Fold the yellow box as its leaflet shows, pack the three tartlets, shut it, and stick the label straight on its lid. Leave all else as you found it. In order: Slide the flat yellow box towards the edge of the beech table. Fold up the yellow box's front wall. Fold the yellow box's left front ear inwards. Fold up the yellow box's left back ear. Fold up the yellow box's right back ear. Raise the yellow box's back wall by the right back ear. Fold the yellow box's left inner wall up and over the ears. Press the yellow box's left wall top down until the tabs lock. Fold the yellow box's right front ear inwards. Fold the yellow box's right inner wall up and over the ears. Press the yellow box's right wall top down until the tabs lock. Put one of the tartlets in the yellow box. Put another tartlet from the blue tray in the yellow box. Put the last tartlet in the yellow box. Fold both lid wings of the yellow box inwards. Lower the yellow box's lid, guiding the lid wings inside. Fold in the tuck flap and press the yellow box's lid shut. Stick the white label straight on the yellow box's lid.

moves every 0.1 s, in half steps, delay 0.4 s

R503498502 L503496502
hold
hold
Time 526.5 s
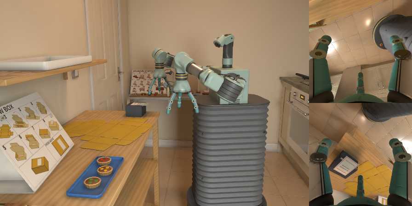C513 R508578680500600500505500400142t500418647i571541647m429541647e523533748 L533582574500600500495500600142t500582647i571459647m429459647e582550531

L501498503
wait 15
R501494503 L503492502
R501482503e499486497 L503482502e497486501
R502468501e499472497 L502466501e497470501
R503452502e499456497 L501450503e496456502
R503444502e499450497 L503442502e494450501
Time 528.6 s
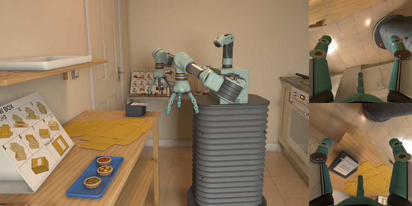C513 R508578680500600500505500400142t500418647i571541647m429541647e523533748 L533582574500600500495500600142t500582647i571459647m429459647e582550531

R503438502e501446498 L503440502e494446501
R502442501e499448497 L502444501e496448502
R502448501e499452497 L501448503e496450502
R501454503e498456499 L501452503e496454502
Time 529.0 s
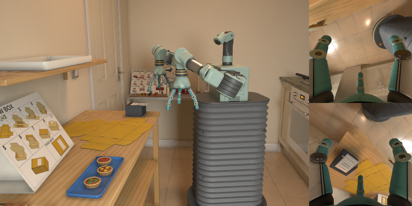C513 R508572680500600500505500400142t500418647i571541647m429541647e524528748 L533576574500600500495500600142t500582647i571459647m429459647e582546532

R502452504e498454499 L502450504e496454502
R502452504e498454499 L503450502e497452501
R503448502e499452497 L503446502e497450501
R503450502e499454497 L503450502e497452501
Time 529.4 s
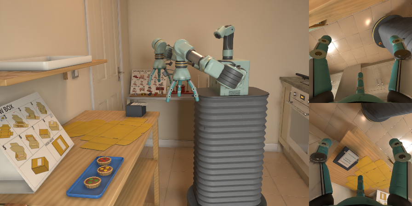C513 R508562680500600500505500400142t500418647i571541647m429541647e524519747 L533566574500600500495500600142t500582647i571459647m429459647e582536532

R503452502e499456497 L502452501e496456502
R503458502e498460499 L501456503e494460501
R502466501e496466500 L501466503e497464501
L502478504
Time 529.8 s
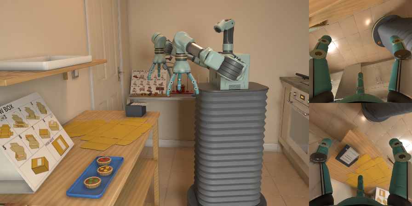C513 R508553681500600500505500400142t500418647i571541647m429541647e524510748 L533557574500600500495500600142t500582647i571459647m429459647e582527532

hold
R502498504
R502496504
hold
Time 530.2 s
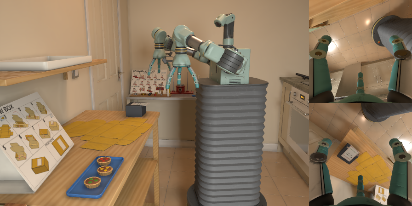C513 R508546680500600500505500400142t500418647i571541647m429541647e524502748 L533550574500600500495500600142t500582647i571459647m429459647e582519532

hold
R493530526493500503500t500503500i497498500m503499500 Lt500497500i497502500m503502500
R483564549487500506500t500512500i490494500m510494500 Lt500488500i490506500m510506500
R476590570482502505500i490494500m510494500 Lt500488500i490506500m510506500
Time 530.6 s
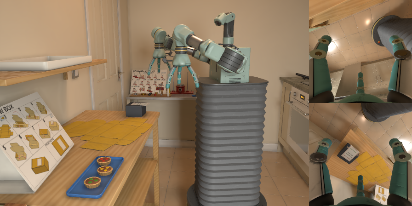C513 R508546680500600500505500400142t500418647i571541647m429541647e523501748 L533550574500600500495500600142t500582647i571459647m429459647e582518531

R474592574481502504500t500510499i491495499m509495499 L501496506t500490500i490505500m510505500
R475592572481502504500t500507499i491495499m509495499 Lt500493500i491505500m509505500
R476592568481500507500t500506500i490495500m510494500 Lt500495500i490506500m510506500
R477592566481500507500t500505500i489494500m510494500 Lt500495500i491506500m509506500
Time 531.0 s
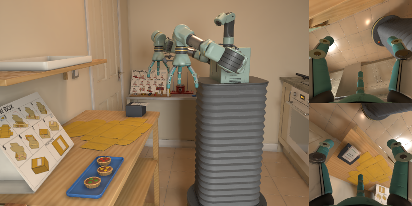C513 R506554685498600496505496400132t500426647i564537647m436537647e524506753 L533550574500600500495500600133t500574647i564463647m436463647e582518531

R476590568481500507500t500506500i489494500m511494500 Lt500494500i490506500m509506500
R475592569482502505500t500507500i490494500m510494500 Lt500493500i490506500m510506500
R476586568484502506500t500508500i490494499m510494499 Lt500492500i490506500m510505500
R484560547488502504500t500509500i490494495m510494495 Lt500492500i490506497m510505497
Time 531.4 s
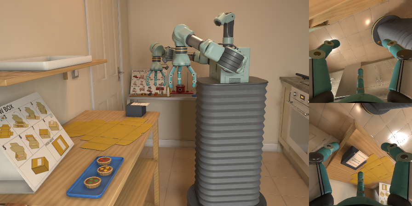C513 R500571698495599484505484401108t500435646i553531647m447531647e528522770 L533550574500600500495500600109t500565647i553469647m447469647e582518531

R494526525t500509500i490494491m510494491 Lt500491499i490506492m510506492
Rt500509500i488493487m512493487 Lt500491500i490506489m510506489
Rt500511496m509495491 Lt500491499i490506489m510506489
Rt500512493i496498495m504498495 Lt500488493i496502494m504502494
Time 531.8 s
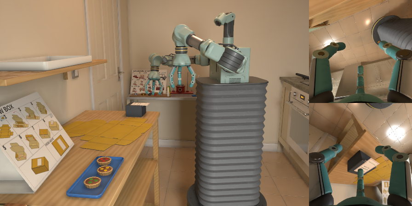C513 R496587709492596473505474404084t500444646i540523646m459523646e537537783 L533550574500600500495500600085t500556647i541476647m458476647e582518531

Rt500512489i498499498m502499498 Lt500488489i497502496m504502496
Rt500512492i497498499 Lt500488488
Rt500512497i489494495m510494495 L503496502t500491496i497501498m503502498
R504494500t500499500i500500501m501500500 L505494503t500502502i499500500m501501500
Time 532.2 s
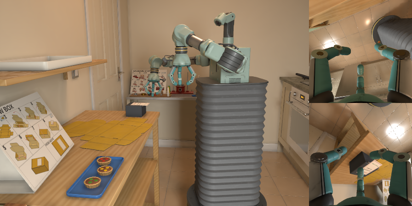C513 R495589711491595472505472404055t500457644i527516633m473516634e540539786 L533550574500600500495500600058t500545646i528484635m471484635e582518531

Rt500498497i503501501m499501501 Lt500501500
Rt500498496 Lt500499496
Rt500503498i495497497m505497497 Lt500495497i494503498m505503498
Rt500498502i501501500m499500500 Lt500490496i486508493m513508493
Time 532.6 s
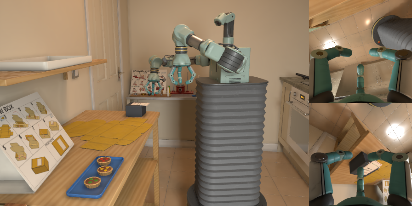C513 R495589711491595472505472404036t500472636i521512630m478513631e540539786 L533550574500600500495500600044t500531635i526485632m474485632e582518531

Rt500500499i499500500m501499500 Lt500501500i500500499m500499500
Rt500500499i504502502m496502502 Lt500502499i505497502m495497502
L498498503499498502500
L494502506499496502500
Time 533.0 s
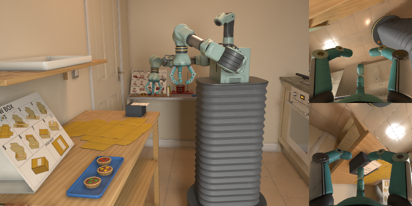C513 R495589711491596472505472404039t500470633i523513631m477513631e540539786 L534550575500600500495500600040t500530634i523486632m476487632e582518531

L486508507498490503500
L478514512498486503500e482500505
L469520516498482506500e478500508
L462526523500478507500e471500512
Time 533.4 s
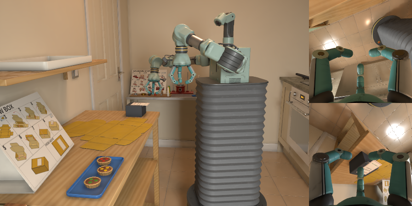C513 R495589711491596472505472404044t500470633i526515633m475515632e540539786 L533550575500600500494500600042t500530632i525485632m475486632e582518532

L456532528499474509500e465506513
L452538534501470510500e460508517
R502498501 L448540540504466512500e459508519
L446546546507464512500e459510519
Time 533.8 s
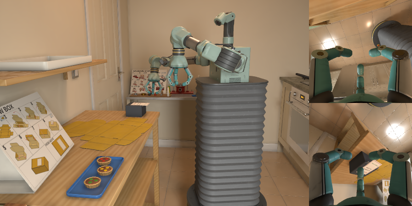C513 R495589711491596472505472404044t500470633i526515633m474515633e540539786 L528553577497600499485501599044t500530632i526485632m474485632e579518533

L447548554509462513500e454512523
L448550559511460512500e454518523
L451554566517458511500e456518524
L455554571520458510500e459518523
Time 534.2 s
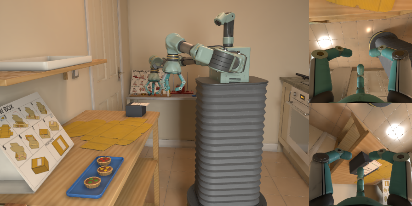C513 R495589711491596472505472404044t500470633i526515633m474515633e540539786 L519561583492600499466498594044t500530632i526485632m474485632e573519535

L461552572521460509500e460516525
L467550574523460505500e458520528
L472548573524462503500e461522527
Re496498495 L478544571525464502500e465518525
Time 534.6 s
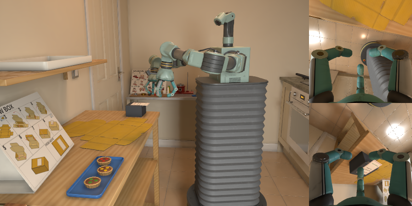C513 R495589711491596472505472404044t500470633i526515633m474515633e540539786 L509570594485599504445489583044t500530632i526485632m474485632e565522539

L483542567523466501500e468520524
Re497500498 L489538562523470498500e472518522
L491530554520474499500e474518522
L495526544518480497500e480514516
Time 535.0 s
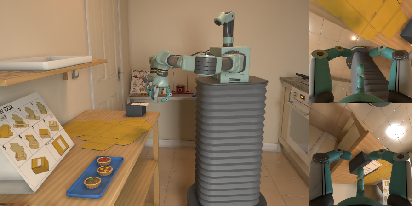C513 R495589711491595472505472404044t500470633i526515633m474515633e540539786 L502580607480597513427477564044t500530632i526485632m474485632e558525544

L498516537514484497500e482508512
L500512526511488498500e488508511
L502506516
hold
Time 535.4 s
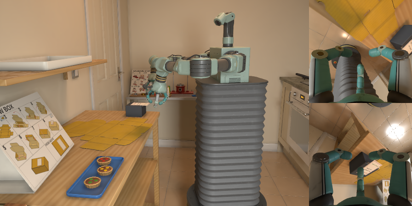C513 R495589711491596472505472404044t500470633i526515633m474515633e540538786 L500587619478595522417470546044t500530632i526485632m474485632e553528548

hold
hold
hold
hold
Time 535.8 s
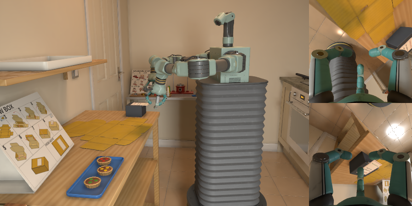C513 R495589711491595472505472404044t500470633i526515633m474515633e540538786 L499589623478594526413469539044t500530632i526485632m474485632e552529549

L502498497
hold
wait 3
B501503499
B503510497
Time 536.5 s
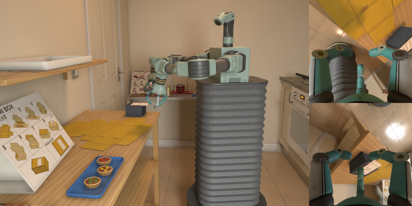C513 R495589711491595472505472404044t500470633i526515633m474515633e540538786 L499589623478594526413469539044t500530632i526485632m474485632e552529549

B506520494
B509530491
B512538489
B515546486
B517553484
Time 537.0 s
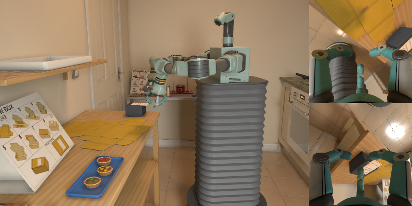C513 R495589710491595471504472404044t500470633i526515633m474515633e540538784 L499589622478594526414469540044t500530632i526485632m474485632e551529548

B518558482
B520562481
B521565481
B521567480
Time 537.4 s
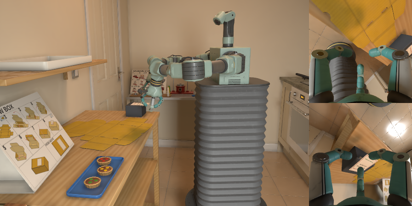C513 R492589696490595472501472404044t500470633i526515633m474515633e539538771 L492589608479594527415469542044t500530632i526485632m474485632e543529534

B521567480
B521565480
B520562481
B519559482
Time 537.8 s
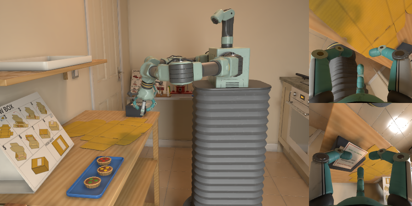C513 R486589676488595473495472404044t500470633i526515633m474515633e538538749 L481589588481594528418469547044t500530632i526485632m474485632e528529513

B517554484
B515547486
B512539488
B510530491
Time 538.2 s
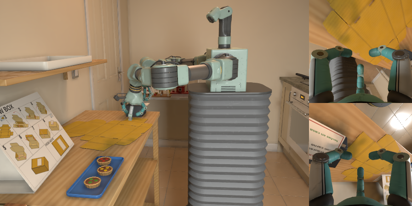C513 R479589656487596474490472404044t500470633i526515633m474515633e535538726 L469589568482594529420469552044t500530632i526485632m474485632e511529490

B507521494
B504512496
hold
hold
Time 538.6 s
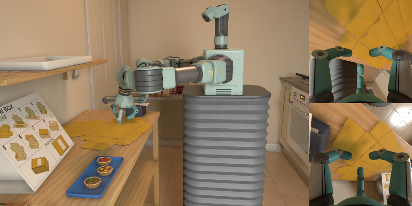C513 R473589642486596474486472405044t500470633i526515633m474515633e532538709 L460590555484594530422469555044t500530632i526485632m474485632e498529474

hold
hold
hold
R466522504500508500500 L462514507500506500500
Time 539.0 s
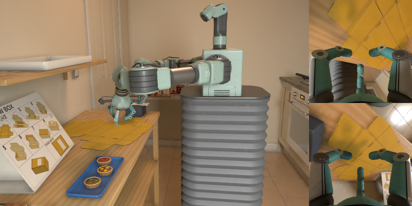C513 R472589639485596474485472405044t500470633i526515633m474515633e531538704 L458589553484594530423469556044t500530632i526485632m474485632e494529470

R433544512500516500500 L424530518500510500500
R409564520500520500500 L396542526500514500500
R403568521502522501500 L390544527500514500500
R408566522502522501500 L391542525499514502500
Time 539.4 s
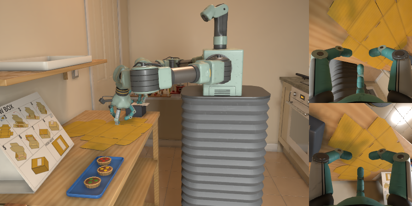C513 R472589640485595474485472405044t500470633i526515633m474515633e531538704 L458589553484594530423469556044t500530632i526485632m474485632e494529470

R420562517502520501500 L394540525501514503500
R442560513502514501500 L397540524501514503500
R467556507 L399542523501514503500
R485546505 L418546521499510502500
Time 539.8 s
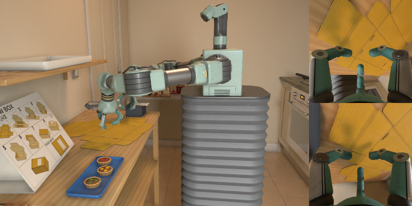C513 R455600643483596476473472408044t500470633i526515633m474515633e525543698 L439597557487594531428470562044t500530632i526485632m474485632e488533479

R496532502 L440548516499506502500
R502518501 L467544510
R503512499 L486538503
L498530499
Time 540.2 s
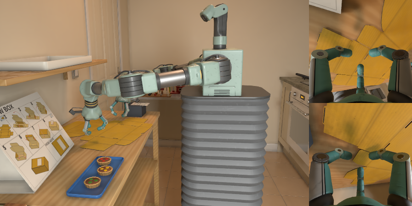C513 R445612646481596478466473410044t500470633i526515633m474515633e519549691 L420605562490594532434469569044t500530632i526485632m474485632e481538496

L501522498502500501500
L501512498
hold
hold
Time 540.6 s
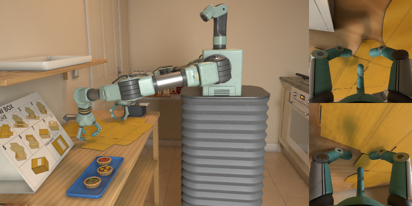C513 R445616646481596478466473410044t500470633i526515633m474515633e519552690 L414614564490594532435470570044t500530632i526485632m474485632e479543508

hold
hold
hold
L506498499
Li501500501
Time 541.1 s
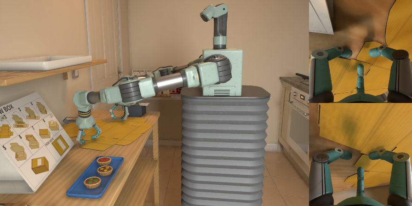C513 R445616646481596479466473410044t500470633i526515633m474515633e519552690 L414616564490594533435469570044t500530632i525485632m474485632e479545509

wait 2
R503500499 L506500499
R503502499 L504502500
Li501499501
L504502500
Li501498501
hold
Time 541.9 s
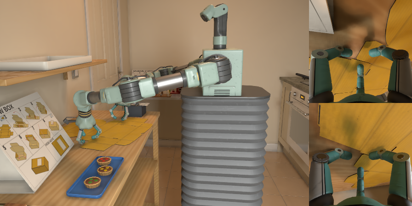C513 R445616646481596479466473410044t500470633i526515633m474515633e519552690 L414616564490594533435469570044t500530632i526486632m474485632e479545509

hold
B496500500
Li501497502 B483500500
R507500497 B467500500
B455499500
Li502493504 B452499500
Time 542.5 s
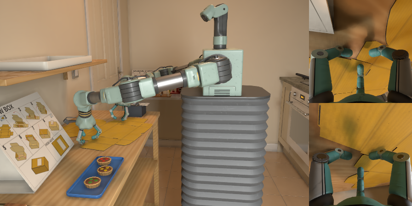C513 R445616646481596479466473410044t500470632i526515633m474515633e519552690 L414616564490594532435469570044t500530632i526486632m474485632e479545509

Li502493503 B456500499
R496502500497500501500 B469500499
R488506500 B486500500
Li499501499
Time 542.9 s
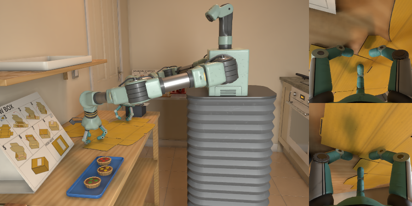C513 R455616644481596479466474409043t500471632i526515633m474515633e531552689 L424617562490594532436469570043t500530632i526488631m474485632e491545506

hold
L498504499
Li504501503
Li506500504
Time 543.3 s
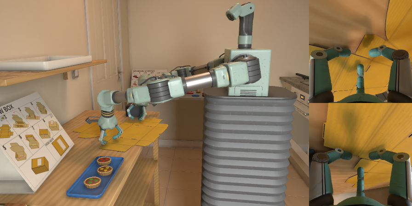C513 R472615642480596478467472410044t500470632i526515633m474515633e544553686 L441615560489594533436468570046t500530632i527482634m474485632e505546506

Li506500504
Li506500503
Rt500499501 Li506499503
hold
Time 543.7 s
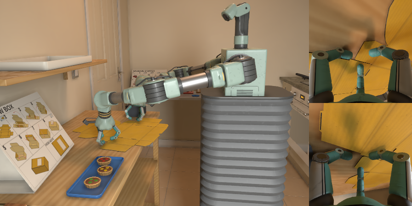C513 R469616642481596479466473410044t500471632i526515633m474515633e543552686 L438617560490594532435469570042t500530632i522484631m474485632e504545506

hold
R503498499500496500500 L518498497499496497500
R503498499500490500500t500498501 L534498496499492497500i506498503
R503498499500486500500 L547500494499488494500i505497503
R503500499499486502500 L552500493499488494500
R504500498499486502500 L552502493500488493500
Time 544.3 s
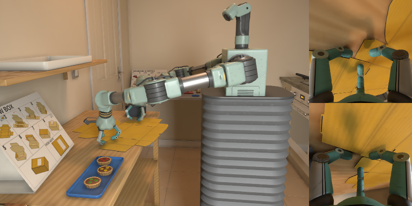C513 R469616642481596478467473410044t500471633i526515633m474515633e544552686 L439616560490594533435469570043t500530632i525486632m474485632e504546506

R503500499499484502500t500499500 L552502493500488493500
R503500499500484500500 L552504493500486493500i500496501
R503500499500484500500 L552504493500486493500
R504500498498486499500 L552504493500486493500i499495501
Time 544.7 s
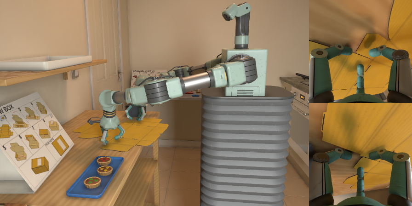C513 R469616642482596477473473408044t500470633i526515633m474515633e543552686 L444616560490595531431471566045t500530632i529488633m474485632e505545499

R503500499497486501500 L551504495500488493500
R503502499499488502500 L541504495499490494500i499494502
R503500499499492502500 L530500498499494494500i499494502
R500490500 L516492498i499494502
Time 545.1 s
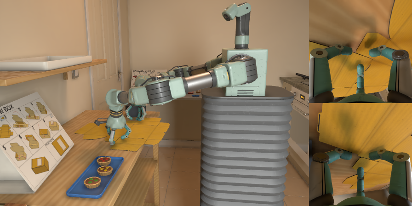C513 R470616642485596476481473405044t500470632i526515633m474515633e543552685 L453616559491595530425474561045t500530632i529488633m474485632e507544492

R496476500t500498501i501501500m499500500 L507478500i499494501
R492462495500496500500 L513462499499502502500
R491452487503494499500t500497502i503502502m497502502 L531452501496504507500t500501501i501500501
R495462475506490499500t500498501 L569460499490510515500t500499500i498505499m504502499
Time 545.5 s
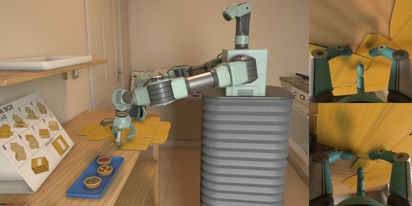C513 R470616642486596475488473404044t500470632i526515633m474515633e543551685 L459616558492596528421477556044t500530632i527486633m474485632e508544489

R498476466507486500500t500498502i504502504m496503504 L603474502484516521500t500501500i501504498m499499500
R498490458508484498500t500497504i503502504m497502504 L625484502482520524500
R497492457508484498500i503502504m497502504 L631488503480520523500t500502500i502500499m497498500
R497494457508484498500t500497504i503502504m497502504 L633490504480520523500m498499500
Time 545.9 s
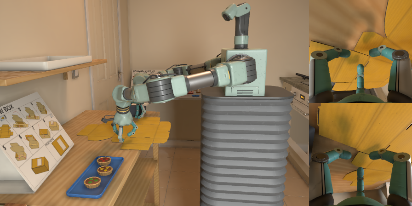C513 R468611641487596474490473404047t500468634i527516633m473515633e541548685 L461611558492596527421477557046t500530632i526480634m474485632e508540487

R498494458510484499500 L633490504480520523500t500501501i502499501m498499501
R498492458510484499500t500495505i504502505m496502505 L629492507479520525500
R498492458510484499500t500498503i502501503m498501503 L621496509480522523500i501500501
R498494458508484498500t500494506i504502506m496502506 L601506520481522521500
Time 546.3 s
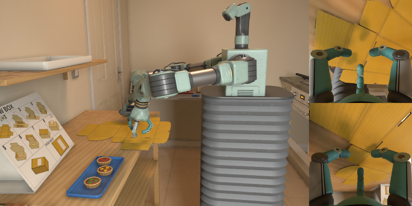C513 R467609635490597478498478403056t500464638i532518638m469518638e536545679 L481608558480596519431473567046t500531633i527484632m474485632e510535481

R499494457509484497500t500498502i501501502m498501502 L578518531483524520500e466496609
R498492458508484498500t500493503i504503503m495503503 L555532545482526517500e467478640
R498492458510484499500i503502501 L534540550484526514500e477458654
R498494458510484499500t500494501i505503501m495503501 L519532541486518510500e487460624
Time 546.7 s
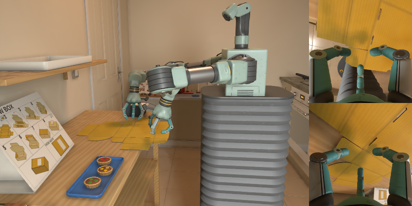C513 R466608627493598483508484402066t500460643i536521643m465521643e532543673 L503607559467594510445472579049t500532633i528483633m472484633e507532487

R499492457508484498500t500498500i502501500m499501500 L509518523492510505500e498478570
R499494457508482498500t500495500i505503500m495502500 L506508506496504502500e500492529
R499492454508484498500i504502500m496502500 L503500499
R499492454510484499500t500494500i506503500m494503500
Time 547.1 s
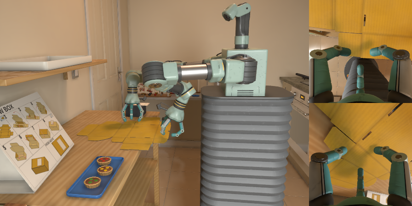C513 R466607620496599488518489402076t500454646i539523646m460523646e527541666 L514612565458591506461476589049t500532634i528484633m472484633e502528511

R499494457510484499500t500497500i503502500m497502500
R498494458510484499500t500494500i505503500m495503500
R499494461508484498500t500496500
R501494472
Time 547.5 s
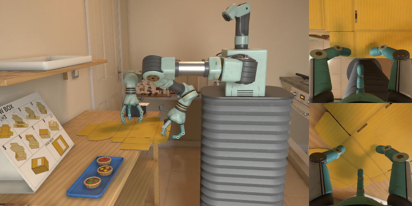C513 R465606612498600493528494404086t500449646i544526647m456525647e524539657 L515614568456590505466478591049t500532634i528484633m472484633e501525522

R501496487503494499500
hold
hold
hold
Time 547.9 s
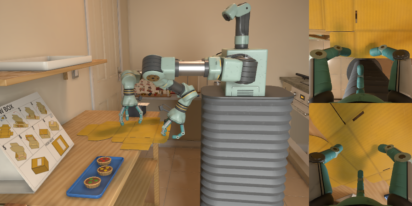C513 R464606605499600499537499407097t500443647i549528647m451528647e521537648 L515614568456590505466478591049t500532634i528484633m472484633e501525522

R504496500
hold
hold
L500498500
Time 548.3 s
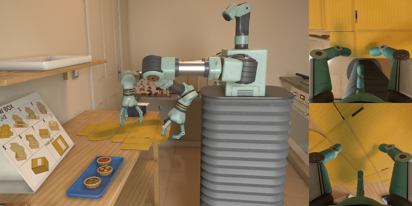C513 R464606603500600500540500408099t500442646i550529647m450529647e520536645 L515614568456590505466478591049t500532634i528484633m472484633e501525522

hold
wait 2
R508516522 L501506517
R513534539 L500516533501500498500
R515546547 L498520544
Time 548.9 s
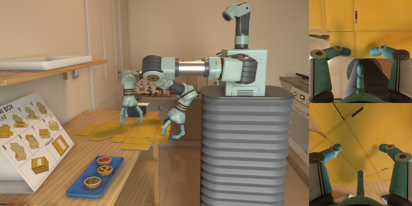C513 R464606603500600500540500408099t500442646i550529647m450529647e520536646 L515614568456590505466478591049t500532634i528484633m472484633e501525521

R511544538 L492518542
R506538523500502500500 L478512531
R506532509 L466506519
R504528500 L462494507
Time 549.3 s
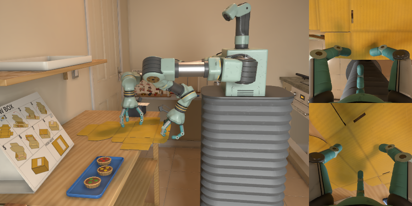C513 R465609607500600500540500408099t500442646i550529647m450529647e521538648 L514616572457590505465478591049t500532634i528484633m472484633e501526523

R504530500 L466486502501500498500
L475470503500500496500
L482456503500500493500
Ri500500502 L478442505499500490500
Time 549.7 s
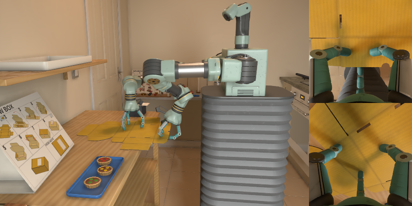C513 R466614611500600499539499408100t500442646i550529646m450529646e522542652 L510619577457590505465478591049t500532633i528484633m472484633e502529526

L468438506498500489500m503502499
L453440506499500487500m505503498
Rt500501501m499499502 L441448507498500489500m508505497
L431464508499500490500
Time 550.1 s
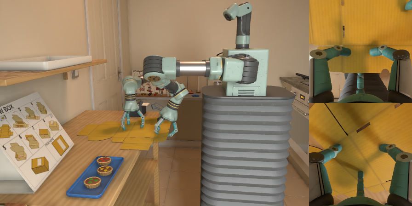C513 R466614611500600499539499408100t500442646i550529645m450529646e522542651 L506613577459591505465479591052t500532633i528484633m468482635e501525522

Ri501501503 L424480511499500490500m510506496
L422500510499500490500m510506496
L425514509499500490500
L436524507500500493500m509506497
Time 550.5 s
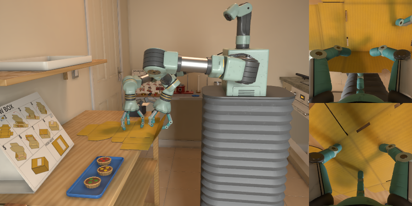C513 R466614611500600499539499408100t500441646i550529646m450529646e522542651 L498604578466594504464483592053t500532634i528484633m466480635e502518516

R506532502 L449526505500500496500
Ri501501501m499499500 L469520504499500497500
Rt500502500 L489510502
L513492499500500504500
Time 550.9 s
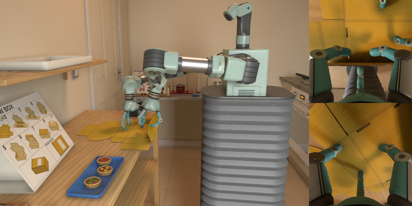C513 R466614611501600499539499408100t500442647i550529647m450529647e522542651 L486604580472596503463486592050t500532634i528484633m470483633e502518514

Rm499500500 L538478496502500508500m505504500e503472495
L566474493501500513500e504468498
L585480490501500513500m501502501e503472502
Rm498499501 L586488491501500510500m499500501
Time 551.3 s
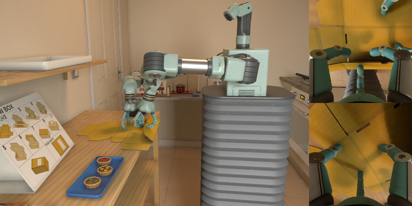C513 R466614611501600499539499408100t500441647i550529647m450529647e522542651 L482606580475597503462487592048t500532634i528484633m473484632e502521515

Ri502501501 L575488491500498507500m497499502
L554474487504490500500t500501501m496497502
L534460481509480489500i501499501m495497502
L518460471519462479500m496497501
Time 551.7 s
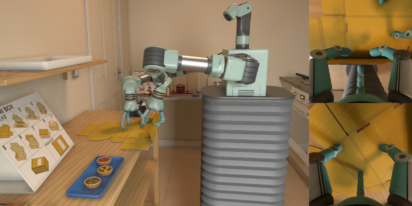C513 R466614611501600499539499408100t500442647i550529647m450530646e522542651 L494603579468595505463483592045t500533634i528484633m477487632e502516515

Ri502501501m498498501 L514472464526450471500t500501501i501499501m497498501
L513482458529442466500i501500501
L511486457530440465500t500501501i501500502m499499502
L511486457530440465500i501500501m499499501
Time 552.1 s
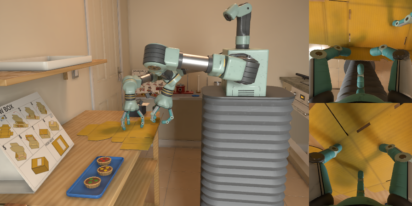C513 R466614611501600499539499408100t500442647i550529647m450529647e522542651 L503598577469595506456480588049t500533634i529483634m473485634e503513513

L512488460529440466500
L511498464527448470500
L509514470522458476500
L505540482514474485500
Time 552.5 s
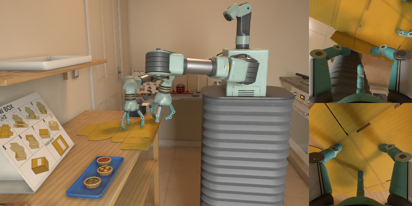C513 R466614611500600499539499408100t500442647i550529646m450529647e522542651 L506594569485598515424479562053t500534635i530483636m470483636e505518496

Rt500503501 L502556494e509544482
Ri503502501 L500546500e501526498
L501524503
Rt500503500m497499500
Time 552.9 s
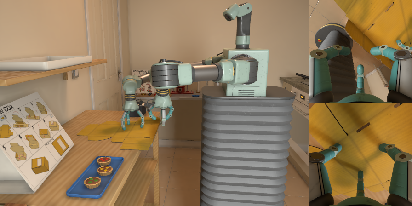C513 R466614611500600499539499408100t500441647i550529646m450529647e522542651 L508595563496596527406487533053t500534636i530483636m470483636e511527479

hold
Rt500503500i503502501
hold
hold
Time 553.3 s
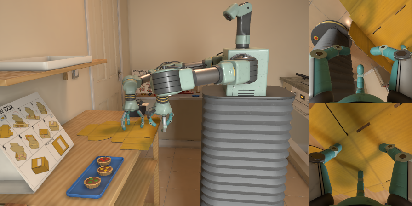C513 R466614611500600499539499408100t500442647i550529646m450529647e522542651 L508602563496596529405488530053t500534636i530483636m470483636e512533477

L498498503
Ri503503501m497498501 L497498505
hold
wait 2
L500518500498498499500
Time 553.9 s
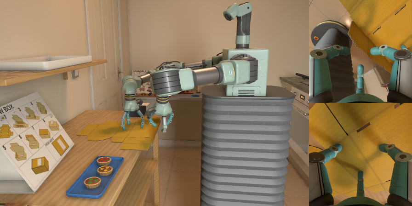C513 R466614611501600499539499408100t500442647i550529646m450529646e522542651 L508602563496596528405488530053t500534636i530483636m470483636e512533477

L496534500
L477534502
Rt500504500m496498501 L456518505
L444504506
L440500509501504503500
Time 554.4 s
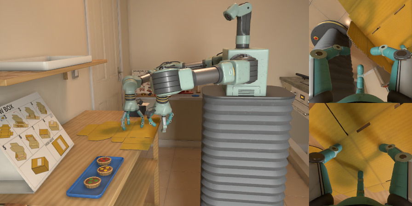C513 R466614611500600499539499408100t500442647i550529646m450529646e522542651 L508603563496596528405488530053t500534636i530483636m470483636e512533478

L449500510500520507500
Rt500503500 L460500510500540512500
L474500512496558517500
Ri504502501 L483500515497568519500
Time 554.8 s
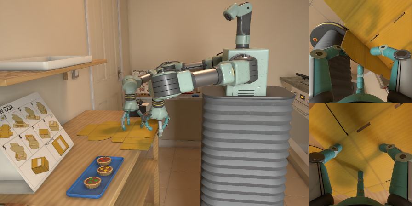C513 R466614611500600499539499408100t500442647i550529646m450529647e522542651 L502607563497596528405488529053t500534636i530483636m470483636e511536479

L490500520496572521500
L493502522498572522500e488482526
L496502528498572522500i501502500e486478534
L497502534497566519500e485486538
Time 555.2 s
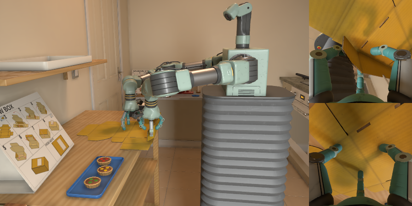C513 R466614611500600499539499408100t500442646i550529646m450529647e522542651 L494607565497596528414483548054t500534636i530481636m470482636e510534482

Ri504503501m495498500 L501502546499548513500i501503500e484492544
Rt500503501 L505500555e483498553
L507500559501492498500i500503501e483506556
L508496558501466491500m501501500e486514551
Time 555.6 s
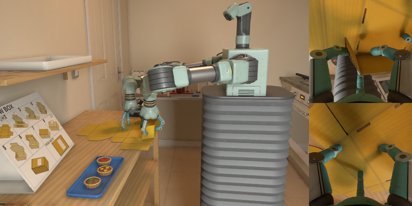C513 R466614611500600499539499408100t500442646i550529646m450529647e522542651 L493608569496596528446475580054t500534636i530481636m470482636e508531487

L510496551501444484500
L509494541503434481500i499501500
L510498533504428479500i498500499m501502500
L511498524503430481500
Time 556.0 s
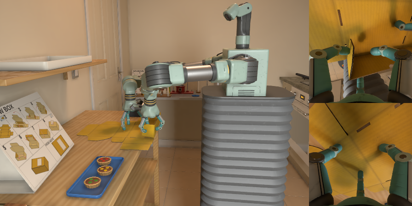C513 R466614611500600499539499408100t500442647i550529646m450529647e522542651 L493608577496596528464473589054t500534636i531483636m469482636e505530495

Rt500502500 L509498515503448485500
L505498508501472491500i498500499m501503499
Rm498499501 L498498499500506500500i498499499
L494496491498534511500i498499499m501503499
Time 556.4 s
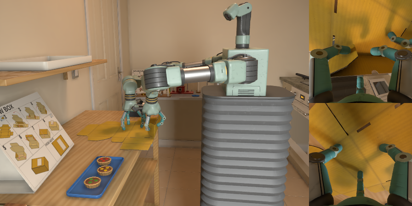C513 R466614611500600500539500408100t500443647i550529646m449529646e522542651 L495608585496596528431477569054t500534636i532484637m469481636e503534501

Ri504502502m499499501 L489492484498556518500
L489492476497568519500i499499500
Rm499500501 L490490467497572519500m503502499
Rt500501500m500500501 L492488461497570519500i499499500
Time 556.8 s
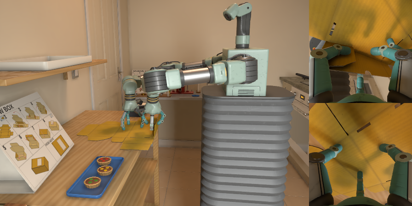C513 R466614611500600500539499408101t500443647i550529646m448528646e522542651 L496607587497596528417482552053t500535636i530484636m470482636e503536502

Ri504502501 L490478449497550515500i499499500m504501499
L488466440499528509500i500499500
Rm501500501 L490450439i501500500m504500499
Rt500500501 L490444446498498499500t500499500i500501500
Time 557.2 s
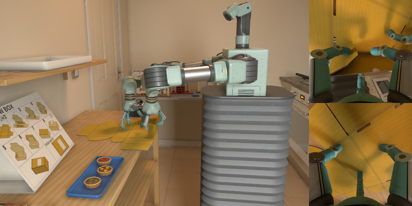C513 R466614611501600499539499408101t500443647i550529647m448529647e522542651 L494606583496596528445475580053t500535636i529483635m468483636e504532499

Rm501500500 L468462458496486495500t500499499
Rm501500500 L438494467492472490500t500498498i499501498m500499500
L409526475489462488500t500497499i496503499m503502499
Rm502501500 L395544478485456486500t500499499i498501497m501501497
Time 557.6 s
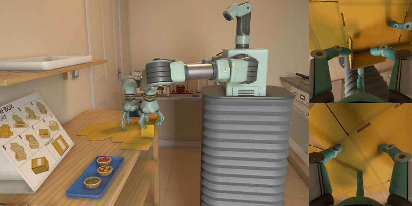C513 R465614611501600499539499408101t500443646i551529647m448529647e522542651 L492601573496596528467472590053t500535636i529482635m470484636e506526490

L388554478484454488500t500498500i496502499m503502499
L388556478484452488500t500493497i491505495m509505496
Ri503502501 L391554477486454489500t500487492i484509490m515509490
Rt500499500i502502500m503501501 L395550478488456490500t500500499i502499500m499499499
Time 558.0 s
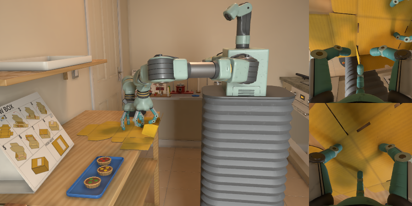C513 R465614611501600500538499408101t500442647i551529647m448528646e522542651 L483598566497597524453477585049t500533634i528484634m472484635e507524488

L424534485490468494500
L462518492
Rt500499500 Lm495497502
Lm498499501
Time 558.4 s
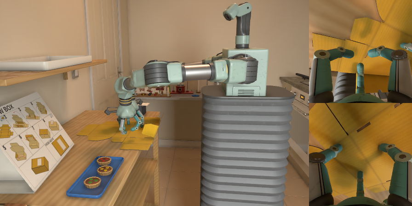C513 R465614611501600500538500408101t500443647i551529647m448529646e522542650 L463608562500599514429490570030t500525631i519489629m481489630e504530499

Rm504501501 L500498500500500500500
hold
Ri501502502
Rt500498500 L501500503
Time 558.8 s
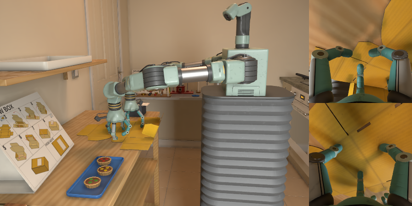C513 R465614611500600500538500408101t500443647i551529646m449529646e522542651 L453613559502599510420495559043t500530632i525485632m475485632e502533508

Rm505501501 L501510506
L502524508
L501530513
L500526514
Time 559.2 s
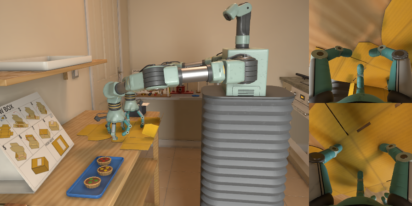C513 R465614611500600500538500408101t500443647i551529646m449529646e522542651 L453612559502599510420495559044t500530632i526485632m474485632e502533508

Ri500502501 L502514516
Rm506501501 L502506516502500501500
L501498513509500501500
Rt500498500 L501494510517500499500
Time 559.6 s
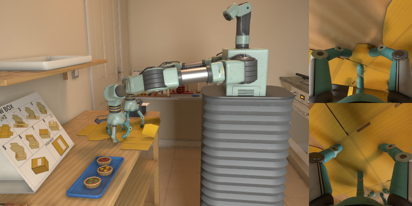C513 R465614611500600499538499408101t500443646i551529646m449529646e522542651 L453616561502599510420495559044t500530632i526485632m474485632e502536510

Ri500502502 L501492506527502496500i497503500
Rt500498500 L502488504534502496500
Ri499503502m507502501 L502484501538500496500i495505500
L502480501541500495500i494505499
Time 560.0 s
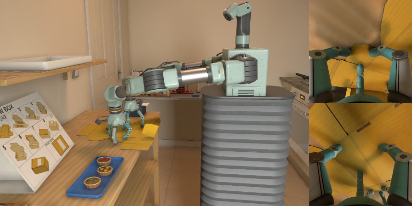C513 R465614611500600499538499408101t500442646i551529646m449529646e522542651 L453617562501599513419493559046t500530632i529482632m474485632e502537511

L502466508531500496500i493506498
Rt500498501i498503502 L504450519
L505438537i492507497
L508440550i490508496
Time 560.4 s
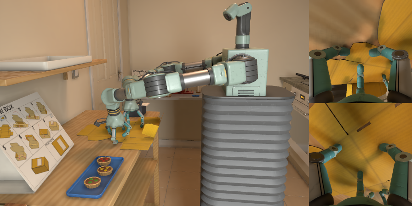C513 R465614611501600499538499408101t500442646i551529646m449529646e522542651 L453615563504595532419484557047t500530633i530482634m474485632e504540503

R508532503502498501500 L510462566
Ri497504501m505501501 L511488576503502499500i490508497
L510508580i495505501
Rm504501501 L510514578i502501506
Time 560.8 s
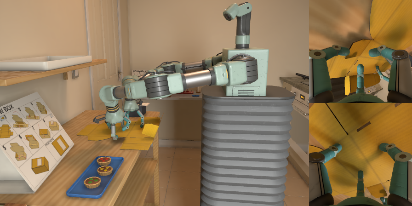C513 R465614611501600499539499408101t500441647i551528647m451529647e522542651 L453607564505591541419480555047t500530632i530482634m474485632e505539497

Rt500499500m504500501 L508518572i506498507
Rm503499501 L507514566i506497504
L509526560i506497503
L506538554i505497502
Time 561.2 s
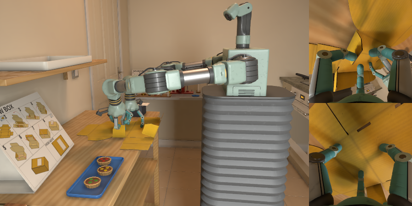C513 R465614611500600499539499408100t500442647i551529647m451530647e522542651 L455603577505591541419479555037t500530632i518491628m474485632e503537504

Ri497502501m502498501 L506540539
Rt500498499i498503501m501499501 L504534524i502498500
R508520503m500499501 L500512507i502498500
R508506503t500501500i496501501m503497501 L499494494
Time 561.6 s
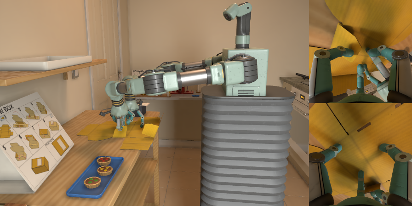C513 R465614611500600499539499408100t500442647i551529647m451530647e522542651 L456607588505591542419479555042t500530632i524487633m474485632e502539514

R506484502t500511500i490495500m509493500 L498470473i501498500
R505460503t500513501i490493500m509493500 L496450450
R503454518502510501500i491493499m509494499 L496450428
R502466534497520501500t500506500i490493493m510494493 L496462417
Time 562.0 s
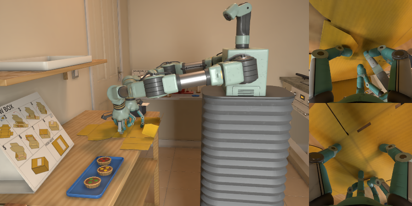C513 R466614611501600499540499408101t500440646i550530647m450530647e522542651 L457612592505591542419479555044t500530632i526486633m474485632e503543519

R500490552496530500500t500507496i496497498m509495493 L501460432i499501499
R495504563493534500500t500510491i495497494m505497495 L503438462t500502501i501500500m497499501
R494510568493536500500t500509491i496497494m504497494 L514432493494488498500t500504502i503499502m496498503
R494510568493536500500t500505494m504498494 L529444507487470494500t500502501i501499500m498499500
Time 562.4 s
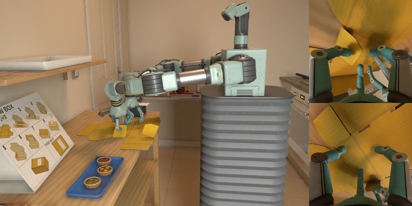C513 R466609613500600500537499407078t500453647i540523646m459524646e522538654 L455605583505591542419479555045t500530632i527484633m474485632e502539511

R497510567494534498500t500503496i496498494m504498494 L548468514479452491500t500504505i507496509m493496509
R497508564494534498500i496498495m504498496 L560484517476440489500t500504506i502499502m498499502e499456509
R495508563493532500500i496498496 L567492522474434488500t500510510i508495511m492495511e496454528
R494506561493532500500t500501498m502498499 L567496522473432487500t500505505i502499503m498498503e494460543
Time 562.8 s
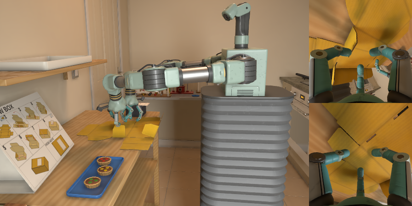C513 R464610624500600495516496401057t500464638i532518639m468518638e525539661 L456596576504591540417480552049t500532634i528484634m472484634e503533503

R499508542496522500500t500503497 L567500522473430487500t500507506i507496507m493496507
R500500522t500504498 L566496523472430489500t500503500i500500499m500500499
R502498504t500502500i496497498m505498498 L562502521472430489500t500507503i506497503m494497503
Rt500499501i499500500m501500500 L559508519473432487500t500499499i499501500m501501500
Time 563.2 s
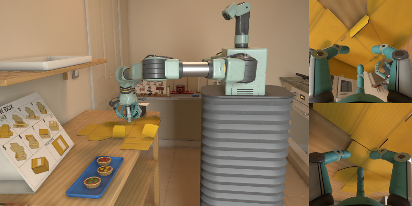C513 R463611636499600491495491400049t500466635i527516633m473516633e528541667 L466593579497596527403491521064t500540642i535480642m465480642e503524503

Rt500501500i497498499m504498499 L546524513480448490500t500506502i507496503m494496503
Rt500507496i492496496m508496496 L532538509487470494500t500512501i511493501m489494501
Rt500502499i501501501m498501500 L519558503495488497500
L509568501498496499500i507496500
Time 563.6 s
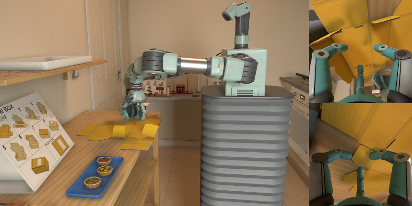C513 R463612640499599490488490401043t500469633i525514632m475514632e530543670 L477594583497600508402499478074t500546646i539478645m461478645e502518512

L504554498
hold
hold
hold
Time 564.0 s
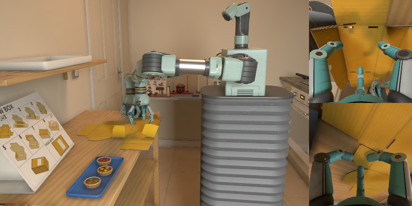C513 R463612640499599490488490401036t500472632i522513631m478513631e530543670 L483602584500600500408500461096t500557647i549472647m452472647e502521519

hold
L501498498
R504498498
L502498497
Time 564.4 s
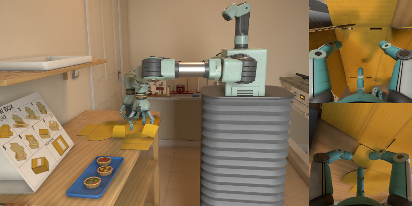C513 R463612640499599490488490401043t500470633i525515633m474515632e530542670 L483607584500600500408500460099t500558647i550471647m450471646e501526520

L503498495
R504496498
hold
hold
hold
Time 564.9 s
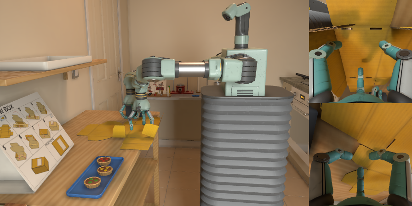C513 R463612640499599490488490401044t500470633i525515633m474515632e530543670 L483607584500600500408500460099t500558647i550471647m450471646e501526520

R500512496 L503522499
R502526494 L504544498
R501532491 L504552498
R503524492499500502500 L504542498
R502512494 L503530499
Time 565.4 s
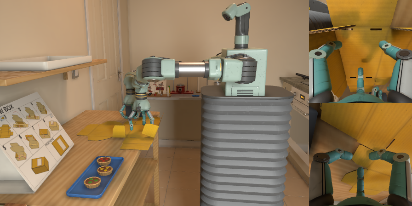C513 R463612640499599490488490401044t500470633i525515633m474515632e530542670 L483607584500600500408500460099t500558647i550471647m450471646e501526519

R502504497 L504534498
R500500493 L504534498
R499500487
R497498486496502500500 Lm498499502
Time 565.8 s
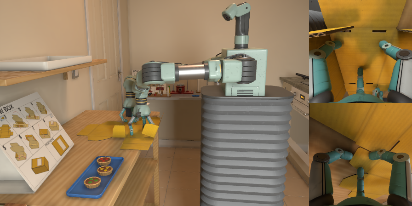C513 R463618638499599490488489401044t500470633i525515633m474515632e529546668 L483614584500600500408500460100t500558647i551471646m451471646e501530520

R498496489490500501500 Li498499502
R498492492480500501500 L505534496m497499502
R500488496472500503500 Li497499503
R500486500465500503500t500504499
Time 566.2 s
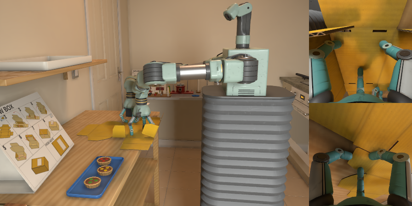C513 R463618637498599490488489401044t500470633i525515633m474515632e529546667 L483614584500600500408500460100t500558646i552471645m451471645e501531520

R500482500459498505500 Li496499503m496500502
R499470497465498503500t500505498 Lm495500502
R499458490475500503500t500506498 Lt500499500
R498446477486500503500t500507498
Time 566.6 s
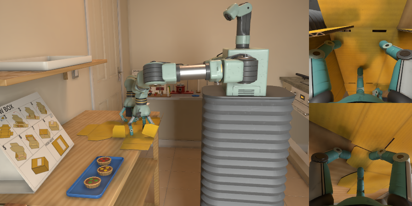C513 R463616636497597478487477403046t500467634i525515633m474515632e530547669 L483614584500600501408501460100t500558646i552471646m452471646e501531520

R496442462t500507498 Li495499502m494499501
R494454446497498501500 Lm493499501
R493470434t500507498 Lm493498501
R493492426t500504500 Li494499502m492498501
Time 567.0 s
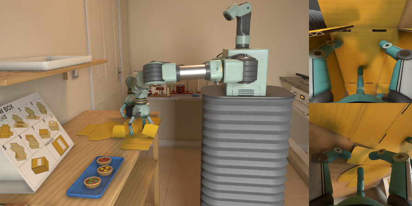C513 R463611637495591460488459409046t500467633i525515633m474515632e534549674 L483614584501600501408501460100t500558646i552471647m452472647e501531520

R490506422t500500503
R491516425t500495506
R492518428t500494506 Lt500498501m492497501
R494518435t500495503 L505536496
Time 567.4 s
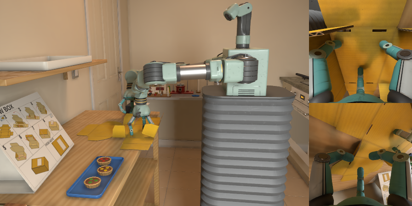C513 R462602629494591458489458410040t500476628i525515633m474515632e533545674 L483614584501600501408501461100t500559646i552471647m452472647e501531520

R495528442t500496502 Li494499502m491498500
R495540452t500497501 Lm491498500
R495544463t500498500 Li494500501
R499534480
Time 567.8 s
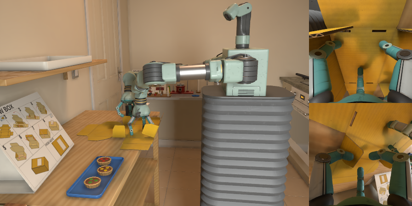C513 R460605615495591458489458410042t500473633i525515633m474515632e529547666 L482614584501600501408501461099t500558647i551470647m451471647e501531520

R499512494t500500499 Lt500499500m491498500
R502482516 Lt500501500m490498500
R503460533 Li494501502
R505450558
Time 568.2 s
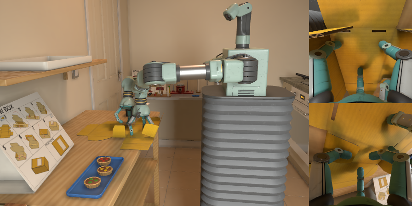C513 R459612607495591458489458410045t500469634i525515633m474515632e527551659 L482614584501600501408501461099t500557647i551470647m451471647e501531520

R508456572503500499500
R511480569520500494500t500501500 Li494502502
R509502556543498489500
R508516543562498485500 Li493502502m489497500
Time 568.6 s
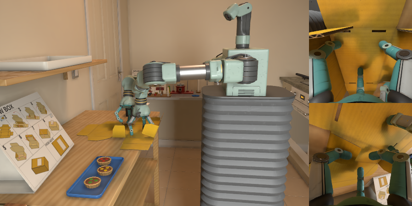C513 R459608610494591458489458410045t500469633i525515633m474515632e527550661 L482614584501600501408501461100t500557647i551470646m451471647e501531520

R507520538566498483500
R504512524548500488500 Lm489497499
R501506513525500495500
Lm489497499
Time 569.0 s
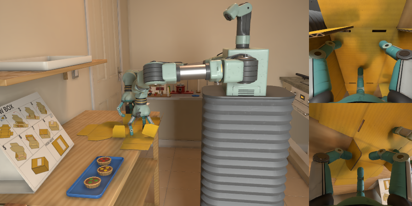C513 R461606622498596473488473405044t500470633i525515633m474515632e528544665 L483614584501600501408501461100t500558647i551471646m451472647e501531520

Lm493498500
Lm495498500
Lm497499501
Lt500497500i493503501m505502501
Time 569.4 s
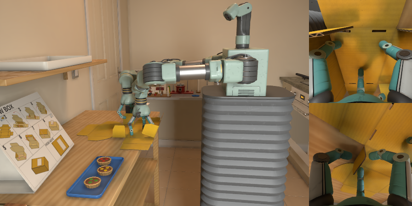C513 R462608627505600499487500401044t500470633i525515633m474515632e523538656 L482614584501600500408501461103t500558647i551470646m446470646e501531521

Lt500491500i488507500m514506501
R498502499 Lt500485499i480512499m522511500
Lt500482499i476514498m526514499
Lt500485499i477512499m523512500
Lt500494500i486507500m515508500
Lt500500501i496502502m505503501
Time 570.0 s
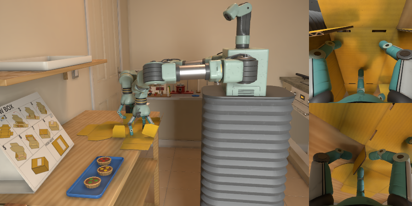C513 R462608627505600499488500401044t500470633i525515633m474515632e523538656 L482614584501600500408500460104t500558646i551470646m445469646e501531521

Lt500503501i502499502m500500501
Rt500503499i498498499m501499500 Lt500506501i505497502m497498501
R501498503t500507497i493495496m507496497 Lt500507501i506496502m495497502
Rt500505500i496497500m504498501 Lt500508501i507495502
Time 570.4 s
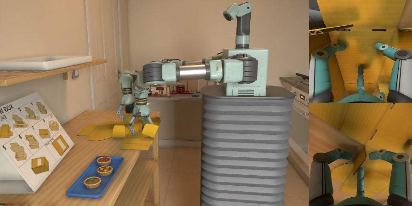C513 R462608627505600499488500401044t500470633i525515633m474515632e523538655 L482614584500600501408500460079t500548646i540477645m458476645e501531521

Rm503498501 Li508495502m494496502
Rt500502499i496498499m504498499
R500500500t500501500i498499500m502499500 Lt500509501i509494502m493496501
R500500500501500498500t500503500i497498500m504498500
Rt500503501
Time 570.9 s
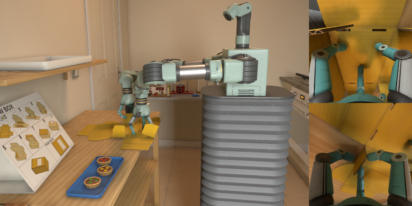C513 R462608627505600499488500401034t500475631i521512631m478513631e523538655 L482614584500600501408500460078t500548646i540478645m459476645e501531521

Rt500504501i497498501m503498501 Lm492495501
Rt500504501i496498501m504498501
Rt500504500m504498500
Rt500504500i496498500m505497500
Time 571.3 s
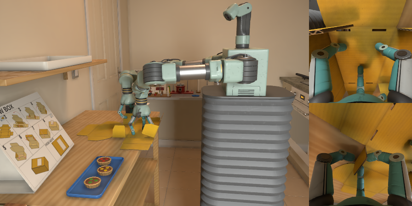C513 R462608628505600499488500401029t500477632i519511632m481511632e523538655 L482614584499600501408500460078t500548646i540478645m459476645e501531521

Rt500504500i495498500m505497500
Rt500504500i495498500m504497500
Rt500504500i495497500m505497500
Rt500505500i496497500m505497500
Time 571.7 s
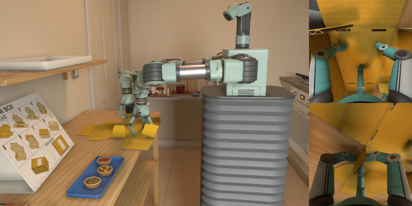C513 R462608628505600499488500401020t500482633i515509633m485509633e523538655 L482614584499600500408499460079t500549646i540477645m459476645e501531521

Rt500505500i495497500m505497500
Rt500499499i499500499m505497499
R500500500t500505496i494496494m507495494
Rt500512491i486491487m514490486
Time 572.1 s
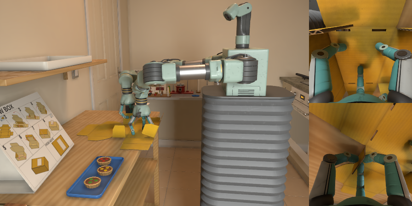C513 R462608628505600499488500401009t500487633i510506633m490506633e523538655 L482614584499600500408499460079t500549646i540477645m459476645e501531521

Rt500518486i480488479m520487477
Ri480487480
Rt500517487m519486480
hold
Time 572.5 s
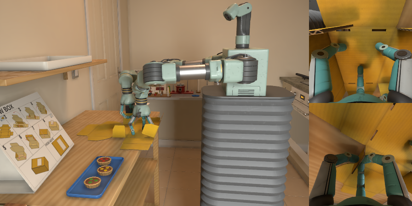C513 R462608628505600499488500401004t500488633i507505632m494505634e523538655 L482614584499600500408499460079t500549646i540477645m459476645e501531521

R502496504502498501500
R508494503501498503500
R516492501501496506500
R527488498502494508500
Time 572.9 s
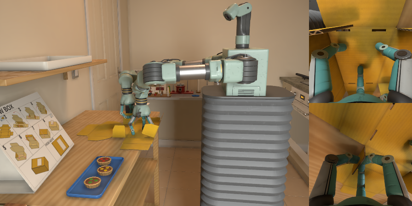C513 R462608627506600499488500401001t500490632i506505631m495505632e523538655 L482614584499600500408499460079t500549646i540477645m459476645e501531521

R538488496502492511500
R545488493502490511500m520486479
R549494491502490511500i481487479
R548500488504488512500
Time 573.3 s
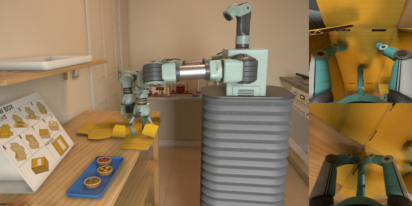C513 R463608627504600499489499401001t500490632i506505632m495505632e524538657 L482614584499600500408499460079t500549646i540477645m459476645e501531521

R547508483505488510500t500517486m520487478e517516530
R546516477508488510500e513516520
R538520477506490506500
R528520482503494502500
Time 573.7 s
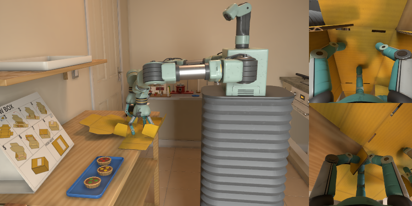C513 R469607627496600501494500400000t500490632i505506632m494505632e528537667 L483614585499600500408500461083t500549646i543477645m459471645e501531521

hold
hold
Ri484487480
hold
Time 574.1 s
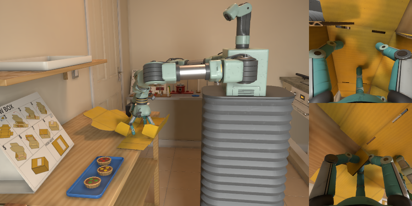C513 R475607625488599505500505400001t500489632i503505631m493504632e530538672 L483614585500600500408500461089t500549646i548474645m456470645e501531521

R506518490 L501536491
R506522490 L501540491
R512524493497504493500 L501542491
R519522496493514486500
R528522497493516486500
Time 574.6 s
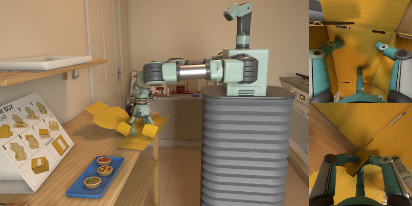C513 R476607625487599506500506400001t500489633i503505631m493504632e531538672 L483614585500600500408500461091t500549646i549473645m454470645e501531521

R535526494495512492500
R538528489502504501500
R538530489505500503500
R531528489505498503500
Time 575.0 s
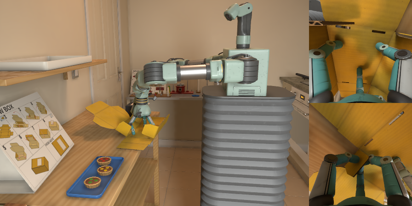C513 R477607625489599505497505400001t500489632i503505631m493504631e530538672 L483614585500600500408500461091t500549646i550473645m454470645e501531521

hold
R508516495t500518487
hold
hold
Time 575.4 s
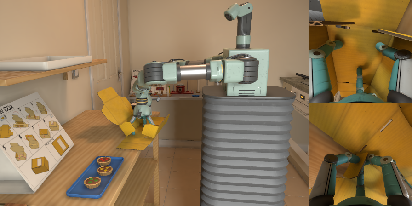C513 R483609624490599505491504400001t500489632i503505631m493504631e532540674 L483614585500600500408500461091t500549646i550473645m454470645e501531521

hold
R510518492498494492500t500517488i484488482m521488481
R516524489496488488500m520489482
R519532489493488486500t500516488i485488483
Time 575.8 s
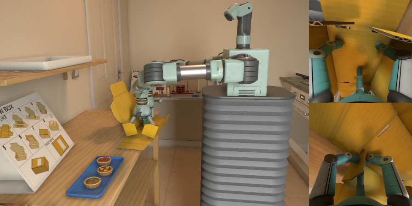C513 R485610623488599507492506401001t500489632i503505631m493504631e532541675 L483614585500600500408500461091t500549646i550473645m454470645e501531521

R513534491491490487500m519489483
R507538493492494490500i486489484
R504546493497498493500t500516489
R503544495506498499500m519490484
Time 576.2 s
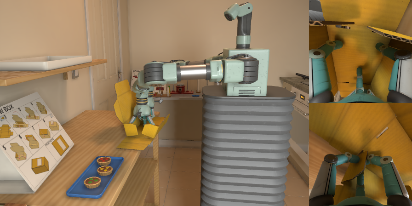C513 R486612623491599506495505400001t500489632i503505631m493504632e532541675 L483614585500600500408500461091t500549646i550473645m454470645e501531521

R500540496515500507500t500516489 L499542490
R500534496524498515500i487489485
R500530496530496524500m519490485 L499540490
R502526497534494529500 L499528490t500508500i500497501m496501501
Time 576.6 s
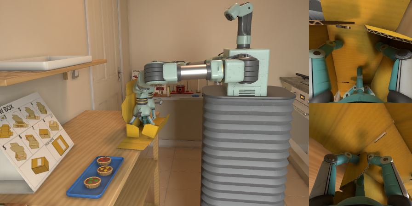C513 R488614622493600501499501400001t500488632i503505631m493503631e533544675 L483614585499600500408500461091t500550646i550474645m454470645e501532521

R501526498532494528500i487489486 L499512490t500507500i499498501m497501501
R499524497522496517500 L500482488
L501448491t500497500i495502501m504505501
L503412495t500489500i486508500m514509500
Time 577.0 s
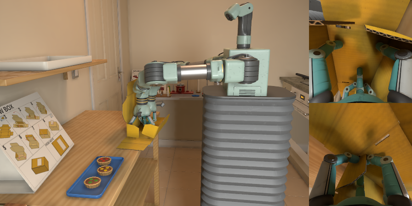C513 R487616622483598514499514401001t500488632i503505630m492503631e531543672 L483614585499600500408500461091t500550646i549474645m454471645e501532521

L506396494500502500500t500482499i478512498m522513498
L507406481499506502500t500476496i471516493m528517493
R499520502 L510426466500514504500t500499500i500500498m501501498
L513458442499528509500t500502500i505497500m496498500
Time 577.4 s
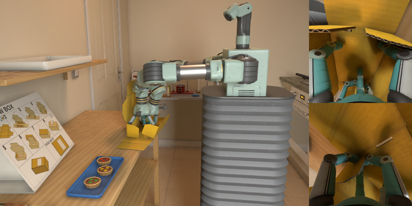C513 R487616622471592527498528404001t500487633i502504630m492502631e528541668 L483611583500600500408500461095t500555646i548473646m452472646e501529520

L516484423500540512500t500506497i511494499m491494499
L518502409499548513500t500500499i502499500m498499500
L518508405499550516500t500493499i492505497m508505497
L518512405499550516500t500498496i499501495m501501495
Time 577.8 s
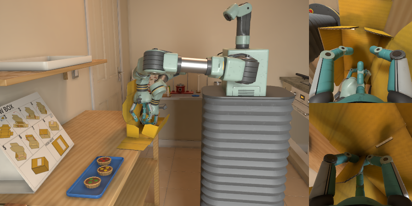C513 R487616622471592527499528404001t500488633i502504630m492502631e528541668 L484595580498600500407499464043t500534644i523486642m476486642e502517515

L518514409498550518500t500499495
L516518415496552517500t500501495i502499495m498498495
L514520423493556515500t500498495i500500495m500500495e531494430
L508524432489562517500i499501497e527492446
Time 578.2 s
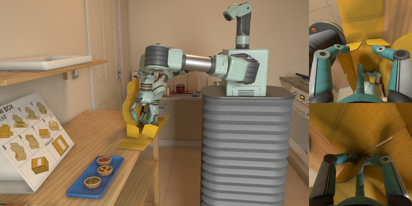C513 R487616622471592527498528404001t500488633i502504630m492502631e529541668 L487593565490599501401490490057t500538644i531482642m469482643e505513499

L505526441485568516500t500498497i499501497m501501497
L502532449481572519500t500498497i499500499
L499532454481572519500t500497501i494503497m506503497
L498536456481572519500t500501501i499500499m501500499e519522460
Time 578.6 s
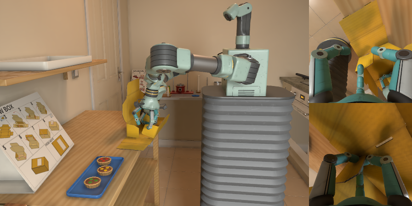C513 R487616622471592527498528404001t500488633i502504630m492502631e529541668 L490596550480598504405480523053t500536638i529483636m470483636e511513483

L497536457481572519500t500499499m501500500e522536455
L498538458479572518500m498499501e525552450
L497538465481570519500e529558447
L495546478484556521500t500499499e520564465
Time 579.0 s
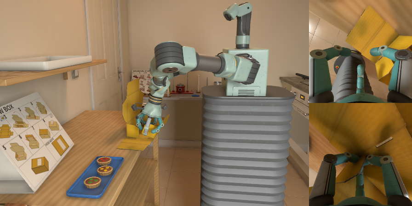C513 R487616622471592527498528404001t500488633i502504630m492502631e529541668 L490602539471596505427474563048t500533634i527484633m472484633e515512475

L494552491489540521500e509562482
L494538501493522515500e502546494
L497518505497510508500e499524502
L498502503
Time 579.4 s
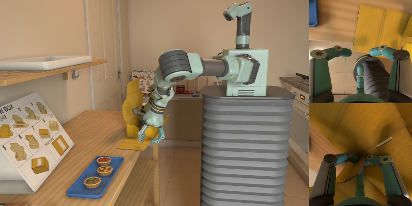C513 R487616622471592527498528404001t500488633i502504630m492502631e529541668 L489608532464593509465478591047t500532633i527484632m473484633e519520466

hold
hold
hold
hold
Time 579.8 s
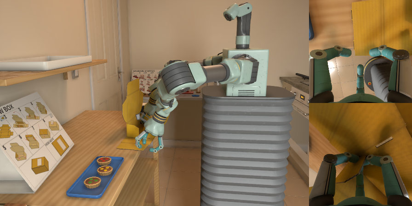C513 R487616622471592527498528404001t500488633i502504630m492502631e529541668 L488615531457589511484480597047t500531633i527484632m473484633e520528464

L501498503
L500500504
hold
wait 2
R500518500513498506500t500518487i486489484m520491483e487492475
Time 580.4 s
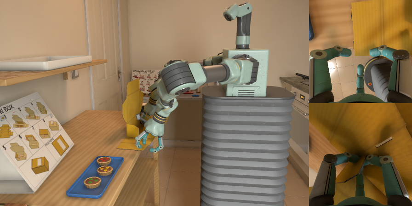C513 R487616622471592527498528404001t500488633i502504630m492502631e529541668 L488615531456589512485480597047t500531633i527484632m473484633e520528464

R500516500521496509500t500519486i485489482m522490481e477480454
R500516500519496507500e479482458
Rt500520485i485489482
hold
hold
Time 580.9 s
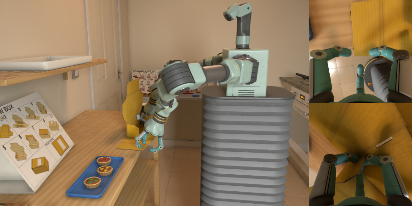C513 R487616622471591528499529404001t500488633i502504630m492502631e528540667 L488616531456589512485480597047t500531633i527484632m473484633e520528464

R501516503512498508500 L488510504
R501514503518498509500 L475520505
R499514502518498509500 L461522508
L457510511
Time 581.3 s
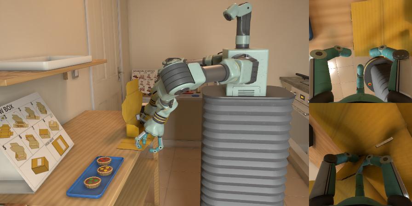C513 R487616621469589534499536407000t500487634i502503630m492501630e526536663 L488616531456589512485480597047t500531633i527484632m473484633e520528464

R500516504507498504500 L461496513
L468486513498502499500t500501501
L479472510500506500500
L489460510500508500500t500501501m501500500
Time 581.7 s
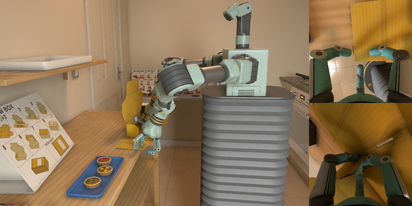C513 R487616621466586539499541409000t500487634i502503630m492501630e524535660 L484619532456589512484480597047t500531632i527484632m473484633e519530466

L496456509501510498500t500498500i497502499m504502498
L498454511501510498500t500495498i493504497m508505496
L497450515501512498500t500492496i489506495m511507494e503460499
L498444522503512499500t500502500i502499501m498499501
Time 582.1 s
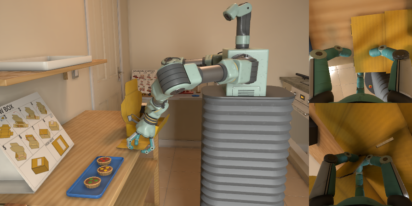C513 R487616621466585540499542409000t500487635i502503630m492500630e524535659 L478617534457589512486480597047t500531633i527484632m472484633e517528468

L499438531503512499500i506497503m494497503
L502438534503512499500i508496504m491495504
L501440539501514498500t500503501m493497502
L503444543502514497500t500503502i504498503m493497503
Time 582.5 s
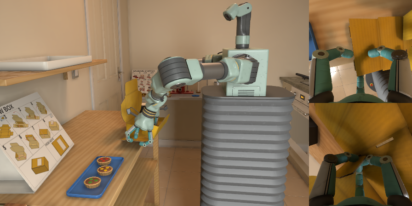C513 R487616621466585540499542409000t500487635i502503630m492500630e524535659 L477609535458590516492479597036t500527631i522487630m478487630e518523467

L502446549502510497500t500503503m495498503
L504448553500506496500t500503503i504498504m495499505
L506452554500504496500t500503504m497500504
L505456555i503498504m497501505e482466546
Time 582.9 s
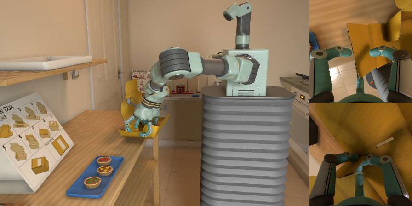C513 R487616621466585540499542409000t500487635i502503630m492500630e524535659 L477598541460589520500478597048t500531633i527484633m471482634e518516468

L505462558500496496500t500503504i503498504m498501505
L504466560500490496500t500503503i502498504
L504472557503480492500t500504505i503498505m498501505
L503478552505472492500t500502503m499501504
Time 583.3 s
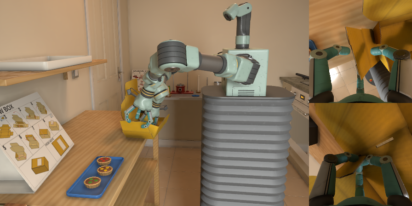C513 R487616621466585540499542409000t500487635i502503630m492500630e524535659 L478589550463590523504477597059t500535636i531482637m464478639e516510474

L502486544509462489500t500505505i504498504m498500505
L501492539509456489500i502499503m499501504
L503500525512448489500t500505503i503499503m499501503
L503504514515442491500t500504501i503499501m498501501
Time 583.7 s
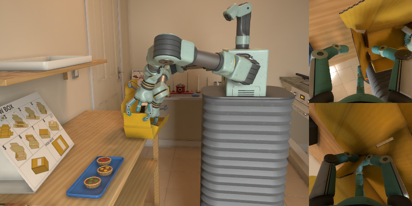C513 R487616621466585540499542409000t500487635i502503630m492500630e524535659 L479583560465591522499476597067t500539641i535480642m461477644e513504483

L504506505518440490500i502499500m499501499
L505508503518440490500t500502500i502499500m498501499
L508510498519438493500t500501500i501499500m495503498
L509514494518438495500t500497500m492507498
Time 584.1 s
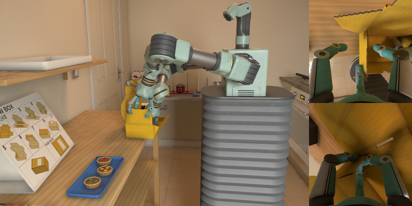C513 R487616621466585540499542409000t500487635i502503630m492500630e524535659 L479581566466592518472472592075t500544646i539478646m458476650e510505490

L508510495512458496500
L504504498506478499500m493505499
L502500501
Lm493503499
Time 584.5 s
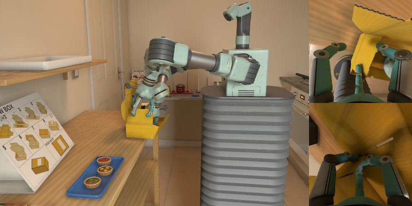C513 R487616621466585540499542409000t500487635i502503630m492500630e524535659 L480583566465592515439465572080t500550647i541477647m462473649e509508491

hold
hold
L506504499506480499500t500501500i501499500m494500500e498504499
L512510493514458497500
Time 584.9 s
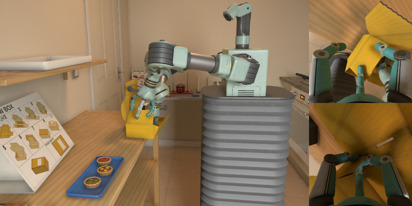C513 R487616621466585540499542409000t500487635i502503630m492500630e524535659 L481584565464592513426463557079t500548647i541476647m459477647e508510490

L518514490519442496500m494499501
L521514490521440497500t500501500i501499500m494498501
L523516491523440498500
L525516490523440498500
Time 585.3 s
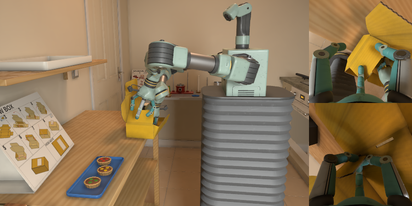C513 R487616621466585540499542409000t500487635i502503630m492500630e524535659 L481584565463592513425462554080t500548647i541476647m458478646e508510491

L525518490523438498500i501500500m495498500
L525518490523438498500t500501500
L527520496523440498500m495497500e496530502
L529520500525442497500
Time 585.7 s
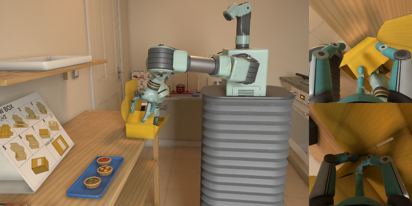C513 R487616621466585540499542409000t500487635i502503630m492500630e524535659 L484586563461592511410460519082t500549647i542475647m456477646e508515489

L529522502525442497500m496496501
L529522502527442496500i501499500
L528522504527442496500m496494501
L530522505528442497500
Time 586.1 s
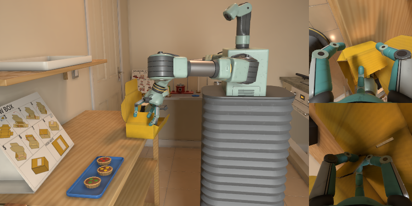C513 R487616621466585540499542409000t500487635i502503630m492500630e524535659 L489589561459591509410462478084t500550647i543475647m455477646e508521487

L530522509527442498500m497494501
L530524512527444498500m498493500
L526524515525448497500e494528525
L520522513521454497500t500498500i498502500m504496500e491504525
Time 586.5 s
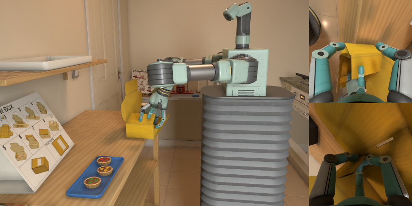C513 R487616621466585540499542409000t500487635i502503630m492500630e524535659 L494593561457590510424470442084t500550647i543475647m455477647e507528487

L507516514514472497500t500493499i491505499m511502500e492490523
L499514513504490498500t500484497i481511496m523509497
L491512511t500475495i470517491m534515492
L487512509495504497500t500474492i470518487m538517488
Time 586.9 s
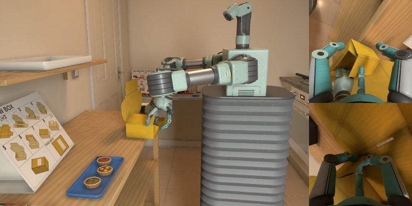C513 R487616621466585540499542409000t500487635i502503630m492500630e524535659 L499596562454588511450485415086t500550647i543475647m453477646e507536489

L485512509495506497500t500508501i506496500m502497500
L485510509494506498500t500514500i517489503m491490500
L487510509i522487502m483486502
L486508510496506500500t500504497i505496495m493492497
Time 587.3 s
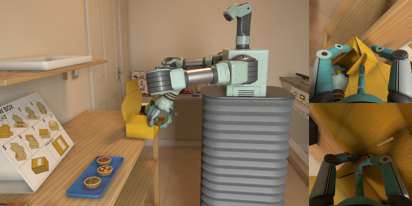C513 R487616621466585540499542409000t500487635i501503630m492500630e524535659 L499597565453587512461492408059t500534644i532483645m461484645e506535492

L488506511t500498497i501499500m497496500
L488506511498506499500t500493497i492505499m507503498
L486506510497506501500t500486494i483510495m517508494
L486506510t500479490i472516486m525514487
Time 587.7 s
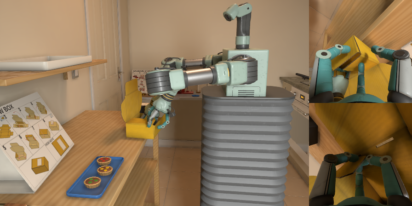C513 R487616621466585540499542409000t500487635i501503630m492500630e524535659 L496599566454588511459490409058t500538642i534481643m469484641e506535493

Lt500482491i474515486m524513487
L493500503t500512503i506496496m491493500
Lt500515502i512491498m480487506
Lt500517503i515490499m475483508
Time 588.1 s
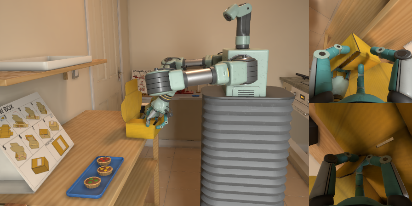C513 R487616621466585540499542409000t500487635i501503630m492500630e524535659 L494600568454588512457489411049t500532638i530483641m472485638e505536494

Lt500504499i511492500m481487505
Li502498500m488491502
Lt500498499i498501501
Li496503501m498498501
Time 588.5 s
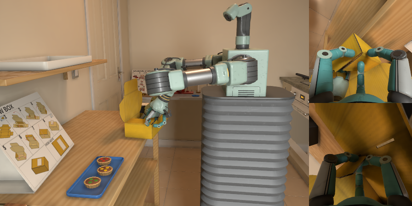C513 R487616621466585540498542409000t500487635i501503629m491500630e524535659 L493600568454588512456489411039t500531636i524487634m479489631e505536495

Lt500499500m502500501
L499502502497504498500t500500501i499501501m504501502
L493508507486518496500m505503501
L485516512475532494500t500502502i501499502m505503502
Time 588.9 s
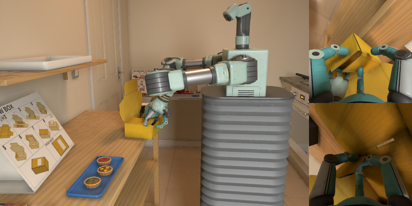C513 R487616621466585540498542409000t500487635i501503629m491500630e524535659 L493600569454588512456489411062t500535635i532481634m461477635e505536495

L486528515477536492500i501499502m506503501
L491538511484530492500t500499499i498501500m507503499
L495544504493518493500t500497499i494503498m508503498
L497544501500510493500t500496499i491505497m509504498
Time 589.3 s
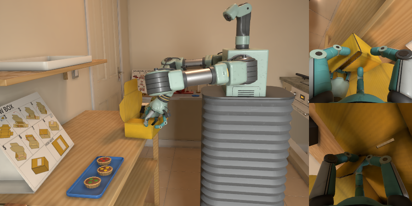C513 R487616621466585540498542409000t500487635i501503629m491500630e524535659 L492601569455589511452487413059t500534636i530483635m462478637e505536495

L498540496501504491500
L500534493498502492500i495503499
L500526493497502493500m502501500
L500520493496504495500t500498500
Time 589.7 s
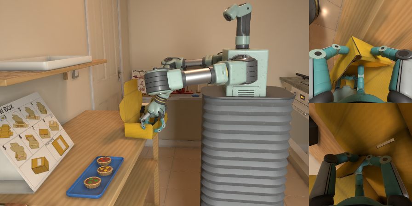C513 R487616621466585540498542409000t500487635i501503629m491500630e524535659 L491606570461592509436480425055t500534636i532482636m468483636e504536498

L503514492498506496500t500498499i497502498m503501498
L503510492497504498500t500498498i497502498m503502497
L504504493t500497496i496503496m505502495
L504500493498502499500e500494496
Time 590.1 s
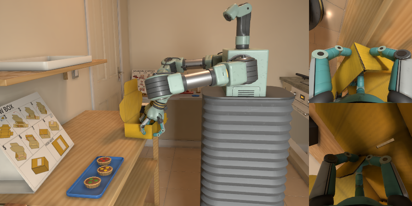C513 R487616621466585540498542409000t500487635i501503629m491500630e524535659 L491612570466594509434483427046t500532636i527484634m474485635e505541496

L504496493t500493497i493504497m508505496e500490496
L504494493
L504492493i495503499m507505498
L503492495i495503499m506504498
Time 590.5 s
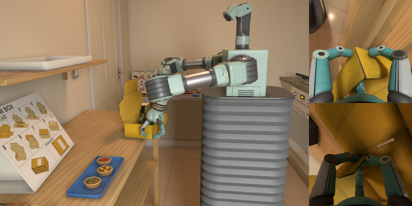C513 R487616621466585540498542409000t500487635i501503629m491500630e524535659 L492615568468594509431484429041t500529634i524486632m475486633e506542496

L503492495t500498499i495503498m506504497
L504492493t500497499i494504497m508505496
L503490492t500496499i493504497m509506496
L503490492t500496499i493504497m510507495
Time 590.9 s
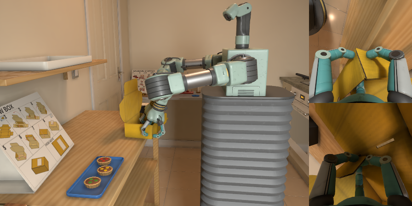C513 R487616621466585540498542409000t500487635i501503629m491500630e524535659 L492614567469595509431484430030t500523631i519488631m479488631e506540495

Lt500496499i494504497m511508494
L500492496t500496498i494504496m512508492
L498492496i494504496m512509492
L498490496t500496497i493504495m512510491
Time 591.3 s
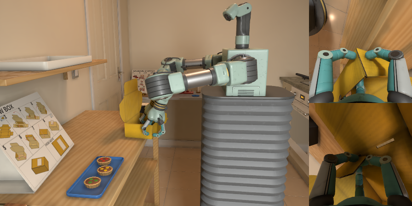C513 R487616621466585540498542409000t500487635i501503629m491500630e524535659 L493613566469595509431484430026t500520630i516490630m480487632e506539494

Lt500495497i493504495m512510491
L499494497t500494496i493504495m513510490
Lm512511491
Lt500493495m513511490
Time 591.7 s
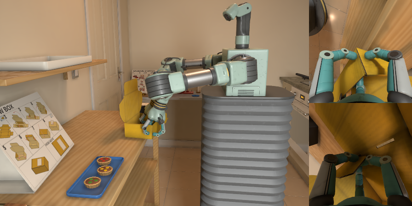C513 R487616621466585540498542409000t500487635i501503629m491500630e524535659 L494612566469595509431484430024t500519631i515491630m481487633e506539493

Li493504495m513512490
Lt500492495i492504495
Lt500492494i491505495m514513489
Lt500491493i491505494
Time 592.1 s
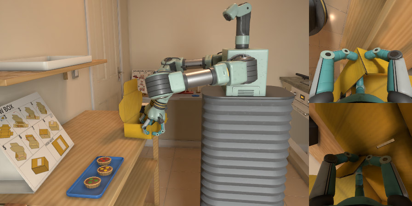C513 R487616621466585540498542409000t500487635i501503629m491500630e524535659 L493612566469595509431484430022t500519631i513492629m482487632e506538493

Lm515514488
Lt500490493i491505493m516514487
Li490506493m516515487
L498492499t500489492i489506492m517515486
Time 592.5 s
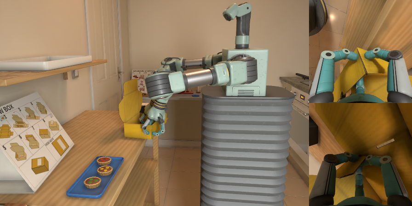C513 R487616621466585540498542409000t500487635i501503629m491500630e524535659 L493612566469595509431484430021t500519631i513492629m482487632e506539493

L498490499m517516485
L498490499t500488491i489506492
hold
L500492500t500487490i489506492m516514485
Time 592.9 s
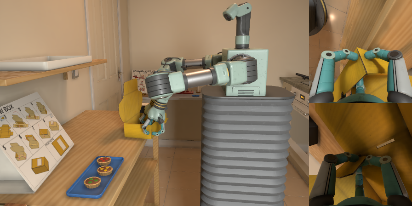C513 R487616621466585540498542409000t500487635i501503629m491500630e524535659 L493612566469595509431484430021t500519631i512493629m482487632e506539493

Li489507491m516514485
Lt500487490
hold
Li491507492m513512487
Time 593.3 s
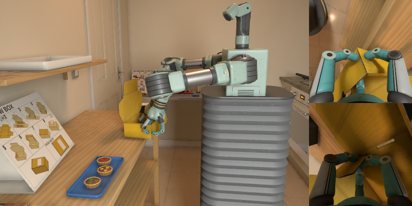C513 R487616621466585540498542409001t500487635i501503629m491500630e524535659 L493611566469595509431484430017t500518631i510493628m485490631e506538493

Lt500487490i491507493
hold
hold
Lt500488490i492507494m511510490
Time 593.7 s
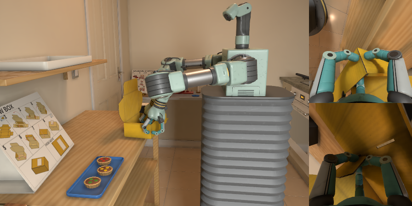C513 R486616621466585540498542409001t500487635i501503629m491500630e524535659 L493611565469595509431484430014t500518630i510493628m486492630e506538493

hold
Lt500483488i488510493m515511489
L501494503t500483489
L500490504i489510493
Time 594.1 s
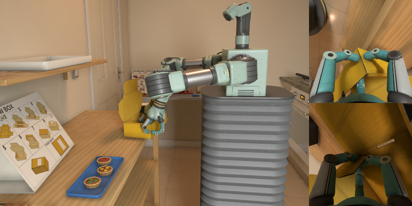C513 R486616621466585540498542409001t500487635i501503629m491500630e524535659 L493611565469595509431484430011t500516630i509494627m488494628e506538493

L500488504t500483486i489510491
Lt500483485i489511490m516511485
hold
hold
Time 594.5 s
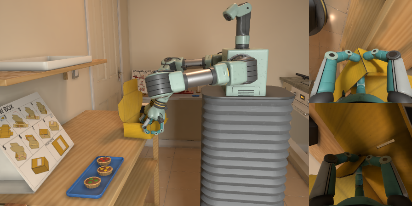C513 R486616621466585540498542409001t500487635i501503629m491500630e524535659 L493611565469595509431484429009t500515631i508495629m488495630e506538493

hold
R497516501504492500500 L503496502500496500500
R491516496504488500500 L504496500500492500500
R484516495503484502500 L506496499500488500500t500482484i490512491m516511486
R481516493503484502500 L504496498502488501500
R479516491503484502500 L502498497502488501500
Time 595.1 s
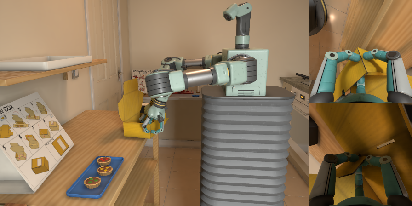C513 R486616621466585540498542409001t500487635i501503629m491500630e524535659 L493610565469595508431484429009t500515631i508495629m488495631e506537493

R479516491503484502500 L502498497500488500500
R479516491502482504500 L504498498499488502500
R481516493502484504500 L503496499499488502500
R487516494503488502500 L503496499
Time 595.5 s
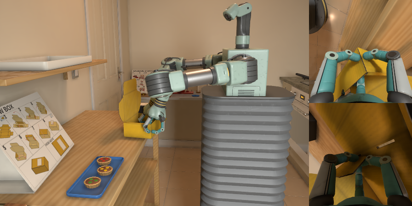C513 R484616621464585538503542410001t500487635i501503629m491499630e524535658 L494610565468595507435484425008t500515631i508495629m489495631e506537493

R492516497503492502500 L500496500500496500500t500482483i491513491m516510486
R498516499
hold
hold
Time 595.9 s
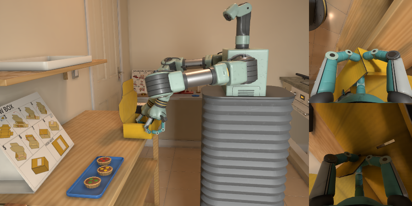C513 R480616619461585536510542410001t500486635i501503629m491499630e524535658 L494610564468595504441483421008t500515632i508495629m489495631e506538494

L500510500t500481482i492513491
L500524500
L499534502
L502544501t500483483i492514492m515509487
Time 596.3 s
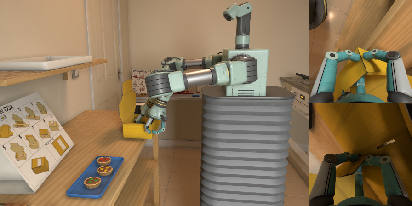C513 R480616618460585535512543410001t500486635i501503629m491499630e523535658 L495610564468595503443484420008t500515632i508495629m489495631e506538494

L499552502t500485490i486509488m519509483
L499554502
L497548501t500485492i489507495
Li492505500m520508485
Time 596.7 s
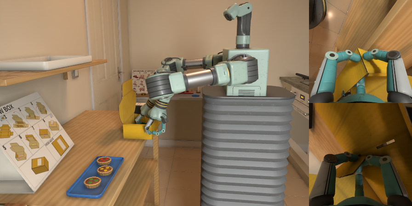C513 R480616618460585535512543410001t500486635i500503629m491499630e523535658 L495612564467594504443483419008t500515630i507495627m488495631e506539494

L494530501
L494524501t500485492i494503504m519507488
L494520501t500489494i498501507m515504492
L494514501t500493496i499501504m510503495
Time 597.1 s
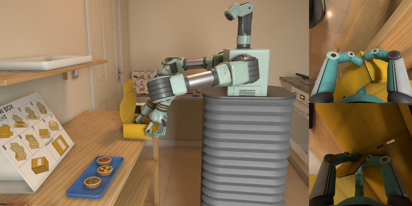C513 R480615618459584535511543411001t500486635i500503629m491499630e523535657 L495615564466594505443484419007t500516630i503498618m486496629e506542494

L494510501t500498499i499501502m504501499
L494506501t500501500i499500500m500500499
L496504502t500503500i501500500m499499500
Lt500504500i502499501m498498500
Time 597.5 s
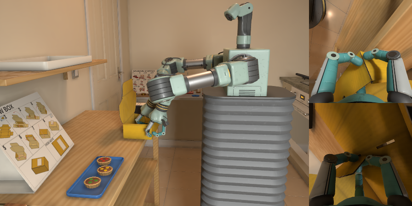C513 R480616618460584535512543410001t500486635i500503629m491499630e523535657 L495614564467594505443484419006t500516631i503498618m486496629e506542494

hold
hold
Lm499499500
Lt500503500i504497503m497498500
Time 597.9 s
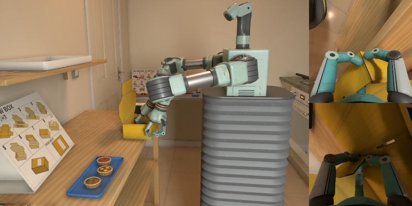C513 R480616618460585535512543410001t500486635i500503629m491499630e523535658 L495615564467594504443484419009t500518631i504498617m485496629e506542494

Lt500511502i517489511m490492502
Li522487513m491492502
Li516491510m493493502
L503496499m497496501
L503476499
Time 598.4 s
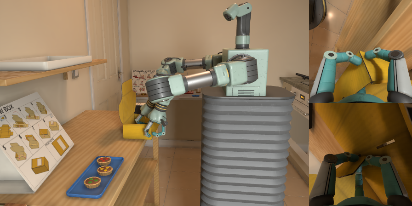C513 R480616618460585535512543410001t500486635i500503629m491499630e523535658 L494615564467594504443483420014t500521631i506496619m483494630e506542494

L503454499e496462500
L502440501m499499501
L501438503i501500501
L500446512501502503500
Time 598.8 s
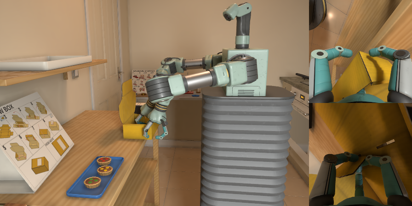C513 R480616618460585535512543410001t500486635i500503629m491499630e523535658 L494615564467594504443483420043t500531633i525485632m474486632e506542494

L495454523503504507500
L492466535506504509500
L488476540507506512500
L486490536506504509500
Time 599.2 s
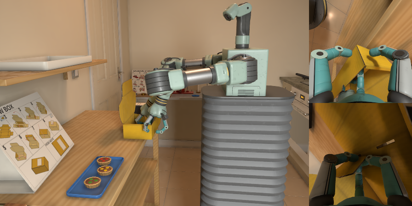C513 R480616618460585535512543410001t500486635i500503629m491499630e523535658 L495606564467594504443483420045t500531633i526485632m474485633e505535494

L485500526505504508500
L488514516
L491524506
L496530502
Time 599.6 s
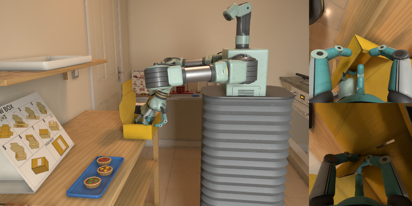C513 R480616618460585535512543410001t500486635i500503629m491499630e523535658 L493599569463593507442483421045t500531633i527485633m473485633e504531497

L498530499
L499530497i499500500
Lt500501502m501500499
Lt500499502i495502498m504502498
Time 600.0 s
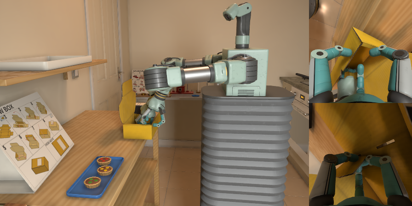C513 R480616618460585535512543410001t500486635i500503629m491499630e523535657 L491601573460591510441483421045t500531632i527485633m473485633e504533500

Lt500498502i494503498m505503498
hold
hold
hold
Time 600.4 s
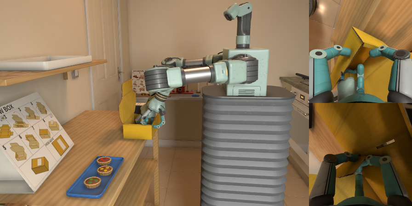C513 R480616618460585535512543410001t500486635i500503629m491499630e523535657 L491602574458590509441480422046t500530630i528484633m474485633e504534501

L500530496
L500534496i495502498
Lt500499503i496502499m499499501
L499534494t500500503i497501500m498499501
hold
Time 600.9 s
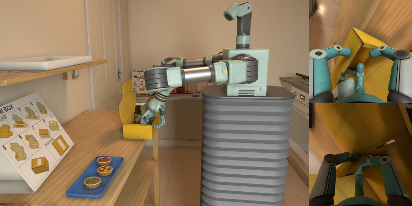C513 R480616618460585535512543410001t500486635i500503629m491499630e523535657 L491602574458590508441480422042t500530629i528484633m478488631e503534501

Li498501500m498499500
hold
L500532493i497501500
Lt500499504i496501500m501500500
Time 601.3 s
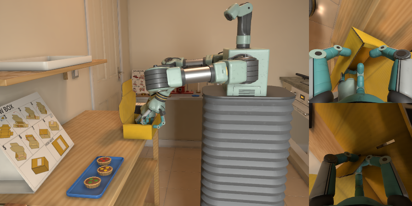C513 R480616618460585535512543410001t500486635i500503629m491499630e523535657 L491602574457590508441479422043t500531629i528484632m478487631e503534502

Lt500498503i495502499m502501499
L500536493
L500540493
Lt500498504
hold
Lt500499504i496502500m499500501
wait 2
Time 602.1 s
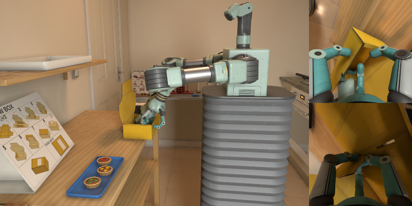C513 R480616618460585535512543410001t500487635i500503629m491499630e523535657 L491602574457590508441478422044t500531628i528484631m478487631e503534502

L500544493i497501500m499499500
L500550493
Lt500499505
hold
Lt500498505i496502500m501500500
Li495502500m501501500
hold
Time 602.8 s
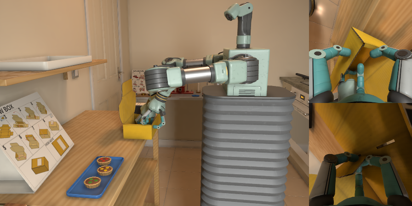C513 R480616618460585535512543410001t500487635i500503629m491499630e523536657 L491603574456590507441478422045t500532627i529484631m477487631e503534502

hold
L503526492i496502500
L504504491m500499500
L506482490m499499500e506490473
L508468488508496491500t500499504
L509468475504496491500t500499501i497502499m501501500
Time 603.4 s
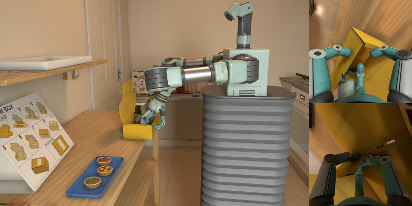C513 R480616618460585535512543410001t500487635i500503629m491499630e523536657 L491603574456590507441477423045t500532627i529484631m477487631e503534503

L509478463499498487500t500501501i501499501m497498501
L508494455494500487500
L505504463495500490500
hold
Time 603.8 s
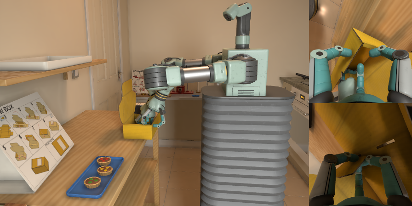C513 R479616618460585535512543410001t500486635i500503629m491499630e523535657 L491600573460591508441480422042t500530632i526485632m477486631e503532501

hold
hold
R502498501500500500500
hold
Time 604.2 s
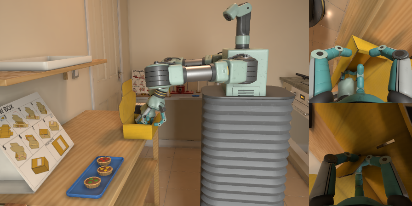C513 R479616618460585535512543410001t500486635i500503629m491499630e523535658 L493598566466594506440483422045t500531632i526485633m474485632e505530494

hold
hold
hold
R504510500502498504500 L507496497
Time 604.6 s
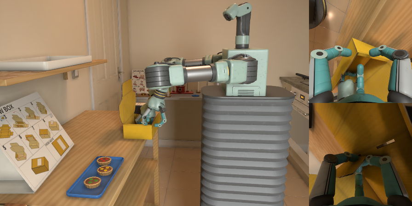C513 R480616618460585535512542410001t500487635i501503629m491500630e523535658 L493599565467594505440483422045t500531633i527484633m474485632e505530493

R504518500504496505500e496506488 L507502493501502498500
R506520502504496505500 L506520494
L504544498
L500560500498500499500
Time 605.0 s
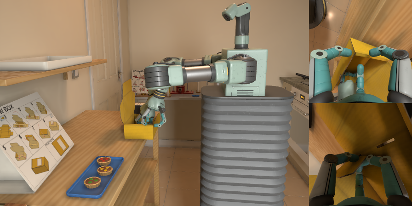C513 R479615618461585535512542410001t500487635i501503630m491500630e523535658 L493599565467594505440483422045t500531633i527484633m474485632e505530493

L499564502t500499500i499501500m501501500
L499556502i496503498m504502499
L499546502t500498500i497502500m502502500
L499532502i499500500m500500501
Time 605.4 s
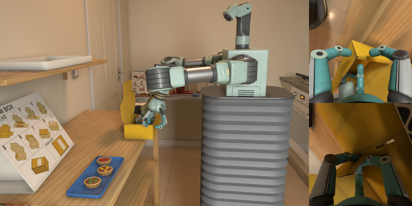C513 R479616618458584535513543411001t500487635i501503630m491500630e523534657 L494602564468594506439484422045t500531633i527484633m474485632e506533492

L499518502t500494498i495503498m505503498
Lt500496500i497501500m502501500
L499496502t500497499i496502498m504503498
Lt500493497i490506495m510506495
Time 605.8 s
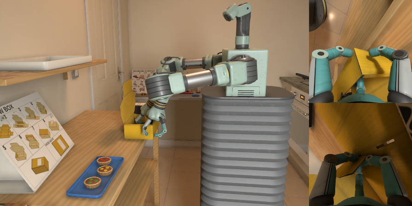C513 R479616618459584535513543411001t500487635i501503630m491500630e523534657 L493613564468595505439484422041t500530633i524486632m476486632e506540493

L500490500t500497501i497502501m503502501
L500490500i502499502m502501502
L499488502t500499502i504498502m501500503
L499492502t500497501m503501502
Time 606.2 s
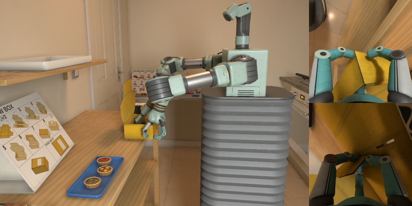C513 R479616618459584535513543411001t500487635i501503630m491500630e523534657 L493615564468595505439484422033t500525632i521488631m479488631e506542493

L502492501t500496500m504502501
L502492501t500495500m504502500
L502492501t500496500m505503500
L502492501t500496500
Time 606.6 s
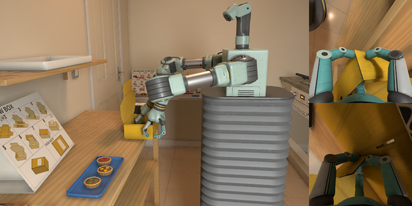C513 R479616618459584535513543411001t500487635i501503630m491500630e523534657 L493614564468595505440484422027t500522633i520488632m483490632e506541493

Lt500496500m504503500
L499492502t500499500m500501500
Lt500495495i490505494m509506492
L499494502t500488490i482510488m517510484
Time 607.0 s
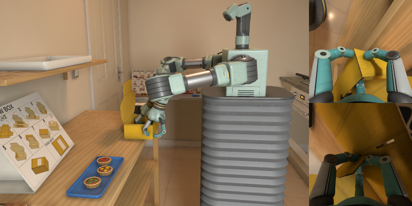C513 R479616618459584535513543411001t500487635i501503630m491500630e523534657 L493613564468595505440484422021t500516633i522487633m488493633e506540493

Lt500484486i478513483m522513477
Lt500484488m521513479
Li481511486m519515480
L501496503t500484487i485509488
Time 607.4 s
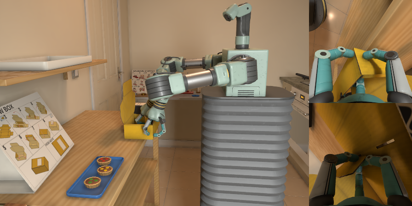C513 R479616618459584535513543411001t500487635i501503630m491500630e523534657 L493612564468595505440484422018t500515633i520488632m490493633e506540493

Li487507490m517516480
hold
Rt500516487i489492487m518493487 Lm517517480
R504510500t500506496i496497496m507498496
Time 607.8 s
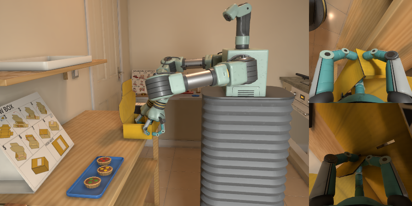C513 R479616618459584535512543411001t500487635i500503629m491500630e523534657 L493612564468595505440484422011t500514632i514492629m493492632e506540493

R504504500t500499500i501501500m500500501 Li487507491m516518480
R506498502t500498500i503502500m499502500
R504494500t500498499i504503500m498503500
R504490500t500497499i506503501m498504500 Lt500484486m516519479
R504486500t500490499i518509503m491508501
R504482500t500482497i528513503m485514502
R504474500t500482497i530514502m487512502 Li488505492m516520479
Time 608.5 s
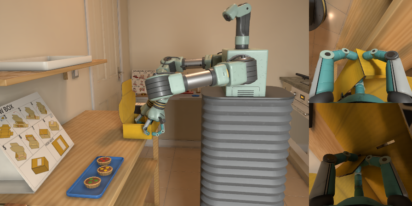C513 R479615618459584535512543411004t500484636i500503629m489498631e523533657 L493612564468595505440484422011t500514632i514492629m493492632e506540493

R508458498t500493499i525512501m492509501
R509440497t500502500 Li490503494m514520481
R512426493t500505500i498499501 Lt500487489i495500498m509518486
R515422484497500501500i491496501
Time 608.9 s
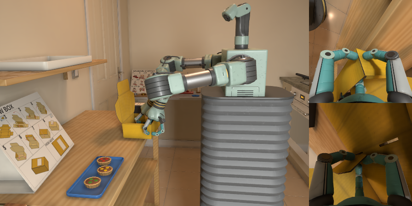C513 R480614619458584536513544411026t500474635i514510630m481506631e523532657 L493611564468595505440484422011t500514632i514493629m493492632e506540493

R512432460481506493500t500503499i487493499m504498498 Li495499499m509519486
R502448430465510484500t500505498i486492496m509495496 Lm509519485
R492466405450516478500t500509497i485491494m513493494
R488478390442518475500t500498501i500500501m499501501
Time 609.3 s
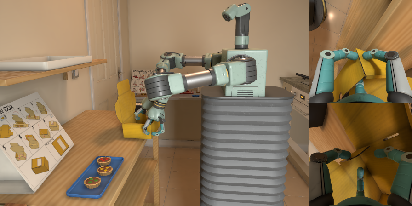C513 R481605618458583535513544411054t500468633i537520632m474515632e524525658 L493612564468595505439484422011t500514632i514493629m493492632e506540493

R488484383438518474500t500496502i506504504m493504504
R486484382438518474500 Lt500486488i497501499
R488484383438518474500m495503502
R488486383440518475500
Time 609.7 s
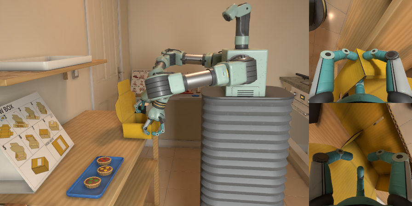C513 R482595607466591522510527404032t500474631i520511629m481511629e524523658 L493611564468595505439484422011t500514632i513492629m493493632e506540493

R489488388441518477500
R488492393448516481500
R490500408464510486500 Lt500485486i496502499m511520483
R499512421i503506501 L501498506t500483484i494503497m513521480
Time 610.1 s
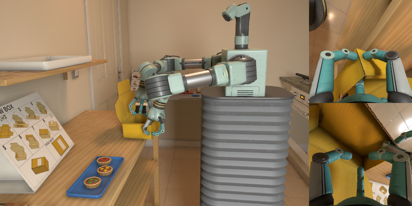C513 R479593584483598488500488401044t500470633i526515633m475515633e522534654 L493612564468595505439484422011t500514632i513491629m493493632e506540493

R498522456 L502502501t500482484i493504497m514522479
R499528480i501501500 L502504501
R502530497 L503506502t500483484i496502498m512521481
R503526502 L503508502t500486487i499501500m510519485
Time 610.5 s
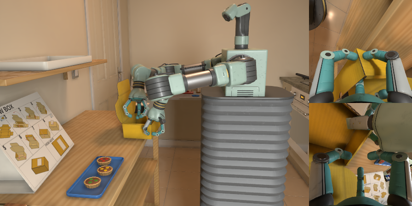C513 R477591564493591459487458410044t500469633i525514632m474515633e521545646 L493612564468594507440485422011t500514632i513492629m493493632e506540492

R503526502 L503512502t500485486i497502499m512519482
R503530499 L502514501t500483485i496503499m514520481e500506504
R503528499t500494504 L503514499t500481484i494504497m515520479
Rt500492506 Lt500482485m515520479
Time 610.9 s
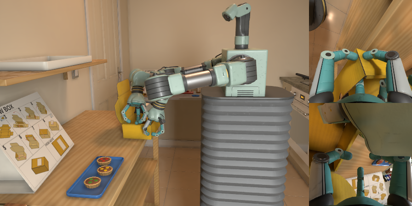C513 R476595558493590457487457411044t500471632i527516633m474515633e521548640 L492612564468595505440484422011t500514632i513492629m493493632e506540493

Rt500489508 Li494503498
Rt500488509 Li495503498m515520480
Rt500486510
Rt500485511
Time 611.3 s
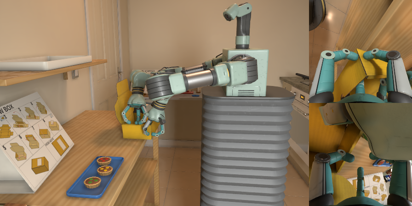C513 R476597559492591458487458410041t500476627i527516633m474515633e521549640 L493612564467594505440484422011t500516632i513492629m492494631e506540493

R502524497496500500500t500483511
Rt500482511 Li496503499m514521480
Rt500481511
Rt500481511
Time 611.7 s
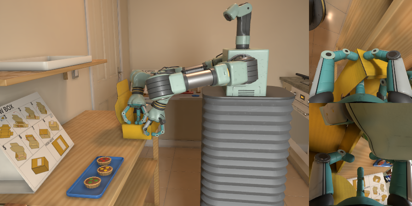C513 R476597559492591459487458410041t500476627i527516633m474515633e521549640 L493613564467594505440484422011t500516631i513493629m492494631e506540493

R503534499t500481510
R503538499t500481509
R503540499t500480509 Li497503500
hold
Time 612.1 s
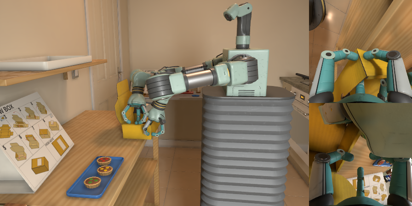C513 R476596559492591459487458410042t500474630i527516633m474515633e521548640 L493613564467594505440483422011t500516631i513493629m492494631e506540493

Rt500479510
hold
Rt500478510 Lt499481484i498503500
hold
Rt500477510
L498500499500500500500
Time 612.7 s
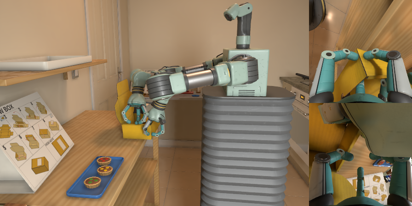C513 R476596559492591460487459410043t500473630i527516633m474515633e521548639 L493613564467594505440484422011t500516632i512493629m492494631e506540493

Rt500476510
Li499503500m515520479
Rt500475510
L500500500t499480483m516520478
Rt500474510
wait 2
Rt500474510
R502544504 Lt499481483i500503501
R501548506494502498500t500473510 Li501503501m514519481
R501550506 Lt499483485i503502502m513518483
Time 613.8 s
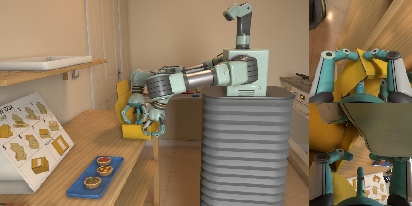C513 R476596558492591460487459410044t500472631i527516633m474515633e521548639 L493612564467594505440484422011t500516632i513493629m492494631e506540493

R498550506t500472510 Lt499487491m512511489
R500550507492502497500 Lt500495497i501501501m504505497
Lt500501500i501500500m499500500
Rt500471511 Lt500502500i502499500m498499500
R501550506t500470511 Lt500502500
Li499500500
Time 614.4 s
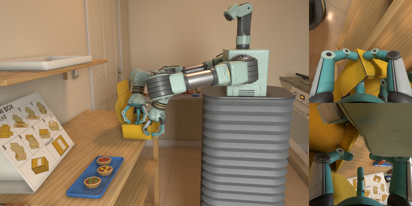C513 R476596558491591460486460410044t500472630i527516633m474515633e521548639 L493612564467594505440484422011t500516632i513493630m492494631e506540493

hold
hold
Rt500469510
Li499501500
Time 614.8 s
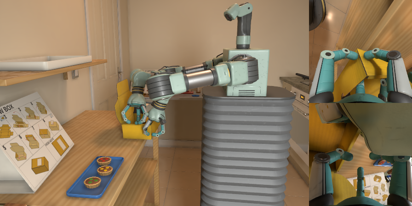C513 R476596558491591460485459410044t500472630i527516633m474515633e521548639 L493613564467594505440484422015t500518632i514492630m490494632e506540493

hold
R501550506
Rt500469510
Rt500468510 Lm500499499
hold
hold
L497500501
hold
hold
Lm501500500
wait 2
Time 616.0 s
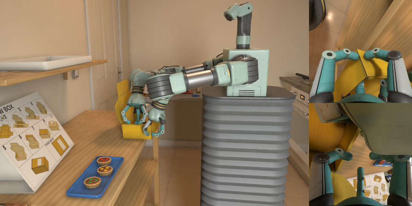C513 R475596558491591461485460410044t500471630i527516633m474515633e521548639 L493613564467594505440483422014t500518632i512494630m489493631e506540493

R503550507492498495500 L497504501499498502500t500502500i501499500m500500499
R503550507489496491500 L497504501500496504500t500503500i502499500m499499500
R503550507490494486500 L496502500500494507500
R503550507490494486500 L494494501499492509500i502499500m498499501
R503550507490494486500 L494486501501490513500m498500500
R503548507490494486500 L498476503500486519500
R503548507490496486500 L500470504501484524500i499500499e486456536
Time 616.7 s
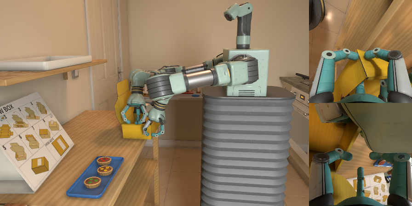C513 R475596558493592460485460410045t500471630i527516633m474515633e521547638 L493613564466594505441483421016t500520632i513493630m489492631e506540494

R504548505490496489500 L501464506502482527500e480418556
L501460503504486524500e485400560
R504548505491498496500t500470510 L500460504503490518500t500501500i500500499m496498501e492416550
L500466512501498510500i501499501m495498501e496442536
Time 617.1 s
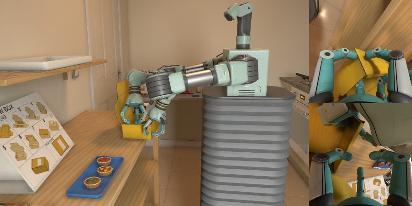C513 R475596558502591459486460410045t500471630i527516633m474515633e520546635 L492611564459591503447479418020t500521632i515492630m487491631e505540496

L501478520502504504500i502498502
R504548505 L502486527503510499500
L502498527504514498500m498499500
L501506520504516498500t500499500i501499501
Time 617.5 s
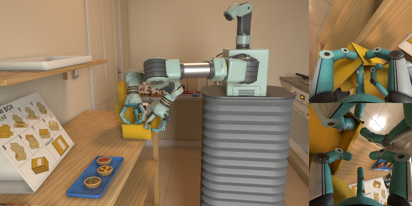C513 R475596558506591459485460410045t500470630i527516633m474515633e520546633 L492604564445584500459473413021t500521632i516491630m487491631e503524505

L499510516504518498500t500496500
Rt500471510 L497512512t500493499
Lt500491499
Rt500472510 Lt500490499
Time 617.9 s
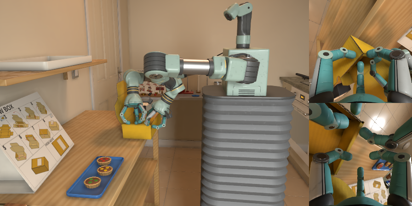C513 R476596558506591459485460410045t500470630i527516633m474515633e520546633 L492601568444583503456473414028t500525633i518490632m482490632e502521508

Lt500489499
Lt500488499
Rt500473511 Lt500488499
L496508509t500487498
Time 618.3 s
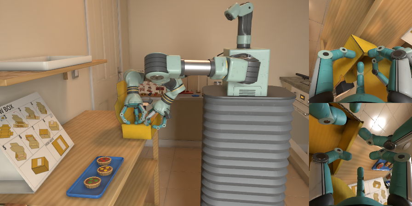C513 R476596558506591459486460409045t500470630i527516633m474515633e520546633 L493601568444583508450474417031t500527633i518489633m481489632e503522505

L497502505t500487498
L496500502t500487497
Rt500473511 L497498505t500488497
L500498512t500489496
L501498517
L501500520t500491495
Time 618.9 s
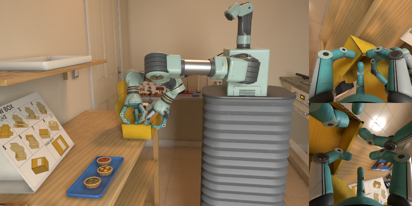C513 R476596558506591459485460409045t500470630i527516633m474515633e520546634 L492600567444583508450474417028t500523634i518489633m481489632e503521505

L501504520
L500508519t500491494
L499514516t500491493
L499518516t500490493e497508508
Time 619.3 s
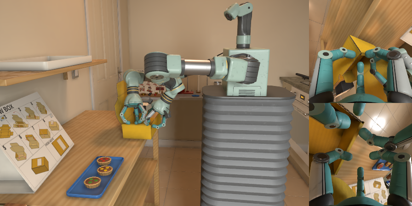C513 R475596558506591459485460409045t500471630i527516633m474515633e520546634 L492600567445583508450475417026t500521635i518489633m481489632e503521503

L500520514
L500520514
hold
Lt500488497
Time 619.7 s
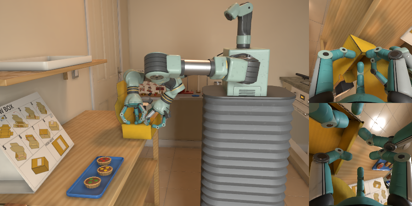C513 R476596558506591459485460409045t500470630i527516633m474515633e520546634 L492600568444583508450475417028t500522633i518489633m481489632e503521504

L503516514t500496499i496503498m503502498
Lt500497500i495503497m504503498
Lt500498500
L502508508
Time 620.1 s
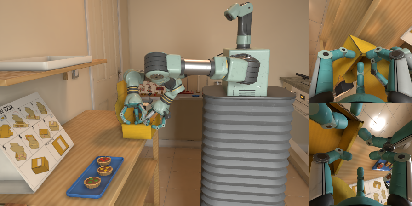C513 R476596558506591459485460409045t500470630i527516633m474515633e520546634 L492601568444582508450474417028t500523631i519489633m481489632e503521505

L500502504
L499496502
L500492500
Rt500472510 L501492503
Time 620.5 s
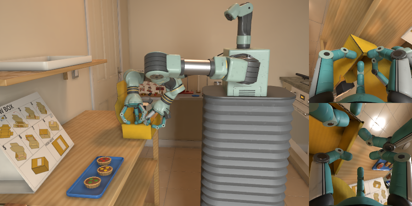C513 R476596559506591459485460409045t500471630i527516633m474515633e520546634 L492601568444583508450474417025t500526631i517491631m485492630e503521505

L500496507t500495499i498502500m501500500
Rt500471510 L500500507t500499501i504498502m496497502
L499502509i505497503
hold
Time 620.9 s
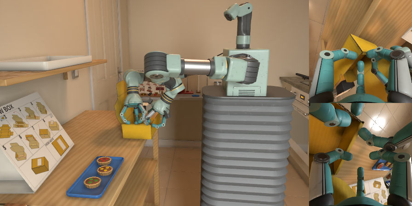C513 R476596559507591459485460410044t500471630i527516633m474515633e520546634 L492600568445583509449475418022t500523632i515491631m485492630e503521504

Lt500501501
Li500499500
R499500502500500500500 L498500499t500501502
hold
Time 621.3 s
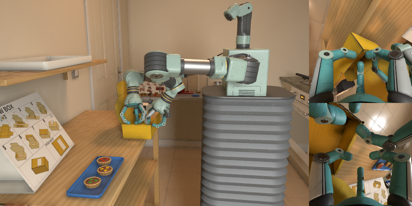C513 R476596559506591459485460410044t500471630i527516633m474515633e520546634 L493600570445583509449475418025t500521632i518490632m482490632e503520505

Rt500473509 Lt500502502i500501500
Rt500482505 L502500501
Rt500486504
R503526509494500498500t500489504
R504552512488500497500t500490503 L502494501t500503502
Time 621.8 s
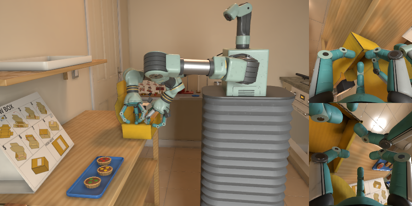C513 R475594558507592461486462409051t500460636i527516633m474515633e519543632 L492600570445583509449475418026t500520632i519489633m481489632e503520505

R505572515483502496500t500492503 L502490501502500501500t500503502
R504572512485500497500t500490505
R503562507489500498500t500485509 L499496502t500499499
R502550501t500478513
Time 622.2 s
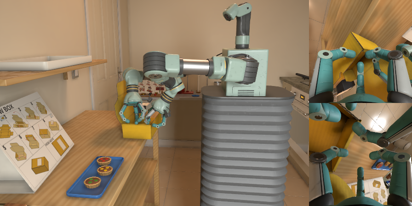C513 R475594558506591460485461409051t500461636i527516633m474515633e519544633 L493600570445583509449475418027t500521632i519490633m481489632e503520505

Rt500474515
Rt500470516
Rt500466516
Rt500464516
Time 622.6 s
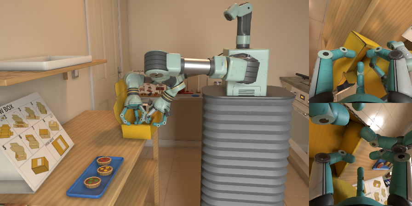C513 R476598560507589455485456411039t500479625i527516633m474515633e521548635 L493598570445583510449475418028t500523634i519490633m481489632e503520505

Rt500462516
Rt500461515
R504536512t500459515 L507498500
R504532512t500459514 L513496499
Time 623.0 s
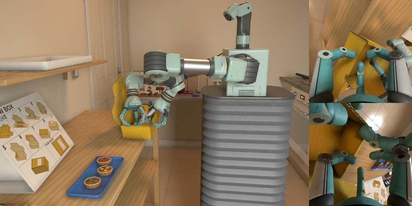C513 R475599558507588454485455412037t500481624i527516633m474515633e521549635 L493598570445583510449476418027t500522633i519490633m481489632e503520505

R504530512t500460514 L517494499
R504530512 L517496499
R503532509 L513496499
R503532507 L507498497
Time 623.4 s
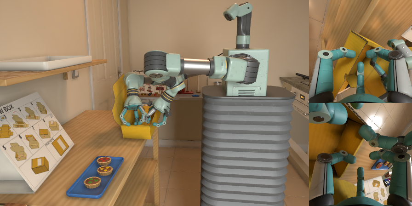C513 R475598559507588454485455412039t500479625i527516633m474515633e521549635 L493598570445583510449476418027t500522633i519490633m481489632e503520505

R503532507
R503530507t500470511
R503530509t500471510
R504528512t500472510
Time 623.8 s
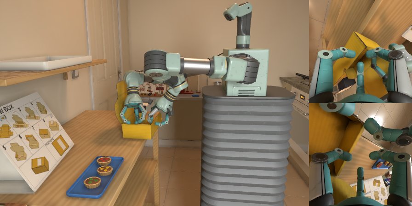C513 R476596560507589454485456412045t500470628i527516633m474515633e520548637 L496597570445583510449475418027t500522633i519490633m481489632e503519506

R504526512t500473510
R506522513t500474510
R505520515
R505514518 L502498504
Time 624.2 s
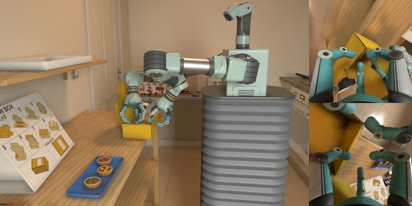C513 R475596560507589455485456411046t500468630i527516633m474515633e520547637 L497597569445583510449476418027t500522633i519490633m481489632e503519506

R506504523t500475508
R508496531498502499500t500492503i499499499m501499499
R509490549503502502500t500504498i496497498m504498498
R509488568512502508500t500511495i493495497m508496497
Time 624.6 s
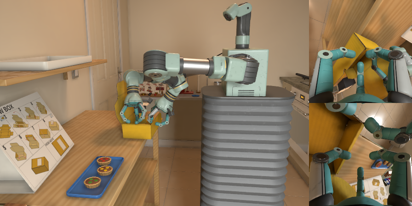C513 R475595560507589454485455412047t500468633i527516633m474515633e520547638 L496597569445583510449476418027t500522633i519490633m481489632e503519506

R510486585522502514500t500515493i489494494m511494494
R512490596529502518500i491495496m509495496
R513498601531502518500t500499501i505503503m494503503 L503498499
R514502604531500515500 L497496501t500502500i502499500m498499501
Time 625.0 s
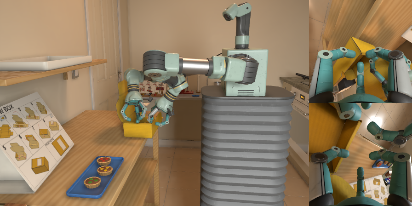C513 R476594565507589455484456411048t500463635i526515632m475514632e521546642 L496597569445583510449476418027t500522633i519490633m481489632e503519506

R513506606530496509500t500495503 L488494500
R513508606527492506500i503502501m497502501 L480492501499500497500t500503500i503498500m497498501
R514510604525490502500 L476492504500496493500m498499500
R515508602525490502500 L470490509502492482500t500503500i503498500m497498500
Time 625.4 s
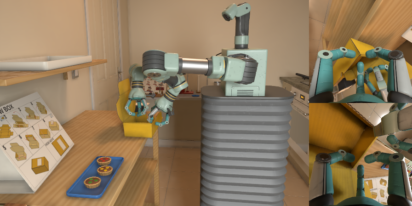C513 R477593581497595469487469406026t500476629i517510628m484510628e523541654 L496597569445583510449476418027t500522633i519490633m481489632e503519506

R515508602525490502500 L467492514503486466500e503504481
R514512597525490502500t500501500 L463492521506480454500t500504500i503498500m496498500
R512524577519492500500 L460494525506476447500
R507530552513494501500 L463496524506476449500t500503500i502498500
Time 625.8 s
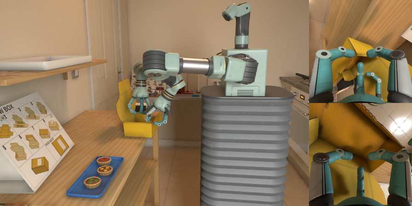C513 R479595601493599486491485401041t500471632i525514632m476514632e526535665 L493596570446584509449476417033t500525633i521488633m479488633e503518504

R503526525 L470500521506482457500
R501514510 L480504516506486468500
hold
hold
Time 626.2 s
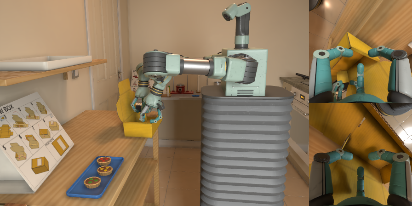C513 R481597619493600500497500400041t500472632i525514632m476514632e530532673 L487596573468594506454490412041t500529633i524486633m475486633e504519502

L503498499500500500500
hold
hold
hold
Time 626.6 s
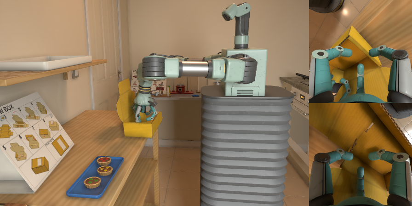C513 R481601622492600502499502400040t500472632i525514632m476514632e531533674 L483597576489599507463502407043t500530633i525485633m474485633e503523504

hold
R504496498 L504496498
R506496499
L504496498
hold
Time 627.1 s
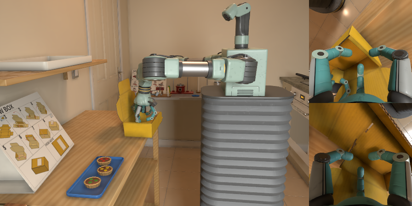C513 R481601622492600502499502400040t500472632i525514632m476514632e531533674 L483597576489599507463502407043t500530633i525485633m474485633e503523504

hold
R502496523503502499500t500501500i499499500m501499500 L500498514499502497500
R502496542504502500500t500502499i497498499m503498499 L499500528500502493500
R502504549504502500500t500508497i490494495m510494495 L498500539498504492500
R502516537504502500500t500504501i496498501m504498501 L498504537498502492500
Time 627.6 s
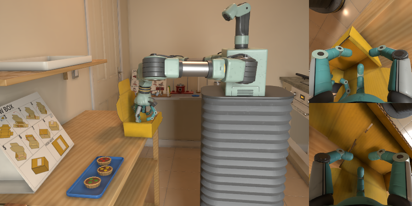C513 R482601622492600502499502400040t500472632i525514632m476514632e531533674 L483597576489599507463502407043t500530633i525485633m474485633e503523504

R504530519i498499502m503498502 L501508524
R503540507t500501502i499499503m501499503 L501514510
R503544499t500503501i497498501 L503516499
R502542497t500501499i497498499m503498499 L502514497
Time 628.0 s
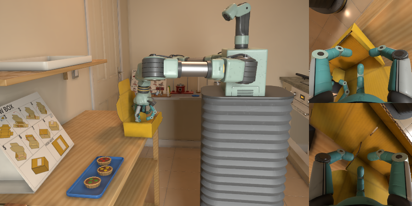C513 R482601628492600504498504400033t500475631i521512631m479512631e533532677 L483597580492599507462503408043t500530633i525485633m474485633e502523508

R502526497t500506496i491495494m509495494
Rt500510494i486492491m514492491
R500502500i489494492
Rt500499503i502501504m498501504
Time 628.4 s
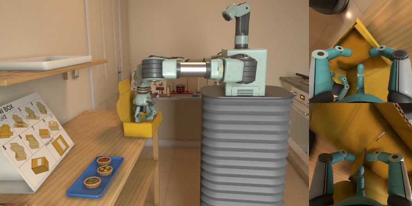C513 R482608630493600506497505400026t500479633i518510633m482510633e534536678 L482599583494600506461503408043t500530632i525485633m474485633e502525512

Rt500494504m498501506
Ri506504506m499501506
Rm502499502 Lt500502502
Rm504498500
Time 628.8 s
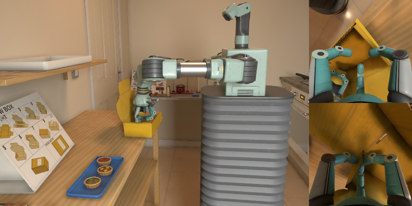C513 R482612630493600506497506400004t500487628i507504626m493504626e534539677 L482599583494600506461503408043t500529632i525485633m474485633e502525513

Rm504497500
Rt500502500i499499500m501499499 Lt500502503
Rt500509496i491494494m508495493
Rt500504500i498498500m502499500
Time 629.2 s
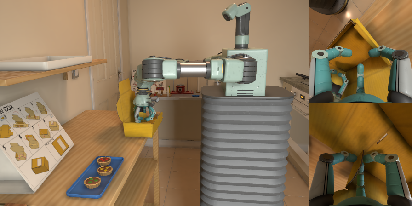C513 R482612630493600506497506400013t500481632i513507632m491505633e534539677 L482600583494600506461503408043t500529632i525485633m474485633e502525513

Rt500504501i497498501
Rt500498501i498499502
Ri496498501
Rt500498500i495498500
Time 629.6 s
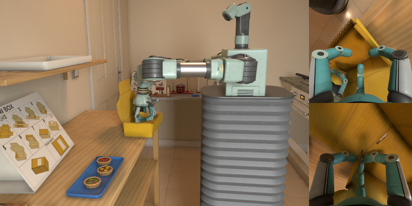C513 R482612630493600506497506400007t500484631i511506631m495503631e534539677 L482600583494600506461503408043t500529632i525485633m474485633e502525513

Ri495497499 Lt500503502
Rt500505498i494497495m506497495
Rt500512494i486492487m515492487
Rt500517488i479489478m522489478
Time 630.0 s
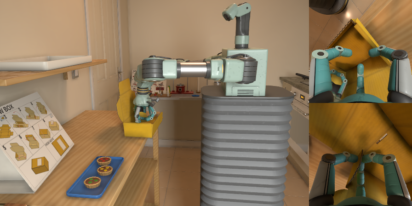C513 R482612630493600506497506400005t500484632i509505633m496503633e534539677 L482599583494600505461503408043t500529633i525485633m474485633e502525513

Rt500516488i479489478m522488477
Rt500516488i478489478m522487477
hold
hold
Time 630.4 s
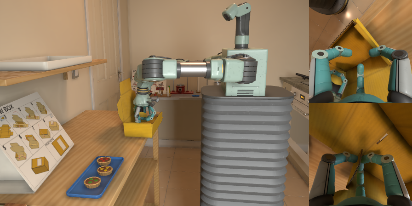C513 R482612630492600506497506400002t500486632i507503633m496502632e534539677 L482599583494600505461503408043t500530633i525485633m474485633e502525513

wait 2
R501498498500500500500
R502498497
R503500495498500499500
R504502493
R505504492498498499500 L502510497
R505504492498498499500 L502514497
L502518497
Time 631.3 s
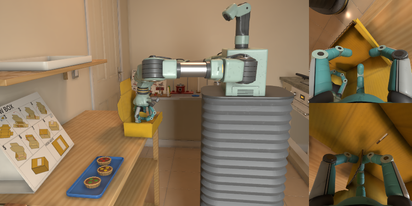C513 R482612630492600505497505400000t500487631i507502632m496503632e534539677 L482599583494600505461503408043t500530633i525485633m474485633e502525513

L502522497t500502502
L502524497
Lt500503503
hold
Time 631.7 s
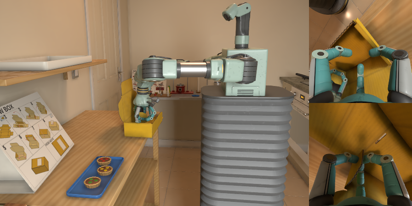C513 R482612629493600503498503400000t500487631i506503632m496502632e534540677 L482600583494600505461502408043t500530632i525485633m474485633e502525513

hold
Rt500508495i488494490m513493490 L507492497t500504505
R503498495t500500501i499500500m501500500 L507466500505504496500t500507506i504498501m496498501
R505498496t500498500i501501500m499501500 L501458510503512495500t500512511i507497506m493496506
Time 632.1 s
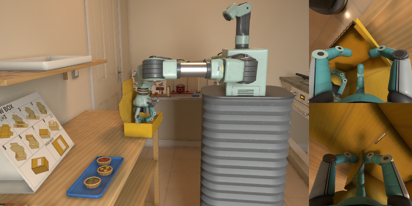C513 R482613629493600503498503400000t500487631i506503632m496502632e534540677 L482600583493600505461501408043t500529630i525485633m474485633e502526513

R507494497t500499500i500500499m499500500 L490460522499522494500t500505504i504498503m496498503
R510490499t500498499i500500499m499501499 L484474532494528494500t500505506i509495511m491495511
R513480499t500500499m500500499 L482478536493530496500t500500502i502499503m498499503
R521464497t500490501i509506500m489507500 L481484537493532496500t500508506i508495508m492495508
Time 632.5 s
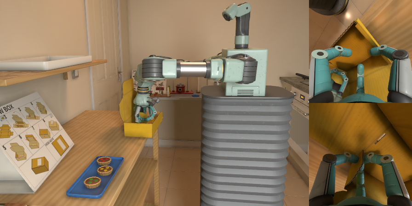C513 R483613629493600503498503400002t500487632i507503633m496503633e534540677 L483598583494600505460502408049t500534636i527484634m473484634e502525513

R528450494t500495501i506504500m493505500 L483490534495530497500t500502501i500500501m500500501
R531434492t500488502i512507500m487508500 L487512525495522497500t500507503i508496504m492495504
R536428492500496500500t500497500i504503500m495503500 L491534513498514499500t500509501i508495502m492495502
R536436492499482502500t500490500i509506500m490506500 L497560505t500509502
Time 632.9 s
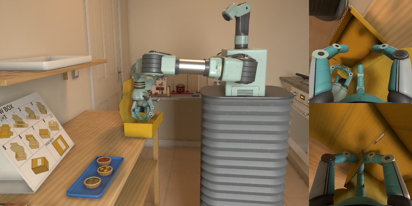C513 R484611628493600503498503400005t500485631i508504633m494503632e534539678 L480593589498600503445501416064t500540643i535480642m465480642e502521520

R537452495498466503500t500490505i513508504m487507504 L500568500
R535470497498448506500t500490505 L503558499i502499500
R536480499497436508500t500496501 L503538499
R536488499496430509500t500500499i503502500 L503518499
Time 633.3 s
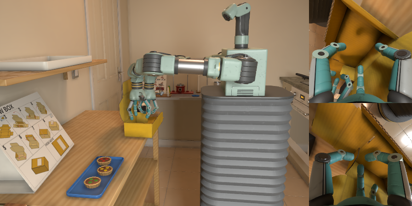C513 R489600628493600503500503400028t500475633i518510633m483510632e536533681 L477596594501600500435501424083t500550646i543475646m457475646e502521529

R536490499496430509500t500500499 L502504497499500502500
R534492498496430509500 L502498497
R534490498496428509500
R532490499496428509500
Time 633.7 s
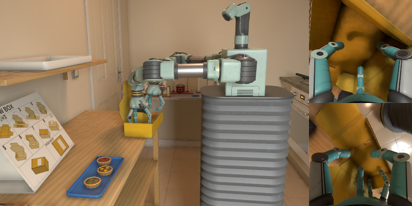C513 R495595627488599499532502405053t500465636i530517637m471517636e539529686 L477606594501600500434501425089t500553647i545474647m455474647e502529530

R532490499497428512500
R533490500497430512500
R533490500496428509500
R533490500496428509500
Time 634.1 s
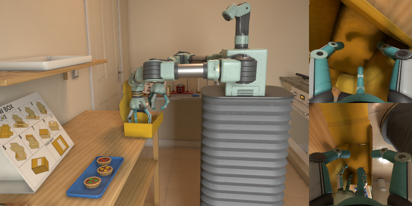C513 R501593627485598490570503428054t500465636i530518636m470517636e545528692 L477607594500600500434500425089t500553647i546474647m455474647e502529530

R530496498496430509500
R525510497497444508500e517502514
R518528497498460506500e509510508
R511548498
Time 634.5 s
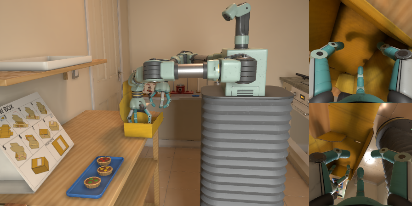C513 R507592627485597481593508465054t500465636i530518636m470517636e551527697 L477607594500600500434500425089t500553647i546474647m455474647e502529530

R506556499499492502500
R503546499500498500500
hold
hold
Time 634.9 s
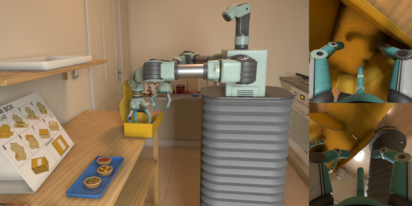C513 R511595627488596475599512497054t500465636i530518636m470517636e555528700 L477607594500600500434500425089t500553647i546474647m455474647e502529530

hold
hold
hold
R502496497
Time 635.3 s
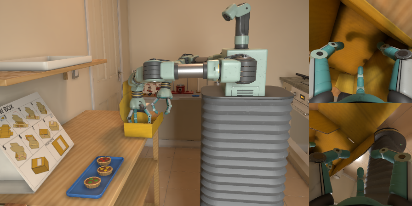C513 R511602627488596474599512499054t500465636i530518636m470517636e555532700 L477607594500600500434500425089t500553647i546474647m455474647e502529530

hold
L502496497
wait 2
R508516491500502500500 L503522495500502500500
R510532488500504500500 L504546493
R499532490500504500500 L504556493
R482516498 L503542495
R463502505502498501500 L502526497
R451498509502492504500 L503526495500502500500
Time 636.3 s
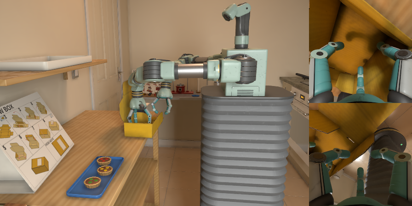C513 R511603627488596474599512499054t500465636i530518636m470517636e555532700 L477607594500600500434500425089t500553647i546474647m455474647e502529530

R455498504505470508500 L502528497m498499501
R466500497507448514500
R479500489508434517500i500499500
R483500486509428520500 Li499499502
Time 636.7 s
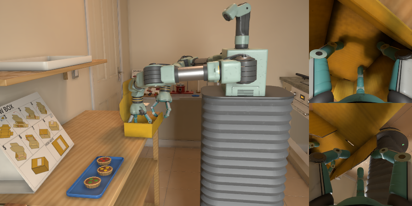C513 R509607626487596475599512498054t500465636i530518636m470517636e553535699 L477614593500600501433500425089t500553647i546474646m455474646e502534530

R486502481509428520500i501497501e479484481
R487502480510428521500 Lm497499501
R488502471510432518500
R486500463507440514500 Lm497498501
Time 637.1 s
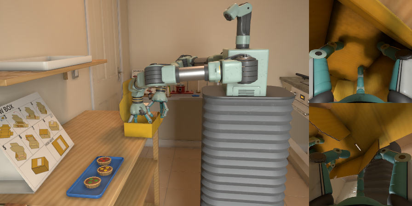C513 R503607626487596475595519524054t500465636i530519636m470517636e550534696 L477614593500600501433501426089t500553647i546474646m455474646e502535530

R486500451503462509500i500497500 Li499499502
R487500442501488503500 Lm496498501
R490498441496524495500
R492496445494550487500i500498499
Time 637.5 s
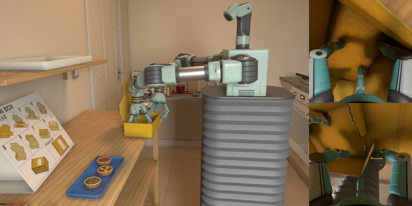C513 R501608623487596475573526564054t500465636i530518637m470517636e546531693 L477614593500600501433501425089t500553647i546474646m455474646e502535531

R496496455492568483500i499499499
R498496463491572480500 Li498499502
R503496473490570482500 Lm495498502
R503496481492564483500i498500499
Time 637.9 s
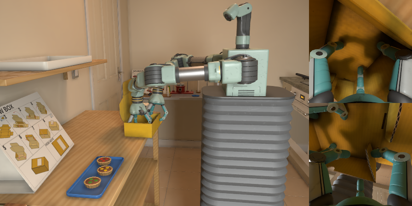C513 R498608613487596475564528572054t500465636i531517637m470517636e540531686 L477614593501600501433501426089t500553647i546474646m455474646e502535531

R503496488495540490500
R503498495498512496500 Lm494497501
R498496506503476507500i498501500
R497494515506450513500 Lm493497501
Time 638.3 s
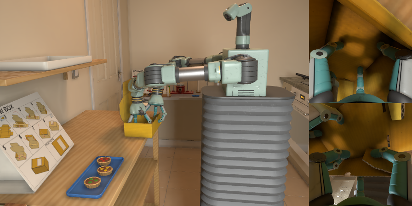C513 R498607606487596475590522537054t500465636i532516636m470517636e537535682 L477614593501600501433501426089t500553647i546473647m455474646e502535531

R497492524508434517500i498502500e507472512 Lt500501500
R499490531510428518500e511470516
R502486537510430518500e515464521
R505482544508438517500 Lm492497500
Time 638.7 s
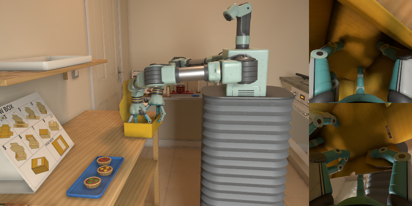C513 R498607605487596475595519525054t500465636i531516636m470517636e536536682 L477614593501600501433501426089t500553647i546473647m455474647e502535530

R509474556505460510500i500500501 Li498500501
R510462561i501500501
R512448560502500501500i501500500
R512440551501510498500
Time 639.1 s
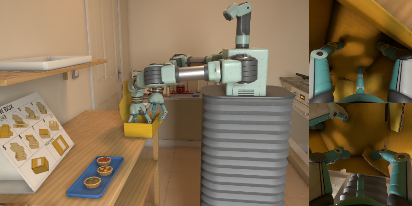C513 R498605610487596475574526562053t500465636i529518636m470517636e538531685 L477614593501600501433502426089t500553646i546473647m455474647e502534530

R515454543502530497500 Lm491496501
R515476540505554496500t500501500i500499500
R516496541507570497500
R516504541507576497500 Lm491495501
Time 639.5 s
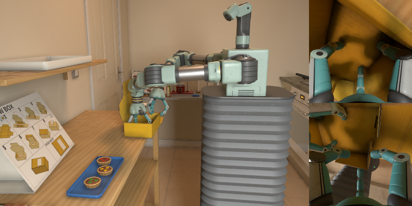C513 R500599621487596475560528575054t500465636i530518636m470517636e545525692 L477614593501600501433501426089t500553646i546474646m455474646e502535530

R517506540505576496500
R517506540505576496500m501500500 Lt500500501
R516506541507576497500t500500499i500500499m500500499 Lm490495501
R516508541507572497500i500500499m501500500
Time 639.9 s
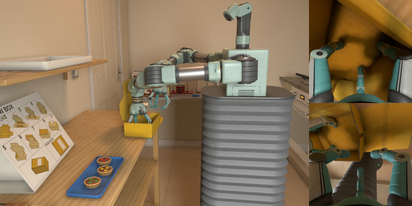C513 R503594629482597481579525556053t500465636i530517636m470517636e551522697 L477614593501600501433501426089t500553646i546474646m455474646e502535530

R515512540508556498500t500503499i496498499m503498499e503498502 Lm491495500
R516518539512532500500t500501500i499500500m500500499
R516522539517492504500t500503500i497498499m503498499
R516526539522458507500t500500499i501500498m500500498 Li497501501m496498500
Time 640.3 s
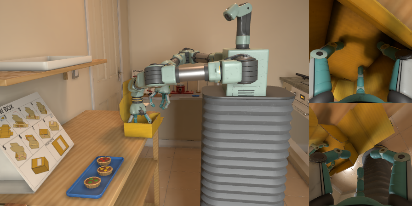C513 R506595637478597494596523514053t500466636i530517636m470517636e554523699 L477614593501600501433501426090t500553647i546473646m454474647e502535530

R516530539525436506500t500501499i499499499m502499499 Lt500495499i492504500m506504500
R516532539526428507500t500504498i495497497m506497497 Lt500490499i487507499m514508500
R516534539525428509500t500500499i500500499m500500499 Lt500487498i483510498m518510499
R514534537525428509500t500503498i496498497m504498497 Lt500489499i485508499m516509499
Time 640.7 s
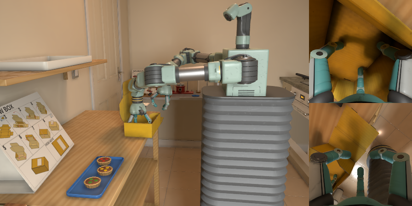C513 R509598644477597505597523493049t500467635i528516635m472516635e555523700 L477614593500600501433501426093t500553647i546473646m451472647e502535531

R513536535525430509500t500498499i503502500m497502500e532500521 Lt500495500i491504500m512507500
R511536531525434509500e526506515 Lt500500501i498500502m506503501
R503544518521446511500i503502501e519526512 Lt500502501i501498502m501501501
R496548507519460512500e506544506 Lt500503501i503498502m500500501
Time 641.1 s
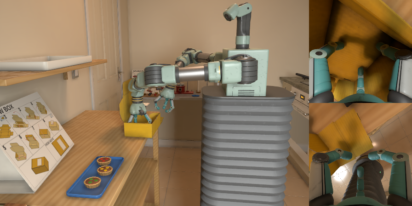C513 R511604652470595509590525537042t500470633i525514632m476514633e561523704 L477614594500600501433501426086t500549646i544476645m453473646e502535531

R493536500512478510500e500540500 Lt500504501i504497502m499499501e501520506
Li505497502m498499501
R497502498 Lt500505501i505496502
Lm497498501
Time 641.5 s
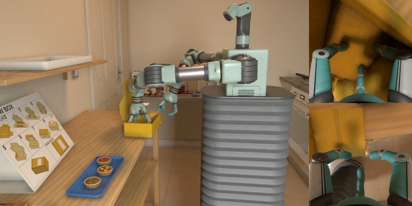C513 R513611658460591509565521573046t500469632i527516632m473516633e566525707 L477614594500600501433500426076t500546646i538479645m459476646e502535531

Li506496502
hold
R501498498
R494504501 Lt500506501
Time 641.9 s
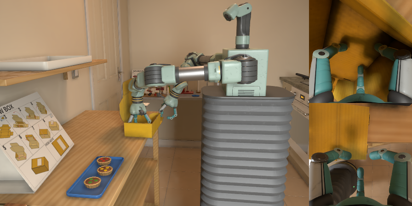C513 R512615658455589510557520580047t500468632i527516632m473516633e566530707 L477614594500600501433500426076t500546646i539479645m459476646e502535531

R482516505 Lm496498501
R467522510
R456516510
R455502507500498500500
R462486504t500500501
R474474500498494499500
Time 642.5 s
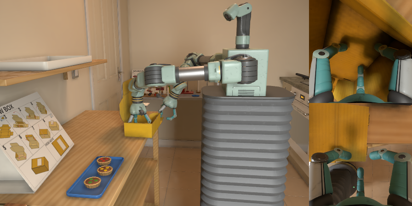C513 R510617659455589510557520580047t500468632i527516632m473516633e566531707 L477614594500600501433500426076t500547646i538479645m459476646e502535531

R485464497498492499500
R493458493498490499500i498499499m502498499
R495454492498490499500t500503499i495497498m506497498
R493450488498490499500t500506498i491495496m509495496e507466504
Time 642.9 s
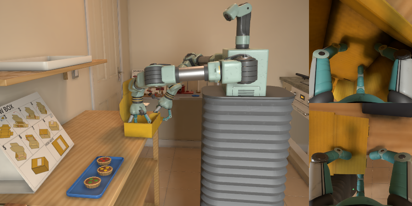C513 R503618660455589509556520580047t500469632i527516632m473516633e563531706 L477614594500600501433500426076t500547646i538479645m459476646e502535531

R490442482497488501500t500499500i501501501m499500500e503460499
R486438474497486501500m496502501e498458496
R486438467497486501500m494503502e496464495
R484438461497486498500t500498501i504502502m495502502
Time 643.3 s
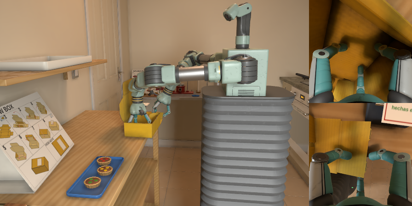C513 R501610660456589505551521583042t500470632i525514631m475515632e565527707 L477614594500600501433500426076t500547646i538479645m459476646e502535531

R484440459497488498500m496501502
R481444455498490499500t500498502i504502503m495501504
R481448452498492499500t500498502
R479452448498496496500t500495506i504502505m495501506
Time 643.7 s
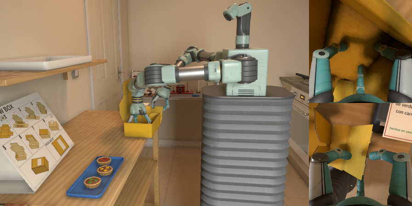C513 R499600655455589500544522587047t500468633i526515632m472517633e565520706 L477614594500600501433500426076t500547646i538479645m459477646e502535531

R480456447
R479458444498504496500t500496505i504502506m496501507
R478464441496508495500t500498503
R478470445494518494500t500496504i504502506m496500506
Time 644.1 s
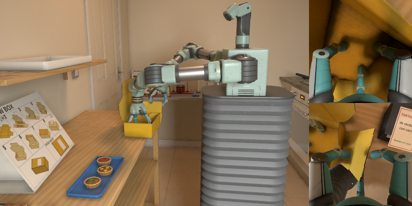C513 R496590647456590496539523589056t500466635i530517635m467520637e561514703 L477614594500600501433500426076t500547646i538479645m459477646e502535531

R479480451492530495500t500497504m498499504
R483488460487542494500t500494505i504502504m497499504
R487496468484550495500m499499503e469500471
R492502478482556495500t500496501i502502501
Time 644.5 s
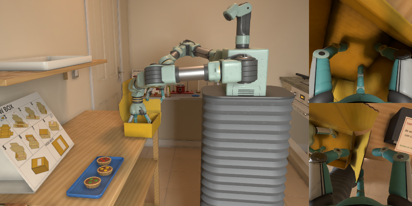C513 R492583638459591495542524588066t500462641i535520642m461523645e554509697 L477614594500600501433500426076t500547646i538479645m459477646e502535531

R497506486481558497500t500498500m500498500
R503508492481562500500t500498500i501501500
R505510496481562500500m499498498
R508512498480564501500m496496498
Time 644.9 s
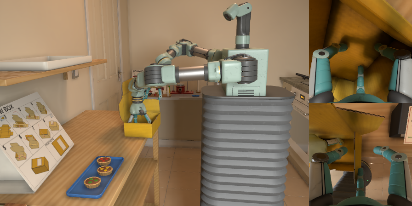C513 R489581631461592498564528571076t500455647i539522646m458524649e547508691 L477614594500600500433500426076t500547646i538479645m459477646e502535531

R513518501480566501500i501500500m495496498
R517514504481566504500m494495499
R519514503481566504500
R521514501481564504500m494496500
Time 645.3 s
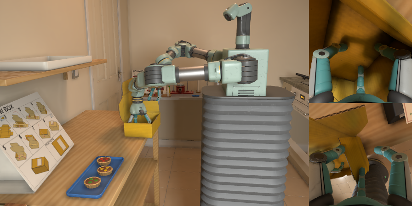C513 R490582630461592502585535539079t500450647i540523646m462527648e545510689 L477614594500600501433500426076t500547646i538479645m459477646e502535531

R523516498480564506500
R525518497478562508500m495499500
R527518496477562509500m495500500e499526502
R527518496477562509500t500499500i501501500m495501500e497528498
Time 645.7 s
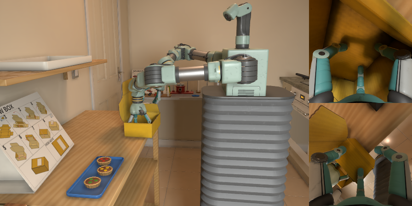C513 R493585631461592506592539498077t500453647i540523646m460522647e544515690 L477614594500600500433500426076t500547646i538479645m459477646e502535531

R526518493477562509500m495502500
R525520490476562508500m495503500
R525522487476560508500m495504500
R526522486474560507500
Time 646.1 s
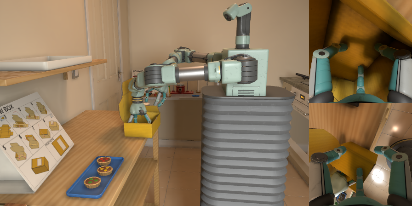C513 R498588631459591508581540458077t500453647i540523646m459520646e544521691 L477614594500600500433500426076t500547646i538479645m459477646e502535531

R524522485473560509500m496505500
R524520482473560509500m497505501
R520520480473558509500m498506501e491538487
R520520477473558509500e488528485
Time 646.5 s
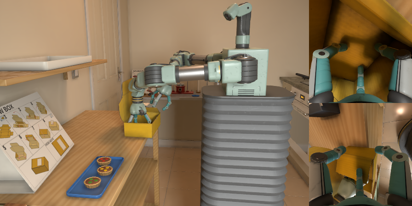C513 R503591630458590510557535425079t500452647i541524646m457520646e544527691 L477614594500600500433500426076t500547646i538479645m459477646e502535531

R520520477474558512500m500506501e481504478
R514518478477548509500t500503500i497498500m504502500e479486477
R502514482487530506500t500512499i485491498m517494498e481486481
R490510489t500520496i476486494m527487494e489492491
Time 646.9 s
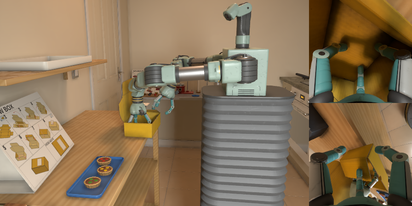C513 R506595627456589510522522405080t500452647i541524646m456522646e543534689 L477614594500600500433500426076t500547646i538479645m459477646e502535531

R484508495498502499500t500529491i466480486m539480486e496498495
R482506498501496498500t500519493i479488489m528487490e500502500
R482506498t500513491i486492488m520491489
R482508498504494498500t500503494i497498493m508498494
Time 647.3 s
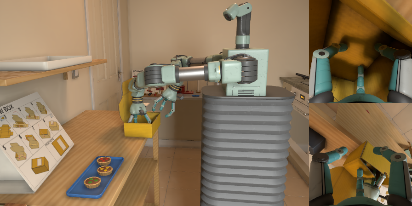C513 R508598623454588511495510401067t500459646i533519646m460520646e539534686 L477614594500600501433500426076t500547646i538479645m459477646e502535531

R482510498502494497500t500493499i509505501m494506500
R478508498503494499500t500490499i516510501m485512500
R476508497503494499500t500483501i519512504m479514504
R479508496t500488500i520513505m480513504
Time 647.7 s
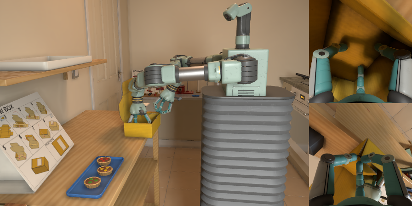C513 R505598623454588511496510401008t500484636i508504632m490503634e539533685 L477614594500600500433500426076t500547646i538479645m459477646e502535531

R486508496t500492500i519514507m483512504
Ri519515508m487510503
Ri518515508
Ri518516509
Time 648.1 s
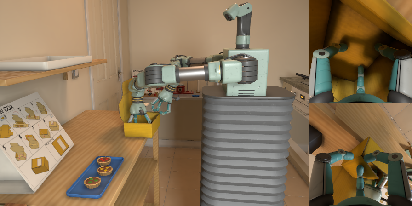C513 R502599623454588510500511401033t500471635i518508629m478511632e539534685 L477614594499600500433500426076t500547646i538479645m459477646e502535531

Ri505504503m499502501
Ri494495499m501501501
Ri491493498m502500501
R498504496505490496500t500499501i494495500m503500502
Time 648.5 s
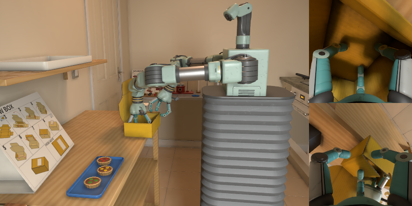C513 R501600622454588510501511401061t500466635i535521635m464521635e538534684 L477614594500600500433500426076t500547646i538479645m459477646e502535531

R495514492516476486500i497498500m504499502
R492526490519468481500t500498502i500500502m504499503
R492536490515470484500i500500501m504499502
R496544495506478487500t500501500i498499499m505500499
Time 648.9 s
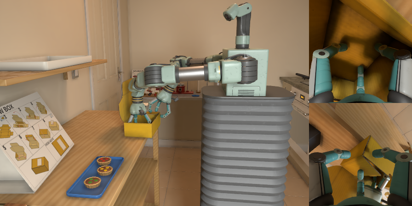C513 R501600622454588510501512401059t500466635i532519635m464521636e538534684 L477614594500600500433500426076t500547646i538479645m459477646e502535531

R500542500498488492500t500505499i492495497m510495496
R502538504495494492500i494496497m509496496
R504536505497498491500
R503528507499498490500m504498499
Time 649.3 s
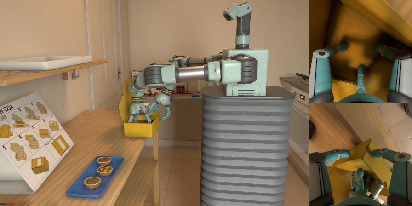C513 R500605621460591511519520404057t500464637i531518637m467518638e536534682 L477614594500600501433500426076t500547646i538479645m459476646e502535531

R504522505500496493500m503499500
R506514506500496496500t500501498i497498497m504498497e502498501
R507510504502496497500t500502496m504498496e500498500
R507506504502496497500t500503496i496498497m505497496
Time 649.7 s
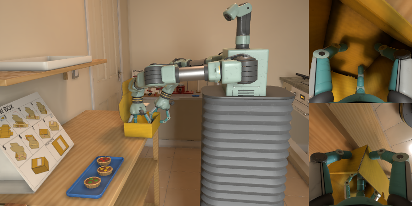C513 R500611621465593507524516404045t500469636i526515634m473515634e538539683 L477614594500600501433500426076t500547646i538479645m459477646e502535531

R505500503t500503497
R507496504t500505498i495497499m507496498
R505494503t500505499i495497499m507496498
R505494503t500504499m507496497
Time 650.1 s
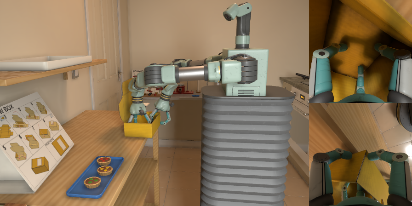C513 R501614622467594507527516405041t500470633i523513631m475514632e538539683 L477614594500600500433500426076t500547646i538479645m459476646e502535531

R507494504t500504499i495497498m509495496
R507492504t500504499i495497498m510494496
R507492507t500504499i494497497m511493495
R506492506t500504499i494497497m511492494
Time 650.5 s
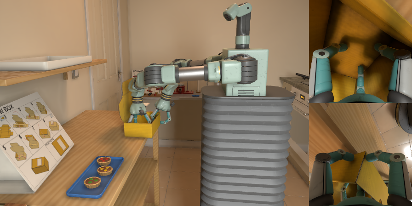C513 R502614623468595507529516406033t500476631i519511631m477514632e539539684 L477614594500600501433500426076t500547646i538478645m459476646e502535531

R505494508t500504499i494496497m512492494
R505494508i494496497m512491493
R505494508t500504498i494496497m513491492
R503492507i494496496m514490491
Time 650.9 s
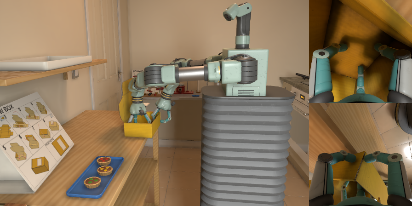C513 R503613623468594506529516406026t500480630i515509629m479514632e539539685 L477614594500600501433500426076t500547646i538478645m459476646e502535531

Ri494496496m514489490
R501494506t500504498i494496496m515488490
Rt500504497i493496495m514488489
Rm515487488
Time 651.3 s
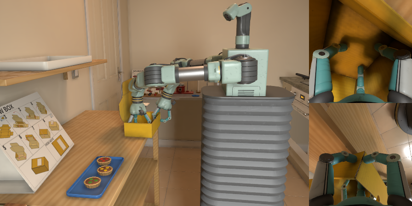C513 R504612623468595506529516406022t500482630i513508629m480514633e539538685 L477614594500600501433500426076t500546646i538478645m458476646e502535531

Rt500505496i493496495
Rt500506496i492496495
Ri492496494m516486487
Rt500507495i491496494m517485486
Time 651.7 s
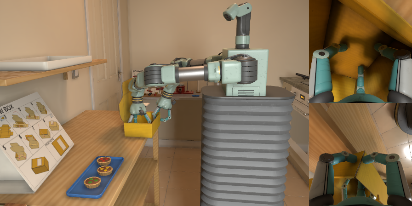C513 R504612624468595506529516406021t500483630i512507629m481514633e540538685 L477614594500600501433500426076t500546646i538478645m458476646e502535531

Ri490495493m517485485
R500494504t500508495m518484485
R500490504t500508494i489495492m519484484
Rt500509494
R500492504t500510492i490495492m519484483
Ri491495493m518483483
R501494503t500511491m519483482
Rt500512491i490495493m519483481
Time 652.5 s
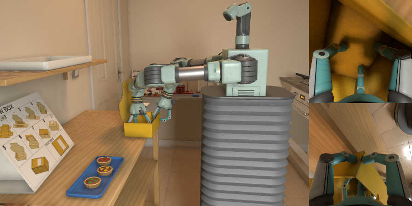C513 R504611624468595506529516406019t500483630i511506628m482514633e540537685 L477614594500600501433500426076t500546646i538478645m458477646e502535531

hold
Ri491494493m517485484
Rt500511491m514487486
Ri492493493m513488488
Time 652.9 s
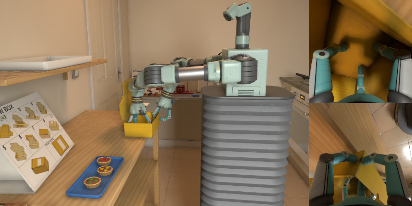C513 R504611624468595506529516406017t500483631i509506627m483513632e540537686 L477614594500600501433500426076t500546646i538478645m458477646e502535531

Rt500515490i487489491m517488487
hold
R498490499t500515490
R498490499i488488489
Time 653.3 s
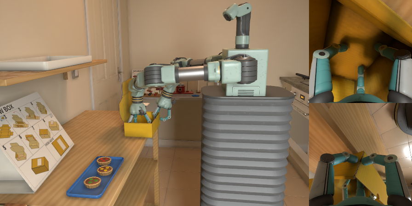C513 R504611624469595507529516406011t500485629i508507627m488507629e540537686 L477614594500600501433500426076t500546646i538478645m458477646e502535531

R497488498t500515488
Rt500515487i488487487
hold
R497490498
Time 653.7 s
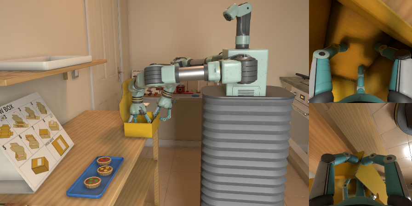C513 R505611624469595507529516406009t500486631i507507629m488506631e540537686 L477614594500600501433500426076t500546646i537478645m458477646e502535531

hold
Ri489486487m517490484
hold
hold
R499504497
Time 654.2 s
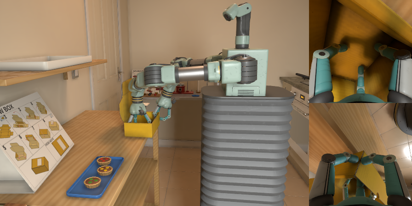C513 R504610625469595507528516405009t500486631i507506629m489506632e540537686 L477614594500600501433500426076t500547646i537478645m457477646e502535531

R499518497
R499530497t500516486i490485488m517491486
R499542497
R501550498t500514491i486491488m519490483
R498554499
R498548499i489493495
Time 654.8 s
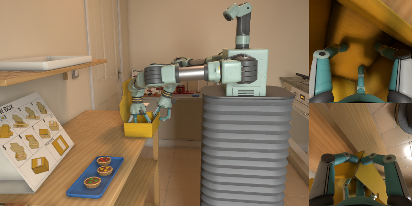C513 R504611624467594507528516405009t500485630i508506628m488506631e540537686 L477614594499600501433500426076t500547646i537478645m457477646e502535531

Ri491494499m520491485
R497532501i492495502
R497526501t500514492i494496504m519493487
R497522501t500510495i498498507m515495492
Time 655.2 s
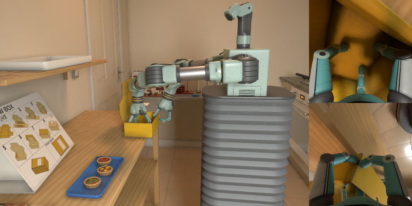C513 R505614624466594506528517405007t500485630i504503619m487505629e540540686 L477614594499600501433500426077t500548646i536478645m456478646e502535531

R497516501t500507497i499499505m510497495
R496510500t500502499i499499502m504499499
R496506500t500499500i499500500m500500499
Rt500497500i500500499m499501500
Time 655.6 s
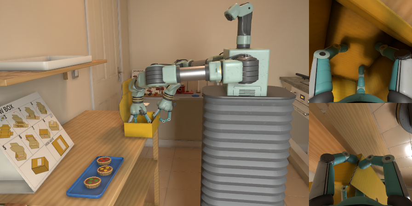C513 R505614624466594506528516405007t500484631i503503619m487504630e541541686 L477614594499600501433500426077t500548646i536478645m456478646e502535531

Rt500496500i501501500m497502500
Ri501501500
hold
hold
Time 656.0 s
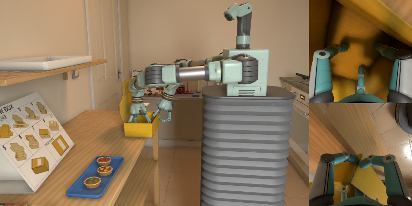C513 R504614624467594506528516405008t500484631i504503619m486504630e540540686 L477614594499600501433500426077t500548646i536478645m456478646e502535531

Rt500497500i503502503m497502500
Rt500491501i515509510m492507501
Rt500491502i520511512m492508502
Ri516509510
R503496499t500497501i508504505m496504501e498492499
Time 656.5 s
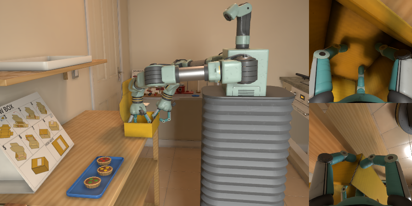C513 R504614624467594506528516406014t500480631i506504619m484506630e540540686 L477614594499600501433500425077t500548646i537478645m457477646e502535531

R503480499i503501502e497478501
R501460498e498468503
R501446498
R498440499
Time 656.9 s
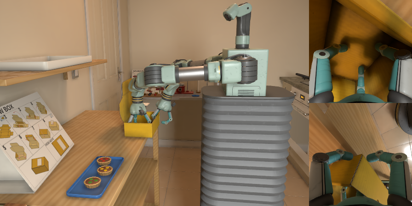C513 R504615624468594507528516406039t500471633i523514630m476513632e540541686 L477614594499600501433500425077t500548646i537478645m457477646e502535531

R496440500
R491444496
R478458490495510492500
R463470483489518484500
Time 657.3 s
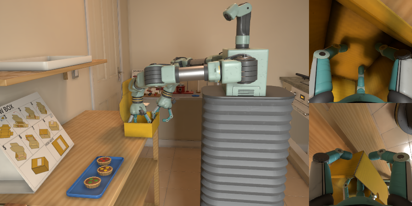C513 R504609624468594507528516406043t500470633i525515632m474515632e540536686 L477614594499600501433500425077t500548646i537478645m457477646e502535531

R452482479486526477500
R449488476485526476500
R447490475485528476500
R450492478485526476500
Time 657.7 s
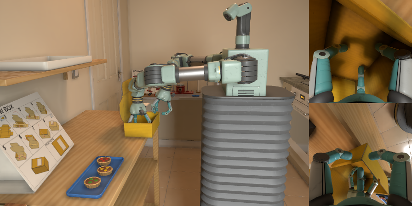C513 R503599624469595506527515405044t500470633i525515632m474515632e540530686 L477614594499600501433500425077t500548646i537478645m457477646e502535531

R461498482488520482500
R476508489493512488500
R488518492
R495522497
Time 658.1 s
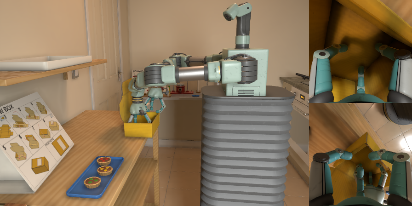C513 R494597620484599501513503401044t500470633i525515632m474515632e536530681 L477614594499600501433500425077t500548646i537478645m457477646e502535531

R498524499
R501524498
R501530498
R501534498498500499500t500498502
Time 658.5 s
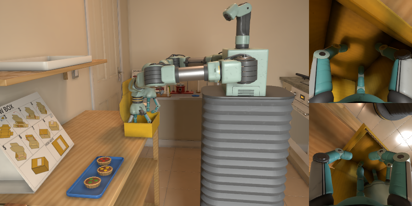C513 R489598618493600497503497400044t500470633i525515632m474515632e533532677 L477614594499600501433500425077t500548646i537478645m457477646e502534531

R501532498t500497504
Rt500496506
hold
Rt500495508
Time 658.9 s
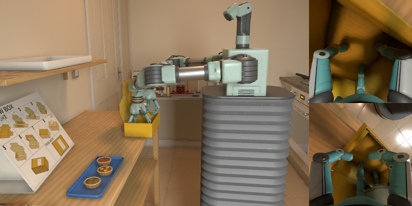C513 R489600618492600498503498400042t500472630i525515632m474515632e533534677 L477614594499600501433500426077t500548646i536478645m456477646e502535531

Rt500494509
Rt500494510
Rt500493510
R504524498t500493510 L504524493i509496502
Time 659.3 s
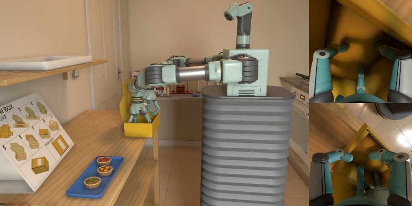C513 R489601618491600499502499400042t500473627i525515632m474515632e533534676 L477614594499600501433500426077t500548646i536478645m456478646e502535531

R506500499t500492510 L504506493m498496501
R508472505494496498500t500492510 L504486498500500500500t500506501i511495502m497495501
R511448531495478504500t500492508 L504482512502498508500t500506500m497495501
R512426562498458511500t500494504 L504482531504496517500i508497500m497497500
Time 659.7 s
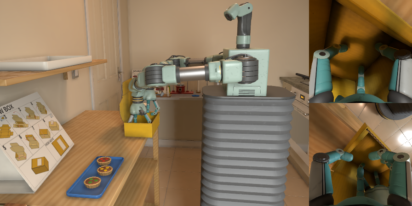C513 R489601618491600499502499400042t500472629i525515632m474515632e532534676 L477614594499600501433500426077t500548646i536478645m456478646e502535531

R517416585500442514500t500501497 L503484540503496521500
R514418592501438517500t500505494 L497490541503496521500
R511432583502444516500t500505493 L484494528503496514500
R504448564502456511500t500503496 L470498517501496506500
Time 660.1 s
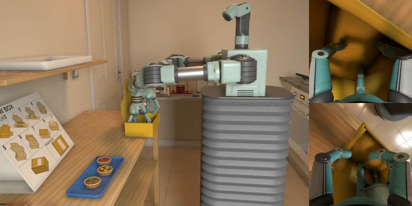C513 R489597619492600498507498400047t500466639i525515632m474515632e534531678 L476613594499600501433500425089t500553647i545474647m454474647e502533530

R501470536503474507500 L460500507502496501500
L459500505500496500500
L460500503
R504496498500500500500 L463498505500498500500
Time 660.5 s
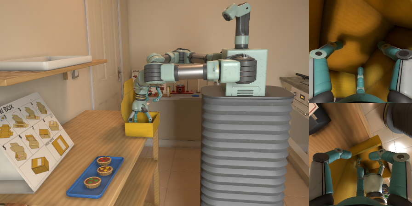C513 R491583635484598494541501409045t500469635i525515632m474515632e546522692 L475611601487599502436493424094t500555646i548473646m452472646e503532535

R504496498 L469496504
L477494502502498501500
L496486500
L512474496
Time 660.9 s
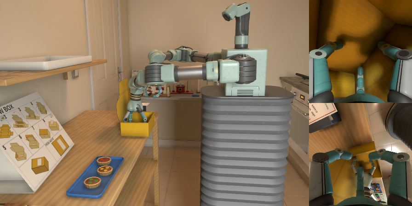C513 R491579640482598493551503414044t500470633i525515632m474515632e550520696 L468612603487599502438493422094t500555646i548472646m452472646e504534539

L524448492
L529426488
L526406481
L525396473
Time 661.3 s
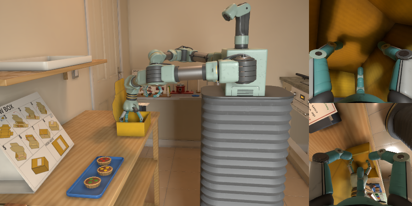C513 R491579640482598493551503414044t500470633i525515632m474515632e550520696 L463611604487599502438494422094t500555646i548472646m452472646e504534542

L525404454500502500500
L527422432502506501500
L529446407504510500500
L533462390506514502500
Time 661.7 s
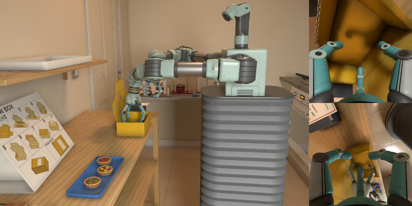C513 R491579640482598493551503414044t500470633i525515632m474515632e550520696 L467600602486599503439494421094t500555646i548472646m452472646e503526537

L535472382508516503500e513478366
Re496492495 L536472381508516503500
L536474381506514502500
L534474388506514502500
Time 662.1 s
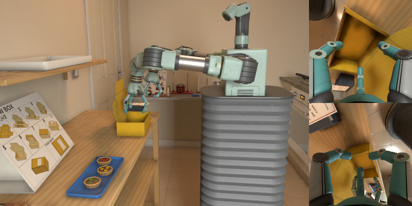C513 R491579640482598493551503414044t500470633i525515632m474515632e550520696 L471585592485599504436494423094t500555646i548472646m452472646e502515523

L525484424
L514490464
hold
L502498501
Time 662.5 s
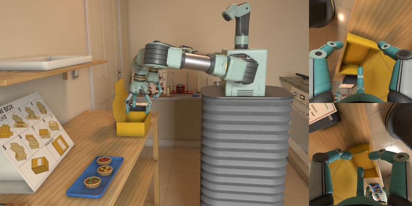C513 R491579640482598493551503414044t500470633i525515632m474515632e550519696 L477580571484598510429496430094t500555646i548472646m452472646e506511498

hold
hold
hold
Lt500502501i501499501m499499501
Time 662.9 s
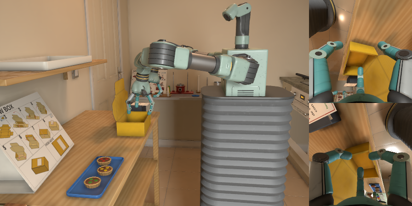C513 R491579640482598493551503414044t500470633i525515632m474515632e550519696 L480578561484598513426497432094t500555646i548472646m452472646e510510487

Lt500508502i507496502m493496502
Lt500516502i515491502m485492502
Lt500520501i519489500m481489500
Lt500516499i516491498m484491498
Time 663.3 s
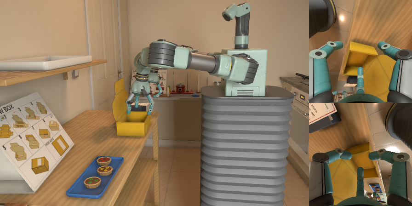C513 R491579640482598493551503414044t500470633i525515632m474515632e550519696 L480578561484598513426497432094t500555646i548473646m452472646e510510487

Lt500511498i509495498
Lt500507498
Lt500504499
Lt500501500
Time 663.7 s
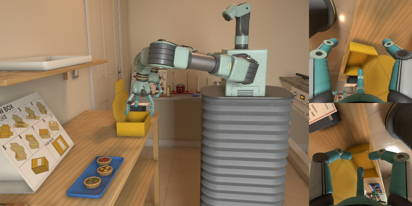C513 R491579640482598493551503414044t500470633i525515632m474515632e550519696 L480578561484598513426497432126t500571649i562464648m438464648e510510487

Rt500498502i502501503m498501503 Lt500499500
Rt500488509i512507510m489507510
Rt500472515i528516516m473516516
Rt500461512i537521512m464521512
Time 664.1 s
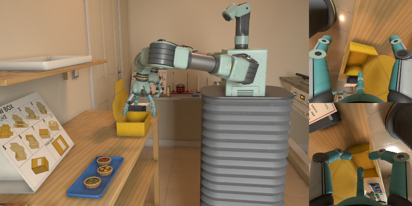C513 R491579640482598493551503414044t500470633i525515632m474515632e550519696 L480578561484598513426497432142t500583647i570459647m430459647e509510487

Rt500465505i533519504m467519504
Rt500476499i520512498m479512498
Rt500487498i509506498
hold
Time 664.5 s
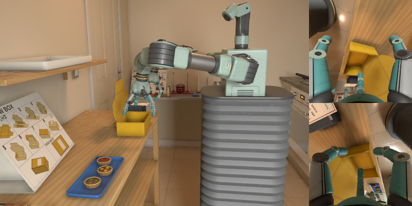C513 R491579640482598493551503414085t500450646i544525646m456525646e550519696 L480578561485598513426497432142t500582647i570459647m429459646e509510487

Rt500497499
hold
R522496510502490501500t500513500i492495500m508496500 L515500481500502500500t500495500i496503500m505503500
R556494527503474499500i489493500m511494500 L537502450501502498500
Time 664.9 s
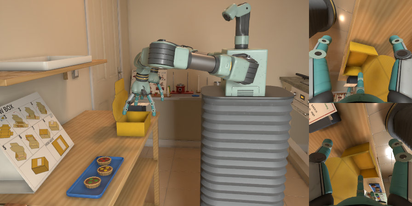C513 R491579640482598493551503414142t500419647i570541646m430541647e550519696 L480578561484598513426497432142t500582647i570459647m429459646e509510487

R587490542506462499500t500512500i490494500m510494500 L558502421499504497500t500488500i490506500m510506500
R605488548506456499500t500507500i491494500m510494500 L569502407499504497500t500490500i490505500m510506500
R608488550506454499500t500505500i490494500m510494500 L572502403498506496500t500491500i490505500m510506500
R605490551506452499500t500504500i490494500m510494500 L569504404t500494500i490505500m510506500
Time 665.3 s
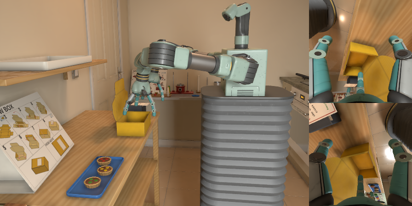C513 R493579641482598493554504416137t500425647i566539647m433539647e550519696 L481579560485598513426497433141t500579647i568461647m432461647e510510486

R602490552506452499500t500505500i490495500m510494500 L568504406499504494500t500495500i490506500m510506500
R603490550507452497500t500507500i490494500m510494500 L567504407499504494500t500495500i490506500m510506500
R591492544506460499500t500508500i490494500m510494500 L568504406499506494500t500493500i490506500m510506500
R566494531506470499500t500508500i490494500m510494500 L569504404498506496500t500492500i490506500m510506500e586510422
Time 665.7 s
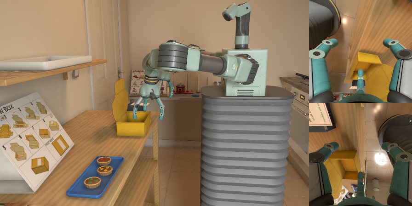C513 R511578649484598491575506434110t500435647i554531647m446531647e565518706 L493580543487598513424498435116t500567647i557467647m444468647e518511471

R537494517503484499500t500508500i490494500m510494500 L557504422t500491500i491505500m504502500e572510439
R516496505t500509500i496498500m504498500 L534502455t500491500i496502500m504502500
Rt500509500i495497500m504498500 Lt500491500i497502500m503502500
Rt500511500 Lt500492500
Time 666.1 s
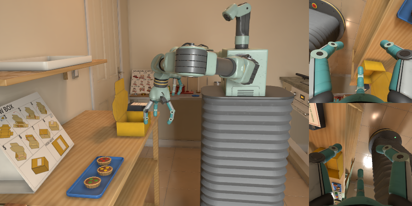C513 R528576658487599491590508457087t500443647i542524647m458524647e582518714 L504581526490599513422500437092t500560647i545474647m456475647e531514454

Rt500503499i494496499m506496499 Lt500498499i493504499m507504499
Rt500512497i482490495m518490495 Lt500489498i483510496m518510496
Rt500503499i498499499m503499499 Lt500496499i496502499m504502499
Rt500513498i490495497m510494497 Lt500499501i505497501m495497501
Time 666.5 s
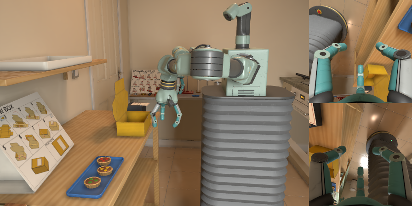C513 R531576659488599491592508462069t500454647i535520647m465520647e587519715 L510581518490599512422500438076t500548647i539478647m461478647e541515446

R504496500t500498501i509506502m491505502 L503496499t500503501
Rm492504502
Ri509505502
Rt500498501
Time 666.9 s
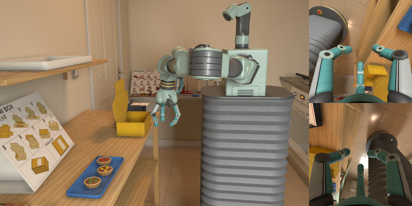C513 R531576659488599491592507462048t500463645i525514645m475515645e587519715 L510581518491599512422500438056t500541646i529483645m471483645e541515446

hold
hold
B504497500
B514491500
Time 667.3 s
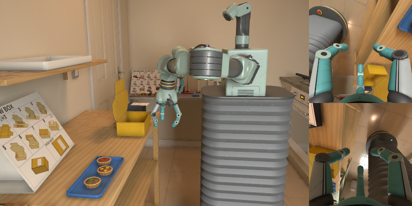C513 R531576660488599491592507462059t500462646i532519646m468519646e587519715 L510581518491599512422500438070t500543647i537479647m463479647e541515446

B526482501
L494500510 B535476501
B537475501
B531480500
B517489500
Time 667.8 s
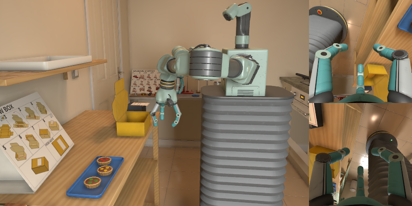C513 R530575660488599492592508462061t500461647i533519646m467519646e585519717 L509581519490599512422500438070t500543647i537479647m463479647e539515448

hold
hold
hold
hold
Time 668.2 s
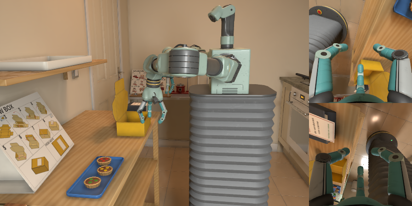C513 R515577675489599490592506462061t500461647i533519646m467519646e572519729 L494582534491599511422500438070t500543647i537479647m463479647e526515460

hold
hold
hold
hold
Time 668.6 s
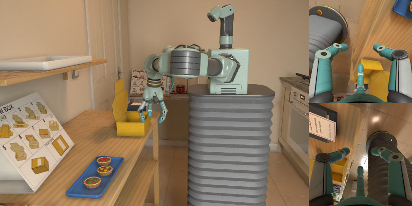C513 R517575672487599492592509462061t500461647i533519646m467519646e572519730 L497581531490599512422500438070t500543647i537479647m463479647e526515459

hold
hold
L501498498
hold
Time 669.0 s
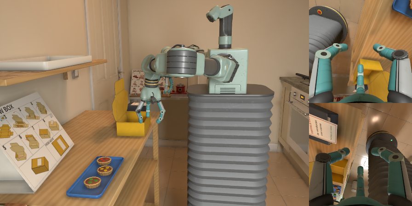C513 R515576674489599491592507462061t500461647i533519646m467519646e571519730 L494581533491599512422500438070t500543647i537479647m463479647e525515460

L479504484498494499500
L449510458498484496500
L423518434496476495500
L411520424494472494500
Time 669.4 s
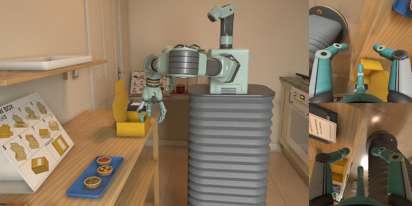C513 R516576673488599491592508462061t500461647i533519646m467519646e571519730 L495581532490599512422500438070t500543647i537479647m463479647e525515460

L408522422494472494500
L407522423493472493500
L407522423492472495500
L406520425493472496500
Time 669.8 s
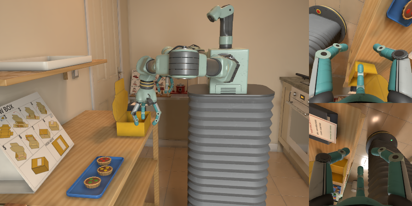C513 R515576674488599491592507462061t500461647i533519646m467519646e571519730 L487583527492599510427501432070t500543647i537479647m463479647e526517459

L410522425493472496500e462502530
L414524430493472496500e455502537
L430536446493478496500
L450552468496486495500
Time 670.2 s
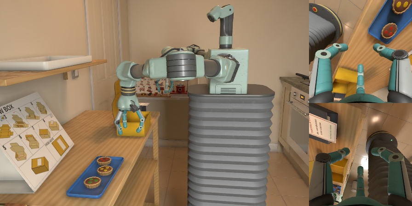C513 R515576674488599491592507462061t500461647i533519646m467519646e571519730 L470587513495600505440501420070t500543647i537479647m463479647e523518461

L474550485
hold
L500506500
hold
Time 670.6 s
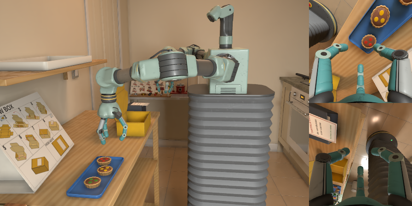C513 R515576674488599491592508462061t500461647i533519646m467519646e571519730 L454592500498600501454500411070t500543647i537479647m463479647e516519467

hold
hold
hold
hold
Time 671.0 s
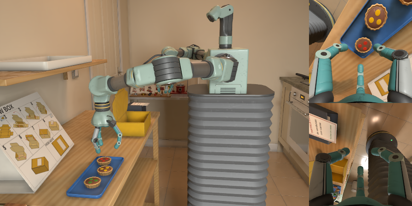C513 R515576674488599491592507462061t500461647i533519646m467519646e572519730 L450599498500600500456500410070t500543647i537479647m463479647e513522470

L500498500
hold
hold
L502498501
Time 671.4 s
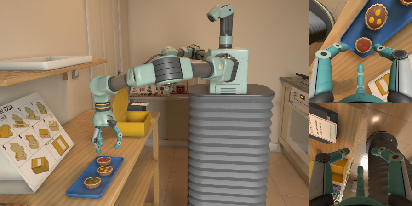C513 R515576674488599491592507462061t500461647i533519646m467519646e572519730 L450599498500600500456500410070t500543647i537479647m463479647e513522470

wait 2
L498520496
L494542491
L493554488
L493550488
L497540493
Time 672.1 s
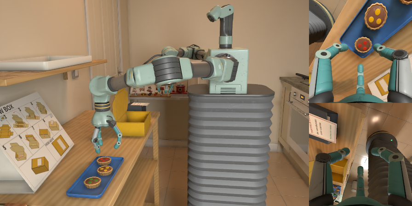C513 R515576674488599491592507462061t500461647i533519646m467519646e572519730 L450600499500600500456500410070t500543647i537479647m463479647e512522470

L501532498
L502518501
L502508501
hold
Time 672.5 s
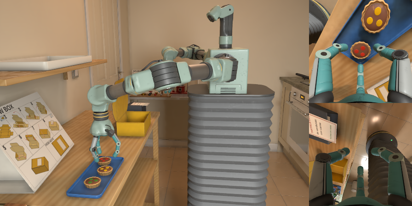C513 R515576674488599491592507462061t500461647i533519646m467519646e572519730 L448609497500600500456500410070t500543647i537479647m463479647e511526471

L503500499
L503498499
Lt500495500i495503500m504502500
hold
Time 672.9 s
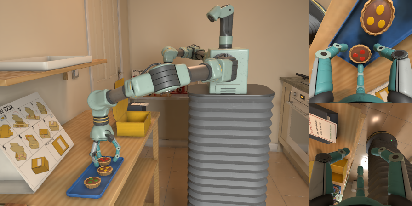C513 R515576674488599491592507462061t500461647i533519646m467519646e572519730 L448613497500600500456500410070t500543647i537479647m463479647e510529472

Lt500495500m505502500
Lt500495500i495503500m505503500
Lt500495500i495503500m505503500
Lt500495500i495503500m505503500
Lt500499500i499500500m505503500
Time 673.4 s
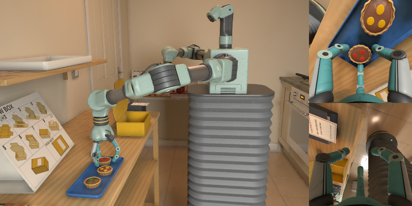C513 R515576674488599491592507462061t500461647i533519646m467519646e572519730 L448613497500600500456500410062t500539647i533481647m465480647e510529472

Lt500497499i496503499m504503499
Lt500494498i493504497m507504497
Li492504497
Lm506503498
L503496499
L503488499i494504499
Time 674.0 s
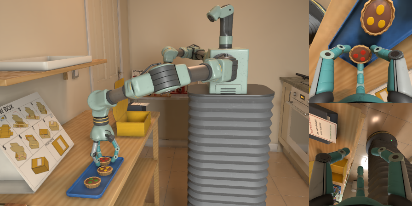C513 R515576674488599491592507462061t500461647i533519646m467519646e572519730 L448613497500600500456500410054t500535647i530483647m470483647e510529472

L503476499
L502460501
L502444501
L502444501
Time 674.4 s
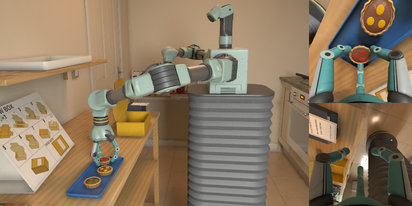C513 R515576674488599491592507462061t500461647i533519646m467519646e572519730 L448613496500600500456500410051t500534646i529483646m471483646e510529472

L504462500
hold
L503496499
hold
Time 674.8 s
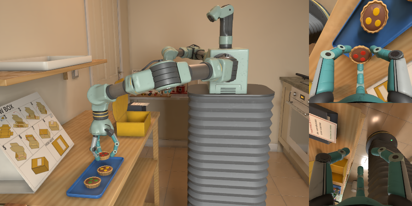C513 R515576674488599491592507462061t500461647i533519646m467519646e572519730 L448606496500600500456500410051t500534646i529484647m471483646e511526471

hold
L527468517
L551440540500498500500
L566436571501494503500
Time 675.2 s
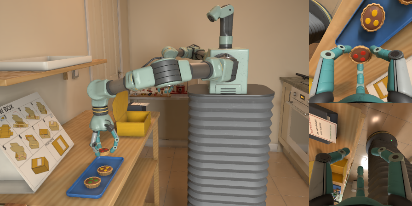C513 R515576674488599491592507462061t500461647i533519646m467519646e572519730 L448603496500600500456500410051t500534646i529484647m471483646e512524471

L567456595500488504500e507474497
L563476612501486506500e490484512
L559482619502484504500
L559482619502484504500
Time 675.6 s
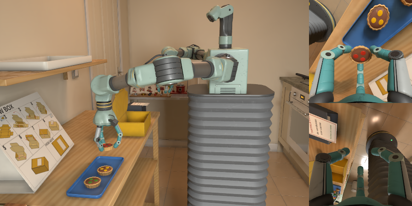C513 R515576674488599491592507462061t500461647i533519646m467519646e572519730 L453597501500600500457500410051t500534646i529484647m471483646e514522469

L559482619502484504500
L555484618502484504500
L546486620502486504500
L535488623502488501500
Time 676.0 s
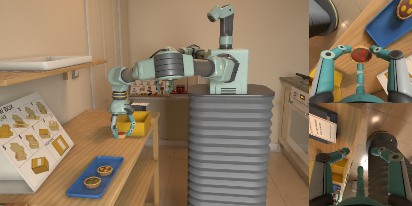C513 R516576674488599491592507462061t500461647i533519646m467519646e572519730 L464592520496600500465499406051t500534646i528484647m471483646e514518469

L524492625500490500500t500496499m504504499e434494595
L513494627501492498500e434494610
L505496629501492498500
L501498631501492498500
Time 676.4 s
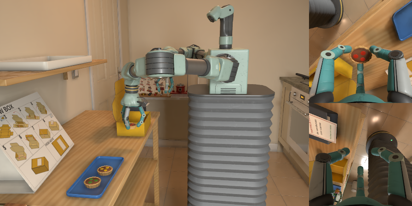C513 R516576674488599491592507462061t500461647i533519646m467519646e571519730 L473590542494600500474499403050t500534646i528484647m471483646e507517477

L499498630501492498500
L499498630501494498500
L499498630503494499500
L499498630503494499500
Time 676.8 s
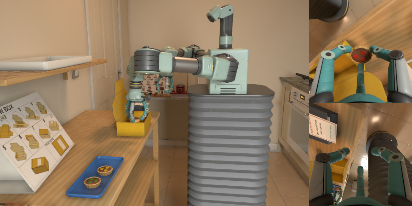C513 R515576674488599491592507462061t500461647i533519646m467519646e571519730 L475589565494600500479499402050t500534646i528484647m471484646e496516495

L498498629501494498500
L497500627501494498500i495504498m505502499
L497504619501494498500
L498520596501494498500
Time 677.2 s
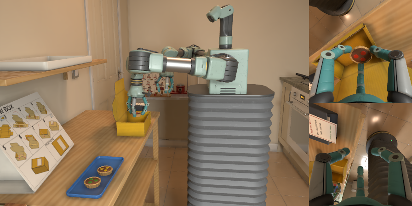C513 R515576674488599491592507462061t500461647i533519646m467519646e572519730 L475589589496600500483499401050t500534646i528484647m471484646e488518518

L496538569502496497500
L496558536500498496500
L494570513
L497574501501500498500
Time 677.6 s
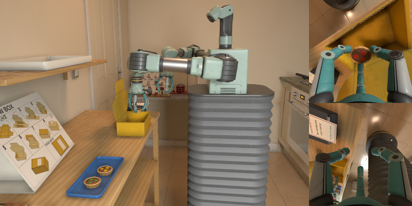C513 R515576674488599491592507462061t500461647i533519646m467519646e571519730 L475590612497600500487499401050t500534646i528484646m471484646e487520541

L499570497
L502556497
L502542497
L504528498500500500500
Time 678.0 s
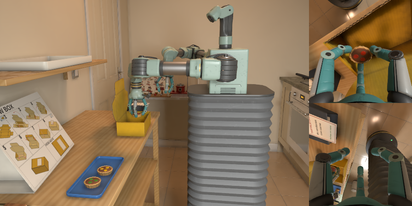C513 R515576674488599491592507462061t500461647i533519646m467519646e571519729 L474601620500600499489499401050t500534646i528484646m471483646e488527551

L504516498t500497499i496503499m504502499
Lt500499500i499501500m501501500
L501500498t500501500i501500500m499500500
Lt500502500i502499500m498499500
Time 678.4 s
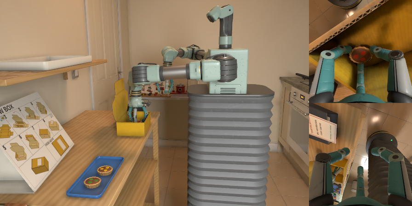C513 R515576674488599491592507462061t500461647i533519646m467519646e571519730 L473612619500600500489500401050t500534646i528484646m471483646e488535552

Lt500503500i503498500m497498500
Lt500504500i504498500m496497500
Lt500504500i505497500m496497500
Lt500503500
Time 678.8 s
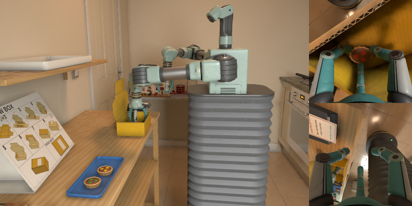C513 R516576674488599491592507462061t500461647i533519646m467519646e571519730 L474613620500600500489500401053t500535646i529484647m470483646e488537552

Lt500502500m498499500
Li501499500
hold
hold
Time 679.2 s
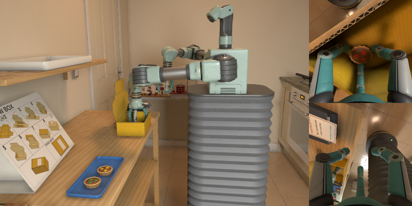C513 R515576674488599491592507462061t500461647i533519646m467519646e571519730 L474613620500600500489500401062t500539646i534481647m466480646e488537553

hold
hold
L502496494
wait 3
L504480498
L504458498
L502428497
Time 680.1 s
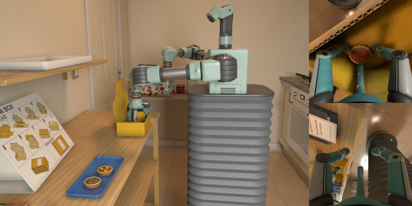C513 R515576674488599491592507462061t500461647i533519646m467519646e571519730 L473613619500600500489500401065t500541646i535480647m465480646e488537552

L502412497
L501402491
L503406481500502500500t500501500i501499500
L505428451500512500500
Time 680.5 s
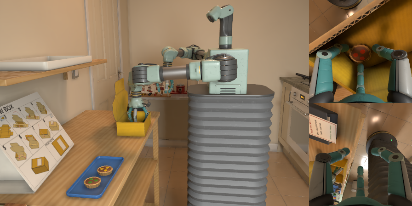C513 R515576674488599491592507462061t500461647i533519646m467519646e571519730 L474610619500600500489500401065t500541646i535480647m465480646e488535552

L508454422499522502500m499499500
L510478392499530502500
L510490378500534504500t500501500
L511494372500536504500
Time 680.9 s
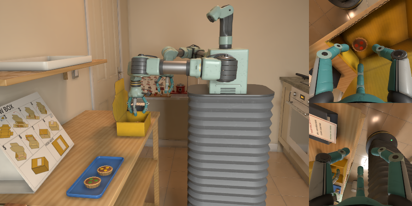C513 R516576674488599491592507462061t500461647i533519646m467519646e571519730 L474594618500600500488500401065t500541646i535480647m465480646e487524549

L511496372498536503500i501499500m499500500
L512496374498536503500e522478388
L512494374499536502500
L512494374499536502500
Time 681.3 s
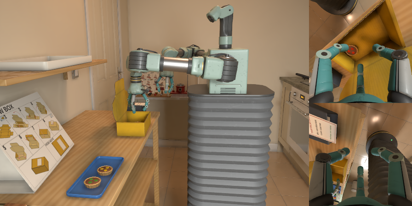C513 R515576674488599491592507462061t500461647i533519646m467519646e571519729 L475589602498600500473499404067t500541646i536479647m464479646e486518533

L511494372498534503500t500501500i501500500m499499500
L508496372498534503500
L506496373498534503500
L500498374499536502500
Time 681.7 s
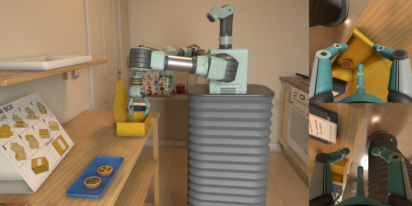C513 R515576674488599491592507462061t500461647i533519646m467519646e572519730 L476588579496600500451498413068t500542646i537479647m464479646e490515511

L495498375499536502500
L486502377497536501500
L478502379498536499500
L470504381497538498500e553504444
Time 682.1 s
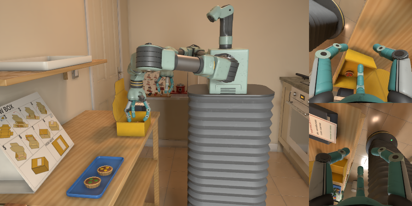C513 R515576674488599491592507462061t500461647i533519646m467519646e572519730 L477588556494600501434496425069t500543646i537479647m463479646e499513489

L465504380497538498500e549500453
L461506380497538498500
L460506381498538499500
L460504381498538499500
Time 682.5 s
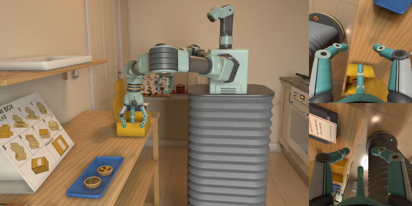C513 R516576674488599491592507462061t500461647i533519646m467519646e572519730 L475588534494600501419496442070t500543646i537479647m463479646e511514473

L461504382497538498500
L463504381497538498500
L461506382496538500500
L461510387497540501500
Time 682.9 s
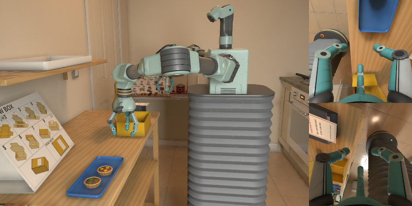C513 R515576674488599491592507462061t500461647i533519646m467519646e572519730 L467590512496600502407497463070t500543646i537479647m463478646e520515464

L463516398497536498500
L470532428497526498500
L477548462498512496500
L487540487
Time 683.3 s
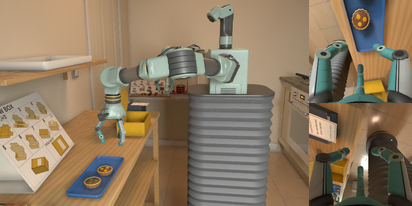C513 R515576674488599491592507462061t500461647i533519646m467519646e571519730 L460591491497600501401498485070t500543646i537479647m463478646e524516461

hold
hold
hold
hold
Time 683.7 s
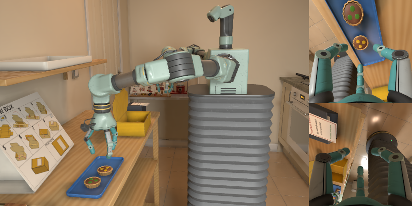C513 R515576673488599491592508462061t500461647i533519646m467519646e571519730 L454597476500600500400500502070t500543646i537479647m463478646e521519463

hold
L502498501
L502498504e494496506
L502498504e493492507
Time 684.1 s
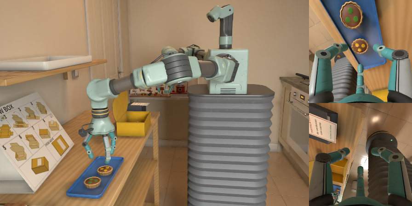C513 R515576674488599491592507462061t500461647i533519646m467519646e572519730 L453599476500600500400500502070t500543646i537479647m463478646e520521463

Le494496506
hold
hold
hold
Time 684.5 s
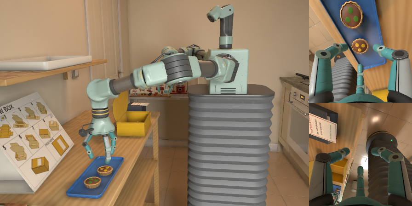C513 R515576674488599491592507462061t500461647i533519646m467519646e572519730 L453600476500600500400500502070t500543646i537479647m463478646e520520463

L503520502
L504544500
L506556502
L504550500
L503540502
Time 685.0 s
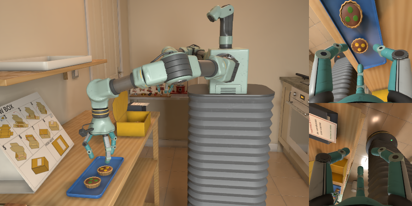C513 R515576674488599491592507462061t500461647i533519646m467519646e571519730 L453600476500600500400500502070t500543646i537479647m463478646e520520464

L503532502
L503518502
L502508501
L503500499
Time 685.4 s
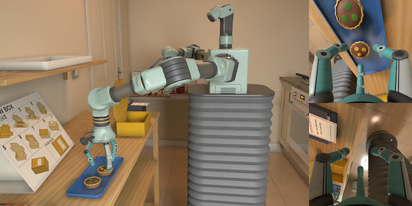C513 R515576674488599491592507462061t500461647i533519646m467519646e571519730 L453608476500600500400500502070t500543646i537479647m463478646e518524464

L503498499
hold
Lt500495500i496502500m504502500
hold
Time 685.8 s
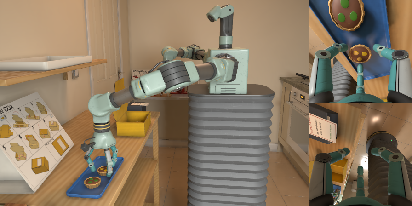C513 R515576674488599491592507462061t500461647i533519646m467519646e572519730 L453613476500600500400500502070t500543646i537479647m463478646e518526465

Li496502500m504502500
Lt500495500i496502500m504503500
Li496503500m504503500
Lt500496500i496503500m504503500
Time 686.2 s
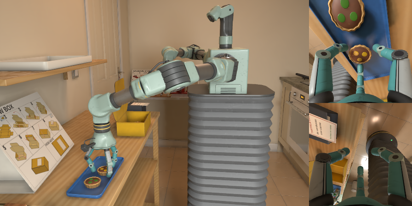C513 R515576674488599491592507462061t500461647i533519646m467519646e572519730 L453613476500600500400500502066t500541646i536479647m464479646e518526465

Lt500495500i496503500m504502500
Lt500500501i499500500m501500500
Lt500497499i495503498m504502499
Lt500496498i493504498m506504498
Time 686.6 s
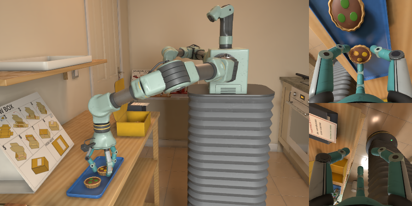C513 R515576674488599491592507462061t500461647i533519646m467519646e572519730 L453613476500600500400500502055t500535646i531482647m469482646e518526465

Lt500494498i492505498m507504498
L502494501m507504498
L502488501
L502476501
L504460500
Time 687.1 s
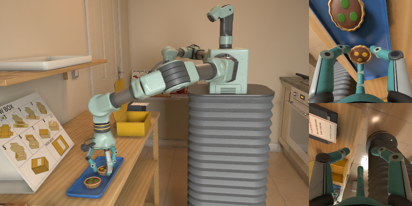C513 R515576674488599491592507462061t500461647i533519646m467519646e572519730 L453613476500600500400500502052t500534646i530483646m470483646e518526465

L503442499
L503444499
L502462501
hold
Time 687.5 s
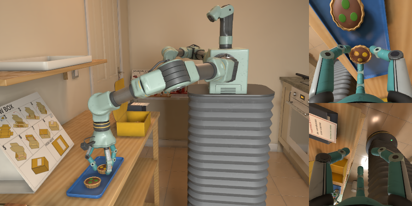C513 R515576674488599491592507462061t500461647i533519646m467519646e572519730 L453611476500600500400500502051t500533646i529483646m471483646e518526465

hold
hold
L524470518
L546444536
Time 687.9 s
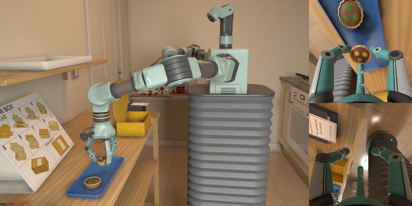C513 R516576674488599491592508462061t500461647i533519646m467519646e572519730 L453603476500600500400500502051t500533646i529484646m471484646e520522463

L556440569501494503500
L551460595501490503500
L543478614501486503500
L537484619501486503500
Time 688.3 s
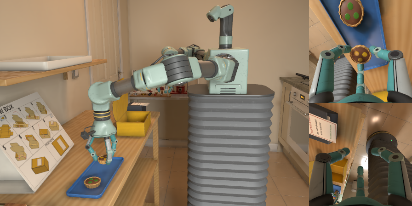C513 R515576674488599491592507462061t500461647i533519646m467519646e572519730 L455601478500600500400500502050t500533646i529484646m471484646e520521463

L536486621501486503500
L537488619501486503500
L540486619502486504500
L540486619502486504500
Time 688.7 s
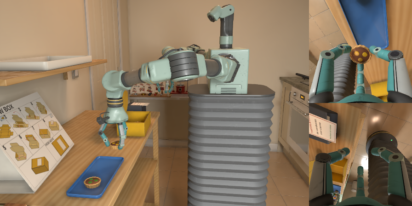C513 R516576674488599491592508462061t500461647i533519646m467519646e572519730 L464594495498600500400498496050t500533646i529484646m471484646e525518460

L537486619503486502500
L535486620503486502500
L528488620503486502500
L522490621501486503500
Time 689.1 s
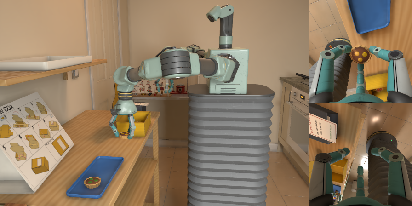C513 R515576674488599491592507462061t500461647i533519646m467519646e571519730 L470592516495600500401495487050t500533646i529484646m471484646e520516464

L513492620500486500500
L505494622501486498500
L496496621501486498500
L489498621501486498500e441498614
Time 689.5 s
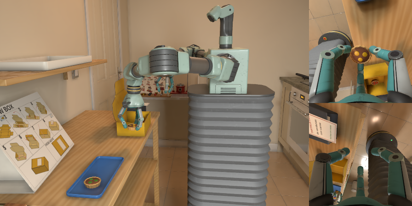C513 R515576674488599491592507462061t500461647i533519646m467519646e571519730 L476590538494600501402494479050t500533646i529484646m471484646e510515473

L484498621502486497500
L481498621502488497500
L483504615502488497500
L484512602501488498500
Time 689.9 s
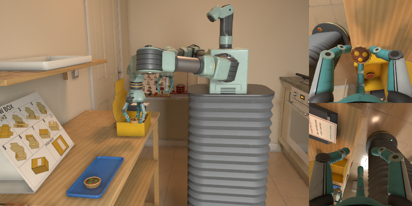C513 R515576674488599491592507462061t500461647i533519646m467519646e571519730 L476589560494600500405495470050t500533646i529484646m471484646e498515491

L487530572501490498500
L489550543500496496500
L493564515
L496570502500500496500i494502498
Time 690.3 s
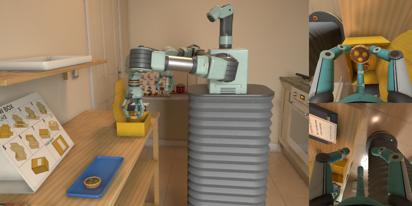C513 R515576674488599491592507462061t500461647i533519646m467519646e572519730 L473590582497600500407497463050t500533646i529484646m471484646e490515512

R502496497 L499568497
L501566498
L503552499
L501536498
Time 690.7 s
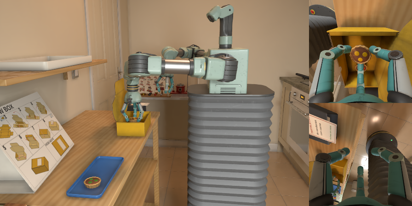C513 R515576674488599491592507462061t500461647i533519646m467519646e571519730 L471599590499600500408499460050t500533646i529484646m471484646e487522523

L501520498
L502510497t500497499i496502499m504503499
Lt500499500i499501500m501501500
Lt500501500i501500500m499499500
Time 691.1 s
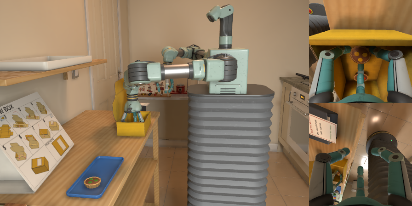C513 R516576674488599491592507462061t500461647i533519646m467519646e572519730 L471611590500600500408500460050t500533646i529483646m471484646e486530525

Lt500502500i502499500m498499500
Lt500503500i503498500m497498500
Lt500504500i504498500m496498500
Lt500505500i504497500m496497500
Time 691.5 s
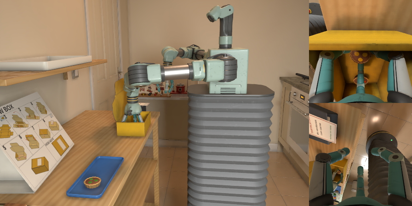C513 R516576674488599491592507462061t500461647i533519646m467519646e572519730 L471613590500600500408500460051t500533646i529483646m470484646e486532525

Lt500504500i503498500
Lt500503500i502499500
hold
Lm499499500
hold
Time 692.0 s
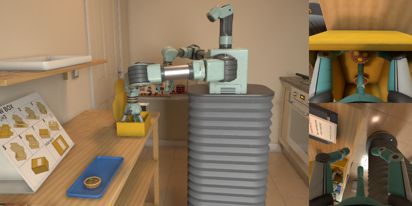C513 R516576674488599491592507462061t500461647i533519646m467519646e572519730 L471613590500600500408500460060t500538646i533481646m467481646e486532525

hold
hold
hold
L503498495
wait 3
L501478498
L501458498
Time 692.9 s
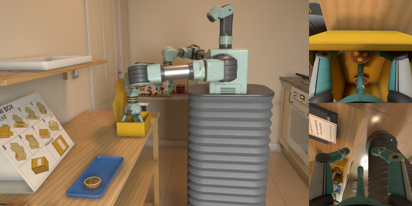C513 R516576674488599491592507462061t500461647i533519646m467519646e572519730 L471613590500600500408500460065t500541646i535480646m465480646e486532525

L499426497
L500408496
L501400491
L504406479500498500500t500501500i501499500
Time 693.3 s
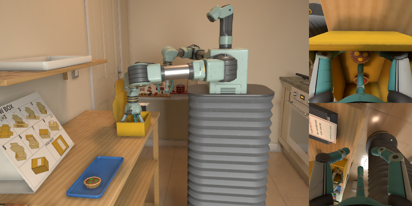C513 R515576674488599491592507462061t500461647i533519646m467519646e572519730 L471612590500600500408500460065t500541646i535480646m465480646e486532524

L509430449502486501500
L515456414502474504500i502499500m499499500
L519480389502466504500t500501500
L521490375501462506500t500501500
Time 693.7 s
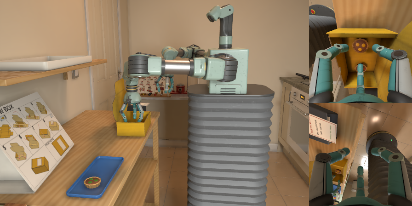C513 R516576674488599491592507462061t500461647i533519646m467519646e572519730 L470596589500600500408500460065t500541646i535480646m465480646e487522522

L521494371502462504500m499500500
L521494371501462506500t500502500i501499500m498499500
L516494372501462506500
L507496374501462506500
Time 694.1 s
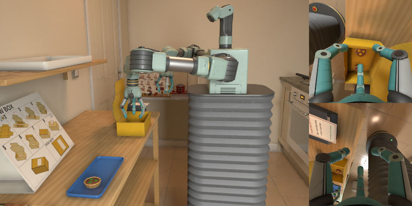C513 R516576674488599491592507462061t500461647i533519646m467519646e572519730 L473588574498600501416499446068t500542646i536479646m464479646e490516509

L496498374502468501500e568500408
L487500375501476498500e565502421
L477502376499480497500
L470502376499480497500
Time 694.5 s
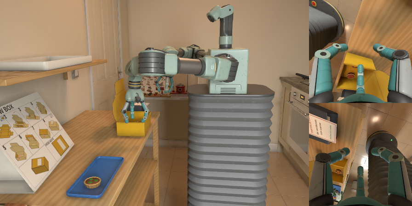C513 R516576674488599491592507462061t500461647i533519646m467519646e572519730 L475588551494600501431497427070t500543646i537478646m462478646e500517487

L466504376498480499500
L463504376500482500500
L462504378500482500500
L462504378501482498500
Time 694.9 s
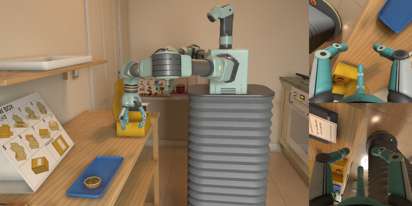C513 R516576674488599491592508462061t500461647i533519646m467519646e572519730 L472588528494600501444498417071t500544646i537478646m462478646e512518471

L464504379499480497500
L464504379499480497500
L462504378498480499500e508500495
L463504376498482499500
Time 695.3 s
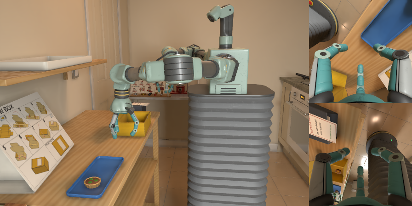C513 R516576674488599491592507462061t500461647i533519646m467519646e572519730 L465589506495600501454499411071t500544646i537478646m462478646e522520462

L462502378500482500500
L464502379501482498500
L463506384499480497500
L466514395498482499500
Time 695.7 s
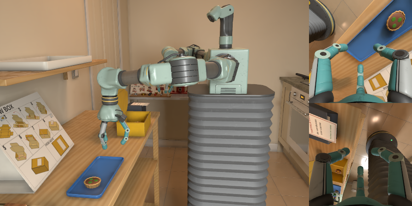C513 R515576674488599491592507462061t500461647i533519646m467519646e572519730 L458591484497600501465500406071t500544646i537478646m462478646e525522459

L471532427498486499500
L479548458497494498500
L489540484
L496518495498500499500
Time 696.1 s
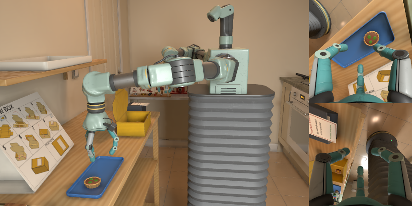C513 R516576674488599491592508462061t500461647i533519646m467519646e572519730 L450592462498600501476501403071t500544646i537478646m462478646e523523461

L500500500
L503496502
hold
hold
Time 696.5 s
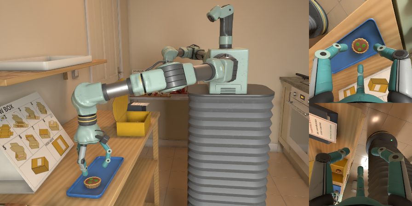C513 R515576674488599491592507462061t500461647i533519646m467519646e572519730 L446600454500600500480500402071t500544646i537478646m462478646e516527467

hold
L502496504
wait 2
L503496502
hold
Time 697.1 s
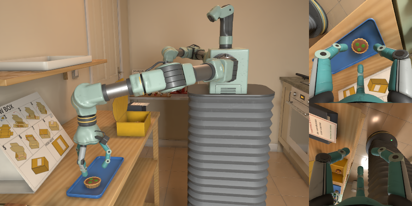C513 R515576674488599491592508462061t500461647i533519646m467519646e572519730 L446600454500600500481500402071t500544646i537478646m462478646e515528467

hold
L503520502
L504542500
L504554500
L502550501
L502540501
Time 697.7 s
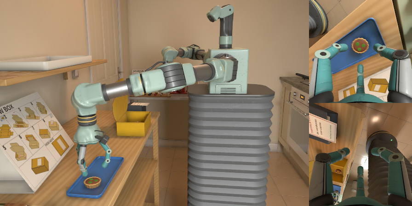C513 R515576674488599491592507462061t500461647i533519646m467519646e572519730 L446600455500600500481500402071t500544646i537478646m462478646e515527467

L503530502
L504516500
L503508502
hold
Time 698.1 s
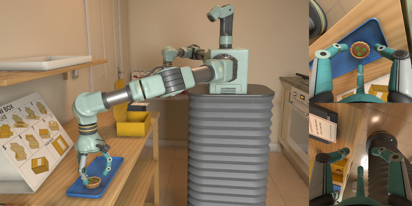C513 R515576674488599491592507462061t500461647i533519646m467519646e572519730 L447608455500600500481500402071t500544646i537478646m462478646e514532468

hold
hold
Lt500495500i496503500m504502500
hold
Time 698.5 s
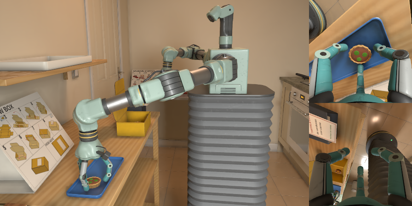C513 R515576674488599491592507462061t500461647i533519646m467519646e572519730 L447613455500600500481500402071t500544646i537478646m462478646e513535469

Lm504502500
Lt500496500i496502500m504502500
Lt500496500i496502500m504502500
Lt500496500i496502500m504502500
Lt500496500i496502500m504502500
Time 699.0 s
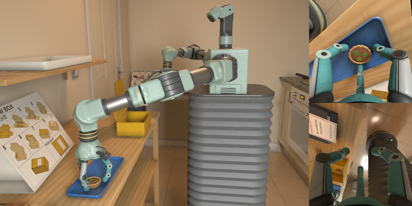C513 R515576674488599491592507462061t500461647i533519646m467519646e572519730 L446613455500600500481500402065t500540646i535480646m464479646e513535469

Lt500496500i496502500m504502500
Lt500499500i498501500m501501500
Lt500496499i494504498m506504498
hold
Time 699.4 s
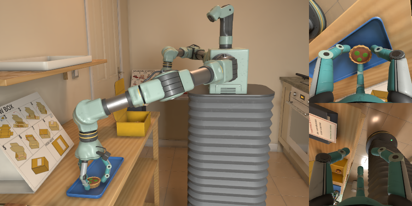C513 R515576674488599491592507462061t500461647i533519646m467519646e572519730 L446613455500600500481500402055t500535646i531482646m469482646e513535469

L504494500t500494499i493504498m507504498
L504486500
L503476502
L502460501
L502444501
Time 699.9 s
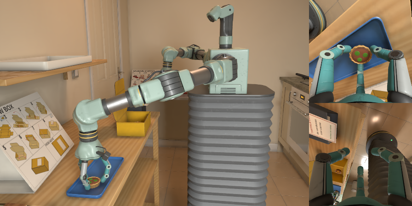C513 R515576674488599491592507462061t500461647i533519646m467519646e572519730 L446613455500600500481500402052t500534646i529483646m470483646e513535469

L502442501
L503462502
hold
hold
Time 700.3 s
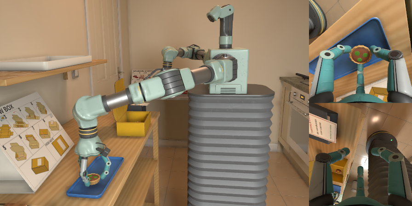C513 R515576674488599491592507462061t500461647i533519646m467519646e572519730 L446609455500600500481500402051t500533647i529483646m470483646e514533468

hold
L526468519
L546442539500502500500
L556440572501506503500
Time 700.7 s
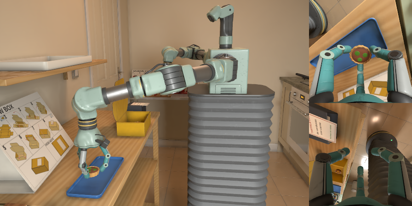C513 R516576674488599491592507462061t500461647i533519646m467519646e572519730 L446603455500600500481500402051t500533647i529483646m471483646e515529467

L549462601501508503500
L542480620501510503500e524484485
L536488625499510502500
L536488625501510503500
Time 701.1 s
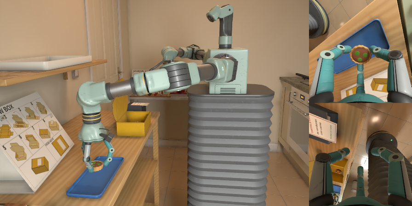C513 R515576673488599491592507462061t500461647i533519646m467519646e572519730 L451597459500600500480500402051t500533647i529483646m471483646e519526463

L536490625502510501500
L539488625502512501500
L540488623502512501500
L538488622501512503500
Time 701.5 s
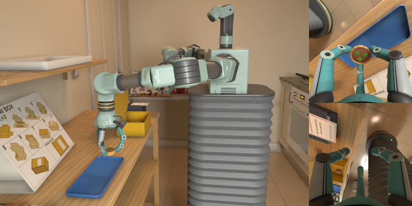C513 R516576674488599491592507462061t500461647i533519646m467519646e572519730 L458594479498600499474499403051t500533647i529483646m471483646e526523458

L538488622501510503500e462490530
L537488624501510503500e453484539
L537488624501510503500
L534488624501512503500
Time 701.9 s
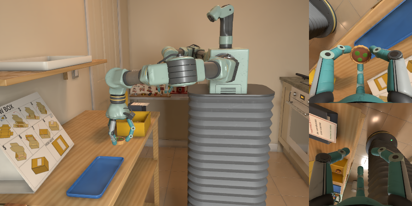C513 R516576674488599491592507462061t500461647i533519646m467519646e571519730 L465592502496600500468499405050t500533647i529483646m471483646e524522460

L533490623501512503500
L527490624502510501500
L520492624502510501500
L510494625500510500500
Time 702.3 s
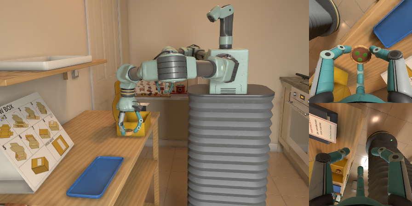C513 R515576674488599491592507462061t500461647i533519646m467519646e572519730 L471590524494600500462498408050t500533647i528483646m471483646e517520466

L504496626501512498500
L498496625499510497500
L494498624499510497500e443498618
L491498625501510498500e450498625
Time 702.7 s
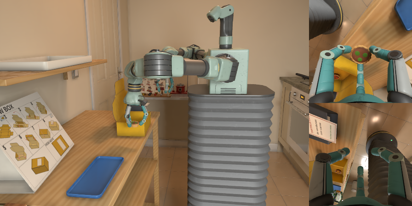C513 R515576674488599491592507462061t500461647i533519646m467519646e572519730 L475589546493600501456498410050t500533647i528483646m471483646e505519479

L490498627501512498500
L491498625501510498500
L492500623500510500500
L489506614500510500500
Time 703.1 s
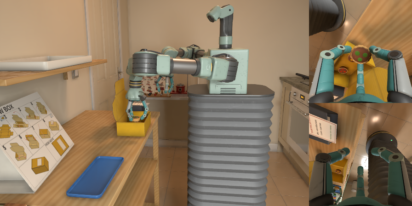C513 R515576674488599491592507462061t500461647i533519646m467519646e572519730 L475589569495600500450498414050t500533647i528483646m471483646e494519499

L482514598500510500500
L473530568
L467546540
L466558516
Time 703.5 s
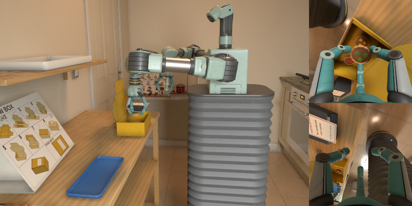C513 R516576674488599491592507462061t500461647i533519646m467519646e572519730 L473589593496600500444498417050t500533647i528483646m471483646e487518521

L472564503
L482566498
L494566498
L501554498
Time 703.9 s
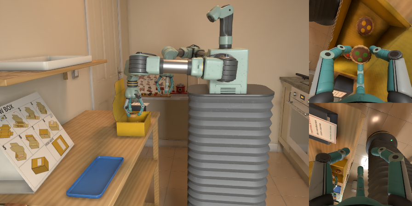C513 R516576674488599491592507462061t500461647i533519646m467519646e571519730 L468596605497600500441498419050t500533647i528483646m471483646e486523537

L504538498t500496498m506502499
L502522497
L502512497t500497499i496503499m504502499
L501504498t500499500i499501500m501501500
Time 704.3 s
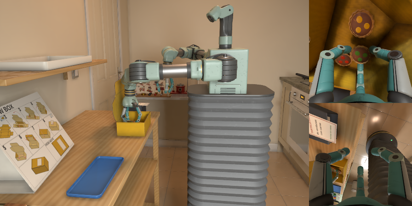C513 R515576674488599491592507462061t500461647i533519646m467519646e571519730 L465608605497600500441498419050t500533647i528483646m471483646e486531539

Lt500501501i501499500m499500500
Lt500502501i502499500m498499500
Lt500503500i503498500m497499500
Lt500504500i503498500m496498500
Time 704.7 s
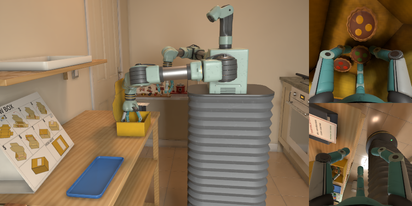C513 R516576674488599491592507462061t500461647i533519646m467519646e572519730 L465613605496600500441498419050t500533646i529484646m471482646e486535540

Lt500506500i504497500m495497500
Lm497498500
Li503499500
Lm499500500
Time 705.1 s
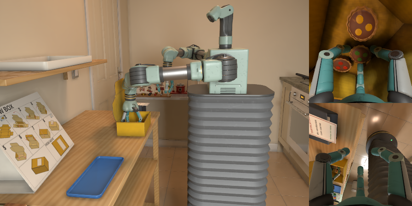C513 R516576674488599491592507462061t500461647i533519646m467519646e572519730 L465613606496600500441498419056t500536647i531482646m469481646e486535540

Li501500500
hold
hold
hold
L502498497
L502498494
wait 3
L502480497
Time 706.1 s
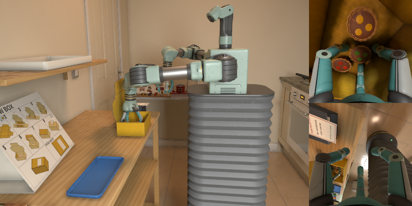C513 R516576674488599491592507462061t500461647i533519646m467519646e572519730 L465613605496600500441498419065t500541647i535480646m465480646e486535540

L504458498
L509428497
L517410496
L520400491
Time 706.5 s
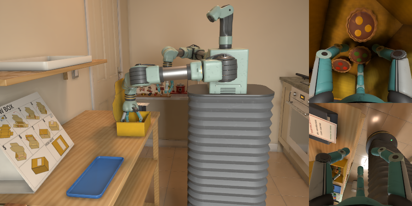C513 R516576674488599491592507462061t500461647i533519646m467519646e572519730 L465613605496600500441498419065t500541647i535480646m465480646e486535539

L521402485501504498500
L522416469504524500500
L521432452508548503500t500499500m501500500
L519446436511566505500
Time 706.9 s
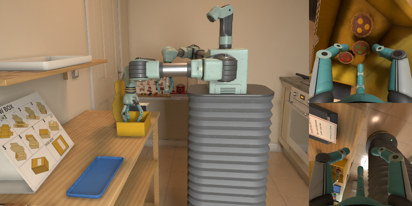C513 R515576674488599491592507462061t500461647i533519646m467519646e572519730 L466601605496600500441498419065t500541647i535480646m465480646e486528538

R499496494500496500500 L518452428513572506500i499500500
R486492489501480503500 L518454424513572506500m501501500
R471488482500460504500 L520454425513574506500t500499500
R456484476498442506500 L519454426511574505500
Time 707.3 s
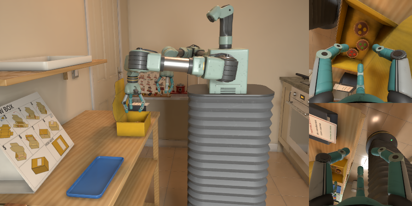C513 R516576674488599491592507462061t500461647i533519646m467519646e572519730 L470586599495600504428500431065t500540647i535480646m465480646e487518530

R447484471497432508500 L516456427511574505500
R444482469499426509500 L513460432513574506500i499501500
R444482469499426509500 L509462437513574506500
R444480469499426509500 L502466449512574508500
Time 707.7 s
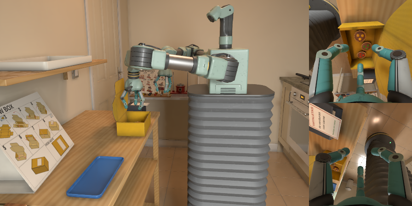C513 R512575672488599489597509476061t500461647i533519646m467519646e569518729 L473578586496599514405500470063t500539647i535480646m466480646e490513512

R446480470499426509500 L494470461510572511500
R446482470498426511500e442480468 L486476474509572513500
R445482472496426509500 L479480484507574514500
R443482470496426509500 L473482494508574517500
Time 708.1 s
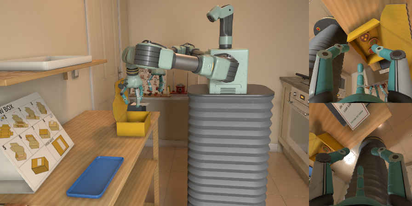C513 R502572667490598483597513521061t500461647i533519646m467519646e560516726 L474571575501597523401497516062t500539647i534480646m466480646e496511496

R443482470499424509500 L469486499508574517500
R446482470498426511500 L468486501508572517500
R446482470496426514500 L468488501508572517500
R446480470494428517500 L468486501510572518500
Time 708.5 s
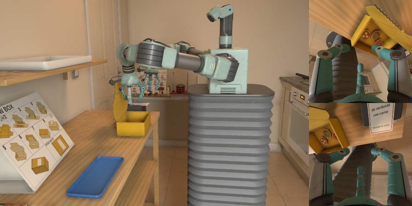C513 R491569661494597478577519562061t500461647i533519646m467519646e551513720 L471567570505596527419488557062t500539647i534481646m466480646e499510491

R446482470493428519500 L469486504510574518500
R447482471490428520500 L469486504510574518500
R447482471490428520500 L467488503510572518500
R445482472489428521500 L467488503511572519500
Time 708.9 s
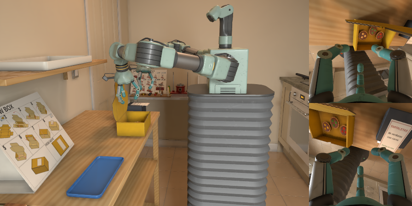C513 R481566656499597474540524589061t500461647i533519646m467519646e540510713 L465565571508595529453478586062t500539647i534481646m466480646e498509493

R445482472490428522500 L467486503513570520500
R446482470490428520500 L468486501514570523500
R446482470491428521500 L470486502514570523500
R446482470490428520500 L470488502515572521500
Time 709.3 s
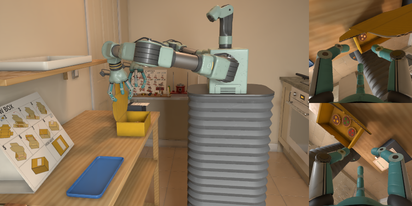C513 R471563651501595469494531595061t500461647i533519646m467519646e532509706 L459563572511594531498469595062t500539647i534481646m466480646e496509497

R446482470491430521500 L469488504513572520500
R449482472490434520500 L467488503513572520500
R457484475491440518500 L469486504515570521500
R475490484495460511500 L470486502515570521500
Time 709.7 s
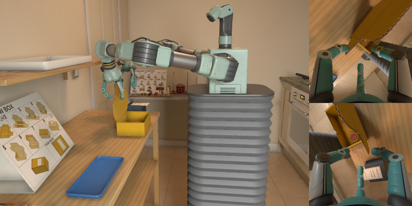C513 R460561646505593464450534580061t500461647i533519646m467519646e524509697 L453561572513593534543464583062t500539647i534481646m466480646e495509500

L472486503513566520500
R503496499 L482490503509546515500
L493492503505524508500
R505498503499500502500
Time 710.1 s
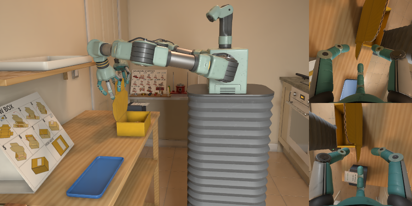C513 R451558641510592461420531552061t500461647i533519646m467519646e515508683 L447559573517592536578465553062t500539647i534481646m466480646e492509506

R504498500
hold
hold
L504498500
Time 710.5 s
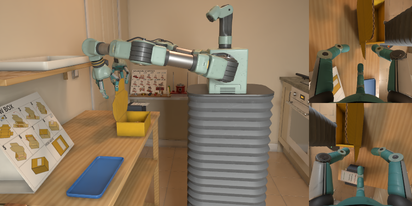C513 R450558640510592462418530548061t500461647i533519646m467519646e513508680 L443558573519591536591470529062t500539647i534481646m466480646e491508512

L506498502
R504500500 L507498504
L506498502
hold
hold
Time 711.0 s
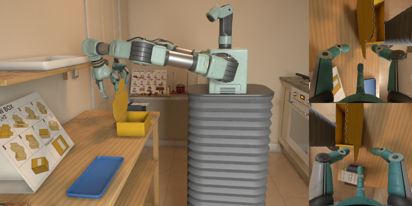C513 R450558640510592461417529548061t500461647i533519646m467519646e513508680 L443558573519591536591470529062t500539647i534481646m466480646e491508512

R509518489 L509518508
R513538480 L512538518499500502500
R516554475 L516554522
R515556476 L517554525
R516552479501504498500 L516552522500496500500
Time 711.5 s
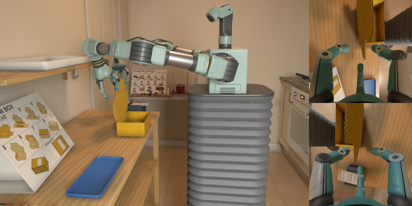C513 R450558641510592461417529548061t500461647i533519646m467519646e513508680 L443558574519591536591470529062t500539647i534481646m466480646e491508512

R514544483502510497500t500502500i499499500m501499500 L515544517498490499500t500499500
R510528492503522492500t500501500i500499500m501500500 L510530506496478495500t500495499i495503499m505503499
R509514501504532491500t500501500 L507514497495468492500t500498500i498501500m502501500
R508502505504540491500 L505502492497460491500t500496499i496502499m504502499
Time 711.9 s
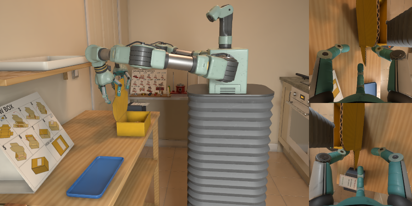C513 R452566637510592461417529548061t500461647i533519646m467519646e513513682 L445566577519592535591471529062t500539647i534481646m466480646e490513512

R511498505504544493500t500501500i499500500 L508498491495456492500t500499500i500500501m500500501
R512494503503546495500m501499500 L510494495496454495500t500501500
R516494501502546497500 L514494497496454500500
R516494501500546500500 L516494498499456502500
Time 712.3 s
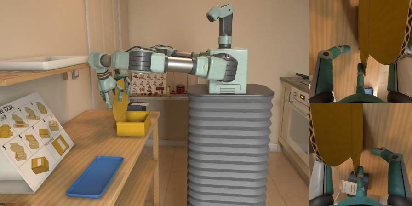C513 R453573635509592462425532557059t500463647i533518646m468519646e514517684 L447573579517592535586469539056t500536646i531482646m469482646e490517510

R516496498500546500500 L517496499499456502500e510498473
R515496495500546500500m500497500 L516496501500454500500m499502500e511496476
R515498495499546502500 L515498503503454499500m499503500
R516498494499546502500m500496500 L515498503504454500500m499504500
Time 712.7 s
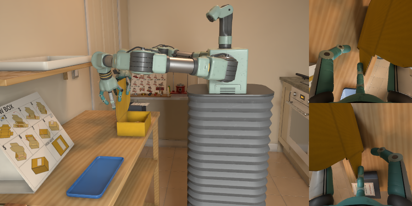C513 R454573636502593462445533577058t500463647i532518646m469520646e517517690 L448573578510592537571467562057t500536646i531482647m469481647e491517505

R517498492496546502500t500502500m500497500 L518500505504454500500i499501499m500504499
R519500489494546501500t500501500i499499500m500497500 L522500507506454499500t500499500i500500499
R519500486491544499500t500501500i498499500m501497500e510504514 L521500511507454497500i499500499
R518500476489544495500t500506498i493496498m507494498 L523500520510456495500t500497499i495503499m504505499
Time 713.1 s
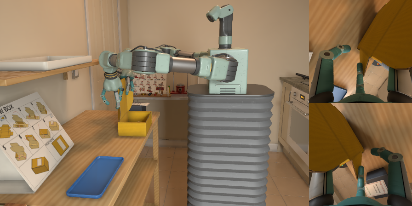C513 R456573636491593464468532589058t500464647i532518646m469520647e521517696 L450573578499593538552468579057t500537646i531482647m469479647e494516499

R516500472487538494500t500508497i490494497m509492497 L520498525513462491500t500496499i493504499m506506499
R507498485493508496500t500505499i494496499m506493498 L509498513506492494500t500496499
R495496508503472499500t500497501i502501501m499497500 L493496493497526498500
R487490527509448501500t500492502i507504502m493500501 L482490476491550503500t500499500i501500500m501504499
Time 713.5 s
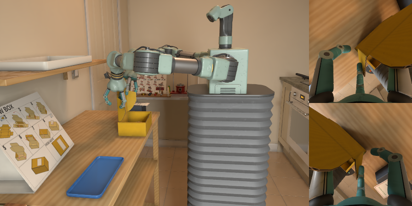C513 R459573634480592465493534594055t500465647i531518646m470520646e525518700 L452573578488591539528465590056t500536646i531482646m470480646e496517495

R486482536506446502500i507505502m492501502 L480482468493554503500t500503501i505497501m497501500
R493464541495466497500t500495501i505503501m493501501 L485464460505534496500t500505501i508496501m494498501
R499448547482494491500t500499500i502501500m497500500 L489448455516508486500t500504501i506497501m495498501
R494444553477522476500m500499500 L483444449518478471500
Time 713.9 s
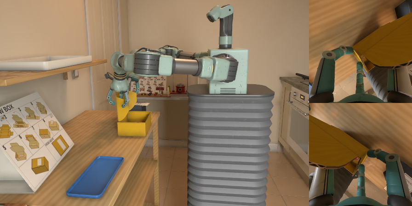C513 R460573632480591463501538592042t500471645i524514645m475518645e525518701 L454573580488590541519462590045t500532645i524486645m474482646e496518495

R486456555481542464500m501500500 L476456449510460462500i499500500m500501500
R477480543493554462500t500505499i493496499m507496499 L470480462499446461500t500496499i494503499m505503499
R474506529507562467500t500512497i485491495m515492495 L469504478486438470500t500497500i498501500m502501500
R476522511518566471500t500502500i497499500m503498500 L474522495477434476500i497501500m503502500
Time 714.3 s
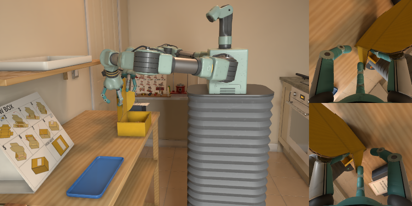C513 R458568639490590458481540590057t500463647i531518647m467519647e525516700 L450568574500590544538460583054t500535646i530483646m470482646e496516494

R482530503522566476500t500508498i491495497m510495497 L482530505472434480500t500499501i500500501m500500501
R494534487521554482500t500496502i506504503m495503503 L496536517475444487500t500498500i497502500m503502500
R503536476516540489500 L509536523481458493500t500499500i501500500m500499500
R508526477510524495500 L511526519489476498500i501500500m500499500
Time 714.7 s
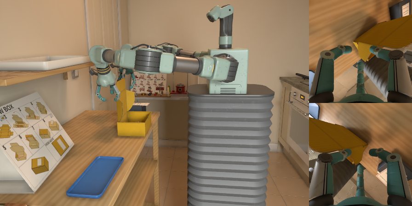C513 R454563647496589454517546587045t500469645i525514645m474515645e524514699 L445563567506588546503453588049t500533646i528484646m472484646e496515494

Li501499500m499499500
hold
L504498500
R504498500
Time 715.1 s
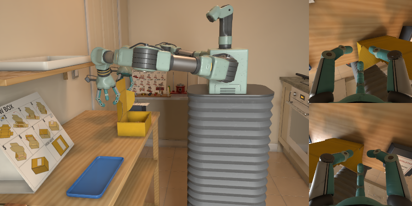C513 R452570646493594467552531580042t500470646i525514646m475514646e521514695 L443570569500594534467468589046t500532647i527485646m473485646e494514499

hold
hold
R509498494501500498500 L509496504498500499500
R516498489 L515496507
R519498486 L517496511498502499500
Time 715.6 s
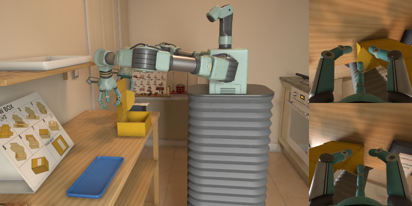C513 R452572644492595470556529578047t500468647i527516647m473516647e520514694 L444572570499595532463470588048t500532647i527484646m472484646e494514500

R518496488 L517498511
R517496485 L519498512
R518498483 L521498511
R520498480 L525496516
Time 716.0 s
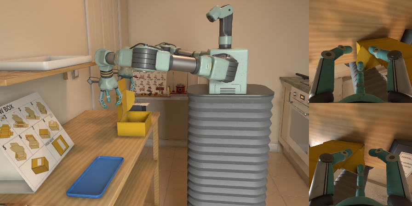C513 R454572643493595470556528578047t500468647i527516647m473516647e521514694 L445572571499595531462471588048t500532647i527484646m472484646e494514500

R520498477m499500499 L528496520m499501500
R516496472 L524496525
R512498470 L520498527
R509498470m498499500 L517498530
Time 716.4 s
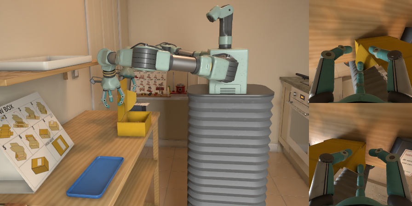C513 R456572641493595470556528578047t500468647i527516647m473516647e521513695 L448572573500595531463471588048t500532647i527484646m473483646e494514500

R510498473 L516500527
R514500478499500502500m497497501 L519500522501498503500m498503501
R519500481500502504500 L524502515500498504500
R528504487500504507500 L529504507502496508500m496504501
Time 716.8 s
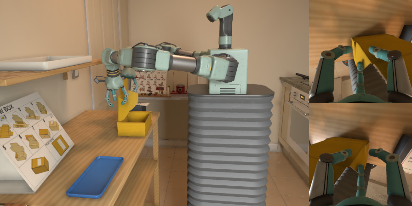C513 R459572636493595470556528578048t500468647i527516647m473518646e521513694 L452572577500595531463471588048t500532647i527484646m473483646e494513501

R534506491500504512500m496495501 L533508500502496511500m496504501
R537510495501504513500m495495501 L535510497501494513500m495505500e510500478
R537514495501504513500m495495501 L537512495500496514500
R535516497501506513500m495496500 L535514497500494514500m496504500
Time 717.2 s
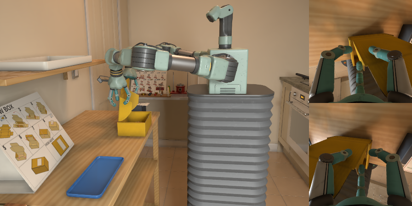C513 R461572632491595470556529578048t500468647i527516647m474519646e521513694 L455572580498595531463471588047t500532647i527484646m475482646e493513502

R534516498500506514500m496497500 L534516496503496514500
R533518497500504514500 L531518496501496513500m496502501
R531518496501504513500e512506515 L529518495501496513500
L523512498m497501500
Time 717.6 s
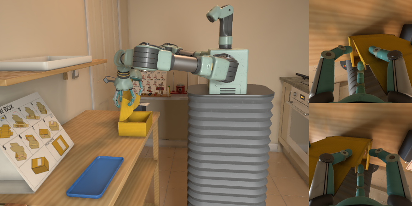C513 R466574631483594472555533577048t500468647i527516647m472515647e524514699 L460574580489594531463467587047t500532647i527484646m473485646e495513498

R511504498m498499501 Lm498500500
L504500500m499500500
Rt500501500m499500501
Lt500499500
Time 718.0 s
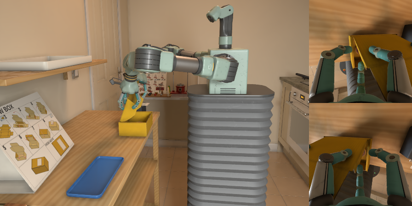C513 R471578631475593473554537575048t500468647i527516647m471514646e528516703 L465577579481593532464463586048t500532647i527484646m471486647e497514494

R506498499499500502500 L504500500
R514502497500502504500m500499500 L513504499502500504500m500501500
R525506497501504506500m500499499 L523508498503498507500m500500501
R531512496502504508500 L527514496502498508500m501500500
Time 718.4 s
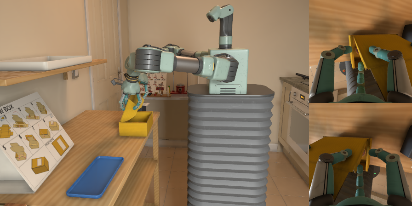C513 R472578631474593473554537575049t500468647i527516647m471515647e528516704 L466578579480593532464463586049t500532647i527484646m471485647e497515493

R528516497501504510500m500499499 L527516496501498510500
R525520497501504513500 L524520496502496511500
R522522500501504513500t500501499m500498500 L521522497501496513500t500498500
R521524501502504511500 L519524496501496513500m499502500
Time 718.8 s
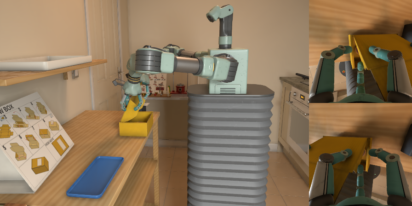C513 R474579631471592474554538575049t500468647i527516647m472516647e529516705 L468579579478592533464461585049t500532647i527484646m472484647e497515492

R519524503502504511500 L518526495500496512500
R518524505502506511500 L516526494500494512500t500497499
R516524505501506513500t500503500 L514526493500494512500m499503500
R515524507501504513500m500497500 L513524491501496513500t500497499
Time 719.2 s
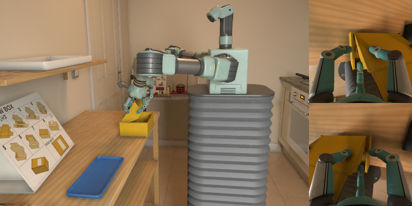C513 R478582630464590475553542574049t500467647i527516647m472517646e531518707 L471582578470589534466457584049t500533647i527484646m473483647e498518490

R513524506501504513500 L511526490501496513500t500497499
R511524505501504513500 L510524492501496513500m500503499
R509524504501504513500 L509524494501496513500t500496499
R508522503502504511500 L508522495501496510500e497518505
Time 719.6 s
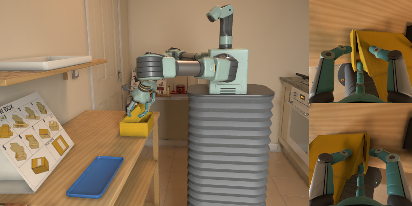C513 R480587631456587477552545572049t500467646i527516647m472517647e532522708 L474587577463587533467454582049t500533647i527484646m472483647e498521489

R507518500502504508500 L507518497501496510500e496514507
R506510499501502506500 L503512499t500497500m500502500
R503506499
hold
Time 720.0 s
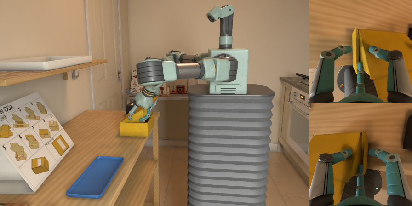C513 R482591632449583479550549572048t500468647i527516647m472516647e533526710 L475591575455583533469451581048t500532646i527484646m472484647e499526488

Rt500503499m497500501
Rm496501501 Lt500496499m497498502
Lm496498502
Rm495502502 Lm496497502
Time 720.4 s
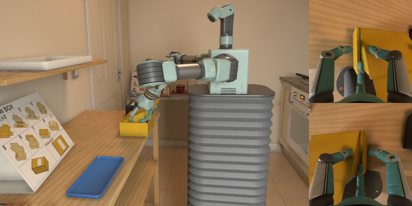C513 R483593632446582480549550571046t500467647i527516647m475514646e533529710 L476593575452581533469449580046t500532647i527484646m474487645e498527488

R500502500499500497500t500503499 L498504499499500497500m495496502
R502504501497496482500m494503502 L499506497496506483500m494496503
R503504502497490465500 L498506496494514465500m494495503
R505504503495486452500m493504502 L496506495493518452500m493494503
R503506502494484446500t500503500m492506503e485470483 L498508496493518448500m493492503e497484501
R501508503492484445500 L498510496494518446500t500498499m492491503e489486521
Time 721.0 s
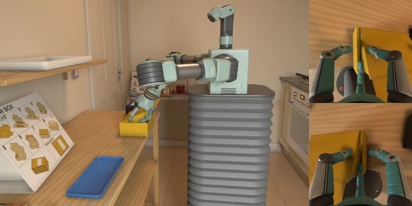C513 R483593632446582480549550571046t500468647i527516647m475514646e533529710 L475593575453582533469449581045t500532647i527484646m475487645e498527488

R497508501493484448500m494506502 L498510499495518449500m491490503e483492530
R498506499495488463500 L497506501496514462500m490490503e483498530
R501500498496494481500 Lt500501500m491491503
R503484499498500499500 L502486501499502497500t500502501
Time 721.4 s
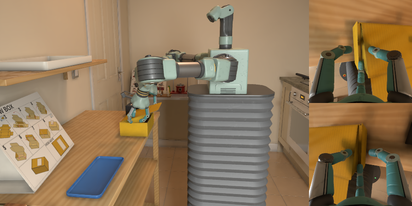C513 R483594633470592475555538574047t500468646i527516647m473514646e532525709 L475594575477592533466461585044t500530646i527484646m475488646e499523488

R501468503501504510500t500501500m500501500 L503470499501496510500
R490454505504506519500m504498499 L493456500503494518500
R481452507505506522500t500498500m505497499 L481454500505492522500t500501500m503503498
R471458505502508523500m504497499 L469458499504494524500t500501500m506506498
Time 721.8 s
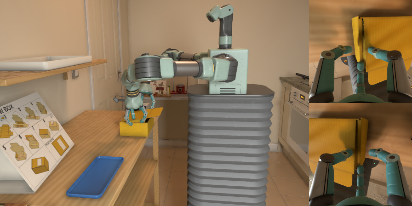C513 R483596633495595470558527577050t500470646i527516647m468519648e529523705 L475596574503595531465472589046t500529646i527484646m472484647e497522492

R466464509502508523500t500498500 L463464498503494521500
R467472522503506518500 L463470488503494518500
R476474537503504514500 L466474476503494514500
R493476552 L473478454
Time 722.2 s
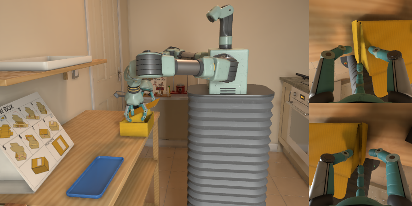C513 R481589634486595472557531576048t500470646i527516647m470518647e530519707 L473590574494595532465468588053t500531647i527484646m466478649e498519490

R513472558500504500500t500498500i502501500m499500500 L476480442t500502500i502499500m499500499
R537460545499516483500 L470480450506490494500
R559444523500532467500t500497500i502501500m498501500 L461480468514480485500t500504500i504498500m497498500
R577432499501544453500 L452480490521472478500m497498500
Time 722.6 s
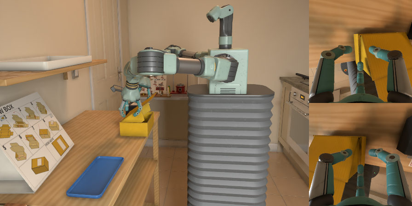C513 R475584638474593474556537574048t500468647i527516647m472516647e533517709 L466584572482593533466462586049t500532647i527484646m472483647e500517487

R586426484501550446500t500498500i502501500m498501500 L445480505525468476500t500504500i504498500m496498500
R586424470501550443500 L445482515525468476500t500504500i504498500m496498500
R580426457502550444500 L448482519523468475500t500504500m496498500
R567434436507546441500e454452442 L458486528522470474500t500504500i504498500m496498500
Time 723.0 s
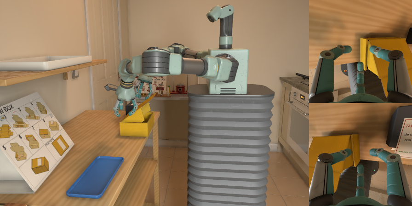C513 R480578646478595476566532568051t500466647i529517647m471517647e539514713 L460581564482592536460460582052t500534647i529483646m471483646e504517481

R555440419509542437500 L467488540520472472500t500504500i503498500m496498500
R538446403511538435500 L480496554517476470500t500505500i505497500m496497500
R529452395512536437500 L491502563515480469500
R520460394510530444500 L500506571513482468500t500505500i505497500m495497500
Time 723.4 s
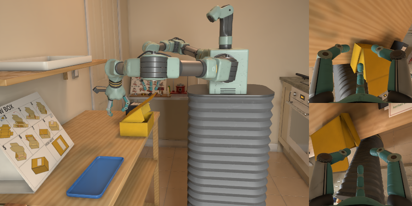C513 R495565642504598479590506544055t500464647i531518647m469518647e538505709 L450578566488588546438457566062t500539647i534481646m466481646e501521484

R514466397509522453500 L502506575513482468500
R506472402507514464500 L503506576512482467500t500505500i505497500m495497500
R501478406506510468500 L503506576513482468500i503498500
R496480407506508473500 L505512574513484468500t500505500i504497500m496498500
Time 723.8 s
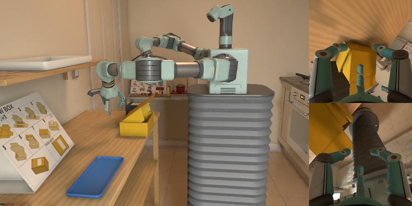C513 R504555626536591480593468519055t500464647i531518647m469518647e525498694 L445577575496584555421464550072t500544647i538478646m462478646e496524492

R495482411505508474500 L507520571511484472500i503498500
R497486431503506481500 L508530565507490481500
R499490457501504487500 L510538561
R502494482 L513548558
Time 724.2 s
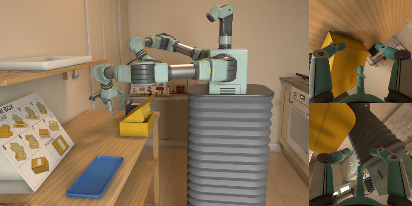C513 R505549607556580479583444507055t500464647i531518647m469518647e515499676 L445579588507579561410478539083t500550647i543475646m457475646e492528502

L515550555
L512536536e496520533
hold
hold
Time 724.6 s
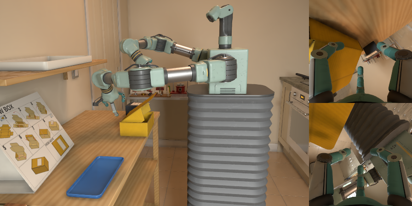C513 R504547594566572479574433502055t500464647i531518647m469518647e509501662 L446584600513574566406489531089t500553647i545474646m455474646e489534512

hold
hold
hold
hold
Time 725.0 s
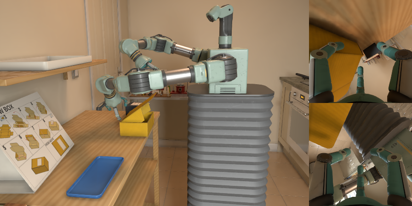C513 R504546593566572479574432502055t500464647i531518647m469518647e509501662 L448591608513574566406489531089t500553647i545474646m455474646e488538517

R502498504 L502496501
L502494501
hold
L503496502
hold
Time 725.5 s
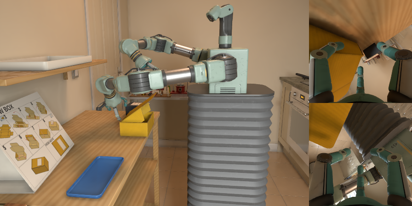C513 R504547593566572479574432502055t500464647i531518647m469518647e509501662 L448591608513574566406489531089t500553647i545474646m455474646e488537517

hold
R516518501500502504500 L513512509
R528538497500502507500 L521522516
R538554496501502510500 L526522515
R538556496501502510500 L523510508
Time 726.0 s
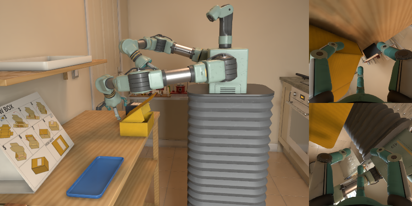C513 R504547594566572479574432502055t500464647i531518647m469518647e509501662 L448591608513574566406489531089t500553647i545474646m455474646e488537517

R535554497501502510500 L516502501
R531550496501502510500
R521542497500502512500 L504498500
R513534499501502513500
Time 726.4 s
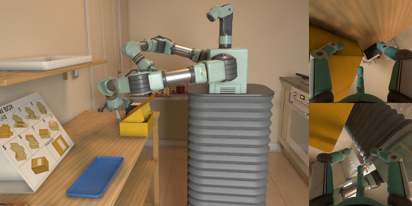C513 R507552593564574478576435501055t500464647i531518647m469518647e509504665 L450594610513574566406489531089t500553647i546474646m455474646e488539517

R510528499502504516500
R514526500504504517500
R517526499503504518500e506490509
R516526498503504521500e506490506
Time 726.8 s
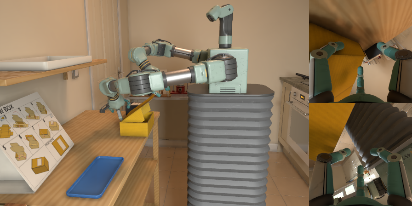C513 R513562592559578478580440500055t500464647i531518647m469518647e509508668 L452594610513574566406488531089t500553647i546474646m455474646e488539516

R516526498503504521500
R514526497502504523500
R511530498502504523500t500498501 Li500499500
R511534498503504525500t500497501 Li500498500
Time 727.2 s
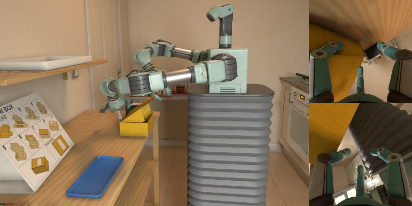C513 R514568592550584478586448497055t500465646i531518647m469518647e509508670 L452595610513574566406488531089t500553647i546474646m455474646e488539516

R508540498505506529500
R506546499504506534500t500495501
R497548498505508537500
R488548500504508538500t500493501 Li499496500
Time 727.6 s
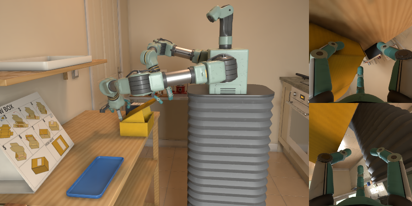C513 R516573591537590479592461494054t500466646i531518647m469518647e510506671 L452594610513574566406488531089t500553647i546474646m455474646e488540516

R478544500505506537500t500492501 L506498502499498497500
R470542502504506534500t500490501 Li499493500
R461538501503504528500t500488501
R453536503503504525500t500485502 Li497487501
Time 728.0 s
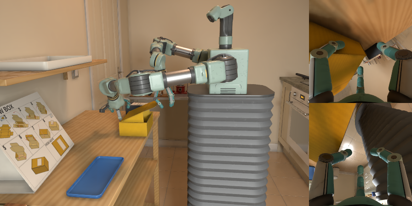C513 R517581591518597481598480490053t500468647i531518647m469518647e510504669 L451594610513574566406488532089t500553647i547477646m455474646e488540517

R446534503501504520500t500482502 L516502505i495483501
R443534504502504516500t500479503 Li494479501
R451530506502502511500t500485501 Li495484500
R458524506502502511500 Li495486499
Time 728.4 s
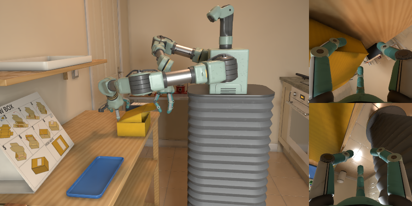C513 R513588591496598483599502486049t500473645i531518647m469518647e509502665 L450594609512574566407487533089t500553647i551486646m455474646e488539517

R471514505502502508500t500496500
R489504502t500500501
R512492500500500500500t500502500e501494498 Li496494499
R528482497499498494500t500504500e504484498 Li497498500
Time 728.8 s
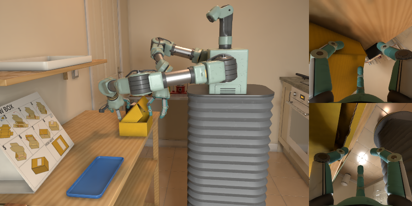C513 R503594592484597485598514484060t500457647i531518647m469518647e508505663 L451595610513574566406488533090t500553647i547473647m455474646e488540517

R541470495498498492500t500504500e506480502 Li498500500
R545460496499498490500t500504500 Li499502500
R545448496499498487500t500504500 Li499503500
R543440497498496484500t500504500 Li499503500
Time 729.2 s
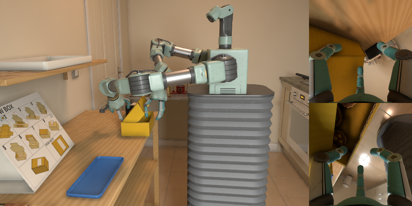C513 R500596592480597486597517483061t500456647i531518647m469518647e508506662 L452595610513574566406489532092t500553647i544465646m455474646e488540517

R540440497499498487500t500503500 Li499504500
R533444500498498492500t500502499 Li501505500
R510446506499500497500 Li502504500
R482444512500500500500 Li502503500
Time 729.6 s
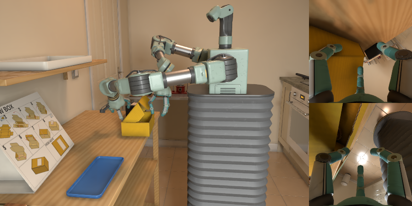C513 R507590591485598485598512484057t500461647i531518647m469518647e509501663 L452595610513574566406489531090t500553647i544467646m455474646e488540516

R460442517500500504500t500499500
R456446517501500506500 Li501501500
R468462513
R487480506
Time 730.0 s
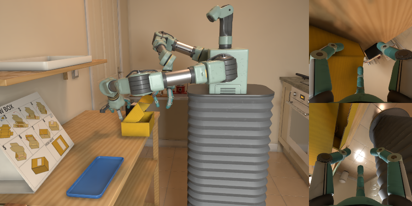C513 R513580591491598483599506485055t500465646i531518647m469518647e512495665 L452595610513574566406489531089t500553647i544472646m455474646e488540517

hold
hold
hold
hold
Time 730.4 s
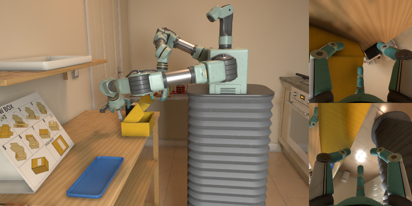C513 R505570594489598484598509485056t500464646i531518647m469518647e516490669 L452595610513574566406489531089t500553647i545474646m455474646e488540517

hold
R503500499
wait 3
R496502502500498500500 L509496497501504506500
R491506503500496500500 L516496494502508511500
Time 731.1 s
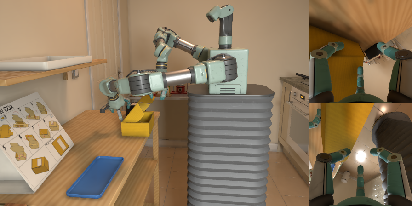C513 R505570594489598484598509485056t500464646i531518647m469518647e516490670 L452595610513574566406489531089t500553647i545474646m455474646e488540516

R490512505499496502500 L519494493502510516500
R492516505500496504500 L517496496503510514500
R496524502500498507500 L511496498502508511500
R499530502502500508500 L508498498502508508500
R503534499501502510500 L507496500501506506500
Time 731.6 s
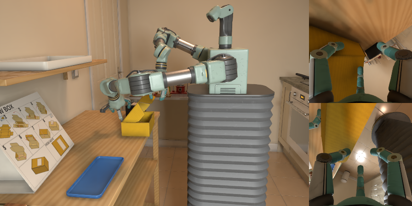C513 R504571594489598484599509486056t500464646i531518647m469518647e516490670 L453594609512574566407486533089t500553647i545474646m455474646e489540515

R504536500501502513500e489512484 L506496502500506504500
R504540500502502516500e489512481 L506496502500506504500
R504542500503504518500t500499501e486516474 L506496502501506506500
R503540499503504518500e485516476 L509498501500506507500
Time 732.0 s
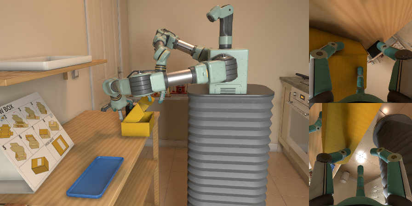C513 R502575595486598484598512488055t500464646i531518647m469518647e515492669 L455594608510574567410479538089t500553647i545474646m455474646e489540512

R500534500503504518500t500498501 L510498499502506508500
R497530501501502517500 L510498499501508510500
R494526501501502517500 L510498499502508508500i500499500
R493522500500502514500t500497501 L509496501502508508500i500498500
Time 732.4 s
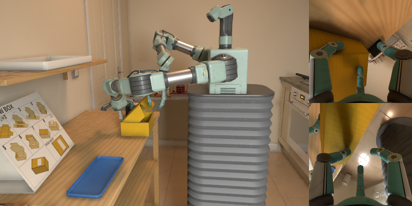C513 R503582594477596485597521486055t500465646i531518647m469518647e512494666 L455594609511574566412476541089t500553647i546474646m455474646e489540512

R493518500501504513500 L509498501502506508500m499499500
R496516500501502510500t500496501 L507498500501506513500m499498500
R500516500 L510498499501504517500
R504516500501500503500t500495501 L512498500500502522500m499496500
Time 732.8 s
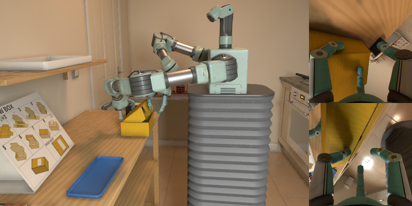C513 R502588594466593487594532485054t500466646i531518647m469518647e510497661 L456594608510574566415471545089t500553647i546475646m455475646e490540511

R506518502 L512500500502500523500i501499501
R509518501 L510502499501500520500m499494501
R509518501 L509502501500500519500m499493501
R509518501t500495501e494514494 L509504501500500519500m499492501
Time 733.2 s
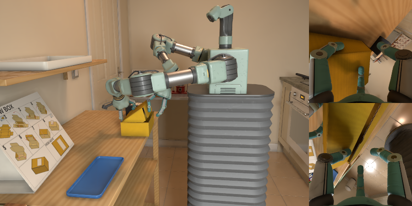C513 R500591594460591488591538484054t500466647i531518647m469518647e508500658 L457594608507574567420464547089t500553647i546473646m454477646e490539509

R509518501t500495500 L511504502500500519500i499500500
R512518500 L509506501501500517500i499501499m500491500
R516516501 L508504503499500516500m500490500
R526508500 L508504503500500514500e500498500
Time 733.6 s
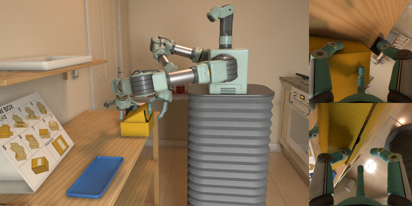C513 R502595594459591488591538484055t500465647i531518647m469518647e507503656 L458594608497573568425454547090t500553647i547473647m454477646e491538506

R537498502 L508504503500500512500m501489500e499498502
R538484515499498494500t500502500 L506504502500500512500e499498502
R532474532499498490500t500504500 L507504500500500514500
R520462551498498484500 L507504500499502516500m501491500
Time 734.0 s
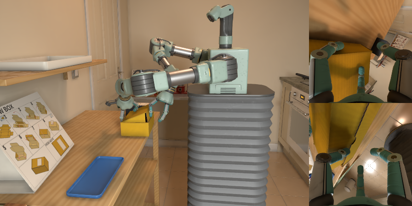C513 R503599594460591488591538484057t500462647i531518647m469518647e506506654 L458594608490572569429446546089t500553647i546473647m453477646e492538504

R512456562497498482500e538460600 L509506501500502519500
R506458561497498482500 L507508500500500519500
R506462554498496484500 L507508500500500519500
R504474534 L507506500501500517500m502492500
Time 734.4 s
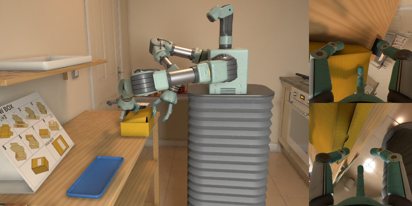C513 R509597596462592488592536484057t500462647i531518647m469518647e507504656 L459594608485570569433441545090t500553647i546473646m453474646e492537503

L507504500500500519500
L507508500500500519500
L506508499500500519500
Lm501493500
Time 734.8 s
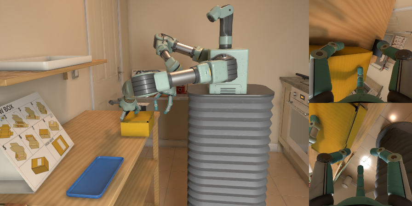C513 R511590606472595486595526485056t500464647i531518647m469518647e514498673 L459595608477568570440434545090t500553647i546474646m453473647e493539501

L501504498
L497486498e497484501
L495464492m502491500e497468498
L494440480m503492500e501450484
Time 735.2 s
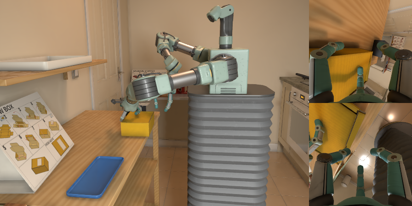C513 R511589608474595485596524486056t500464647i531518647m469518647e515496676 L460594608471564571448427544090t500553647i546474646m454473646e494542500

L496426466m500502500e508442469
L496418450m499507500e515434458
L498420444
L498442458
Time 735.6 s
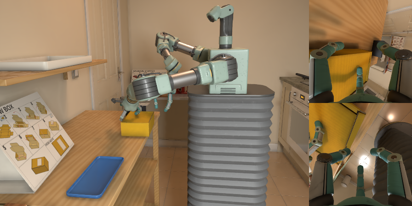C513 R511589608474595486596524486056t500464647i531518647m469518647e515496676 L459592608469564571449426544091t500553647i546474646m455468647e494540499

L500470481m500502500
hold
hold
hold
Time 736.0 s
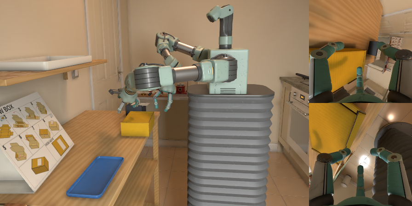C513 R511589608474595486596524486056t500464647i531518647m469518647e515496676 L458579600469564570450426545090t500553647i546474646m454472646e496529492

R492494542508492505500t500501500 L525496464492488490500t500496500i496502500m504502500
R478490583519482512500i499499500m502499500e537468545 L548496426484476480500t500491500i492505500m508505500
R470486614527474517500t500502500m501499500e553454562 L565494399477466473500t500498500i497502500m503502500
R469484618529472518500t500501500e556468569 L569496397476466470500t500495500i494504500m506504500
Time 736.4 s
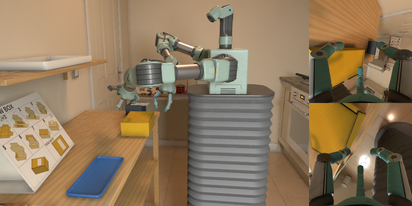C513 R511589608474595486596524486056t500464647i531518647m469518647e515496676 L458576597469564570450426545090t500553647i546474646m454473646e498527489

R468486620529472518500t500505499i495497498m506497498e558498587 L567498396475466469500t500494500i495503500m505503500
R465488620527474517500t500501500i499500500m501500500e562522599 L565498395475466469500t500488500i490506500m510506500
R464488619527474517500t500504499i495497499m505497499e568538605 L563498395473464468500t500488500i490506500m510506500
R465488620529474518500t500499500i501501500m499500500e575546605 L564498394473464468500t500488500i490506500m510506500
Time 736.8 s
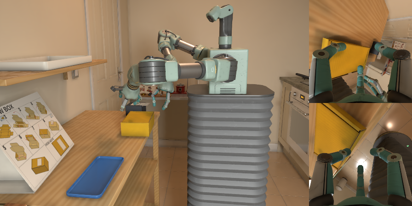C513 R507588620469595492595530497054t500465647i530517647m470517647e521492682 L464576586468572562438435543078t500547647i541477646m459476647e502523483

R466486619529472518500t500504499i496498499m504497499e583556601 L565498395476466468500t500488500i490506500m511506500
R466486619529472518500t500499500i500500501m500500501e590564596 L566498393476466468500t500498499i497501499m503502499
R465486618529472518500t500504499i495497499m505497499e596566588 L566498393475466469500t500495498i493504498m507504498
R466488619530472519500t500500501i500500501m499501501e598572577 L562498397475466469500t500493500i495503500m505503500
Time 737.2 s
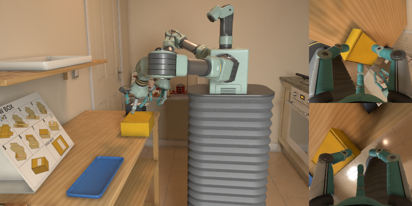C513 R500585642460592502590539519048t500468646i528516646m473516646e532493699 L475576567471585543419454536059t500537647i532481647m467481647e510516474

R466488619530472519500t500504499i495497498m505497498e602572568 L549498417480472475500t500490501i491505501m509505501
R466486619528472520500t500500501i501500501m499501501e607574559 L534498443486482481500i495503501m505503501
R465486620528472520500e601562543 L519500470492490490500t500498499i495503498m505503498
R465486620529474518500t500498501i502501501m499501501e591552532 Lt500497500i497501500m503502500
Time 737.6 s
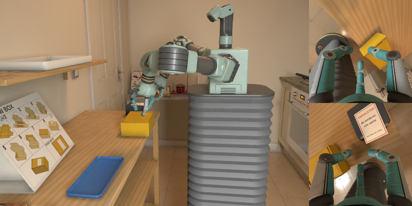C513 R494583664449586509580543541043t500470646i526515646m475514646e549504717 L487576547481595524406475522041t500529646i525486646m476486646e519513466

R466488619529472518500t500501500i500500501m499501500 Lt500497499i497502499m503502499
R469488611527474517500 Lt500495498i495503498m505503498
R479490577519482515500 Lt500499500i499501500m501500500
R491492537 Lt500499500i499501500m502501500
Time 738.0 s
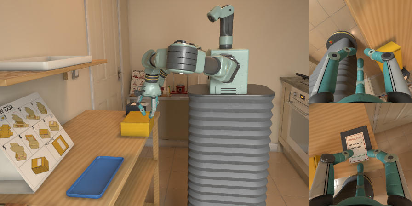C513 R487581685438577514567543561040t500471646i524514646m476513646e569517728 L494576534490599513401489511023t500519647i517490646m483490646e524512461

Lt500498500i497502499m503502499
Ri500500499 L501498498t500502501i502499501m498499501
Lt500502501i502499501m498499501
hold
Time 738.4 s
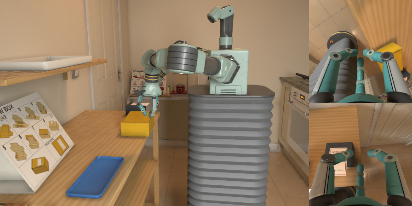C513 R481579705428568515552538577040t500472646i524514647m476514646e582523732 L494576534490599512401489510014t500515645i513493645m487493645e525512461

Li501499501
hold
R502496497 L502498497
hold
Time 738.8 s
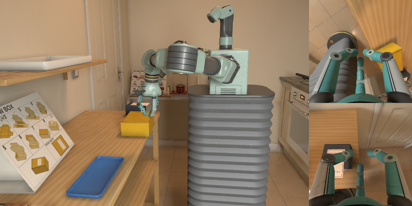C513 R481579707427567515551537578040t500472646i524514646m475514646e583524732 L494576534490599512401489510016t500517646i514492646m487492646e524512462

hold
hold
hold
B497502500
B488510501
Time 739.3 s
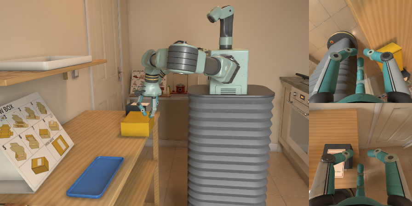C513 R481579706427567515551537578040t500472646i524514646m475514646e583524732 L494576534490599512401489510018t500517646i515491647m486492646e525512461

L504498498 B476520502
R509490489 B466529502
B459534502
B456536503
B458534503
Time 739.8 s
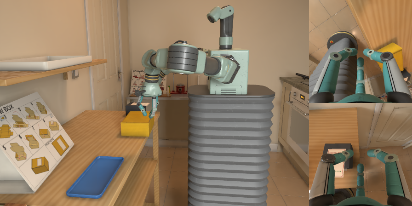C513 R481580705427567515551538578040t500472646i524514646m475514646e585524730 L495576533491599512401490510018t500517646i515491647m486492646e526512459

R496504507 B465529502
B475521501
B487510501
hold
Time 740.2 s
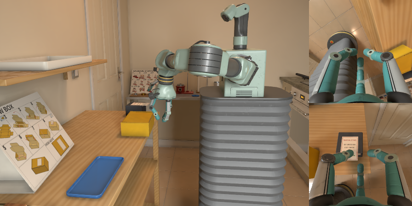C513 R496578687427567515550537578040t500472646i524514646m475514646e598524715 L511576515490599512401489509018t500517646i515491647m486492646e542513443

hold
hold
hold
hold
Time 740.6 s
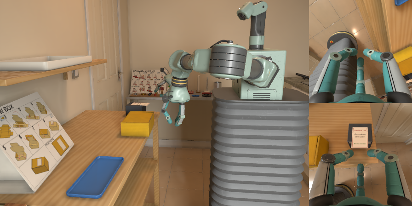C513 R505578675427567515550537578040t500472646i524514646m475514646e606524703 L521576503490599512401489509018t500517646i515491647m486492646e551512433

hold
hold
hold
hold
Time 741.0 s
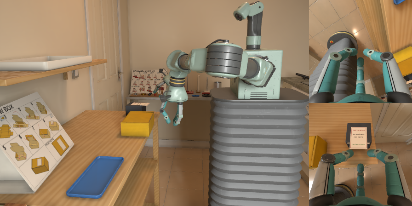C513 R504579677427567514550537578040t500472646i524514646m475514646e606524704 L519577506491599512401490509018t500517646i515491647m486492646e552512433

hold
hold
R494516498
R483538501e467514496
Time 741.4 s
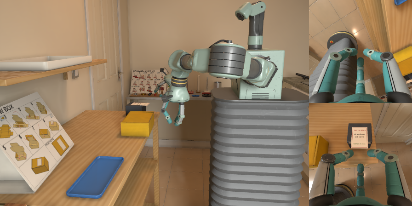C513 R505579676427567514550537578040t500472646i524514646m475514646e606524704 L520576504490599512401489509018t500517646i515491647m486492646e552512432

R473556502
R473556502
R483538501
hold
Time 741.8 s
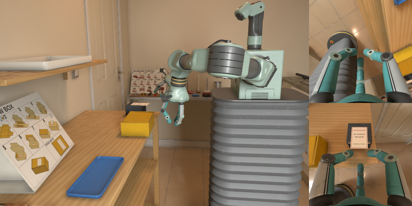C513 R504579677427567514550538578040t500472646i524514646m475514646e606524704 L520576505490599512401489509018t500517646i515491647m486492646e552512432

hold
hold
hold
hold
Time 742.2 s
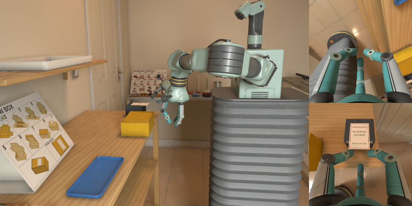C513 R499589677427567514550537578040t500472646i524514646m475514646e600527703 L520577505490599512401489509018t500517646i515491647m486492646e552512432

hold
hold
R500496500
hold
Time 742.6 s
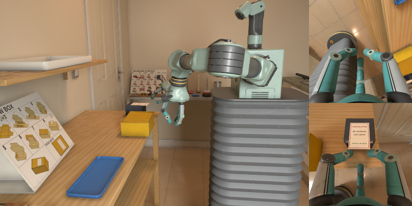C513 R499590677427567514550537578040t500472646i524514646m475514646e600527703 L520576505490599512401489509018t500517646i515491647m486492646e552512432

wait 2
R491516499
R479534499
R471540498500502500500e456522491
R467532500e460526488 Le499502502
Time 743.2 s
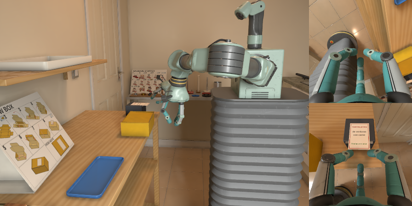C513 R499589677427567514550537578040t500472646i524514646m475514646e600527703 L520576505490599512401489509018t500517646i515491647m486492646e552512432

R467520503
R468508506
R468504506502500501500
R471502505
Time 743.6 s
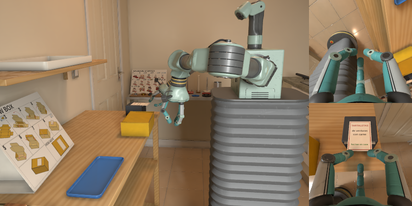C513 R495595677427567515550537578040t500472646i524514646m475514646e595528702 L520576505490599512401489509018t500517646i515491647m486492646e552512432

R482500503
R492498502
hold
Rt500504500i497499500m503498500
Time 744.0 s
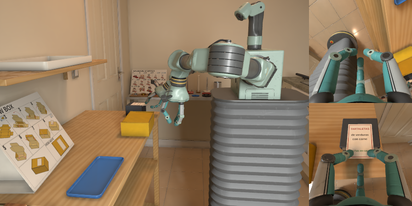C513 R489598678427567515550537578040t500472646i524514646m475514646e590531700 L520576505490599512401489509018t500517646i515491647m486492646e552512432

Ri496498500m504498500
Rt500504500m504498500
Rt500504500i496498500m504498500
Rt500504500i496498500m504497500
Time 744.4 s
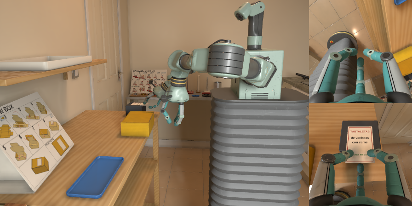C513 R487598679427567515550537578040t500472646i524514646m475514646e588531699 L520576505490599512401489509018t500517646i515491647m486492646e552512432

Rt500504500m504497500
Rt500504500i496498500m504497500
Rt500504500i496498500m504498500
Rt500504500i496498500m504498500
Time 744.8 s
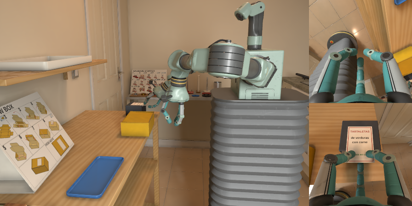C513 R487598679427567515550537578030t500478646i520512646m480512647e588531699 L520576505490599512401489509018t500517646i515491647m486492646e552512432

Rt500504500i495498500m504498500
Rt500504500i495498500m504498500
Rt500504500i494497499m505497500
Rt500505500i494497499m505497500
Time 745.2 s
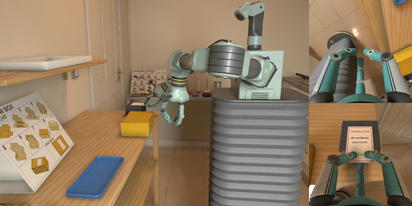C513 R487598679427567516550537578021t500483646i517509647m484509647e588531699 L520576505490599512401489509018t500517646i515491647m486492646e552512432

Rt500505500i493497499m506497499
Rt500506500m502499499
Rt500507499i494498499
Rt500508498i496499499
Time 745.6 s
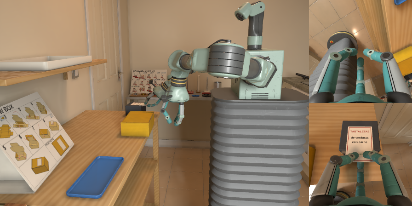C513 R487598679427566516550537578014t500486647i514507647m487507648e588531699 L520576505490599512401489509018t500517646i515491647m486492646e552512432

Rt500506497i494498497m509494496
Rt500512493i487494492m517489490
Rt500517490i481490487m524485485
Rt500517489i482491487m524484483
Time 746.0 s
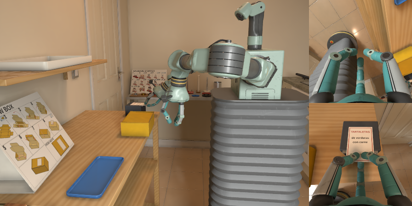C513 R486597678427566515550537578009t500489648i510504647m487509648e588531699 L520576504490599512401489509018t500517646i515491647m486492646e552512432

Rm523485484
hold
hold
R504504500
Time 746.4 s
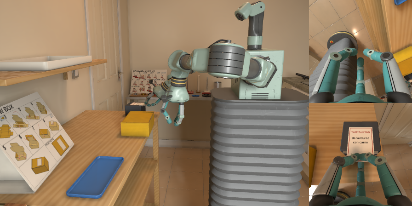C513 R486597678426566515550538578002t500491647i505501644m490508648e588531699 L520576504490599512401489509018t500517646i515491647m486492646e552512432

R502494501
R496482502
R493472503
R489468502t500516491i483493489
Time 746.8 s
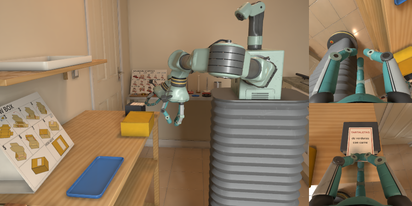C513 R486597678426566515550538578001t500491646i505501644m490507647e588531699 L520576505490599512401489509018t500517646i515491647m486492646e552512432

R489464502m518489487
R489460502t500511494i489496494m512492492
R489458502
R489460502
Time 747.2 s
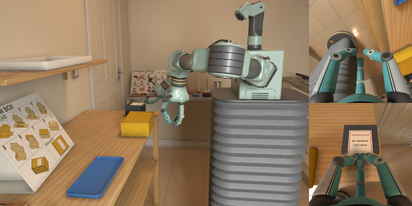C513 R485594679427566515550537578000t500492646i505500644m494504646e588530699 L520576505490599512401489509018t500517646i515491647m486492646e552512432

R490458501
R492454502
R496444500
R497438501e501468498
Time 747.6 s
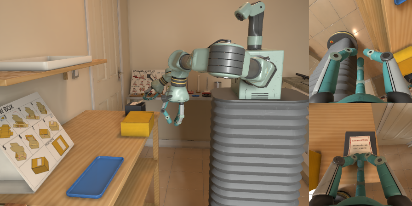C513 R483587679427567515550537578000t500492646i505501644m494504646e587527699 L520576505490599512401489509018t500517646i515491647m486492646e552512432

R500432500
R500436500
R501456498
R501478498
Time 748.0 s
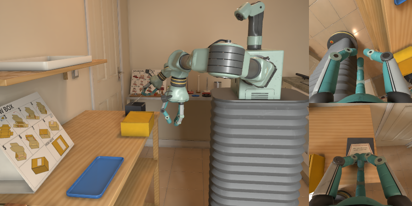C513 R481579680427567516550537578000t500492646i506501644m494504646e587524699 L520576505490599512401489509018t500517646i515491647m486492646e552512432

hold
hold
R501494458 L461496513497500498500
R500492415499498497500 L420494525495500497500
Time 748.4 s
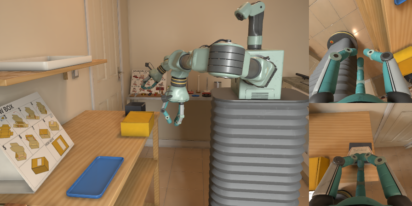C513 R481569680427567515550537578000t500492646i506501644m494504646e588519699 L520576505490599512401489509018t500517646i515491647m486492646e552512432

R497490382 L389494536493502496500
R495492378e426472460 L384496537494502494500
R496490376499500497500e425470457 L384496537493502496500
R498488377499498497500e423472450 L386494536493500496500
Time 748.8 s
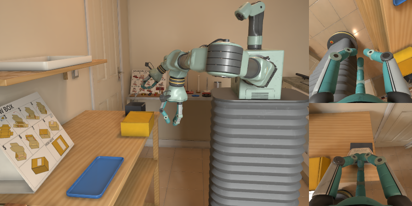C513 R481569676427567515550537578000t500492646i506501644m494505646e587519699 L516576506491599511401490509018t500517646i515491647m486492646e551512433

R501488377499498497500e420476444 L387492535493500496500
R500488379499498497500e418476435 L389492536492500495500
R498490377e418474428 L386494536492502497500
R497490379499498497500 L392494535492502497500
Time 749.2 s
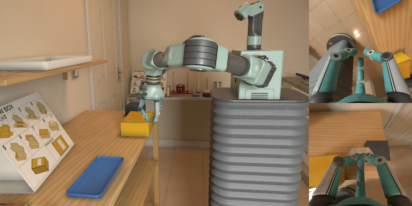C513 R479568654428568515550536578000t500492646i506501644m494505646e576514693 L495576513495600507401494510018t500517646i515491647m486492646e537508447

R497490379 L417496525
R498488377499498497500 L450494515497500498500
R500488379 L480496506
R501488377499498497500
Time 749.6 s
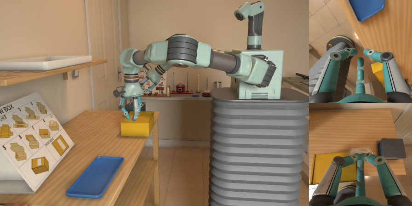C513 R479566632429569514550536579000t500492646i506501644m494504646e562509682 L474575519499600502401499511018t500517646i515491647m486492646e525506465

R500488379
R498490377499498497500
R497490379
R497490379499498497500
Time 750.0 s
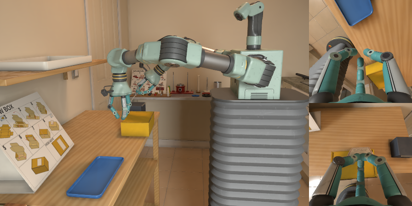C513 R478565610430570513550535579000t500492646i505501644m494504646e548505667 L465575522501600500401501512018t500517646i515491647m486492646e520507477

R497490379
R499490380498498496500
R499490380
R499488387
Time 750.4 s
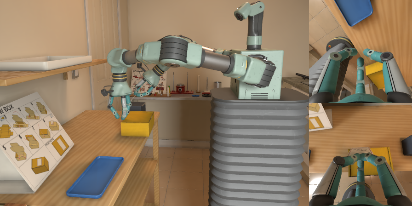C513 R477564588431572512550535579000t500492646i506501644m494504646e538503648 L465575522500600500401500512018t500517646i515491647m486492646e520507477

R500492422
hold
hold
hold
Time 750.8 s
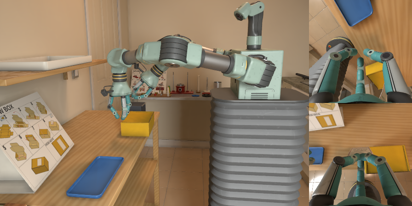C513 R476562566433573511550534580000t500492646i506501644m494504646e533502628 L465575522500600500401500512018t500517646i515491647m486492646e520507477

hold
hold
hold
hold
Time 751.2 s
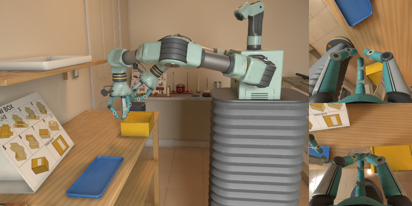C513 R475562558433573511550534580000t500492646i506501644m494504646e532502619 L465575522500600500401500512018t500517646i515491647m486492646e520507477

R503496502
R505496503 L503496502
hold
hold
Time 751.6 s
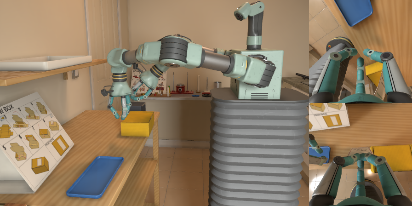C513 R475562559433573511550534580000t500492646i506501644m494504646e532502619 L465575522500600500401500511018t500517646i515491647m486492646e520507477

hold
B500499500
B501492500
B502479500
B503465500
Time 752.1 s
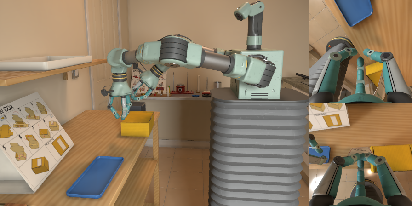C513 R476562559433573511550534580000t500492646i506501644m494504646e532502619 L465575522500600500401500512018t500517646i515491647m486492646e520507477

B504452500
R504498517498500499500 B505443499
L505496508499500502500 B505439499
B505441500
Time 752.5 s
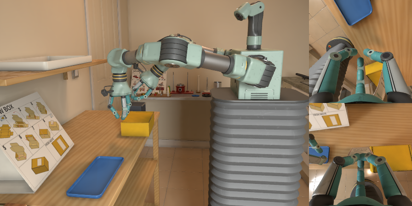C513 R476562560433573511550534580000t500492646i506501644m494504646e532502623 L465575524500600501401500511018t500517646i515491647m486492646e520507481

B505446500
R503496488 B504454500
B503466500
B502481500
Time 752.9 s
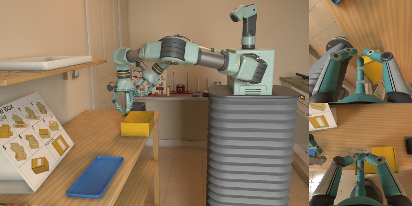C513 R477562587433573511550534579000t500492646i506501644m494504646e533502647 L466575550500600500401500512018t500517646i515491647m486492646e521507505

hold
hold
hold
hold
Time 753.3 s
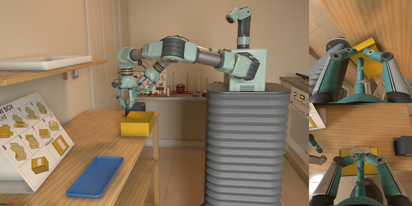C513 R478562606433574510550534579000t500492646i506501644m494504646e534502665 L467575569500600500401500512018t500517646i515491647m486492646e522507523

hold
hold
L503496507
hold
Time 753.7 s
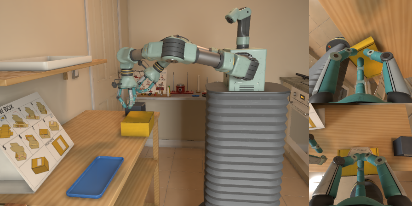C513 R478562606433573511550534580000t500492646i506501644m494504646e534502666 L467575569500600500401500511018t500517646i515491647m486492646e522507525

hold
hold
hold
hold
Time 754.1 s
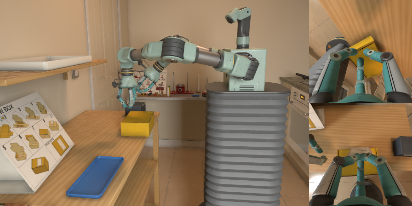C513 R478562607433573511550534579000t500492646i506501644m494504646e534502667 L467575571500600500401500512018t500517646i515491647m486492646e522507525

R498532511 L487520513
R495564516 L472540518
R494582513 L474540514
R498570506e489544495 L488524516
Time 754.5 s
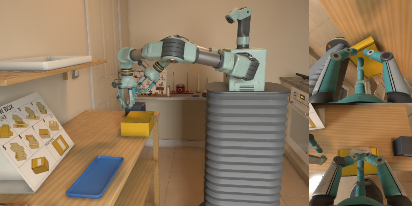C513 R478562606433573511550534580000t500492646i506501644m494504646e534502667 L467575570500600500401500512018t500517646i515491647m486492646e522507525

R514554500e495520490 L502516537
R533540497e498508489 L513522568
R543534497 L516528586
R542534498 L512528584
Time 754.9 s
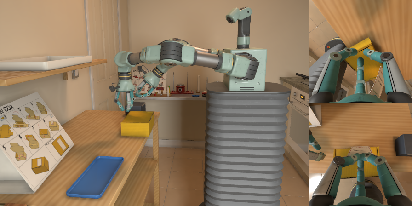C513 R477571608433574511550534580000t500492646i506501644m494504646e532508668 L464580572500600500401500512018t500517646i515491647m486492646e520511530

R538538496e497512486 L508518558
R535542497500500500500e497510482 L504506527500498500500
R531542496e497514479
R527540496e495522485
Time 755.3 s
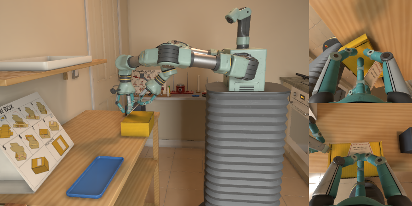C513 R481580608433573511550534580000t500492646i505501644m493505646e532510666 L464585581500600500401500512018t500517646i515491647m486492646e518514536

R518528497
hold
L503498502
hold
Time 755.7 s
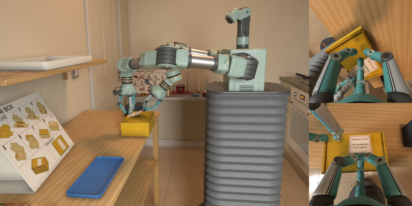C513 R487587607433573511550534580000t500492646i505501644m493505646e531511663 L465587588500600500401500511018t500517646i515491647m486492646e516515541

hold
hold
hold
hold
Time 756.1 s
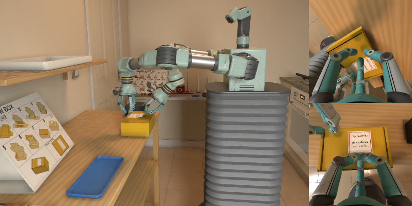C513 R489591606433573511550534580000t500492646i505501644m493504646e531513661 L465587588500600500401500511018t500517646i515491647m486492646e516515541

R502496504 L505496503
hold
hold
hold
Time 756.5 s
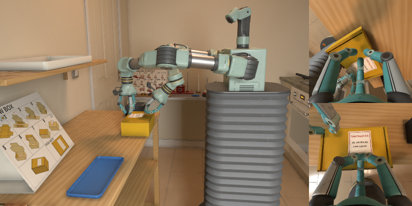C513 R489591606433573511550534580000t500492646i505501644m493505646e531513661 L465587588500600500401500511018t500517646i515491647m486492646e516515541

R503498502 L509502546
L515508588
L521514616
L520518606
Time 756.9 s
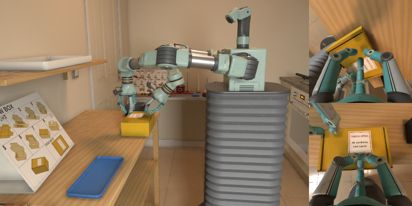C513 R489591606433573511550534580000t500492646i505501644m493504646e531513661 L465587588500600500401500511018t500517646i515491647m486492646e516515541

L517528573
L514538537
L507536512
L504530500
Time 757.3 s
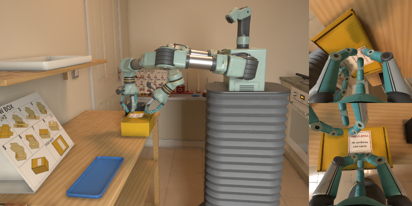C513 R489591607433573511550534580000t500492646i505501644m493504646e531513662 L467589603500600500401500511018t500517646i515491647m486492646e515517550

L503518499
hold
hold
hold
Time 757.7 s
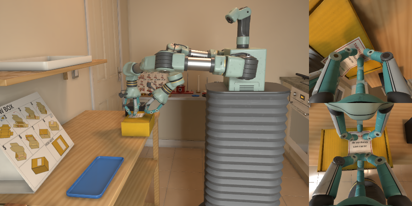C513 R489591607433573511550534580000t500492646i505501644m494505646e531513661 L469596610500600500401500511017t500517646i515491647m486492646e515521558

L508504498t500502502
L516496498i500501501m499499501
L533494497
L545498496
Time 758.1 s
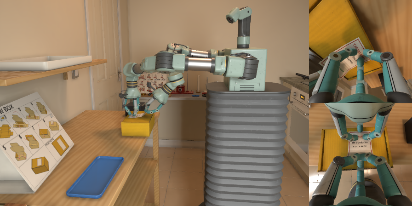C513 R489591607433573511550534580000t500492646i505501644m493505646e531513661 L469596610499600500401499511017t500516646i515491646m486492646e515522558

L541506495
L527512496
L514516497i500499500
Rt500508496i492496495m510494494 L510518499t500499499i500498500
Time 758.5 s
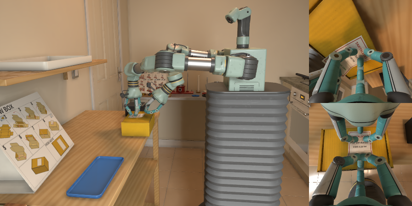C513 R489591607433573511550534580000t500492646i505502644m493505646e531514661 L471595610500600500401500511019t500518648i515492647m485491647e515521556

Rt500503499i497499499m503498498 Li501497500m500499500
Rt500499500i501500500m499500500
Rt500498500i502501500m498501500 L508516498t500499500i501496501
Rt500497500i503502500m497502500 Lt500499500
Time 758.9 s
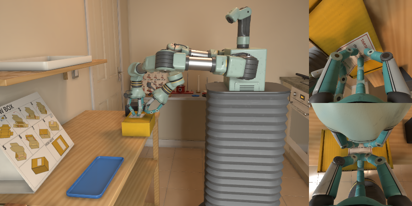C513 R489591607433573511550534580000t500492646i505502644m493504646e531513661 L475596609499600501401499511018t500518647i514493646m485492647e515520553

Rt500496500i503502500m496502500 Lm499498501
Rt500492500i508506501m491505500 Li501496502
Rt500492500i508506502m490505500 Lt500498500m499498502
Rm491505500 Li502495502m499497502
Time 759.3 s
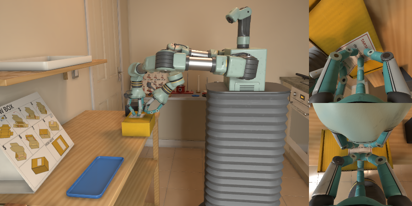C513 R489591607433573511550534580003t500490647i507502645m492505646e531513661 L475596609499600501401499511017t500518646i514493646m486493646e515520553

Ri504503501m494503500
hold
R504498500m499500500 Li502494502
R510498499
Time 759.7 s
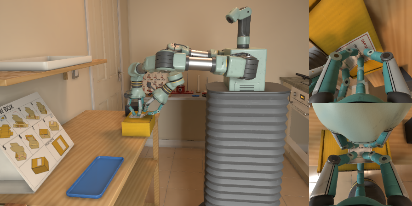C513 R489591607433573511550534580021t500481647i514508646m483510647e531513661 L475596609499600501401499511016t500517646i514493646m486493646e515520552

R520498499m501498499 Lt500501500m498496502
R532498499m502498499 Li503494503
R537498512494498498500m503498499 Li503495503
R538496529488496497500 Lt500503501m497500502
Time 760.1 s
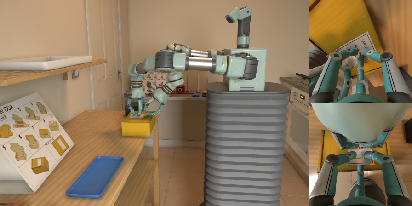C513 R489591607433573511550534580027t500480647i517509646m479512647e531514661 L475596609499600501401499511016t500516646i514493646m486493646e515520553

R530492557477496492500m503500500
R523492579467494488500 Lt500502501i505499502m497501502
R514490592461492487500 Li505499503m497501502
R502490589463490483500 Lt500503502i505500503m497502502
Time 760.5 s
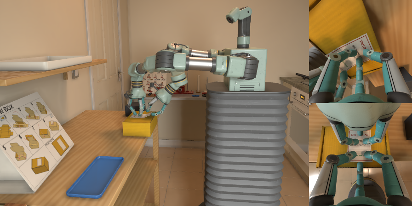C513 R494591607433574509549536579025t500480647i517510647m481510646e531513662 L476596609500600501401500511018t500516646i513489646m486489646e515520553

R466494571469488471500e552550648 Li505500503m496502502
R430494550476484456500e538556593 Lm495503502
R410502533481484452500e517554544 Li506500502e498514506
R415510521483484456500e499542502 Li506501502e497512508
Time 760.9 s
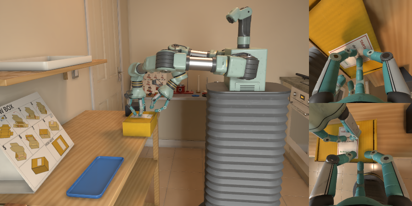C513 R498590620438578491549548573024t500480647i517510647m483510646e534516686 L476596609500600500401500511018t500516646i514489647m487489647e515521553

R444524514489490469500 L503516495t500503501m495502501
R473530504494494484500 L508516495i506502502
R494526498 L518516495
L530516493
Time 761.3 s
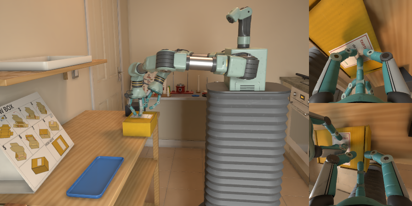C513 R487590629460588475555545571024t500480647i517510647m483510646e541524706 L476596610500600500401500511017t500516647i514489647m486491647e515520553

R503506499 L540516493i506501502
L546516491m497498501
L548516493t500499500
Rm499503501 L546516491t500498500i505496502
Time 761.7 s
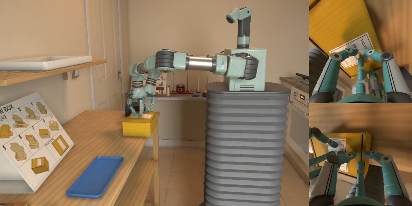C513 R482596630471591470557542571023t500480647i517510647m483509646e540529704 L477596609499600500401499511018t500519647i514492647m485494647e515520552

Rm499504502 L543516492t500497500i504495502m498496501
L540516493t500495499m500496500
Rm499505502 L530514493t500495499i501496500m502498499
Lt500497499i501495500
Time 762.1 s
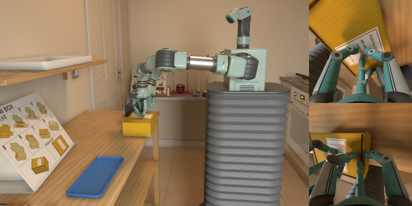C513 R482596630471591469557542571023t500480647i517510647m483508646e540530704 L483596609498600501401498511022t500521648i517496647m483494647e515519548

R502490504 L509500497i501494501
R505472508t500498500i502501500m497506502 L508482495t500501500i502494501m500499500
R514450523502506497500i502502500m496507502 L502462482501500498500t500502500i502494501m499499500
R530432538504514493500i501501500 L495444463503500502500i500498500
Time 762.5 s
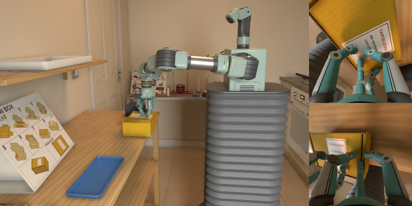C513 R482596630471591469557542571023t500480647i517510647m483508646e540530704 L488596608498600500401498511021t500518647i518494647m483491647e515518545

R546422558506522490500t500495500i504503500m496501499 L489440431505500503500t500504500i500501499m498499500
R557420567509526487500t500499500i501501500m500498499 L482444405508500505500t500502500i499503499
R554426568508526484500t500495500i505503500m496499499 L477448388511500505500t500504500i502501499m497498500
R546438558507524485500 L475450384511500505500t500502500i501501500m498499500
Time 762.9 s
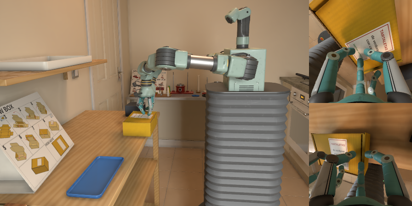C513 R483591633471591471559541570029t500478647i518511646m481514648e541527706 L488593606499600500401499511025t500518647i520487648m483490647e516517544

R532458539505516489500 L474450381510500506500t500505500i503498500m496498500
L476452382510500506500t500502500i501499500m498499500
L476452382510500506500t500504500i504497500m496498500
L476452385508500505500t500503500i503498500
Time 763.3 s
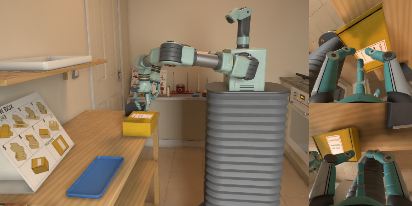C513 R492577645475594479572533561035t500475647i522513647m478513647e547516713 L485583590496600506401496511029t500522647i520489647m481489647e520511528

L481462414507498504500
L491478454
hold
R502498504 L502496501
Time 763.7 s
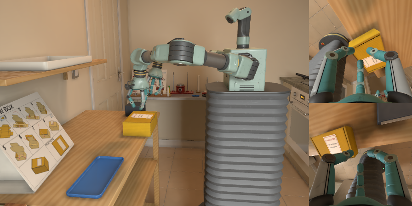C513 R495574649477596482576529558040t500472647i524514647m475514647e550512716 L479575569492599513401491510036t500526647i522487647m478487647e528509509

hold
hold
hold
hold
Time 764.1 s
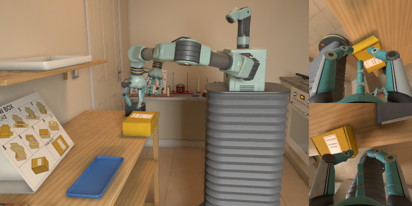C513 R495574648477596482576529558040t500472647i524514647m475514647e550512716 L477571560491598515401490509040t500528647i524486647m476486647e533509502

R503498499
R503498499
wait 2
R522510466509496508500t500498500i501500500m499501500
R542524432517492514500t500497500i502501500m498502500
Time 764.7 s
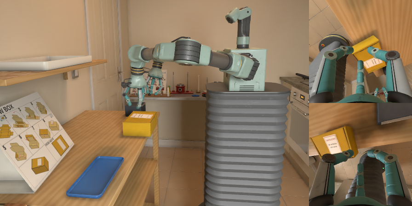C513 R495574648477596482576529558040t500472647i524514647m475514647e550512716 L477571560491598515401490509040t500528647i524486647m476486647e533508502

R557534404524488518500i502501500
R558534399526488519500t500498500i503501500m498501500
R558536399525488521500i502501500
R557536404525486521500t500498500i502501500m498501500
R555538407525486521500
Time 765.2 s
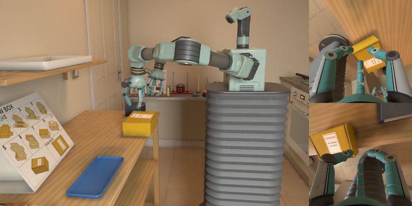C513 R497576644474595485574529561042t500471647i525514647m475514647e548511713 L477571561491599515401490509040t500528647i524486647m476486647e533508502

R548540410523488520500i501501500
R536548418519492519500
R520556428512494518500
R503564440508496517500
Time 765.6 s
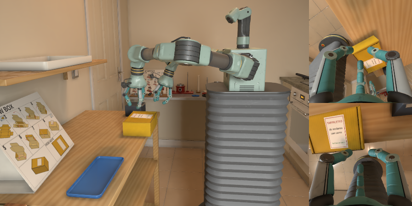C513 R507582625463593498565527571047t500469647i527515647m473516647e538508694 L477571560491598515401490509040t500528647i524486647m476486647e533508502

R490570449504498517500
R481570455504500517500
R477566462502500516500
R471548474
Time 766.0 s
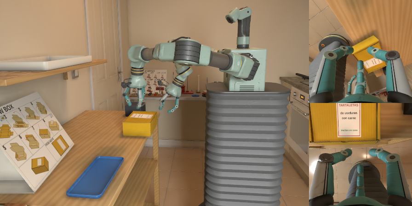C513 R513591610452587507557525578049t500468647i528516647m472516647e532509669 L477571560491598515401490509040t500528647i524486647m476486647e533508502

R466528490
R466510502
R470502507
R471498508
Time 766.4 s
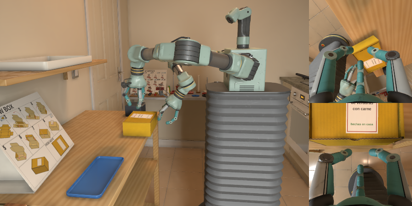C513 R510604601444582510554528579049t500468647i528516647m472516647e530519654 L477571560491599515401490509040t500528647i524486647m476486647e533508502

R471498508
R472498506
R472498506t500499500
R472496506
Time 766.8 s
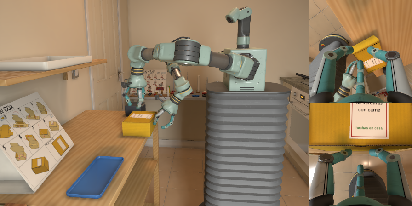C513 R503608600442581509554529579049t500468647i528516647m472516647e530523654 L477571560491598515401490509040t500528647i524486647m476486647e533508502

R475496505
R491492503
R511488502t500499500i502500500
R532476502i501500500
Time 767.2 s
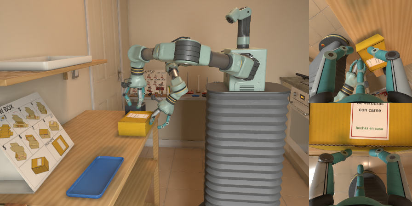C513 R498608601442581509554529579049t500468647i528517647m472516647e530523656 L477571560491598515401490509040t500528647i524486647m476486647e533508502

R546460506498502499500t500498500i502501500m498501500
R553438517498504496500
R552420531495506492500t500497500i503502500m497502500
R550406541494506491500t500498500i502501500
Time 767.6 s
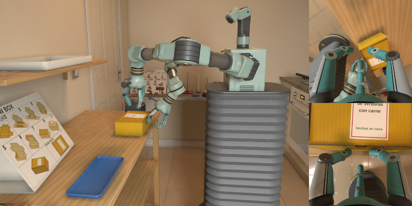C513 R495607601442581509554529579050t500467647i528516647m472516647e530523656 L477571560491598515401490509040t500528647i524486647m476486647e533508502

R549402546494508491500t500497500i503502500m497502499
R549400546494508491500i502501500
R547406542495508490500
R534434529
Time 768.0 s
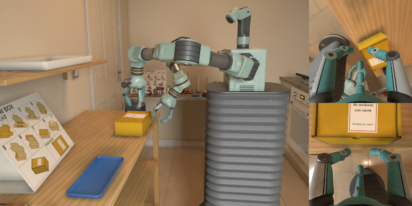C513 R504598603444582509556529578054t500465647i530517647m470517647e531515660 L477571560491598515401490509040t500528647i524486647m476486647e533508502

R516468515
hold
hold
hold
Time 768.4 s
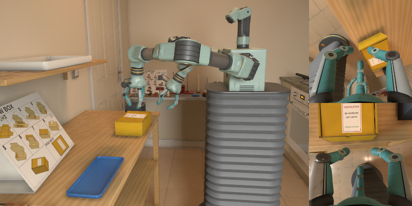C513 R512581611449586508561529574060t500462647i533519647m467519646e534502671 L477571560491598515401490509040t500528647i524486647m476486647e533508502

R503498502
hold
hold
R502498504
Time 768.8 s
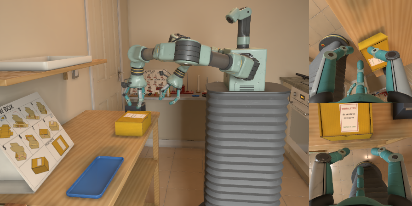C513 R514577613451587508562528573060t500462647i533519647m467519646e535500673 L477571560491598515401490509040t500528647i524486647m476486647e533508502

R502498504
hold
hold
hold
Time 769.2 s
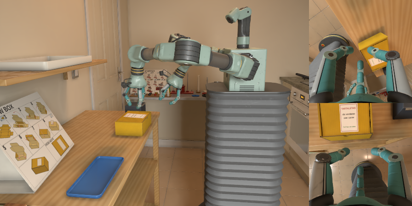C513 R514577613451587508562528573060t500462647i533519647m467519646e535499673 L477571560491598515401490509040t500528647i524486647m476486647e533508502

hold
hold
hold
hold
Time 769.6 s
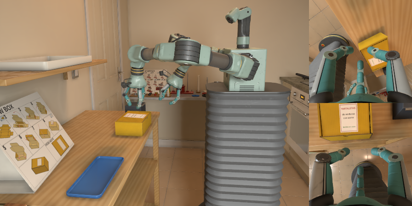C513 R514577613451587508562528573060t500462647i533519647m467519646e535499673 L477571560491598515401490509040t500528647i524486647m476486647e533508502

hold
hold
hold
hold
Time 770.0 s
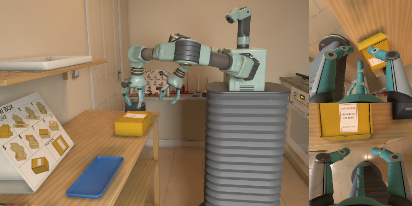C513 R514577613451587508562528573060t500462647i533519647m467519646e535499673 L477571560491598515401490509040t500528647i524486647m476486647e533508502

done
